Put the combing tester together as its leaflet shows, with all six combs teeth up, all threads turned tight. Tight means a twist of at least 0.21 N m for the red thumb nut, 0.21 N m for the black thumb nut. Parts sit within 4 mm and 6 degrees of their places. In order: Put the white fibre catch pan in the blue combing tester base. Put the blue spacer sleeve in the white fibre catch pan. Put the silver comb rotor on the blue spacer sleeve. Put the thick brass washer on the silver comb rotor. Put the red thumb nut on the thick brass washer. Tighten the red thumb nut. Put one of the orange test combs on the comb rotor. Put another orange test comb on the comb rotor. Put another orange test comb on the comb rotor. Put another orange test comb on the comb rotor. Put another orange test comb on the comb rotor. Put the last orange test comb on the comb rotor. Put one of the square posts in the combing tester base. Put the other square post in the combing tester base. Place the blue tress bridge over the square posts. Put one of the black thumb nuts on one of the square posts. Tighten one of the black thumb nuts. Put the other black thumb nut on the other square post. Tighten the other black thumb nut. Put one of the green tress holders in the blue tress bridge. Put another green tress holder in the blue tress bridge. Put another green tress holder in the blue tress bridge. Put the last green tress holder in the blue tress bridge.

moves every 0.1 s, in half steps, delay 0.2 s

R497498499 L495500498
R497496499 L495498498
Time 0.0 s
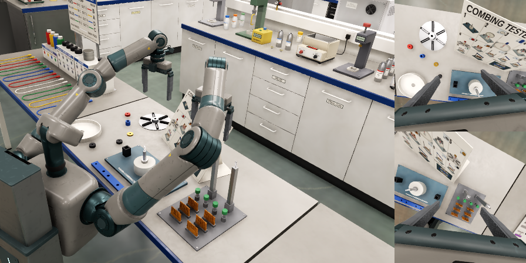C531 R526674539500600500585500447128e512638461 L468681631500600500585500447128e402654594

R497492499e503494505 L495492498e506500499
R496484500e502486504 L496484497e506492499
R496476500e502478504 L496476497e504482500
R497468499e502470504 L496470497e506474499
R497460499e502464504 L495462498e506468499
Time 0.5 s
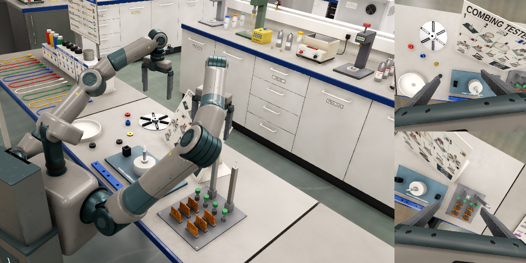C531 R526672539500600500585500447128e512636461 L468679630500600500585500447128e402652594

R497452499e503456505 L496454497e506462499
R497446499e501450506 L496448497e510458497
R497440499e499446507 L495442498e519458492
R497436499e498446508 L496438500e520456487
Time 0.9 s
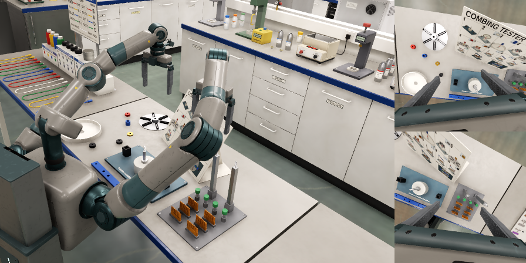C531 R526664539500600500585500447128e512629461 L468672630500600500585500447128e402644593

R495436498e498446508 L496436497e519454488
R495438498e499446507 L496440497e512450493
R495444498e503446505 L495444498e505452502
R497442499e501446506 L495446498e505452502
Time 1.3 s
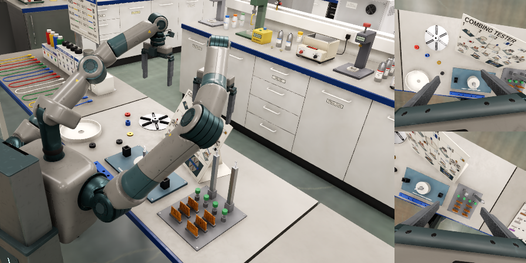C531 R526653539500600500585500447128e511619461 L468660630500600500585500447128e404635591

R497444499e503448505 L496446500e505452502
R497444499e501448506 L496446500e505452502
R497442499e501446506 L496442497e506452499
R497440499e499446507 L495442498e506450499
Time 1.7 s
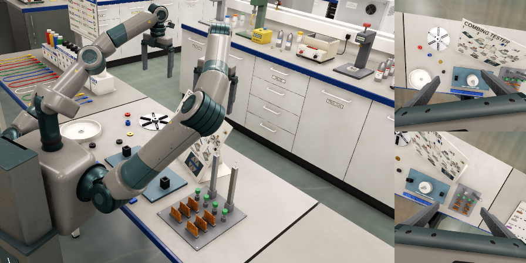C531 R526642539500600500585500447128e511609461 L468650631500600500585500447128e404625592

R496440500e499446507 L495442498e508450498
R495444498e502446504 L495446498e504452503
R495444498e502446504 L496446497e505452502
R497444499e502446504 L495444498e505452502
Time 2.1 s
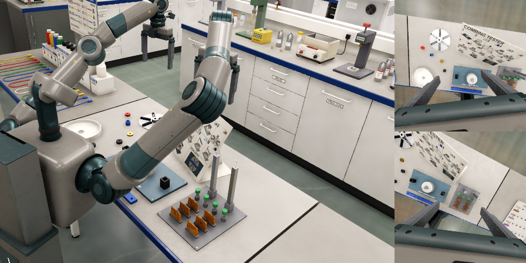C531 R526632539500600500585500447128e511599462 L468640631500600500585500447128e404615592

R497442499e501446506 L495442498e506450499
R497440499e501446506 L495442498e506450499
R496442497e501446506 L495446496e505452502
R496444500e501446506 L495446498e505452502
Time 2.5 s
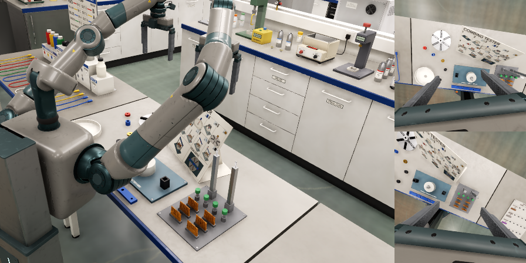C531 R526624539500600500585500447128e511589461 L468631631500600500585500447128e404605592

R496444500e501446506 L495444498e507452501
R496442500e501446506 L495442498e506452499
R496442497e501446506 L494442497e506452499
R496442497e501446506 L494444497e506452499
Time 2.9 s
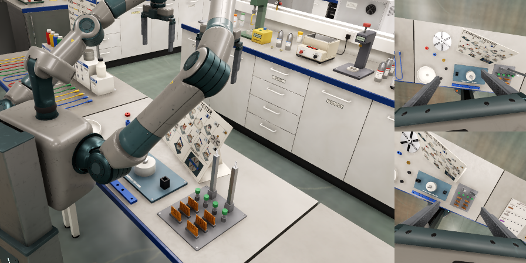C531 R526613539500600500585500447128e511579461 L468620631500600500585500447128e404595592

R496442497e503448505 L495446498e507454501
R496440500e501446506 L495444498e509452500
R496442500e501446506 L495446498e507454501
R496442500e501446506 L495444498e506452499
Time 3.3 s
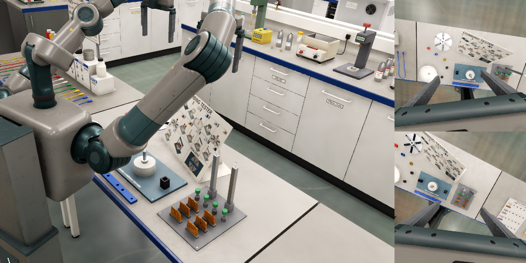C531 R526604539500600500585500447128e511569461 L468611631500600500585500447128e404585592

R496444497e501446506 L494444497e507452501
R496444497e503446505 L494444497e505452502
R496444497e501446506 L494444497e505452502
R496444500e501446506 L495446498e505454502
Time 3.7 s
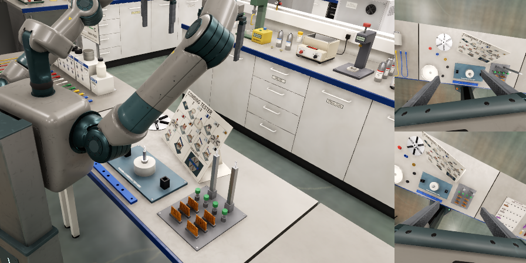C531 R526594539500600500585500447128e511559461 L468601631500600500585500447128e404575592

R496440500e502446508 L495444498e509454500
R496442500e502446508 L495444498e509454500
R496444500e503448505 L494446497e505454502
R496452497e505450504 L494454497e498454510
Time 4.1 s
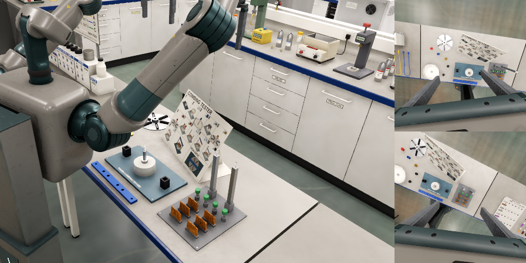C531 R526583539500600500585500447128e511549461 L468590631500600500585500447128e404565592

R496458497e505456502 L494462497e491456514
R496466500e504464503 L495470498e496466509
R496474500e503476505 L495476498e504478503
R496484500 L495484498e508492498
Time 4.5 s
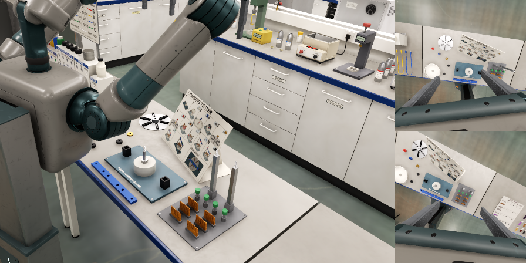C531 R526577539500600500585500447128e512541461 L468584631500600500585500447128e402556594

L494490497e508500498
L494496497e508506498
hold
hold
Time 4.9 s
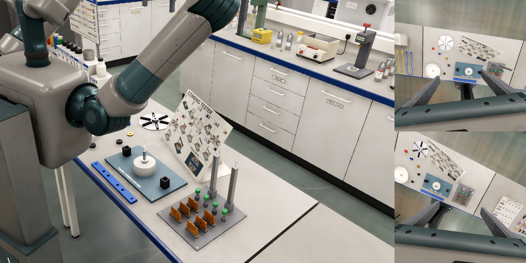C531 R526575539500600500585500447128e512539461 L468582631500600500585500447128e402554594

hold
B500501498
R496496497 B500506489
B501515475
B502525460
B503532447
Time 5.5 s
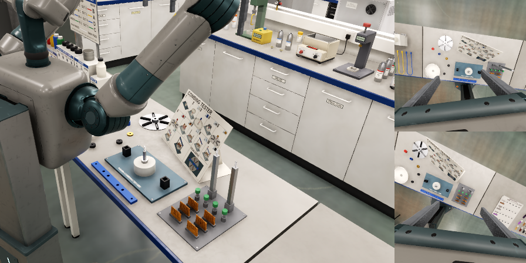C531 R526575536500600500584500445128e508539458 L470582630500600500584500445128e403554595

B504537437
B505541432
B505542430
B505540433
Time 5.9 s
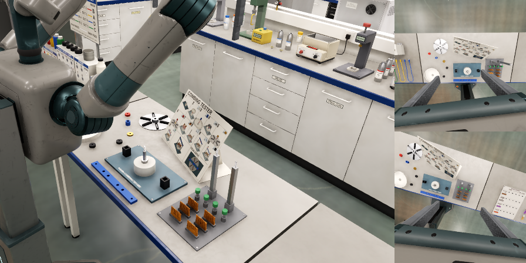C531 R520575521500600500573500432128e489539446 L480582623500600500573500432128e410554600

B504535440
B503529449
B502522462
B501513478
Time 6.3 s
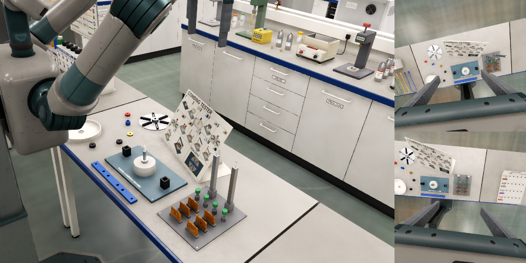C531 R511575504500600500557500418128e467539437 L493582611500600500557500418128e418555603

hold
hold
hold
hold
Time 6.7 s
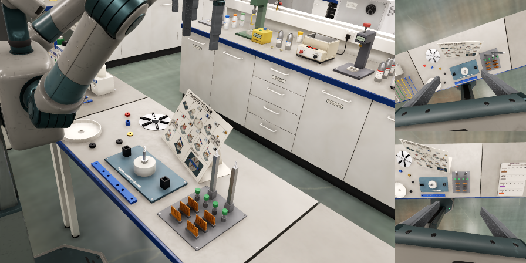C531 R508575501500600500554500416128e463539436 L495582609500600500554500416128e420554603

hold
hold
L480514506500500500460
L471530504500500500460
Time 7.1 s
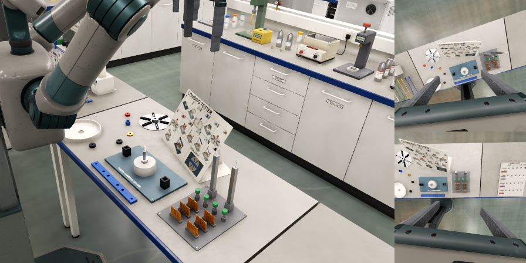C531 R509575500500600500554500416128e463539436 L496582608500600500554500416128e420554604

L459546508500500500460
R496498500 L447558510499500498460
L437568513499500498460
R496498500 L428580513497500499475e424494592
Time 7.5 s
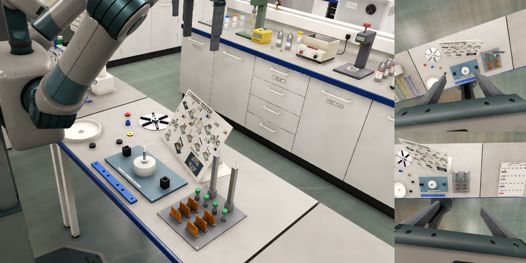C531 R509575501500600500554500416128e463539436 L491588610499600501554501416070e409550617

L422590514e426500587
L416596517498498501500
L415598518
L415600518
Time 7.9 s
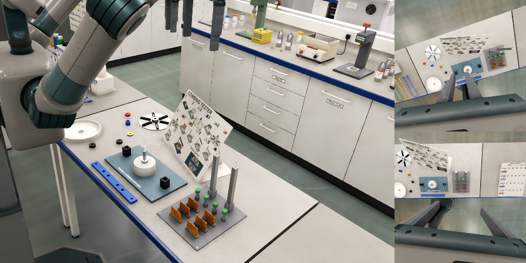C531 R509575501500600500554500416128e463539436 L477605613500600501555501416030e395549633

L415598515e438522567
L416598517e441524560
L416598517e444526557
L416598517e447532558
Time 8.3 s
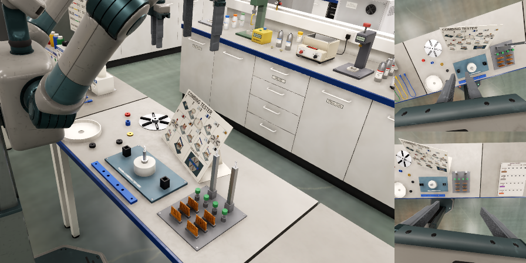C531 R509575501500600500554500416128e463539436 L463623616500600501555500417030e383552646

L416600517498498501500e449534554
L416598517e452536550
L416600517e453538548
L416598517e456540546
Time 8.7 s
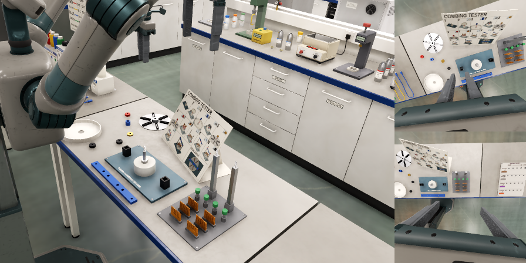C531 R509575501500600500554500416128e463539436 L449641619500600500556500417030e373557655

L416598517e458542545
L416598517e458554549
L415598515e457574556
L417600514500498500500e457590559
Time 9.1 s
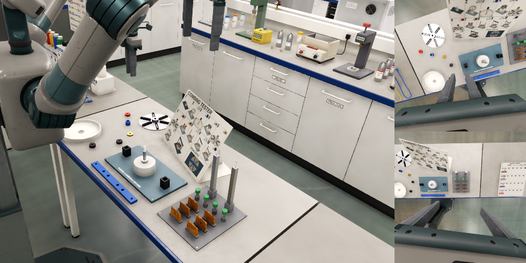C531 R509575501500600500554500416128e463539436 L436657622500600500556500417030e365565663

L418598516e454600558
L418598516e449600554
L416598517e445608550
L416600517e441610543
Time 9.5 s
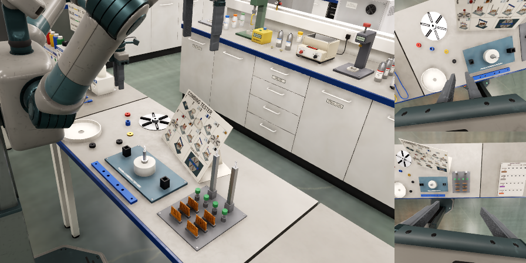C531 R509575501500600500554500416128e463539436 L422675625500600500556500417030e356581674

L418600516e434610537
L418598516e431602528
L417598514500498500500e424604520
L418598516e422596512
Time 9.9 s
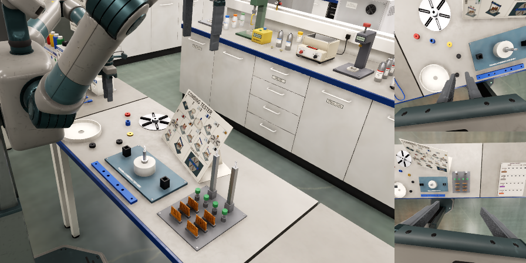C531 R508575501500600500554500416128e463539436 L407693628500600500557500418030e344601681

L418600516e412598506
L418598516e410588498
Re502502508 L417600514e411578490
L424602515e423568487
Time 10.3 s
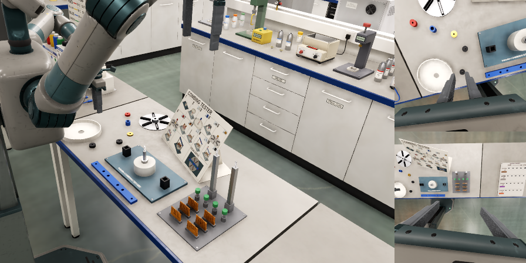C531 R508575501500600500554500416128e463539436 L393711631500600499557499418030e329618682

L432606513502498499500e439558487
L453600509e463554490
L472588503e490548494
L488566502
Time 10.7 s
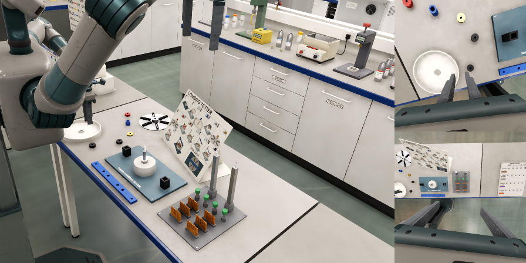C531 R508575501500600500554500416128e463539436 L380730634500600500558500418030e317629680

L495546498
L499524498
hold
hold
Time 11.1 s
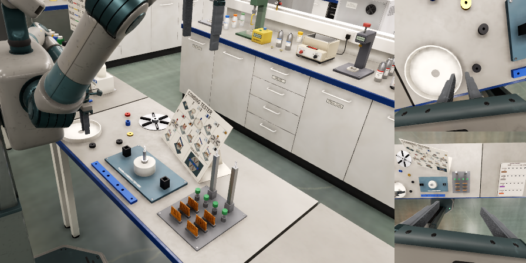C531 R509575501500600500554500416128e463539436 L378742635500600500558500418030e318634680

hold
hold
hold
hold
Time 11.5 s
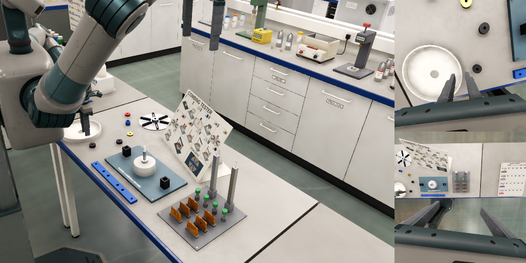C531 R508575501500600500554500416128e463539436 L378742635500600500558500418030e318635680

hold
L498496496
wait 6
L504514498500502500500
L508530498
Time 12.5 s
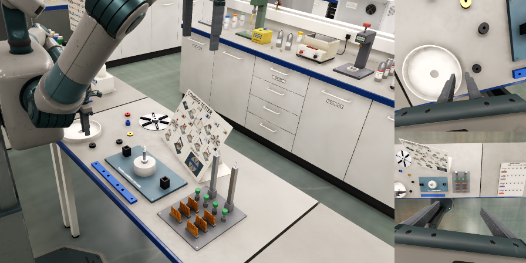C531 R508575501500600500554500416128e463539436 L378742634500600500558500418030e318635680

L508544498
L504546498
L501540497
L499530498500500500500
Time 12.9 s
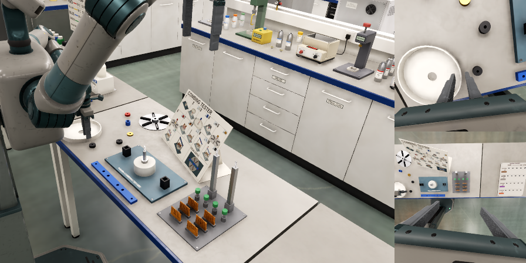C531 R509575501500600500554500416128e463539436 L379749634500600500557500418030e322638680

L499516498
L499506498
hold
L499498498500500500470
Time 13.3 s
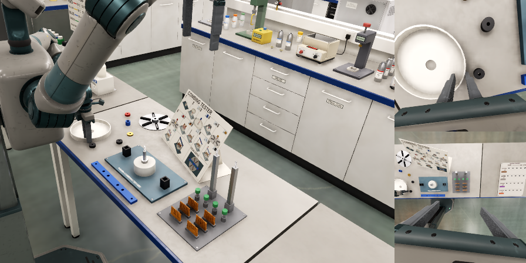C531 R508575501500600500554500416128e463539436 L379753634500600500557500418030e324640680

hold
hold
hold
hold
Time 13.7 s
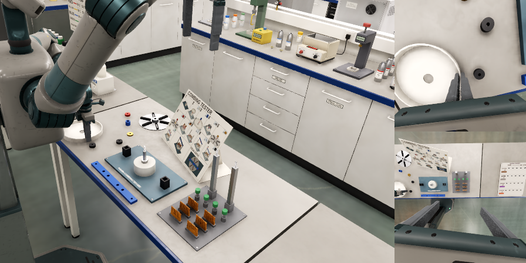C531 R508575501500600500554500416128e463539436 L379753634500600500557500418004e324640680

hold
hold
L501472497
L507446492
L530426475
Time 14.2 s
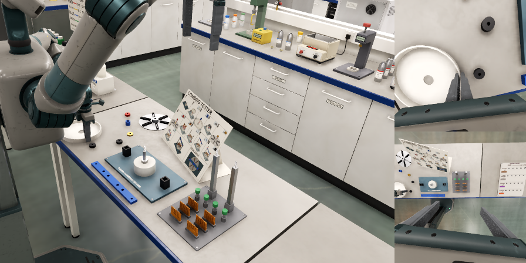C531 R508575501500600500554500416128e463539436 L379752634500600499557499418005e323640680

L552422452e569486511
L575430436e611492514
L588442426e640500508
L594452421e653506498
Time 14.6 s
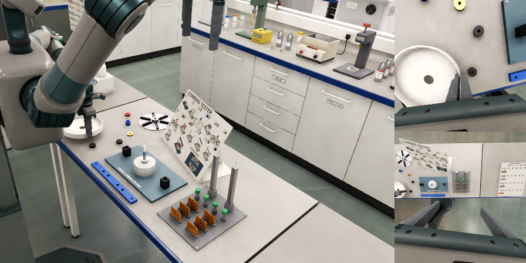C531 R508575501500600500554500416128e463539436 L385741629500600499557499418005e332637681

L595454418e659504488
L593454419
L593454419
L592454417
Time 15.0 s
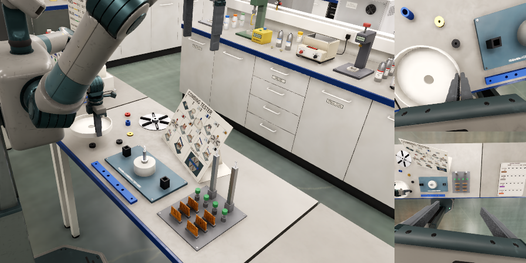C531 R509575501500600500554500416128e463539436 L402732615500600500557500418005e359637680

L593454419
L593456419e636484449
L593456419e628480443
L593454419e623474437
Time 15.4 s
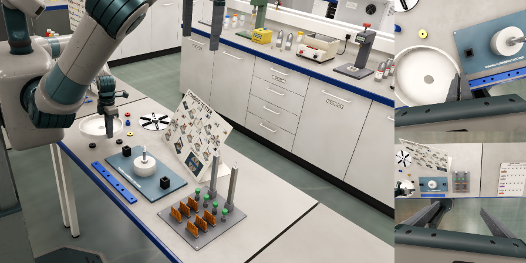C531 R509575501500600500554500416128e463539436 L419724601500600500557500418005e384636673

L593454419
L594454421
L594454421
L592454422
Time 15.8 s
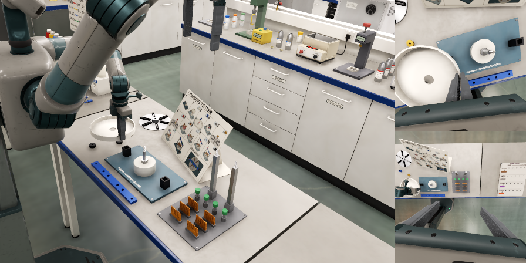C531 R509575501500600500554500416128e462539436 L438716585500600500557500418005e405632661

L591454420
L592454422
L591456420
L592464422
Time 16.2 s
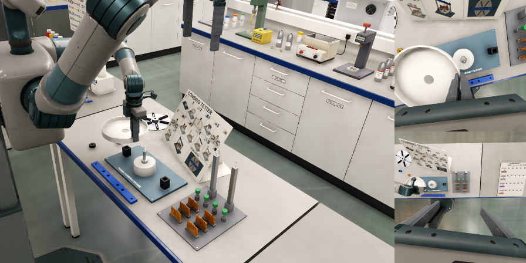C531 R509575501500600500554500416128e462539436 L453709572499600500557500418005e421628647

L589478424
L565512443
L539542466
L514550488
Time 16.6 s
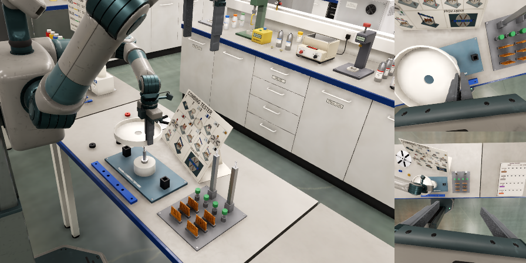C531 R509575501500600500554500416128e462539436 L470704558499600499557500418005e432627632

L502538499
L496520502
hold
hold
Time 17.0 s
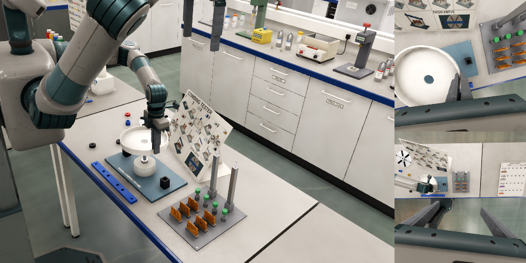C531 R509575501500600500554500416128e462539436 L473712556500600499557499418005e433632630

L497498499503500501500
hold
L496496502
hold
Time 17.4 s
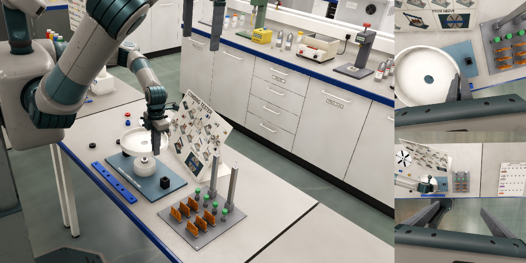C531 R509575500500600500554500416128e462539436 L473713555500600500557500418005e433632629

hold
L495496503
L493496504
hold
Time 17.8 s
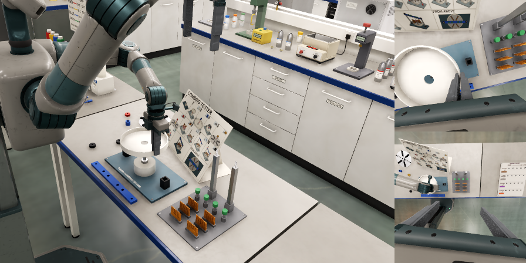C531 R509575501500600500554500416128e462539436 L473713556500600500557500418005e433632630

hold
hold
hold
hold
hold
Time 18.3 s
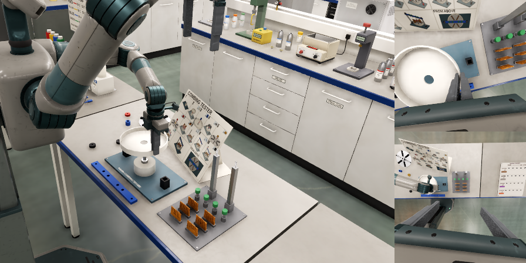C531 R509575501500600500554500416128e462539436 L473712556500600500557500418005e433632630

hold
hold
L497498499
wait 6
L498508501503500501500
L498522501504500503500
L498544501
L497560499
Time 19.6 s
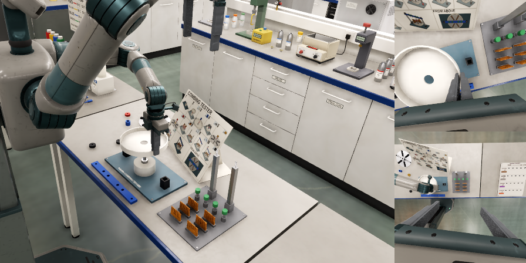C531 R509575501500600500554500416128e462539436 L473714556500600500557500418005e433633629

L498572501
L496576502
L496568502
L496558502
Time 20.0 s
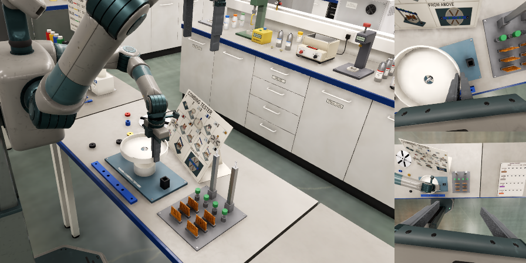C531 R509575501500600500554500416128e462539436 L473725556499600501557501418005e433640627

L497540499
L497526499
L496518502
L496516502
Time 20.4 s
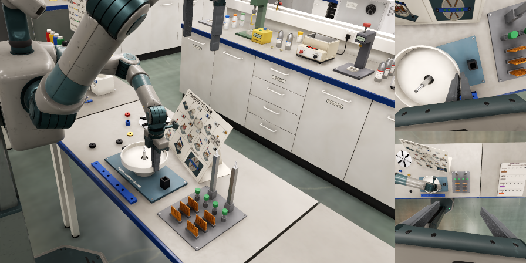C531 R509575501500600500554500416128e462539436 L473735556499600501557501418005e432646626

L496510502
hold
hold
L497500499500500500516
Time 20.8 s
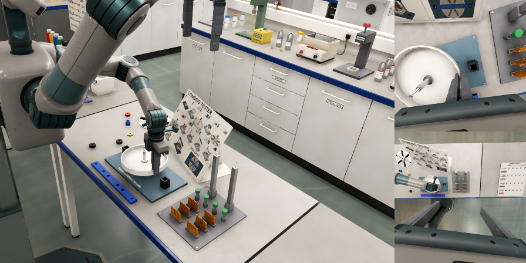C531 R509575501500600500554500416128e462539436 L473738556499600501557501418005e432648626

hold
hold
hold
L496498502
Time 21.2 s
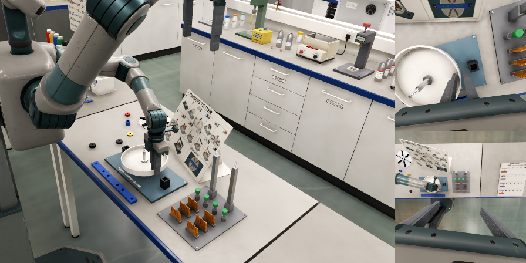C531 R509575501500600500554500416128e462539436 L473738556499600501557501418021e432648626

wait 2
L498476501
L497454504
L497430515
L491424534500500500531
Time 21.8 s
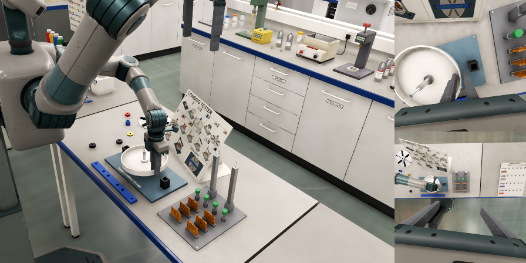C531 R509575501500600500554500416128e462539436 L473735556499600501557501418021e432646626

L488440567499502498500e473454560
L482466598e454468579
L480490619498502501500e443478585
L479500627e436486584
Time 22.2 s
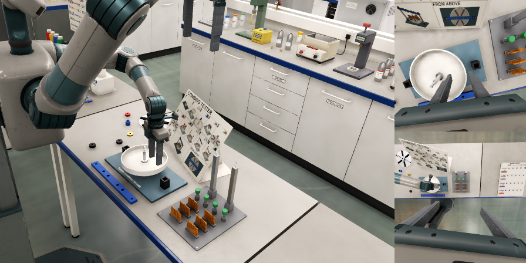C531 R509575500500600500554500416128e462539436 L472725566500600501556501417052e428638636

L481504627500504500500
L481504626
L480504624
L478504625501502502500
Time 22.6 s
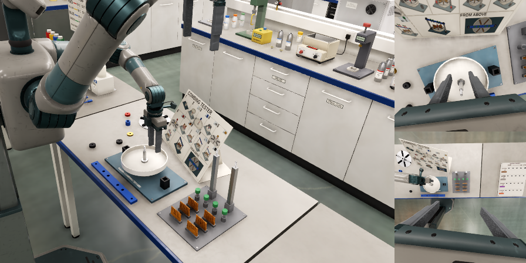C531 R509575501500600500554500416128e462539436 L469725588500600500555500416052e416635651

L474504627501502502500
L473504628500504500500
L466504624
L458504622
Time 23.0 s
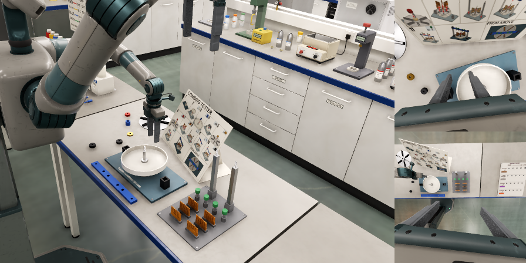C531 R509575501500600500554500416128e462539436 L465726611499600500554500416052e402634663

L449502617502502499500
L443502614
L436504611500504500500e413486541
L430504607e413486537
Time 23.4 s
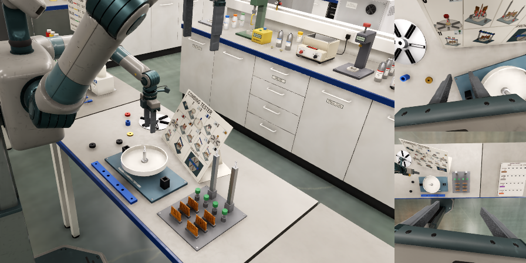C531 R509575501500600500554500416128e462539436 L456727634500600500552500415052e387633672

L426504605500504500500e405492534
L423504602e407496529
L422504600
L422504600500502500500
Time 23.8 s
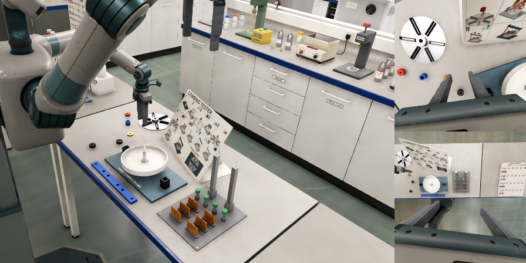C531 R509575501500600500554500416128e462539436 L445728651500600500550500414052e369631679

L422504600
L422506600500504500500
L427516597
L433530587
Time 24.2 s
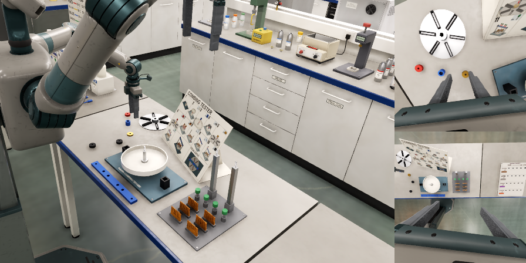C531 R508575501500600500554500416128e463539436 L431729669500600499549499413052e352630682

L451548562e473512501
L471560536
L489554513503502501500
L496538502
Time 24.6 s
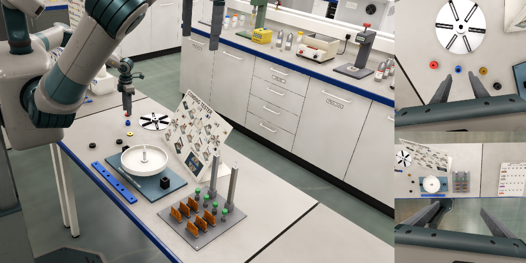C531 R508575501500600500554500416128e463539436 L422737682500600499548499412052e345632682

L499518498
hold
L497500499
hold
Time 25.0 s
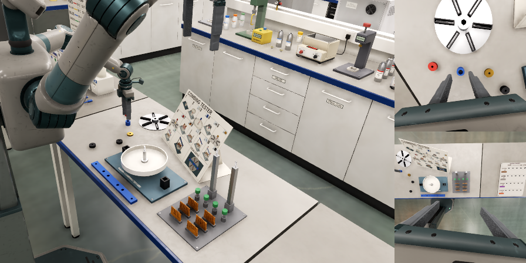C531 R509575501500600500554500416128e463539436 L422742682500600500548500412052e346635682

hold
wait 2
L501496497
L503496496
hold
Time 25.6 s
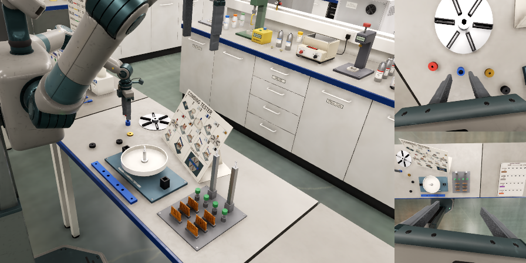C531 R508575501500600500554500416128e463539436 L421742682500600500548500412052e346635682

hold
hold
hold
hold
hold
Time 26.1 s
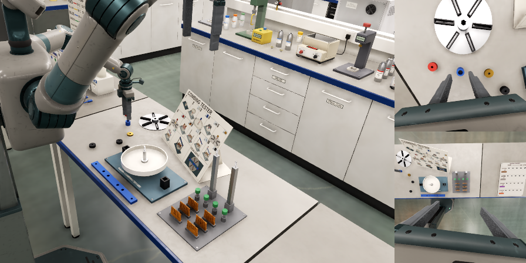C531 R508575501500600500554500416128e463539436 L422742682500600500548500412052e346635682

L501514497
L504532498500498500500
L504546498
L502548499
L500540500
L499530498
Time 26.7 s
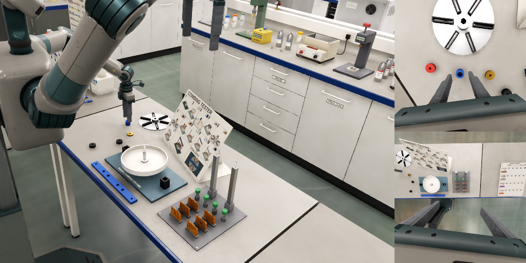C531 R508575501500600500554500416128e463539436 L423749682500600500548500412052e349638681

L499516498
hold
hold
L499498498502500499460
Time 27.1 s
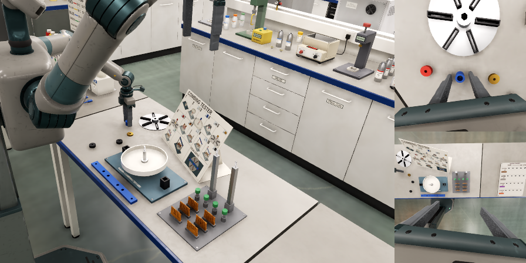C531 R508575501500600500554500416128e462539436 L423753682500600500548500412052e350641681

L499498498502500499460
L497498499500500500463
hold
hold
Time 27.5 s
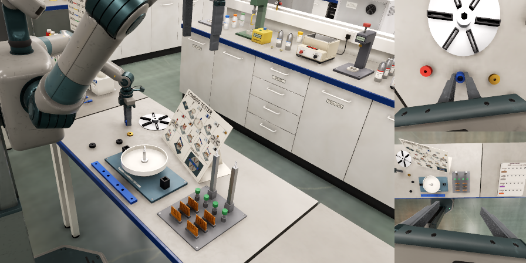C531 R508575501500600500554500416128e463539436 L423753682500600500548500412027e350641681

L499498498
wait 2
L500472496
L502444487
L512422462
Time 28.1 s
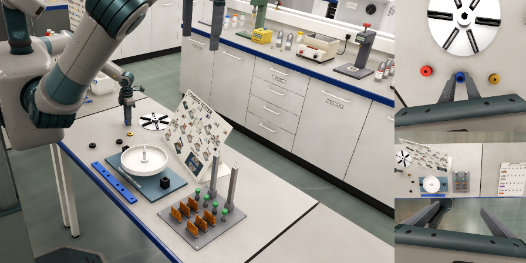C531 R508575501500600500554500416128e463539436 L423753682500600500548500412027e350640681

L523418431
L531428404500502500500e528472501
L537440390e540476499
L538448383e554480496
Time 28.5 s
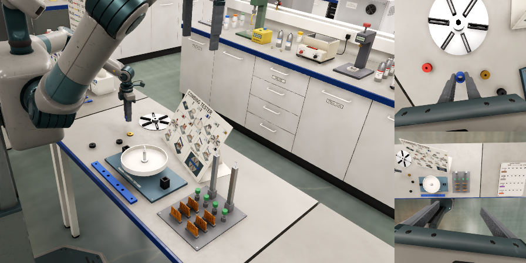C531 R508575501500600500554500416128e462539436 L425741675500600500548500413027e350635682

L538450380
L538450380
L538450380
L539450382
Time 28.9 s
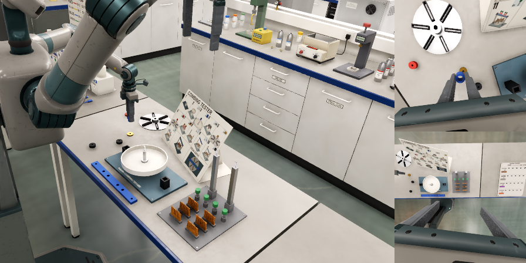C531 R509575501500600500554500416128e463539436 L432731654500600501548500412027e360631681

L537452381498502501500
L537452381
L537452381e596484467
L539450382e597480465
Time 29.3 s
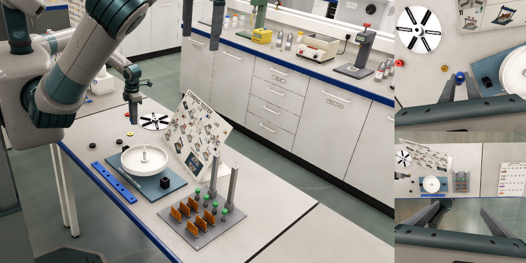C531 R509575501500600500554500416128e463539436 L440722631500600500547500412027e374630677

L539450382e600476458
L537452381
L538450383500502500500
L538450383
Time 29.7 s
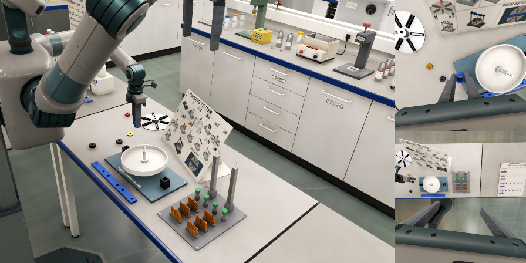C531 R509575501500600500554500416128e462539436 L447714612500600500547500412027e392626670

L539452382
L537460381
L535472386
L525508414
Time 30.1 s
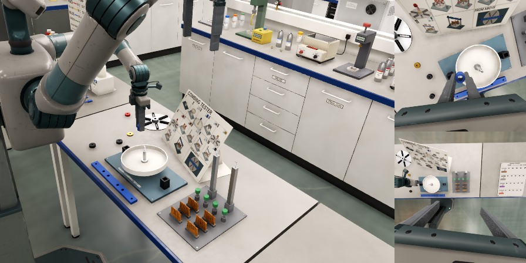C531 R509575501500600500554500416128e462539436 L455705589500600501546501411027e409623658

L515540447
L506552477
L499540494e505526493
L498522501499502498500e500508500
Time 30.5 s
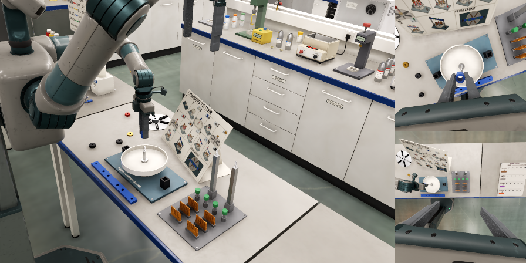C531 R509575500500600500554500416128e462539436 L459708577499600501546501411027e419627650

Le500502500
L497500499
hold
hold
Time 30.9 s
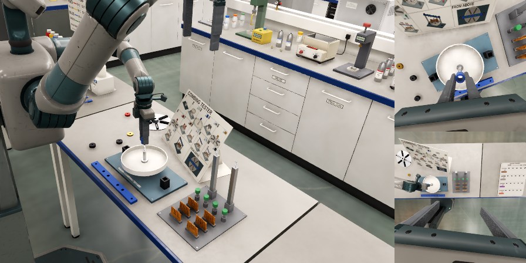C531 R509575501500600500554500416128e462539436 L459712577500600500546500411027e419628649

hold
hold
L496498502
L495498503
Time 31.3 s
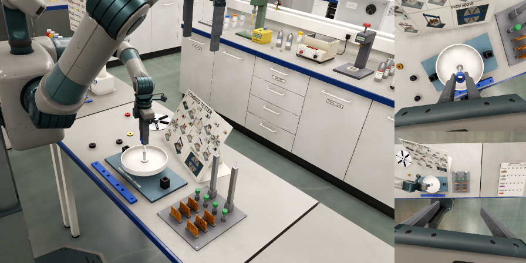C531 R509575501500600500554500416128e462539436 L459712576500600500546500411027e419628649

hold
hold
hold
hold
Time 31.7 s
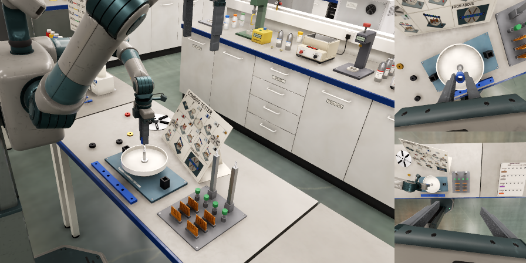C531 R509575501500600500554500416128e462539436 L458712577500600500546500411027e418628650

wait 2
L499510503
L499524503
L499544503
L498556501
L497550499
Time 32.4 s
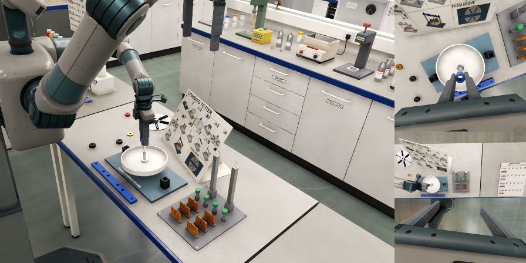C531 R509575501500600500554500416128e462539436 L459716577500600500546500411027e418630649

L497538499
L497530499
L496534500
L496542500
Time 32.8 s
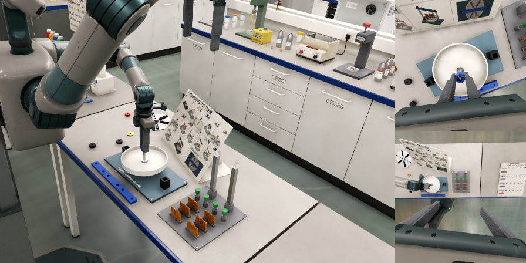C531 R509575501500600500554500416128e462539436 L459725577500600500546500411027e418636649

L498550501
L498548501
L498540501
L496522502
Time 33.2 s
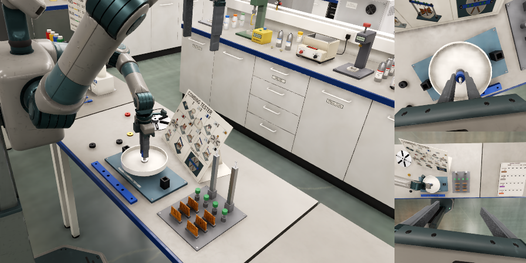C531 R509575501500600500554500416128e462539436 L459733577500600500546500411027e418642648

hold
hold
hold
hold
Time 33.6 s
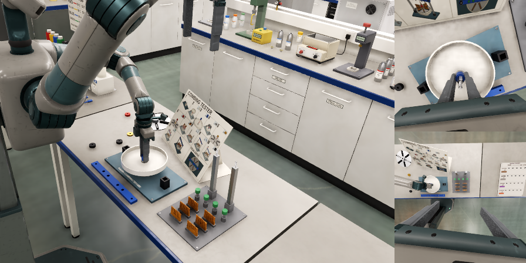C531 R509575500500600500554500416128e462539436 L459735577500600500545500411027e418643647

L496502500500498500518
hold
hold
hold
hold
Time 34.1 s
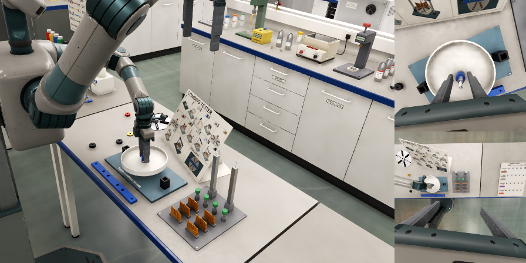C531 R509575501500600500554500416128e462539436 L459736577500600500546500411045e418644647

hold
L498498501
hold
L500498500
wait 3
L498476501
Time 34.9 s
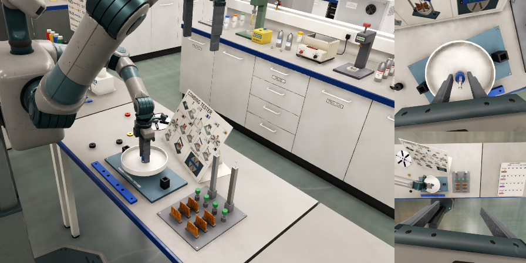C531 R509575501500600500554500416128e462539436 L459736577500600500546500411045e418644647

L498454501
L498436501
L496432500
L496430500
L497428504
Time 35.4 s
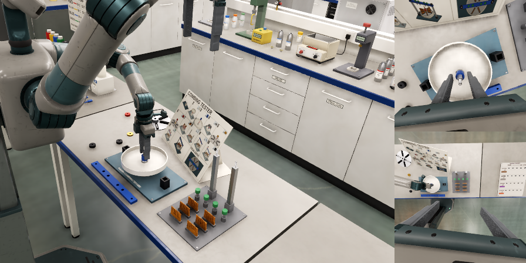C531 R509575501500600500554500416128e462539436 L459728577500600500546500411045e418638648

L498426517
L499426537500498500540e477444530
L497450572500496500540
L495480602500492500530
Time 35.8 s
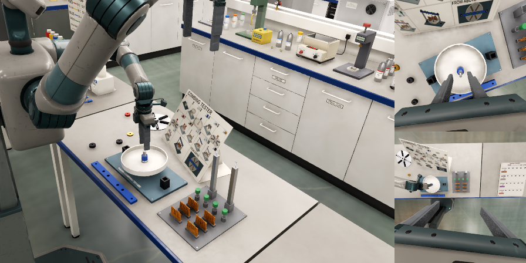C531 R509575501500600500554500416128e462539436 L459715578500600500546500411047e417629651

L496508620500490500500
L497518626500490500500
L497520626500492500500
L498520628500492500500
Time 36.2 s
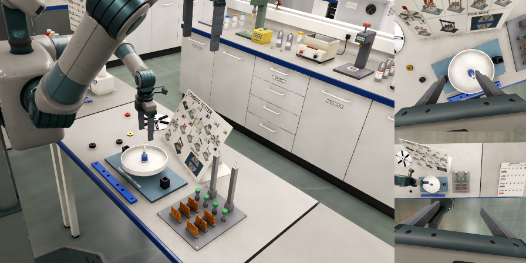C531 R509575501500600500554500416128e463539436 L459713599500600500551500414092e405627662

L497522626500490500500
L497522626500490500500
L497522626502490499500
L498520628502490499500e450504524
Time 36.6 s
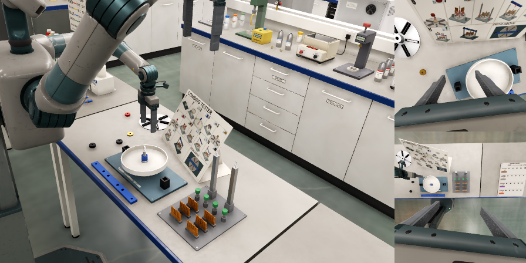C531 R509575501500600500554500416128e463539436 L459717621500600499556499417092e392629670

L498520628502490499500e458502520
L498520625502492499500
L498520625502492499500
L498520625502490499500
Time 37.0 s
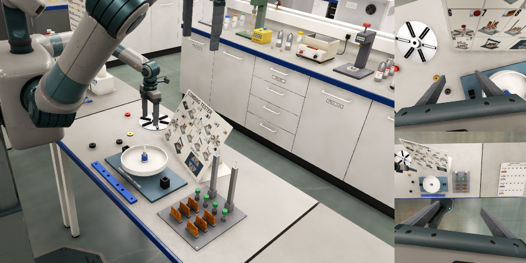C531 R509575501500600500554500416128e462539436 L459720641500600499560499420092e383629674

L498520628502490499500
L498520625502490499500
L498522625502490499500
L497524624502490499500
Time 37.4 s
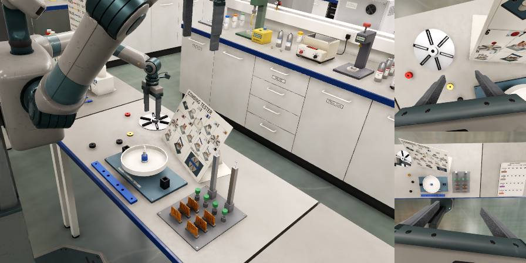C531 R508575501500600500554500416128e462539436 L459724664500600499564499423092e378632676

L499534618502492499500
L498546607502492499500
L499560575
L499566541
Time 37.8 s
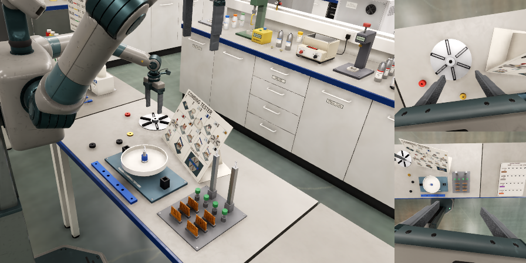C531 R508575501500600500554500416128e462539436 L459730686500600499568499427092e379636675

L500556513
L497540504
hold
hold
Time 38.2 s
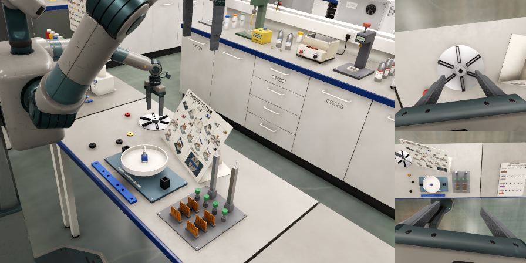C531 R509575501500600500554500416128e462539436 L459740694500600499570499428092e382643672

L499500498
hold
hold
hold
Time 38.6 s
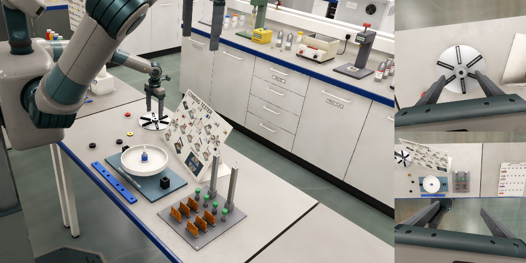C531 R508575501500600500554500416128e462539436 L459742694500600500570500428092e382643672

hold
L498496496
hold
L498496496
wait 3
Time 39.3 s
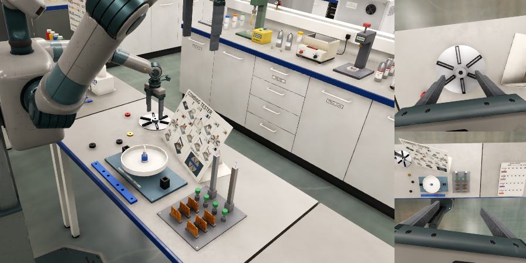C531 R509575501500600500554500416128e462539436 L459742693500600500570500428092e382643672

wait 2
L502524499
L504548498
L504560498
L502550499
L499530498
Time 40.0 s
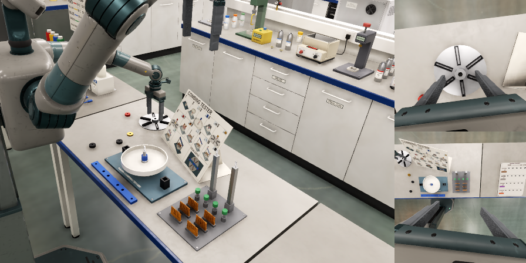C531 R509575501500600500554500416128e462539436 L460750693500600499570500428092e385647670

hold
hold
L497496499500500500460
L497498499500500500460
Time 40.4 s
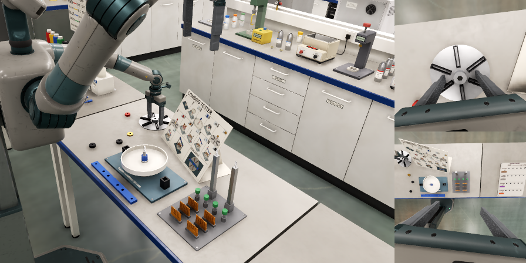C531 R508575501500600500554500416128e462539436 L460753693500600500570500428092e386650669

L500498500500500500460
L499498498500500500460
L499498498500500500460
L499498498500500500460
hold
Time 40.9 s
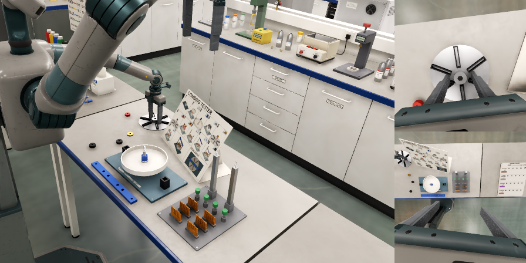C531 R508575501500600500554500416128e462539436 L460753693500600500570500428066e386650669

hold
hold
hold
hold
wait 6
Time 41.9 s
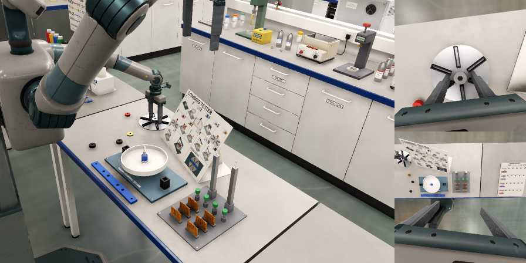C531 R509575501500600500554500416128e462539436 L460753693500600500569500428066e386650669

hold
hold
hold
hold
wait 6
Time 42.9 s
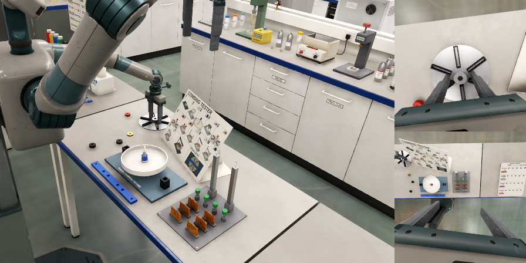C531 R509575501500600500554500416128e462539436 L460753693500600500569500428066e386650669

hold
hold
hold
hold
hold
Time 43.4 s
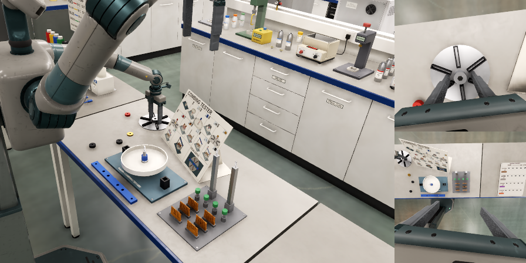C531 R509575501500600500554500416128e462539436 L460753693500600500570500428066e386650669

hold
hold
hold
hold
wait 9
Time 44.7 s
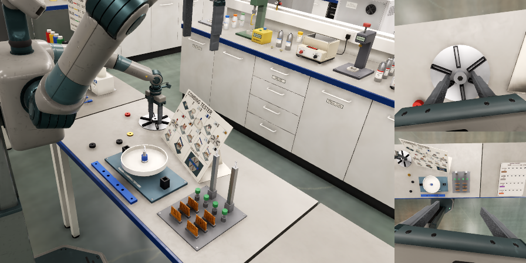C531 R509575501500600500554500416128e462539436 L460753693500600500570500428066e386650669

hold
hold
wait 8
L495472496
L494446489500498500500e490464515
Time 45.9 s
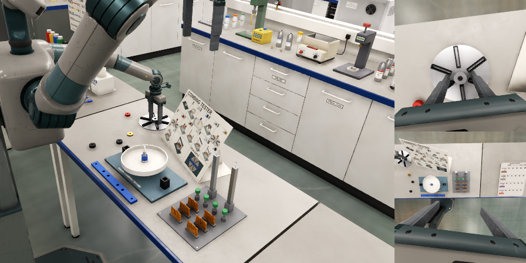C531 R509575501500600500554500416128e462539436 L460753693500600500569500428066e386650669

L488422464500496500500e473446526
L478418433500492500500e461442530
L467428404500488500500
L464440390498486501500
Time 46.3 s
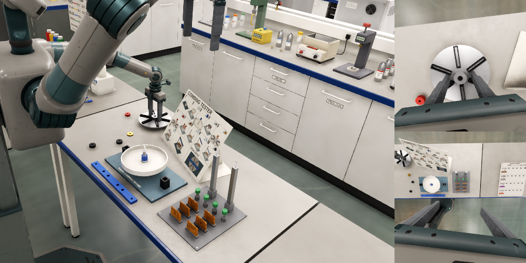C531 R509575501500600500554500416128e462539436 L459744690500600500571500429066e381642673

L462448382498486501500
L461452380498486501500
L461452380498486501500
L461454380498486501500
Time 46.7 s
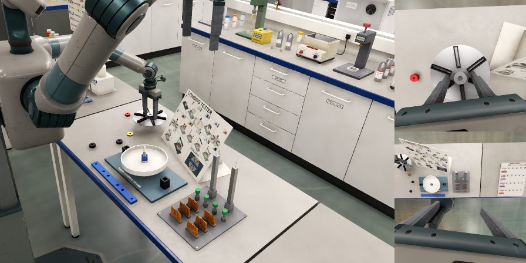C531 R508575501500600500554500416128e462539436 L453734671500600501576500435066e373635677

L465452378498486501500
L471452377498486501500e512482498
L479452375498486501500e530480493
L490452374498486501500
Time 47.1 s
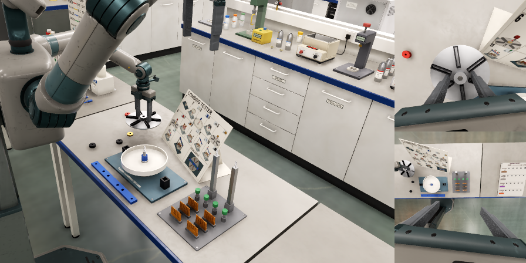C531 R508575501500600500554500416128e463539436 L447727650500600501582500443066e371632678

L500454376498486501500
L511452375498486501500
L519452377500486500500
L525452376500486500500
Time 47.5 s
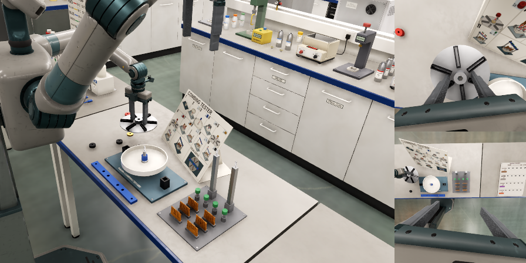C531 R509575501500600500554500416128e462539436 L446719628500600500587500450066e380629675

L529454379500486500500e596484451
L531454379497486499500e595478448
L531454379499486498500e595482441
L531454379499486498500e594486434
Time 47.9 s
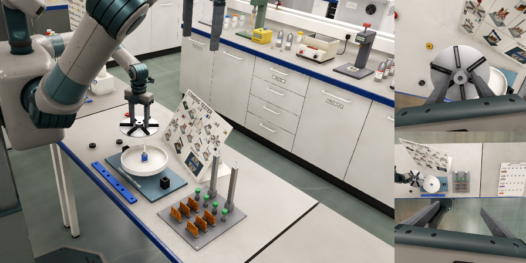C531 R509575501500600500554500416128e462539436 L450711607499600501591501458066e397626667

L529462380500486500500e593490428
L529478388500488500500e586494427
L521512416498490501500
L512542451
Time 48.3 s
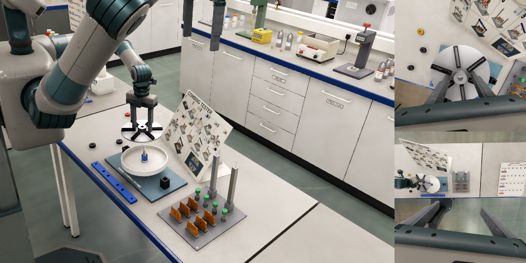C531 R509575501500600500554500416128e462539436 L456704585500600500594500467066e414624654

L503548480
L497536495499500498500
L496516500
hold
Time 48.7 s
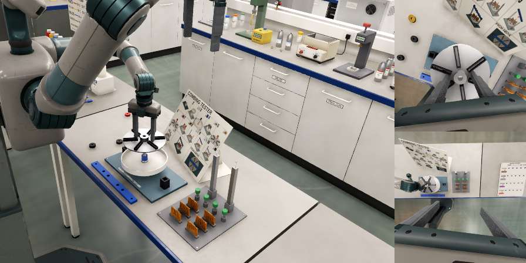C531 R509575501500600500554500416128e462539436 L459712576499600500595501470066e418629649

L497498499
hold
hold
hold
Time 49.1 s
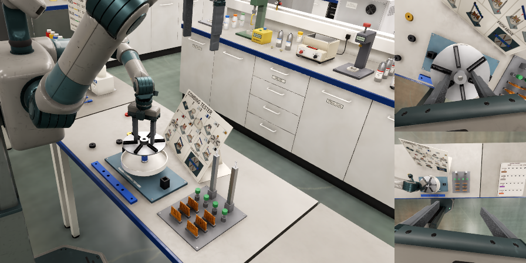C531 R509575501500600500554500416128e462539436 L459713576500600500595500470066e418630649

hold
hold
hold
hold
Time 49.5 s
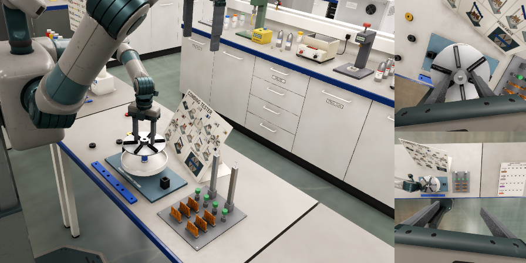C531 R509575501500600500554500416128e462539436 L459713576500600500595500470066e418630649

hold
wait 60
L497504504
L497514504
L497532504
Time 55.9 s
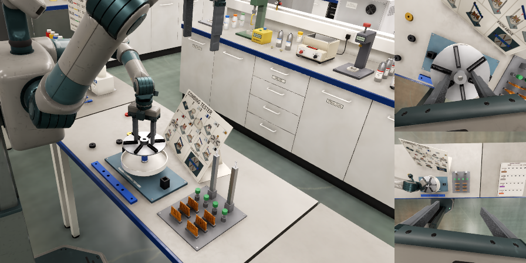C531 R509575501500600500554500416128e462539436 L459713576500600500595500470066e418630649

L496544502
L498544501
L498534501
L497524499
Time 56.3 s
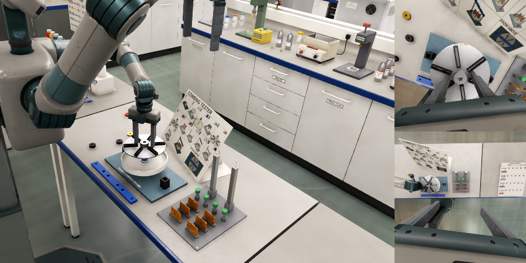C531 R509575501500600500554500416128e462539436 L459719577499600500595500470066e418635649

L496520500
L496522500
L498528501
L497524499499498498500
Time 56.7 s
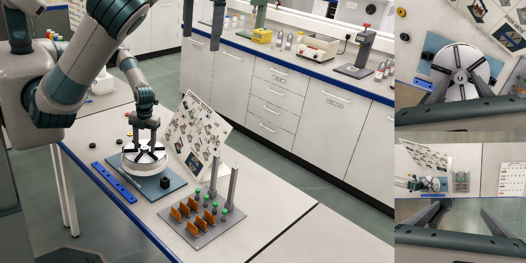C531 R509575501500600500554500416128e462539436 L459725577500600500595500470066e418639649

L497516499499496498500
hold
L498500501500498500500
hold
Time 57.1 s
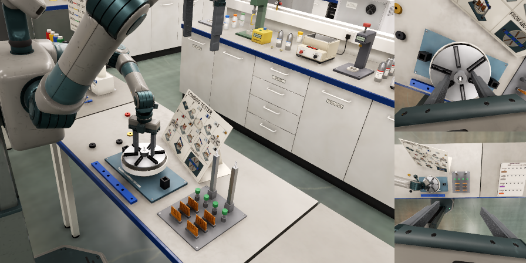C531 R509575501500600500554500416128e462539436 L459729577500600500596500471066e417641648

hold
hold
hold
hold
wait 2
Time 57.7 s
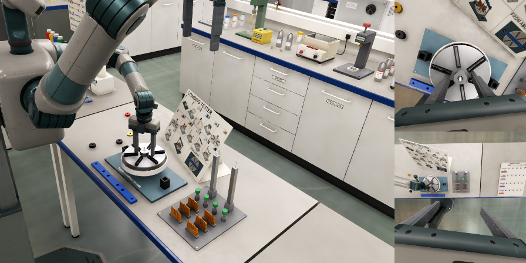C531 R509575501500600500554500416128e463539436 L459729577500600500596500471066e417641648

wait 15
L498500501500500500518
hold
hold
hold
hold
hold
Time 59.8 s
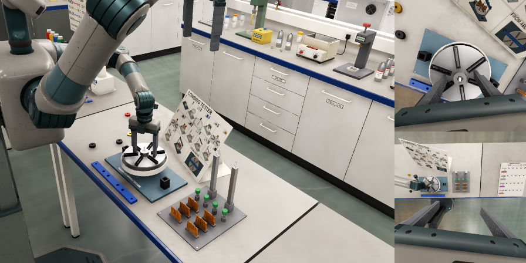C531 R509575501500600500554500416128e463539436 L459729577500600500596500471084e417641648

hold
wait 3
L496500502
L495500503
hold
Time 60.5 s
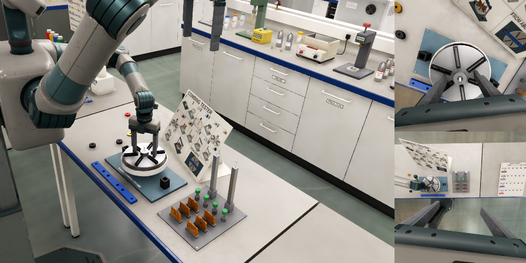C531 R509575501500600500554500416128e462539436 L459729577500600500596500471084e417641648

hold
hold
L497476499
L497454499
L498434501
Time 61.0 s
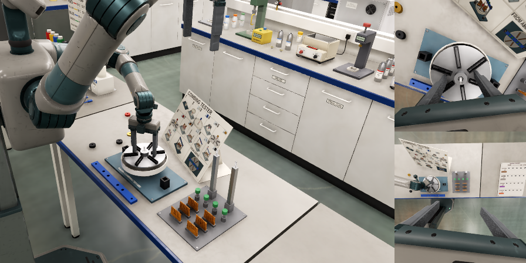C531 R509575501500600500554500416128e462539436 L459729577500600500596500471084e417641649

L496430505
L489428522e487446523
L480432544500500500474
L470462575
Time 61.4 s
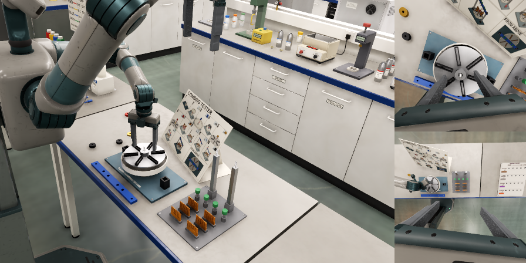C531 R509575501500600500554500416128e462539436 L459718578500600500596500471084e417633651

L459498598
L452526614
L452534618
L452536618
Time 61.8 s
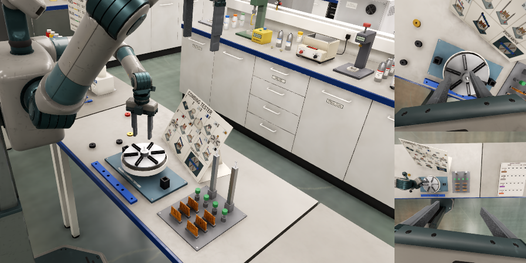C531 R509575501500600500554500416128e462539436 L454713591500600500596500471058e404630662

L454536617
L451536617e401508548
L452536618e401502543
L454536617
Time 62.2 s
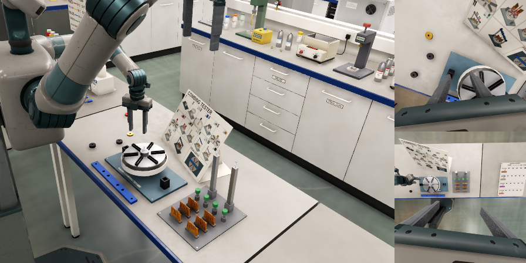C531 R509575501500600500554500416128e462539436 L445721615500600499596500471058e386632673

L454536617
L454536617502498499500
L453536616
L454546610
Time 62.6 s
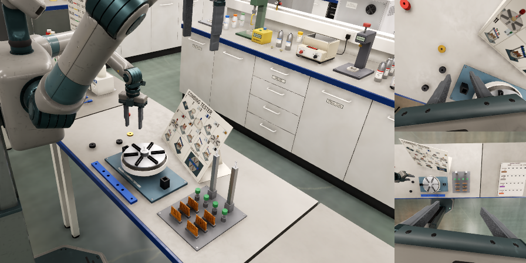C531 R508575501500600500554500416128e463539436 L438727633500600499596500471058e368633679

L458556599e446512508
L472568571e470522502
L483570541e494530497
L492560515e506530494
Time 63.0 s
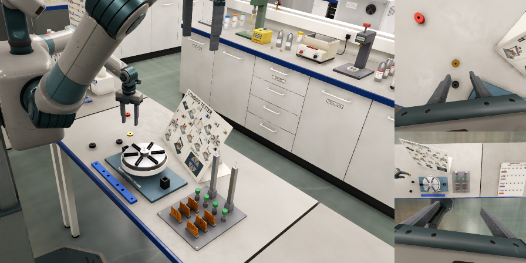C531 R508575501500600500554500416128e463539436 L430737654500600500596500472058e356635681

L497540504
L500520500
hold
hold
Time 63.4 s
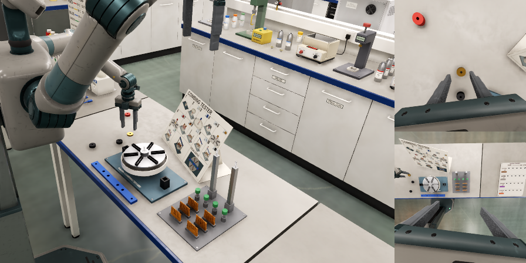C531 R509575501500600500554500416128e463539436 L429746656500600500596500472058e357639680

hold
hold
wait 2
L498498496
L500498496
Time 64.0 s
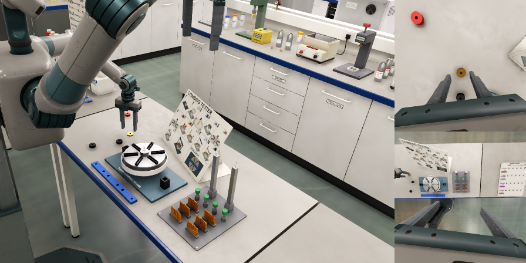C531 R509575501500600500554500416128e463539436 L429746656500600500596500472058e357639680

hold
hold
hold
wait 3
L501518502
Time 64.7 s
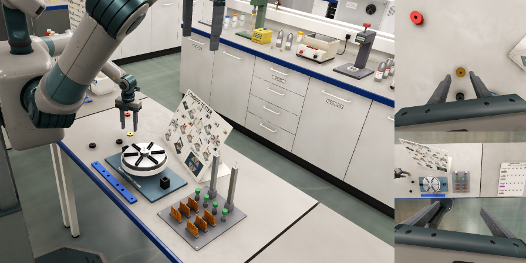C531 R508575501500600500554500416128e463539436 L429746656500600500596500472058e357639680

L504536503498500501500
L503544501
L501536502
L499522498
hold
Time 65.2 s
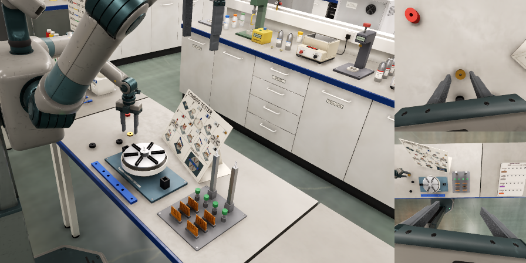C531 R509575501500600500554500416128e463539436 L430752656500600499596500472058e359643679

hold
L497498499502500499460
L498498501500500500460
L498500501500500500460
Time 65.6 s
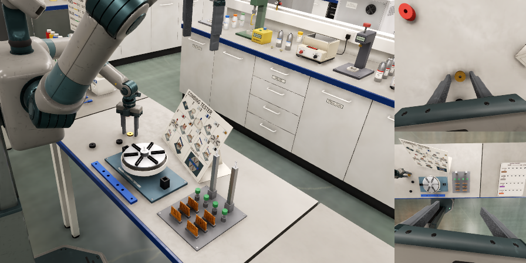C531 R508575501500600500554500416128e462539436 L430754656500600499596500472049e360644679

L498498501500500500490
L499500498500500500490
L499498498500500500490
hold
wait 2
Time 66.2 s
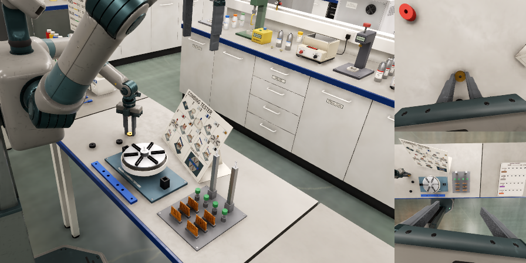C531 R508575501500600500554500416128e463539436 L430754656500600499596500472030e360644679

hold
L500472496
L502446490
L512420467
L520414440
L530418412e547470495
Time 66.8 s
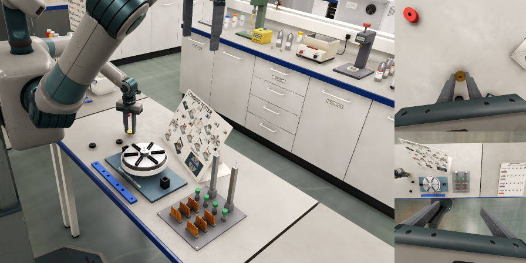C531 R508575501500600500554500416128e463539436 L431747654500600499596500472030e359641680

L534428398e567472490
L538436392500502500500
L539438389
L538438387
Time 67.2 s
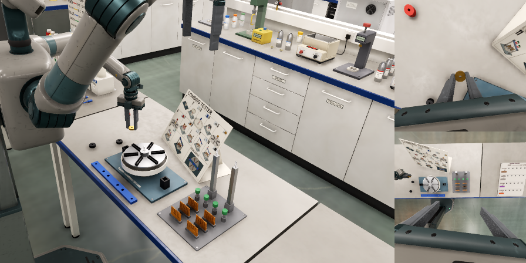C531 R509575501500600500554500416128e463539436 L437733638500600500596500472030e368635678

L538436387
L538438387
L539438389
L539438389500502500500e599472452
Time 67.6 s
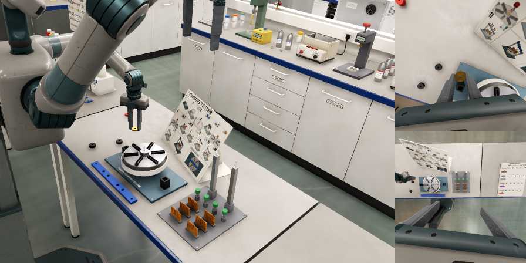C531 R509575501500600500554500416128e462539436 L444723618500600500596500471030e383633673

L539438389
L539438389
L537440390
L538446387
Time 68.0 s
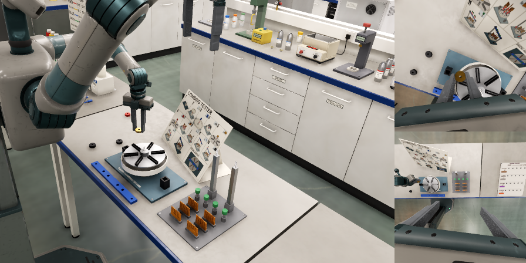C531 R509575501500600500554500416128e462539436 L451712598500600500596500471030e401628664

L536458393500502500500
L527498418
L516534449e538526462
L504550478e516530483
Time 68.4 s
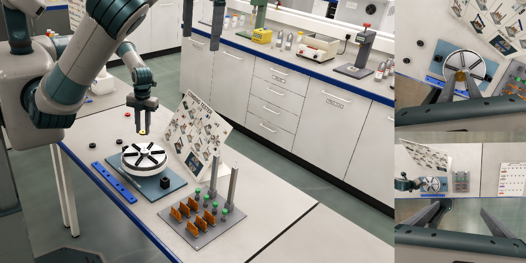C531 R509575500500600500554500416128e462539436 L458705579500600501595501470030e416625652

L499538494
L498520501
hold
hold
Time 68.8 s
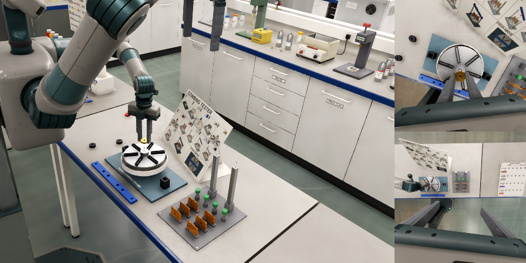C531 R509575501500600500554500416128e462539436 L459712577500600500595500470030e418629649

hold
hold
L496498500
hold
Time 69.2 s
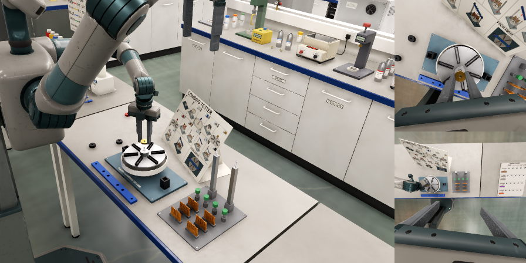C531 R509575500500600500554500416128e462539436 L459713576500600500595500470030e419630649

hold
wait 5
L495498503
hold
hold
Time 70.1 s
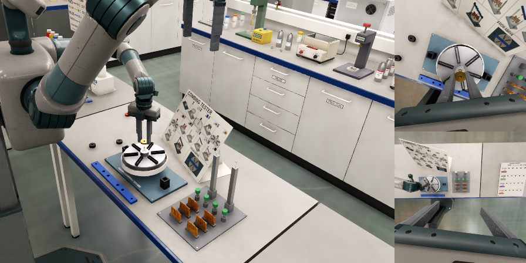C531 R509575501500600500554500416128e462539436 L459713577500600500595500470030e418630649

hold
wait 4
L498510501
L500522500
L500530500
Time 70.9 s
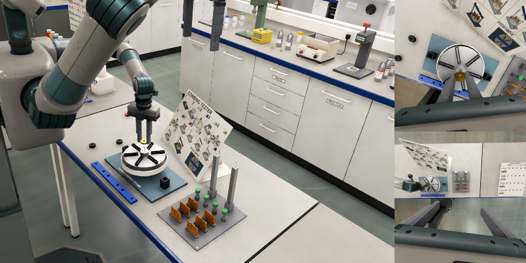C531 R509575501500600500554500416128e462539436 L459713577500600500595500470030e418630650

L498528501
L497528499499500498500
L497530499
L496532500
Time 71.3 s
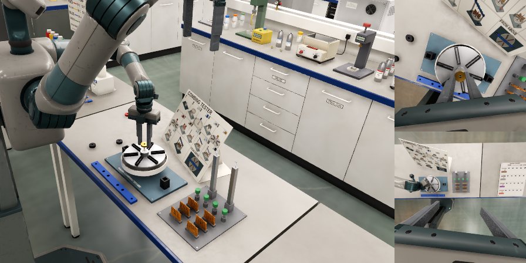C531 R509575501500600500554500416128e462539436 L459718577500600500595500470030e418634649

L496530502
L498520501
hold
L497500499
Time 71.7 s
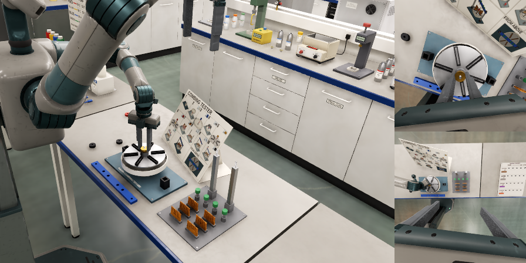C531 R509575501500600500554500416128e462539436 L459724577500600500595500470030e418637649

hold
hold
L497500499500500500520
hold
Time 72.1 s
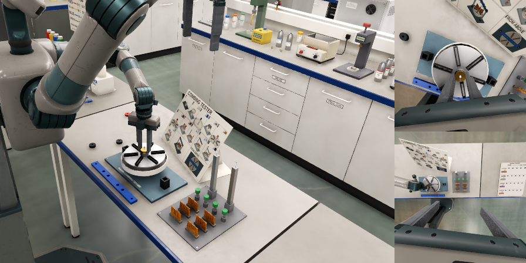C531 R509575501500600500554500416128e462539436 L459724577500600500595500470030e418637649

hold
hold
hold
hold
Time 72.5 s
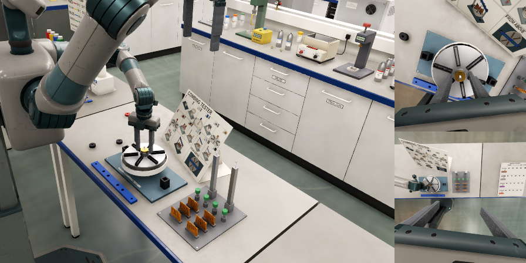C531 R509575501500600500554500416128e462539436 L459724577500600500595500470050e418638649

L498478501
L497454504
L496432509500498500500
L489426522500492500505
L480444556500480500500
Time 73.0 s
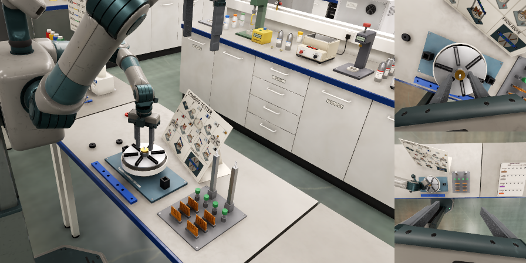C531 R509575501500600500554500416128e462539436 L459718577500600500595500470050e418634650

L468470589498470501500
L461496614498462501500
L457510620500458500500e403498574
L457518620500458500500e403502565
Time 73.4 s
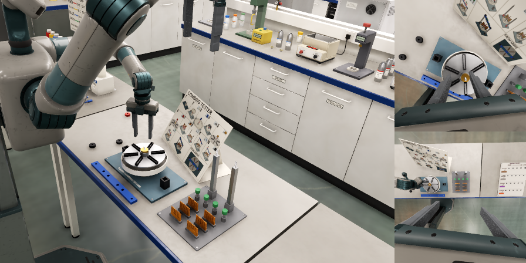C531 R509575500500600500554500416128e462539436 L455711590500600499599500485055e407629660

L459520619501458502500e404506558
L459522619501458502500e401510552
L460520621500458500500e400508546
L458520622502458499500e402506541
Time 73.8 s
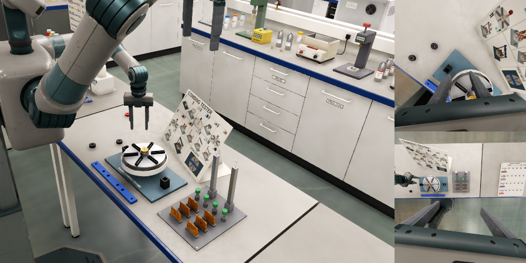C531 R509575501500600500554500416128e462539436 L447715614500600499599500515055e389630671

L458520622502458499500e403506535
L457520620500456500500e411502529
L459520619500458500500
L459520619500458500500
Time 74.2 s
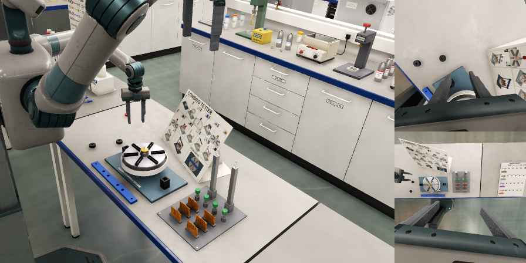C531 R508575501500600500554500416128e463539436 L440719636500600499592500540055e371631678

L459520619502458499500
L459520619503458501500
L459520619503458501500
L462518620500458500500
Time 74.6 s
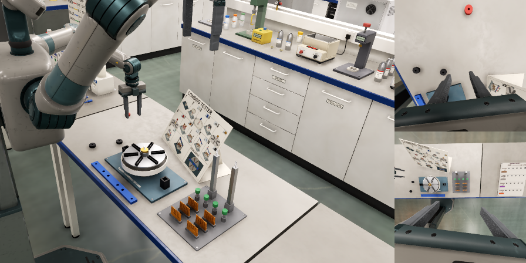C531 R508575501500600500554500416128e462539436 L433723657500600500578500563055e356632681

L462518620500458500500e450500504
L459518619502458499500e458502502
L459520619502458499500e467498502
L461520618502458499500e470506500
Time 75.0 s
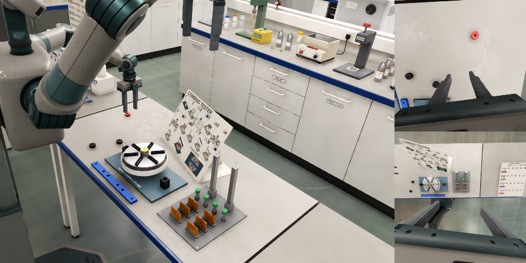C531 R508575501500600500554500416128e463539436 L426727679500600499559501581055e346632682

L461522618502458499500e479510500
L462530613502460499500e493514499
L466544602503464501500e505522497
L475558572503474501500
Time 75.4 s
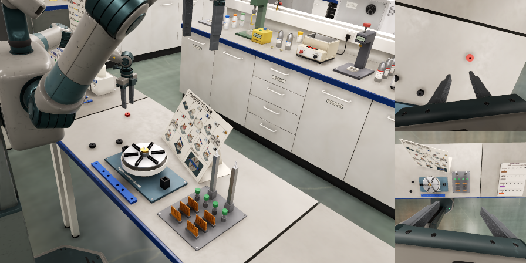C531 R508575501500600500554500416128e463539436 L420731697500600499539501592055e342633682

L485564540503486501500
L493556513502494499500
L498538501
L499520498
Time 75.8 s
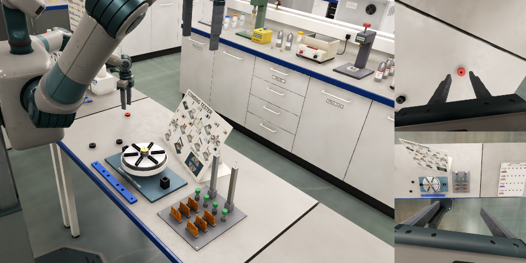C531 R508575501500600500554500416128e463539436 L417743707500600499528501596055e344638681

hold
hold
hold
hold
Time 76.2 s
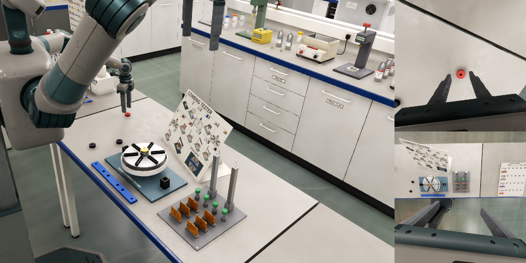C531 R508575501500600500554500416128e463539436 L417745707500600500528500596055e344640681

hold
L501496497
L502496495
hold
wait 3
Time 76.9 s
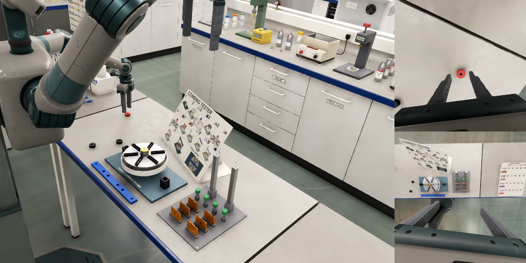C531 R508575501500600500554500416128e463539436 L417744707500600500528500596055e345640681

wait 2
L503520501
L505540502501500502500
L504550500
L503540501
L499524498
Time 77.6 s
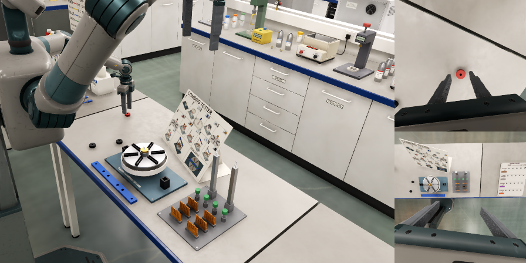C531 R508575501500600500554500416128e463539436 L418749707500600500528500596055e348643680

hold
hold
L497498499500500500460
L497498499500500500460
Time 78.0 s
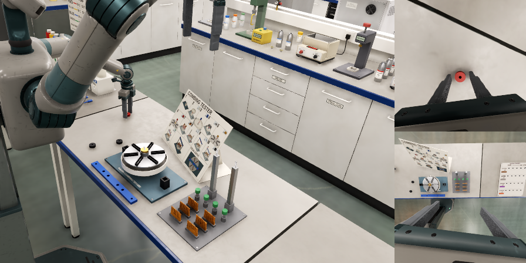C531 R508575501500600500554500416128e462539436 L418753707499600500528500596055e349645680

L500498500500500500460
hold
hold
hold
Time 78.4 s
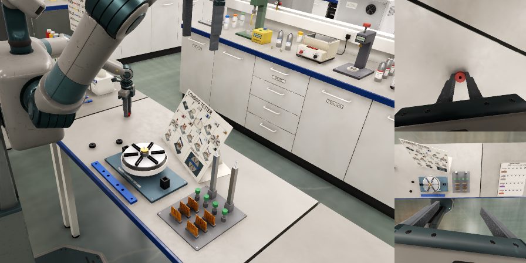C531 R508575501500600500554500416128e463539436 L418753707499600500528500596031e349645680

L499470494
L501444486500496500500
L511424460500486500500
L521424428500476500500
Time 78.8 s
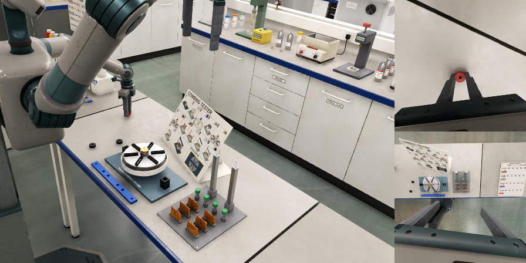C531 R508575501500600500554500416128e463539436 L419749707500600500527500596031e347643681

L529434401500468500500e498466505
L534446385500462500500
L535454378498460501500
L538458376498458501500
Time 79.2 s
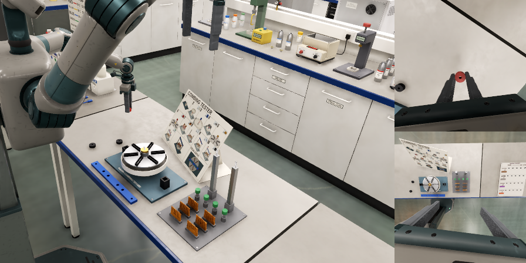C531 R508575501500600500554500416128e463539436 L423738692500600501510499599031e345637682

L537458377498458501500
L538458376497458499500
L537458377499458498500e550492496
L536458375500460500500e558494494
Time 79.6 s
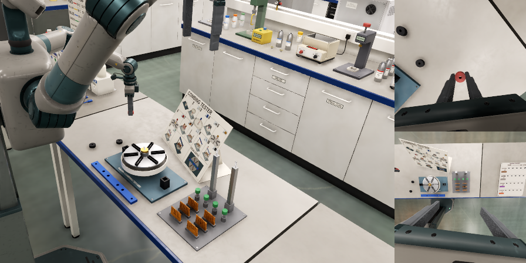C531 R508575501500600500554500416128e463539436 L431730668500600500481500598031e350635682

L535458378498460501500e568490491
L535458378498458501500
L537458377498458501500
L537458377500458500500
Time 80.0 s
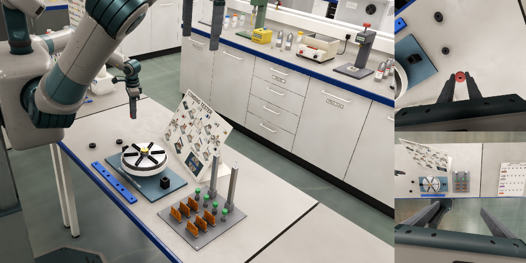C531 R508575501500600500554500416128e463539436 L437723649500600500460500592031e361634680

L537458377500458500500
L535458378500458500500
L535458378498460501500e598496464
L535458378498460501500e602494457
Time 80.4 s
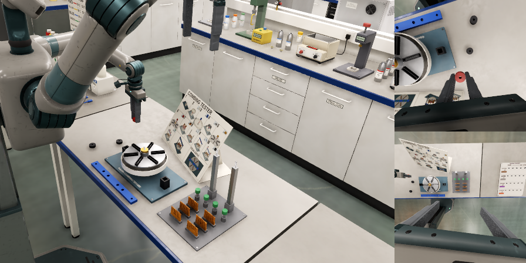C531 R509575501500600500554500416128e463539436 L443716627500600501438500578031e376634676

L536458379499458498500e600492454
L537460377499458498500e604490445
L535460378500458500500e605494438
L535460378498460501500e602492432
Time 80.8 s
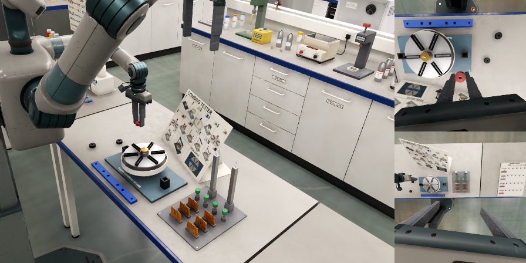C531 R509575501500600500554500416128e462539436 L451708602500600500418500558031e394632668

L536466379498458501500
L534480385499460498500
L523514411499470498500
L512544446499482498500
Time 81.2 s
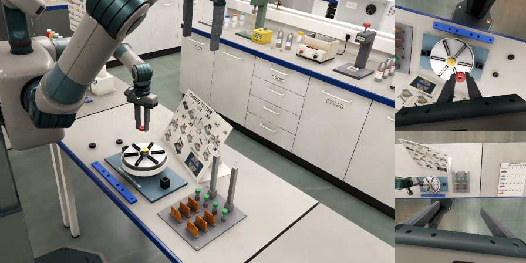C531 R509575501500600500554500416128e462539436 L457703584499600500408500538031e412631655

L504552478
L499540494
L497522499
hold
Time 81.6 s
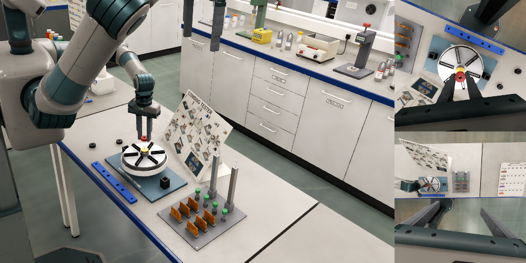C531 R509575501500600500554500416128e462539436 L459711576500600500405500531031e417637650

hold
hold
hold
hold
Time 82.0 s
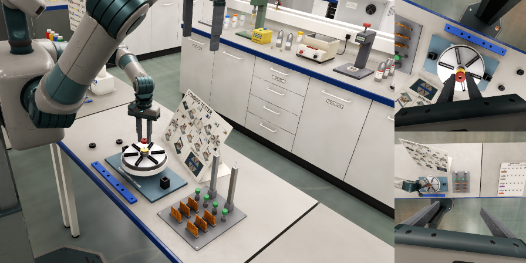C531 R509575500500600500554500416128e463539436 L459712576500600500405500531031e417638650

hold
L495498503
L496498505
L496498505
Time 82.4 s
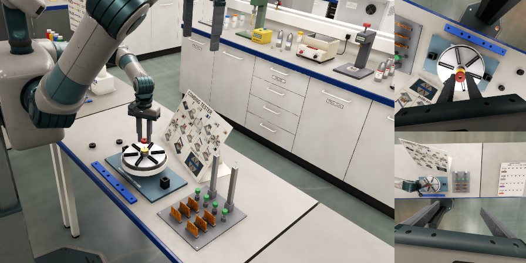C531 R509575501500600500554500416128e462539436 L459712576500600500405500531031e416638650

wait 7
L497498499
hold
hold
L497510499
L496520497
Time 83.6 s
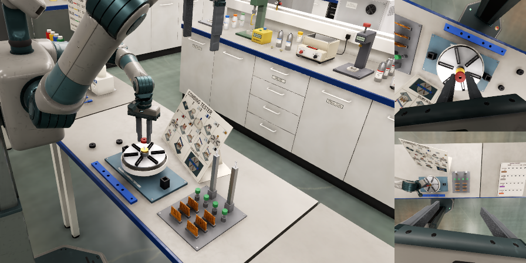C531 R509575501500600500554500416128e462539436 L459712577500600500405500531031e416638650

L496528497
L497528499
L498524501
L498520501
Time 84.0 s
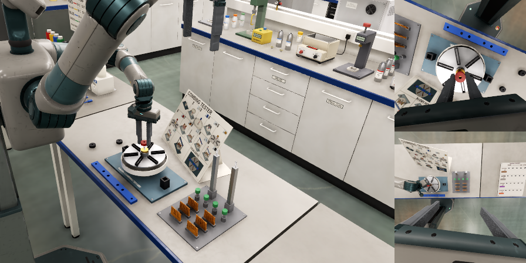C531 R509575501500600500554500416128e462539436 L459717576500600500405500531031e416641650

L498520501
L498526501
L498528501
hold
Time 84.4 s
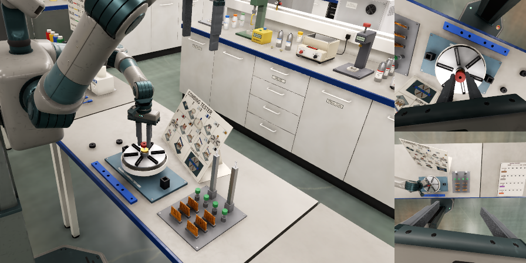C531 R508575500500600500554500416128e463539436 L459718576501600500405501531031e416642649

hold
hold
hold
L498508501502544499500e504488500
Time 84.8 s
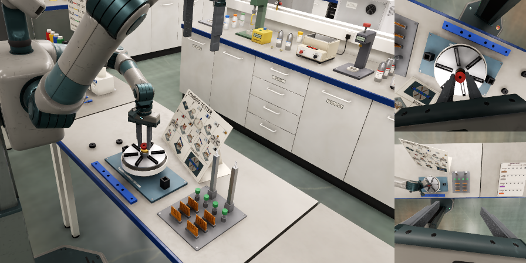C531 R509575501500600500554500416128e463539436 L459720576500600499405500531030e416643649

L498508501500590500500e508478498
L498506501500624500500e507474501
L498506501500632500500
L498506501501634497500
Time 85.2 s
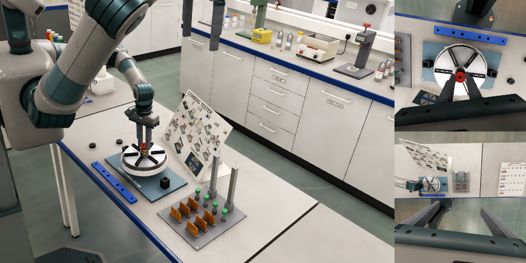C531 R508575501500600500554500416128e463539436 L459720576499600499426500567030e417640649

L498506501501634497500e506476499
L498506501499636498500
L500506500499636498500
L500506500499636498500e507476496
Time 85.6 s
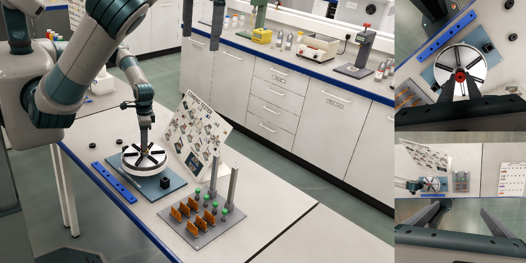C531 R509575501500600500554500416128e463539436 L459720577499600500509500600030e418635649

L500504500499634498500
L499504498499634498500
L499504498499634498500
L499504498499636498500
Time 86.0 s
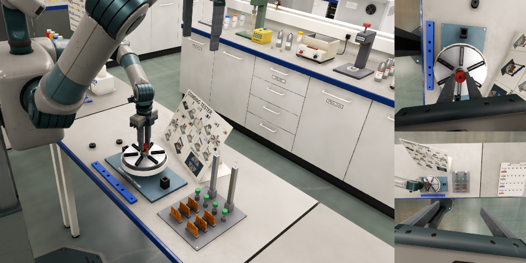C531 R509575501500600500554500416128e463539436 L459720577499600501579500562030e419631648

L499504498497636499500e504482498
L499504498497636499500
L499504498497634499500
L499504498500634500500e506484494
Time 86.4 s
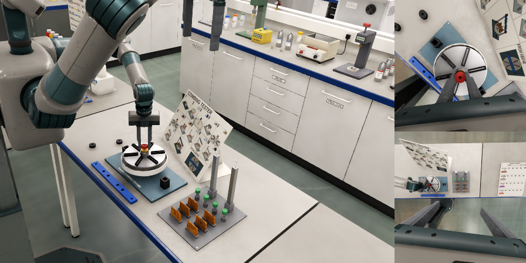C531 R509575501500600500554500416128e463539436 L459721577500600500600500494030e420627648

L499504498500634500500
L498504496498634501500
L498504496498634501500e506482494
L498504496498636501500
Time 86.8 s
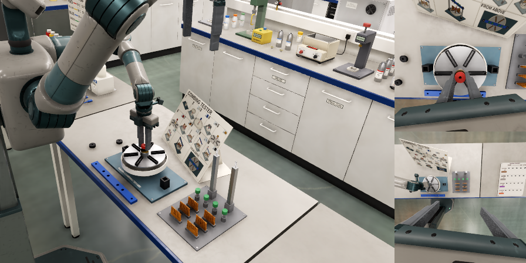C531 R509575501500600500554500416128e463539436 L459721577500600500556500417030e421624647

L498504496500636500500
L498504496500636500500
L496504497500634500500
L496504497498634501500e505488493
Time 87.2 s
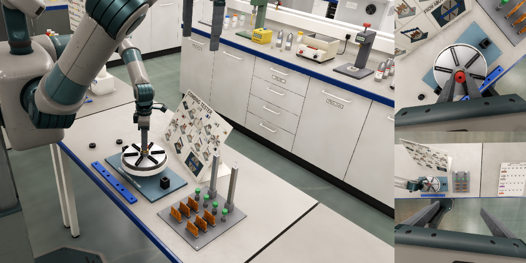C531 R508575501500600500554500416128e463539436 L459721577500600501487501401030e422620645

L496504497498626501500
L496504497498590501500
hold
L497504499500516500500
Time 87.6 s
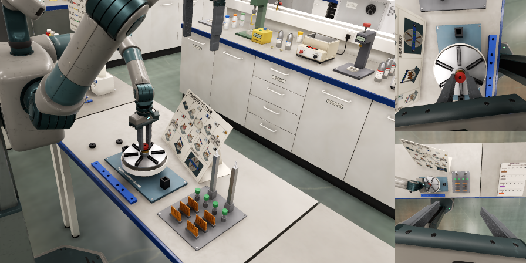C531 R509575501500600500554500416128e462540437 L459721577500600500424500435030e423618645

hold
hold
L496504497500500500511
hold
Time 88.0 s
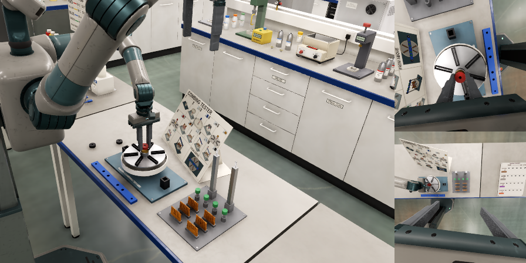C531 R509575501500600500554500416128e462540436 L459721577500600500420500441030e423617645

hold
L498498501
L498498501500492500500
L498498501500454500500
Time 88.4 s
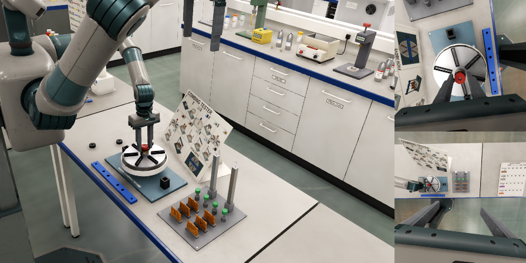C531 R509575501500600500554500416128e462540436 L459721576500600500420500440041e423618644

L498498501500412500500
L496498502500382500500
L496498502500370500500e495516507
L496498502500366500500
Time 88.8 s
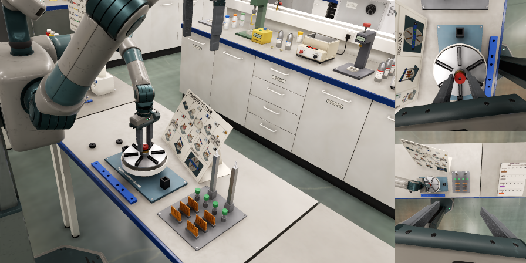C531 R509575501500600500554500416128e462539436 L459721576500600500452500412041e423620645

L496498502500366500500
L496500502500366500500e496518505
L498498501500366500500
L497498499500366500500
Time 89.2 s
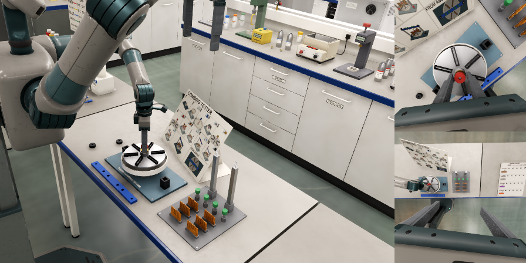C531 R509575501500600500554500416128e462539436 L459721577500600500541500409041e422623646

L497498499500366500500
L496500500500366500500e494520506
L496498502500366500500
L496498502500366500500
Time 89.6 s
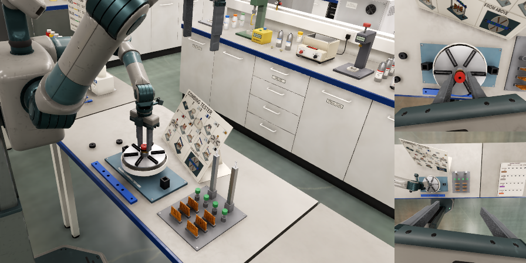C531 R509575501500600500554500416128e462539436 L459721577500600500591500459041e421626647

L496498500500368500500
L497498499502368499500e498518501
L496498500502366499500
L497498499500366500500
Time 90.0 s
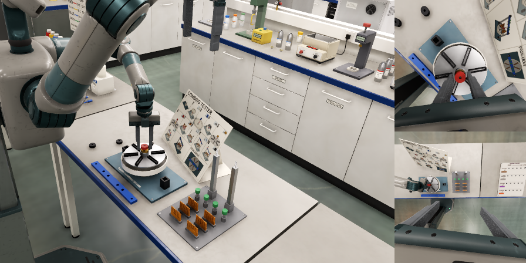C531 R509575501500600500554500416128e463539436 L459721577500600500592501539041e420630648

L498498501500366500500
L498500501500366500500
L497500499500366500500e496524500
L496500500500366500500
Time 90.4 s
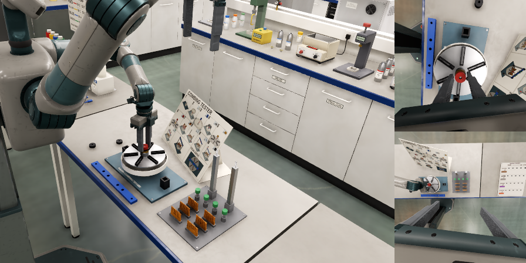C531 R509575501500600500554500416128e462539436 L459721577500600500534500594041e418634649

L498498501502368499500
L496498500502368499500
L497498499500366500500e494524501
L496498502500366500500
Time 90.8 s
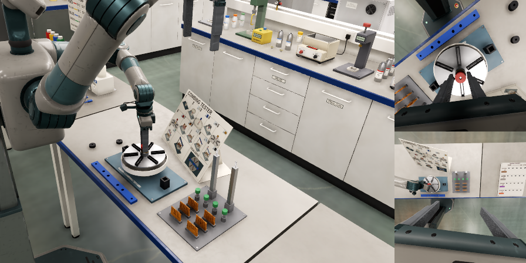C531 R509575501500600500554500416128e462539436 L459721577500600500454500589041e417638649

L498498501500366500500
L498498501500366500500
L497498499500374500500
L496498502500412500500
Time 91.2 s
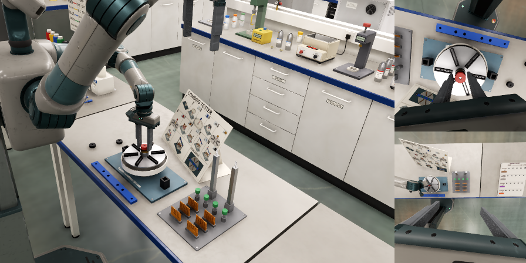C531 R509575501500600500554500416128e462539436 L459721577500600499404500526041e416643649

L497498499500456500500
hold
L498498501500498500460
L498498501500500500460
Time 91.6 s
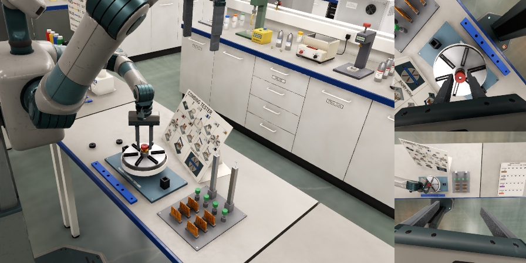C531 R509575501500600500554500416128e462539436 L459721577500600499401500487041e415647649

L498498501500500500471
hold
L498498501500508500500
L498500501500546500500e506482499
L498500501502590499500
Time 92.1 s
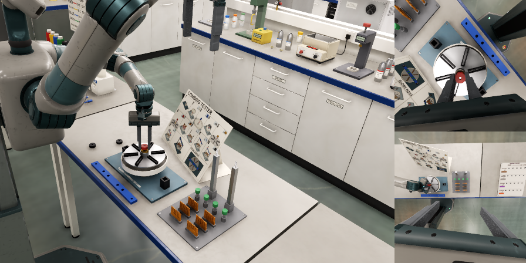C531 R509575501500600500554500416128e462539436 L459721577500600499400500491028e415646649

L498500501502620499500
L498500501499632498500
L498500501499636498500
L498500501499636498500e507468501
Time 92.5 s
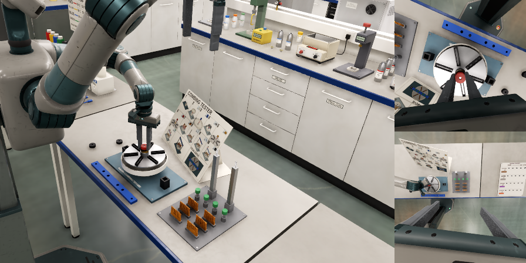C531 R509575501500600500554500416128e463539436 L459721577500600500418500558028e416642649

L500500500499636498500
L500500500499636498500
L500500500499636498500
L500500500499636498500
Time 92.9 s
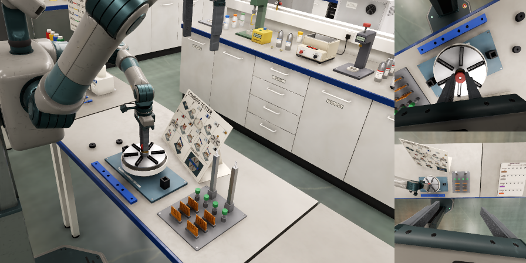C531 R509575501500600500554500416128e463539436 L459721577499600500477500597028e418636649

L499500498499636498500e509470495
L501500497499636498500
L501500497499636498500
L501500497497636499500
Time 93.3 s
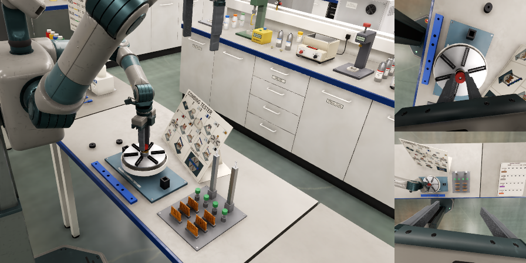C531 R509575501500600500554500416128e463539436 L459721577500600500557500582028e419631648

L500500496497636499500
L498500496499636498500
L498500496497636499500e506478494
L498500496498636501500
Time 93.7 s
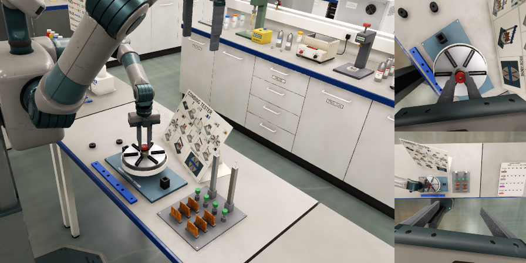C531 R509575501500600500554500416128e463539436 L459721577500600500600500504028e420628648

L497500495500634500500
L497500495498634501500
L495500496498636501500
L495500496498636501500e506482494
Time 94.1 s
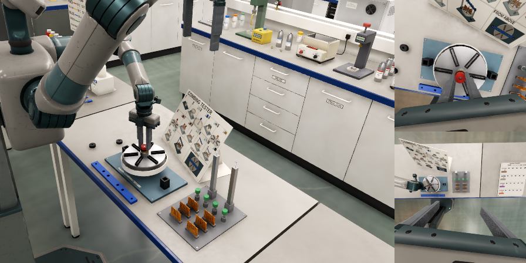C531 R509575501500600500554500416128e462539436 L459721577500600500578500437028e421624647

L495500496500636500500
L496500497500636500500
L495500498498636501500
L495500498498636501500
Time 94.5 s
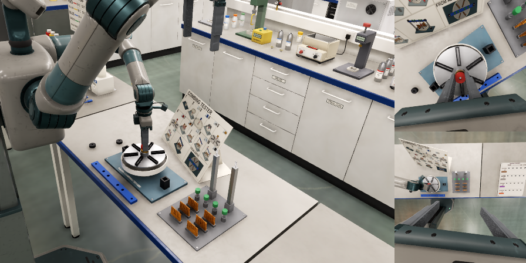C531 R509575501500600500554500416128e462539436 L459721577500600500506500400028e422621646

L495500498500636500500e504484495
L495500498500626500500
L496500500500588500500
L496500500500544500500
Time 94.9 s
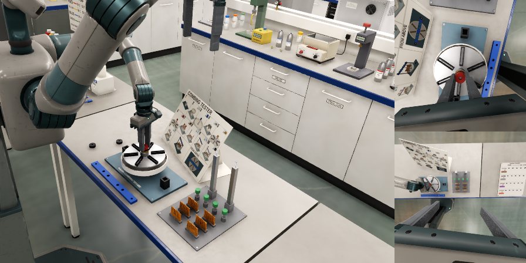C531 R509575501500600500554500416128e462538436 L459721577500600500425500434028e423618645

hold
hold
hold
L496498500500500500513
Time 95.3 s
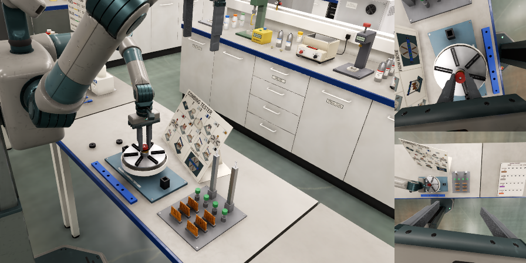C531 R509575501500600500554500416128e463538436 L459721577500600500418500443028e423618645

hold
hold
hold
L498498501500492500500
L498500501500454500500
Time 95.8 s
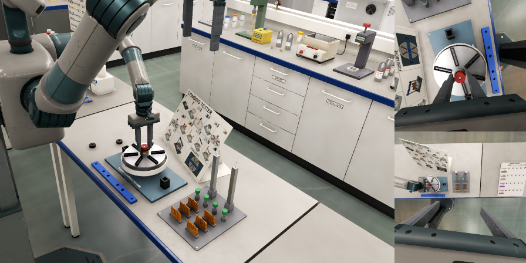C531 R509575501500600500554500416128e463538436 L459721577500600500418500443041e423618645

L498500501500410500500e497510504
L498498501500380500500
L498498501500370500500
L497498499500368500500
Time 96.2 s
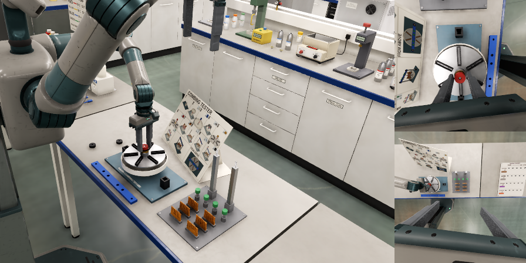C531 R509575501500600500554500416128e462539436 L459721577500600500450500413041e423619645

L497498499500366500500e497516504
L496498500500366500500
L496498502500366500500
L496500502499366498500
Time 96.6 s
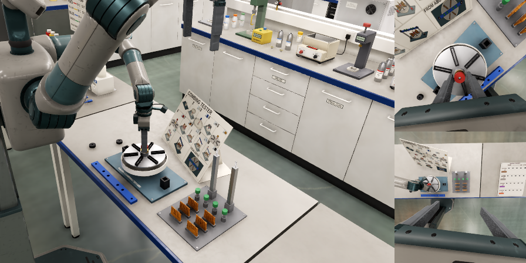C531 R509575501500600500554500416128e462539436 L459721577500600500529500404041e422622646

L498500501499366498500e494522506
L497500499500366500500
L497498499500366500500
L497498499500366500500e494522506
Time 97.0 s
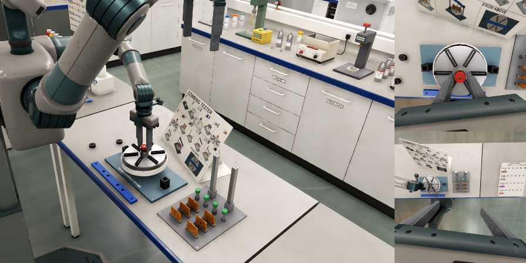C531 R509575501500600500554500416128e462539436 L459721577500600500590500457041e421625647

L496498500500366500500
L498498501500366500500e494520506
L496498502500366500500
L498498501499366498500
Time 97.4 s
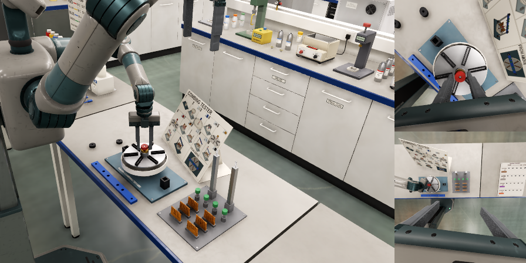C531 R509575501500600500554500416128e463539436 L459721577499600500593501537041e420629648

L497498499500366500500e495522503
L496500502500366500500
L497498499500366500500
L496500500500366500500
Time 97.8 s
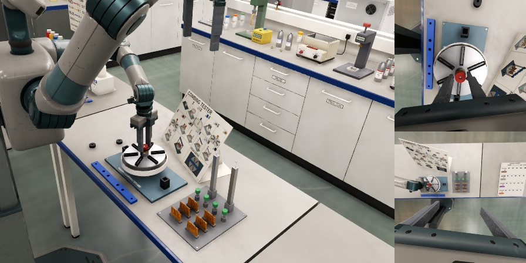C531 R509575501500600500554500416128e462539436 L459721577500600499535501594041e419633649

L497498499502366499500
L496500502500366500500e494524501
L498498501500366500500
L498498501500366500500
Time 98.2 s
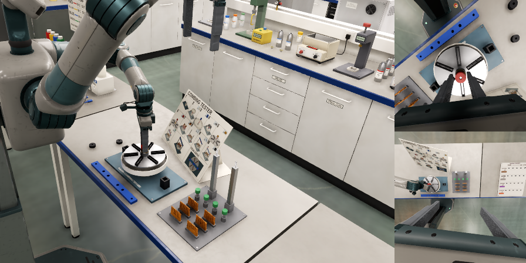C531 R509575501500600500554500416128e462539436 L459721576500600500455500589041e417638649

L498498501500366500500
L498498501500364500500
L496500500501372502500e493528499
L496500500501412502500
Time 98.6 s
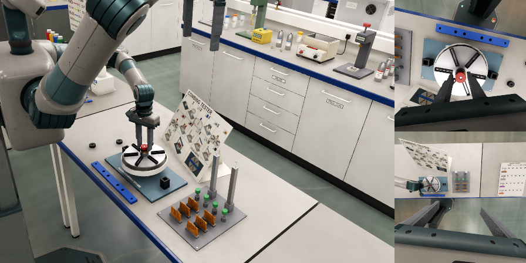C531 R509575501500600500554500416128e462539436 L459721577500600499404500527041e416644649

L497498499500456500500
hold
L498498501500498500460
L496498502500500500460
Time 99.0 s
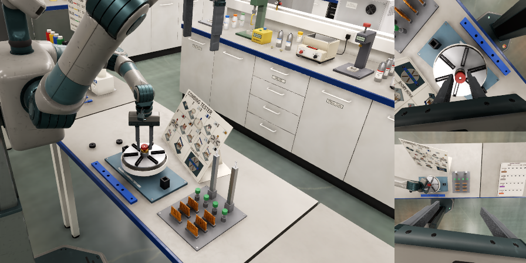C531 R509575501500600500554500416128e462539436 L459721576500600499401500488039e415646649

L498498501502500499469
hold
L496498502500508500500
L496500502500546500500
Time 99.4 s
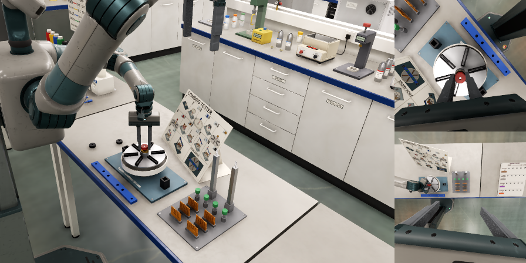C531 R509575501500600500554500416128e462539436 L459721576500600500401500488030e415646649

L496500502500590500500
L498500501500622500500e509470500
L498500501499632498500
L498500501499634498500
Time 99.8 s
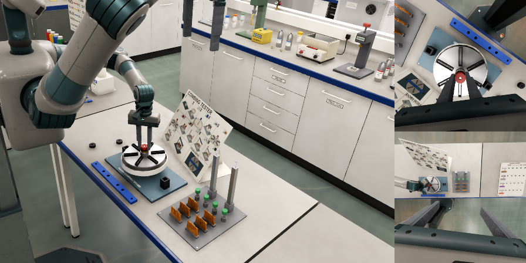C531 R509575501500600500554500416128e462539436 L459721576500600500405500531030e416643649

L498500501499634498500
L500500500499634498500e510468497
L500500500499634498500
L500500500499636498500
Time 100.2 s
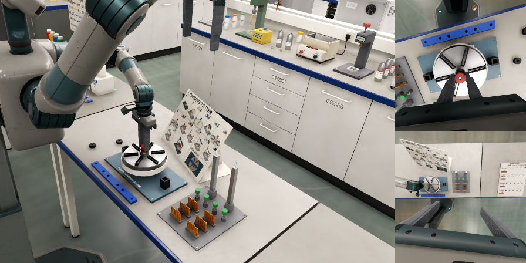C531 R509575501500600500554500416128e463539436 L459721577500600500459500591030e417638649

L500500500499636498500
L501500497499636498500
L501500497499634498500
L501500497499634498500e507474496
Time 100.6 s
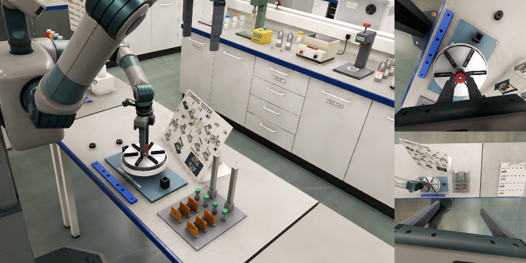C531 R509575501500600500554500416128e463539436 L459721577500600500539500592030e419633649

L500500496497634499500
L500500496498636501500
L500500496498636501500
L498500496498636501500
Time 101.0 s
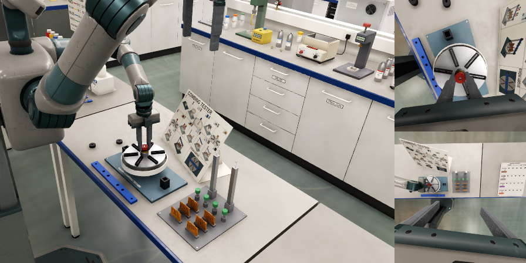C531 R509575501500600500554500416128e463539436 L459721577500600500597500524030e420628648

L497500495498634501500e506482494
L497500495498634501500
L497500495498636501500
L495500496498636501500e509478491
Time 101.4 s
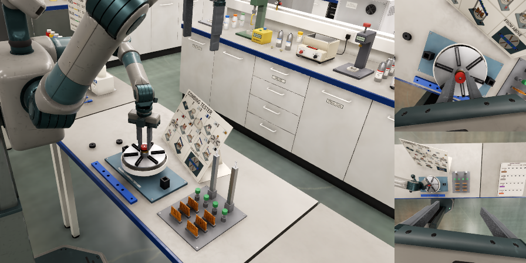C531 R509575501500600500554500416128e463539436 L459721577500600500588500453030e421625647

L495500496500636500500
L495500496500634500500
L495500496500634500500
L495500498500634500500
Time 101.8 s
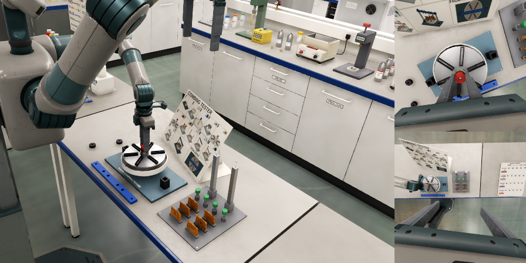C531 R509575501500600500554500416128e462539436 L459721577500600500515500401030e422621646

L495500498500636500500
L495500498500636500500
L495500498500628500500e508484489
L496500500500588500500
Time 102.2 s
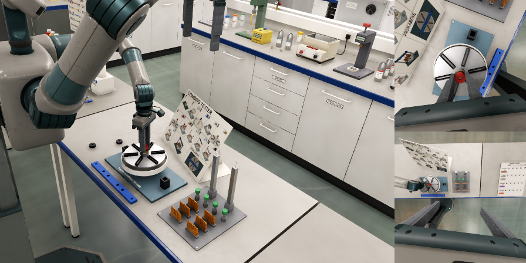C531 R509575500500600500554500416128e462539436 L459721577500600500445500416030e423619645

L496500500500544500500
hold
hold
hold
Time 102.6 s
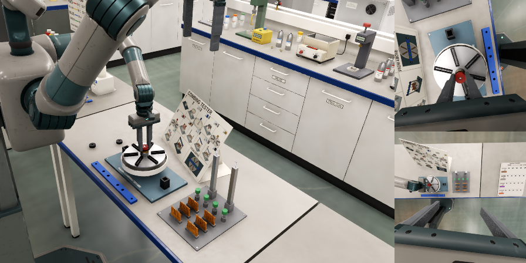C531 R509575501500600500554500416128e462539436 L459721577500600500418500443030e423617644

L496498500500500500511
hold
hold
L498498501
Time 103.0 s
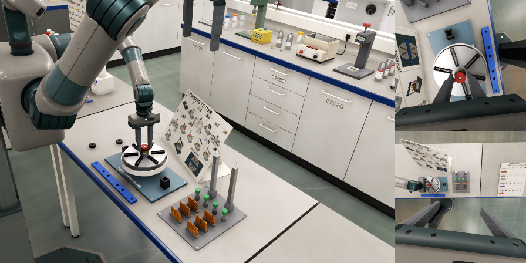C531 R509575501500600500554500416128e462539436 L459722577500600500417500444041e423617644

L498498501500492500500
L498498501500454500500
L498498501500410500500
L498500501500380500500
L497500499500368500500
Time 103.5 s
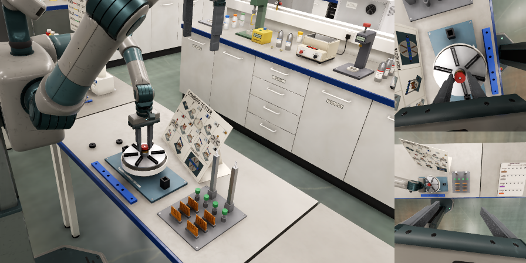C531 R509575501500600500554500416128e462539436 L459721577500600500433500425041e423618645

L496500500500366500500
L496498502500366500500e497514504
L496498502500366500500
L498498501500366500500
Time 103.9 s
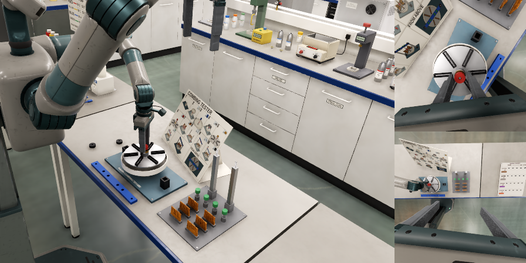C531 R509575501500600500554500416128e462539436 L459722577500600500498500400041e422621646

L497500499500366500500
L497498499500366500500
L496498500500366500500e496516505
L497498499500364500500
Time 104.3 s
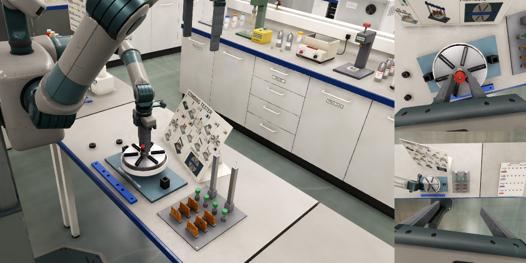C531 R509575501500600500554500416128e462539436 L459722577500600500579500439041e421625647

L498498501500364500500
L498500501500366500500
L496500502500366500500
L496498500500366500500
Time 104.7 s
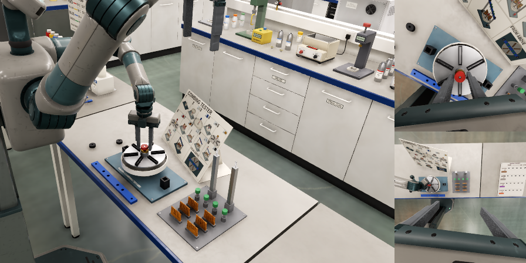C531 R509575501500600500554500416128e462539436 L459721577500600500600500507041e420628648

L496498502500366500500e495518503
L497498499500366500500
L498498501502366499500
L497500499502366499500
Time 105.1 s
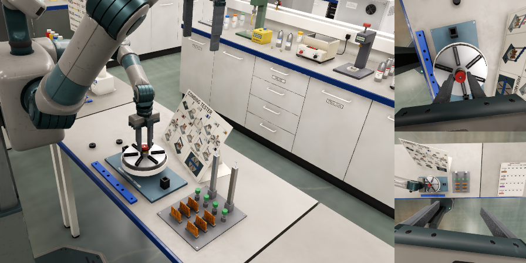C531 R509575501500600500554500416128e462539436 L459722577499600499562501578041e419632648

L497500499500366500500
L496500500500366500500
L498498501500364500500e494524501
L496498502500364500500
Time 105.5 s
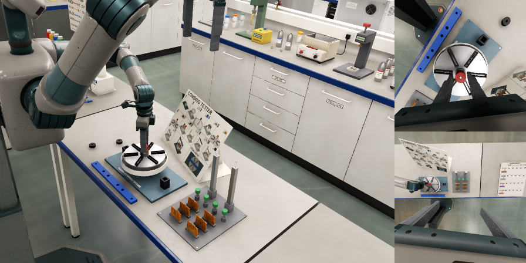C531 R509575501500600500554500416128e462539436 L459722576500600500484500599041e418637649

L498498501502366499500
L496500500500366500500
L497498499500366500500
L496498502500372500500e493526499
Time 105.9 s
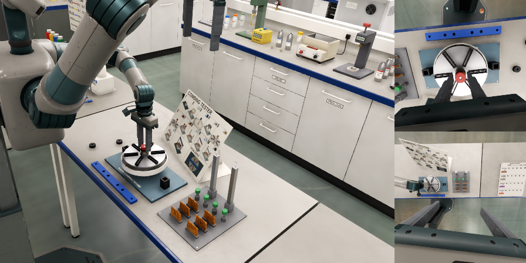C531 R509575501500600500554500416128e462539436 L459722577500600500416500555041e416642649

L498498501500412500500
L498498501500456500500
hold
L497498499500498500460
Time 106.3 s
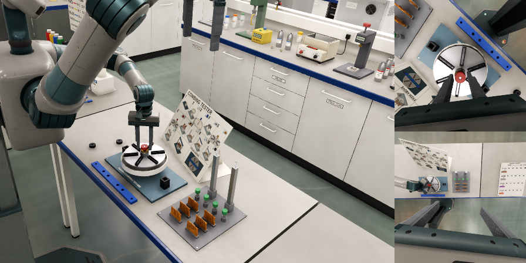C531 R509575501500600500554500416128e462539436 L459722577500600499400500491041e415646649

L497498499500500500460
L497498499500500500469
hold
L497498499500508500500
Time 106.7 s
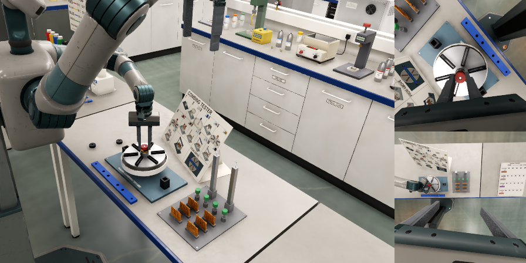C531 R509575501500600500554500416128e462539436 L459722577500600499401500488030e415646649

L497498499500546500500
L497498499500590500500
L497498499500620500500
L497498499500632500500e509470500
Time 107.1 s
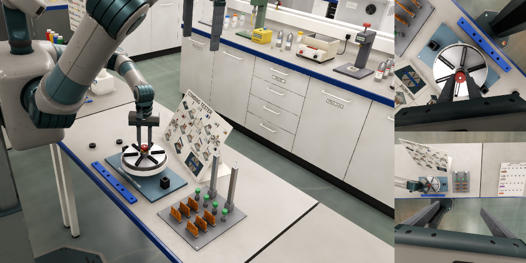C531 R509575501500600500554500416128e462539436 L459722577500600500402500521030e416644649

L497498499499634498500
L497498499499634498500
L497498499499634498500e510466497
L499498498499634498500
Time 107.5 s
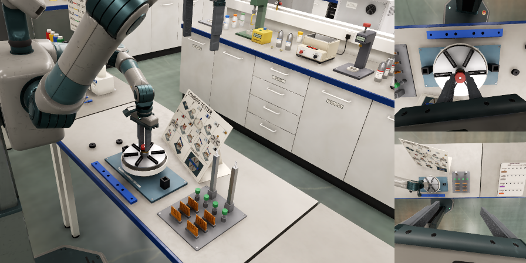C531 R509575501500600500554500416128e463539436 L459722577499600500449500586030e417639649

L499498498499634498500
L499498498499636498500
L499498498499636498500
L499498498499636498500
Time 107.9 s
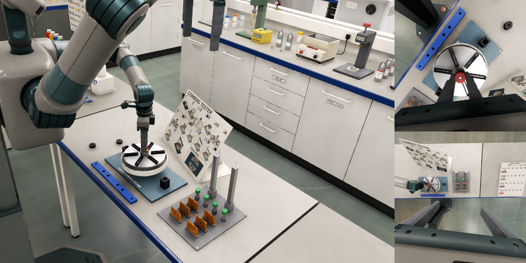C531 R509575501500600500554500416128e462539436 L459722577500600500519500598030e419634649

L499498498497634499500e508476494
L499498498497634499500
L498498496498634501500
L498498496498634501500
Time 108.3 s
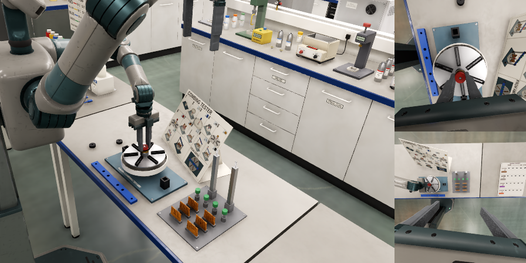C531 R509575501500600500554500416128e462539436 L459722577500600500585500552030e420630648

L498498496500634500500e508476494
L498498496498634501500
L498498496498636501500
L496498497500636500500
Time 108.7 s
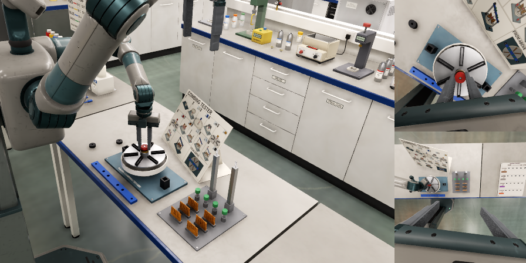C531 R509575501500600500554500416128e462539436 L459722577500600500596500473030e421626647

L496498497500634500500
L496498497500634500500e509480491
L496498497500634500500
L496498497500636500500
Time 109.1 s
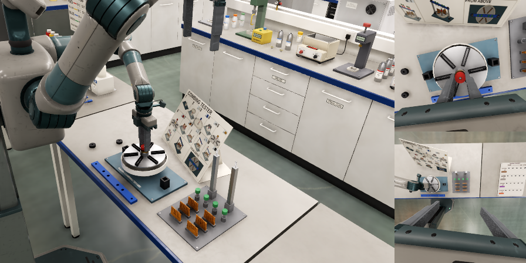C531 R509575501500600500554500416128e462539436 L459722577500600500545500411030e422623646

L496498497500634500500
L496498497500634500500
L496498497500634500500e504484495
L497498499500628500500
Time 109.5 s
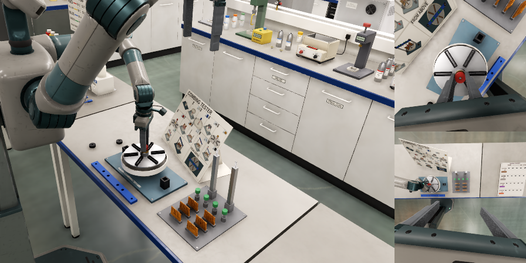C531 R509575501500600500554500416128e462539436 L459722577500600500465500406030e423620645

L497498499500590500500
hold
hold
hold
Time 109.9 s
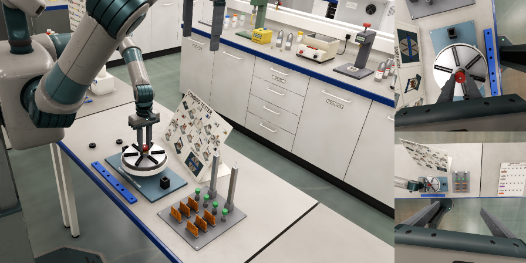C531 R509575501500600500554500416128e463539436 L459722577500600500418500442030e423618644

hold
L497498499500500500512
hold
hold
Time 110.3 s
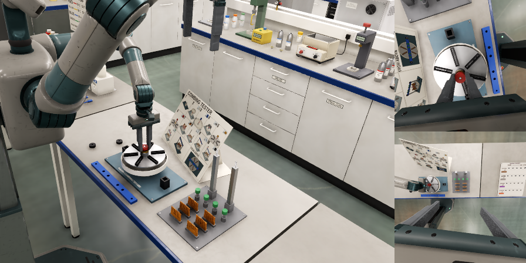C531 R509575501500600500554500416128e463539436 L459722577500600500418500443042e423618644

hold
L496500502500492500500
L496500502500454500500
L496498500500412500500e497508504
L496498500500382500500
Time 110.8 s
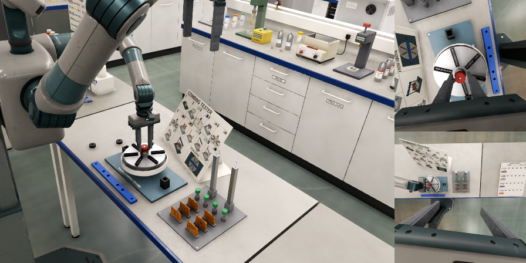C531 R509575501500600500554500416128e463539436 L459722577500600500423500436042e423618645

L497498499500370500500
L498498501500366500500
L498498501500366500500e495516507
L496498502500368500500
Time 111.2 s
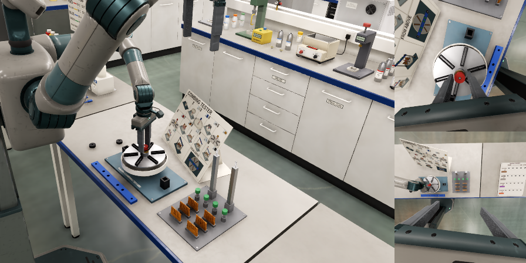C531 R509575501500600500554500416128e462539436 L459722576500600500488500401042e423621645

L496500502500368500500
L496500502500368500500
L497498499499366498500e494520506
L497498499500366500500
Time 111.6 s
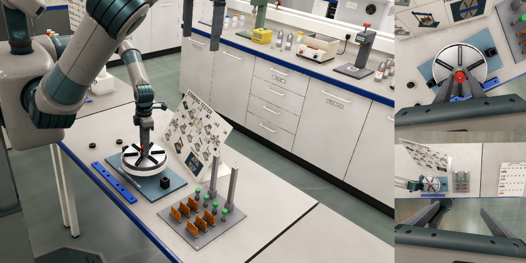C531 R509575501500600500554500416128e462539436 L459722577500600500556500417042e421624647

L497498499500366500500
L497500499500368500500e496518505
L496500502500368500500
L496498502500368500500
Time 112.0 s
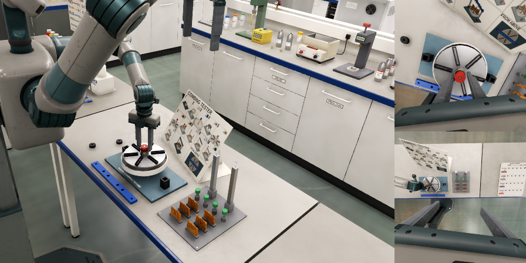C531 R509575501500600500554500416128e463539436 L459722576500600500599500485042e421627647

L498496501500366500500
L498498501500366500500
L497500499500366500500e495522503
L496500500502368499500
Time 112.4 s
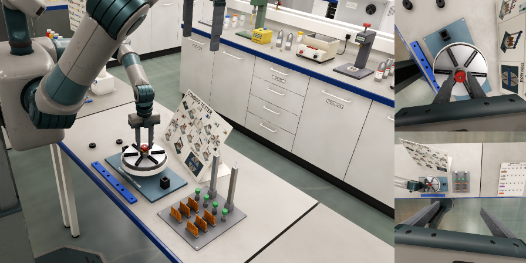C531 R509575501500600500554500416128e462539436 L459722577500600500572501570042e419631648

L497498499502368499500
L497498499500368500500
L498498501500368500500
L498498501500366500500e494524501
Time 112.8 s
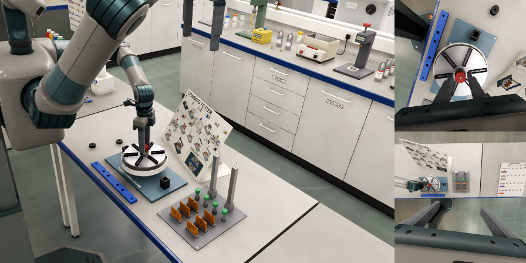C531 R509575501500600500554500416128e462539436 L459722576500600500498500600042e418635649

L496500502500374500500
L498498501500412500500
L496500500500456500500
hold
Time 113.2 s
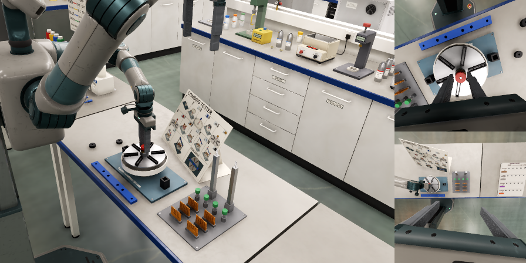C531 R509575501500600500554500416128e462539436 L459722577500600499431500573042e417640649

L497498499502498499460
L498498501502500499460
L500498500499500498471
hold
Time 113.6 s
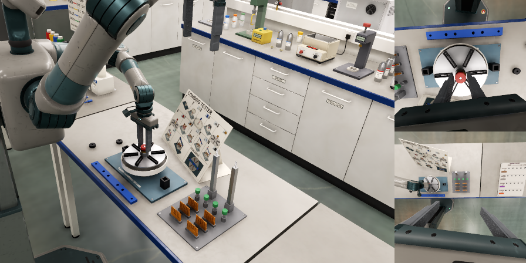C531 R509575501500600500554500416128e462539436 L459722577500600500427500568029e417640649

L498498501500508500500
L498498501500546500500
L500498500499588498500
L500498500499618498500
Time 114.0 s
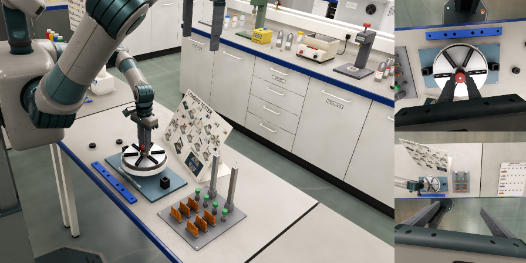C531 R509575501500600500554500416128e463539436 L459722577500600500433500574029e417640649

L499498498499630498500e508472498
L499498498499634498500
L499498498499634498500
L499498498499634498500
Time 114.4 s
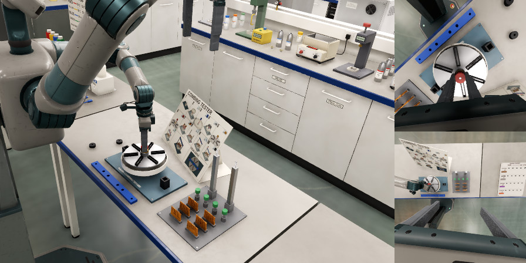C531 R509575501500600500554500416128e462539436 L459722577500600500501500600029e418635649

L499498498499634498500e507472496
L499498498499634498500
L499498498497632499500
L498498496497632499500
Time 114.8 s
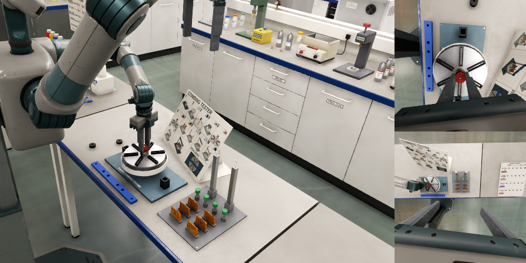C531 R509575501500600500554500416128e463539436 L459722577500600500573500568029e420630648

L498498496498632501500
L498498496498634501500e508476494
L498498496498634501500
L498498496498634501500
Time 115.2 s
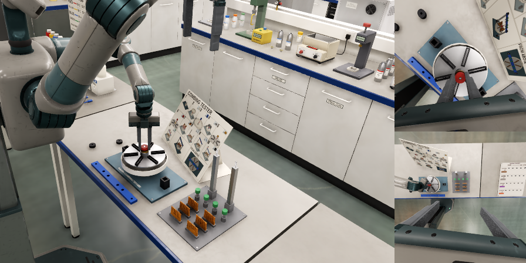C531 R509575501500600500554500416128e463539436 L459722577500600500600500494029e421627647

L498498496498632501500
L496498497498632501500
L496498497500632500500e507480492
L496498497500634500500
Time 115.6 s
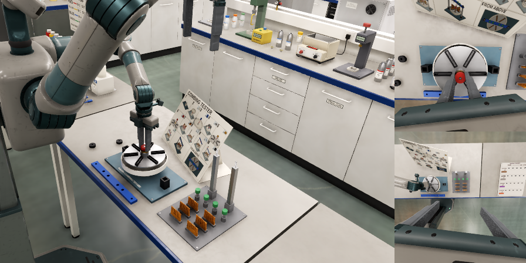C531 R509575501500600500554500416128e462539436 L459722577500600500564500424029e421624647

L496498497500634500500
L496496497500632500500
L496496497500624500500
L496496497500588500500
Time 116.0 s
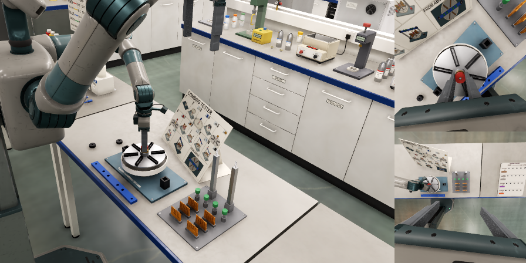C531 R509575501500600500554500416128e462539436 L459722577500600500488500401029e422620646

hold
hold
hold
hold
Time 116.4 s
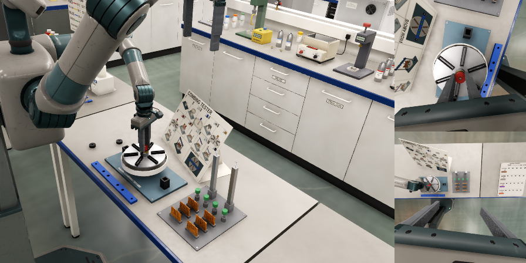C531 R509575501500600500554500416128e462539436 L459722577500600500452500412028e423619645

L496496500500534500500e503490496
L496496500500562500500
L496496500500556500500
L496496500500530500500
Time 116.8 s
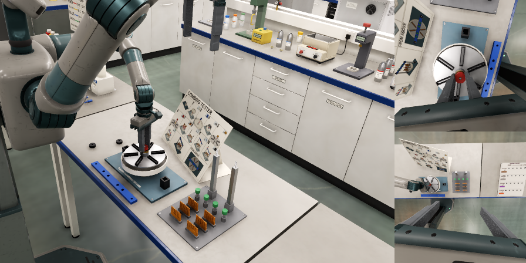C531 R509575501500600500554500416128e462539436 L459722577500600500438500422028e423618645

hold
hold
hold
L497496499500500500513
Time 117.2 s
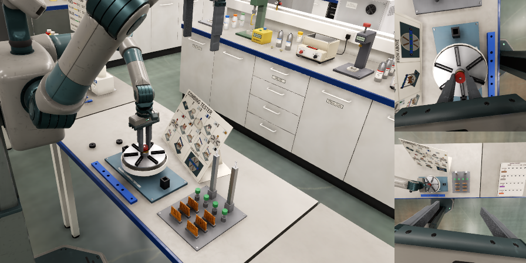C531 R509575501500600500554500416128e462539436 L459722577500600500428500431028e423618645

hold
hold
hold
L496500502500492500500
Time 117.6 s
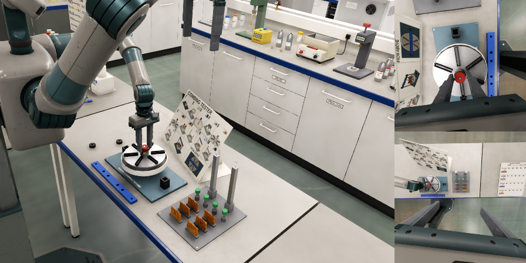C531 R509575501500600500554500416128e462539436 L459722576500600500428500431041e423618645

L496500502500454500500
L496498502500412500500
L497498499500382500500
L497498499500378500500e497512504
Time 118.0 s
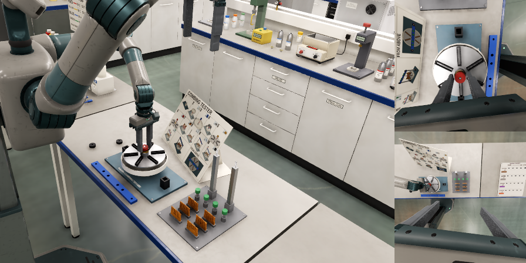C531 R509575501500600500554500416128e462539436 L459722577500600500446500416041e423619645

L497498499500414500500
L498498501500456500500
hold
L496500502500498500460
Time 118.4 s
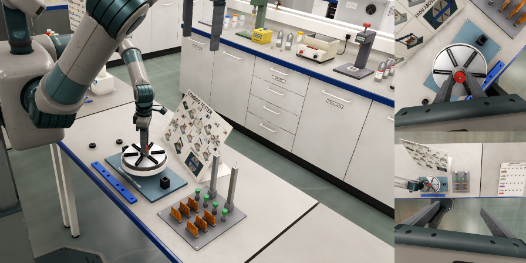C531 R509575501500600500554500416128e462539436 L459722577500600500501500400041e422620645

L496498500500500500460
L496498497500500500471
hold
L496498497500506500500
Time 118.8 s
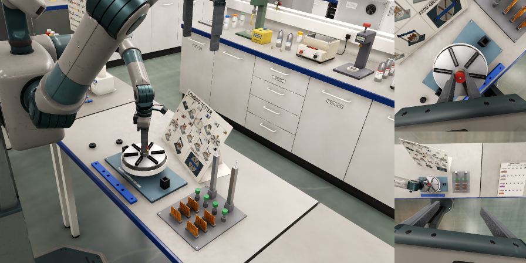C531 R509575501500600500554500416128e462539436 L459722577500600500501500400029e422620645

L496498497500534500500
L496498497500560500500
L496498497500556500500
hold
hold
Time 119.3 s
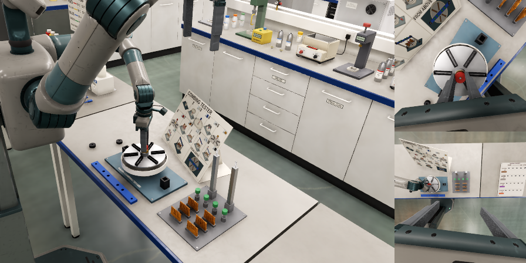C531 R509575501500600500554500416128e462539436 L459722577500600500480500402029e423620645

hold
hold
L497498499500502500513
hold
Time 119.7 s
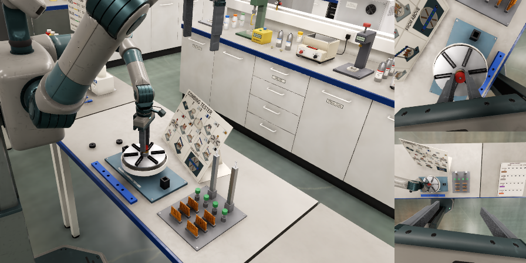C531 R509575501500600500554500416128e462539436 L459722577500600500472500404029e423620645

hold
hold
L496498502500476500500
L496498502500432500500
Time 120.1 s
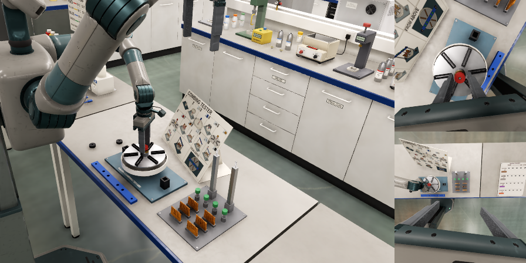C531 R509575500500600500554500416128e462539436 L459722576500600500471500404042e423620645

L496500500500394500500e496514505
L497500499500374500500
L497500499500394500500
L498498501500436500500
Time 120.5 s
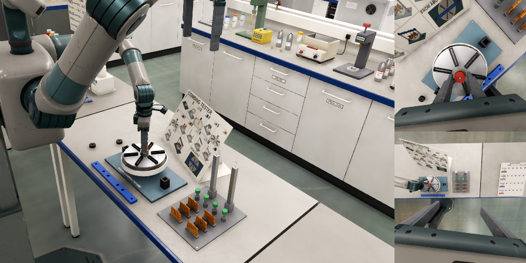C531 R509575501500600500554500416128e462539436 L459722576499600500533500406042e422621646

L496498502499474498500
hold
L497498499500498500460
L497498499500500500460
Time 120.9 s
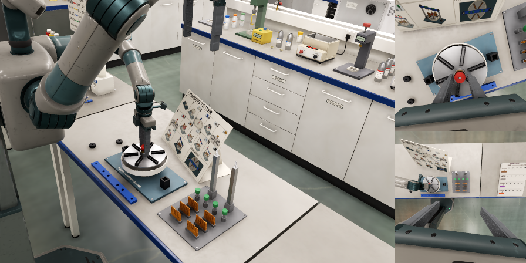C531 R509575501500600500554500416128e462539436 L459722577500600499550500414042e421623647

L497498499500500500463
hold
L499498498499522498500
L499498498499562498500
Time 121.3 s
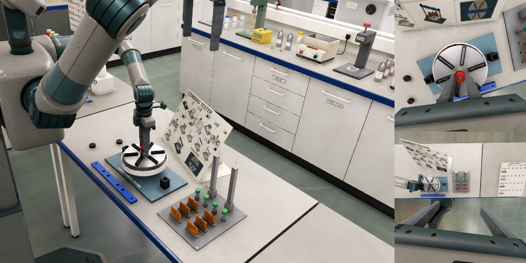C531 R509575501500600500554500416128e462539436 L459722577500600500550500414029e422623646

L499498498499596498500e505486493
L499498498499614498500
L499498498499618498500
L499498498499620498500
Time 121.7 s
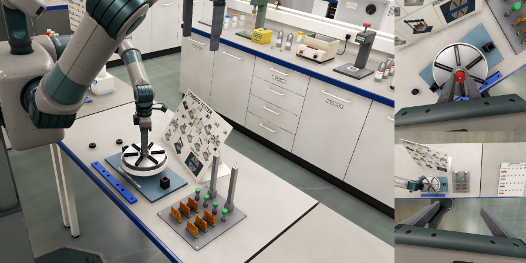C531 R509575501500600500554500416128e462539436 L459722577499600500496500400029e422621645

L499498498499598498500
L499498498499560498500
hold
hold
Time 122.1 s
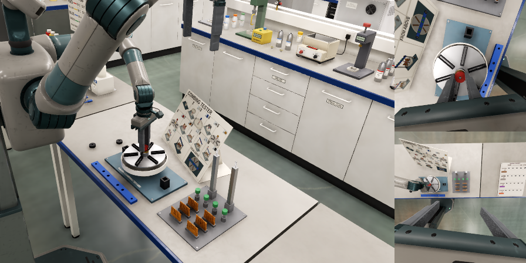C531 R509575501500600500554500416128e462539436 L459722577500600500448500414029e423619645

hold
hold
L499498498499500498513
hold
hold
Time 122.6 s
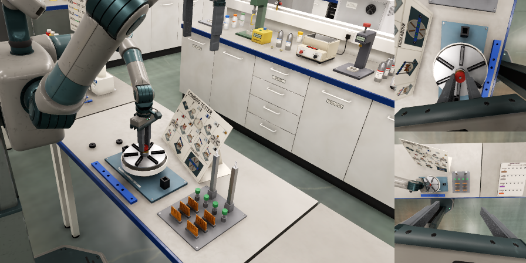C531 R509575501500600500554500416128e462539436 L459722577500600500446500416029e423619645

hold
L496498500500476500500e500500500
L496498502498434501500
L496498502498398501500
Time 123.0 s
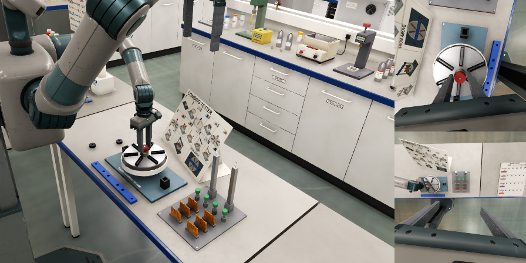C531 R509575500500600500554500416128e462539436 L459722576500600500446500416042e423619645

L498498501500378500500
L497498499500374500500e499514503
L497498499500372500500
L496500500500372500500
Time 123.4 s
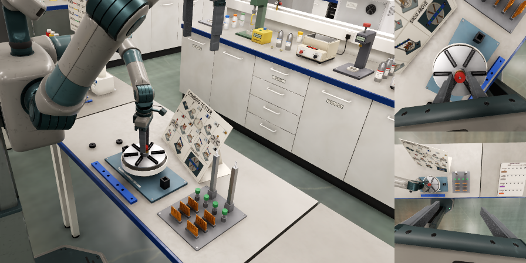C531 R509575501500600500554500416128e462539436 L459722577500600500504500400042e422621646

L496500502500372500500
L498498501500372500500e496518505
L498498501500370500500
L497498499500370500500
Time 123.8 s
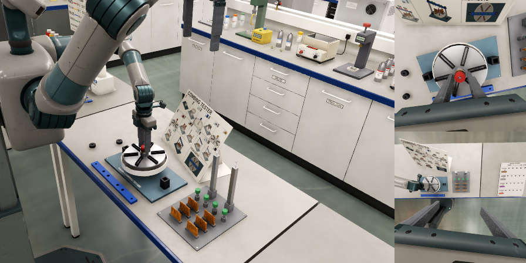C531 R509575501500600500554500416128e462539436 L459722577500600500574500433042e421624647

L497498499500372500500
L497498499500372500500e494520506
L496500502500372500500
L498498501500372500500
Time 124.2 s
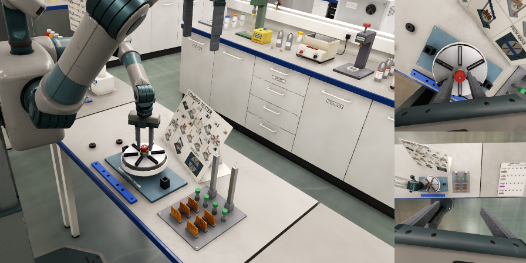C531 R509575501500600500554500416128e462539436 L459722577500600500600500506042e420628647

L496498502500372500500
L496498500500396500500e496514502
L496498500502436499500
hold
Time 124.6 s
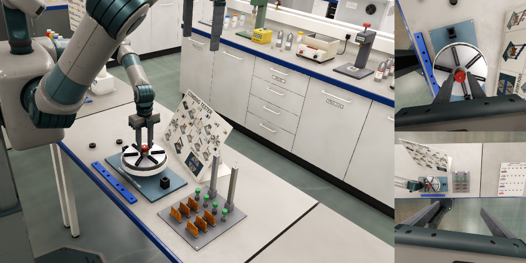C531 R509575501500600500554500416128e462539436 L459722577499600499567501575042e419632648

hold
L498498501500500500460
L498500501499502498460
L498500501499500498467
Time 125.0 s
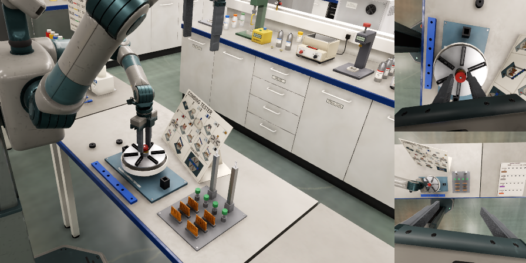C531 R509575501500600500554500416128e462539436 L459722577500600500551500586042e420631648

hold
L497498499500524500500
L497498499500564500500
L497498499500600500500
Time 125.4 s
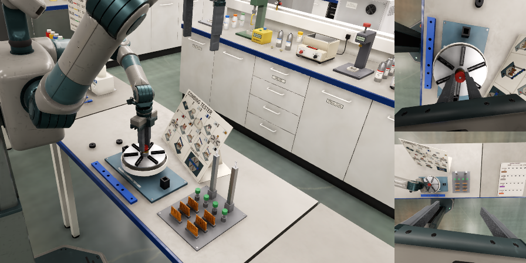C531 R509575501500600500554500416128e462539436 L459722577500600500552500585029e419631648

L497498499500618500500
L497498499500624500500
L497498499500626500500e508476494
L497498499500626500500
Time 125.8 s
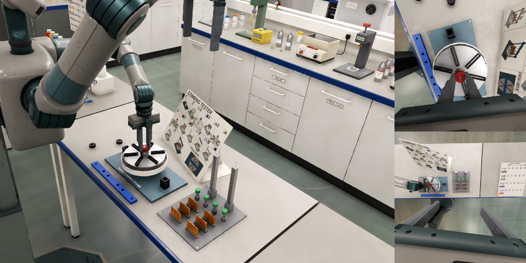C531 R509575501500600500554500416128e462539436 L459722577500600500591500542029e420629648

L497498499500626500500
L497498499500624500500
L497498499500626500500
L497498499500626500500e506480494
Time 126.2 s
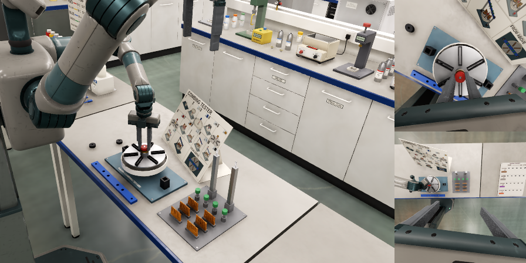C531 R509575501500600500554500416128e462539436 L459722577500600500594500467029e421625647

L497498499500628500500
L499498498500626500500
L499498498500626500500
L499498498499604498500
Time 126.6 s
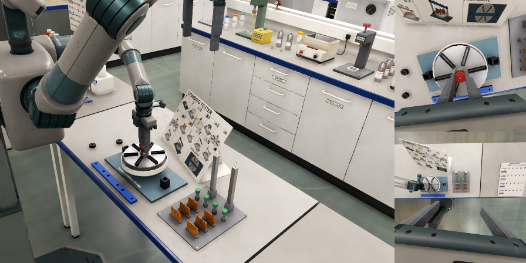C531 R509575501500600500554500416128e462539436 L459722577500600500544500410029e422622646

L499498498500564500500
hold
hold
hold
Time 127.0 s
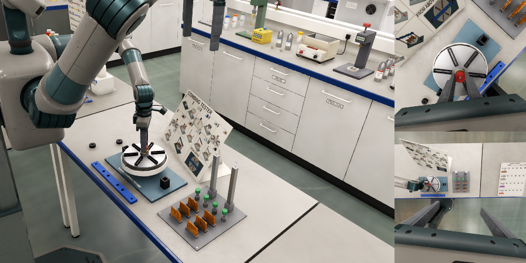C531 R509575501500600500554500416128e462539436 L459722577500600500492500400029e422621645

hold
L499498498499534498500e503492496
L499498498499562498500
L499498498499558498500
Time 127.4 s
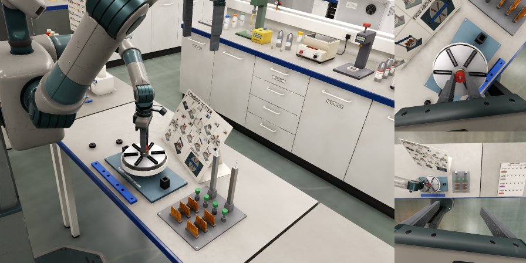C531 R509575501500600500554500416128e462539436 L459722577500600500489500401029e423620645

hold
hold
hold
hold
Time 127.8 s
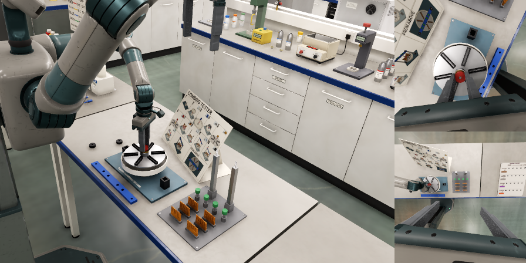C531 R509575501500600500554500416128e463539436 L459722577500600500463500407029e423619645

L499498498499504498519
hold
hold
L496498500500500500500
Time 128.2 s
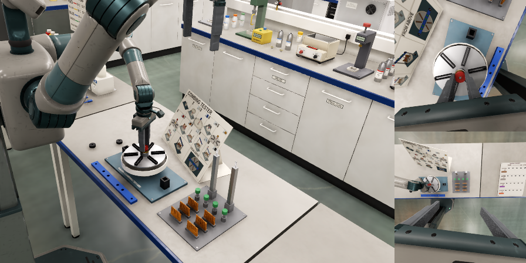C531 R509575501500600500554500416128e462539436 L459722577500600500461500408047e423619645

hold
L496498502
hold
hold
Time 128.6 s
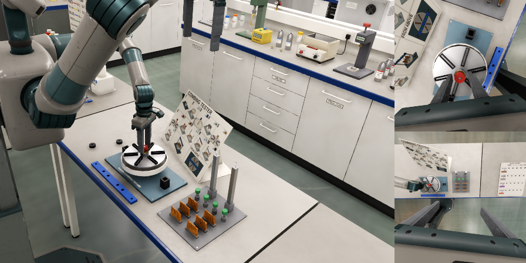C531 R509575501500600500554500416128e462539436 L459722576500600500461500408047e423619645

hold
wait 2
R496498497
R498498492502502499500
R500498487
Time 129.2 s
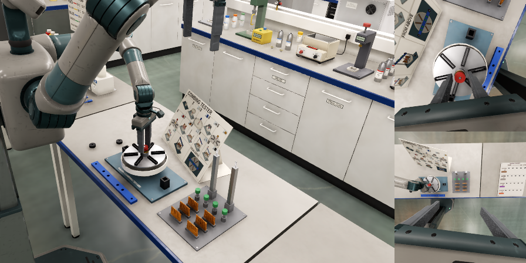C531 R509575501500600500554500416128e462539436 L459722577500600500461500408047e423619645

R501496481503502496500
R501496477504504495500e491504482
R502496474504504495500e486504478
R504498469506504494500e486506473
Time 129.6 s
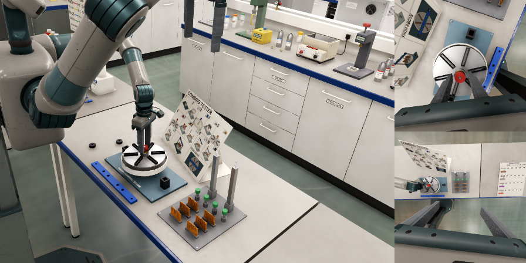C531 R510575497501600502553501415128e462540433 L459722577500600500461500408047e423619645

R505498463506504494500e486508469
R507500458506506494500e485512463
R507502453508506494500e483512459
R508504451508506494500e481516456
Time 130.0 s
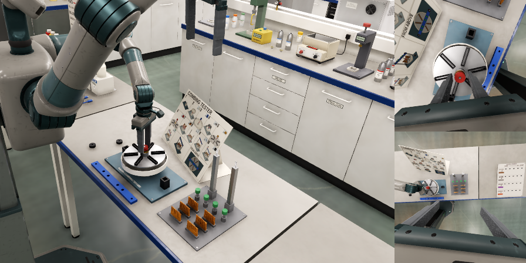C531 R511575491504600506551503414128e458541427 L459722577500600500461500408047e423619645

R508506446510506493500e479520452
R509508443510506493500e478522450
R509512443511506492500e476526447
R509514443511506492500e478530446
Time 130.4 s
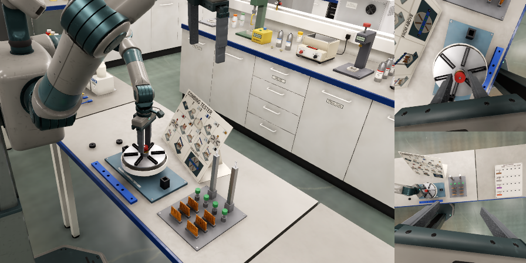C531 R513576482509599511547506412128e454545417 L459722577500600500461500408047e423619645

R509518441511506492500e479536443
R509522441512504493500e479540443
R509528443514504493500e479544443
R509534445514502493500e481550442
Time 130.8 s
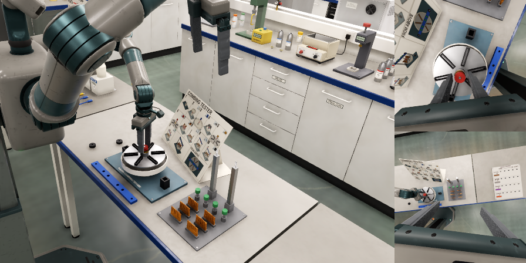C531 R516580471514597519545511411128e449551407 L459722577500600500461500408047e423619645

R510538450516502492500e482554444
R510542454516500492500e486558444
R511544460517500493500e488562447
R511548469517498493500e494566451
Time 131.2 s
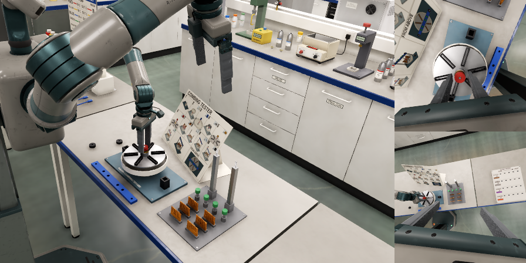C531 R519588461519594529545518412128e445561395 L459722577500600500461500408047e423619645

R510552477517496493500e496572454
R511556487516494492500e501574459
R511558494516492492500e504576461
R508560502515492494500e510576468
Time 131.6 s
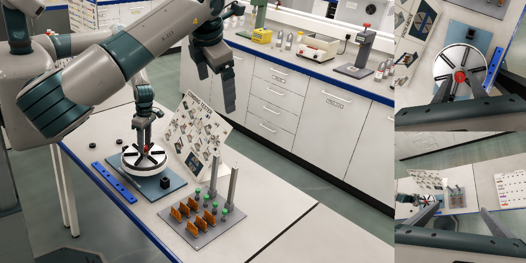C531 R521596457522590539547525415128e444574386 L459722577500600500461500408047e423619645

R505562509516490496500e513576473
R501564515514488497500e516576478
R498566522511488499500e520574483
R494568528510486502500e523570488
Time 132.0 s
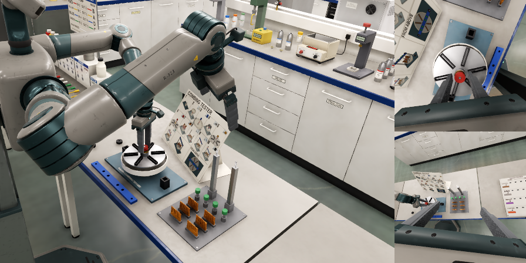C531 R523608458522584549553532421128e445588381 L459722577500600500461500408047e423619645

R491568534510484502500e528568494
R488568542508482502500e533568498
R487568548506482503500e540570504
R485568553505482504500e546566510
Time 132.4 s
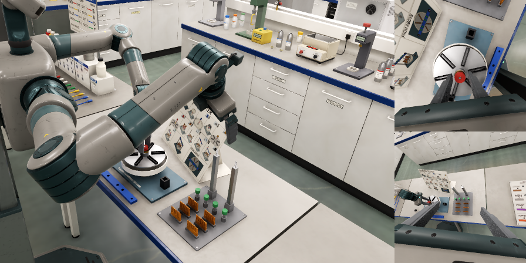C531 R522620463517581556560537429128e449600379 L459722577500600500461500408047e423619645

R484570556500480504500e548562513
R481568558498480505500e554556521
R480566560497478506500e556550525
R476562562496476505500e561544529
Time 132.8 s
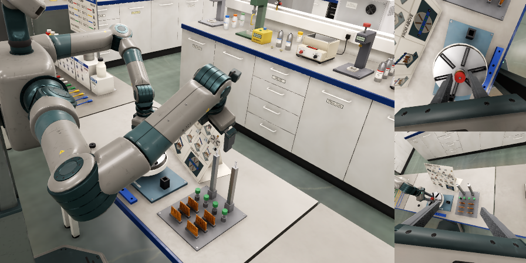C531 R520635474506581559568540438128e456611381 L459722577500600500461500408047e423619645

R475556563493476504500e559534534
R473550564492476502500e561526538
R471546565491476500500e560520541
R470540563491474500500e559516543
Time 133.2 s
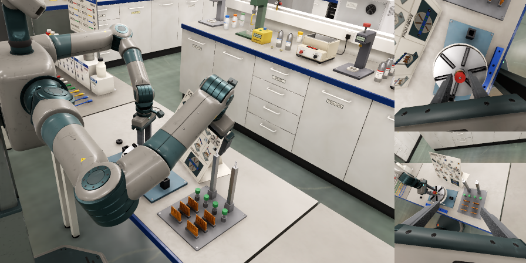C531 R517644484497583556574540446128e466617386 L459722577500600500461500408047e423619645

R470536559488474499500
R472532553487476498500
R472530549486476496500
R472526544486476494500
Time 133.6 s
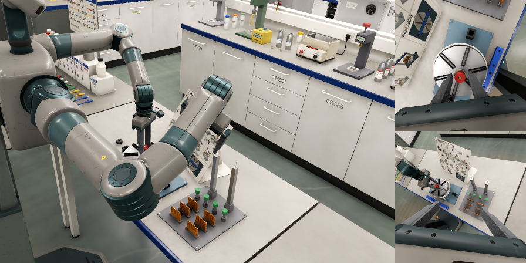C531 R512651495489586549582536456128e476620394 L459722577500600500461500408047e423619645

R473522539485478492500
R473518535485478492500
R476516528485480492500
R478514523483480493500
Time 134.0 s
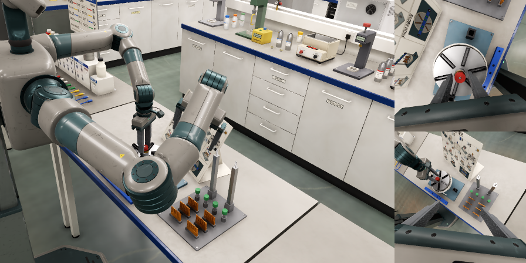C531 R508656502486591539589529465128e485623402 L459722577500600500461500408047e423619645

R481512519482482491500
R484510513484484491500
R487506509484484491500
R488504504484486491500
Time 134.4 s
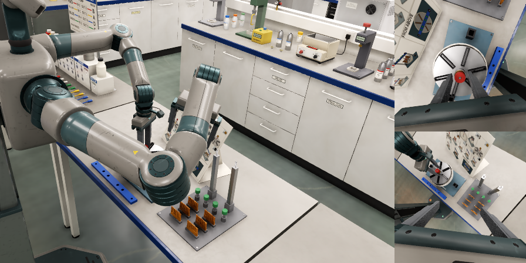C531 R505659505487596527594520473128e492625410 L459722577500600500461500408047e423619645

R489504501484486491500
R493504499484488491500e497386504 Le503502501
R494502497485490492500e473300492
R495498491484492491500
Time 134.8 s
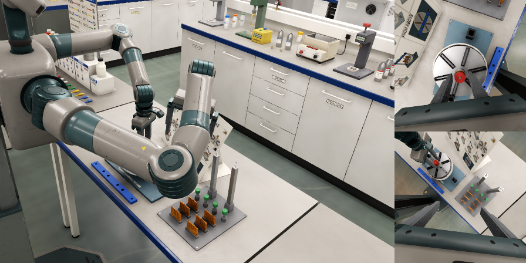C531 R504660506490598518597514479128e496624416 L459722577500600500461500408047e423619645

R496498484484492491500e468318492
R500496475483494489500e469338496
R504496469483496489500e470364500
R505496466483496489500e477398503
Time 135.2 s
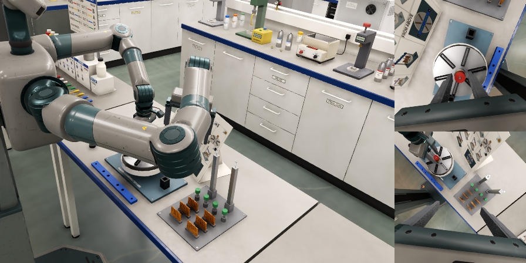C531 R503660508492599512598510484128e495606417 L459722577500600500461500408047e423619645

R503496471485496490500e483428507
R501496481489498492500e493460508
R500498491493498495500e499478512
R500496496494498497500
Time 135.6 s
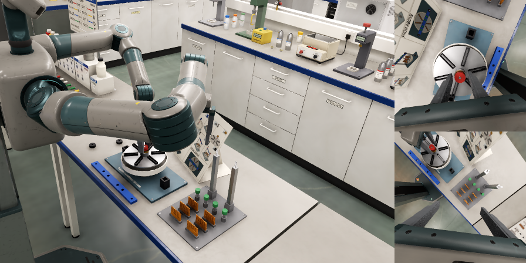C531 R504660503498600503599503486128e491593417 L459722577500600500461500408047e423619645

R498496496
R496496497496498497500
hold
hold
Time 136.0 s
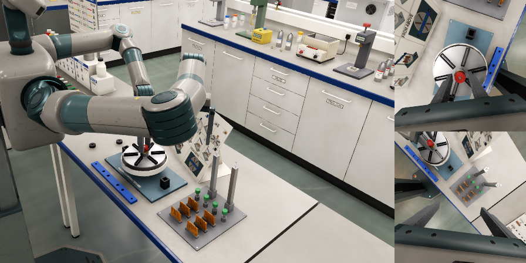C531 R504660502499600500599501487128e491591418 L459722577500600500461500408047e423619645

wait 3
R496498500
R494496501
hold
R494496501
hold
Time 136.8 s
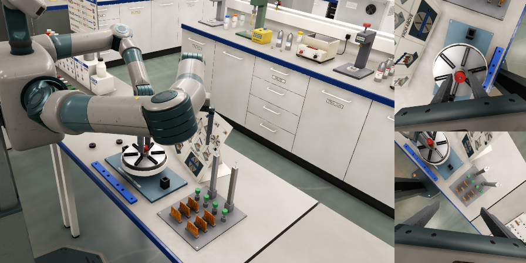C531 R504660502500600500599500487128e491590418 L459722577500600500461500408047e423619645

hold
R494520501500492500460 L497478499
R492544502500484500460 L495456503
R490574503500474500460e513526502 L483438520
R490594503500466500460e516530509 L468440542500498500508
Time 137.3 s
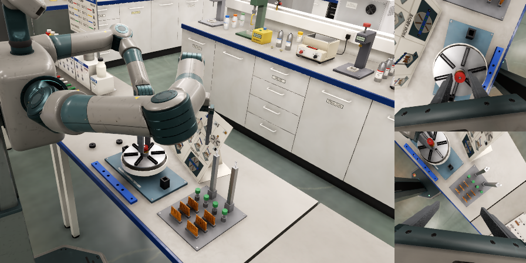C531 R503661502500600500599500490113e492592418 L459720577500600500461500408047e422617645

R488606504500460500460e519538510 L450470567500496500500
R487610505502458499467e520550512 L437504586500494500500
R487610505502458499500e521562509 L429530596500494500500
R487612505502458499500 L426536600498494501500
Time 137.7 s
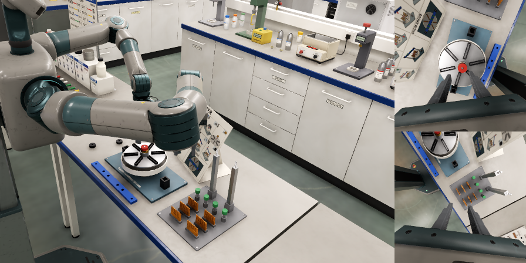C531 R502679502499600499599501511033e495598420 L453712585500600500462500407055e413611655

R488612502502458499500 L426538600501494502500
R488612502502458499500 L427538597501494502500
R488612502502460499500e519564519 L427538597500494500500e398516556
R488612502502460499500e519562526 L427540597500494500500
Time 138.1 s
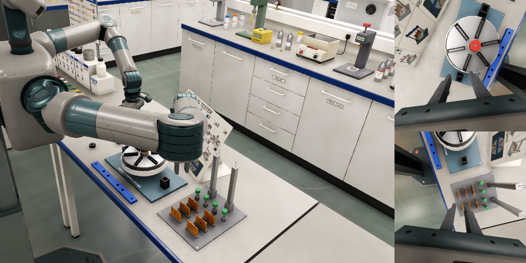C531 R500699503499600500593501536026e499608422 L441719602500600500466500406055e396615668

R488610502500460500500 L428538599500494500500
R488606504501460497500 L429540596500494500500
R490594503501470497500 L431550593501494502500
R492580502502482499500e509528518 L439562582503494501500e422530523
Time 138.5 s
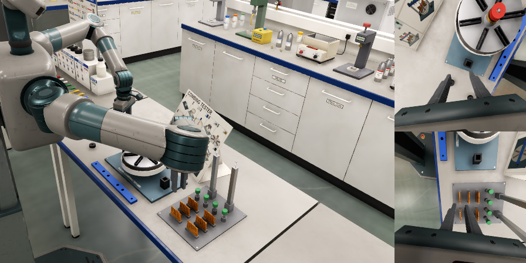C531 R499719504499600500581501558026e502618427 L429726620500600499469499405055e376618677

R496556500e503544510 L457570556e458536511
R497536499 L475570529e488540502
R499518498 L489558510e505536497
L496538502e510524497
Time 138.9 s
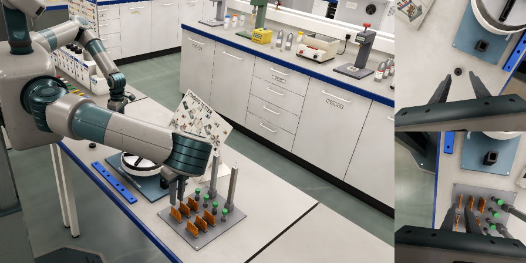C531 R498733504500600500574500567026e503626429 L419737633500600500472500404055e366624680

L498518501
hold
hold
hold
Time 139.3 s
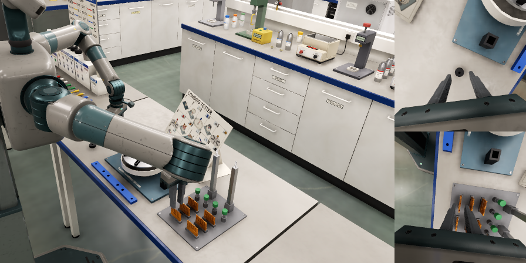C531 R498735504500600500574500567026e503627429 L419744634500600500472500404055e366628680

hold
L499500498
hold
R499500498 L501500497
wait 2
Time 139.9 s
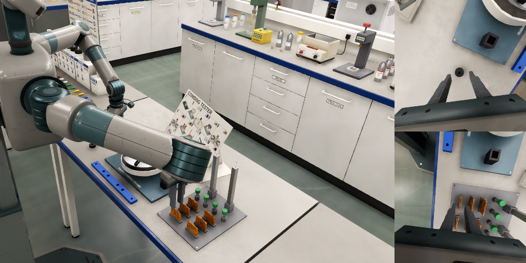C531 R498735504500600500574500567026e503627429 L419744634500600500472500404055e367628680

hold
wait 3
R497518499
R499540498499498498500
R499560498
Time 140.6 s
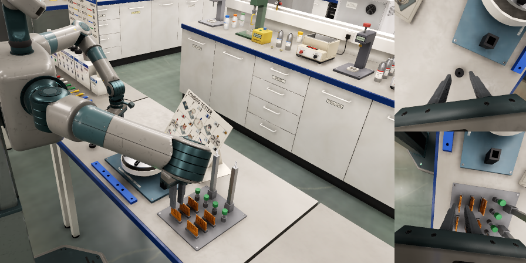C531 R498736504500600500574500567026e503627429 L419744634500600500472500404055e367628680

R499564498
R497556499
R497540499
R497522499
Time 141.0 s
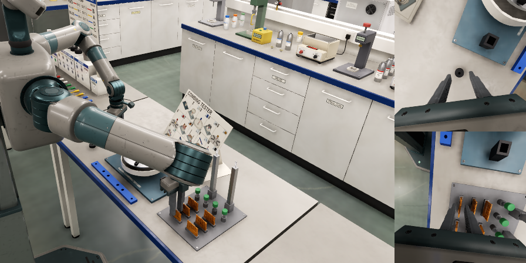C531 R498747504500600500574500568026e504633433 L419744634500600500472500404055e367628680

R497508499
hold
R497498499500500500474
hold
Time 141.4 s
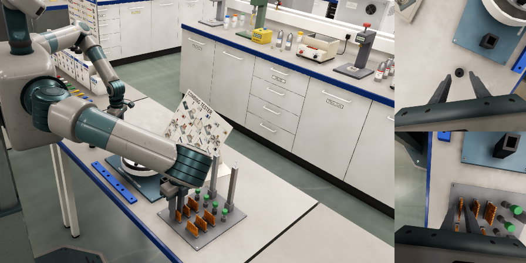C531 R498749504500600500574500568025e504634433 L419744634500600500472500404055e367628680

hold
hold
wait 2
R498476501
R497452504e501474497
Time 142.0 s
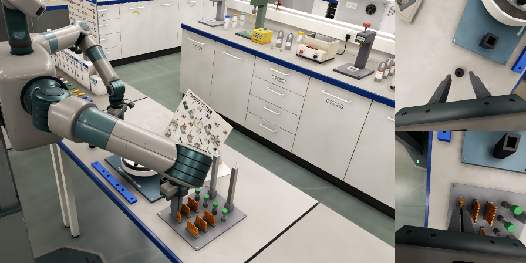C531 R498749504500600500574500568005e504634433 L419744634500600500472500404055e367628680

R491428516e505462504
R477416533
R461422559
R448436582 L498500501
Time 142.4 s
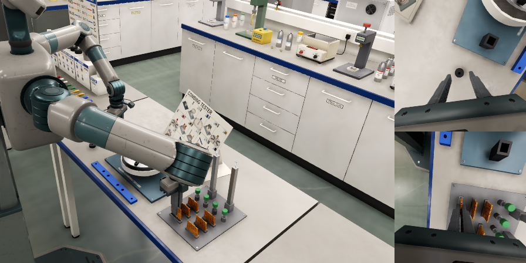C531 R497739506501600500574500568005e504629433 L419744633500600500472500404055e367627679

R442448596
R438454601e533488614
R439454603e529486618
R438456601e523484621
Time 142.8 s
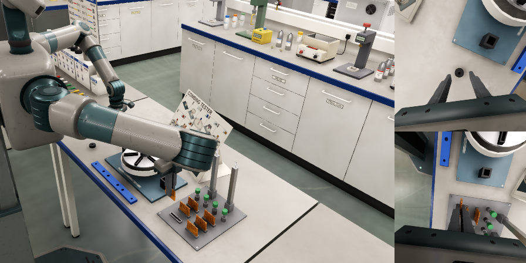C531 R489730520500600500574500568005e510626448 L419744634500600500472500404055e367628679

R438456601
R437456599
R438454601
R438456601500498500500
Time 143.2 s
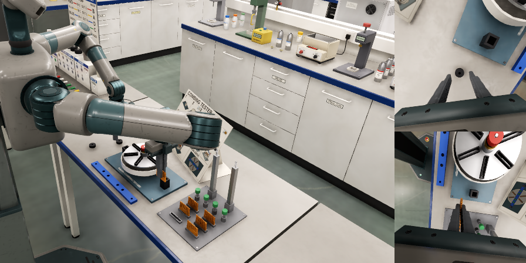C531 R477721540500600499574500567005e513624470 L419744634500600500472500404055e367628680

R438456601e492476622
R438456601
R438456601
R437456599
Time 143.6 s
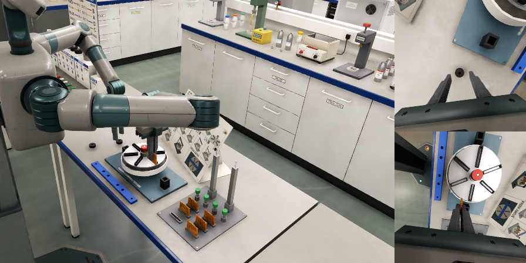C531 R466713558500600499573500568005e512620493 L419744634500600500472500404055e367627679

R438458601503498501500
R439466598
R444498591e459504601
R452532580
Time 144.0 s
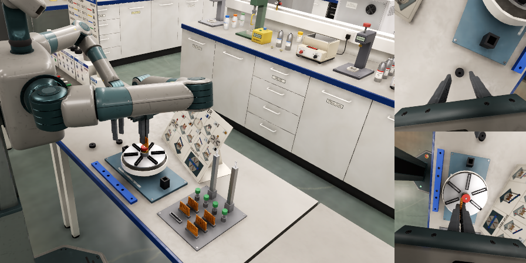C531 R457707574500600499573500569005e506617513 L419744634500600500472500404055e367627679

R466558552
R483564527
R494554506
R498540496
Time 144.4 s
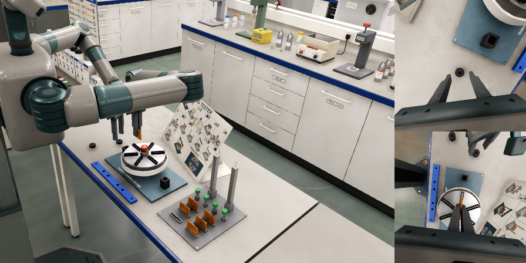C531 R449713588500600499573501569005e501622526 L419744634500600500472500404055e367628680

R498520496
R499508498
hold
hold
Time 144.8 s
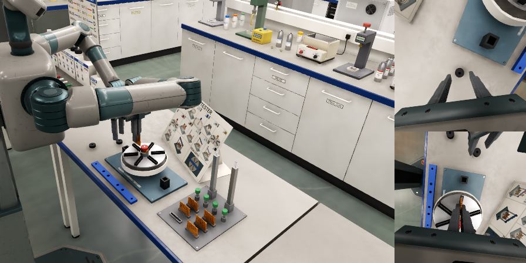C531 R449719588500600500573500569005e500626526 L419744634500600500472500404055e367628680

hold
hold
hold
R500498496
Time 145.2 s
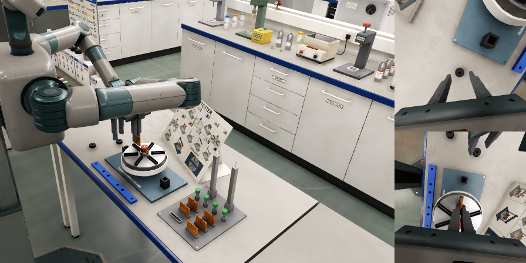C531 R449720588500600500573500569005e500627526 L419744634500600500472500404055e367628680

R502496495
hold
hold
hold
hold
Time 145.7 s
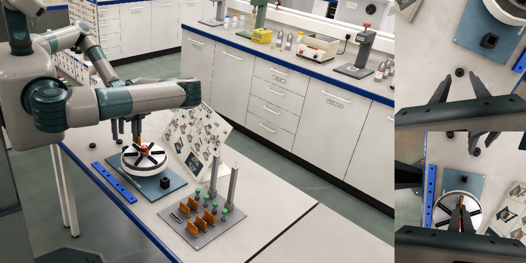C531 R449719588500600500573500569005e501626526 L419744634500600500472500404055e367628680

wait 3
R499500498500502500500
R499504498500504500500
R499508498500506500500
R501510497
R501514497
R500518496
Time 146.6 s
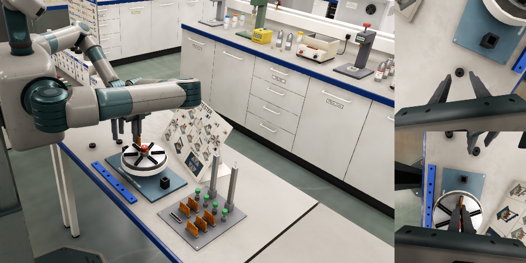C531 R449721588500600500574500567005e500627526 L419744634500600500472500404055e367628680

R498518496
R498516496
R499516498
R499516498
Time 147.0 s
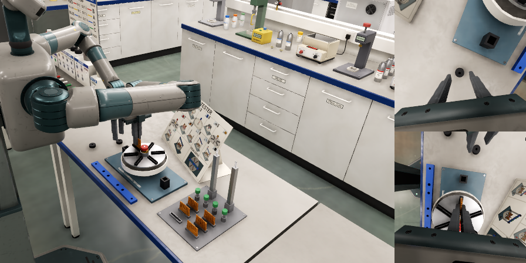C531 R449724588500600500575500567005e500630526 L419744634500600500472500404055e367628680

hold
hold
hold
R498502496500502500518
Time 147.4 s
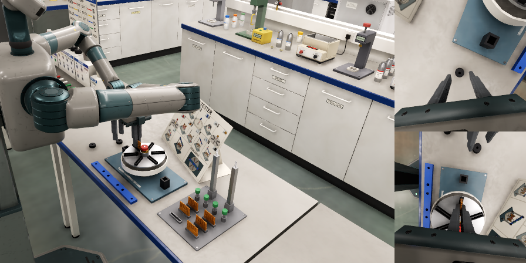C531 R449726588500600500575500567005e500631526 L419744634500600500472500404055e367628680

hold
hold
hold
R501498497
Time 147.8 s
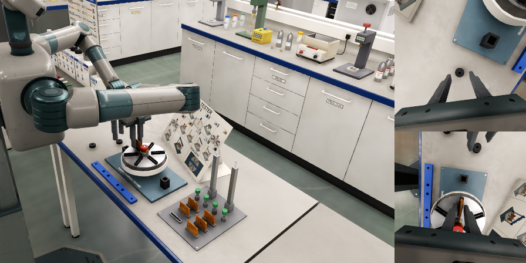C531 R449726588500600499575500566023e500631526 L419744634500600500472500404055e367628680

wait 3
R499476498
R498454496
R500434496
R503430489
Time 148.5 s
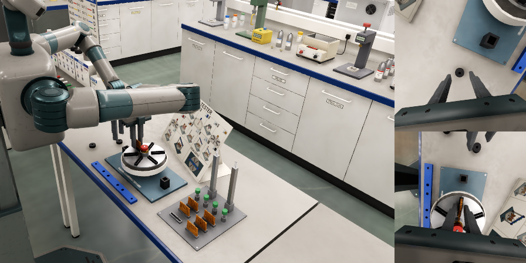C531 R449723588500600500575500566023e500629526 L419744634500600500472500404055e367628680

R517432468
R536442440500498500503e530454437
R553466413e541470406
R562490399e543484389 L500498496500500500500
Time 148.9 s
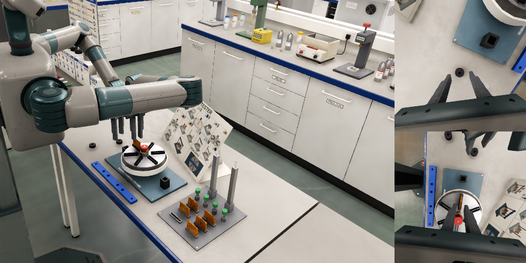C531 R452711584500600500575500566026e503621520 L419744634500600500472500404055e367628680

R566508393e539498382
R567512392e533502378 L499498498
R567512392e527502372
R566514390e522502366
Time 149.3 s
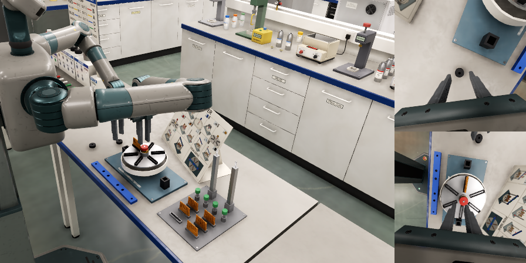C531 R463711566500600500575500567026e510619499 L419744634500600500472500404055e367628680

R566514390e513506366
R566514390e506504366
R566514390e498504368
R567512392e491502367
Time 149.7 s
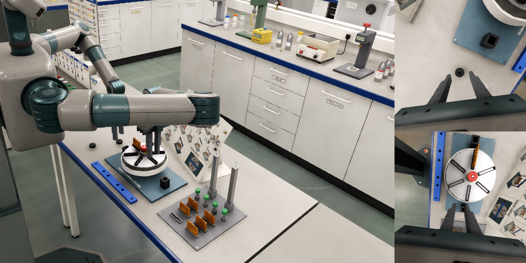C531 R474713549500600500574500567026e513620475 L419744634500600500472500404055e366628680

R567512392e483500366
R566514393e477500374
R567512392
R568512394
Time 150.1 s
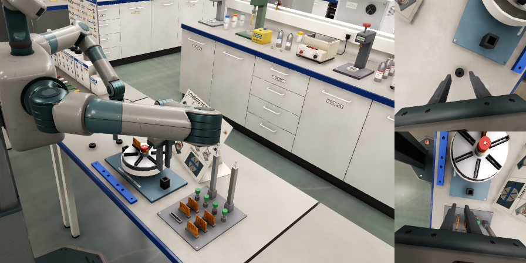C531 R486716530500600500574500567026e511620451 L419744634500600500472500404055e366628680

R567512392
R566512393
R566512393
R566514395
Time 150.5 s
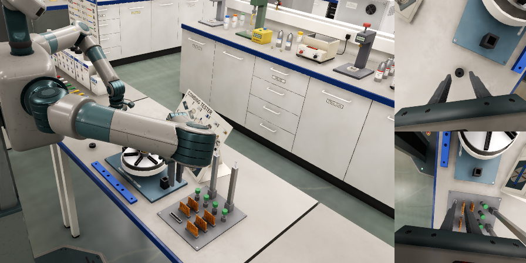C531 R500719508500600500575500567026e503621429 L419744634500600500472500404055e366628680

R564526398499498498500e458508425
R555540407e464510444
R540554434e481514474
R521562462
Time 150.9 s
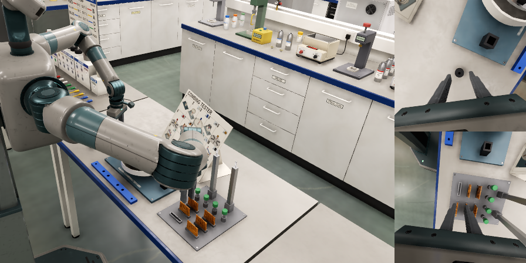C531 R512723490500600500574500567026e494623414 L419744634500600500472500404055e366628680

R509554486
R500538496
R498518501
hold
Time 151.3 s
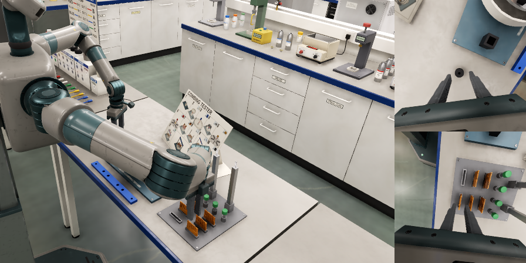C531 R515733486500600500574500567026e494626413 L419744634500600500472500404055e366628680

hold
R497498499
hold
hold
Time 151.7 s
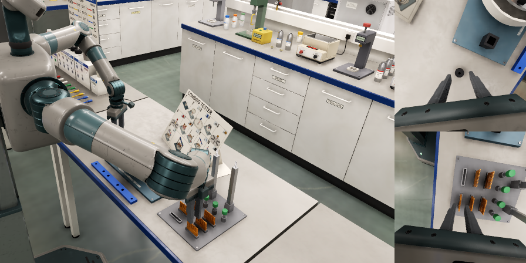C531 R515734486500600500574500567026e494626414 L419744634500600500472500404055e367628680

hold
R496498502
R495498503
hold
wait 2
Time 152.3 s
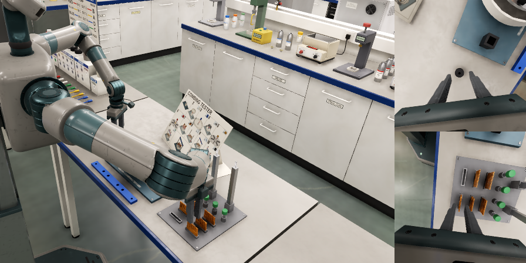C531 R514734486500600500574500567026e494626414 L419744634500600500472500404055e366628680

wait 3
R498518501
R497540499501502502500
R497560499
R497564499
R498556501
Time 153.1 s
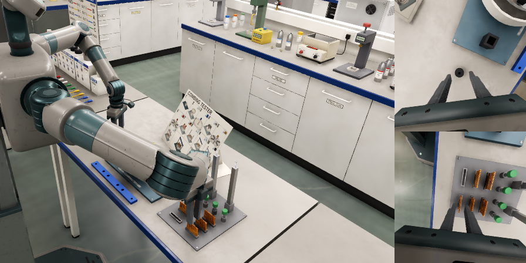C531 R514739486500600500574500567026e495628416 L419744634500600500472500404055e366628680

R497542499
R497522499
R497508499
hold
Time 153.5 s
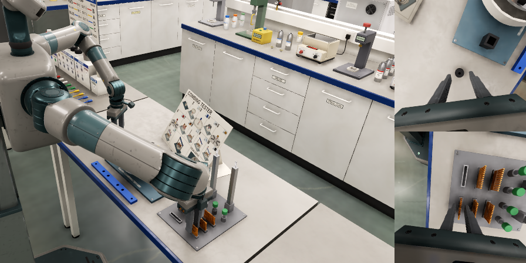C531 R514749486499600500574501567026e497632419 L419744634500600500472500404055e367628680

R498498501500500500474
hold
hold
hold
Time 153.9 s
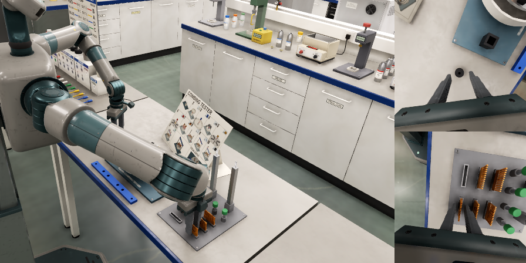C531 R514749486499600500574500567026e497632419 L419744634500600500472500404055e366628680

hold
hold
hold
hold
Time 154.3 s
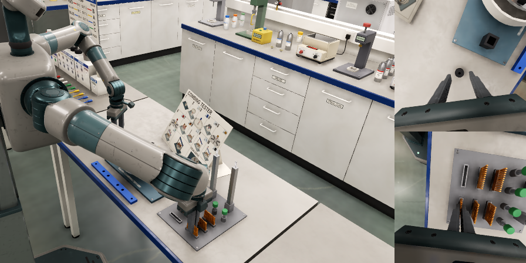C531 R514749486499600500574501567005e497632419 L419744634500600500472500404055e366628680

R497474499e500488500
R495448503499498498500e497474490
R483424520499492498500
R464416539500486500500
R445426567500478500500
R429444585498472501500
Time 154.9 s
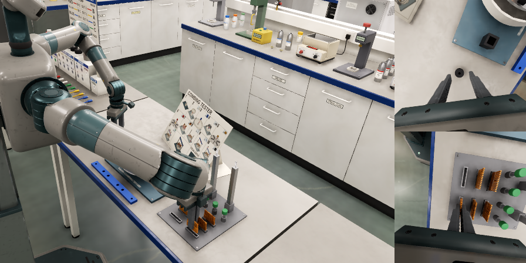C531 R512738489500600500572500570005e496628417 L419744634500600500472500404055e366628680

R420458597498468501500
R417464600501466502500e546490596
R417464600501466502500e546486605
R417464600501466502500e544488613
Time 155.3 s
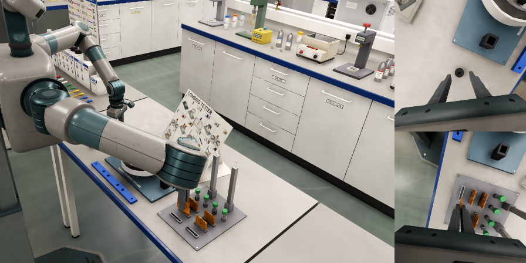C531 R501730503500600500560500580005e503626429 L419744634500600500472500404055e366628680

R415464599500466500500e540490623
R416464601500464500500e537488630
R417464600500464500500e529486636
R417466600501466502500e521486638
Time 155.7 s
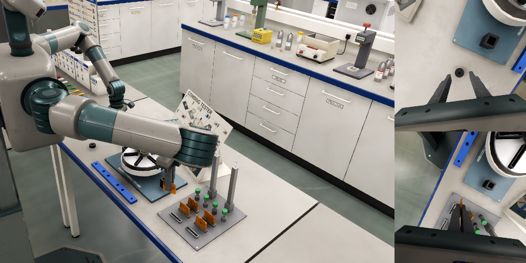C531 R487724521500600500542500591005e510623450 L419744634500600500472500404055e367628680

R417464600501466502500
R415464599501466502500
R415464599503466501500
R416466599502466499500
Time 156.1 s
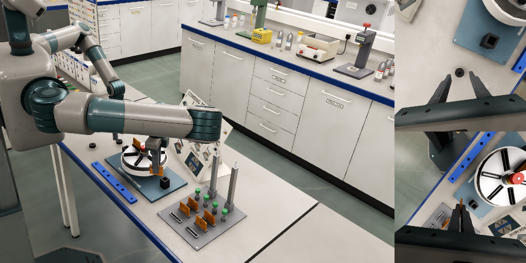C531 R470717541500600499518501598005e513620475 L419744634500600500472500404055e367628680

R419466599500466500500
R417466600500466500500e470480640
R416474599501466502500e464482632
R421486594501468502500
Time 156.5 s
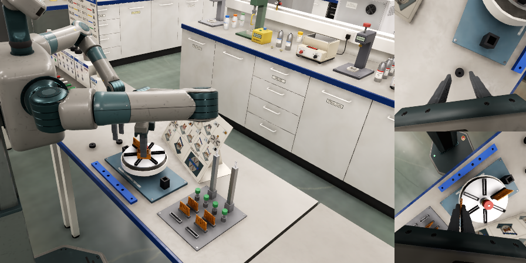C531 R458712557500600499500501600005e510617501 L419744634500600500472500404055e367628680

R442518569501476502500
R463546542503484501500
R483552516
R494542501
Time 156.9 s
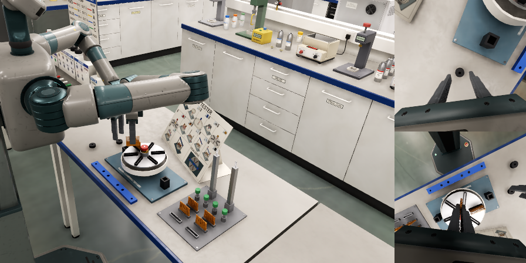C531 R445712573500600499482501598005e504619519 L419744634500600500472500404055e367628680

hold
hold
R499500498
hold
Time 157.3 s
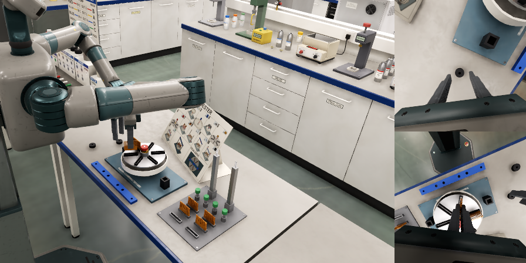C531 R444719574500600500480500598005e503623520 L419744634500600500472500404055e367628680

hold
hold
hold
R500498496
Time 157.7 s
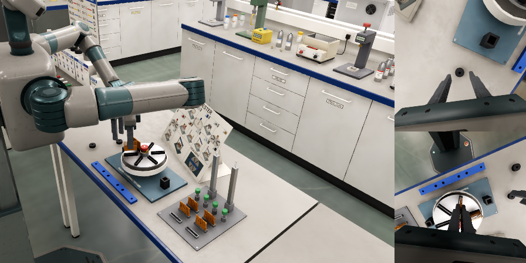C531 R444719574500600500480500598005e503623520 L419744634500600500472500404055e366628680

R502498495
hold
hold
hold
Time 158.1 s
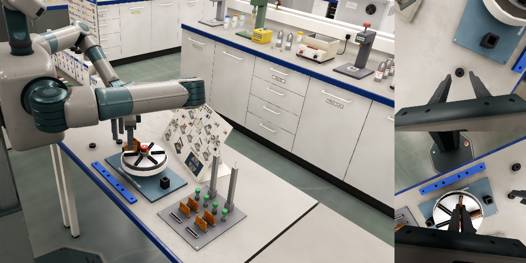C531 R444719574500600500480500598005e503623520 L419744634500600500472500404055e366628680

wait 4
R499508498
R499516498
R499520498
R499518498
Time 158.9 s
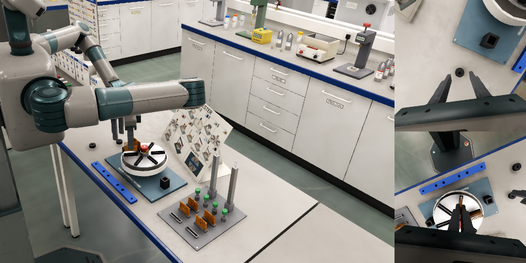C531 R444720574500600500480500598005e503624520 L419744634500600500472500404055e366628680

R498516496
R498516496
R498516496
R499516498
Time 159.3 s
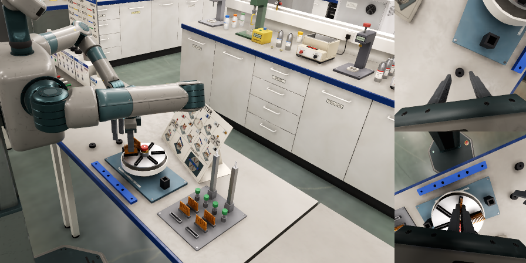C531 R444724574500600500480500598005e503627520 L419744634500600500472500404055e366628680

hold
hold
hold
R501502497500500500518
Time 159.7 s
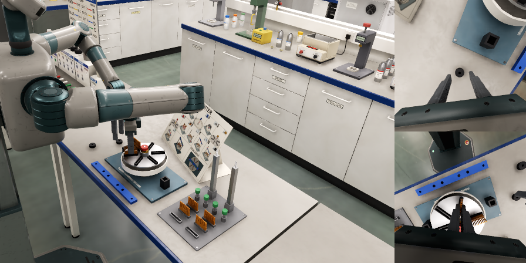C531 R444726574500600500480500598005e503628520 L419744634500600500472500404055e366628680

hold
hold
R498498496
hold
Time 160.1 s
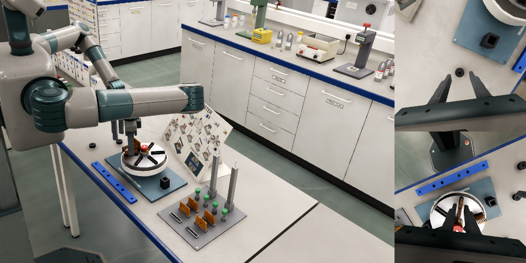C531 R444726574499600500480500598023e503629520 L419744634500600500472500404055e366628680

hold
hold
R499476498
R499454498
R501434497
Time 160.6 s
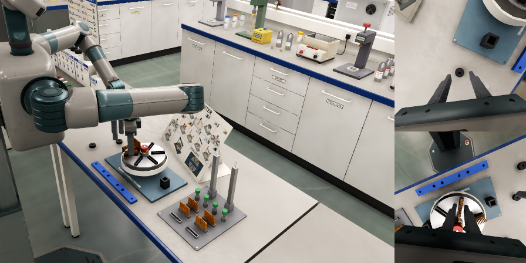C531 R444725574500600500480500598023e503628520 L419744634500600500472500404055e366628680

R506428490500502500503
R525434471500512500500e515450460
R549446447500524500500e527452427
R572472426500534500500e537474394
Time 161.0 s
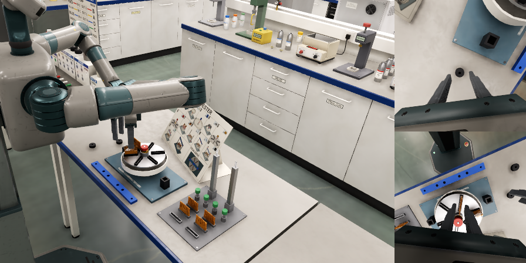C531 R447712571500600500484500599026e505620517 L419744634500600500472500404055e366628680

R583496413500540500500e536496379
R586514407500542500500e534510367
R588520406500542500500e525512364
R589518408499542498500
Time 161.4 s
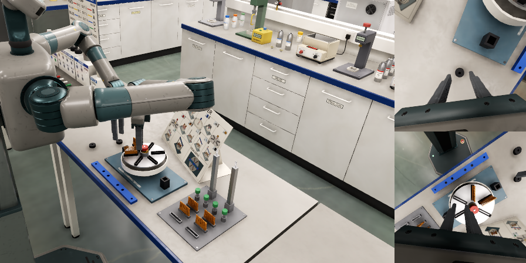C531 R460711559500600500505500600026e511617497 L419744634500600500472500404055e367628680

R589518408497544499500
R589518408497544499500
R589518408500542500500
R589518408499542498500
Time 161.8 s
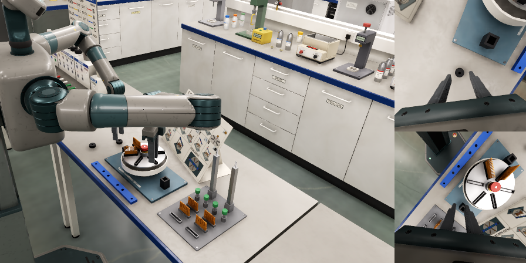C531 R476715543500600500531500595026e513619472 L419744634500600500472500404055e366628680

R587518409499542498500e482508381
R587518409499542498500e477504392
R587520411500542500500
R584530415500540500500
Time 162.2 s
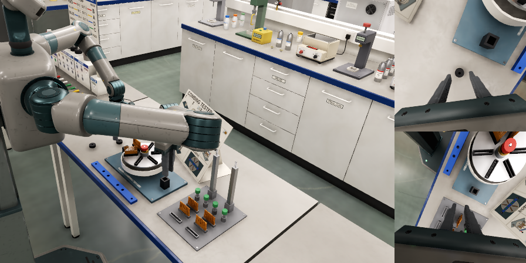C531 R491718526500600500555500584026e510620449 L419744634500600500472500404055e366628680

R576544421499538498500
R553560442499526498500
R530566466499516498500
R510556485
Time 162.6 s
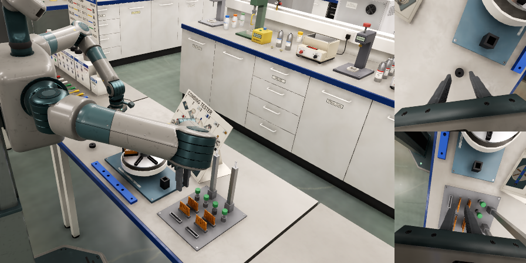C531 R505726513499600500572500569026e506624435 L419744634500600500472500404055e366628680

R501538497e505514513
R498518501
R498506501
hold
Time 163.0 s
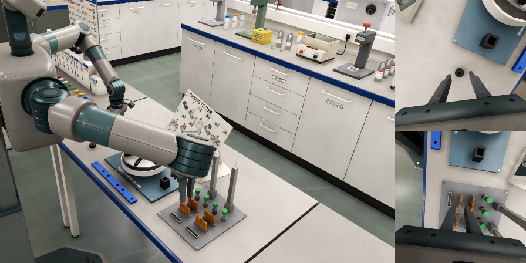C531 R507734511500600500574500567026e506627436 L419744634500600500472500404055e367628680

hold
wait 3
R496496502
hold
R496498502
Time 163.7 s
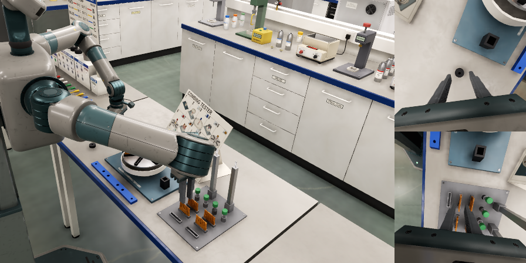C531 R507734511500600500574500567026e506627436 L419744634500600500472500404055e367628680

hold
hold
R497498499
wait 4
R498520496
R498540496
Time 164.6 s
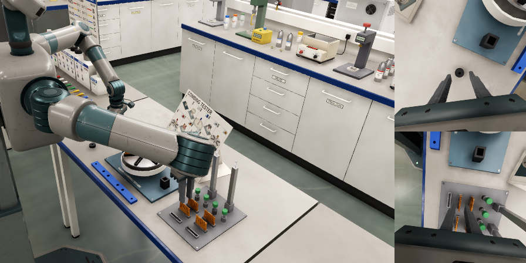C531 R506734512500600500574500567026e506627436 L419744634500600500472500404055e367628680

R496560497
R497566499
R497558499
R497542499
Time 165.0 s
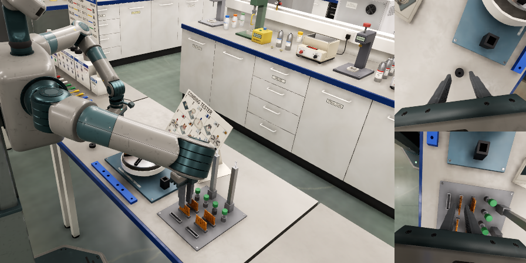C531 R506743511500600500574500567026e506632438 L419744634500600500472500404055e367628680

R497522499
hold
hold
R500498500500500500474
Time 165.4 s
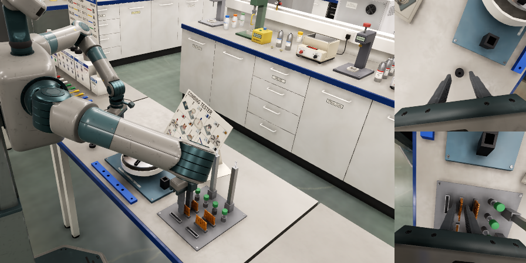C531 R506749511500600500574500567026e506636440 L419744634500600500472500404055e367628680

hold
hold
hold
hold
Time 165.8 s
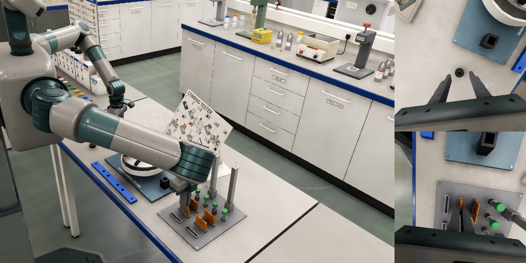C531 R506749511500600500574500567005e507636440 L419744634500600500472500404055e367628680

hold
R497476499
R496454502e503470496
R491428516500506500500e504462500
R478418535500514500500e509462518
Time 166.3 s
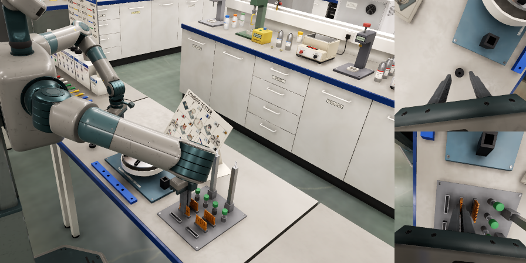C531 R507746511500600500574500567005e506634439 L419744634500600500472500404055e367628680

R465422562500524500500
R452438584498532501500
R444452600498536501500
R440458604500538500500
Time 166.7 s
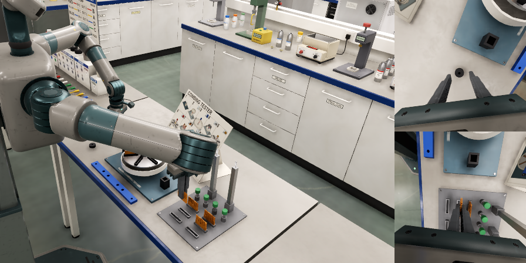C531 R502733521500600500582500557005e509628444 L419744634500600500472500404055e366628680

R440460604500540500500e520498610
R442460603500540500500e516492611
R442460603500540500500e511494614
R442460605502540499500e504494615
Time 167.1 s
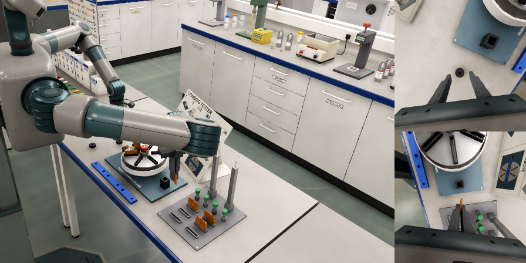C531 R491726539500600499593500536005e513628463 L419744634500600500472500404055e367628680

R442460603501540502500e499494614
R442460603503540501500e492492617
R442460603501540502500e489490612
R442458603502540499500
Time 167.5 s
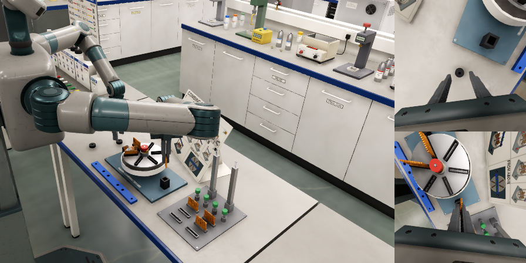C531 R481719558500600499599500512005e513626484 L419744634500600500472500404055e367628680

R442460603500540500500
R442460603500540500500
R443472602502538499500
R446490594502536499500e465504600
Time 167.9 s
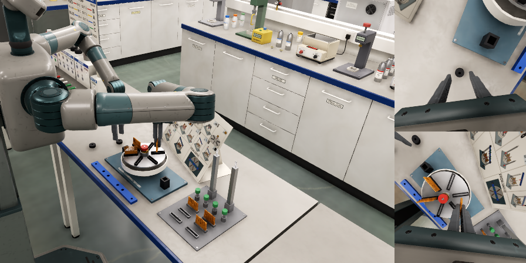C531 R470711579500600499599500484005e509624504 L419744634500600500472500404055e366628680

R460520569503526501500e470522575
R477544537503516501500e481532542
R490548512
R498538501
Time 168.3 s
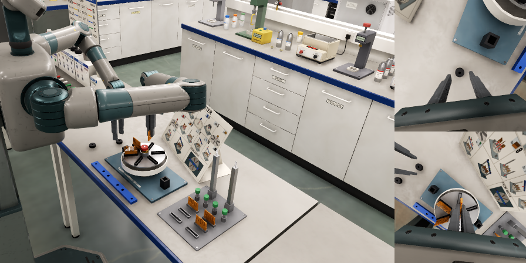C531 R464714591500600499595500469005e504626519 L419744634500600500472500404055e367628680

R499520498
hold
hold
R498498496
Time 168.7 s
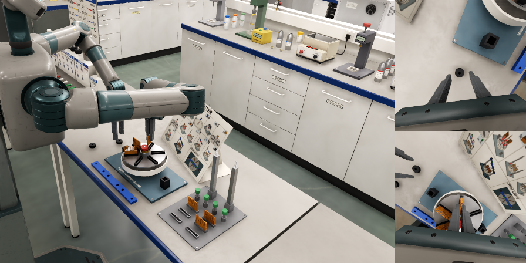C531 R464719591500600500595500468005e503630519 L419744634500600500472500404055e366628680

hold
hold
hold
hold
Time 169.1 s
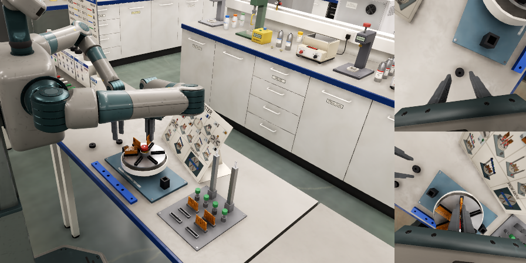C531 R464719591500600500595500469005e503630519 L419744634500600500472500404055e366628680

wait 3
R500498496
hold
hold
R501498497
hold
hold
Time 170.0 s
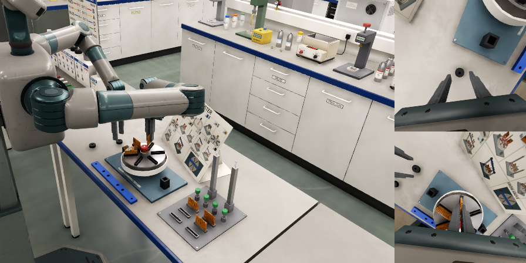C531 R464719591500600500595500469005e504630519 L419744634500600500472500404055e366628680

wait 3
R499506494
R499514494500502500500
R499520494
R498518496
R498516496
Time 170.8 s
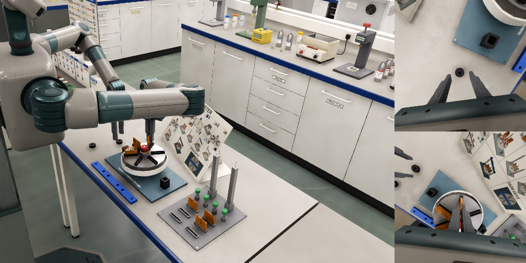C531 R464721591500600500595500468005e504631519 L419744634500600500472500404055e366628680

R499514498
R499516498
R498516496
hold
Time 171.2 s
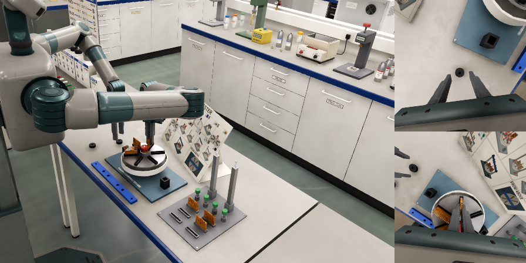C531 R464724591500600500595500468005e503633519 L419744634500600500472500404055e366628680

hold
hold
R498502496500500500518
hold
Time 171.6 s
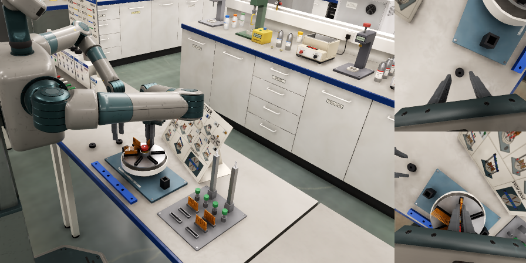C531 R464726591500600500595500468005e503634519 L419744634500600500472500404055e366628680

hold
hold
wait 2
R501476497
R501452497
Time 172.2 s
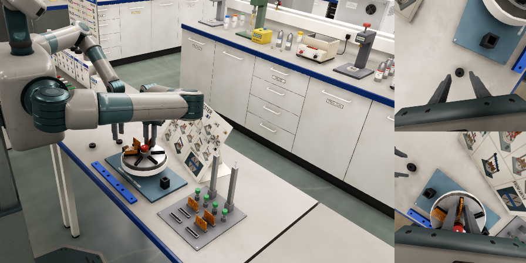C531 R464726591500600500595500468023e503635519 L419744634500600500472500404055e366628680

R501432497
R503426489500496500503e507452492
R519432463500488500500e516452467
R538444435500480500500e528456433
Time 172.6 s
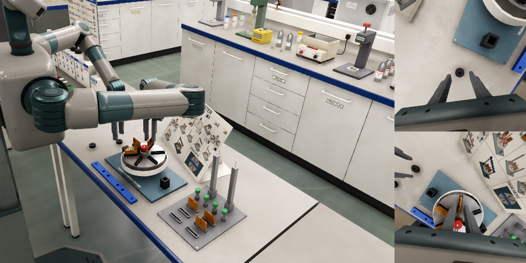C531 R464716590500600500595500468026e504628518 L419744634500600500472500404055e366628680

R555470407498474501500
R564494394498468501500
R567510388500466500500
R567514388500466500500
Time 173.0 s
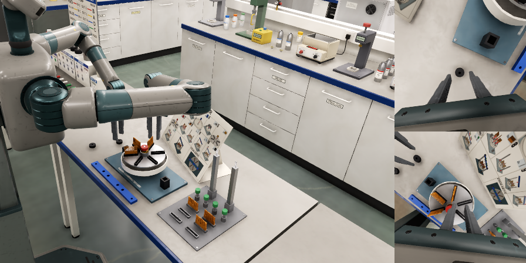C531 R474710574500600500599500485026e510623503 L419744634500600500472500404055e367628680

R564514387500466500500e518500380
R564514387497466499500e511496379
R564514387499466498500e503496378
R566514386500466500500e498500377
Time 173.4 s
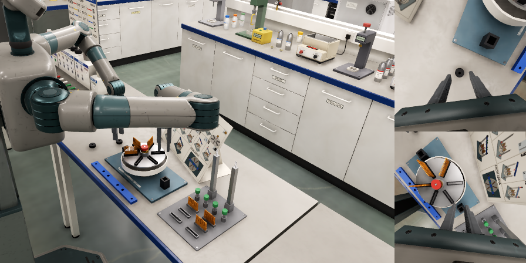C531 R484713557500600500600500504026e513623480 L419744634500600500472500404055e366628680

R566514386500466500500e492500378
R565514388498464501500
R565514388499464498500
R565514388499466498500
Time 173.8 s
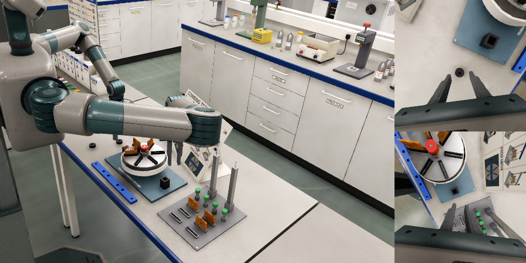C531 R498716535499600500596500528026e512622457 L419744634500600500472500404055e366628680

R565514388499466498500
R565514388500466500500
R565514388500464500500e465498408
R565516388500466500500
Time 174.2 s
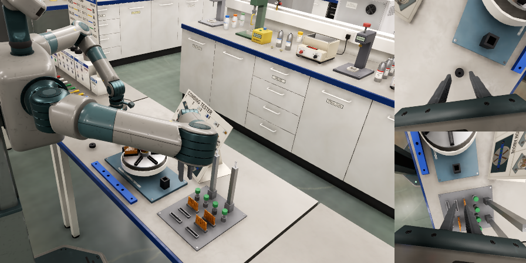C531 R508718518500600500589500545026e506623437 L419744634500600500472500404055e366628680

R563524392499466498500
R557536402499470498500
R540554429499478498500
R523564458499488498500
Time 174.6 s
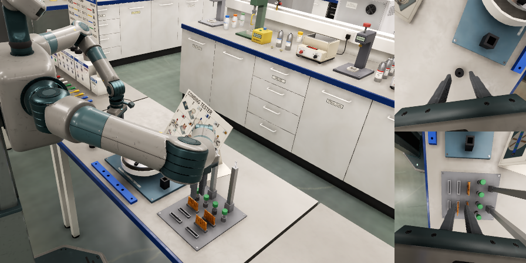C531 R520723499500600500578500563026e499624422 L419744634500600500472500404055e366628680

R509558484499494498500
R502540495
R497520499
hold
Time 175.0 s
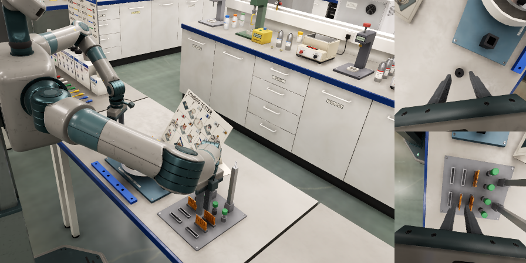C531 R523733493500600500574500567026e498628421 L419744634500600500472500404055e367628680

hold
hold
hold
hold
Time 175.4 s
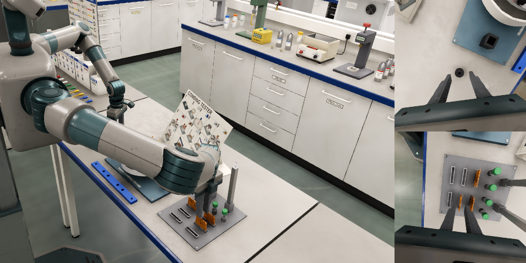C531 R523734493500600500574500567026e498628421 L419744634500600500472500404055e367628680

hold
R496496502
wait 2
R498498501
hold
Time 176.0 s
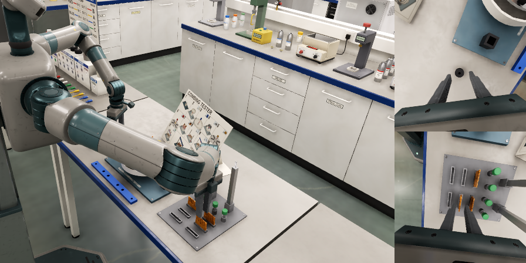C531 R523734493500600500574500567026e499628421 L419744634500600500472500404055e367628680

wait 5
R497520499e508504516
R497542499
R497560499
R497564499
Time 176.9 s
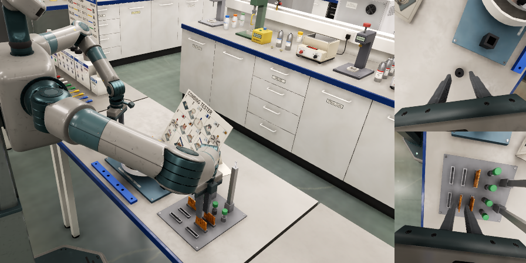C531 R523737493500600500574500567026e499629422 L419744634500600500472500404055e367628680

R497556499
R497542499
R497524499
hold
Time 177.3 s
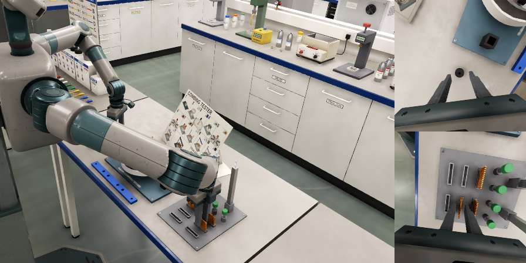C531 R523748493500600500574500567026e501634426 L419744634500600500472500404055e367628680

hold
R497498499500500500474
hold
hold
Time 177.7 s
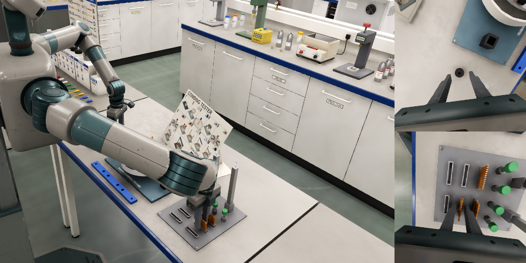C531 R522749493500600500574500567021e501634426 L419744634500600500472500404055e366628680

hold
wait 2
R498474501
R496450505500502500500
R483424518500508500500e500470496
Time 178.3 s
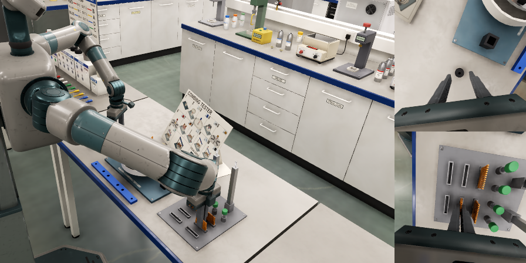C531 R522749493500600500574500567005e501634426 L419744634500600500472500404055e366628680

R463414533500516500500e504468503
R441422556500524500500e513472520
R424440574498532501500
R414454586498536501500
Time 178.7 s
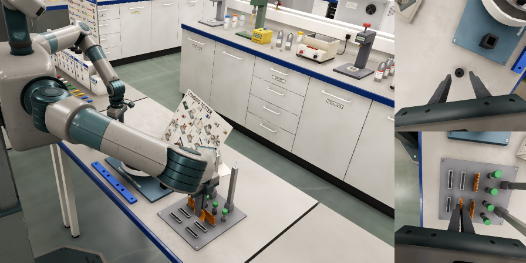C531 R517735498500600500579499561005e500629424 L419744633500600500472500404055e367628680

R412458590498538501500
R409462589501540502500
R406460588501540502500e532498590
R407462585501540502500e530498595
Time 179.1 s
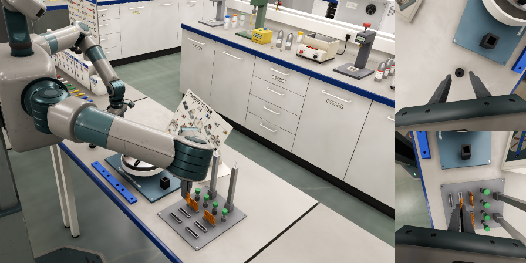C531 R502727514501600499591500541005e506628436 L419744634500600500472500404055e366628680

R409460589500538500500e530496604
R409462589500540500500e527498610
R409460589500540500500e522500618
R409460589501540502500e515496623
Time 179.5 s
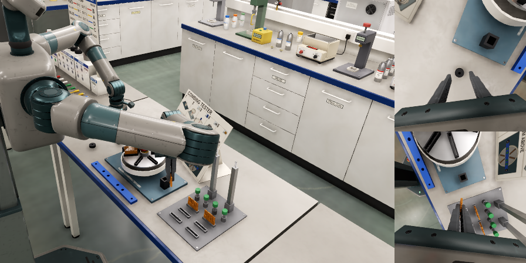C531 R486721530501600499598500518005e511627453 L419744634500600500472500404055e367628680

R408460587501538502500
R410462586501538502500
R408462587500540500500
R408470587500540500500
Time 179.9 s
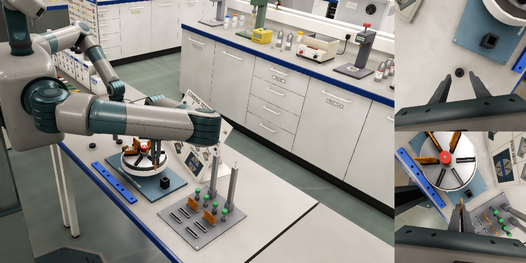C531 R471714546500600499600500494005e513627476 L419744634500600500472500404055e366628680

R412484583500538500500
R435516561503528501500
R461546537503518501500e487538552
R484552513
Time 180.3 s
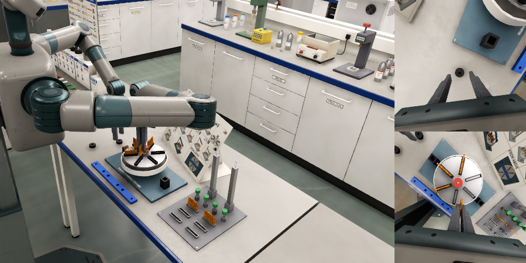C531 R455712562500600499595499470005e510629499 L419744634500600500472500404055e367628680

R496540500
R499520498
R499508498
hold
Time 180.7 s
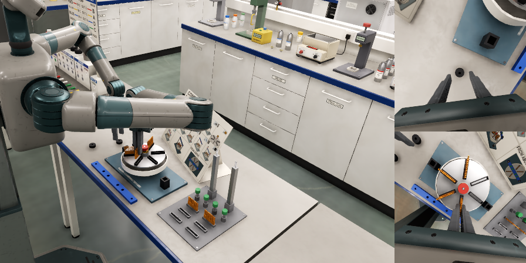C531 R454719563500600500595500468005e509634501 L419744634500600500472500404055e366628680

hold
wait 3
R500498496
R501498493
hold
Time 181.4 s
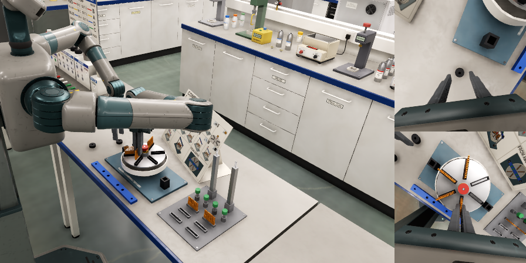C531 R454719563500600500595500468005e509634501 L419744634500600500472500404055e366628680

hold
hold
hold
hold
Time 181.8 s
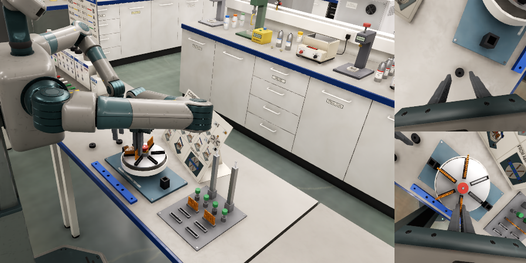C531 R454719562500600500595500468005e510634501 L419744634500600500472500404055e366628680

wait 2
R499508498
R497516499
R497520499
R499518498
R501516497
R501516497
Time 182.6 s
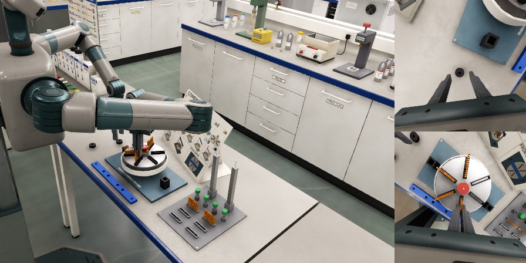C531 R454722563500600500595500468005e509636501 L419744634500600500472500404055e366628680

R499516498
R499516498
hold
hold
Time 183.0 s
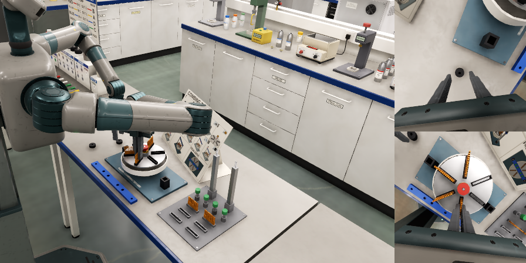C531 R454725563500600500595500468005e509639501 L419744634500600500472500404055e366628680

hold
R498502496500500500518
hold
hold
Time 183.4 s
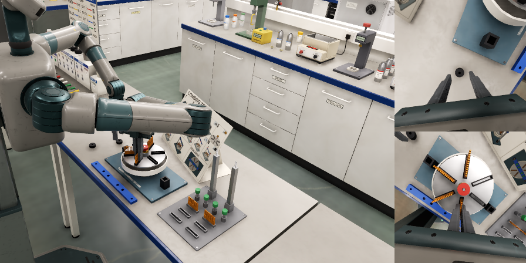C531 R454726563500600500595500468010e509639501 L419744634500600500472500404055e366628680

hold
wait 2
R501478497
R501456497
R501436497500498500500
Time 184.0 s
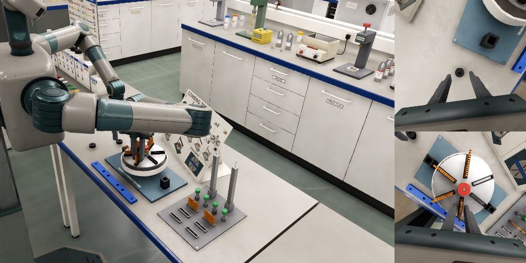C531 R454725562500600500595500468023e509639501 L419744634500600500472500404055e366628680

R503430494500496500500
R524434481500486500500
R548444463500476500503e516444440
R569470447500466500500e519458411
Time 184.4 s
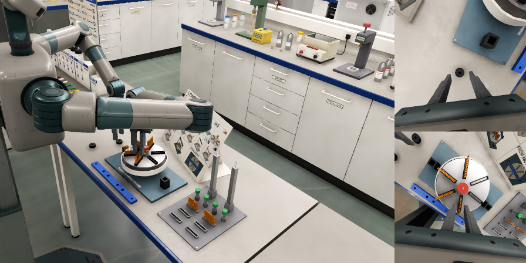C531 R455714562500600500596500471023e510631499 L419744634500600500472500404055e366628680

R580496437500460500500
R585514435498458501500
R586516436500456500500
R586518436500456500500
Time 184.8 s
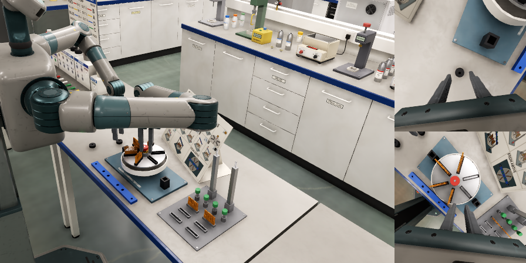C531 R467711553500600500600500490026e513626482 L419744634500600500472500404055e366628680

R585518435500456500500
R586518436499458498500
R585518435499456498500e491494414
R586518436499456498500e489492420
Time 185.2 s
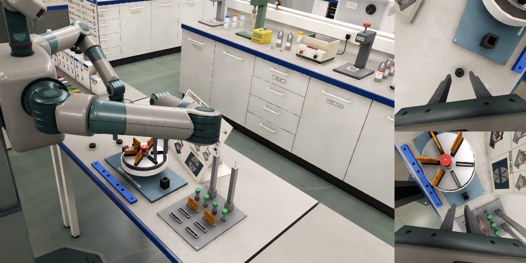C531 R484715541499600500598501520026e513626464 L419744634500600500472500404055e366628680

R586518436500456500500e487492428
R586518436500458500500
R584520437502458499500
R581532439501458497500
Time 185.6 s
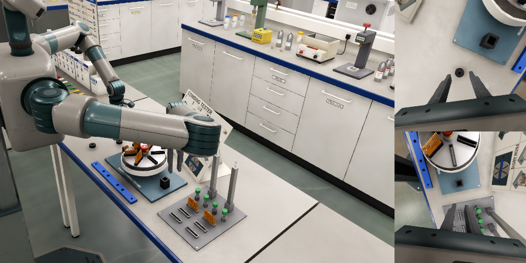C531 R498718531499600500590501543026e510624450 L419744634500600500472500404055e366628680

R574546443501460497500
R553558459499472498500
R531564477499484498500
R511554492
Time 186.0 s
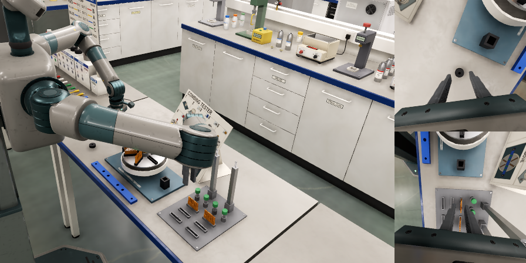C531 R512725520499600500577501564026e508627441 L419744634500600500472500404055e366628680

R501538497
R497518499
R497506499
hold
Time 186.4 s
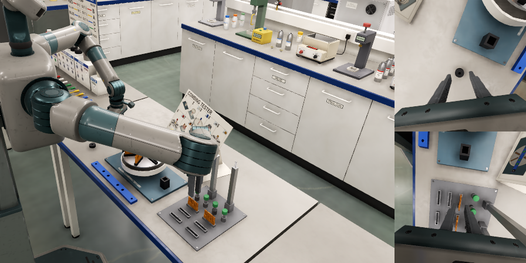C531 R515734519500600499574501567026e508631442 L419744634500600500472500404055e366628680

hold
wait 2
R496498502
Re504494512
hold
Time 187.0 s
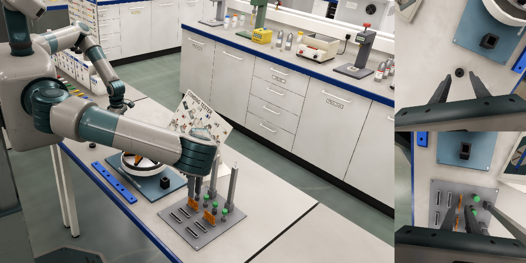C531 R515734519500600500574500567026e508631442 L419744634500600500472500404055e366628680

hold
hold
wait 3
R498518496
R498540496
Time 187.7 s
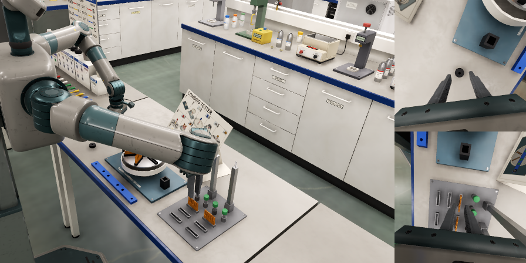C531 R515734519500600500574500567026e508630442 L419744634500600500472500404055e366628680

R498560496
R499564498
R497556499
R497542499
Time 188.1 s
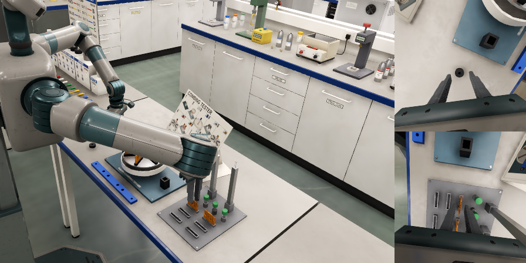C531 R515743519500600499574501567026e508635444 L419744634500600500472500404055e366628680

R497522499502500499500
hold
hold
R497498499500500500474
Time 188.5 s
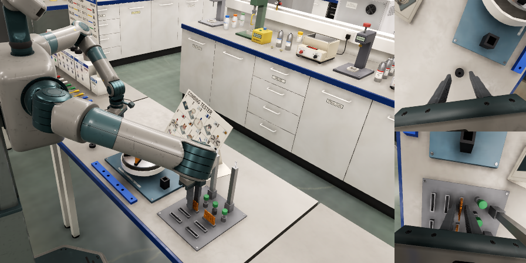C531 R515749519500600500574500567026e508638445 L419744634500600500472500404055e366628680

hold
hold
hold
hold
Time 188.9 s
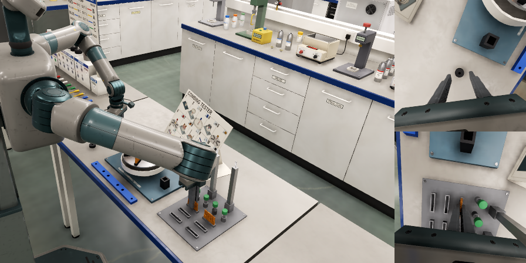C531 R515749519500600500574500567005e508638445 L419744634500600500472500404055e366628680

hold
R500476500
R497452504500498500500
R488426515500492500500e505462502
R476416531500484500500e508458511
R461420555500474500500e514462540
R448434573498464501500e518472565
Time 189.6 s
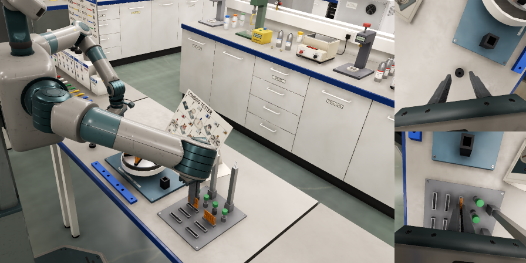C531 R513739521500600500571500570005e508633445 L419744634500600500472500404055e366628680

R439448586498458501500e521476582
R437452590500456500500
R437454590500456500500
R436454588501456502500
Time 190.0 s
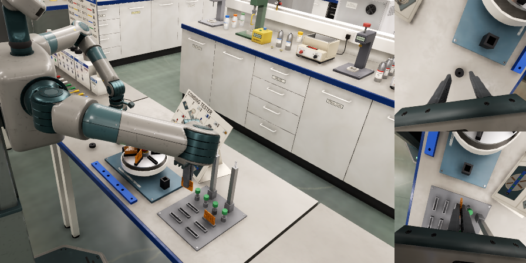C531 R505729533500600500556500583005e512628457 L419744634500600500472500404055e367628680

R436456588501456502500
R439456589500456500500
R439456589500456500500e501474604
R438456587500458500500
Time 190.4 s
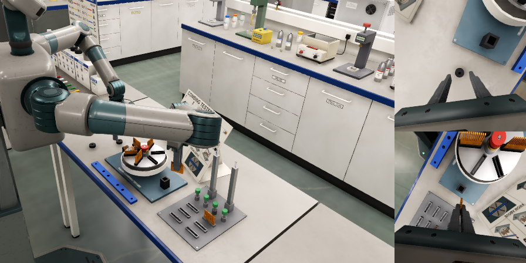C531 R494721549500600500531500595005e513625474 L419744634500600500472500404055e367628680

R438454587503458501500
R438456587503458501500
R438466587501456502500
R442484583500458500500
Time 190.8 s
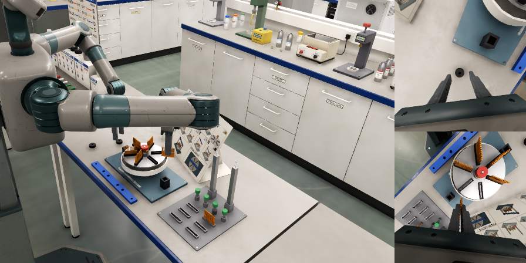C531 R483714565500600500505500600005e512621492 L419744634500600500472500404055e366628680

R456514562500470500500e480512581
R473544535502482499500e487524552
R488550511e493528522
R496538500e498528505
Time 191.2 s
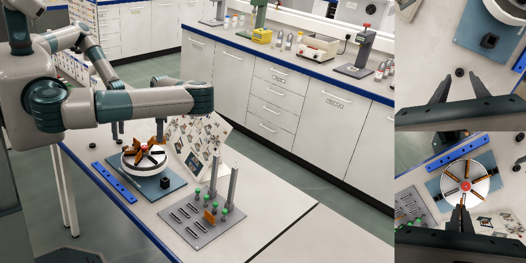C531 R474713579500600499482501598005e509621506 L419744634500600500472500404055e367628680

R500518496
hold
hold
hold
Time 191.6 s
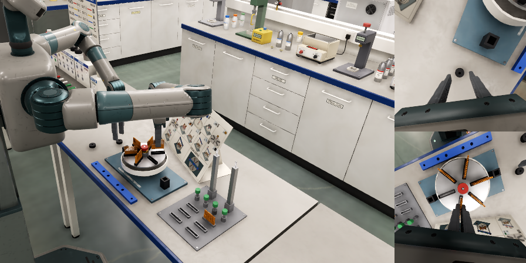C531 R474719580500600500480500598005e508625507 L419744634500600500472500404055e366628680

hold
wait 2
R500498496
hold
hold
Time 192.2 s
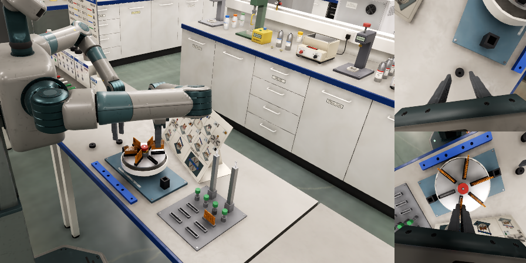C531 R474719580500600500480500598005e508625507 L419744634500600500472500404055e366628680

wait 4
R501506497
R502514499
R502520499
R500520500
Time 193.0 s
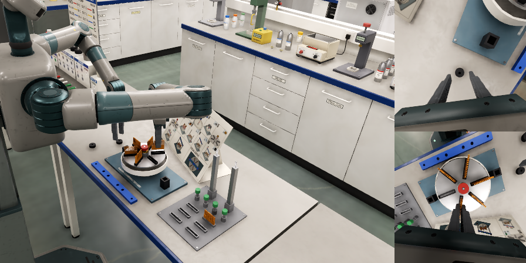C531 R474720580500600500480500598005e508626507 L419744634500600500472500404055e366628680

R499518498
R499514498
R498514496
R501514497
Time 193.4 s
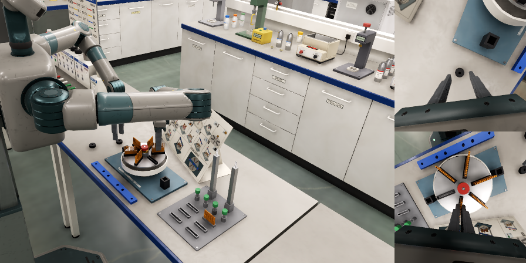C531 R474724580500600500480500598005e508628507 L419744634500600500472500404055e366628680

R499510498
R499504498
hold
hold
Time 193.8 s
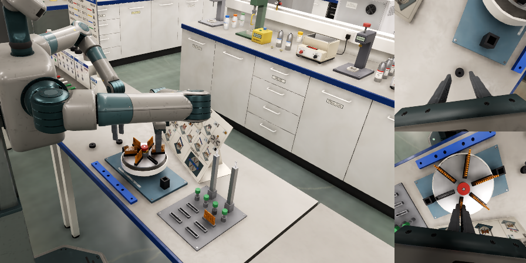C531 R474725580500600500480500598005e508629508 L419744634500600500472500404055e366628680

R498504496500500500518
hold
hold
R501498497
hold
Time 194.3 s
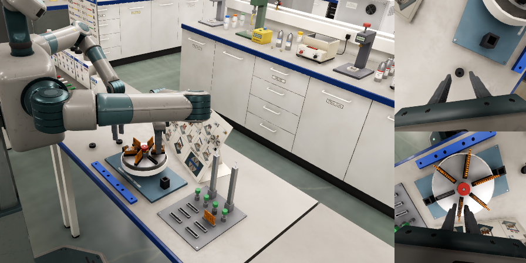C531 R474726580500600500480500598023e508630508 L419744634500600500472500404055e366628680

hold
hold
hold
R499478498
R499456498
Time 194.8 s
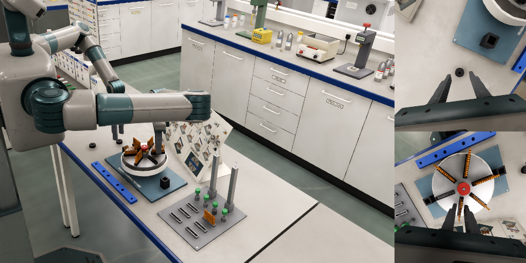C531 R474726580500600500480500598023e508629508 L419744634500600500472500404055e366628680

R500436496
R502430490500502500500
R520432469500510500500
R538442444500520500503e517460434
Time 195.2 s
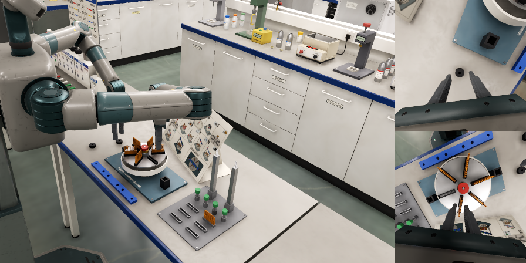C531 R474717580500600500480500598023e509624506 L419744634500600500472500404055e366628680

R557468420500530500500e521472407
R567494404500534500500
R572512396498538501500
R572514396498538501500
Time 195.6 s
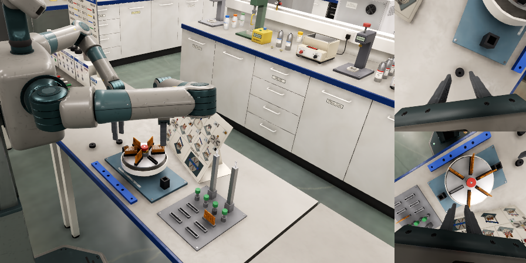C531 R483710568500600500496500600026e512619491 L419744634500600500472500404055e367628680

R572516396498538501500
R572518396500538500500e499506387
R572518396500538500500
R572516396499538498500
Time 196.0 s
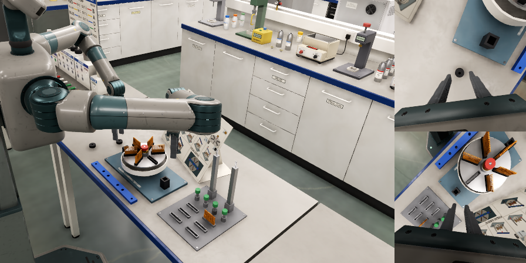C531 R498714547499600500522500598026e513620470 L419744634500600500472500404055e367628680

R572516396499538498500
R573516398499538498500
R573516398500538500500
R571516399500538500500e477506415
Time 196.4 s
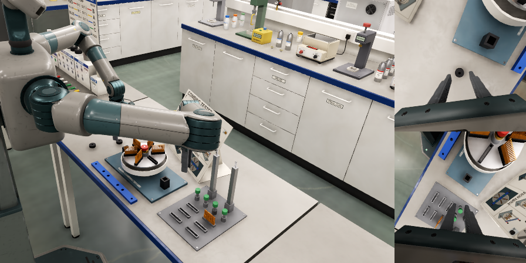C531 R509716531500600500542500591026e511622451 L419744634500600500472500404055e367628680

R572516396499538498500e475504423
R571518399499538498500e474504430
R567528404499536498500
R561542414500532500500
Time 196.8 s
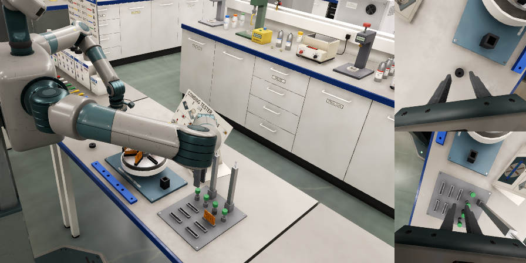C531 R522720513500600500562500578026e506623435 L419744634500600500472500404055e366628680

R541558437500522500500
R522564465499514498500
R507554487
R501536497499502498500
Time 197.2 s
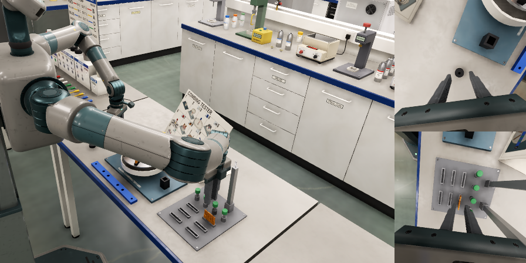C531 R531729501499600500573500568026e503627428 L419744634500600500472500404055e366628680

R497518499
hold
hold
hold
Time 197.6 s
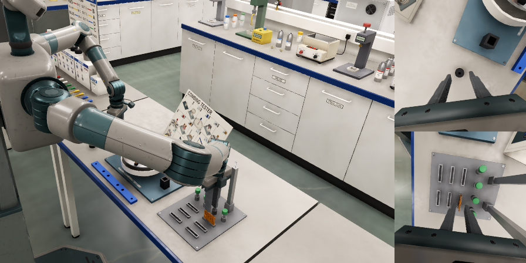C531 R531734501500600500574500567026e503629429 L419744634500600500472500404055e366628680

hold
hold
R498498501
R496496502
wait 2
R498498501
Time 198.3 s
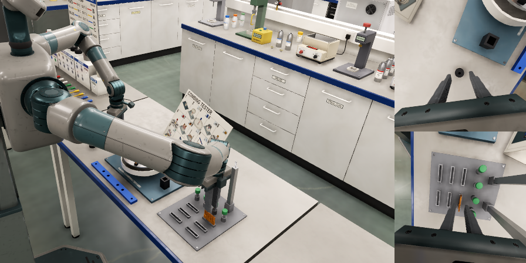C531 R531734501500600500574500567026e503629430 L419744634500600500472500404055e366628680

hold
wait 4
R496518497
R496540497
R496560497e509526525
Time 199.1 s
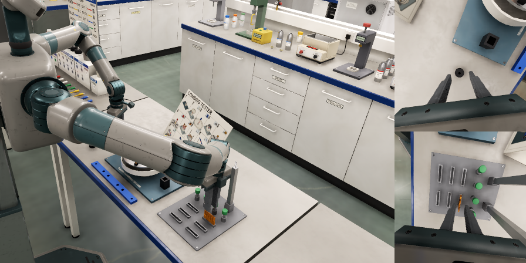C531 R531735501500600500574500567026e503630430 L419744634500600500472500404055e366628680

R497566499e509524525
R497558499
R497542499
R497522499
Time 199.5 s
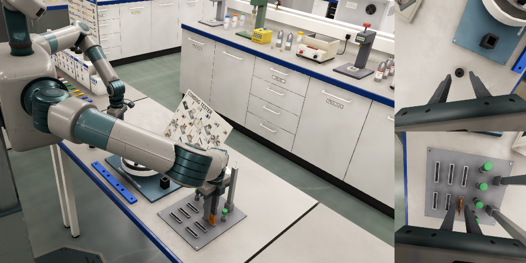C531 R531746501500600500574500567026e504634433 L419744634500600500472500404055e366628680

hold
hold
R497498499500500500474
hold
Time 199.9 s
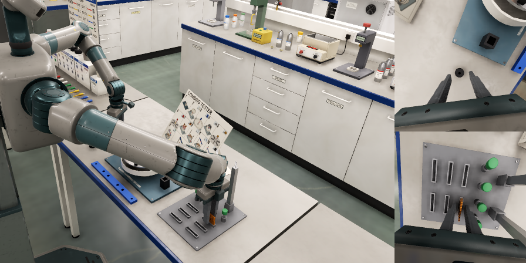C531 R531749501500600500574500567026e504635434 L419744634500600500472500404055e366628680

hold
hold
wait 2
R498472501
R496448505
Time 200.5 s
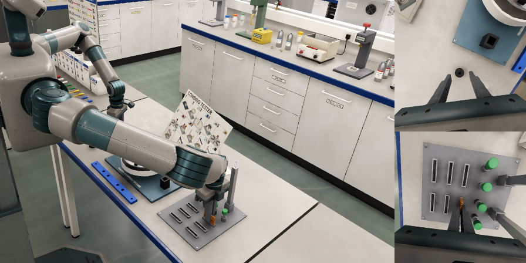C531 R531749501500600500574500567005e504635434 L419744634500600500472500404055e366628680

R481422519
R461412537
R439420560
R423436577e520476546
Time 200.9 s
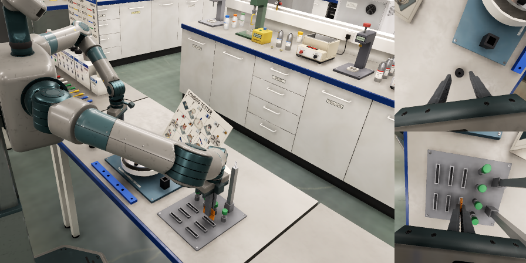C531 R528738504500600500574500567005e504631432 L419744634500600500472500404055e366628680

R412450590e526482566
R409454593e527486576
R407456594e526486579
R408456592
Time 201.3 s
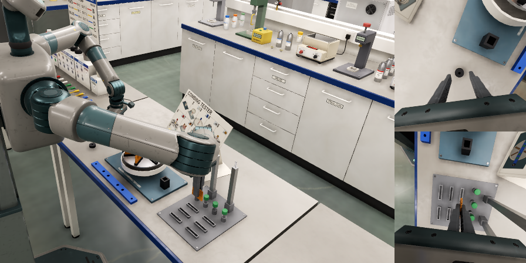C531 R512727521500600499574500567005e508627441 L419744634500600500472500404055e366628680

R408456592
R408456592
R406458593500502500500
R409456593e513482615
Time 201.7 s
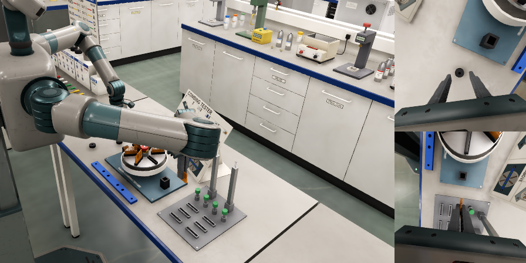C531 R498721535500600500574500567005e512625456 L419744634500600500472500404055e367628680

R408456592
R408456592
R406462593
R413476587
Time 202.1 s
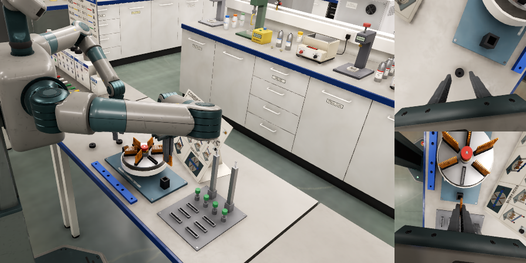C531 R482713552501600499575500566005e513622477 L419744634500600500472500404055e366628680

R432510568e488512597
R456544541
R479554516
R492542502
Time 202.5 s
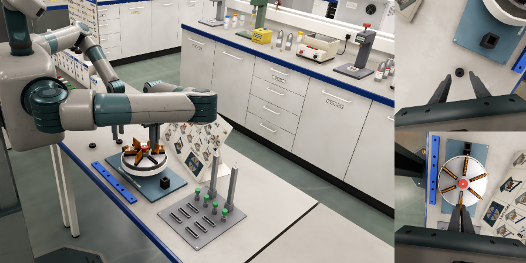C531 R470713565501600499575500567005e511623495 L419744634500600500472500404055e366628680

R498522496
hold
hold
hold
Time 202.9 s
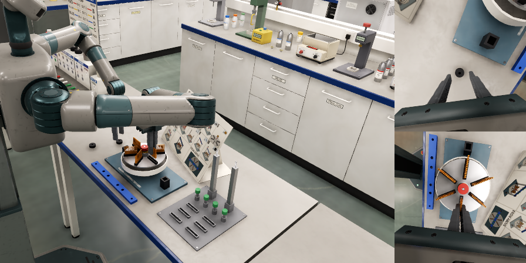C531 R469719566500600500575500566005e511627497 L419744634500600500472500404055e366628680

hold
hold
R501498497
R503498496
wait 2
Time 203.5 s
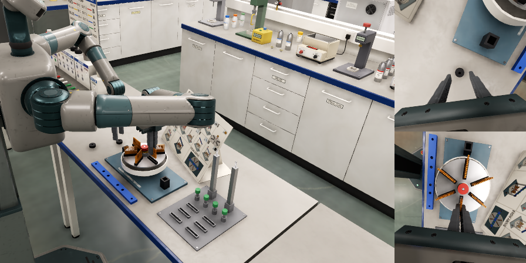C531 R469719566500600500575500566005e511627497 L419744634500600500472500404055e366628680

hold
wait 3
R498508496
R497516495
R497520495
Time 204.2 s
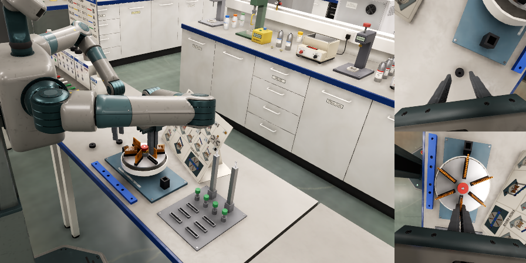C531 R469719566500600500575500566005e511628496 L419744634500600500472500404055e366628680

R498520496
R499518498
R499516498
R499516498
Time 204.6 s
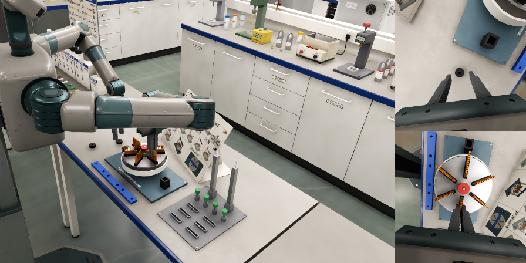C531 R469723565500600499575500566005e511630497 L419744634500600500472500404055e366628680

R499514498
R499510498
hold
hold
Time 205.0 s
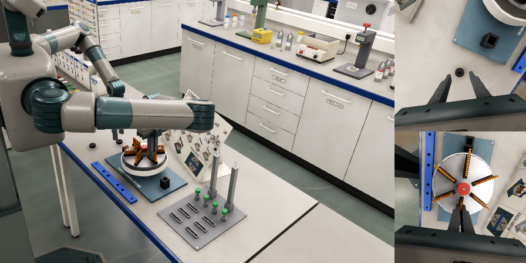C531 R469726565500600500575500567005e511632497 L419744634500600500472500404055e366628680

R498502496500500500518
hold
hold
hold
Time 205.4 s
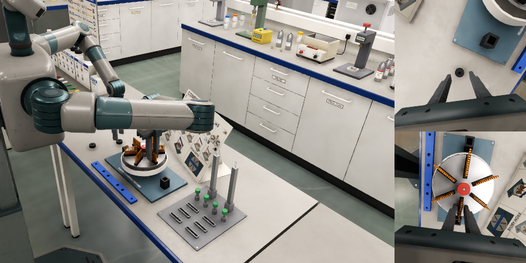C531 R469726565500600500575500566023e511632496 L419744634500600500472500404055e366628680

hold
R499498498
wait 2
R499478498 L493492508500492500500
R499454498 L483486520500482500500e462502509
R501432497 L474478536500470500500e436510511
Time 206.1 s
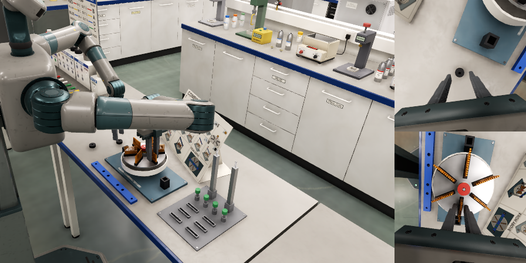C531 R469726565500600500575500567023e511632496 L419744634500600500473500404055e366628680

R503424494 L465472546500464500500
R523416488 L463470554500458500500
R547412477500500500519 L463468554500458500500
R577418466e508444430 L463468554500456500500
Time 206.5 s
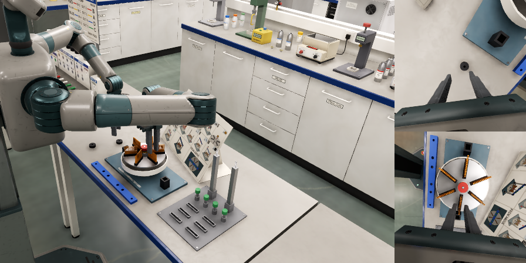C531 R470713565500600500575500567023e512623494 L413740642500600500493500400055e353628682

R596430458e507454419 L463468554500456500500
R606440453e503462417 L463468554501456502500
R606444453e501472420 L465470550503460501500
R608444452e497476427 L471474543502466499500
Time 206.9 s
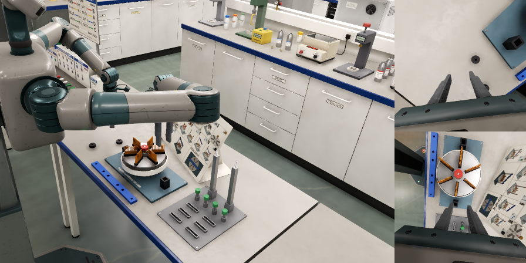C531 R486700559500600500575500567042e513614480 L407735652500600499521499402055e339625683

R609442454e496476432 L477480533500474500500
R608444452e494480442 L485488519500484500500
R608444452e493480449
R608444452e493482456
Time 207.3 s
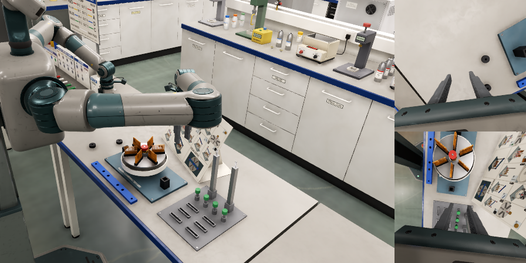C531 R505690551500600500575500567042e512610466 L402731659500600499537499407055e330624682

R609444454500498500500e493482465
R609452454e494488472
R603466455e496494480
R576504464
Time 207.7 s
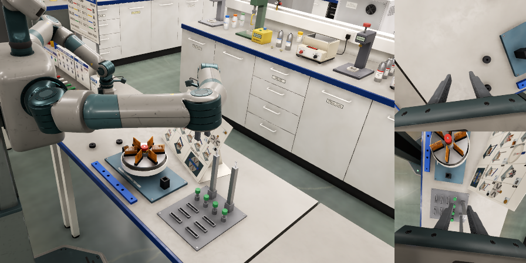C531 R527680542499600500574501567042e511607459 L402731659500600500538500408055e330624682

R547538477
R519550490
R507538496 L499498498
R499522498
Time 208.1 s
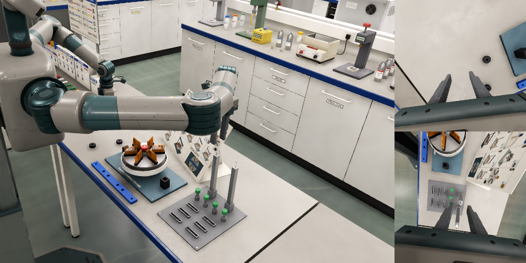C531 R535684538499600500574501567042e511610457 L402731659500600500538500408055e330624682

hold
hold
hold
hold
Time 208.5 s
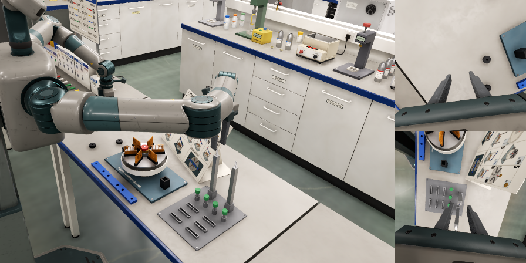C531 R535687538499600500574500567042e511611457 L402731659500600500538500408055e330624682

hold
hold
hold
R497498499 L499496498
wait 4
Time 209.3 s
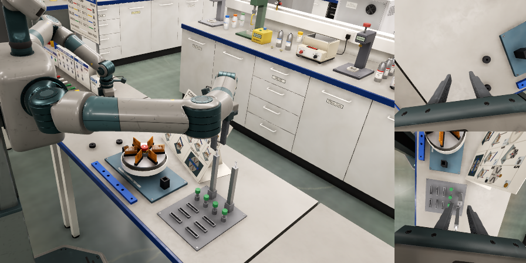C531 R535687538499600500574500567042e511611457 L403731659500600500538500408055e330624682

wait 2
R497518495
R497540495499502498500
R497562495
R498570496e504532507
R498576496e504530512
R499576498
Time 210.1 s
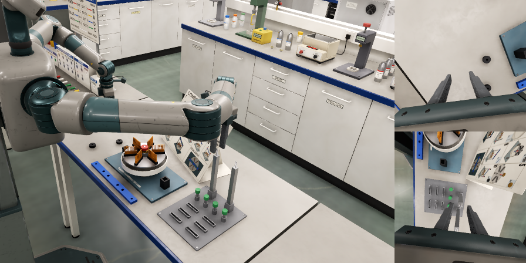C531 R535695538500600499575500567042e512616457 L403731659500600500538500408055e330624682

R497574499
R499568498
R498554496
R498540496
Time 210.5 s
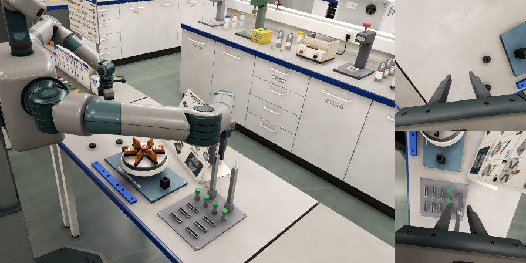C531 R535708538500600499575500567042e512621459 L403731659500600500538500408055e330624682

R499522498
hold
R499500498
R497498499502500499460
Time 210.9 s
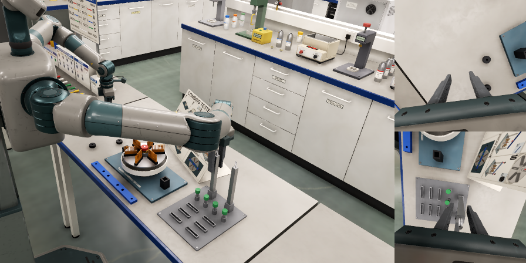C531 R535715538500600499575500567042e512624459 L403731659500600500538500408055e330624682

R497498499502500499460
R499498498500500500470
hold
hold
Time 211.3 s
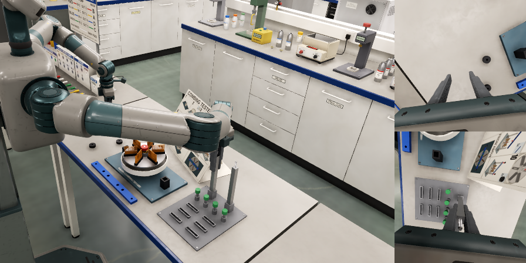C531 R535715538500600500575500567017e512624459 L403731659500600500538500408055e330624682

hold
R498476496
R498452496
R499430498
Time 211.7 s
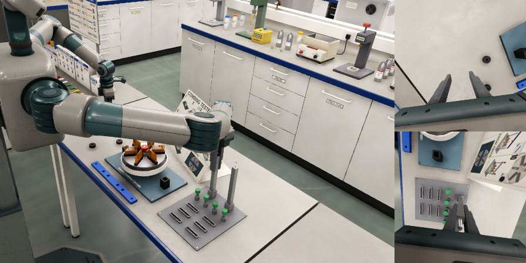C531 R535715538500600499575500567018e512624459 L403731659500600500538500408055e330624682

R496422502e499464498
R485418515e501460515
R470416538e502454529
R449436566
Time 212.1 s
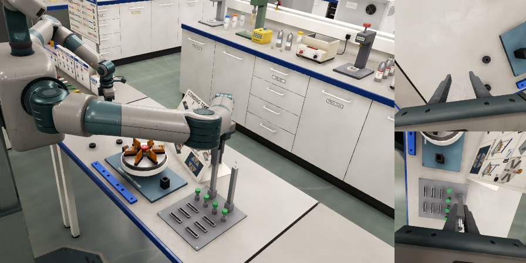C531 R535704538500600500575500567018e512618458 L403730659500600500538500408055e330624682

R434458589
R423478602
R421486607e502492603
R419490608e498492603
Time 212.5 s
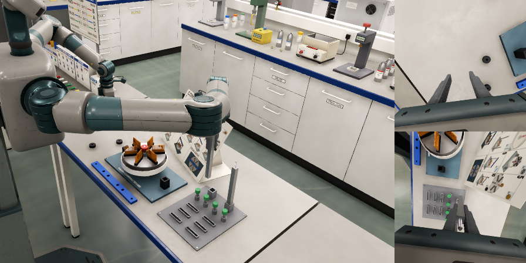C531 R526694550500600499575500567018e513613469 L403731659500600500538500408055e330624682

R418488607e494494608
R418488607e488494610
R420488606e483496613
R420490606e477494614 L498498496
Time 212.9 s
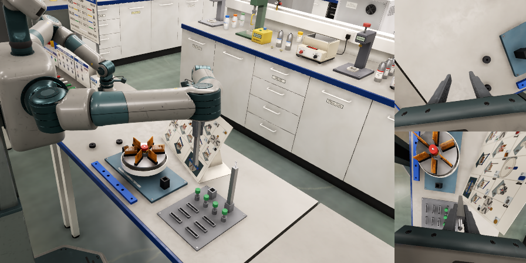C531 R512692570500600499575500567018e512612488 L403731659500600500538500408055e330624682

R420490606
R420488606
R419488604503498501500
R414488598e456502609
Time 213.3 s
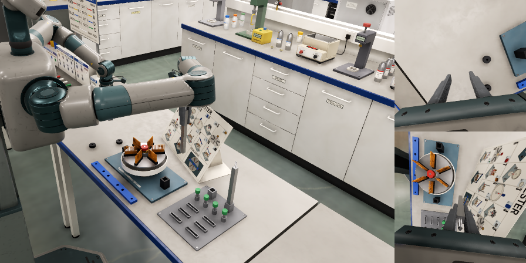C531 R498691589500600499575501567018e507611508 L402731659500600500538500408055e330624682

R405488589e452496602
R392486573502500499500e451490591
R380488552
R373488524
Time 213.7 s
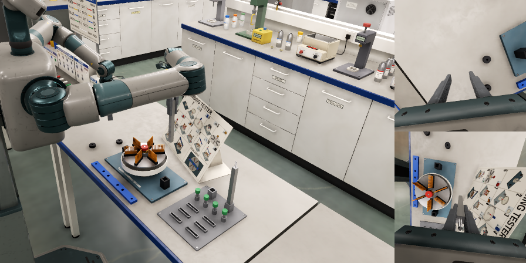C531 R483689607500600499574501567018e499610526 L402731659500600500538500408055e330624682

R369488501
R370490481e474488536
R370492467e473482535
R371500462
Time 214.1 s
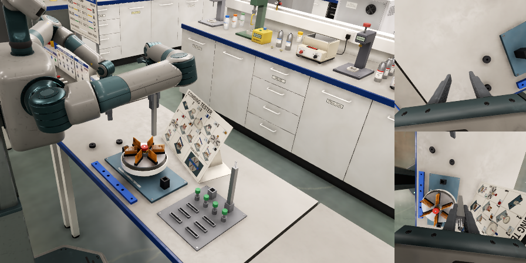C531 R460688612501600500574499567018e494608535 L402731659500600500538500408055e330624682

R380514462
R410538471
R444558480
R477556490
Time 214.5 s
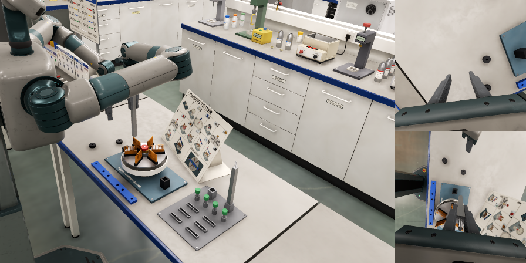C531 R438689606501600500574499567018e489607541 L402731659500600500538500408055e330624682

R492540493
R498520496
hold
hold
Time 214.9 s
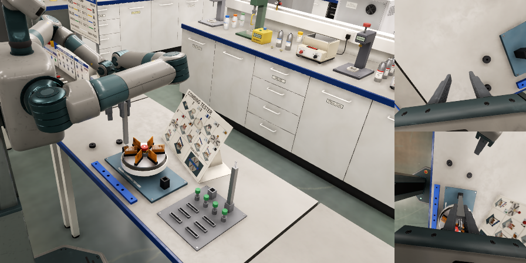C531 R434699605500600500574500567018e489613543 L403731659500600500538500408055e331624682

hold
hold
hold
hold
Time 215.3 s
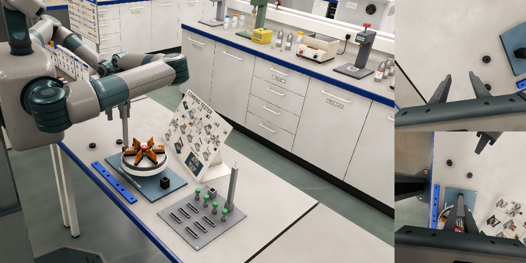C531 R433699605500600500574500567018e488613543 L402731659500600500538500408055e330624682

R502496495
hold
hold
hold
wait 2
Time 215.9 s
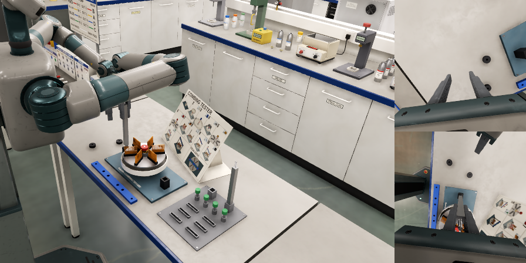C531 R434699605500600500574500567018e489613542 L402731659500600500538500408055e330624682

hold
R501508497
R503516496
R503520496
R501520497
R498524496e495512507
R498532496
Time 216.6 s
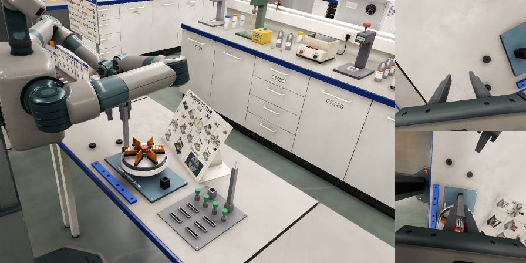C531 R434702605500600500574500567018e489615543 L402731659500600500538500408055e330624682

R500542496
R501548497
R501544497
R500532496
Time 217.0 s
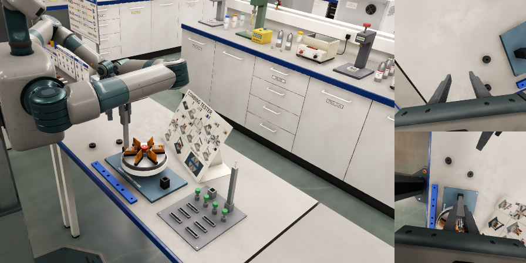C531 R434709605500600500574500567018e489619543 L402731659500600500538500408055e330624682

R500516496
hold
hold
hold
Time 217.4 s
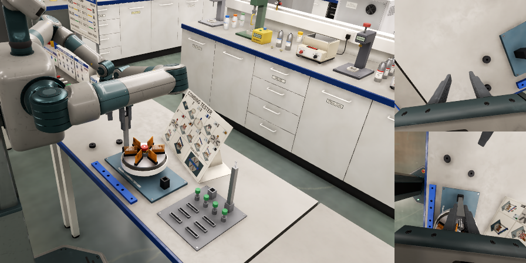C531 R434714605500600500574500567018e488622544 L402731659500600500538500408055e330624682

R501504497500500500517
hold
hold
R498498496
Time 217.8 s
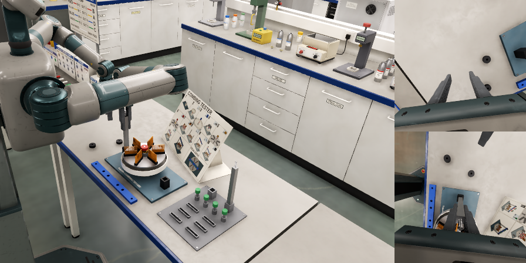C531 R434714605500600500574500567034e488623544 L402731659500600500538500408055e330624682

hold
hold
hold
hold
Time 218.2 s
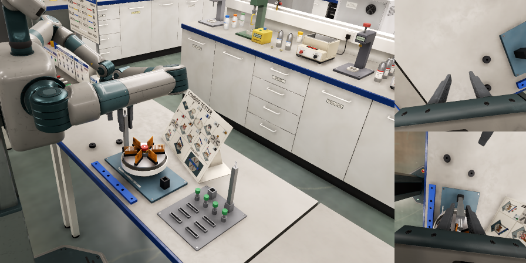C531 R434715604500600500574500567035e488623544 L402731659500600500538500408055e330624682

hold
R501476497
R501452497
R499434498
R498428496
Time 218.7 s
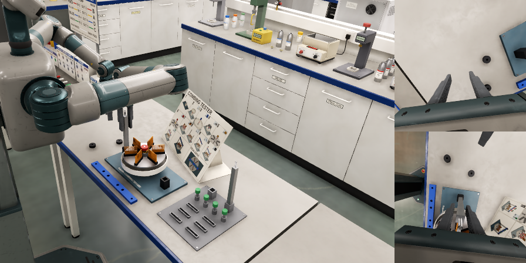C531 R434711605500600500574500567035e489620543 L402731659500600500538500408055e330624682

R498428496e500454496
R498426496e496450497
R499426498
R501426497
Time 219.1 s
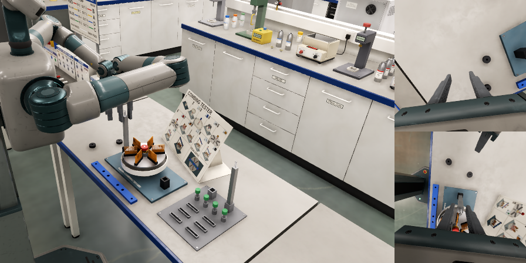C531 R434697605500600500574500567035e489612542 L402731659500600500538500408055e330624682

R509420491
R519416481500500500507
R549432460
R577454441
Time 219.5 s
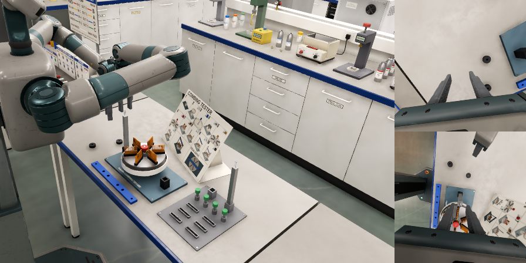C531 R436685604500600500574500567042e490604539 L402731659500600500538500408055e330624682

R598474425e558488404
R607486421e558494395
R606492419e552498393
R605494420
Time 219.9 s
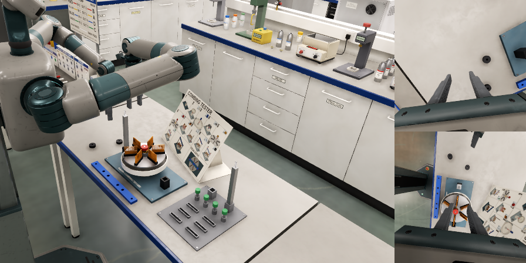C531 R451679592500600501574500567042e499600523 L403731659500600500538500408055e330624682

R605494420
R607494421
R608496418
R608494418e523506393
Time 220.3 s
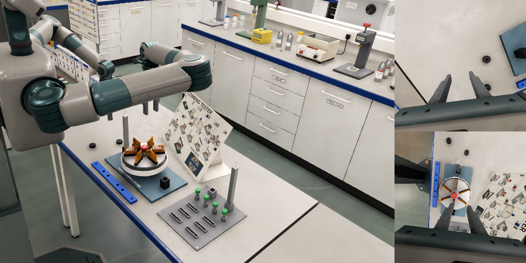C531 R470678579500600501574500567042e508601502 L402731659500600500538500408055e330624682

R606494419
R607492421
R607494421
R607494421
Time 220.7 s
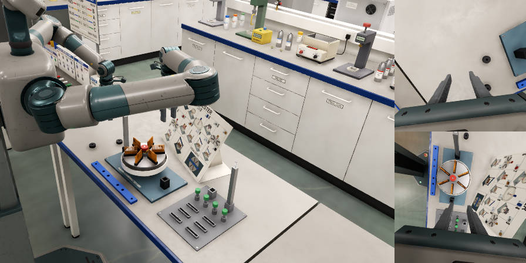C531 R489677565500600501574500567042e511603482 L402731659500600500538500408055e330624682

R607494421e500510414
R606494419e496506420
R606494419e494504429
R606494419
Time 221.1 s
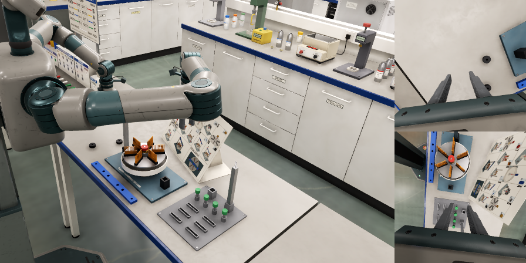C531 R509676551499600500574500567042e511605466 L402731659500600500538500408055e330624682

R607494421
R607494421499500498500
R606494422
R606496422e493506465
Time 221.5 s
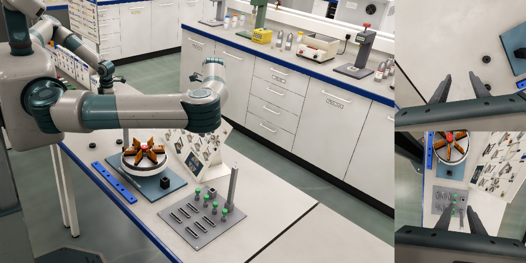C531 R531675535499600500574500567042e510607454 L402731659500600500538500408055e330624682

R604504422e495508473
R597516426e498510483
R570540445
R543558466
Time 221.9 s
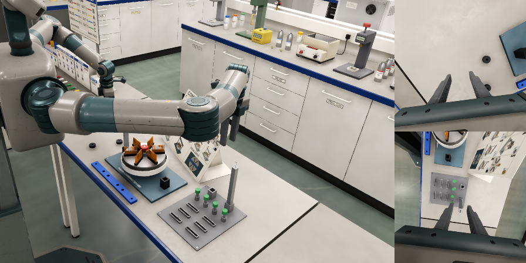C531 R547676524499600500574501567042e509608447 L402730659500600500538500408055e330624682

R518558486
R504542495
R499520498
hold
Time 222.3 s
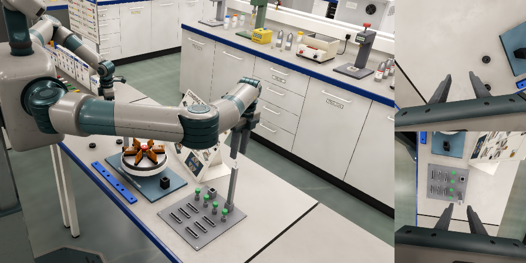C531 R553686519500600500574500567042e509613446 L403731659500600500538500408055e330624682

R497500499
hold
hold
hold
hold
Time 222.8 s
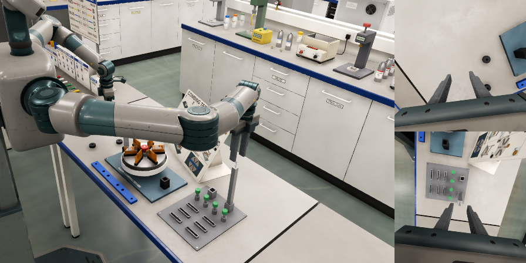C531 R553687520500600500574500567042e509614446 L403731659500600500538500408055e330624682

R496498500
hold
hold
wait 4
R496518497
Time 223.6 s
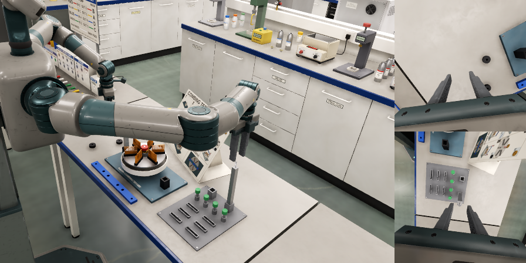C531 R552687520500600500574500567042e509614446 L403731659500600500538500408055e330624682

R495540496
R497562495
R498572496
R498576496e506534511
R497576499e505530513 Le505498502
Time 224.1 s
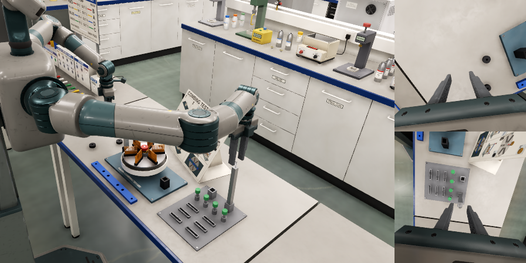C531 R552695519500600500574500567042e509618446 L402731659500600500538500408055e330624682

R499574498
R496570497
R496554497
R497538499
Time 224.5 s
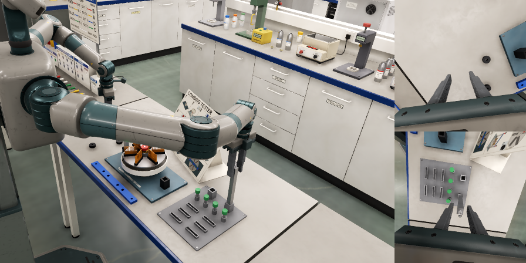C531 R552709519500600500574500567042e510624447 L402731659500600500538500408055e330624682

R499522498
hold
hold
R497498499500500500460
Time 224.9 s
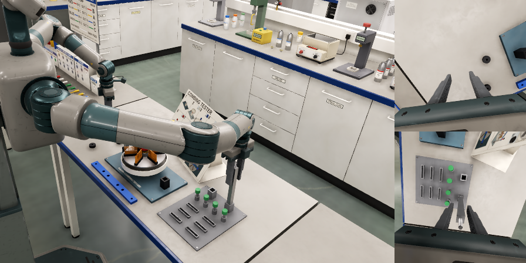C531 R552715519500600500574500567042e510626448 L403730659500600500538500408055e330624682

R497498499500500500460
R497498499500500500467
hold
hold
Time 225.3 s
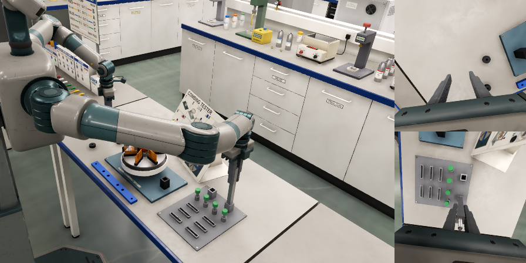C531 R552715519500600500574500567018e510626448 L402731659500600500538500408055e330624682

hold
R499476498
R499454498
R499432498
R496424500e499466498
R482418505e498462496
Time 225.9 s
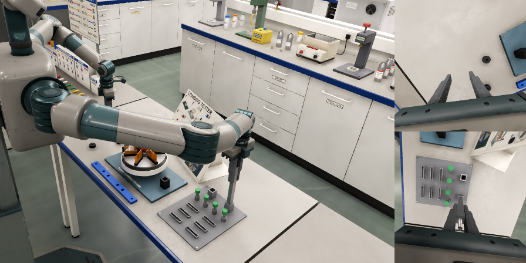C531 R552711519500600500574500567018e510624447 L403731659500600500538500408055e330624682

R465414514e498462496
R433432527e499466503
R406452541
R387472546
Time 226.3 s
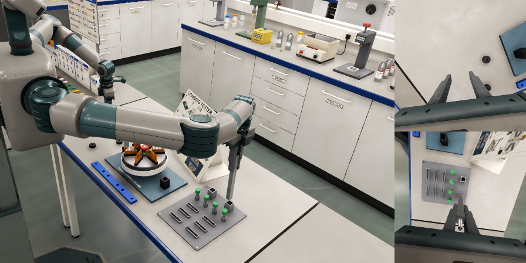C531 R548697521500600500574500567018e509617445 L403730659500600500538500408055e331623682

R379476550
R378482551
R378482551
R379484550e509484543
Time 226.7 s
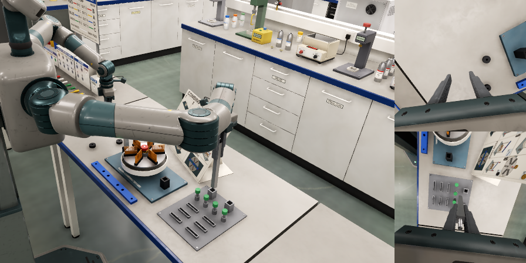C531 R529692529501600500574500567018e509614447 L402730659500600500538500408055e330624682

R379482550
R378484551
R378486551
R381496549
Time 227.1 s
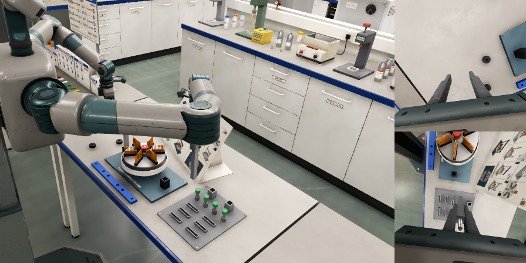C531 R508689538501600500574500567018e511612455 L403731659500600500538500408055e330624682

R388510546e509498577
R418534532e507512564
R451552519
R480554504
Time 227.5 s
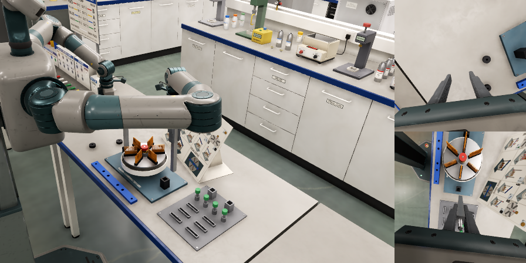C531 R488690547501600500574500567018e512611468 L402731659500600500538500408055e330624682

R493540499
R498520496
hold
hold
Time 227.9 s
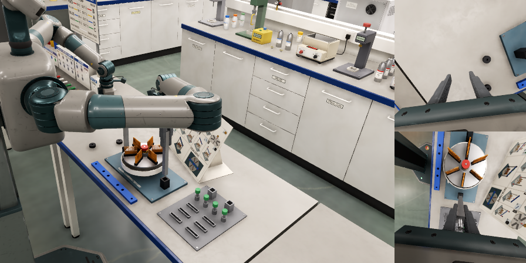C531 R484698549500600500574500567018e513616471 L403731659500600500538500408055e330624682

hold
hold
hold
hold
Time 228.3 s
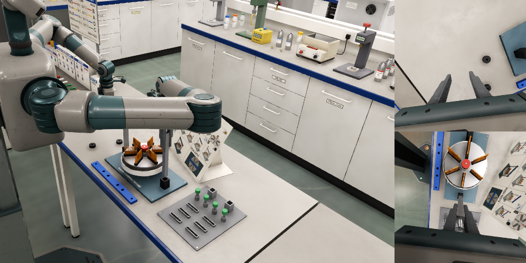C531 R484699549500600500574500567018e513616471 L402731659500600500538500408055e330624682

hold
hold
hold
R500498496
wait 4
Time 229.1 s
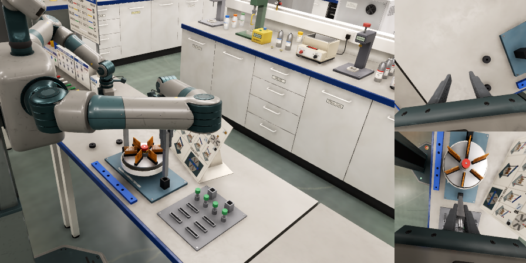C531 R484699549500600500574500567018e513616471 L402731659500600500538500408055e330624682

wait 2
R499506498
R499516498
R499522498
R499520498
R499524498
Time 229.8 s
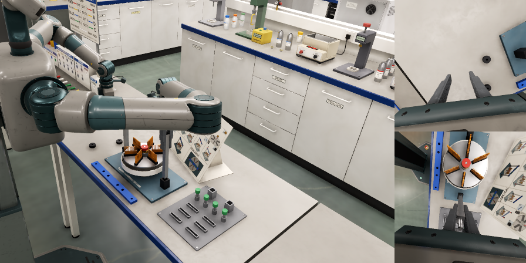C531 R484701549500600500574500567018e513618471 L402731659500600500538500408055e330624682

R498532496
R498544496
R499548498
R499542498
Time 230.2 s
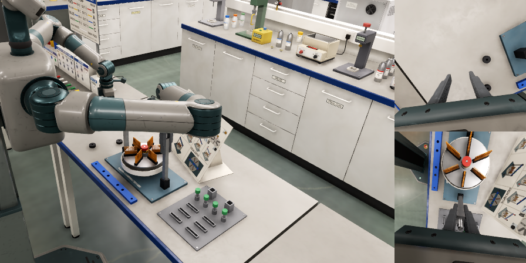C531 R484707549500600500574500567018e513622471 L402731659500600500538500408055e330624682

R499532498
R498518496
hold
hold
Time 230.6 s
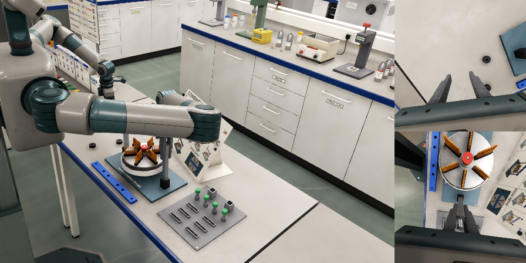C531 R484714549500600500574500567018e513626472 L402731659500600500538500408055e330624682

hold
hold
R501502497500502500517
hold
hold
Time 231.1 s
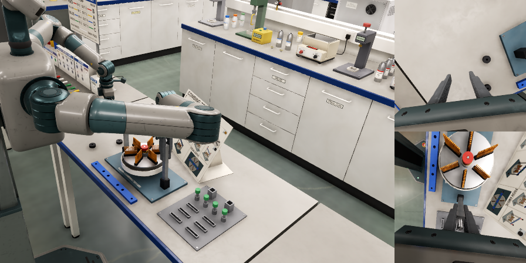C531 R484714549500600500574500567023e513626472 L402731659500600500538500408055e330624682

hold
hold
hold
hold
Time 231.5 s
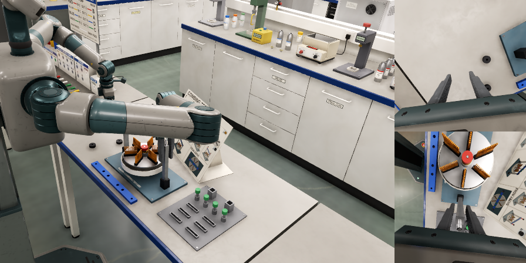C531 R484714549500600500575500567035e513626472 L402731659500600500538500408055e330624682

hold
R499476498e501480502
R498454496
R499436498
R498432496
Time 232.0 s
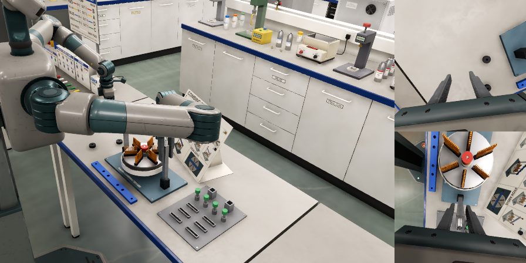C531 R484711549500600500575500567035e513623472 L402731659500600500538500408055e330624682

R499430498
R498430496
R499430498
R496430497
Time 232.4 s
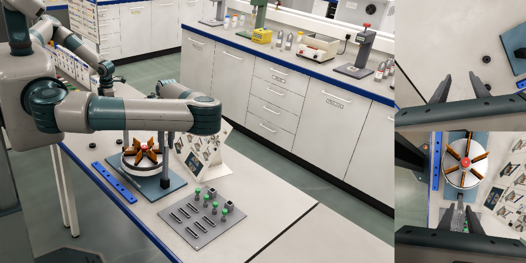C531 R484699549500600500575500567035e513616470 L402731659500600500538500408055e330624682

R493426499e496454500
R479430500500498500521e495454507
R452466503e498474526
R419514505e501504549
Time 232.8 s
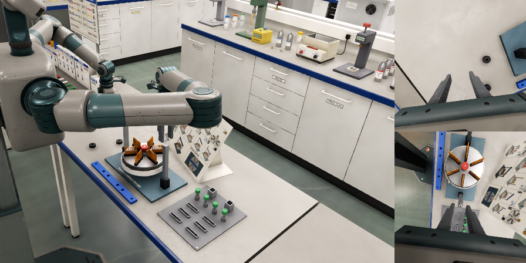C531 R483686549500600500575500567052e512608470 L402731659500600500538500408055e330624682

R402554507e502528569
R397570507
R397576507
R396578505
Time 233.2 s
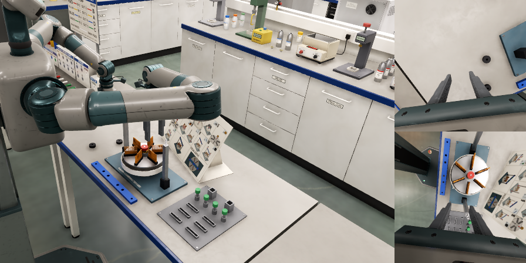C531 R468692551501600500574500567056e512611480 L402731659500600500538500408055e330624682

R398578504
R398576504
R399576506
R399578506
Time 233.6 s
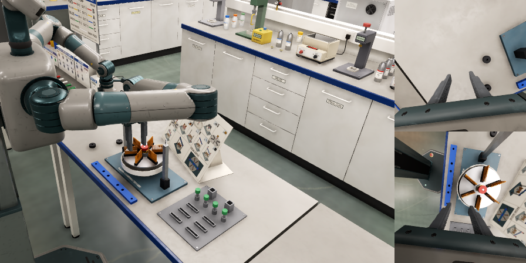C531 R450706552501600500574500567056e511622497 L402731659500600500538500408055e330624682

R404582506
R410588505
R425598504
R442606501e463596538
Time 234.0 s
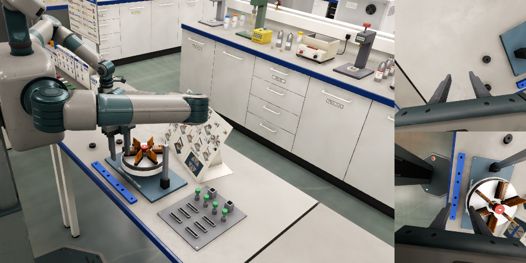C531 R431723554501600500574500567056e505638514 L402731659500600500538500408055e330624682

R463600499501502502500e472582515
R481586499
R494562497
R499540498
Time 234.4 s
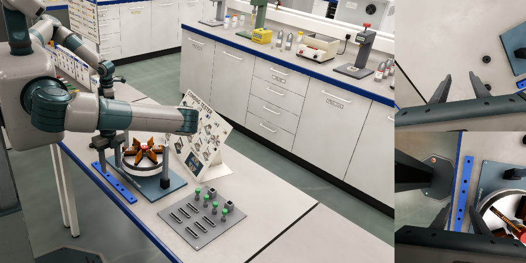C531 R425739554500600499575500567056e499653519 L402731659500600500538500408055e331624682

R498520496
R499508498
hold
hold
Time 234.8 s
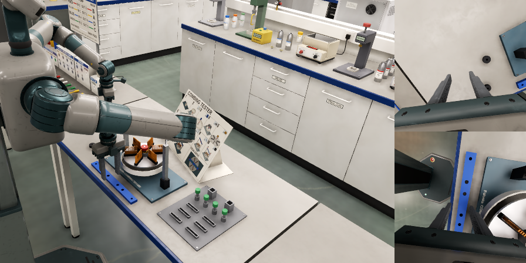C531 R425745554500600500575500567056e498657518 L402731659500600500538500408055e330624682

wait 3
R499520498
R500540500
R500550500
R501542497
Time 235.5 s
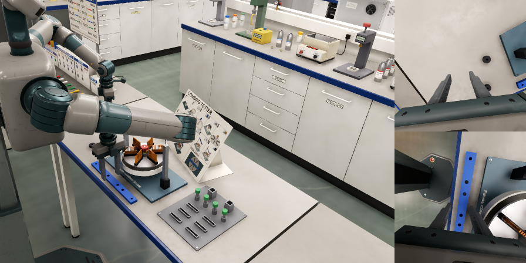C531 R425747555500600500575500567056e498659517 L402731659500600500538500408055e330624682

R501524497
hold
R498502496
R498500496502500499460
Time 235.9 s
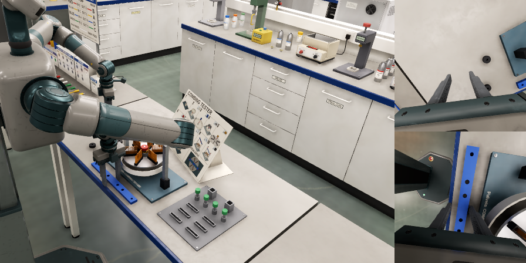C531 R425753555500600500575500567056e497663516 L402731659500600500538500408055e331624682

R499500498502500499460
R499498498500500500460
R499500498500500500490
R499500498500500500490
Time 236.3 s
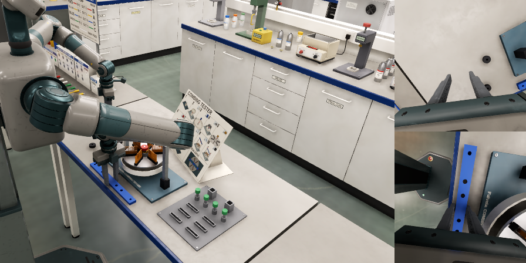C531 R425754555500600500575500566031e497663516 L402731659500600500538500408055e331624682

R499500498500500500490
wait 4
R501474497
R502448499
R505414502e517436516
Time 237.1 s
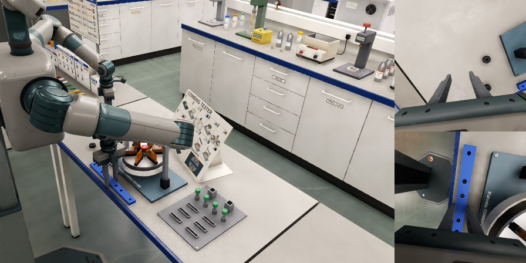C531 R425754555500600500575500566031e497663516 L402731659500600500538500408055e331624682

R512392505
R522380511
R531380515
R538382521
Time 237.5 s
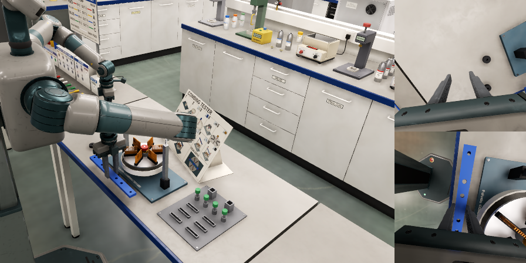C531 R426738556500600500575500566031e500650518 L402731659500600500538500408055e330624682

R544384524
R546386528
R549388528
R548388527500498500500
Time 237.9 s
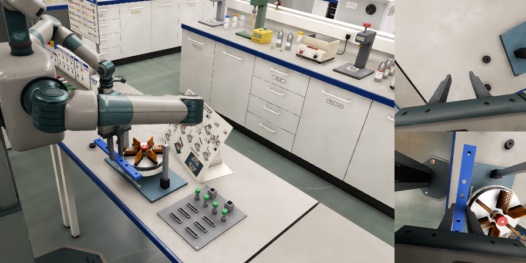C531 R433718560500600500575500567031e505632516 L402731659500600500538500408055e330624682

R548386527
R549386528
R549386528
R549388528
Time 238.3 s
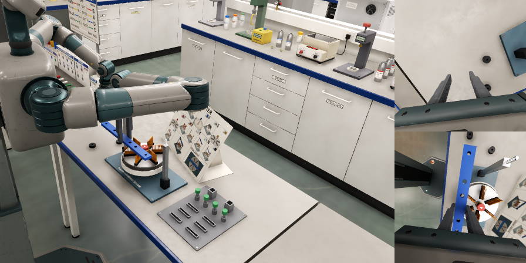C531 R442698565500600500574500567031e507616511 L402731659500600500538500408055e330624682

R549400528
R538452521e497468490
R525508514
R512536505
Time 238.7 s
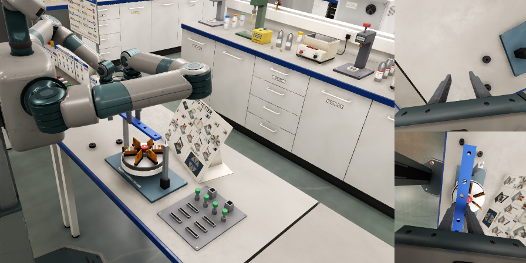C531 R451679571500600500574500567031e507605507 L402731659500600500538500408055e330624682

R505534502
R501518497
hold
hold
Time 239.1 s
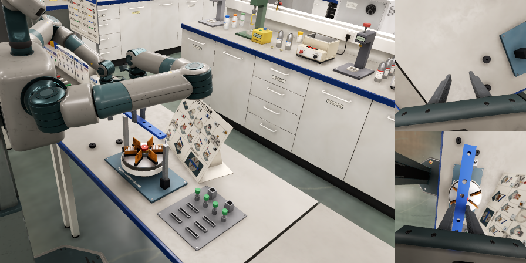C531 R454684572500600500574500567031e507608507 L402731659500600500538500408055e330624682

hold
hold
hold
hold
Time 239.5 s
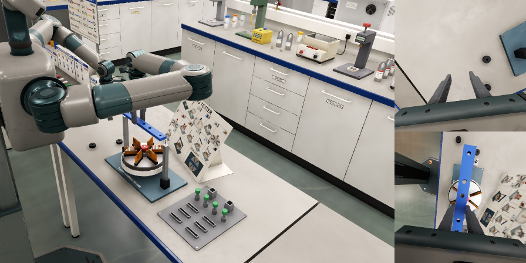C531 R454685572500600500574500567031e507608507 L402731659500600500538500408055e330624682

hold
R514500509
R528502519
R533510523
R525518518
R514516509
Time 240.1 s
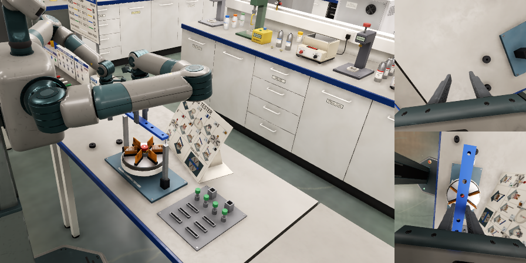C531 R457685575499600500574501567031e507610507 L402731659500600500538500408055e330624682

hold
hold
hold
hold
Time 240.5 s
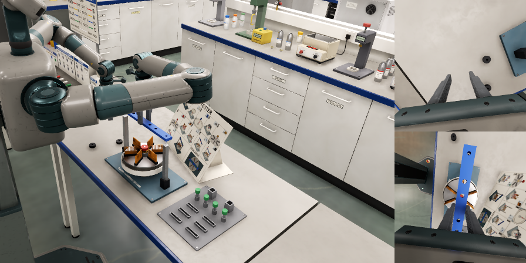C531 R459688577500600500574500567031e508611507 L402731659500600500538500408055e330624682

R499504498
R499510498
R499522498
R499530498
R499534498
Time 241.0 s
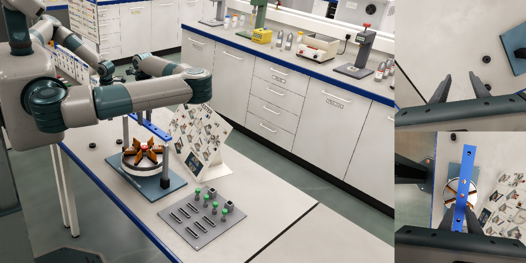C531 R459690577500600500574500567031e508613508 L402731659500600500538500408055e330624682

R498532496
R498520496
hold
hold
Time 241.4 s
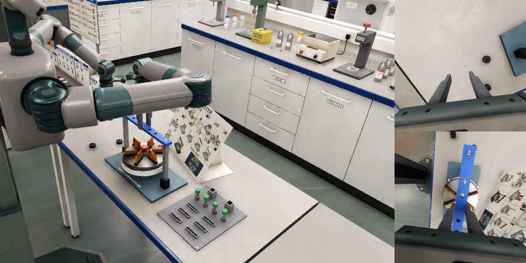C531 R459695577500600500574500567031e508617508 L402731659500600500538500408055e330624682

R500500496500500500518
hold
hold
hold
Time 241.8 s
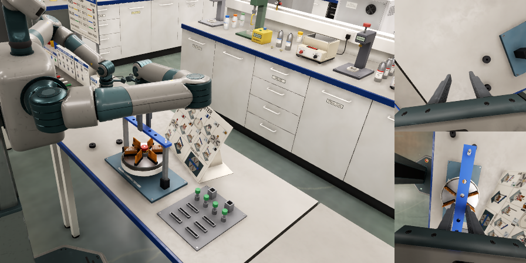C531 R459696577500600500574500567049e508617508 L402731659500600500538500408055e330624682

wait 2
R498476496 L512498476500498500500
R501454493 L529500453500494500500
R513434477 L547500423500490500500
R528432456e510454447 L560502405500488500500
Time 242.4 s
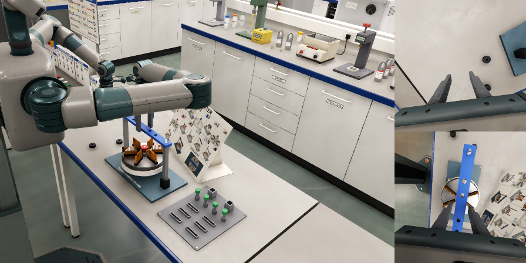C531 R459694577500600500574500567049e508615508 L404731657500600500539499408055e334624683

R547450426e518466414 L565512396500488500500
R559476406e520484392 L562528399500488500500
R566496393 L545548426
R567502392 L527560456500494500500
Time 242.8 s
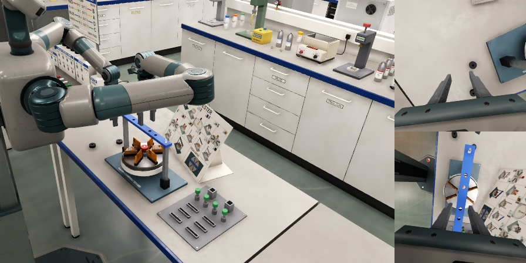C531 R465684568500600500574500567049e511608494 L414732641500600500545500411055e353627682

R566504393 L509554482
R566504393 L501540493
R566504393 L498520496
R567504392e484510371
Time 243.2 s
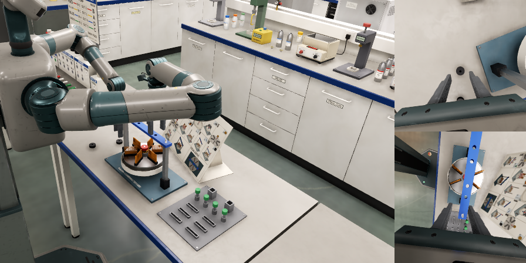C531 R478684547500600501574500567049e512611469 L419743634499600500548500413055e361634680

R566504390e476508370 L499500498
R567504392
R567504392
R567504392
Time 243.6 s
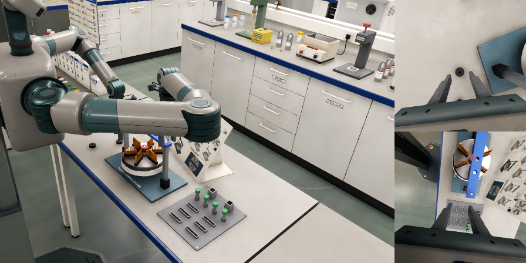C531 R491685528500600501574500567049e509613445 L419744634500600500548500412055e361635680

R566504395
R562504399
R551502417
R539500436e470502448
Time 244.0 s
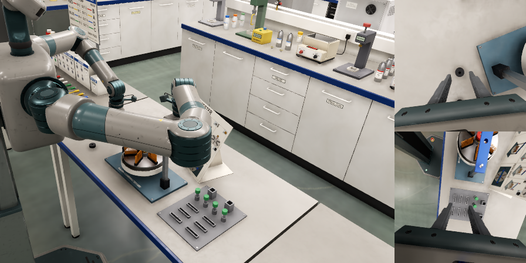C531 R503686510499600501574500567049e500616424 L419744633500600500548500412055e361635680

R523500463
hold
hold
hold
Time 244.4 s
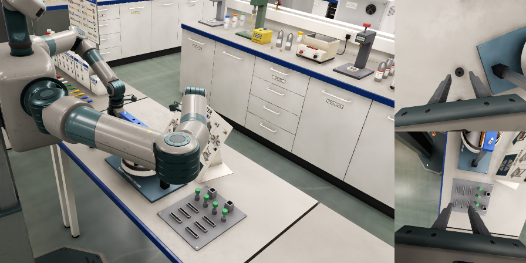C531 R508687501499600500574500567049e496617417 L419744633500600500548500412055e361635680

hold
L497498499
R496498500
R495498503 L496498500
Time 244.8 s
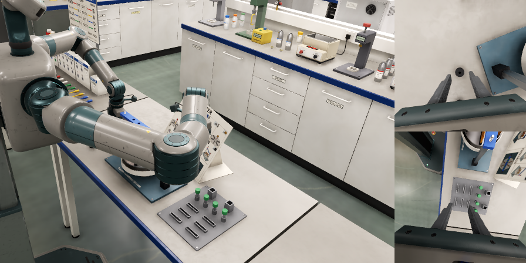C531 R508687501500600500574500567049e496617417 L419744634500600500548500412055e361635680

hold
hold
hold
hold
hold
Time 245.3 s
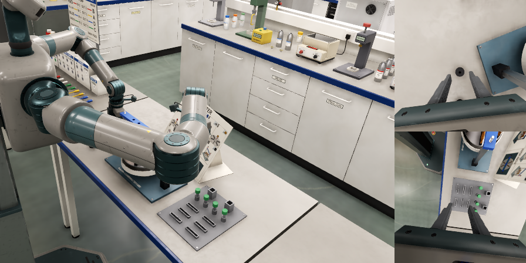C531 R508687501500600500574500567049e496617417 L419744634500600500548500412055e361635680

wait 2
L501522502e510510497
L502544504e515522494
L502554504e519528492
L501546502e515522494
L500526500e510512497
L497510499501502497500e504506498
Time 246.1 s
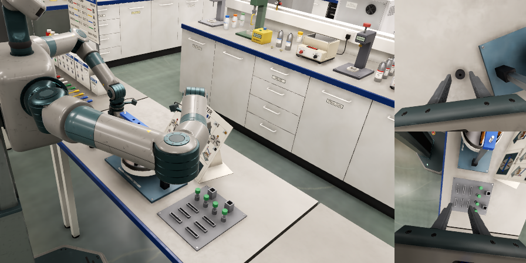C531 R508687501500600500574500567049e496616417 L419751634499600500548500412055e363639679

Le502502499
R497496499 L497498499502500499460
L498498501500500500460
L500498500500500500460
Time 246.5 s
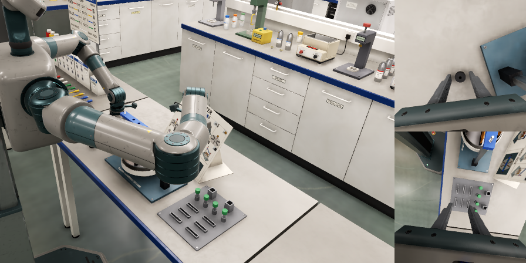C531 R508687501500600500574500567049e496617417 L419753634500600500548500412055e364640679

L498500501500500500470
hold
R497498499 L497498499
hold
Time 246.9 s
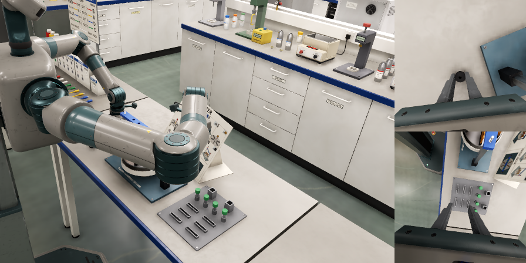C531 R508687501500600500574500567049e496617417 L419753634500600500548500412030e364639679

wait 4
L497474499
L497446499
L499412498
L501392497
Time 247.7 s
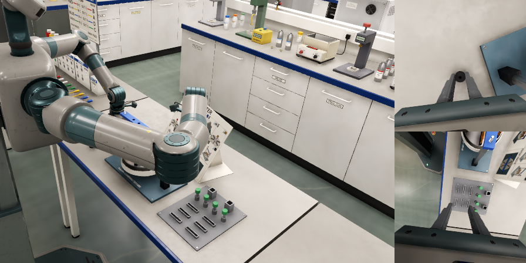C531 R508687501500600500574500567049e496617417 L419748634500600500548500412030e363637680

L508380494
Re503500505 L516378487e504432503
L534384475e529432496
L550394462
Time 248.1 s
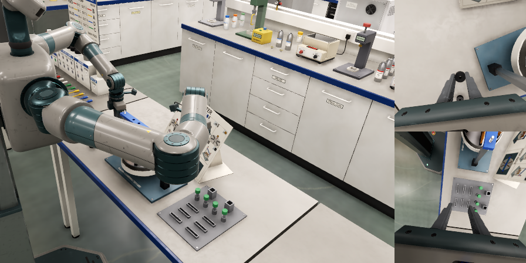C531 R508687501500600500574500567049e496617417 L421730633501600500548500412030e360627681

L569410450
L578424443
L585432439
L588436435e601462460
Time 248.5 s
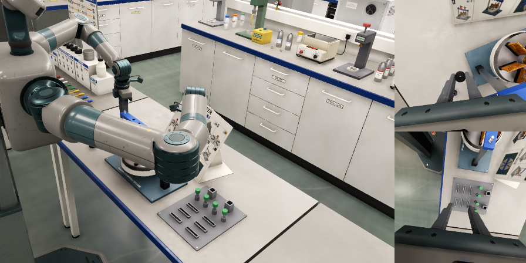C531 R508687501500600500574500567049e496616417 L434711624500600500548500412030e372617678

L590438434e602460453
L590438434499502498500
L588438431
L582438427
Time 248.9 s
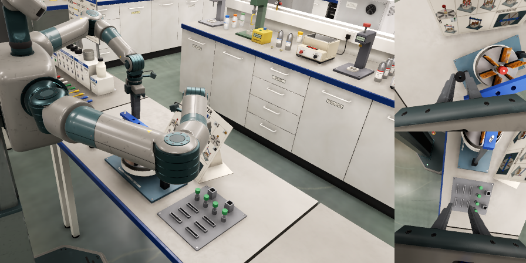C531 R508687501500600500574500567049e496617417 L448702614500600500548500412030e389610670

L576438421
L570438418e583464434
L561438411
L554436406
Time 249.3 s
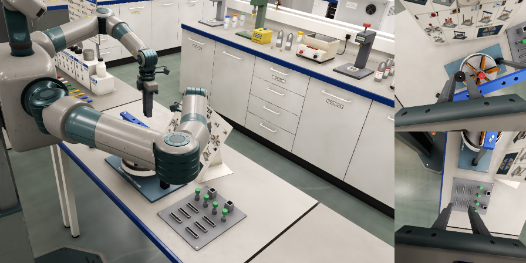C531 R508687501500600500574500567049e496617417 L464690599500600500547500412030e405604660

L547436401500502500500
L539438398
L535438395e562466420
L532440395e557464415
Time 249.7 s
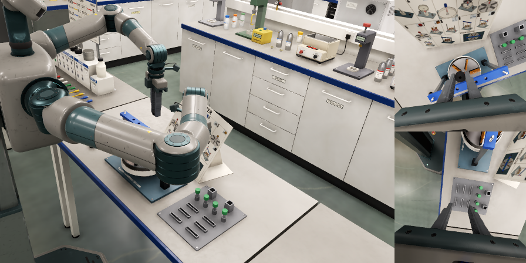C531 R508687501500600500574500567049e496616417 L473679581500600501546501411030e418598646

L534440394e553466413
L534440394e552470409
L534448394e549478409
L532464397e546486408
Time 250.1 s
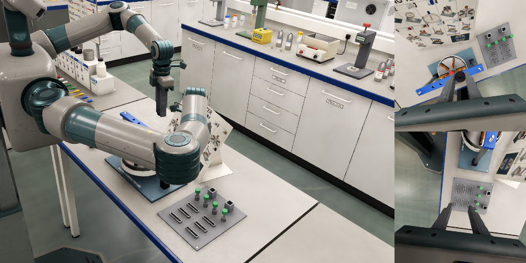C531 R508687501500600500574500567049e496616417 L479670564500600501546501411030e427591631

L523504424499502498500
L512536455
L502546483
L498536496
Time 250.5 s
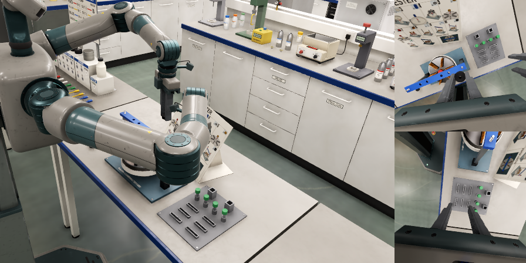C531 R508687501500600500574500567049e496616417 L484670549500600501546501411030e434591618

L496520502
hold
hold
hold
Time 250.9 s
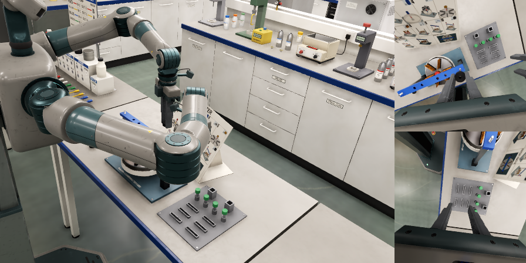C531 R508687501500600500574500567049e496616417 L484673549500600500546500411030e435594618

hold
hold
hold
hold
L495498503
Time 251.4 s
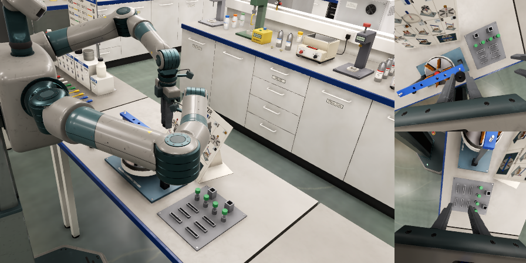C531 R508687501500600500574500567049e496616417 L484673549500600500546500411030e435594618

hold
hold
hold
hold
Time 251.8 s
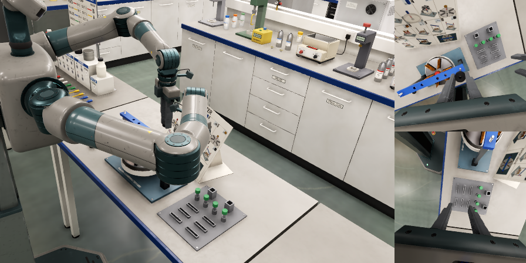C531 R508687501500600500574500567049e496616417 L484673549500600500546500411030e435594618

hold
hold
hold
hold
L497498499
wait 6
L496510500
L496524500
L496548500
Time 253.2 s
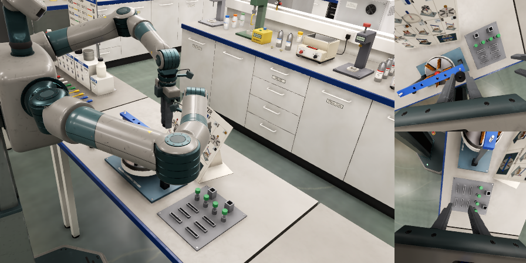C531 R508687501500600500574500567049e496616417 L484674549500600500546500411030e435594618

L496562502
L496564502
L496554502
L496538500
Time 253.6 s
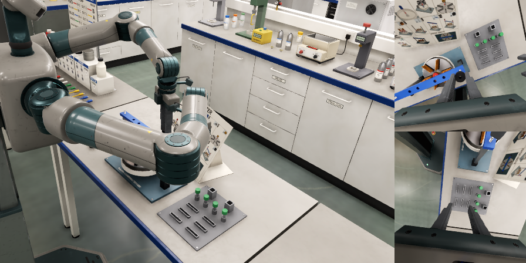C531 R508687501500600500574500567049e496616417 L484685549500600500546500411030e437600618

L496526500
L496518500
L496516500
L496512502
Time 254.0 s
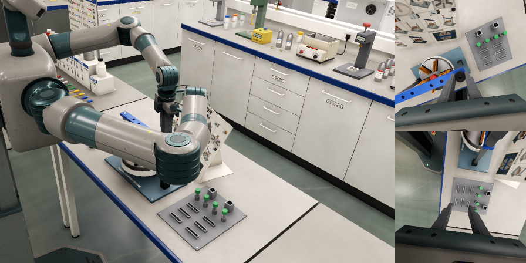C531 R508687501500600500574500567049e496616417 L484690549500600500546500411030e438603618

hold
hold
L496502502500500500518
hold
hold
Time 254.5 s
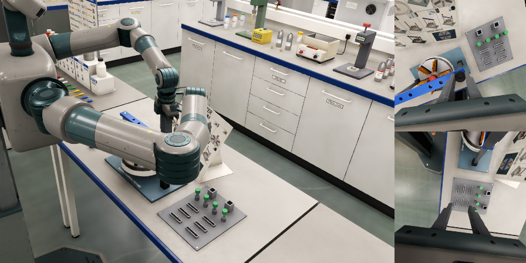C531 R508687501500600500574500567049e496616417 L484691549500600500546500411030e438604618

L497498499
hold
hold
hold
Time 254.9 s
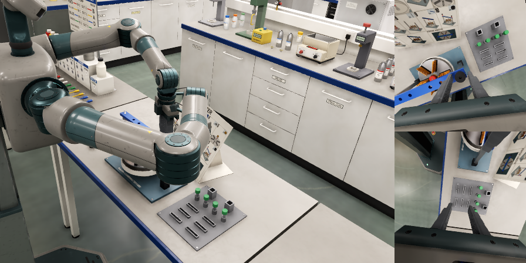C531 R508687501500600500574500567049e496616417 L484692549500600500546500411048e438605618

R495496507499492498507 L496474502e498482496
R490492515500482500500 L495452507
R485490524500470500500 L487438527
R483488527500462500500 L476446553500500500508
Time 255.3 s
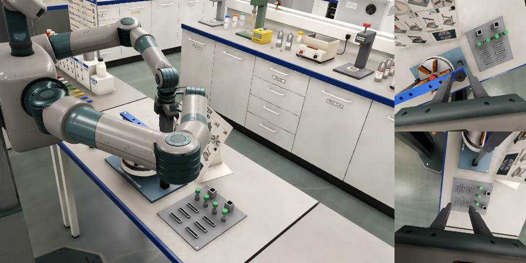C531 R507686503500600500570500572056e497616418 L483687550500600500546500411048e437602618

R481486533500456500500 L465478584
R479486534500454500500 L458512604498498501500
R479486534500454500500 L454536615
R481486533500454500500 L453542616e443522589
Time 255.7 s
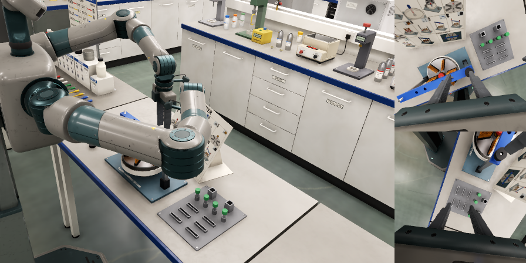C531 R505685507500600500551500586056e500615423 L479683562501600500546500411056e430599630

R480486531500456500500 L453544616
R480486531500456500500 L452544614
R480486531500456500500 L452544614
R481486533500454500500 L453544616
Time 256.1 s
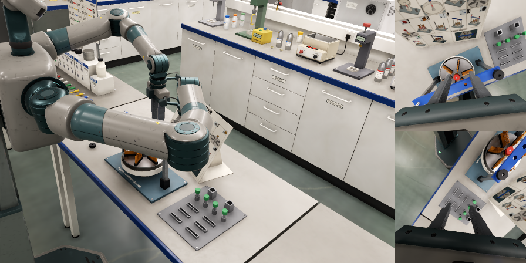C531 R502683513500600500526500597056e502614428 L471691582500600499546499411056e419603647

R481486533500454500500e513488534 L454546617e426528571
R481486533500454500500 L453546616
R480486531500456500500 L454544615502498499500
R480486531500456500500 L452544614
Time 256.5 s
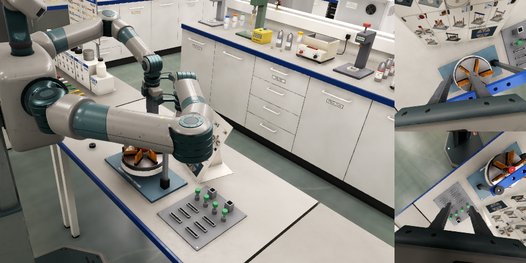C531 R499680519500600500497500600056e505612434 L463700603500600499546499411056e405608660

R482486530500456500500 L453544616
R481486533500454500500 L451544617e419528548
R481486533502454499500 L450544615e419522543
R481486533502454499500 L442546608
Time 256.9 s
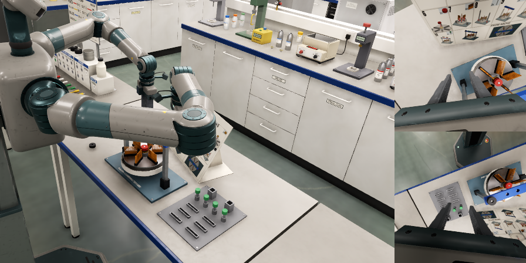C531 R496678525500600499466501594056e507611440 L455709626500600499547499412056e389613671

R480486531500456500500 L426548591
R480488531500456500500 L409548571501498502500
R482486530500456500500 L393546536
R483486532500454500500 L382540504
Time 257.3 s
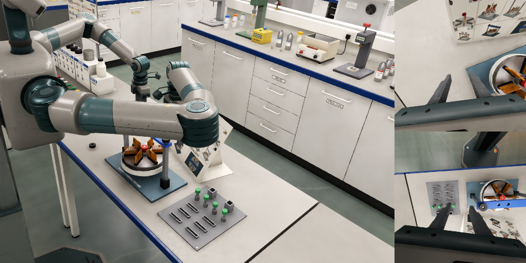C531 R493676530500600500444500583056e509609447 L443717641500600499547499412056e373617678

R482486530500454500500 L379534473e421516517
R482486530500454500500e507496539 L379528455
R484486529500456500500e506494537 L382526447
R485486531500456500500e506490537 L381524443
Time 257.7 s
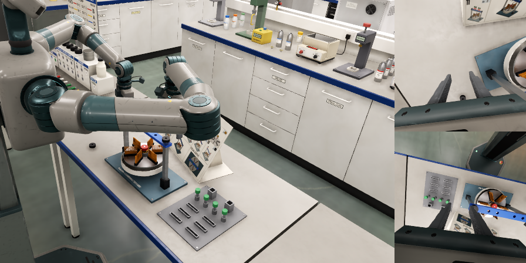C531 R490674537500600500421501561056e510609453 L420724638500600500548500412056e358621682

R482488530500456500500e505492540 L381524443
R482488530500454500500 L383526442
R482490530500454500500 L387536444
R482494530501454502500 L396548449
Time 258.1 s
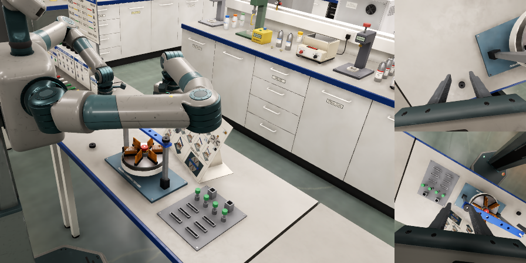C531 R488672541500600500409501541056e511607460 L402728629500600500548500412056e346626683

R482502530501456502500 L426560462e460568494
R484514529500458500500 L457568478e478564493
R487534523500466500500 L481558490e496548493
R491550516502474499500 L494542497e504528495
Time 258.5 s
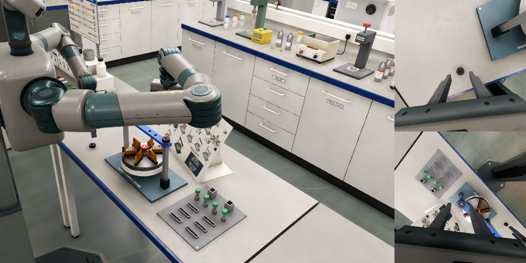C531 R484673548500600499401500511056e512608467 L387740622500600500548500412056e338637682

R494550506 L498520496e507514496
R496538500 Le503502501
R496518497500498500500 L499500498
hold
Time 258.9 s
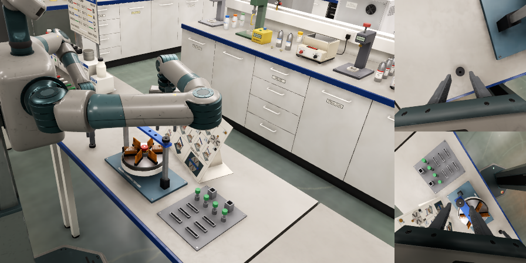C531 R484681550500600500400500502056e513612470 L387744622500600500548500412056e339640681

R499500498500500500500
hold
hold
hold
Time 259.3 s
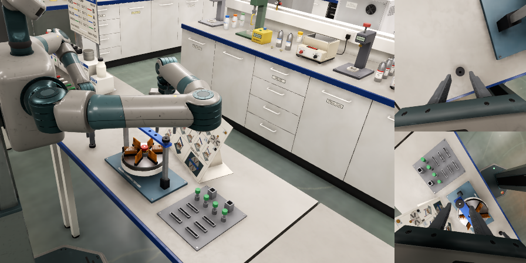C531 R484681550500600500400500502056e513613470 L387744622500600500548500412056e339640681

hold
R500498496 L501498497
L503498496
hold
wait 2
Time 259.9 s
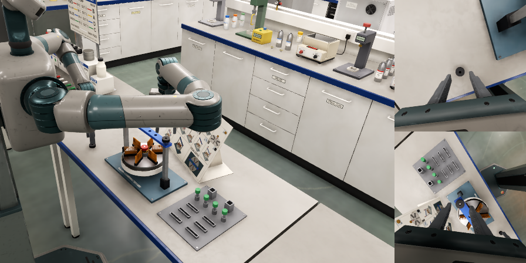C531 R484681549500600500400500502056e513613470 L387744622500600500548500412056e339640681

hold
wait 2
R501522497 L500522500502498499500
R501544497 L503542501
R500554496 L503552501
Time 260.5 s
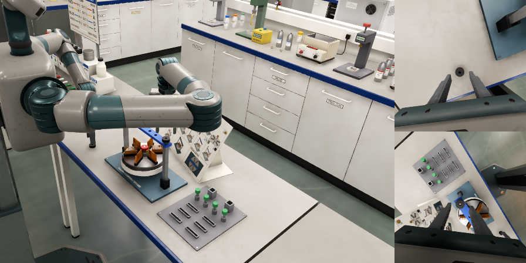C531 R484682549500600500400500502056e513614470 L387745622500600500548500412056e340641681

R499546498 L502544499499500498500
R499526498 L499526498
hold
hold
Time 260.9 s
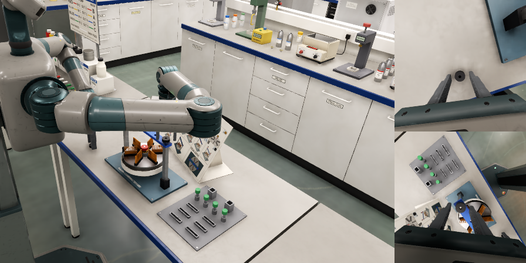C531 R484691549500600500400500502056e513619470 L388753622500600500548500412056e341645680

R498500496500500500460 L498500496500500500460
R499500498500500500460 L499500498500500500460
R499500498500500500461 L499500498500500500460
L499498498500500500471
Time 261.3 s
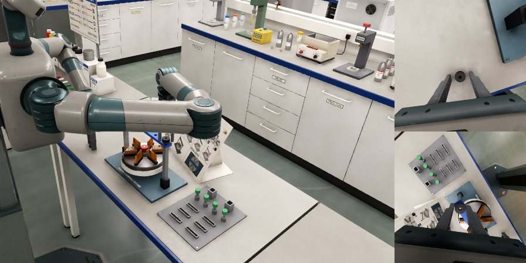C531 R484691549500600500400500502031e513619470 L388753622500600500548500412029e341646680

hold
hold
R499502498 L502474499
L504448500500498500500
L517418502500496500500e500452509
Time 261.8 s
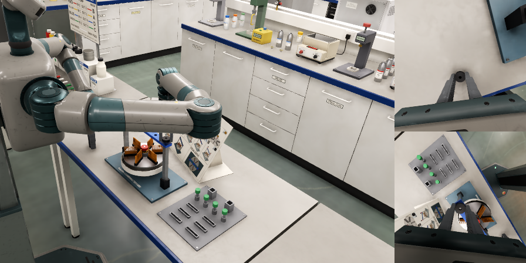C531 R484691549500600500400500502031e513619470 L388753622500600500548500412029e341645681

L531400506500492500500e509440509
L549394511501488502500
L559394514501486502500
L569396515501484502500
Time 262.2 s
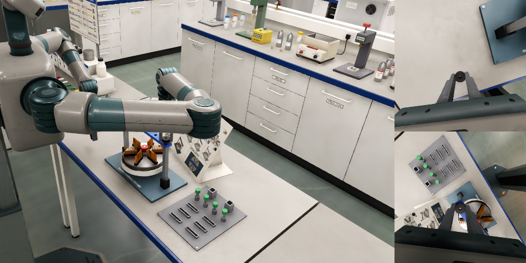C531 R484691549500600500400500502031e513619470 L392737623501600500552499415029e341636682

L571398514500482500500
L570398513500482500500e541438501
R498504496e501504502 L569396506500482500500e544436497
Re499498498 L566392497500482500500e548436497
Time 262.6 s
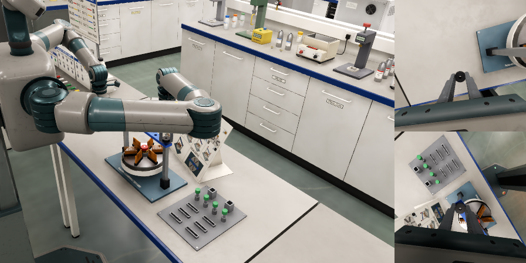C531 R484691549500600500400500502031e513619470 L405719626500600500561500421029e347625683

L563392487500482500500e554438492
L558394476500482500500e559436487
L556392468500482500500
L551394455500482500500
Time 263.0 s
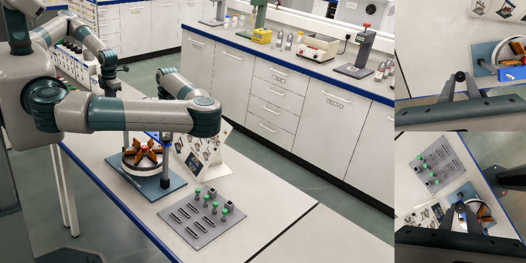C531 R484691549500600500400500502031e513618470 L416700625500600500569500428029e356614681

L546396446500482500500
L543398441500482500500
L540398438500482500500e566430467
L540402434500482500500e566428463
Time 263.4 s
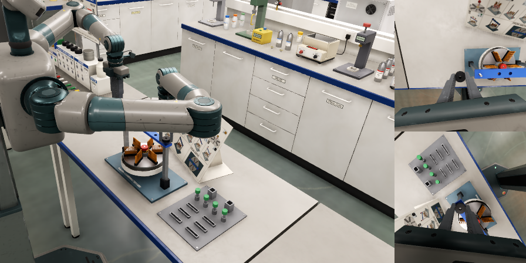C531 R484691549500600500400500502031e513618470 L426679616500600500578500437029e367602678

L540416434498482501500e564434459
L529466448498486501500
L519514467
L507540487
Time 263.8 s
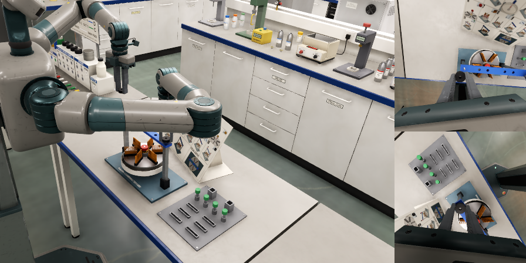C531 R484691549500600500400500502031e513618470 L432667606500600500583500445029e378590671

R498504501500500500500 L503536496
L499520498
hold
hold
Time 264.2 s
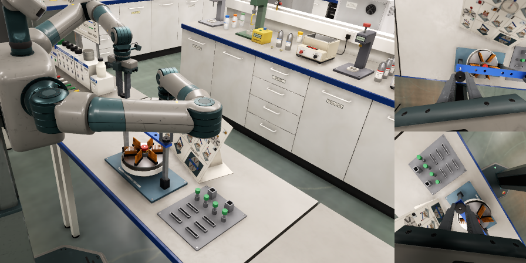C531 R484691549500600500400500502031e513618470 L433673604500600499584500446029e382594671

hold
hold
hold
hold
L498498501
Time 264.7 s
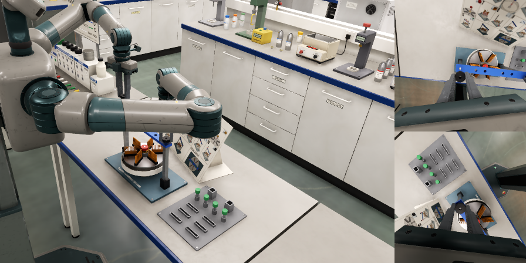C531 R484691549500600500400500502031e513619470 L433673604500600500584500446029e382594671

hold
hold
L497500499
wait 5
L500510500
L502524499
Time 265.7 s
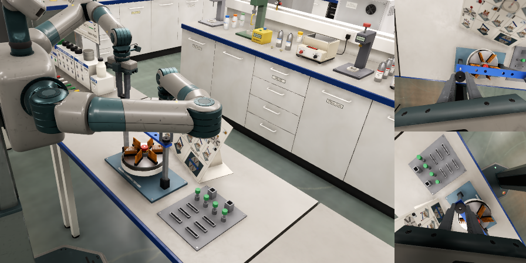C531 R484691549500600500400500502031e513619470 L433674604500600500584500446029e381594671

L502546499
L500562500e514536504
L499564498
L499556498
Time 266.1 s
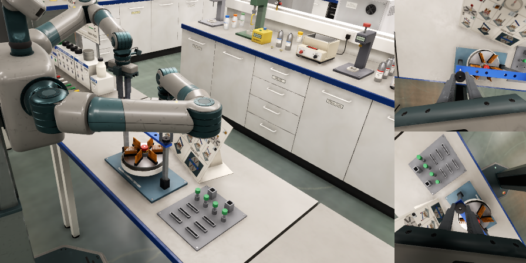C531 R484691549500600500400500502031e513618470 L434682605500600500584500446029e383599671

L499540498
L496528497
L497520499
L497518499
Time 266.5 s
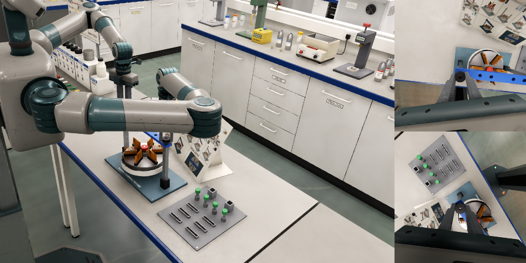C531 R484691549500600500400500502031e513618470 L434689605500600500584500446029e385604672

L499512498
hold
hold
hold
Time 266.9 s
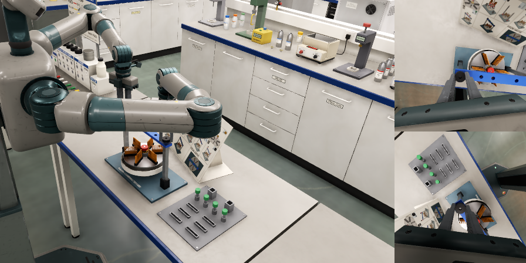C531 R484691549500600500400500502031e513618470 L434691604500600500584500446029e385605672

R499504498500544500500 L497502499500514500500
R499504498500590500500 L498502501500528500500
R499504498500622500500 L497502499500540500500
R497504499500630500500e501500502 L499502498500542500500e502500499
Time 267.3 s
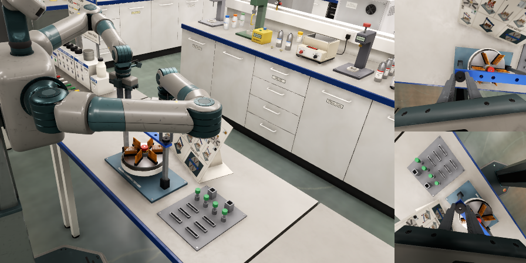C531 R484691549500600500406500534031e513619470 L434691605500600500578500438029e385606672

R497504499500630500500 L499502498500544500500
R497504499500630500500 L499502498500544500500
R499504498500630500500 L498502501500544500500
R499504498500632500500 L498502501500544500500
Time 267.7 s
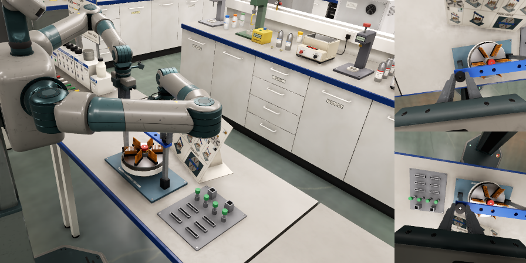C531 R484691549500600500449500586031e513618470 L434691604500600500562500421029e385605672

R499504498500632500500e500498500 L497502499500544500500
R497504499500632500500 L497502499500544500500
R497504499500632500500 L497502499500544500500
R497504499500632500500 L499502498500544500500e501500502
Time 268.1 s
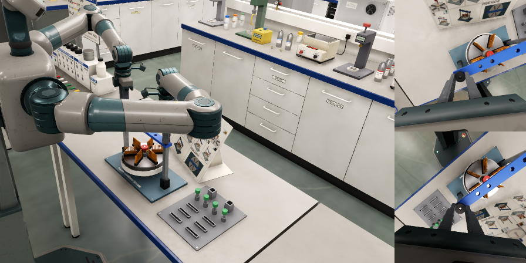C531 R484691549500600500526500596031e513618469 L434691605500600500539500408029e385606672

R499504498500632500500 L499502498500542500500
R499504498500630500500 L499502498500542500500
R499504498500630500500 L497502499500544500500
R499504498500632500500e500500500 L497502499500544500500
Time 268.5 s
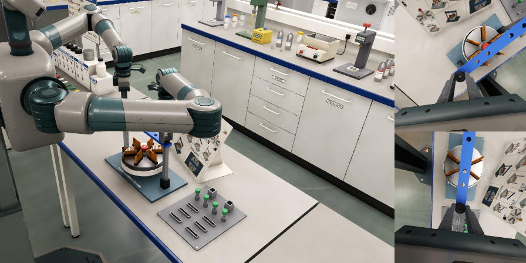C531 R484691549500600500588500548031e513618469 L434691605500600500514500401029e385606672

R498504501500632500500 L498502501500544500500e500502500
R497504499500632500500 L498502501500544500500
R499504498500632500500 L500502500500544500500
R499504498500632500500 L499502498500544500500
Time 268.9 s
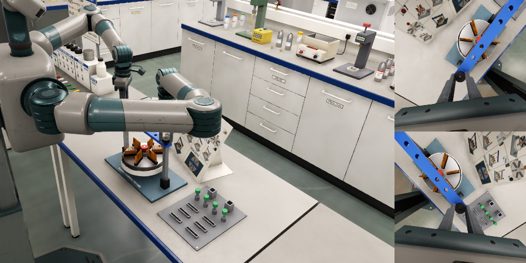C531 R484691549500600500592500461031e513618470 L434691605500600500484500401029e385606672

R499504498500630500500 L497502499500544500500
R499504498500630500500 L497502499500544500500
R499504498500632500500e500498500 L497502499500542500500
R499504498500632500500 L497502499500542500500e502500499
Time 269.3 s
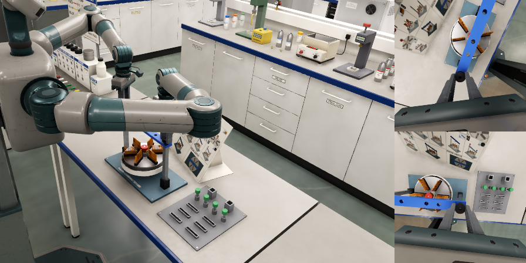C531 R484691549500600500546500411031e513618470 L434691605500600500461500408029e385607672

R497504499500632500500 L499502498500544500500
R497504499500632500500 L499502498500544500500
R499504498500632500500 L499502498500544500500
R499504498500624500500 L497502499499540498500
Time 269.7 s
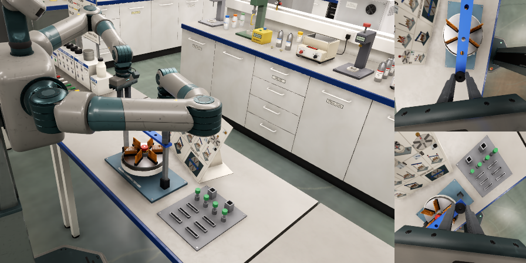C531 R484691549500600500458500409031e513617470 L434691605500600500436500423029e385607672

R499504498500586500500 L497502499499528498500
R497504499500544500500
L499502498500506500500
hold
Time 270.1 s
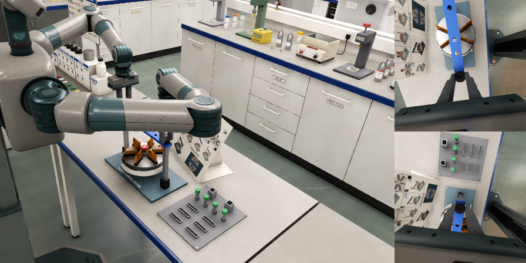C531 R484691549500600500422500437031e513618470 L434691605500600500425500434029e385607672

hold
R499504498500502500511 L497502499500500500513
hold
hold
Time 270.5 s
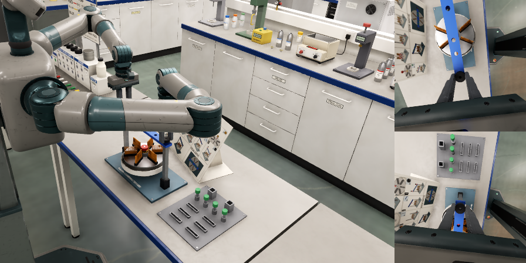C531 R484691549500600500421500439042e513618470 L434691605500600500424500435034e385607672

hold
R497496499500492500500 L497496499500492500500
R497496499500456500500 L499496498500456500500e502496499
R497498499500416500500 L499498498500416500500
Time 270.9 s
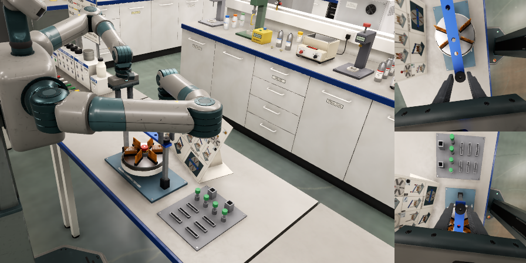C531 R484692549500600500421500438042e513618470 L434692605500600500425500434042e385607672

R497498499500386500500 L499500498500388500500e502496499
R497500499500376500500 L496500497500376500500
R497498499500374500500e500498500 L496498497500374500500e504494495
R497498499500374500500 L496498497500374500500
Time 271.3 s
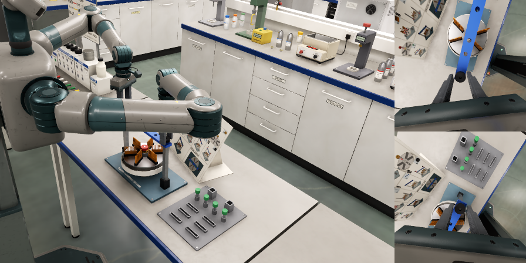C531 R484692549500600500470500405042e513619470 L434692605500600500475500403042e385607672

R497498499500374500500 L499498498500374500500
R497498499500374500500 L499498498500374500500e504498498
R499498498500374500500 L499498498500374500500
R499498498500374500500e501498497 L499498498500374500500
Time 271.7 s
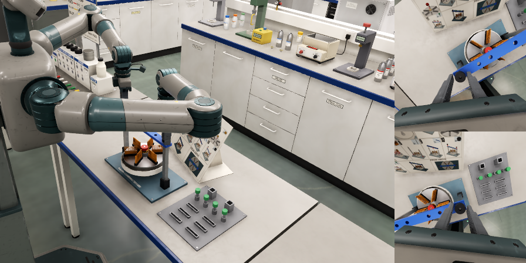C531 R484692549500600500554500416042e513619470 L434692605500600500558500419042e385606672

R499498498500374500500 L499498498500374500500e502498499
R497498499500374500500 L499498498500374500500
R497498499500374500500 L497498499500374500500e500496500
R497500499500374500500 L497500499500374500500
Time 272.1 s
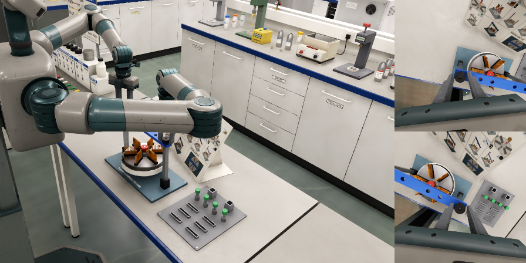C531 R484691549500600500595500468042e513618469 L434692605500600500596500474042e386605671

R497498499500374500500 L498498501500374500500e498496501
R497498499502374499500 L499498498500374500500
R497498499502374499500 L499498498499374498500e501496497
R499498498502374499500e499500503 L497500499499374498500
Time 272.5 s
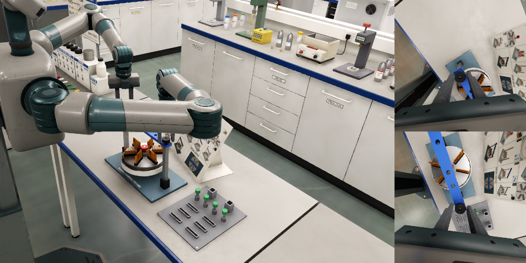C531 R484691549500600500590500544042e513619469 L434691605500600500587500549042e386604671

R499498498500374500500 L497498499500374500500
R499498498500374500500 L497498499500374500500
R497500499500374500500 L497500499500374500500e501500497
R497498499500374500500e500500504 L497498499500374500500
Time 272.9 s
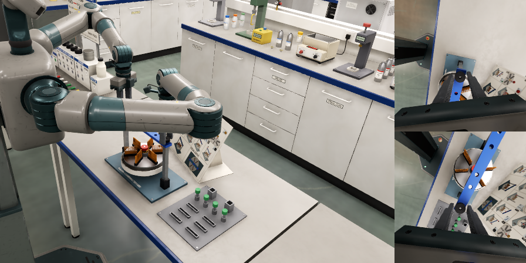C531 R484691549500600500533500594042e513619469 L434691605500600500528500596042e386604671

R497498499502374499500 L497498499500374500500
R497496499502374499500 L497496499500374500500
R497500499502374499500 L497498499500374500500e503498496
R499498498500374500500e500498500 L499498498500372500500
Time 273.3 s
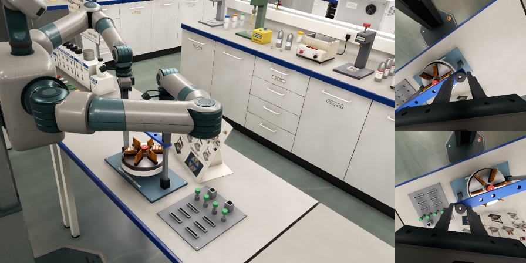C531 R484691549500600500457500590042e513619469 L434692605500600500452500588042e385603671

R499498498500374500500 L499498498500374500500
R499498498500374500500 L497498499500374500500e504496495
R498498501500374500500 L497498499500374500500
R497498499500380500500 L497498499500380500500
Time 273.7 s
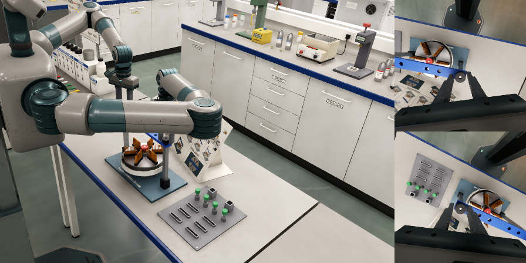C531 R484691549500600500406500534042e513619469 L434691605500600500404500529042e385602671

R497498499500416500500 L497500499500416500500
hold
hold
R497500499500498500460 L499498498500498500460
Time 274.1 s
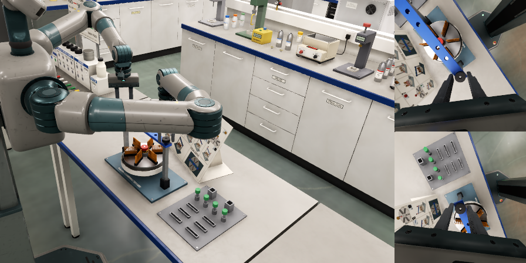C531 R484691549500600500402500479042e513619470 L434691605500600500404500473042e385602671

R497500499502500499460 L499498498500500500460
R497498499502500499463 L499498498500500500490
L497498499500500500490
R500498500500508500500 L497498499500508500490
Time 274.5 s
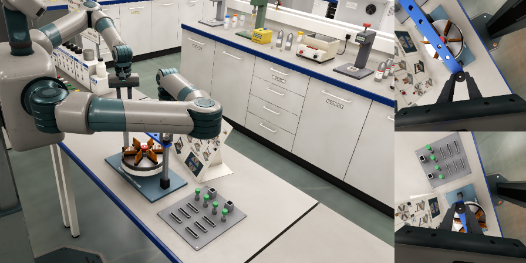C531 R484691549500600500402500478029e513619469 L434691605500600500404500473031e385602671

R500498500500546500500 L497500499500546500500e500498500
R497498499500590500500 L497500499500590500500
R497498499500620500500e500496500 L497500499500620500500
R497498499500632500500 L499500498500632500500
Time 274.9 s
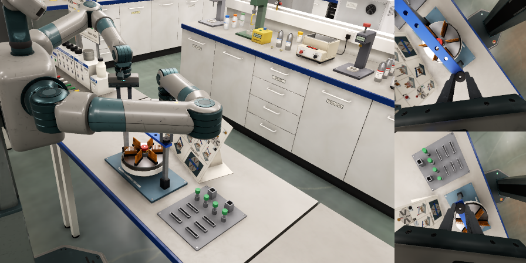C531 R484691549500600500400500503029e513619470 L434691605500600500400500497031e385601671

R497498499500634500500 L499500498500634500500e503506501
R497498499499634498500 L497500499500634500500
R499498498499634498500 L497500499502634499500
R499498498500634500500 L497500499502634499500e501506502
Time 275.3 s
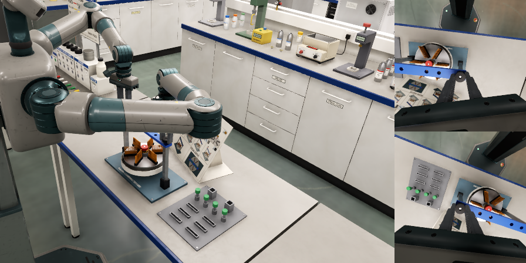C531 R484691549500600500433500575029e513619469 L434691605500600500429500571031e385602671

R499498498500636500500 L497500499500634500500
R497498499500636500500e500498504 L497500499500634500500e502502499
R497498499499634498500 L497500499500636500500
R497498499499634498500 L497500499500636500500
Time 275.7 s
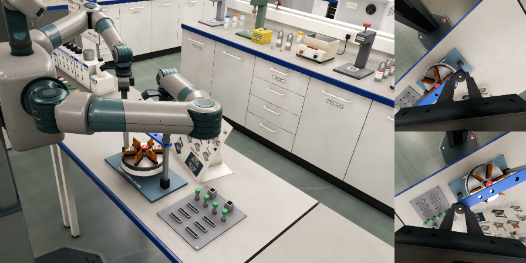C531 R484691549500600500510500599029e513619469 L434691605500600500504500600031e385603671

R497498499500634500500 L497500499499634498500e500508500
R499498498500634500500 L497500499499634498500
R499498498500634500500e500496500 L499500498500634500500
R499498498500636500500 L499500498500634500500e501504502
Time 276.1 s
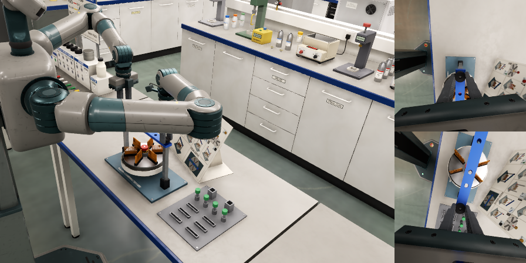C531 R484692549500600500586500552029e513619469 L434691605500600500583500556031e385604671

R497498499498636501500 L499500498500634500500
R497498499498634501500 L497500499499636498500
R497498499500634500500 L497500499499636498500e498506501
R497498499500634500500 L497500499499634498500
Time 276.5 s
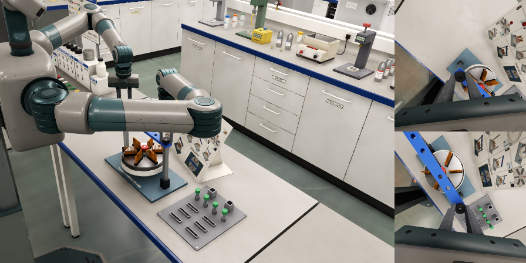C531 R484692549500600500598500481029e513618470 L434692605500600500599500487031e386605672

R497498499500634500500 L499500498500634500500
R499498498500634500500e501500502 L499500498500634500500e499506503
R499498498500634500500 L499500498500634500500
R497498499500636500500 L499500498500634500500
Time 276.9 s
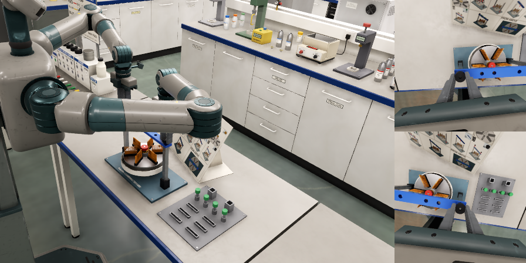C531 R484692549500600500553500415029e513619470 L434692605500600500558500418031e385606672

R497498499500636500500e501498502 L499500498500634500500e499506503
R497498499500634500500 L499500498500636500500
R497498499500634500500 L499500498500636500500
R497498499500626500500 L497500499500628500500e500504500
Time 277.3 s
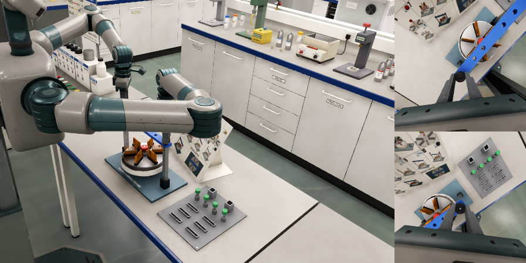C531 R484692549500600500473500404029e513618470 L434692605500600500479500402031e385606672

R497498499500588500500 L497500499500588500500
R499498498500546500500 L497500499500544500500
hold
hold
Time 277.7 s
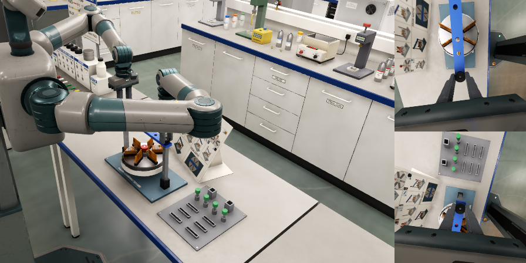C531 R484692549500600500424500435029e513619470 L434692605500600500428500431031e385607672

hold
R497498499500500500513 L499500498500500500511
hold
hold
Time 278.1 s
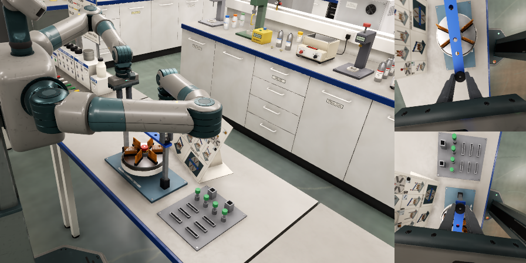C531 R484692549500600500423500436030e513619470 L434692605500600500427500431039e385607672

L497498499
R497498499502492499500 L497498499500492500500
R497498499502454499500e499496503 L497498499500454500500
R499500498500410500500 L497498499500410500500
R499498498500380500500 L497498499500380500500
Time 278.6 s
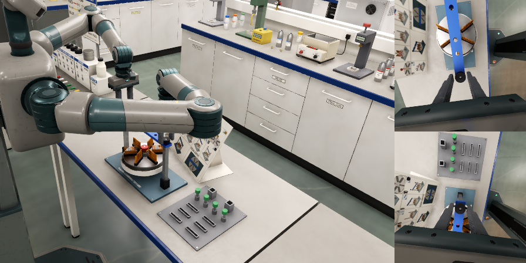C531 R484692549500600500425500433042e513618469 L434692605500600500430500429042e385607672

R499500498500368500500 L497498499500370500500e500498500
R497498499500366500500 L499498498500366500500
R497498499500366500500e499498507 L499498498500366500500
R497498499500366500500 L498498496500366500500
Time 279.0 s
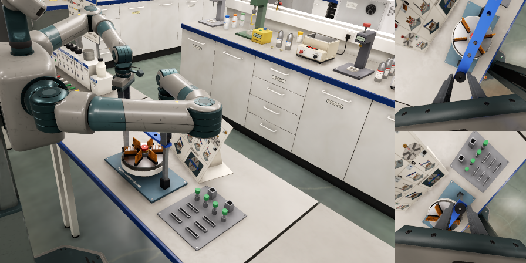C531 R484692549500600500487500401042e513619469 L434692605500600500493500400042e385606672

R497498499500366500500 L497498499500366500500e498496501
R497498499500364500500 L497498499500366500500
R499498498500364500500 L497498499500366500500e498494501
R499498498502366499500 L499498498500366500500
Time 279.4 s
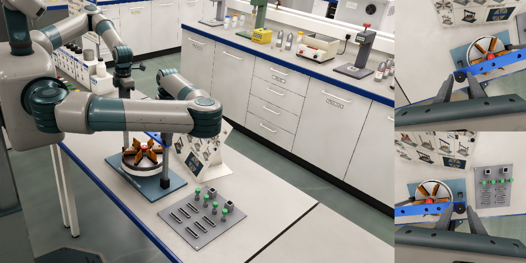C531 R484692549500600500564500424042e513619469 L434692605500600500569500427042e385606672

R499498498502366499500e501498502 L499498498500366500500e500496500
R497500499502366499500 L497500499500366500500
R497498499499366498500 L497498499500366500500e498498501
R497498499499366498500 L497498499500366500500
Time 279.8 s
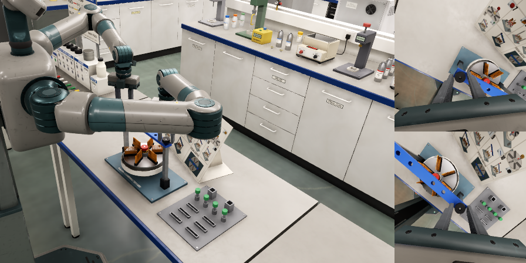C531 R484692549500600500600500496042e513619469 L434692605500600500600500501042e386605672

R497498499500366500500 L497498499500366500500e503494496
R497498499500366500500 L497500499500364500500
R499498498500366500500e500496500 L499498498502364499500
R499498498502364499500 L499498498502366499500e502498499
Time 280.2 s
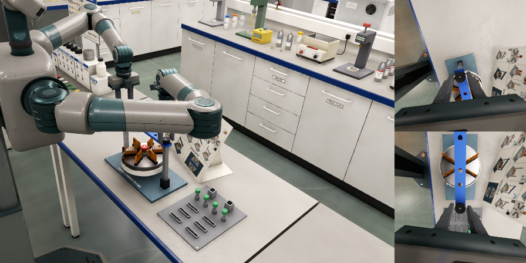C531 R484692549500600500570500571042e513619469 L434692605500600500567501575042e385604671

R497498499500364500500 L499498498500366500500
R497498499500366500500 L497498499500366500500e502494499
R497500499500366500500 L497500499500366500500
R498498501502366499500 L497498499500366500500
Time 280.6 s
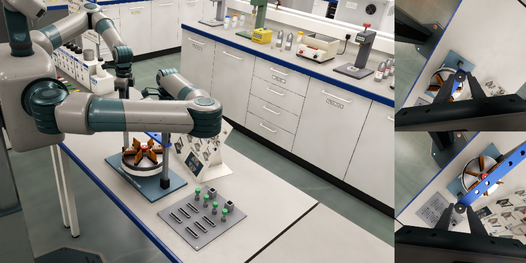C531 R484692549500600500495500600042e513618470 L434692605500600500490500599042e385604671

R497498499502366499500 L497498499500366500500e501492497
R497498499500366500500 L497498499500366500500
R499498498500366500500 L499498498502366499500
R499498498500366500500e500498500 L499498498500366500500
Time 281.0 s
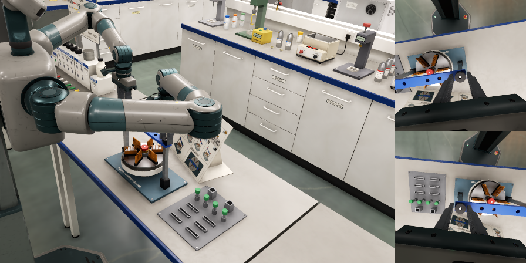C531 R484692549500600500417500556042e513619469 L434692605500600500414500551042e385602671

R499498498500372500500 L497498499500374500500
R497498499500410500500 L497498499500412500500e500496500
L497498499500454500500
hold
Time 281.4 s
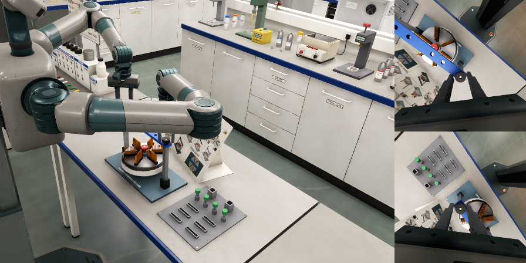C531 R484692549500600500401500489042e513619469 L434692605500600500401500485042e385602671

R497500499500498500460 L499500498500498500460
R497500499500500500460 L497500499500502500460
R497498499500500500463 L497500499500502500460
L497498499500500500500
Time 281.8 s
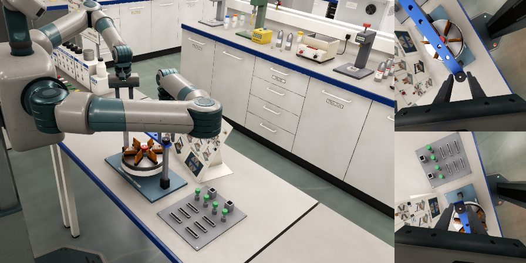C531 R484692549500600500402500478031e513619470 L434692605500600500404500473029e385602671

R499498498500508500500 L497498499500508500500
R499498498500546500500 L499498498500546500500
R499498498500590500500 L497500499500590500500e504504498
R497498499500620500500 L497500499500620500500
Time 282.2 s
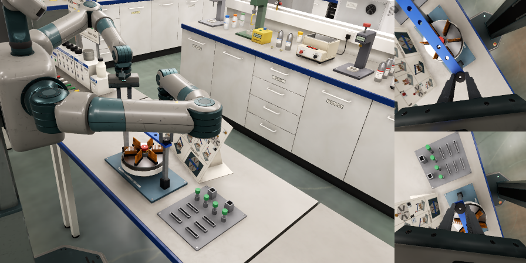C531 R484692549500600500400500493031e513619469 L434692605500600500401500489029e385602671

R497498499500632500500 L497500499500630500500
R497498499500634500500e499500503 L497500499502634499500e501508502
R497498499500634500500 L497500499502634499500
R497498499500634500500 L497500499500634500500e504504498
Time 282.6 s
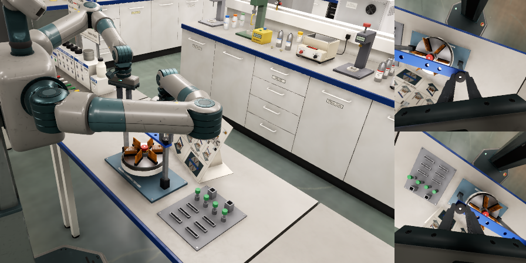C531 R484692549500600500419500559031e513619469 L434692605500600500416500555029e385603671

R499498498500634500500 L499500498500634500500
R499498498500636500500 L499500498500634500500
R499498498500636500500e500498504 L497500499500636500500e501506502
R497498499500634500500 L497500499499636498500
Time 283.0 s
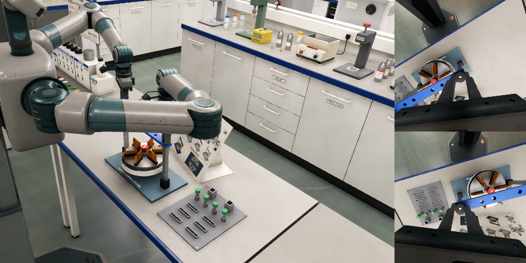C531 R484692549500600500499500600031e513619469 L434692605500600500494500600029e386604671

R497498499500634500500 L497500499499634498500
R497498499500634500500 L499500498500634500500e501506502
R497498499500634500500e499498507 L499500498500634500500
R497498499500634500500 L499500498499634498500
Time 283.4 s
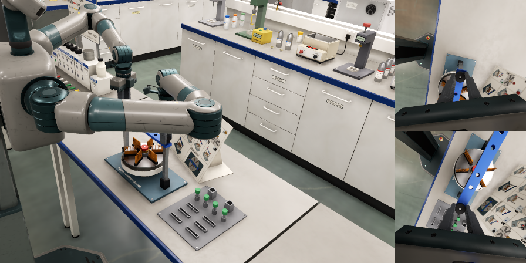C531 R484692549500600500566500576031e513619469 L434692605500600500562500579029e385605672

R497498499500634500500 L499500498499634498500
R497498499500636500500e499498503 L497500499499634498500
R499498498500636500500 L499500498499636498500e499506498
R499498498500634500500 L499498498499636498500
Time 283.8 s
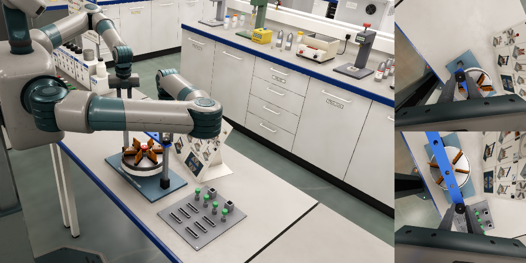C531 R484692549500600500600500503031e513619469 L434692605500600500600500508029e386605672

R499498498500634500500 L499500498500634500500
R499498498500634500500 L499500498500634500500e501506502
R497498499500634500500 L497500499499634498500
R497498499500634500500 L497500499499634498500e496506502
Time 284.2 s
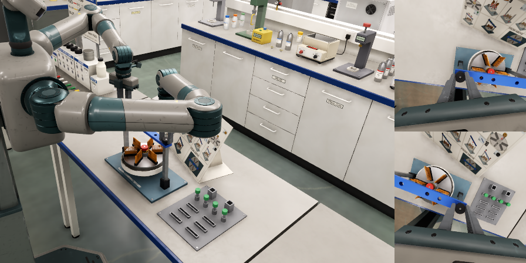C531 R484692549500600500562500421031e513618469 L434692605500600500566500424029e386606672

R497498499500636500500 L499500498500634500500
R497498499500636500500 L499500498500636500500e504506498
R499498498500634500500 L499500498500636500500
R499498498500634500500e501498502 L497500499500634500500e500504500
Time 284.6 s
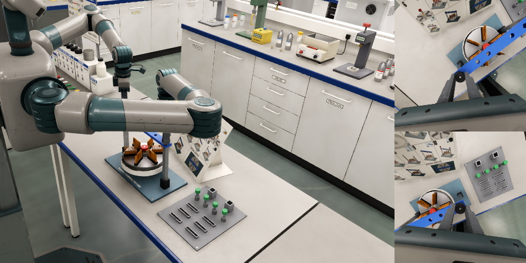C531 R484692549500600500484500401031e513619470 L434692605500600500488500401029e385606672

R499498498500626500500 L497500499500626500500
R497498499500590500500 L497500499500588500500
L497500499500546500500
hold
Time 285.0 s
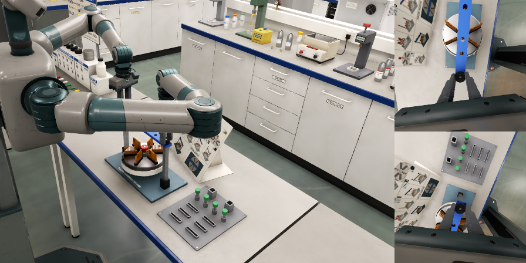C531 R484692549500600500428500431031e513619469 L434692605500600500431500427029e385607672

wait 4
R498498501
hold
hold
R498498501500500500511 L499498498500500500513
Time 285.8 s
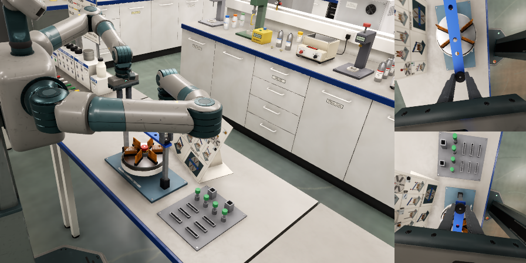C531 R484692549500600500424500435031e513619470 L434692605500600500427500432029e385607672

hold
hold
hold
R496498497502476499500 L497498499500474500500
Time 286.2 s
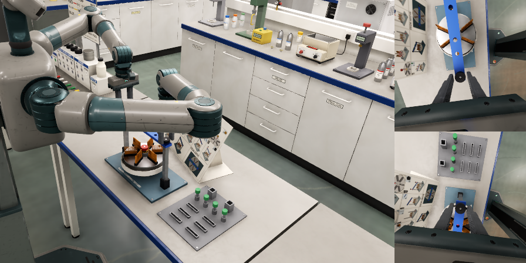C531 R484692549500600500424500435042e513619470 L434692605500600500427500432042e385607672

R496498497502432499500 L497498499500430500500e500498500
R497498499500392500500 L497500499500392500500
R497498499500372500500e500498504 L499500498500374500500e502494499
R497500499500368500500 L499500498500368500500
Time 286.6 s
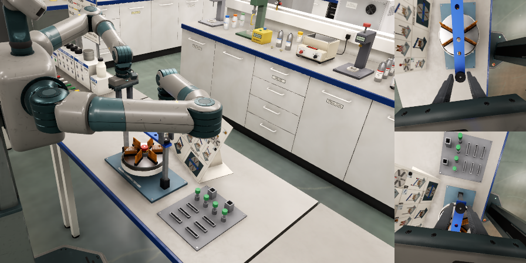C531 R484692549500600500442500419042e513619470 L434692605500600500446500416042e385607672

R497500499500366500500 L497498499500366500500
R499498498500366500500 L497498499500366500500e500498500
R499498498500366500500 L497498499500366500500
R497498499500366500500e499498503 L499498498500366500500e502494499
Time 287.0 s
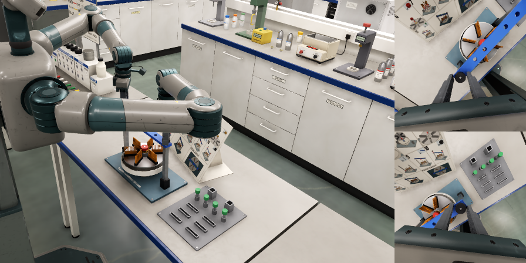C531 R484692549500600500529500404042e513619470 L434692605500600500533500406042e385606672

R497498499500366500500 L499498498500364500500
R497498499500366500500 L497498499500366500500
R497498499502366499500 L497498499500366500500e500498500
R497498499502366499500 L497498499500366500500
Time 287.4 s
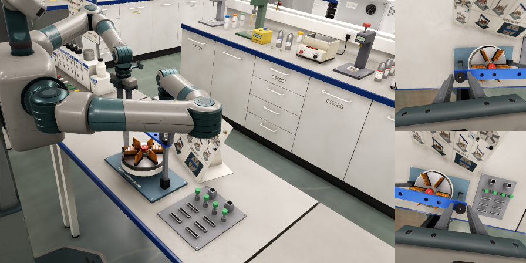C531 R484692549499600500585500447042e513619470 L434692605500600500588500452042e386606672

R499498498502366499500e499498503 L499498498499366498500e501494497
R499500498499366498500 L496498497499366498500
R499500498499366498500 L497498499500366500500
R497498499500366500500 L497500499500364500500e502498499
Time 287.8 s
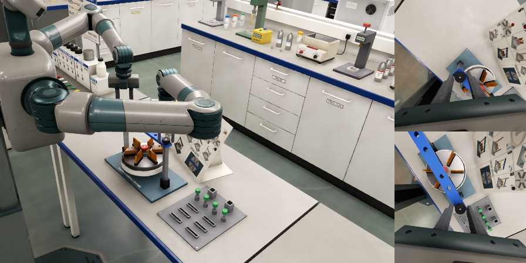C531 R484692549500600500596500527042e513619470 L434692605500600500595500532042e385605672

R497498499500366500500 L497500499500364500500
R497498499500366500500e500498504 L499498498500366500500
R497498499502364499500 L498498496500366500500
R497498499502364499500 L497498499500366500500e503496496
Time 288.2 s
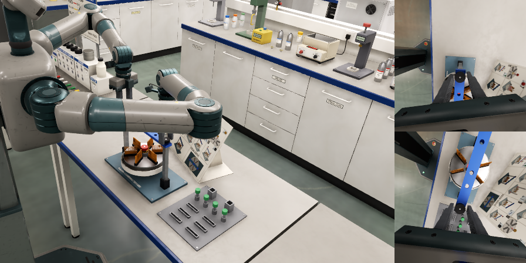C531 R484692549500600500545500589042e513619470 L434692605500600500540500592042e386604671

R497498499500366500500 L497500499500366500500
R499498498500366500500e500500500 L497498499500366500500
R498498501500366500500 L497498499500366500500e503496496
R497498499500366500500 L497498499500366500500
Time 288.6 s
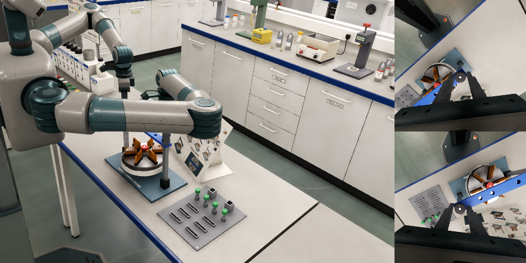C531 R484692549500600500465500594042e513619470 L434692605500600500460500592042e385604671

R497498499500366500500 L499498498500366500500
R497498499500366500500 L497498499500366500500e503494496
R499498498500366500500 L497498499500366500500
R499498498500390500500 L497498499500390500500
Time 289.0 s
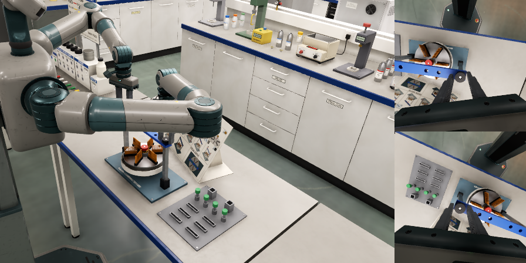C531 R484692549500600500404500527042e513619470 L434692605500600499403500523042e385603671

R499500498500434500500 L499500498500434500500
L499498498
R497498499
R497498499500500500460 L497498499500500500460
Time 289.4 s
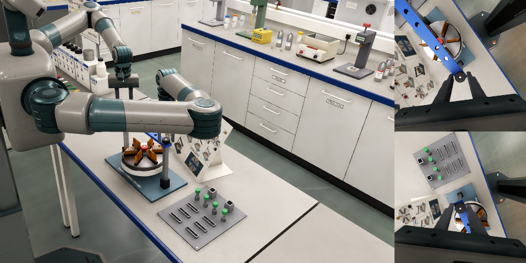C531 R484692549500600500402500479042e513620470 L434692605500600500403500475042e385602671

R497498499500500500460 L497498499500500500460
R497498499500500500490 L497498499500500500490
R497498499500500500490 L497498499500500500490
R497498499500526500490e501496497 L497498499500524500490
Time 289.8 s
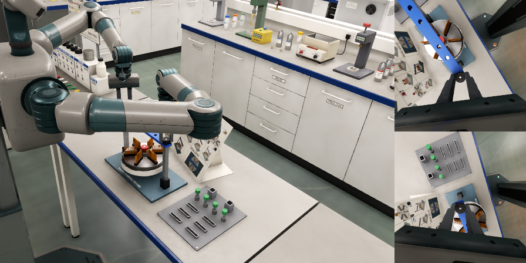C531 R484692549500600500402500478030e513620470 L434692605500600500404500473030e385602671

R497498499500570500500 L497500499500568500500e502500499
R497498499500608500500 L497500499500608500500
R497498499500626500500 L499500498502628499500
R497498499500632500500 L499500498502634499500e504506500
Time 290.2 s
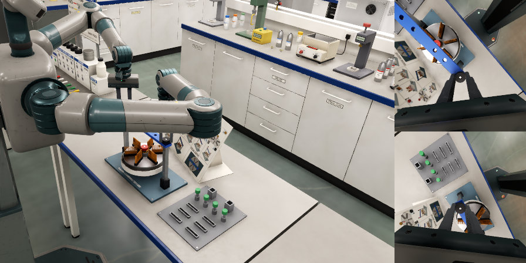C531 R484692549500600500401500512030e513618470 L434692605500600499400500507030e385602671

R497498499500634500500 L497500499502634499500
R497498499500634500500 L497500499500634500500
R497498499500634500500 L497500499500634500500e499506503
R497498499502634499500 L498500501500634500500
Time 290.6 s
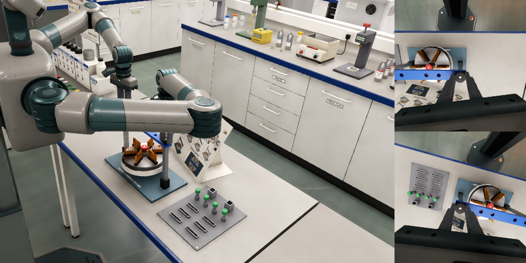C531 R484692549500600500441500581030e513619470 L434692605500600500437500578030e386603671

R497498499502636499500e499498503 L497500499500634500500
R497498499500636500500 L499500498500634500500
R498498501500634500500 L499500498499636498500e500504500
R498498501500634500500e501500497 L499500498499636498500
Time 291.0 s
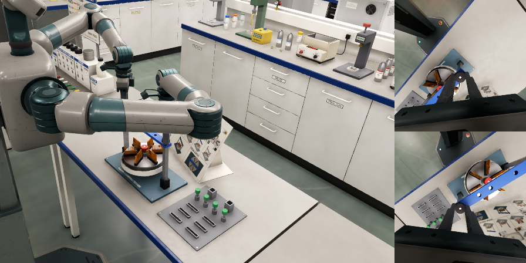C531 R484692549500600500520500598030e513619470 L434692605500600500514500599030e386604671

R497498499502634499500 L497500499499634498500
R497498499502634499500 L497500499499634498500e500506500
R497498499500634500500 L499500498500634500500
R498498501500636500500 L499500498500634500500
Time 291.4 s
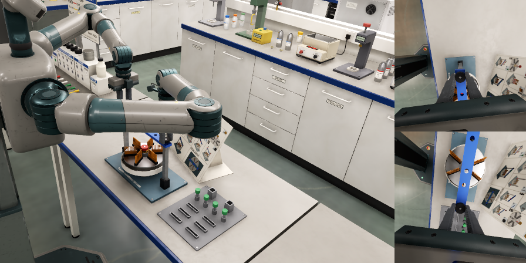C531 R484692549500600500585500552030e513619470 L434692605500600500583500556030e385605671

R498498501500636500500 L499500498500634500500e503508501
R497498499500634500500 L497500499499636498500
R497498499500634500500 L497500499499636498500e496504502
R497498499502634499500e499498503 L497500499499634498500
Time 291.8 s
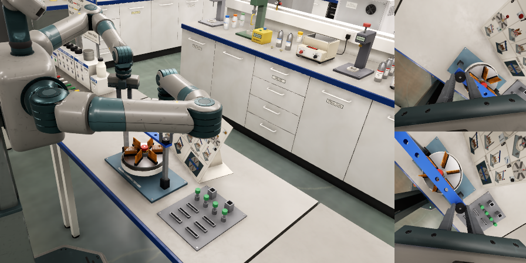C531 R484692549500600500596500472030e513619470 L434692605500600500597500477030e386605672

R497498499500634500500 L499500498500634500500
R497498499500634500500 L499500498500634500500
R499498498500634500500 L499500498500634500500
R497498499500636500500e500500500 L497500499500634500500e498504501
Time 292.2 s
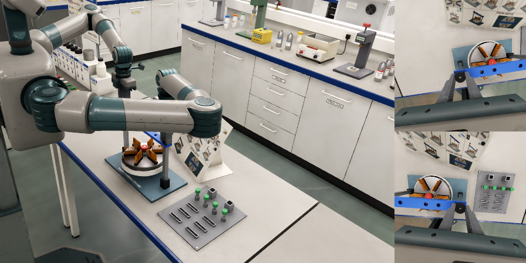C531 R484692549500600500544500410030e513619470 L434692605500600500549500413030e386606672

R497498499500636500500 L497500499500636500500
R497498499500634500500 L497500499500636500500
R497498499500634500500e500500500 L497500499500634500500e497506504
R497498499500610500500 L497500499500610500500
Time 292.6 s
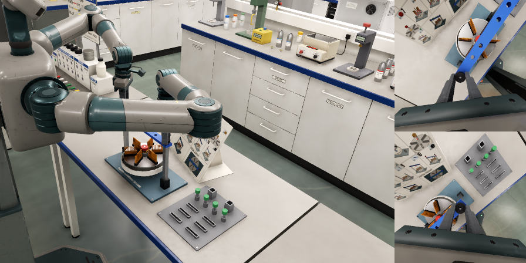C531 R484692549500600500454500411030e513619470 L434692605500600500459500409030e386607672

R497498499500566500500 L497500499500566500500
hold
hold
hold
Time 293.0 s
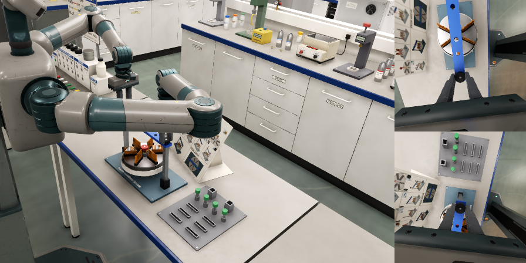C531 R484692549500600500424500435030e513619470 L434692605500600500427500432030e385607672

hold
R497498499500500500512 L499498498500500500511
hold
hold
L497498499
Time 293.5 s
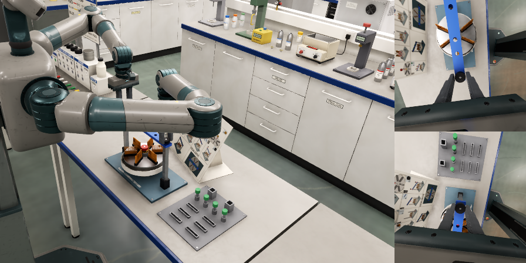C531 R484692549500600500424500435042e513619470 L434692605500600500427500432041e386607672

R499498498500484500500 L497498499500476500500
R499498498500452500500 L497498499500434500500
R499498498500424500500 L497500499500396500500e500498500
R497500499500410500500 L497500499500378500500
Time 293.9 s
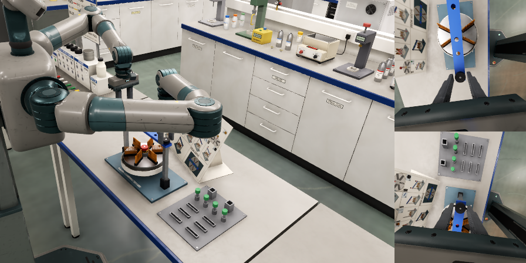C531 R484692549500600500431500427042e513619470 L434692605500600500438500422041e385607672

R497500499500406500500e501498497 L499498498500372500500
R497498499500404500500 L499498498500370500500e502498499
R497498499500404500500 L499498498500370500500
R497498499500404500500 L497498499500370500500
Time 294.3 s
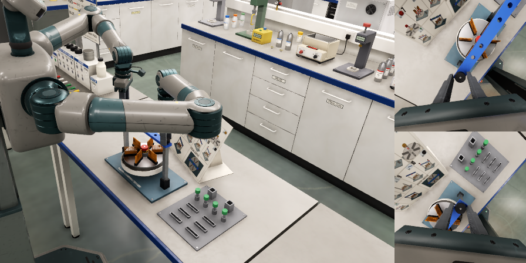C531 R484692549500600500481500402042e513619470 L434692605500600500510500401041e385607672

R497500499500406500500 L497500499500370500500e502500499
R499498498500406500500 L497498499500370500500
R499498498500406500500 L499498498500372500500e500494500
R499498498500404500500 L497498499500372500500
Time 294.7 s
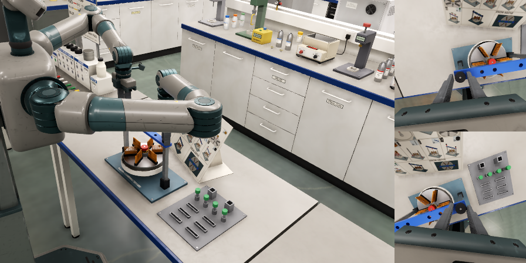C531 R484692549500600500545500411042e513618470 L434692605500600500584500446041e386606672

R497498499500404500500 L497498499500370500500
R497498499500404500500 L497498499500370500500e498496501
R497498499500406500500 L497498499500370500500
R497498499500406500500 L499498498502372499500
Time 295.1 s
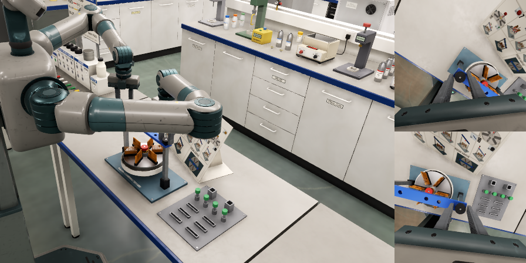C531 R484692549500600500584500445042e513619470 L434692605500600500599500513041e385606672

R497498499500406500500e499498503 L498500496500372500500e502498499
R497498499500404500500 L499500498500370500500
R499498498502404499500 L497498499500370500500
R499498498502404499500 L497498499500370500500e500498500
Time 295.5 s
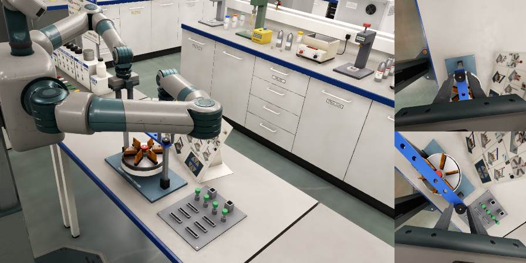C531 R484692549499600500600501500042e513619470 L434692605500600500560500580041e386605671

R499498498502406499500 L497498499500370500500
R497498499500406500500 L497498499502370499500
R497500499499406498500e500498504 L497498499502372499500e502496499
R497500499499404498500 L497498499500372500500
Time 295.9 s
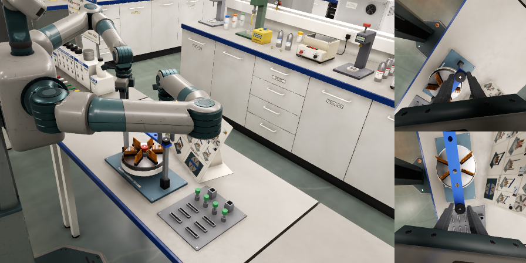C531 R484692549500600500579500562042e513619469 L434692605500600500475500597041e385604671

R497498499500404500500 L499498498500372500500
R497498499500404500500 L497498499500370500500e500498500
R498498501500406500500 L499500498500370500500
R499498498502406499500 L499498498500370500500e503492496
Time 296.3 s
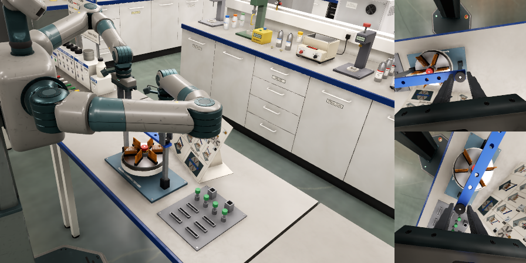C531 R484692549500600500531500595042e513619470 L434692605500600500413500550041e386604671

R497498499500422500500 L497498499500394500500
R497498499500454500500 L497498499500436500500
hold
R497498499500496500500
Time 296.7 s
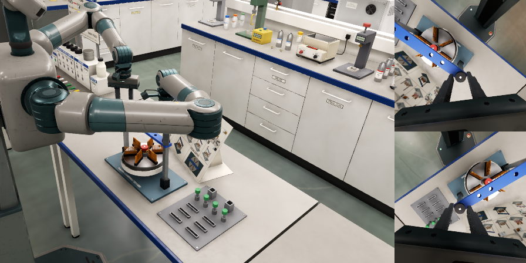C531 R484692549500600500491500600042e513620470 L434692605500600500400500497041e385603671

R499498498500500500460 L497498499500500500460
R499498498500500500460 L497498499500502500460
R499498498500500500460 L499498498500500500469
hold
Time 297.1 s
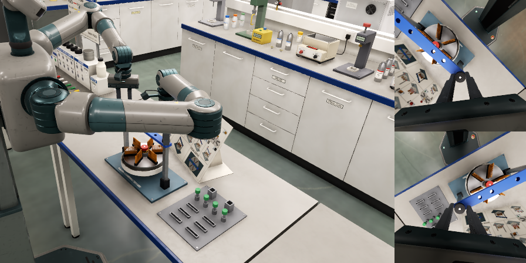C531 R484692549500600500489500599029e513620470 L434692605500600500400500494031e385603671

R497498499500514500500 L499498498500524500500
R497498499500536500500e500494500 L497498499500568500500
R497498499500556500500 L497498499500604500500e504504498
R497498499500566500500 L497498499500622500500
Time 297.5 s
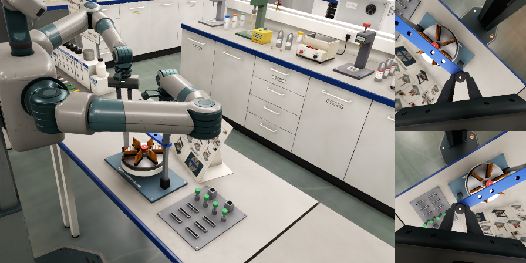C531 R484692549500600500497500600029e513619470 L434692605500600500400500509031e385603671

R497498499500570500500 L497498499500628500500
R497498499500570500500 L497498499502630499500e501504502
R497498499500570500500 L497498499502630499500
R497498499500570500500 L497498499500630500500e502500499
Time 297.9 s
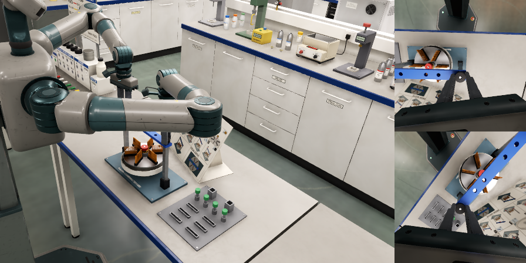C531 R484692549500600500543500590029e513618470 L434692605500600500443500582031e386604671

R497498499500570500500 L499498498500630500500
R497498499500570500500 L499498498500630500500
R497498499500570500500 L497498499499630498500e498504501
R497498499500570500500 L497498499499630498500
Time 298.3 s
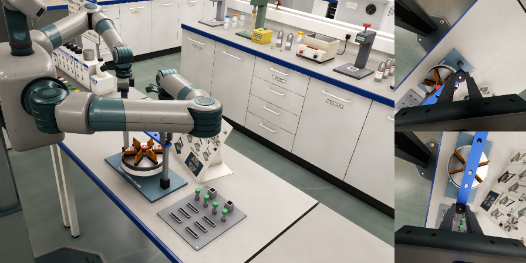C531 R484692549500600500573500568029e513618470 L434692605500600500509500600031e386605671

R497498499500570500500 L497498499499630498500
R497498499500570500500 L499498498500630500500e501506502
R497498499500572500500 L499498498500628500500
R497498499500572500500 L499498498499628498500e498500501
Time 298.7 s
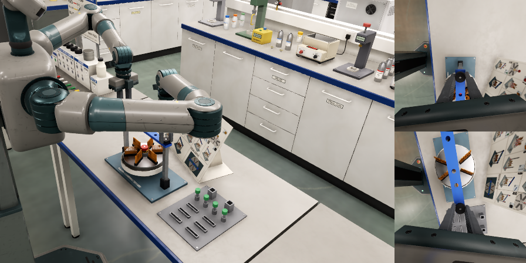C531 R484692549500600500595500531029e513619470 L434692605500600500578500563031e386605672

R497498499500570500500 L497498499499630498500
R497498499500570500500 L497498499499630498500
R497498499500570500500 L499498498500630500500e501508502
R497498499501570502500 L499498498500630500500
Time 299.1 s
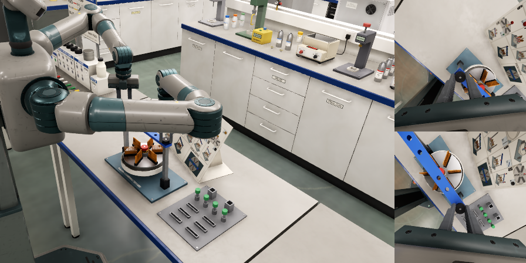C531 R484692549500600500599500487029e513619470 L434692605500600500599500488031e385606672

R497498499501570502500 L499498498500630500500e499502503
R497498499500570500500 L497498499499630498500
R497498499500570500500e501496502 L497498499499630498500e496504502
R497498499500572500500 L497498499500630500500
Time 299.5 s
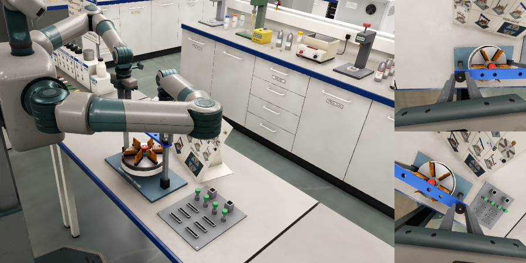C531 R484692549500600500582500443029e513619470 L434693605500600500553500415031e386606672

R497498499500572500500 L497498499500630500500e502502499
R497498499500572500500 L497498499500628500500
R498498501500572500500 L497498499500628500500
R498498501500574500500 L497498499500630500500e502504499
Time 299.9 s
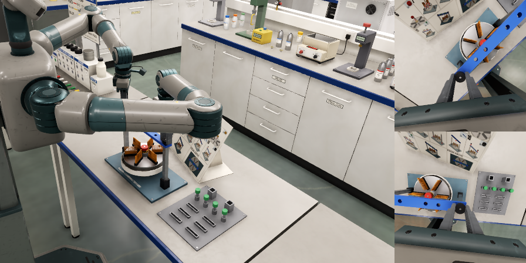C531 R484692549500600500555500417029e513619470 L434693605500600500486500401031e385607672

R498498501500562500500 L497498499500606500500
L496498497500564500500
R496498500500520500500
hold
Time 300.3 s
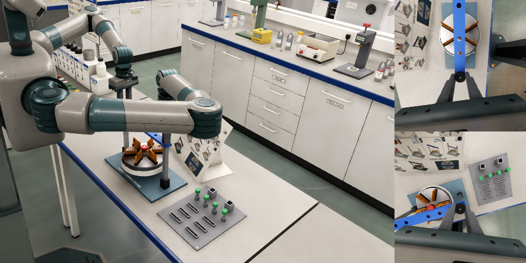C531 R484692549500600500525500403029e513619470 L434693605500600500429500430031e385607672

hold
R496498502
L497498499500500500511
hold
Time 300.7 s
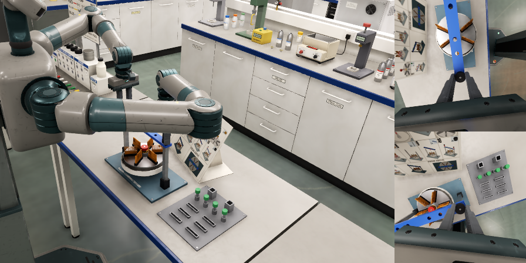C531 R484692549500600500522500403029e513619470 L434693605500600500427500432031e385607672

hold
hold
L497500499500476500500
L497500499500434500500e502498499
L497498499500396500500
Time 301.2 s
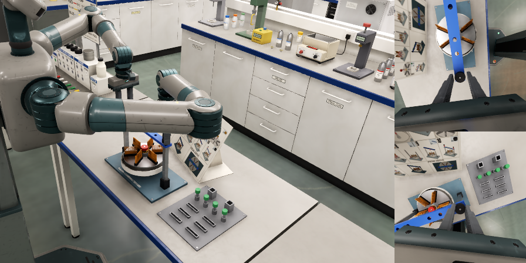C531 R484692549500600500522500402029e513619470 L434692605500600500427500432042e385607672

L497498499500378500500
L497498499500372500500e502498499
L497500499500370500500
L498498501500370500500
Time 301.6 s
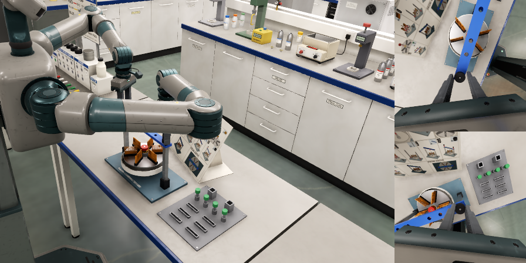C531 R484692549500600500522500402029e513619470 L434693605500600500489500401042e386607672

L498498501500372500500e500498500
L498498501500372500500
L497498499500370500500
L497498499500394500500e502500499
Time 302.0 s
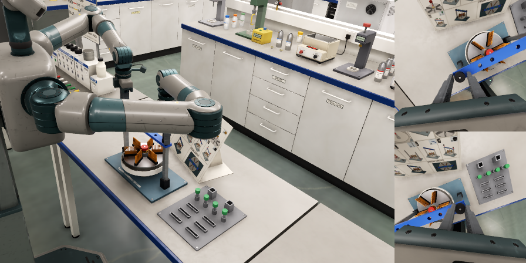C531 R484692549500600499522499402029e513619470 L434693605500600500564500423042e386606672

L496498500499436498500
hold
hold
L497500499500500500460
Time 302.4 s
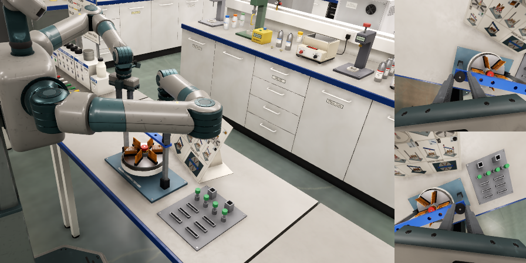C531 R484692549500600499521499402029e513619470 L434693605500600500592500460042e385606672

L497500499500502500460
L497498499500500500463
L497498499500500500500
L497498499500524500500
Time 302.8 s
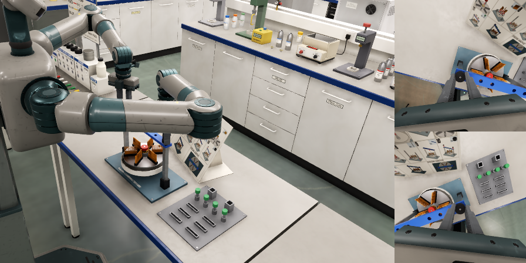C531 R484692549500600499521499402029e513619470 L434693605500600500592500461029e385606672

L497498499500568500500e502500499
L497498499500604500500
L497498499500624500500
L498498501500628500500e502502499
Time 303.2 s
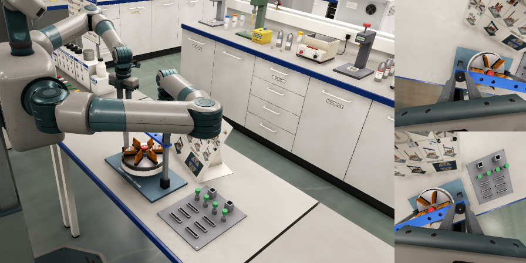C531 R484692549500600499521499402029e513619470 L434693605500600500580500441028e385606672

L500498500500630500500
L499498498500608500500
L499498498502568499500
hold
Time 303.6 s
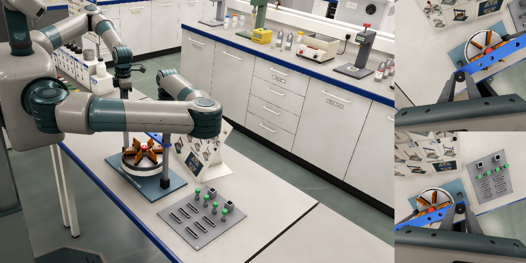C531 R484692549500600499521499402029e513619470 L434693605500600499518500402029e385607672

hold
hold
hold
R496498500503502501519 L499498498500506500519
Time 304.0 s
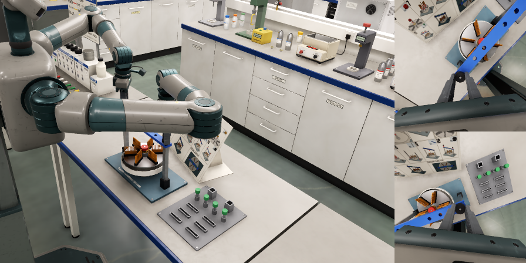C531 R484692549500600499521499402029e513619470 L434693605500600500499500400029e385607672

hold
L497500499
R497500499500500500500
hold
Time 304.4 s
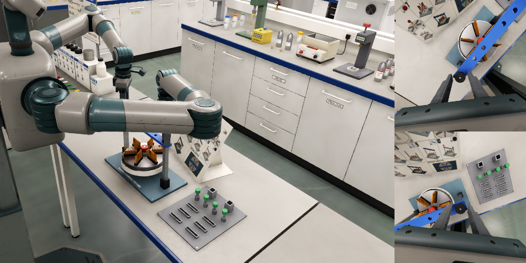C531 R484692549500600500520500402048e513619470 L434692605500600500497500400048e386607672

hold
hold
R499476498 L497476499
R501456497 L496452502
R519446490500504500500 L485428515499498498500e462458509
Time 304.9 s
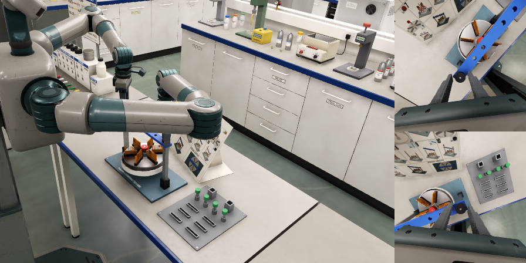C531 R484692549500600500520500402048e513619470 L434693605500600500497500400048e386607672

R541456478500508500494 L469422535e436454516
R565492468500512500500 L447438562500496500500e402470529
R580530462500514500500 L433462583501494502500e381494536
R587560459500518500500e494532446 L425482594501492502500e366512537
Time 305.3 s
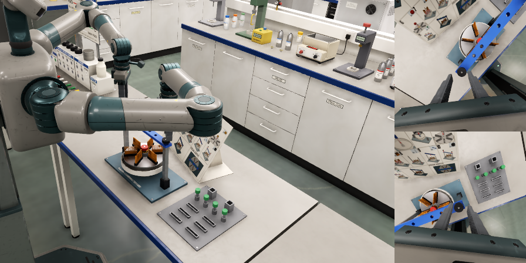C531 R489685547500600500517500402042e513615464 L431681609501600500497500400048e375599675

R591568459499518498500 L425490594501492502500e367522532
R587574459499516498500 L434492580500494500500e384522521
R583578461499514498500 L449494561e413512510
R572590464499514498500 L469496535501498502500e453508505
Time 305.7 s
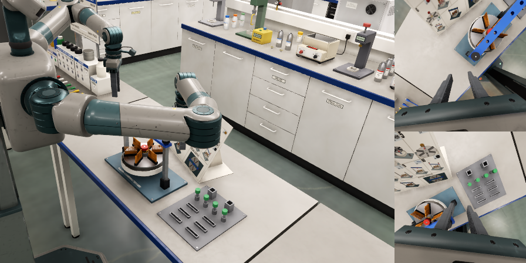C531 R504694540499600500507500400042e511621455 L418677625500600500502500400048e351602680

R561600470501512497500
R543610479501508497500
R528614485
R512600493
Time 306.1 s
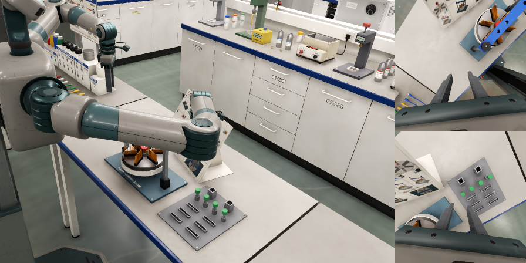C531 R517711535499600500499500400042e510630451 L413677631500600499503499400048e345603681

R501582497
R497558499
R497538499502502499500e499516507
R497518499
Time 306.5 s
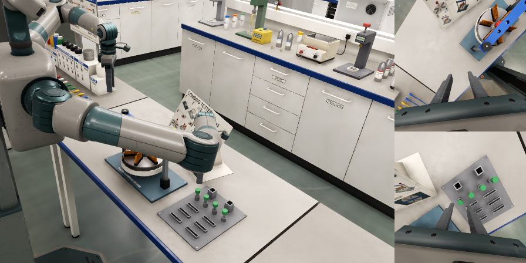C531 R520728533500600500498500400042e510638452 L413677631500600500503500400048e345603681

hold
hold
hold
hold
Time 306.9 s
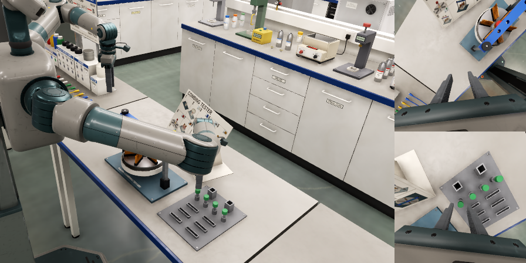C531 R519732533500600500497500400042e510638453 L413677631500600500503500400048e345603681

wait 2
R498524496
R497546495
R497556495
R499546498499498498500
R499528498
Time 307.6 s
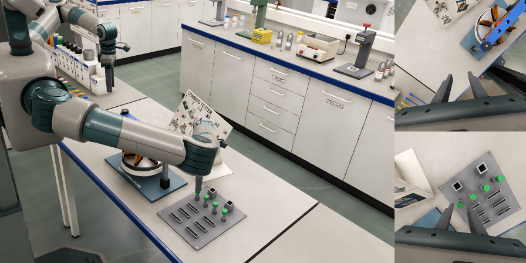C531 R519737533500600500498500400042e509642453 L413677631500600500503500400048e345603681

R497512499 L497498499
R497502499
R497498499500500500460
R499498498500500500460
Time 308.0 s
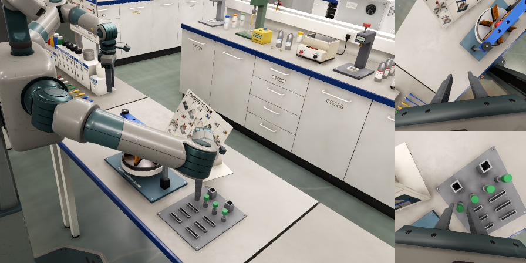C531 R519742533500600499498499400042e509644454 L413677631500600500503500400048e345603681

R499498498500500500473
hold
hold
hold
R497476499
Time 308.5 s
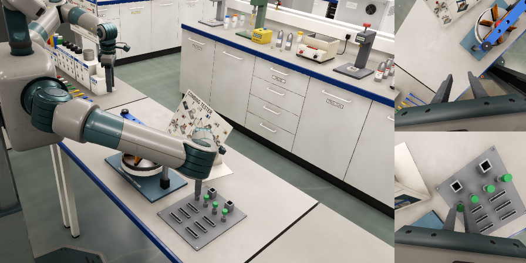C531 R519742533500600499498499400020e509644454 L413677631500600500503500400048e345603681

R498454501
R497430504e506464499
R491418509e507458501
R478410532500502500500e510458519
R464410555e513464545
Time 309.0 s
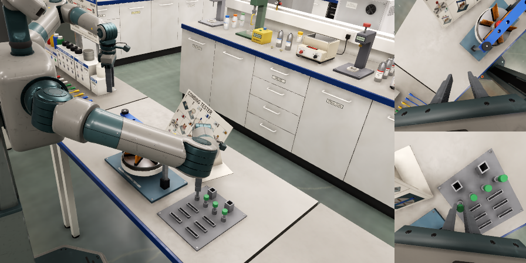C531 R519734533501600500498500400020e510639453 L413677631500600500503500400048e345603681

R453418577e515466571
R445426588
R442432592
R440432593
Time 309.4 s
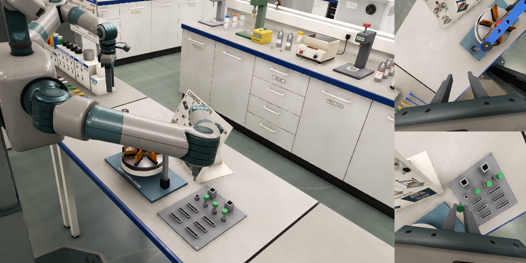C531 R513719544501600500498500400020e512632463 L413677631500600500503500400048e345603681

R439432591
R437432590501502502500
R431432584e496464595
R427432580
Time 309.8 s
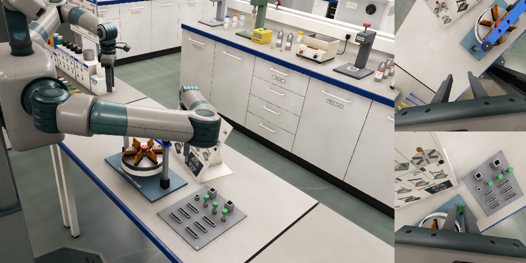C531 R503707560501600499497499400020e513628479 L413677631500600500503500400048e345603681

R419430570
R413430562
R406430554
R403432547
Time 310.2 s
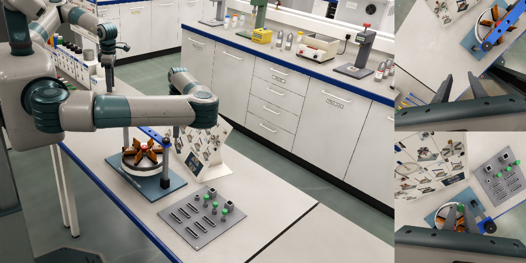C531 R490695575500600499497499400020e511621495 L413677631500600500503500400048e345603681

R398434538500502500500
R396434535
R394434531e470454575
R394434531
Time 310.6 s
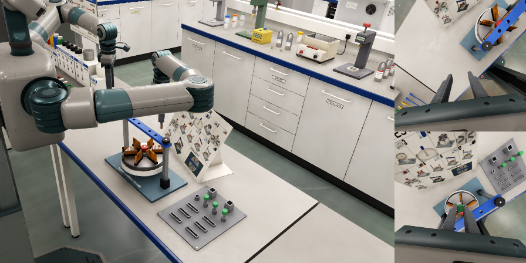C531 R472684583500600499496499400020e508614508 L413677631500600500503500400048e345603681

R392442530
R396458530
R423496521
R454534511
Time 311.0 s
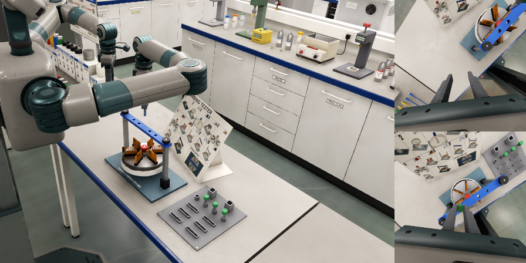C531 R454673589501600499496499400020e501606522 L413677631500600500503500400048e345603681

R480546501
R495538498
hold
R498508496
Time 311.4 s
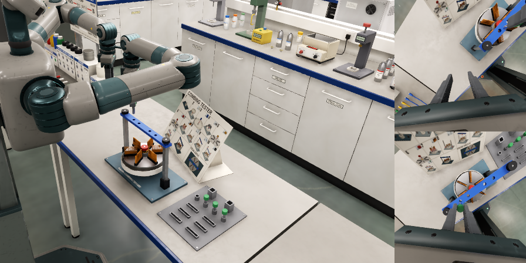C531 R445677592500600499496499400020e499609527 L413677632500600500503500400048e345603681

hold
hold
hold
hold
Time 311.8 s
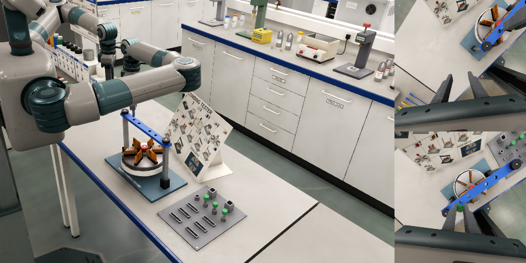C531 R445679592500600499496499400020e499610527 L413677631500600500503500400048e345603681

hold
R502498495
R502498495
hold
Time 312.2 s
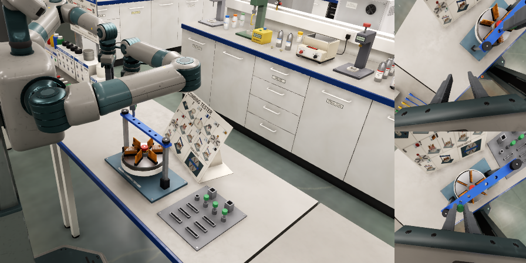C531 R445679592500600499496499400020e499610527 L413677631500600500503500400048e345603681

hold
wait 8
R498506496
R495514496
R495518496
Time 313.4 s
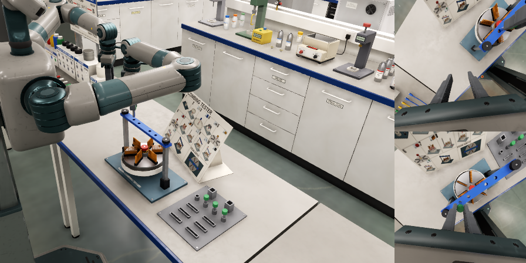C531 R446680592500600499496499400020e499610527 L413677631500600500503500400048e345603681

R498518496
R498522496
R500528496
R498536496
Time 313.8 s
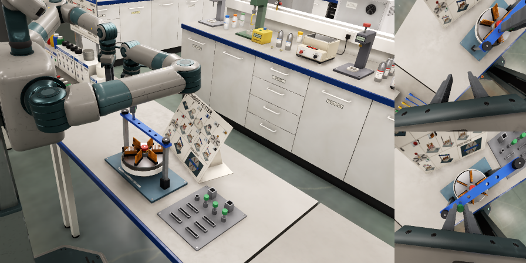C531 R445683592500600499496499400020e499613527 L413677631500600500503500400048e345603681

R499542498
R499540498
R498530496
R498516496
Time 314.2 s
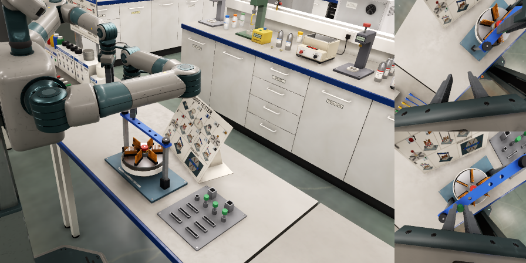C531 R445691592500600499496499400020e499618527 L413677631500600500503500400048e345603681

hold
hold
hold
R498498496500502500519
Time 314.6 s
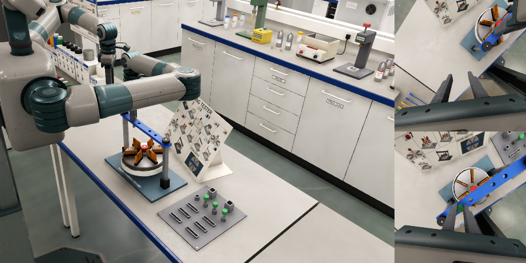C531 R445693592500600499496499400020e500619527 L413677631500600500503500400048e345603681

hold
hold
hold
hold
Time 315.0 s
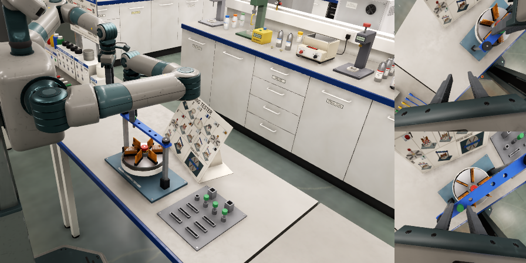C531 R445693592500600499495499400039e499619527 L413677631500600500503500400048e345603681

hold
R501478497
R504456495e504470491
R523440488e510458477
R545442478502498499503
R575472467
R596506458
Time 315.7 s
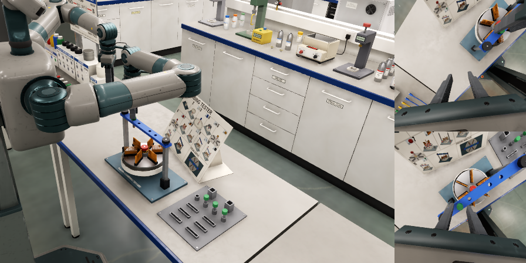C531 R448686591500600500495500400039e501613524 L413677632500600500503500400048e345603681

R607532455
R611540453
R611540453500500500500
R609540454
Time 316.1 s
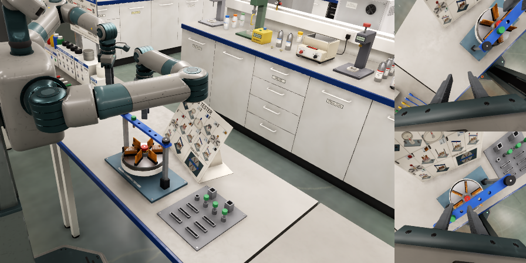C531 R467688583500600500496500400042e508616509 L413677631500600500503500400048e345603681

R607540450
R606542444e517526421
R601544435e514520420
R595542427500498500500
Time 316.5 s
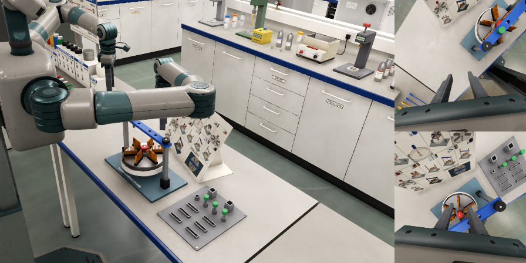C531 R486695575500600500496500400042e512621494 L413677631500600500503500400048e345603681

R589542421
R583542413
R575542406
R570542402
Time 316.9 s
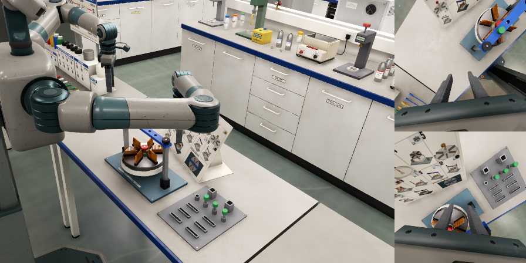C531 R501702564499600500497500400042e513625478 L413677631500600500503500400048e345603681

R565542400e493512411
R564540398e490512413
R564540398e486512414
R562542399499498498500
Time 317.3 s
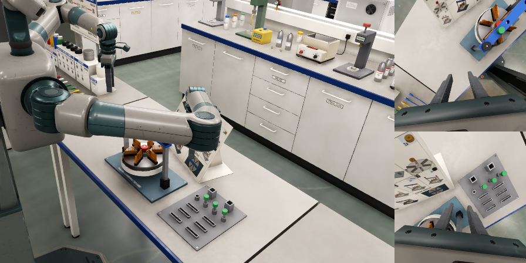C531 R514710546499600500497500400042e512628460 L413677631500600500503500400048e345603681

R559552406
R551564417
R534572441
R518572466
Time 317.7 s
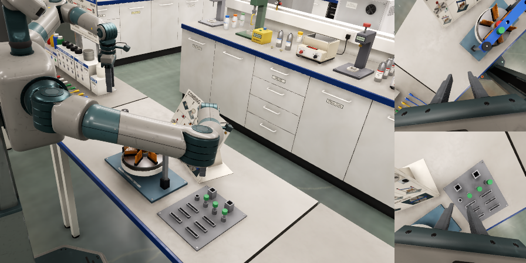C531 R525719529500600500498500400042e509632447 L413677631500600500503500400048e345603681

R506556486
R500538496
R498518501
hold
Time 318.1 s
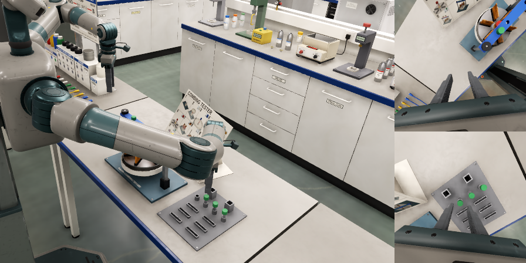C531 R528731523500600500498500400042e508637445 L413677631500600500503500400048e345603681

hold
hold
hold
hold
hold
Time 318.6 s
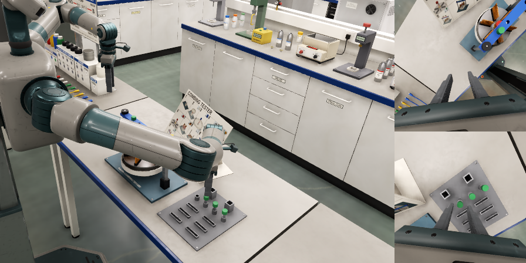C531 R528732523500600500498500400042e508638445 L413677631500600500503500400048e345603681

R496496502
hold
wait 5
R499524498e502504508
R498546496
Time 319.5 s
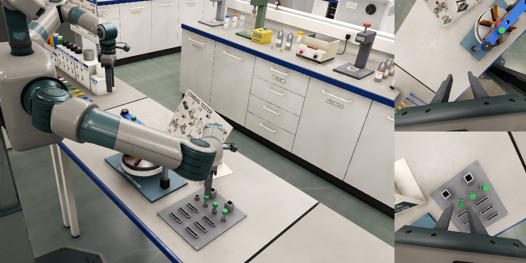C531 R528732524500600500498500400042e508638445 L413677631500600500503500400048e345603681

R498556496
R496546497
R497528499
hold
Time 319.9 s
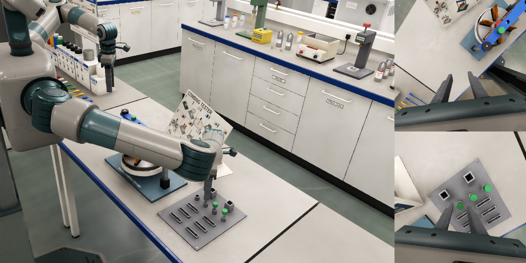C531 R528741523500600500498500400042e508641447 L413677631500600500503500400048e345603681

hold
R499498498502500499460
R499498498502500499460
R499498498500500500478
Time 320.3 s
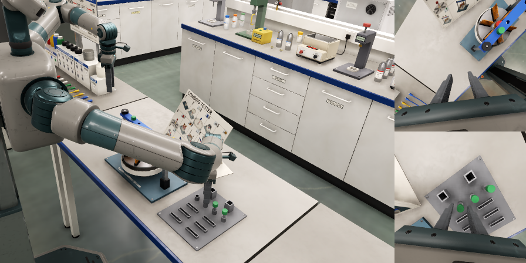C531 R528742524500600500498500400037e508642447 L413677631500600500503500400048e345603681

hold
hold
hold
R497476499
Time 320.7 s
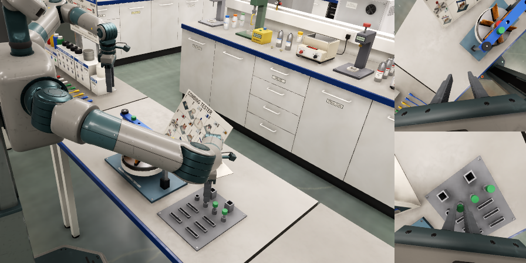C531 R528742523500600500498500400020e508642447 L413677631500600500503500400048e345603681

R497454499
R496428505
R490416512
R478410535e510462519
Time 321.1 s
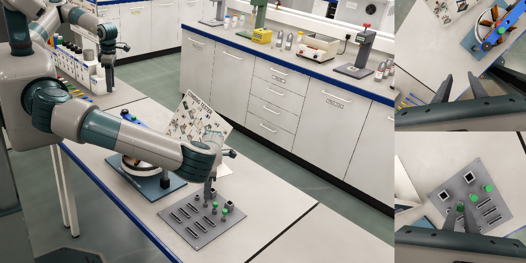C531 R528736524500600500498500400020e508639446 L413677631500600500503500400048e345603681

R462410556e515460542
R449418579500502500500
R443426589
R440432595
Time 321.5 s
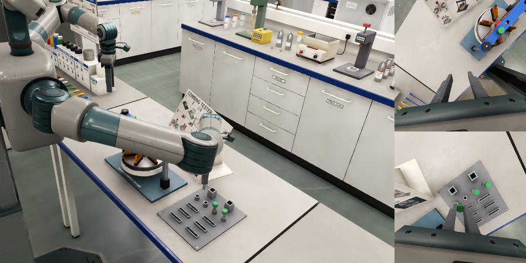C531 R523721532500600500497500400020e510632450 L413677631500600500503500400048e345603681

R437432595
R436434593e512470591
R435432591
R430432587
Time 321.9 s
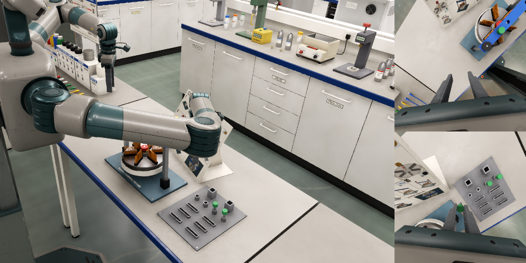C531 R512709549500600500497500400020e513628465 L413677631500600500503500400048e345603681

R425432580500502500500
R418432573
R410432566
R406430557e490458580
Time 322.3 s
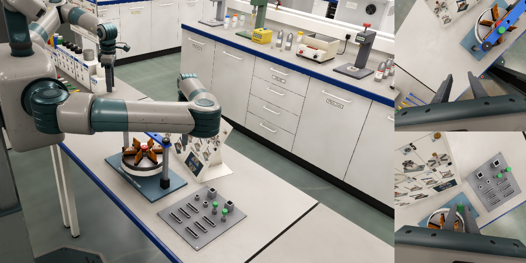C531 R499697564501600500496500400020e513622481 L413677631500600500503500400048e345603681

R399432549
R397432541501502502500
R393434536
R393432534
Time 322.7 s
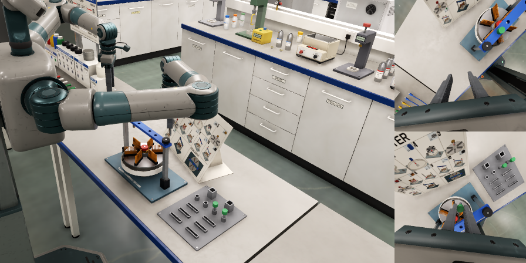C531 R482685574501600500495500400020e511614494 L413677631500600500503500400048e345603681

R391436533
R391442533
R394456531
R420494524
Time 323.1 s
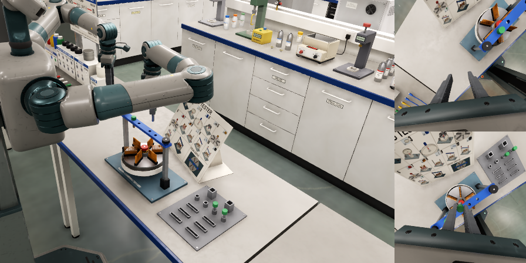C531 R461673582501600500495500400020e507607508 L413677631500600500503500400048e345603681

R450534513e486516541
R480548504e498526517
R495538498
R498520496
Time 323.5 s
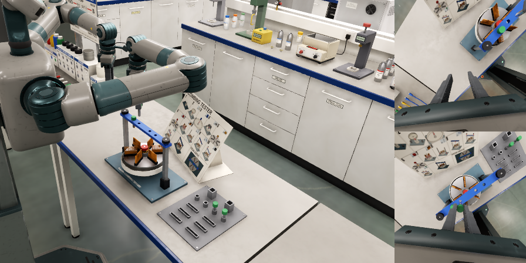C531 R452676585500600500495500400020e503607517 L413677632500600500503500400048e345603681

hold
hold
hold
R501498497
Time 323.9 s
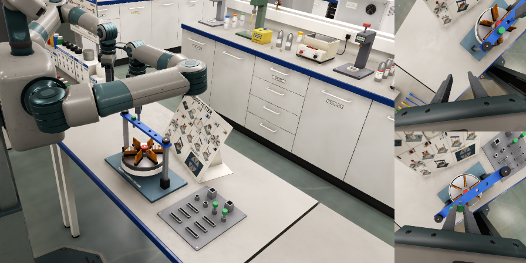C531 R452679585500600500495500400020e504608517 L413677631500600500503500400048e345603681

hold
hold
hold
hold
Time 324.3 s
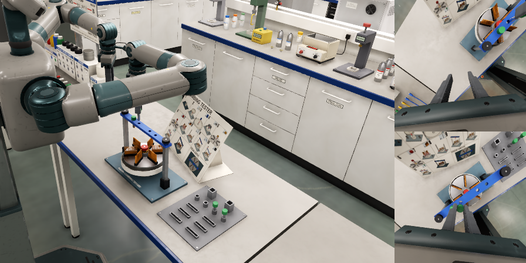C531 R452679585500600500495500400020e504609517 L413677631500600500503500400048e345603681

hold
hold
R500498496
hold
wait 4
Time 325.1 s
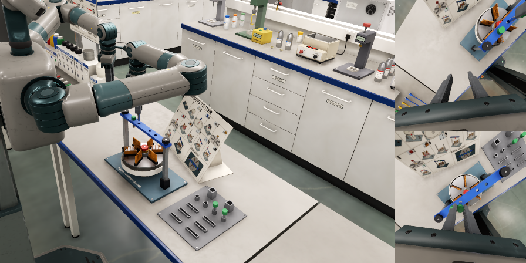C531 R452679585500600500495500400020e504609517 L413677631500600500503500400048e345603681

hold
R498508496
R498516496
R498522496
R500520496
R500522496
R500526496
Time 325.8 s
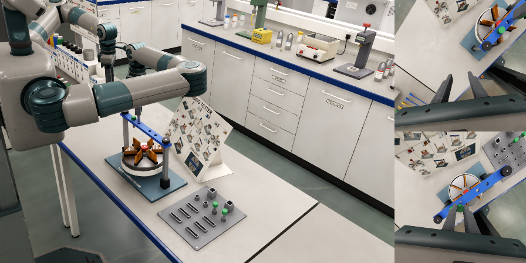C531 R452683584500600500495500400020e504611517 L413677631500600500503500400048e345603681

R498536496
R498542496
R498540496
R500530496
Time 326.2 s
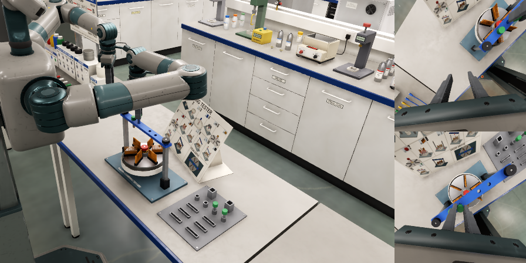C531 R452689584500600500495500400020e504615518 L413677631500600500503500400048e345603681

R498518496
hold
hold
R498500496500502500519
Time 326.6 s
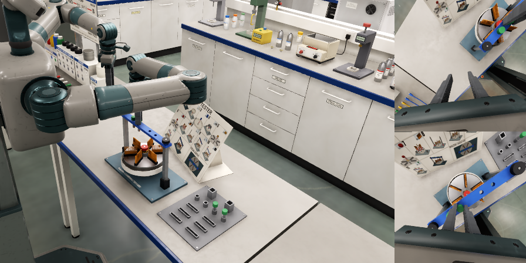C531 R452693584500600500495500400020e504618518 L413677631500600500503500400048e345603681

hold
hold
hold
hold
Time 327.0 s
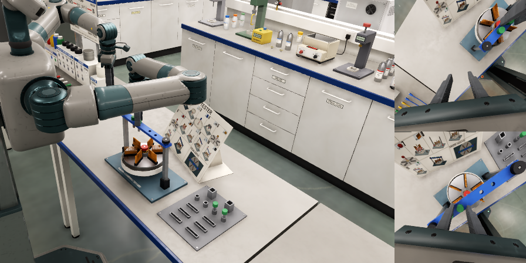C531 R452693584500600500494500400039e504618518 L413677631500600500503500400048e345603681

hold
R501476497
R504454495
R523440488
R547444477500498500503
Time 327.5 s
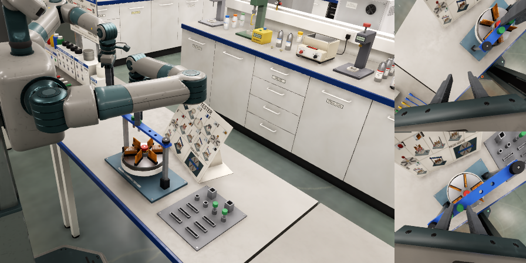C531 R452690584500600500494500400039e504616517 L413677631500600500503500400048e345603681

R577472466
R599506457
R610532451e529522410
R613540449
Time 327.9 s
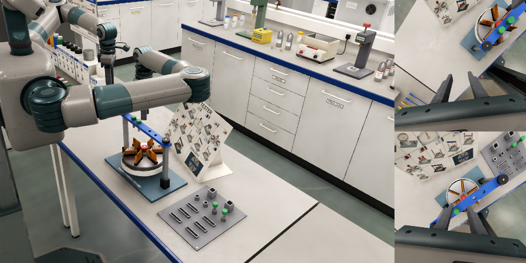C531 R466685579500600501495501400042e508613507 L413677631500600500503500400048e345603681

R612540450
R610542451499498498500
R608542447
R607542441
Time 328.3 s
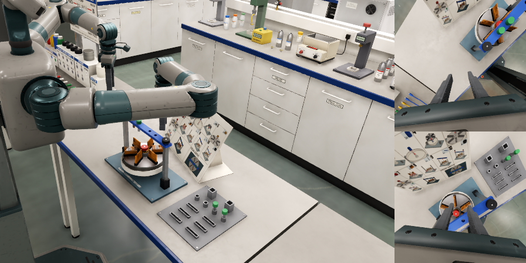C531 R484692571500600500495500400042e512618491 L413677631500600500503500400048e345603681

R603542434
R598542425e504520421
R590542418
R585542412500498500500
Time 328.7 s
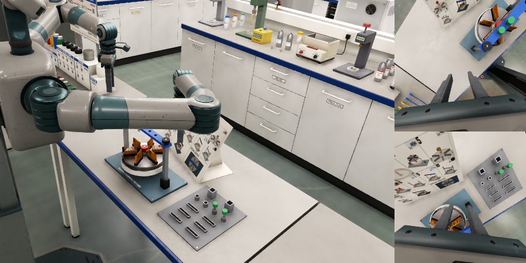C531 R503699560500600500496500400042e513623476 L413677631500600500503500400048e345603681

R575540406
R572540401
R567540396e487512416
R565542396
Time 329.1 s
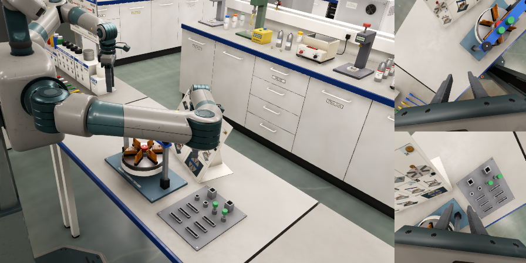C531 R517707544499600500497500400042e512626460 L413677631500600500503500400048e345603681

R563540397
R564542398
R559552403499498498500
R553562413
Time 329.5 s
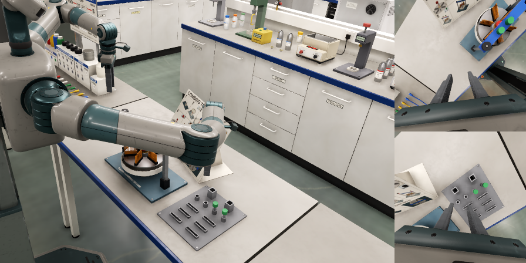C531 R529715526499600500497500400042e509629445 L413677631500600500503500400048e345603681

R536570440
R520572465e495526496
R506558486
R503538496
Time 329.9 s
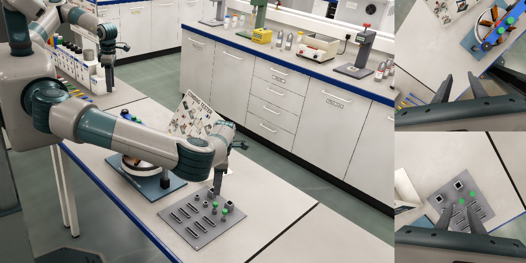C531 R537727514499600500498500400042e506634439 L413677631500600500503500400048e345603681

R497520499
hold
hold
hold
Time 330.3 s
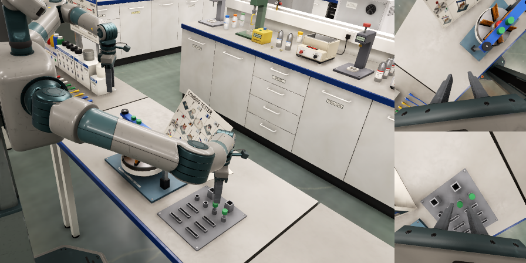C531 R537732513500600500498500400042e506636439 L413677631500600500503500400048e345603681

hold
hold
hold
R496498502
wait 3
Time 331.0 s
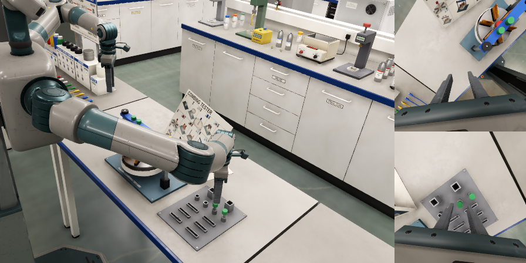C531 R537732514500600500497500400042e506636440 L413677631500600500503500400048e345603681

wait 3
R497520499
R497544499
R497554499
R498546501
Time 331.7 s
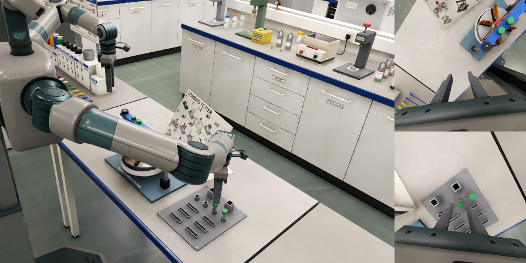C531 R537736514500600500498500400042e506637440 L413677631500600500503500400048e345603681

R497526499502500499500
hold
R499500498
R499498498500500500460
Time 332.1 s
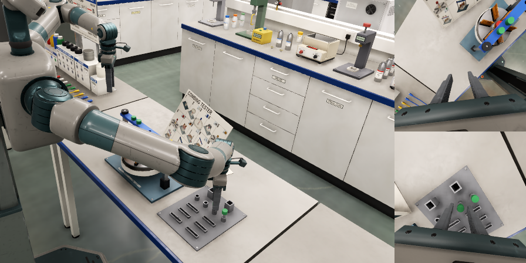C531 R537742514500600500498500400042e506641441 L413677631500600500503500400048e345603681

R499498498500500500460
R497498499500500500469
hold
hold
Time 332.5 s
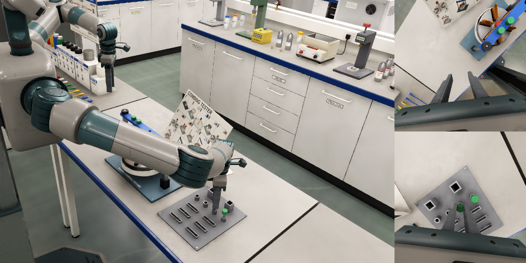C531 R537742514500600500498500400020e506641441 L413677631500600500503500400048e345603681

hold
R497476499
R498452501
R496424505e504464495
R490410515e505456497
R475406538
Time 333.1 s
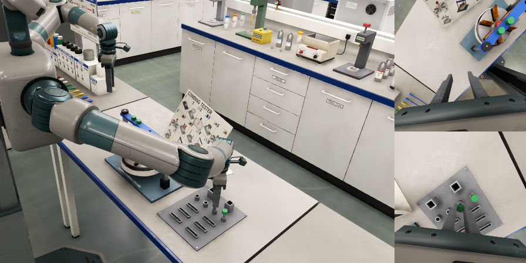C531 R537735514500600500498500400020e506638440 L413677631500600500503500400048e345603681

R459408564
R447414584
R441422594
R441426597500502500500e522470579
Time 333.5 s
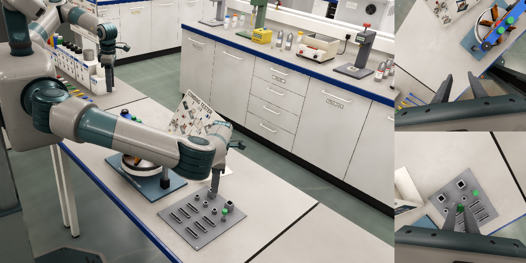C531 R532721522500600500498500400020e508631444 L413677631500600500503500400048e345603681

R438428596
R434426594
R430426589
R421426582501502502500
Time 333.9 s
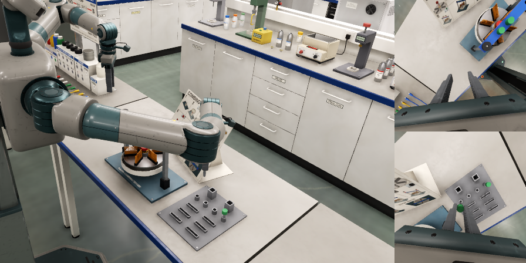C531 R522708539501600500497500400020e512625457 L413677631500600500503500400048e345603681

R415424574e506460576
R408424565
R403424556
R395426544
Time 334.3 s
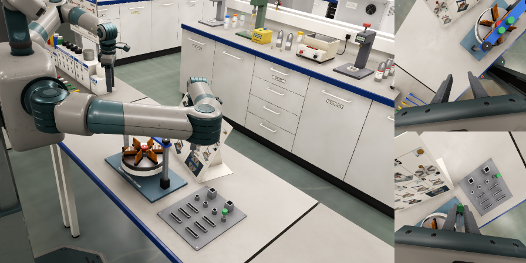C531 R508695554500600500496500400020e513619470 L413677631500600500503500400048e345603681

R393428536
R391428533500502500500
R390430531
R385432531
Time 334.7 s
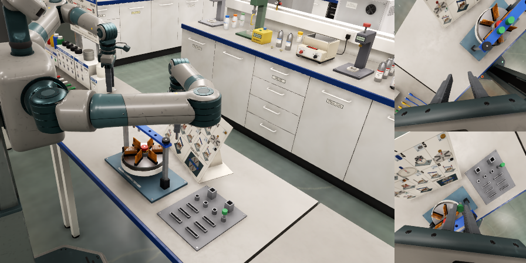C531 R490682562500600500496500400020e512611482 L413677631500600500503500400048e345603681

R389444529e483454575
R413486523
R444530514
R472550503499502503500
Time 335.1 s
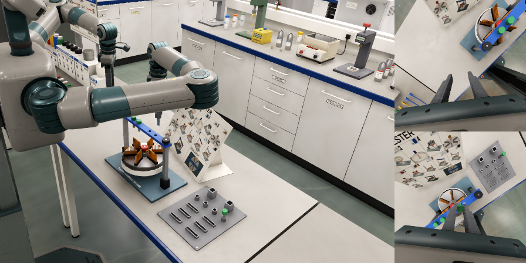C531 R470671568501600500495500400020e510603495 L413677631500600500503500400048e345603681

R490540498
R498520496
hold
hold
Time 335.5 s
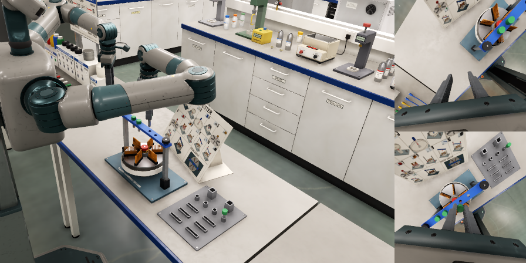C531 R465678570500600500494500400020e510608498 L413677631500600500503500400048e345603681

hold
hold
hold
hold
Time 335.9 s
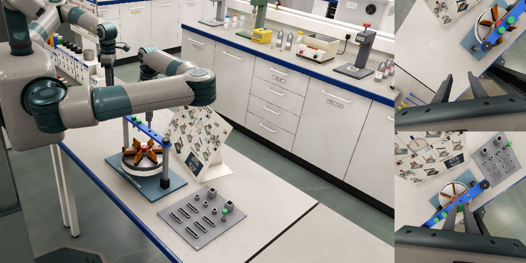C531 R465679570500600500494500400020e510608498 L413677631500600500503500400048e345603681

R502500495
hold
hold
R500498496
hold
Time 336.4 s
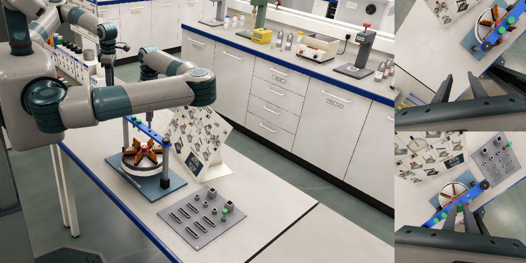C531 R466679569500600500494500400020e510608497 L413677631500600500503500400048e345603681

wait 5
R499508498
R497516499
R497520499
R499518498
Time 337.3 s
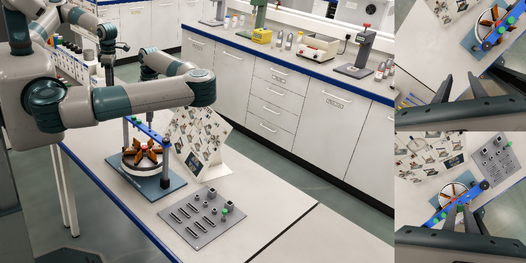C531 R466681569500600500494500400020e510609497 L413677631500600500503500400048e345603681

R499522498
R498528496
R498536496
R499542498
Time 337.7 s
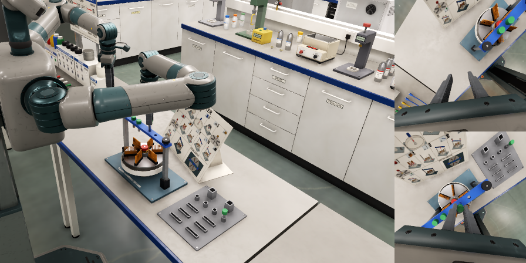C531 R466686569500600500494500400020e510612498 L413677631500600500503500400048e345603681

R499540498
R499532498
hold
R498506496
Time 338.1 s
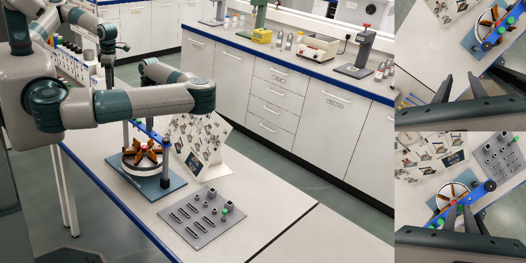C531 R466692570500600499494499400020e511617498 L413677631500600500503500400048e345603681

hold
hold
R498502496500500500519
hold
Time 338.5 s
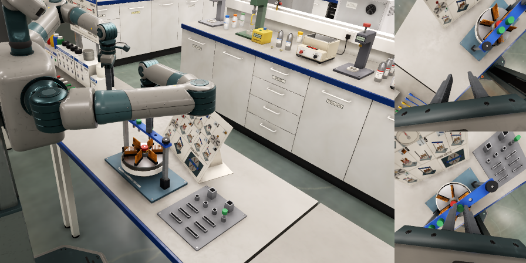C531 R466692570500600500494500400020e511617498 L413677631500600500503500400048e345603681

hold
hold
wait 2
R499474498
R505452497
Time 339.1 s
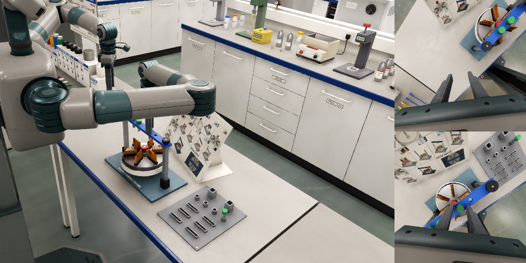C531 R465693569500600500494500400039e511617498 L413677631500600500503500400048e345603681

R529438496
R558444490500498500503e504466461
R590474486e509488445
R611508480e510508438
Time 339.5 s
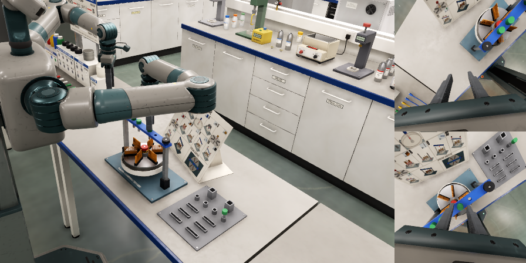C531 R468685569500600500494500400039e511612495 L413677632500600500503500400048e345603681

R619534469
R618544458
R611546446
R604546431502498499500
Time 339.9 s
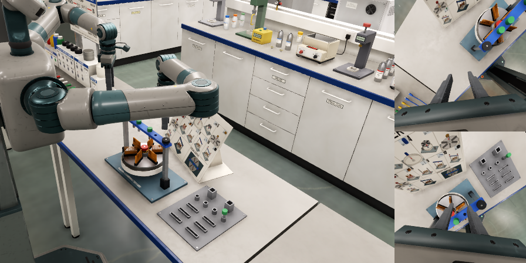C531 R488687566499600500495500400042e513615483 L413677631500600500503500400048e345603681

R596546420
R588546410e497528409
R583548404e493522413
R578546400e488522413
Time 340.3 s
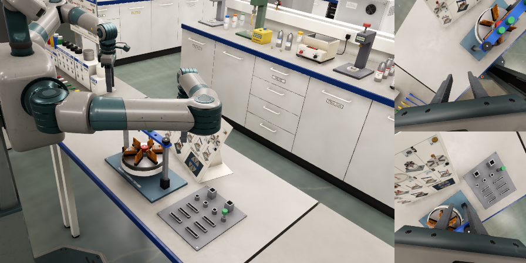C531 R508696552499600500496500400042e513621467 L413677631500600500503500400048e345603681

R575546399499498498500e486522419
R576546401e484520423
R576546401
R576546401
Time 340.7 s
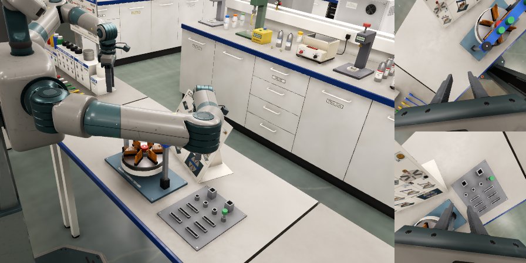C531 R520704537500600500496500400042e511624451 L413677631500600500503500400048e345603681

R575546399
R575546402
R572554405499498498500
R565564414e489520470
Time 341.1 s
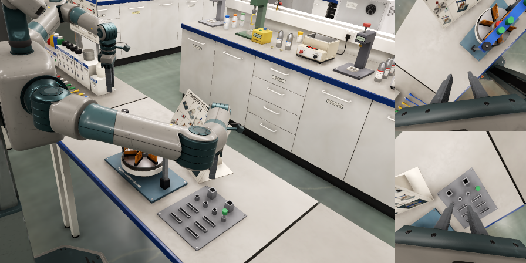C531 R534713519499600500497500400042e507628439 L413677631500600500503500400048e345602681

R546574437
R528574463
R510560485
R503542496
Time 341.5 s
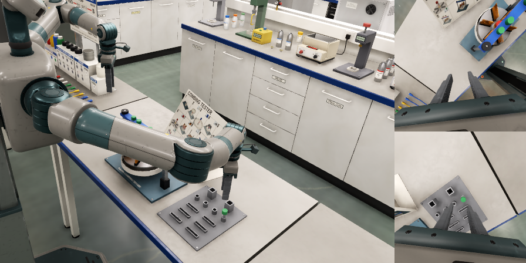C531 R545725505500600500498500400042e505632434 L413677631500600500503500400048e345603681

R497522499
hold
hold
hold
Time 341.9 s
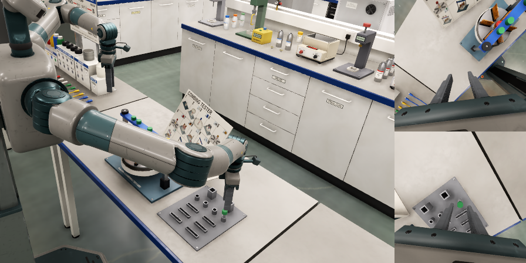C531 R546732504500600500498500400042e505635435 L413677631500600500503500400048e345603681

hold
hold
hold
R496496502
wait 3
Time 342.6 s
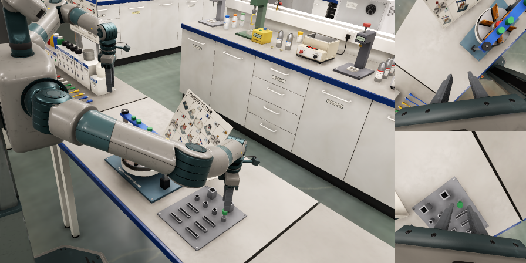C531 R546732504500600500498500400042e505635435 L413677631500600500503500400048e345603681

hold
R497498499
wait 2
R495522498
R495546498
R495556498
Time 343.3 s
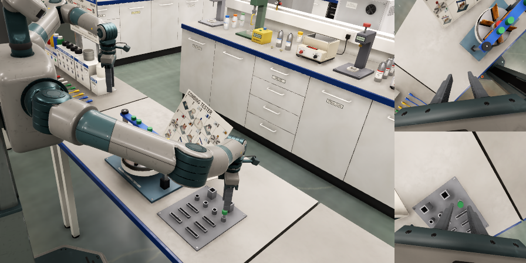C531 R546733504500600500498500400042e505635435 L413677631500600500503500400048e345603681

R497546499
R497528499
R497512499502500499500
hold
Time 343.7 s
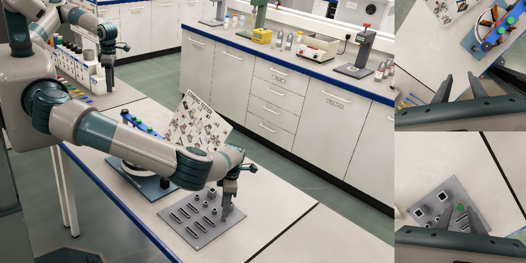C531 R545742504500600500498500400042e505640437 L413677631500600500503500400048e345603681

R499498498500500500460
R499496498500500500460
R498496501500500500472
hold
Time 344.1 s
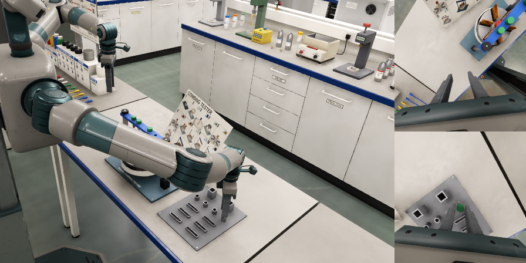C531 R545742504500600500498500400021e505640437 L413677631500600500503500400048e345603681

R497498499
hold
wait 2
R498476501
R498452501
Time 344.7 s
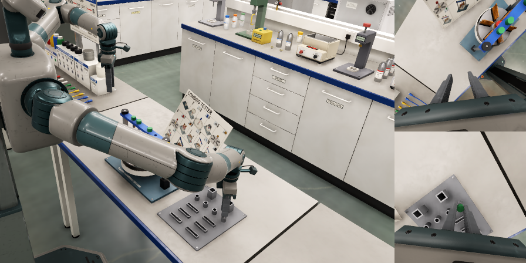C531 R545742504500600500498500400020e505640437 L413677631500600500503500400048e345603681

R497428504
R489418510e502466495
R478412532e507460510
R465412553
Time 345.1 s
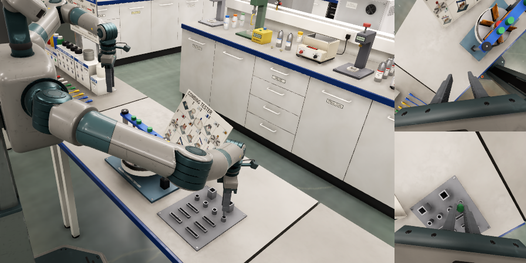C531 R544730505500600500498500400020e505636435 L413677631500600500503500400048e345603681

R452418575
R446424585
R442430592
R440432593501502502500e522476567
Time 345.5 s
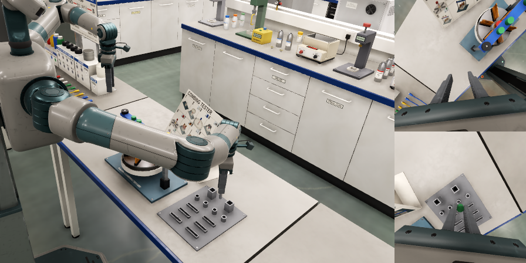C531 R537716519500600500497500400020e507630439 L413677631500600500503500400048e345603681

R439432591e521470570
R437430590
R431430584
R427430580500502500500
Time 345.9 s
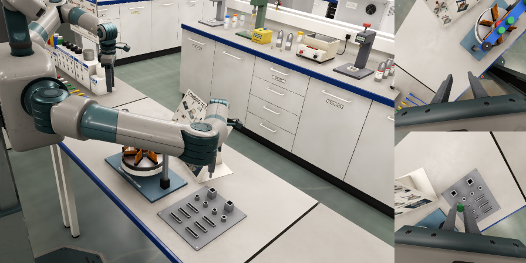C531 R526704535500600500497500400020e510625450 L413677631500600500503500400048e345603681

R419430570
R414430564e508464566
R406432554e505462561
R403432547e502458560
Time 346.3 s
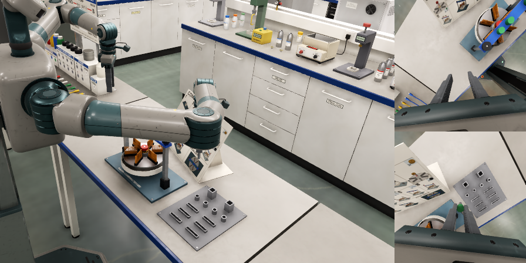C531 R512692548500600500496500400020e512619461 L413677631500600500503500400048e345603681

R398432538
R395432533
R394434531501502502500
R393436529
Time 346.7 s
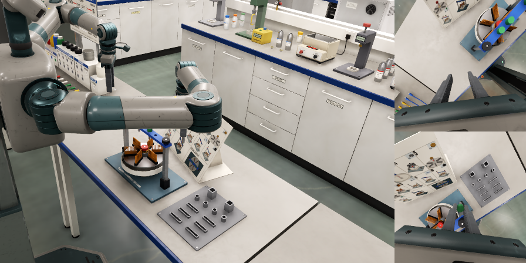C531 R494680555501600501496501400020e512611470 L413677631500600500503500400048e345603681

R392444532
R396458530
R421496522498500501500
R454532511
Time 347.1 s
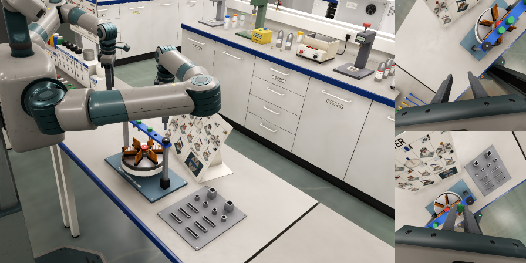C531 R478672560501600501495501400020e511604482 L413677631500600500503500400048e345603681

R481546503
R495538498e503520505
R498520496
R498506496
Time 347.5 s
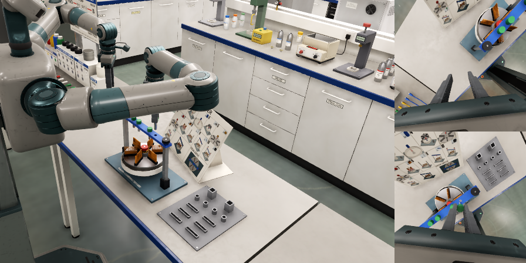C531 R472678562500600500495500400020e511607487 L413677631500600500503500400048e345603681

hold
hold
hold
hold
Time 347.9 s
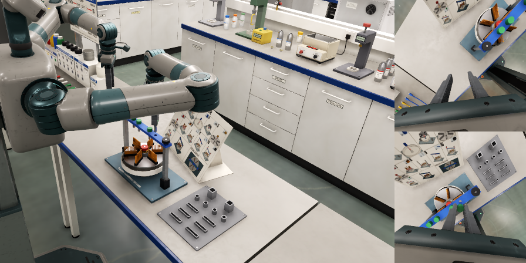C531 R472679562500600500495500400020e511607487 L413677631500600500503500400048e345603681

hold
R500500496
R502500495
hold
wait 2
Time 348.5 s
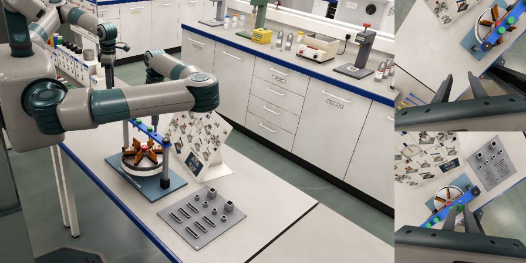C531 R472679562500600500495500400020e511607487 L413677631500600500503500400048e345603681

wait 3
R496506497
R495514498
R495520498
R497520499
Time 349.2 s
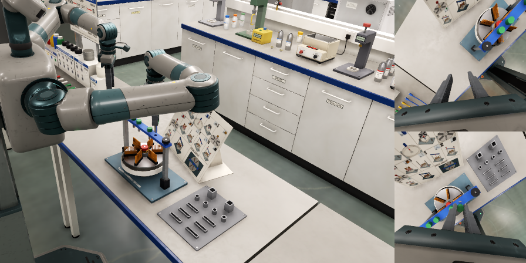C531 R472680562500600500495500400020e511608487 L413677631500600500503500400048e345603681

R499522498
R498526496
R498536496
R498544496
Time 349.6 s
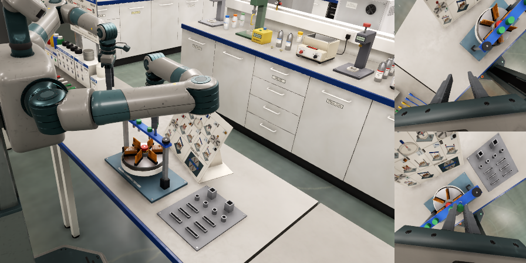C531 R472684562500600500495500400020e512611488 L413677631500600500503500400048e345603681

R499540498
R499532498
hold
hold
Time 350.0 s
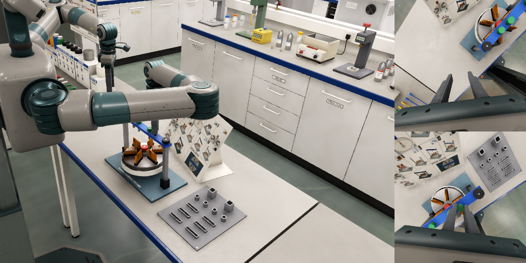C531 R472692562500600500495500400020e512616488 L413677631500600500503500400048e345603681

R498500496
hold
hold
R499498498500500500519
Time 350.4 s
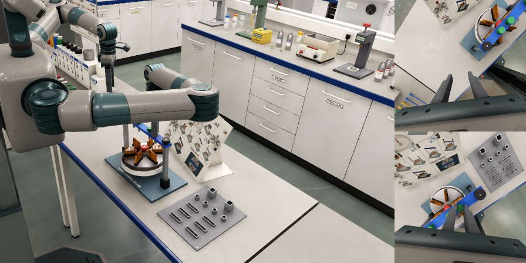C531 R472693562500600500495500400020e512616488 L413677631500600500503500400048e345603681

hold
hold
hold
hold
hold
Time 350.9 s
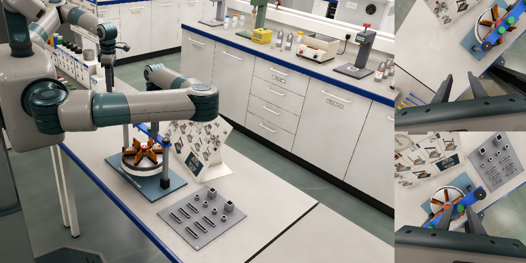C531 R472693562500600500495500400039e512616488 L413677631500600500503500400048e345603681

R498476496
R499452494
R505430475
R515424451
R527440418e501464407
R536462393
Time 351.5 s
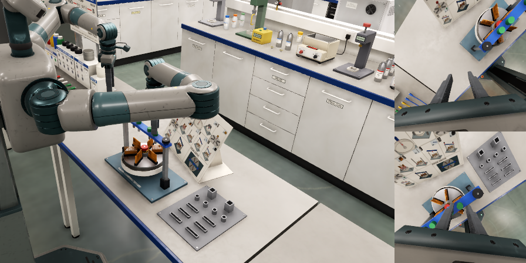C531 R472685560500600500495500400039e512610483 L413677632500600500503500400048e345603681

R539482377
R541488372
R540492375
R538492380
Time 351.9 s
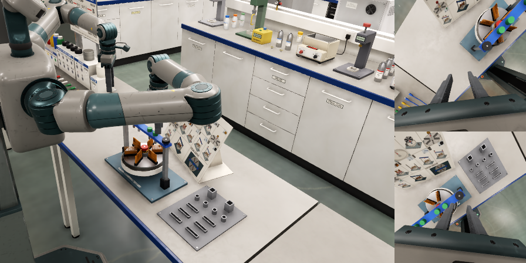C531 R480678539500600501495501400039e511608460 L413677631500600500503500400048e345603681

R531492400
R524492422
R512496455
R505498479
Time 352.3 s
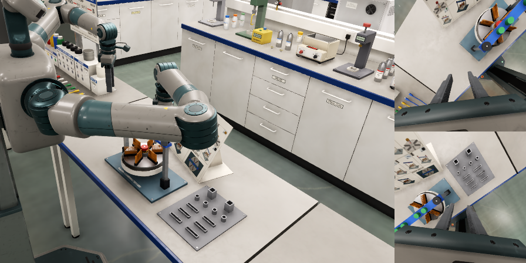C531 R485677522500600501495501400039e506611438 L413677631500600500503500400048e345603681

hold
hold
hold
hold
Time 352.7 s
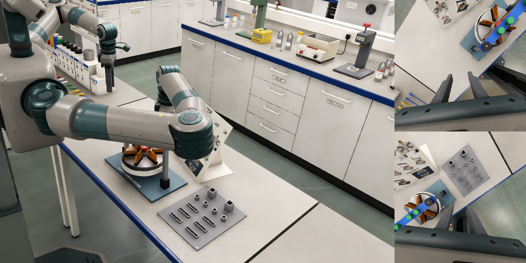C531 R487677518500600500495500400039e505611435 L413677631500600500503500400048e345603681

hold
R497498499
hold
hold
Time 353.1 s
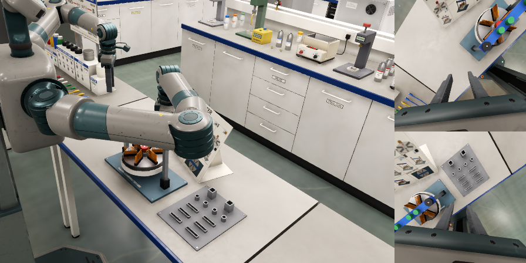C531 R487676518500600500495500400039e505611435 L413677631500600500503500400048e345603681

hold
R497498499
hold
hold
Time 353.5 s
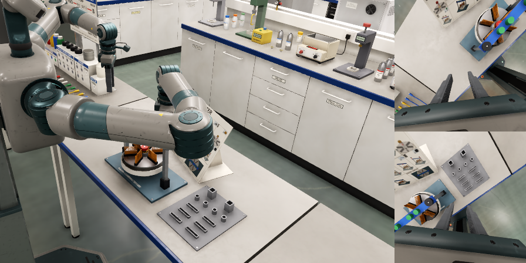C531 R487676518500600500495500400039e505611435 L413677631500600500503500400048e345603681

hold
hold
hold
hold
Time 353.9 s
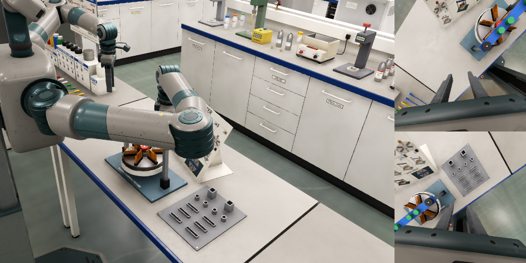C531 R487676518500600500495500400039e505611435 L413677631500600500503500400048e345603681

done
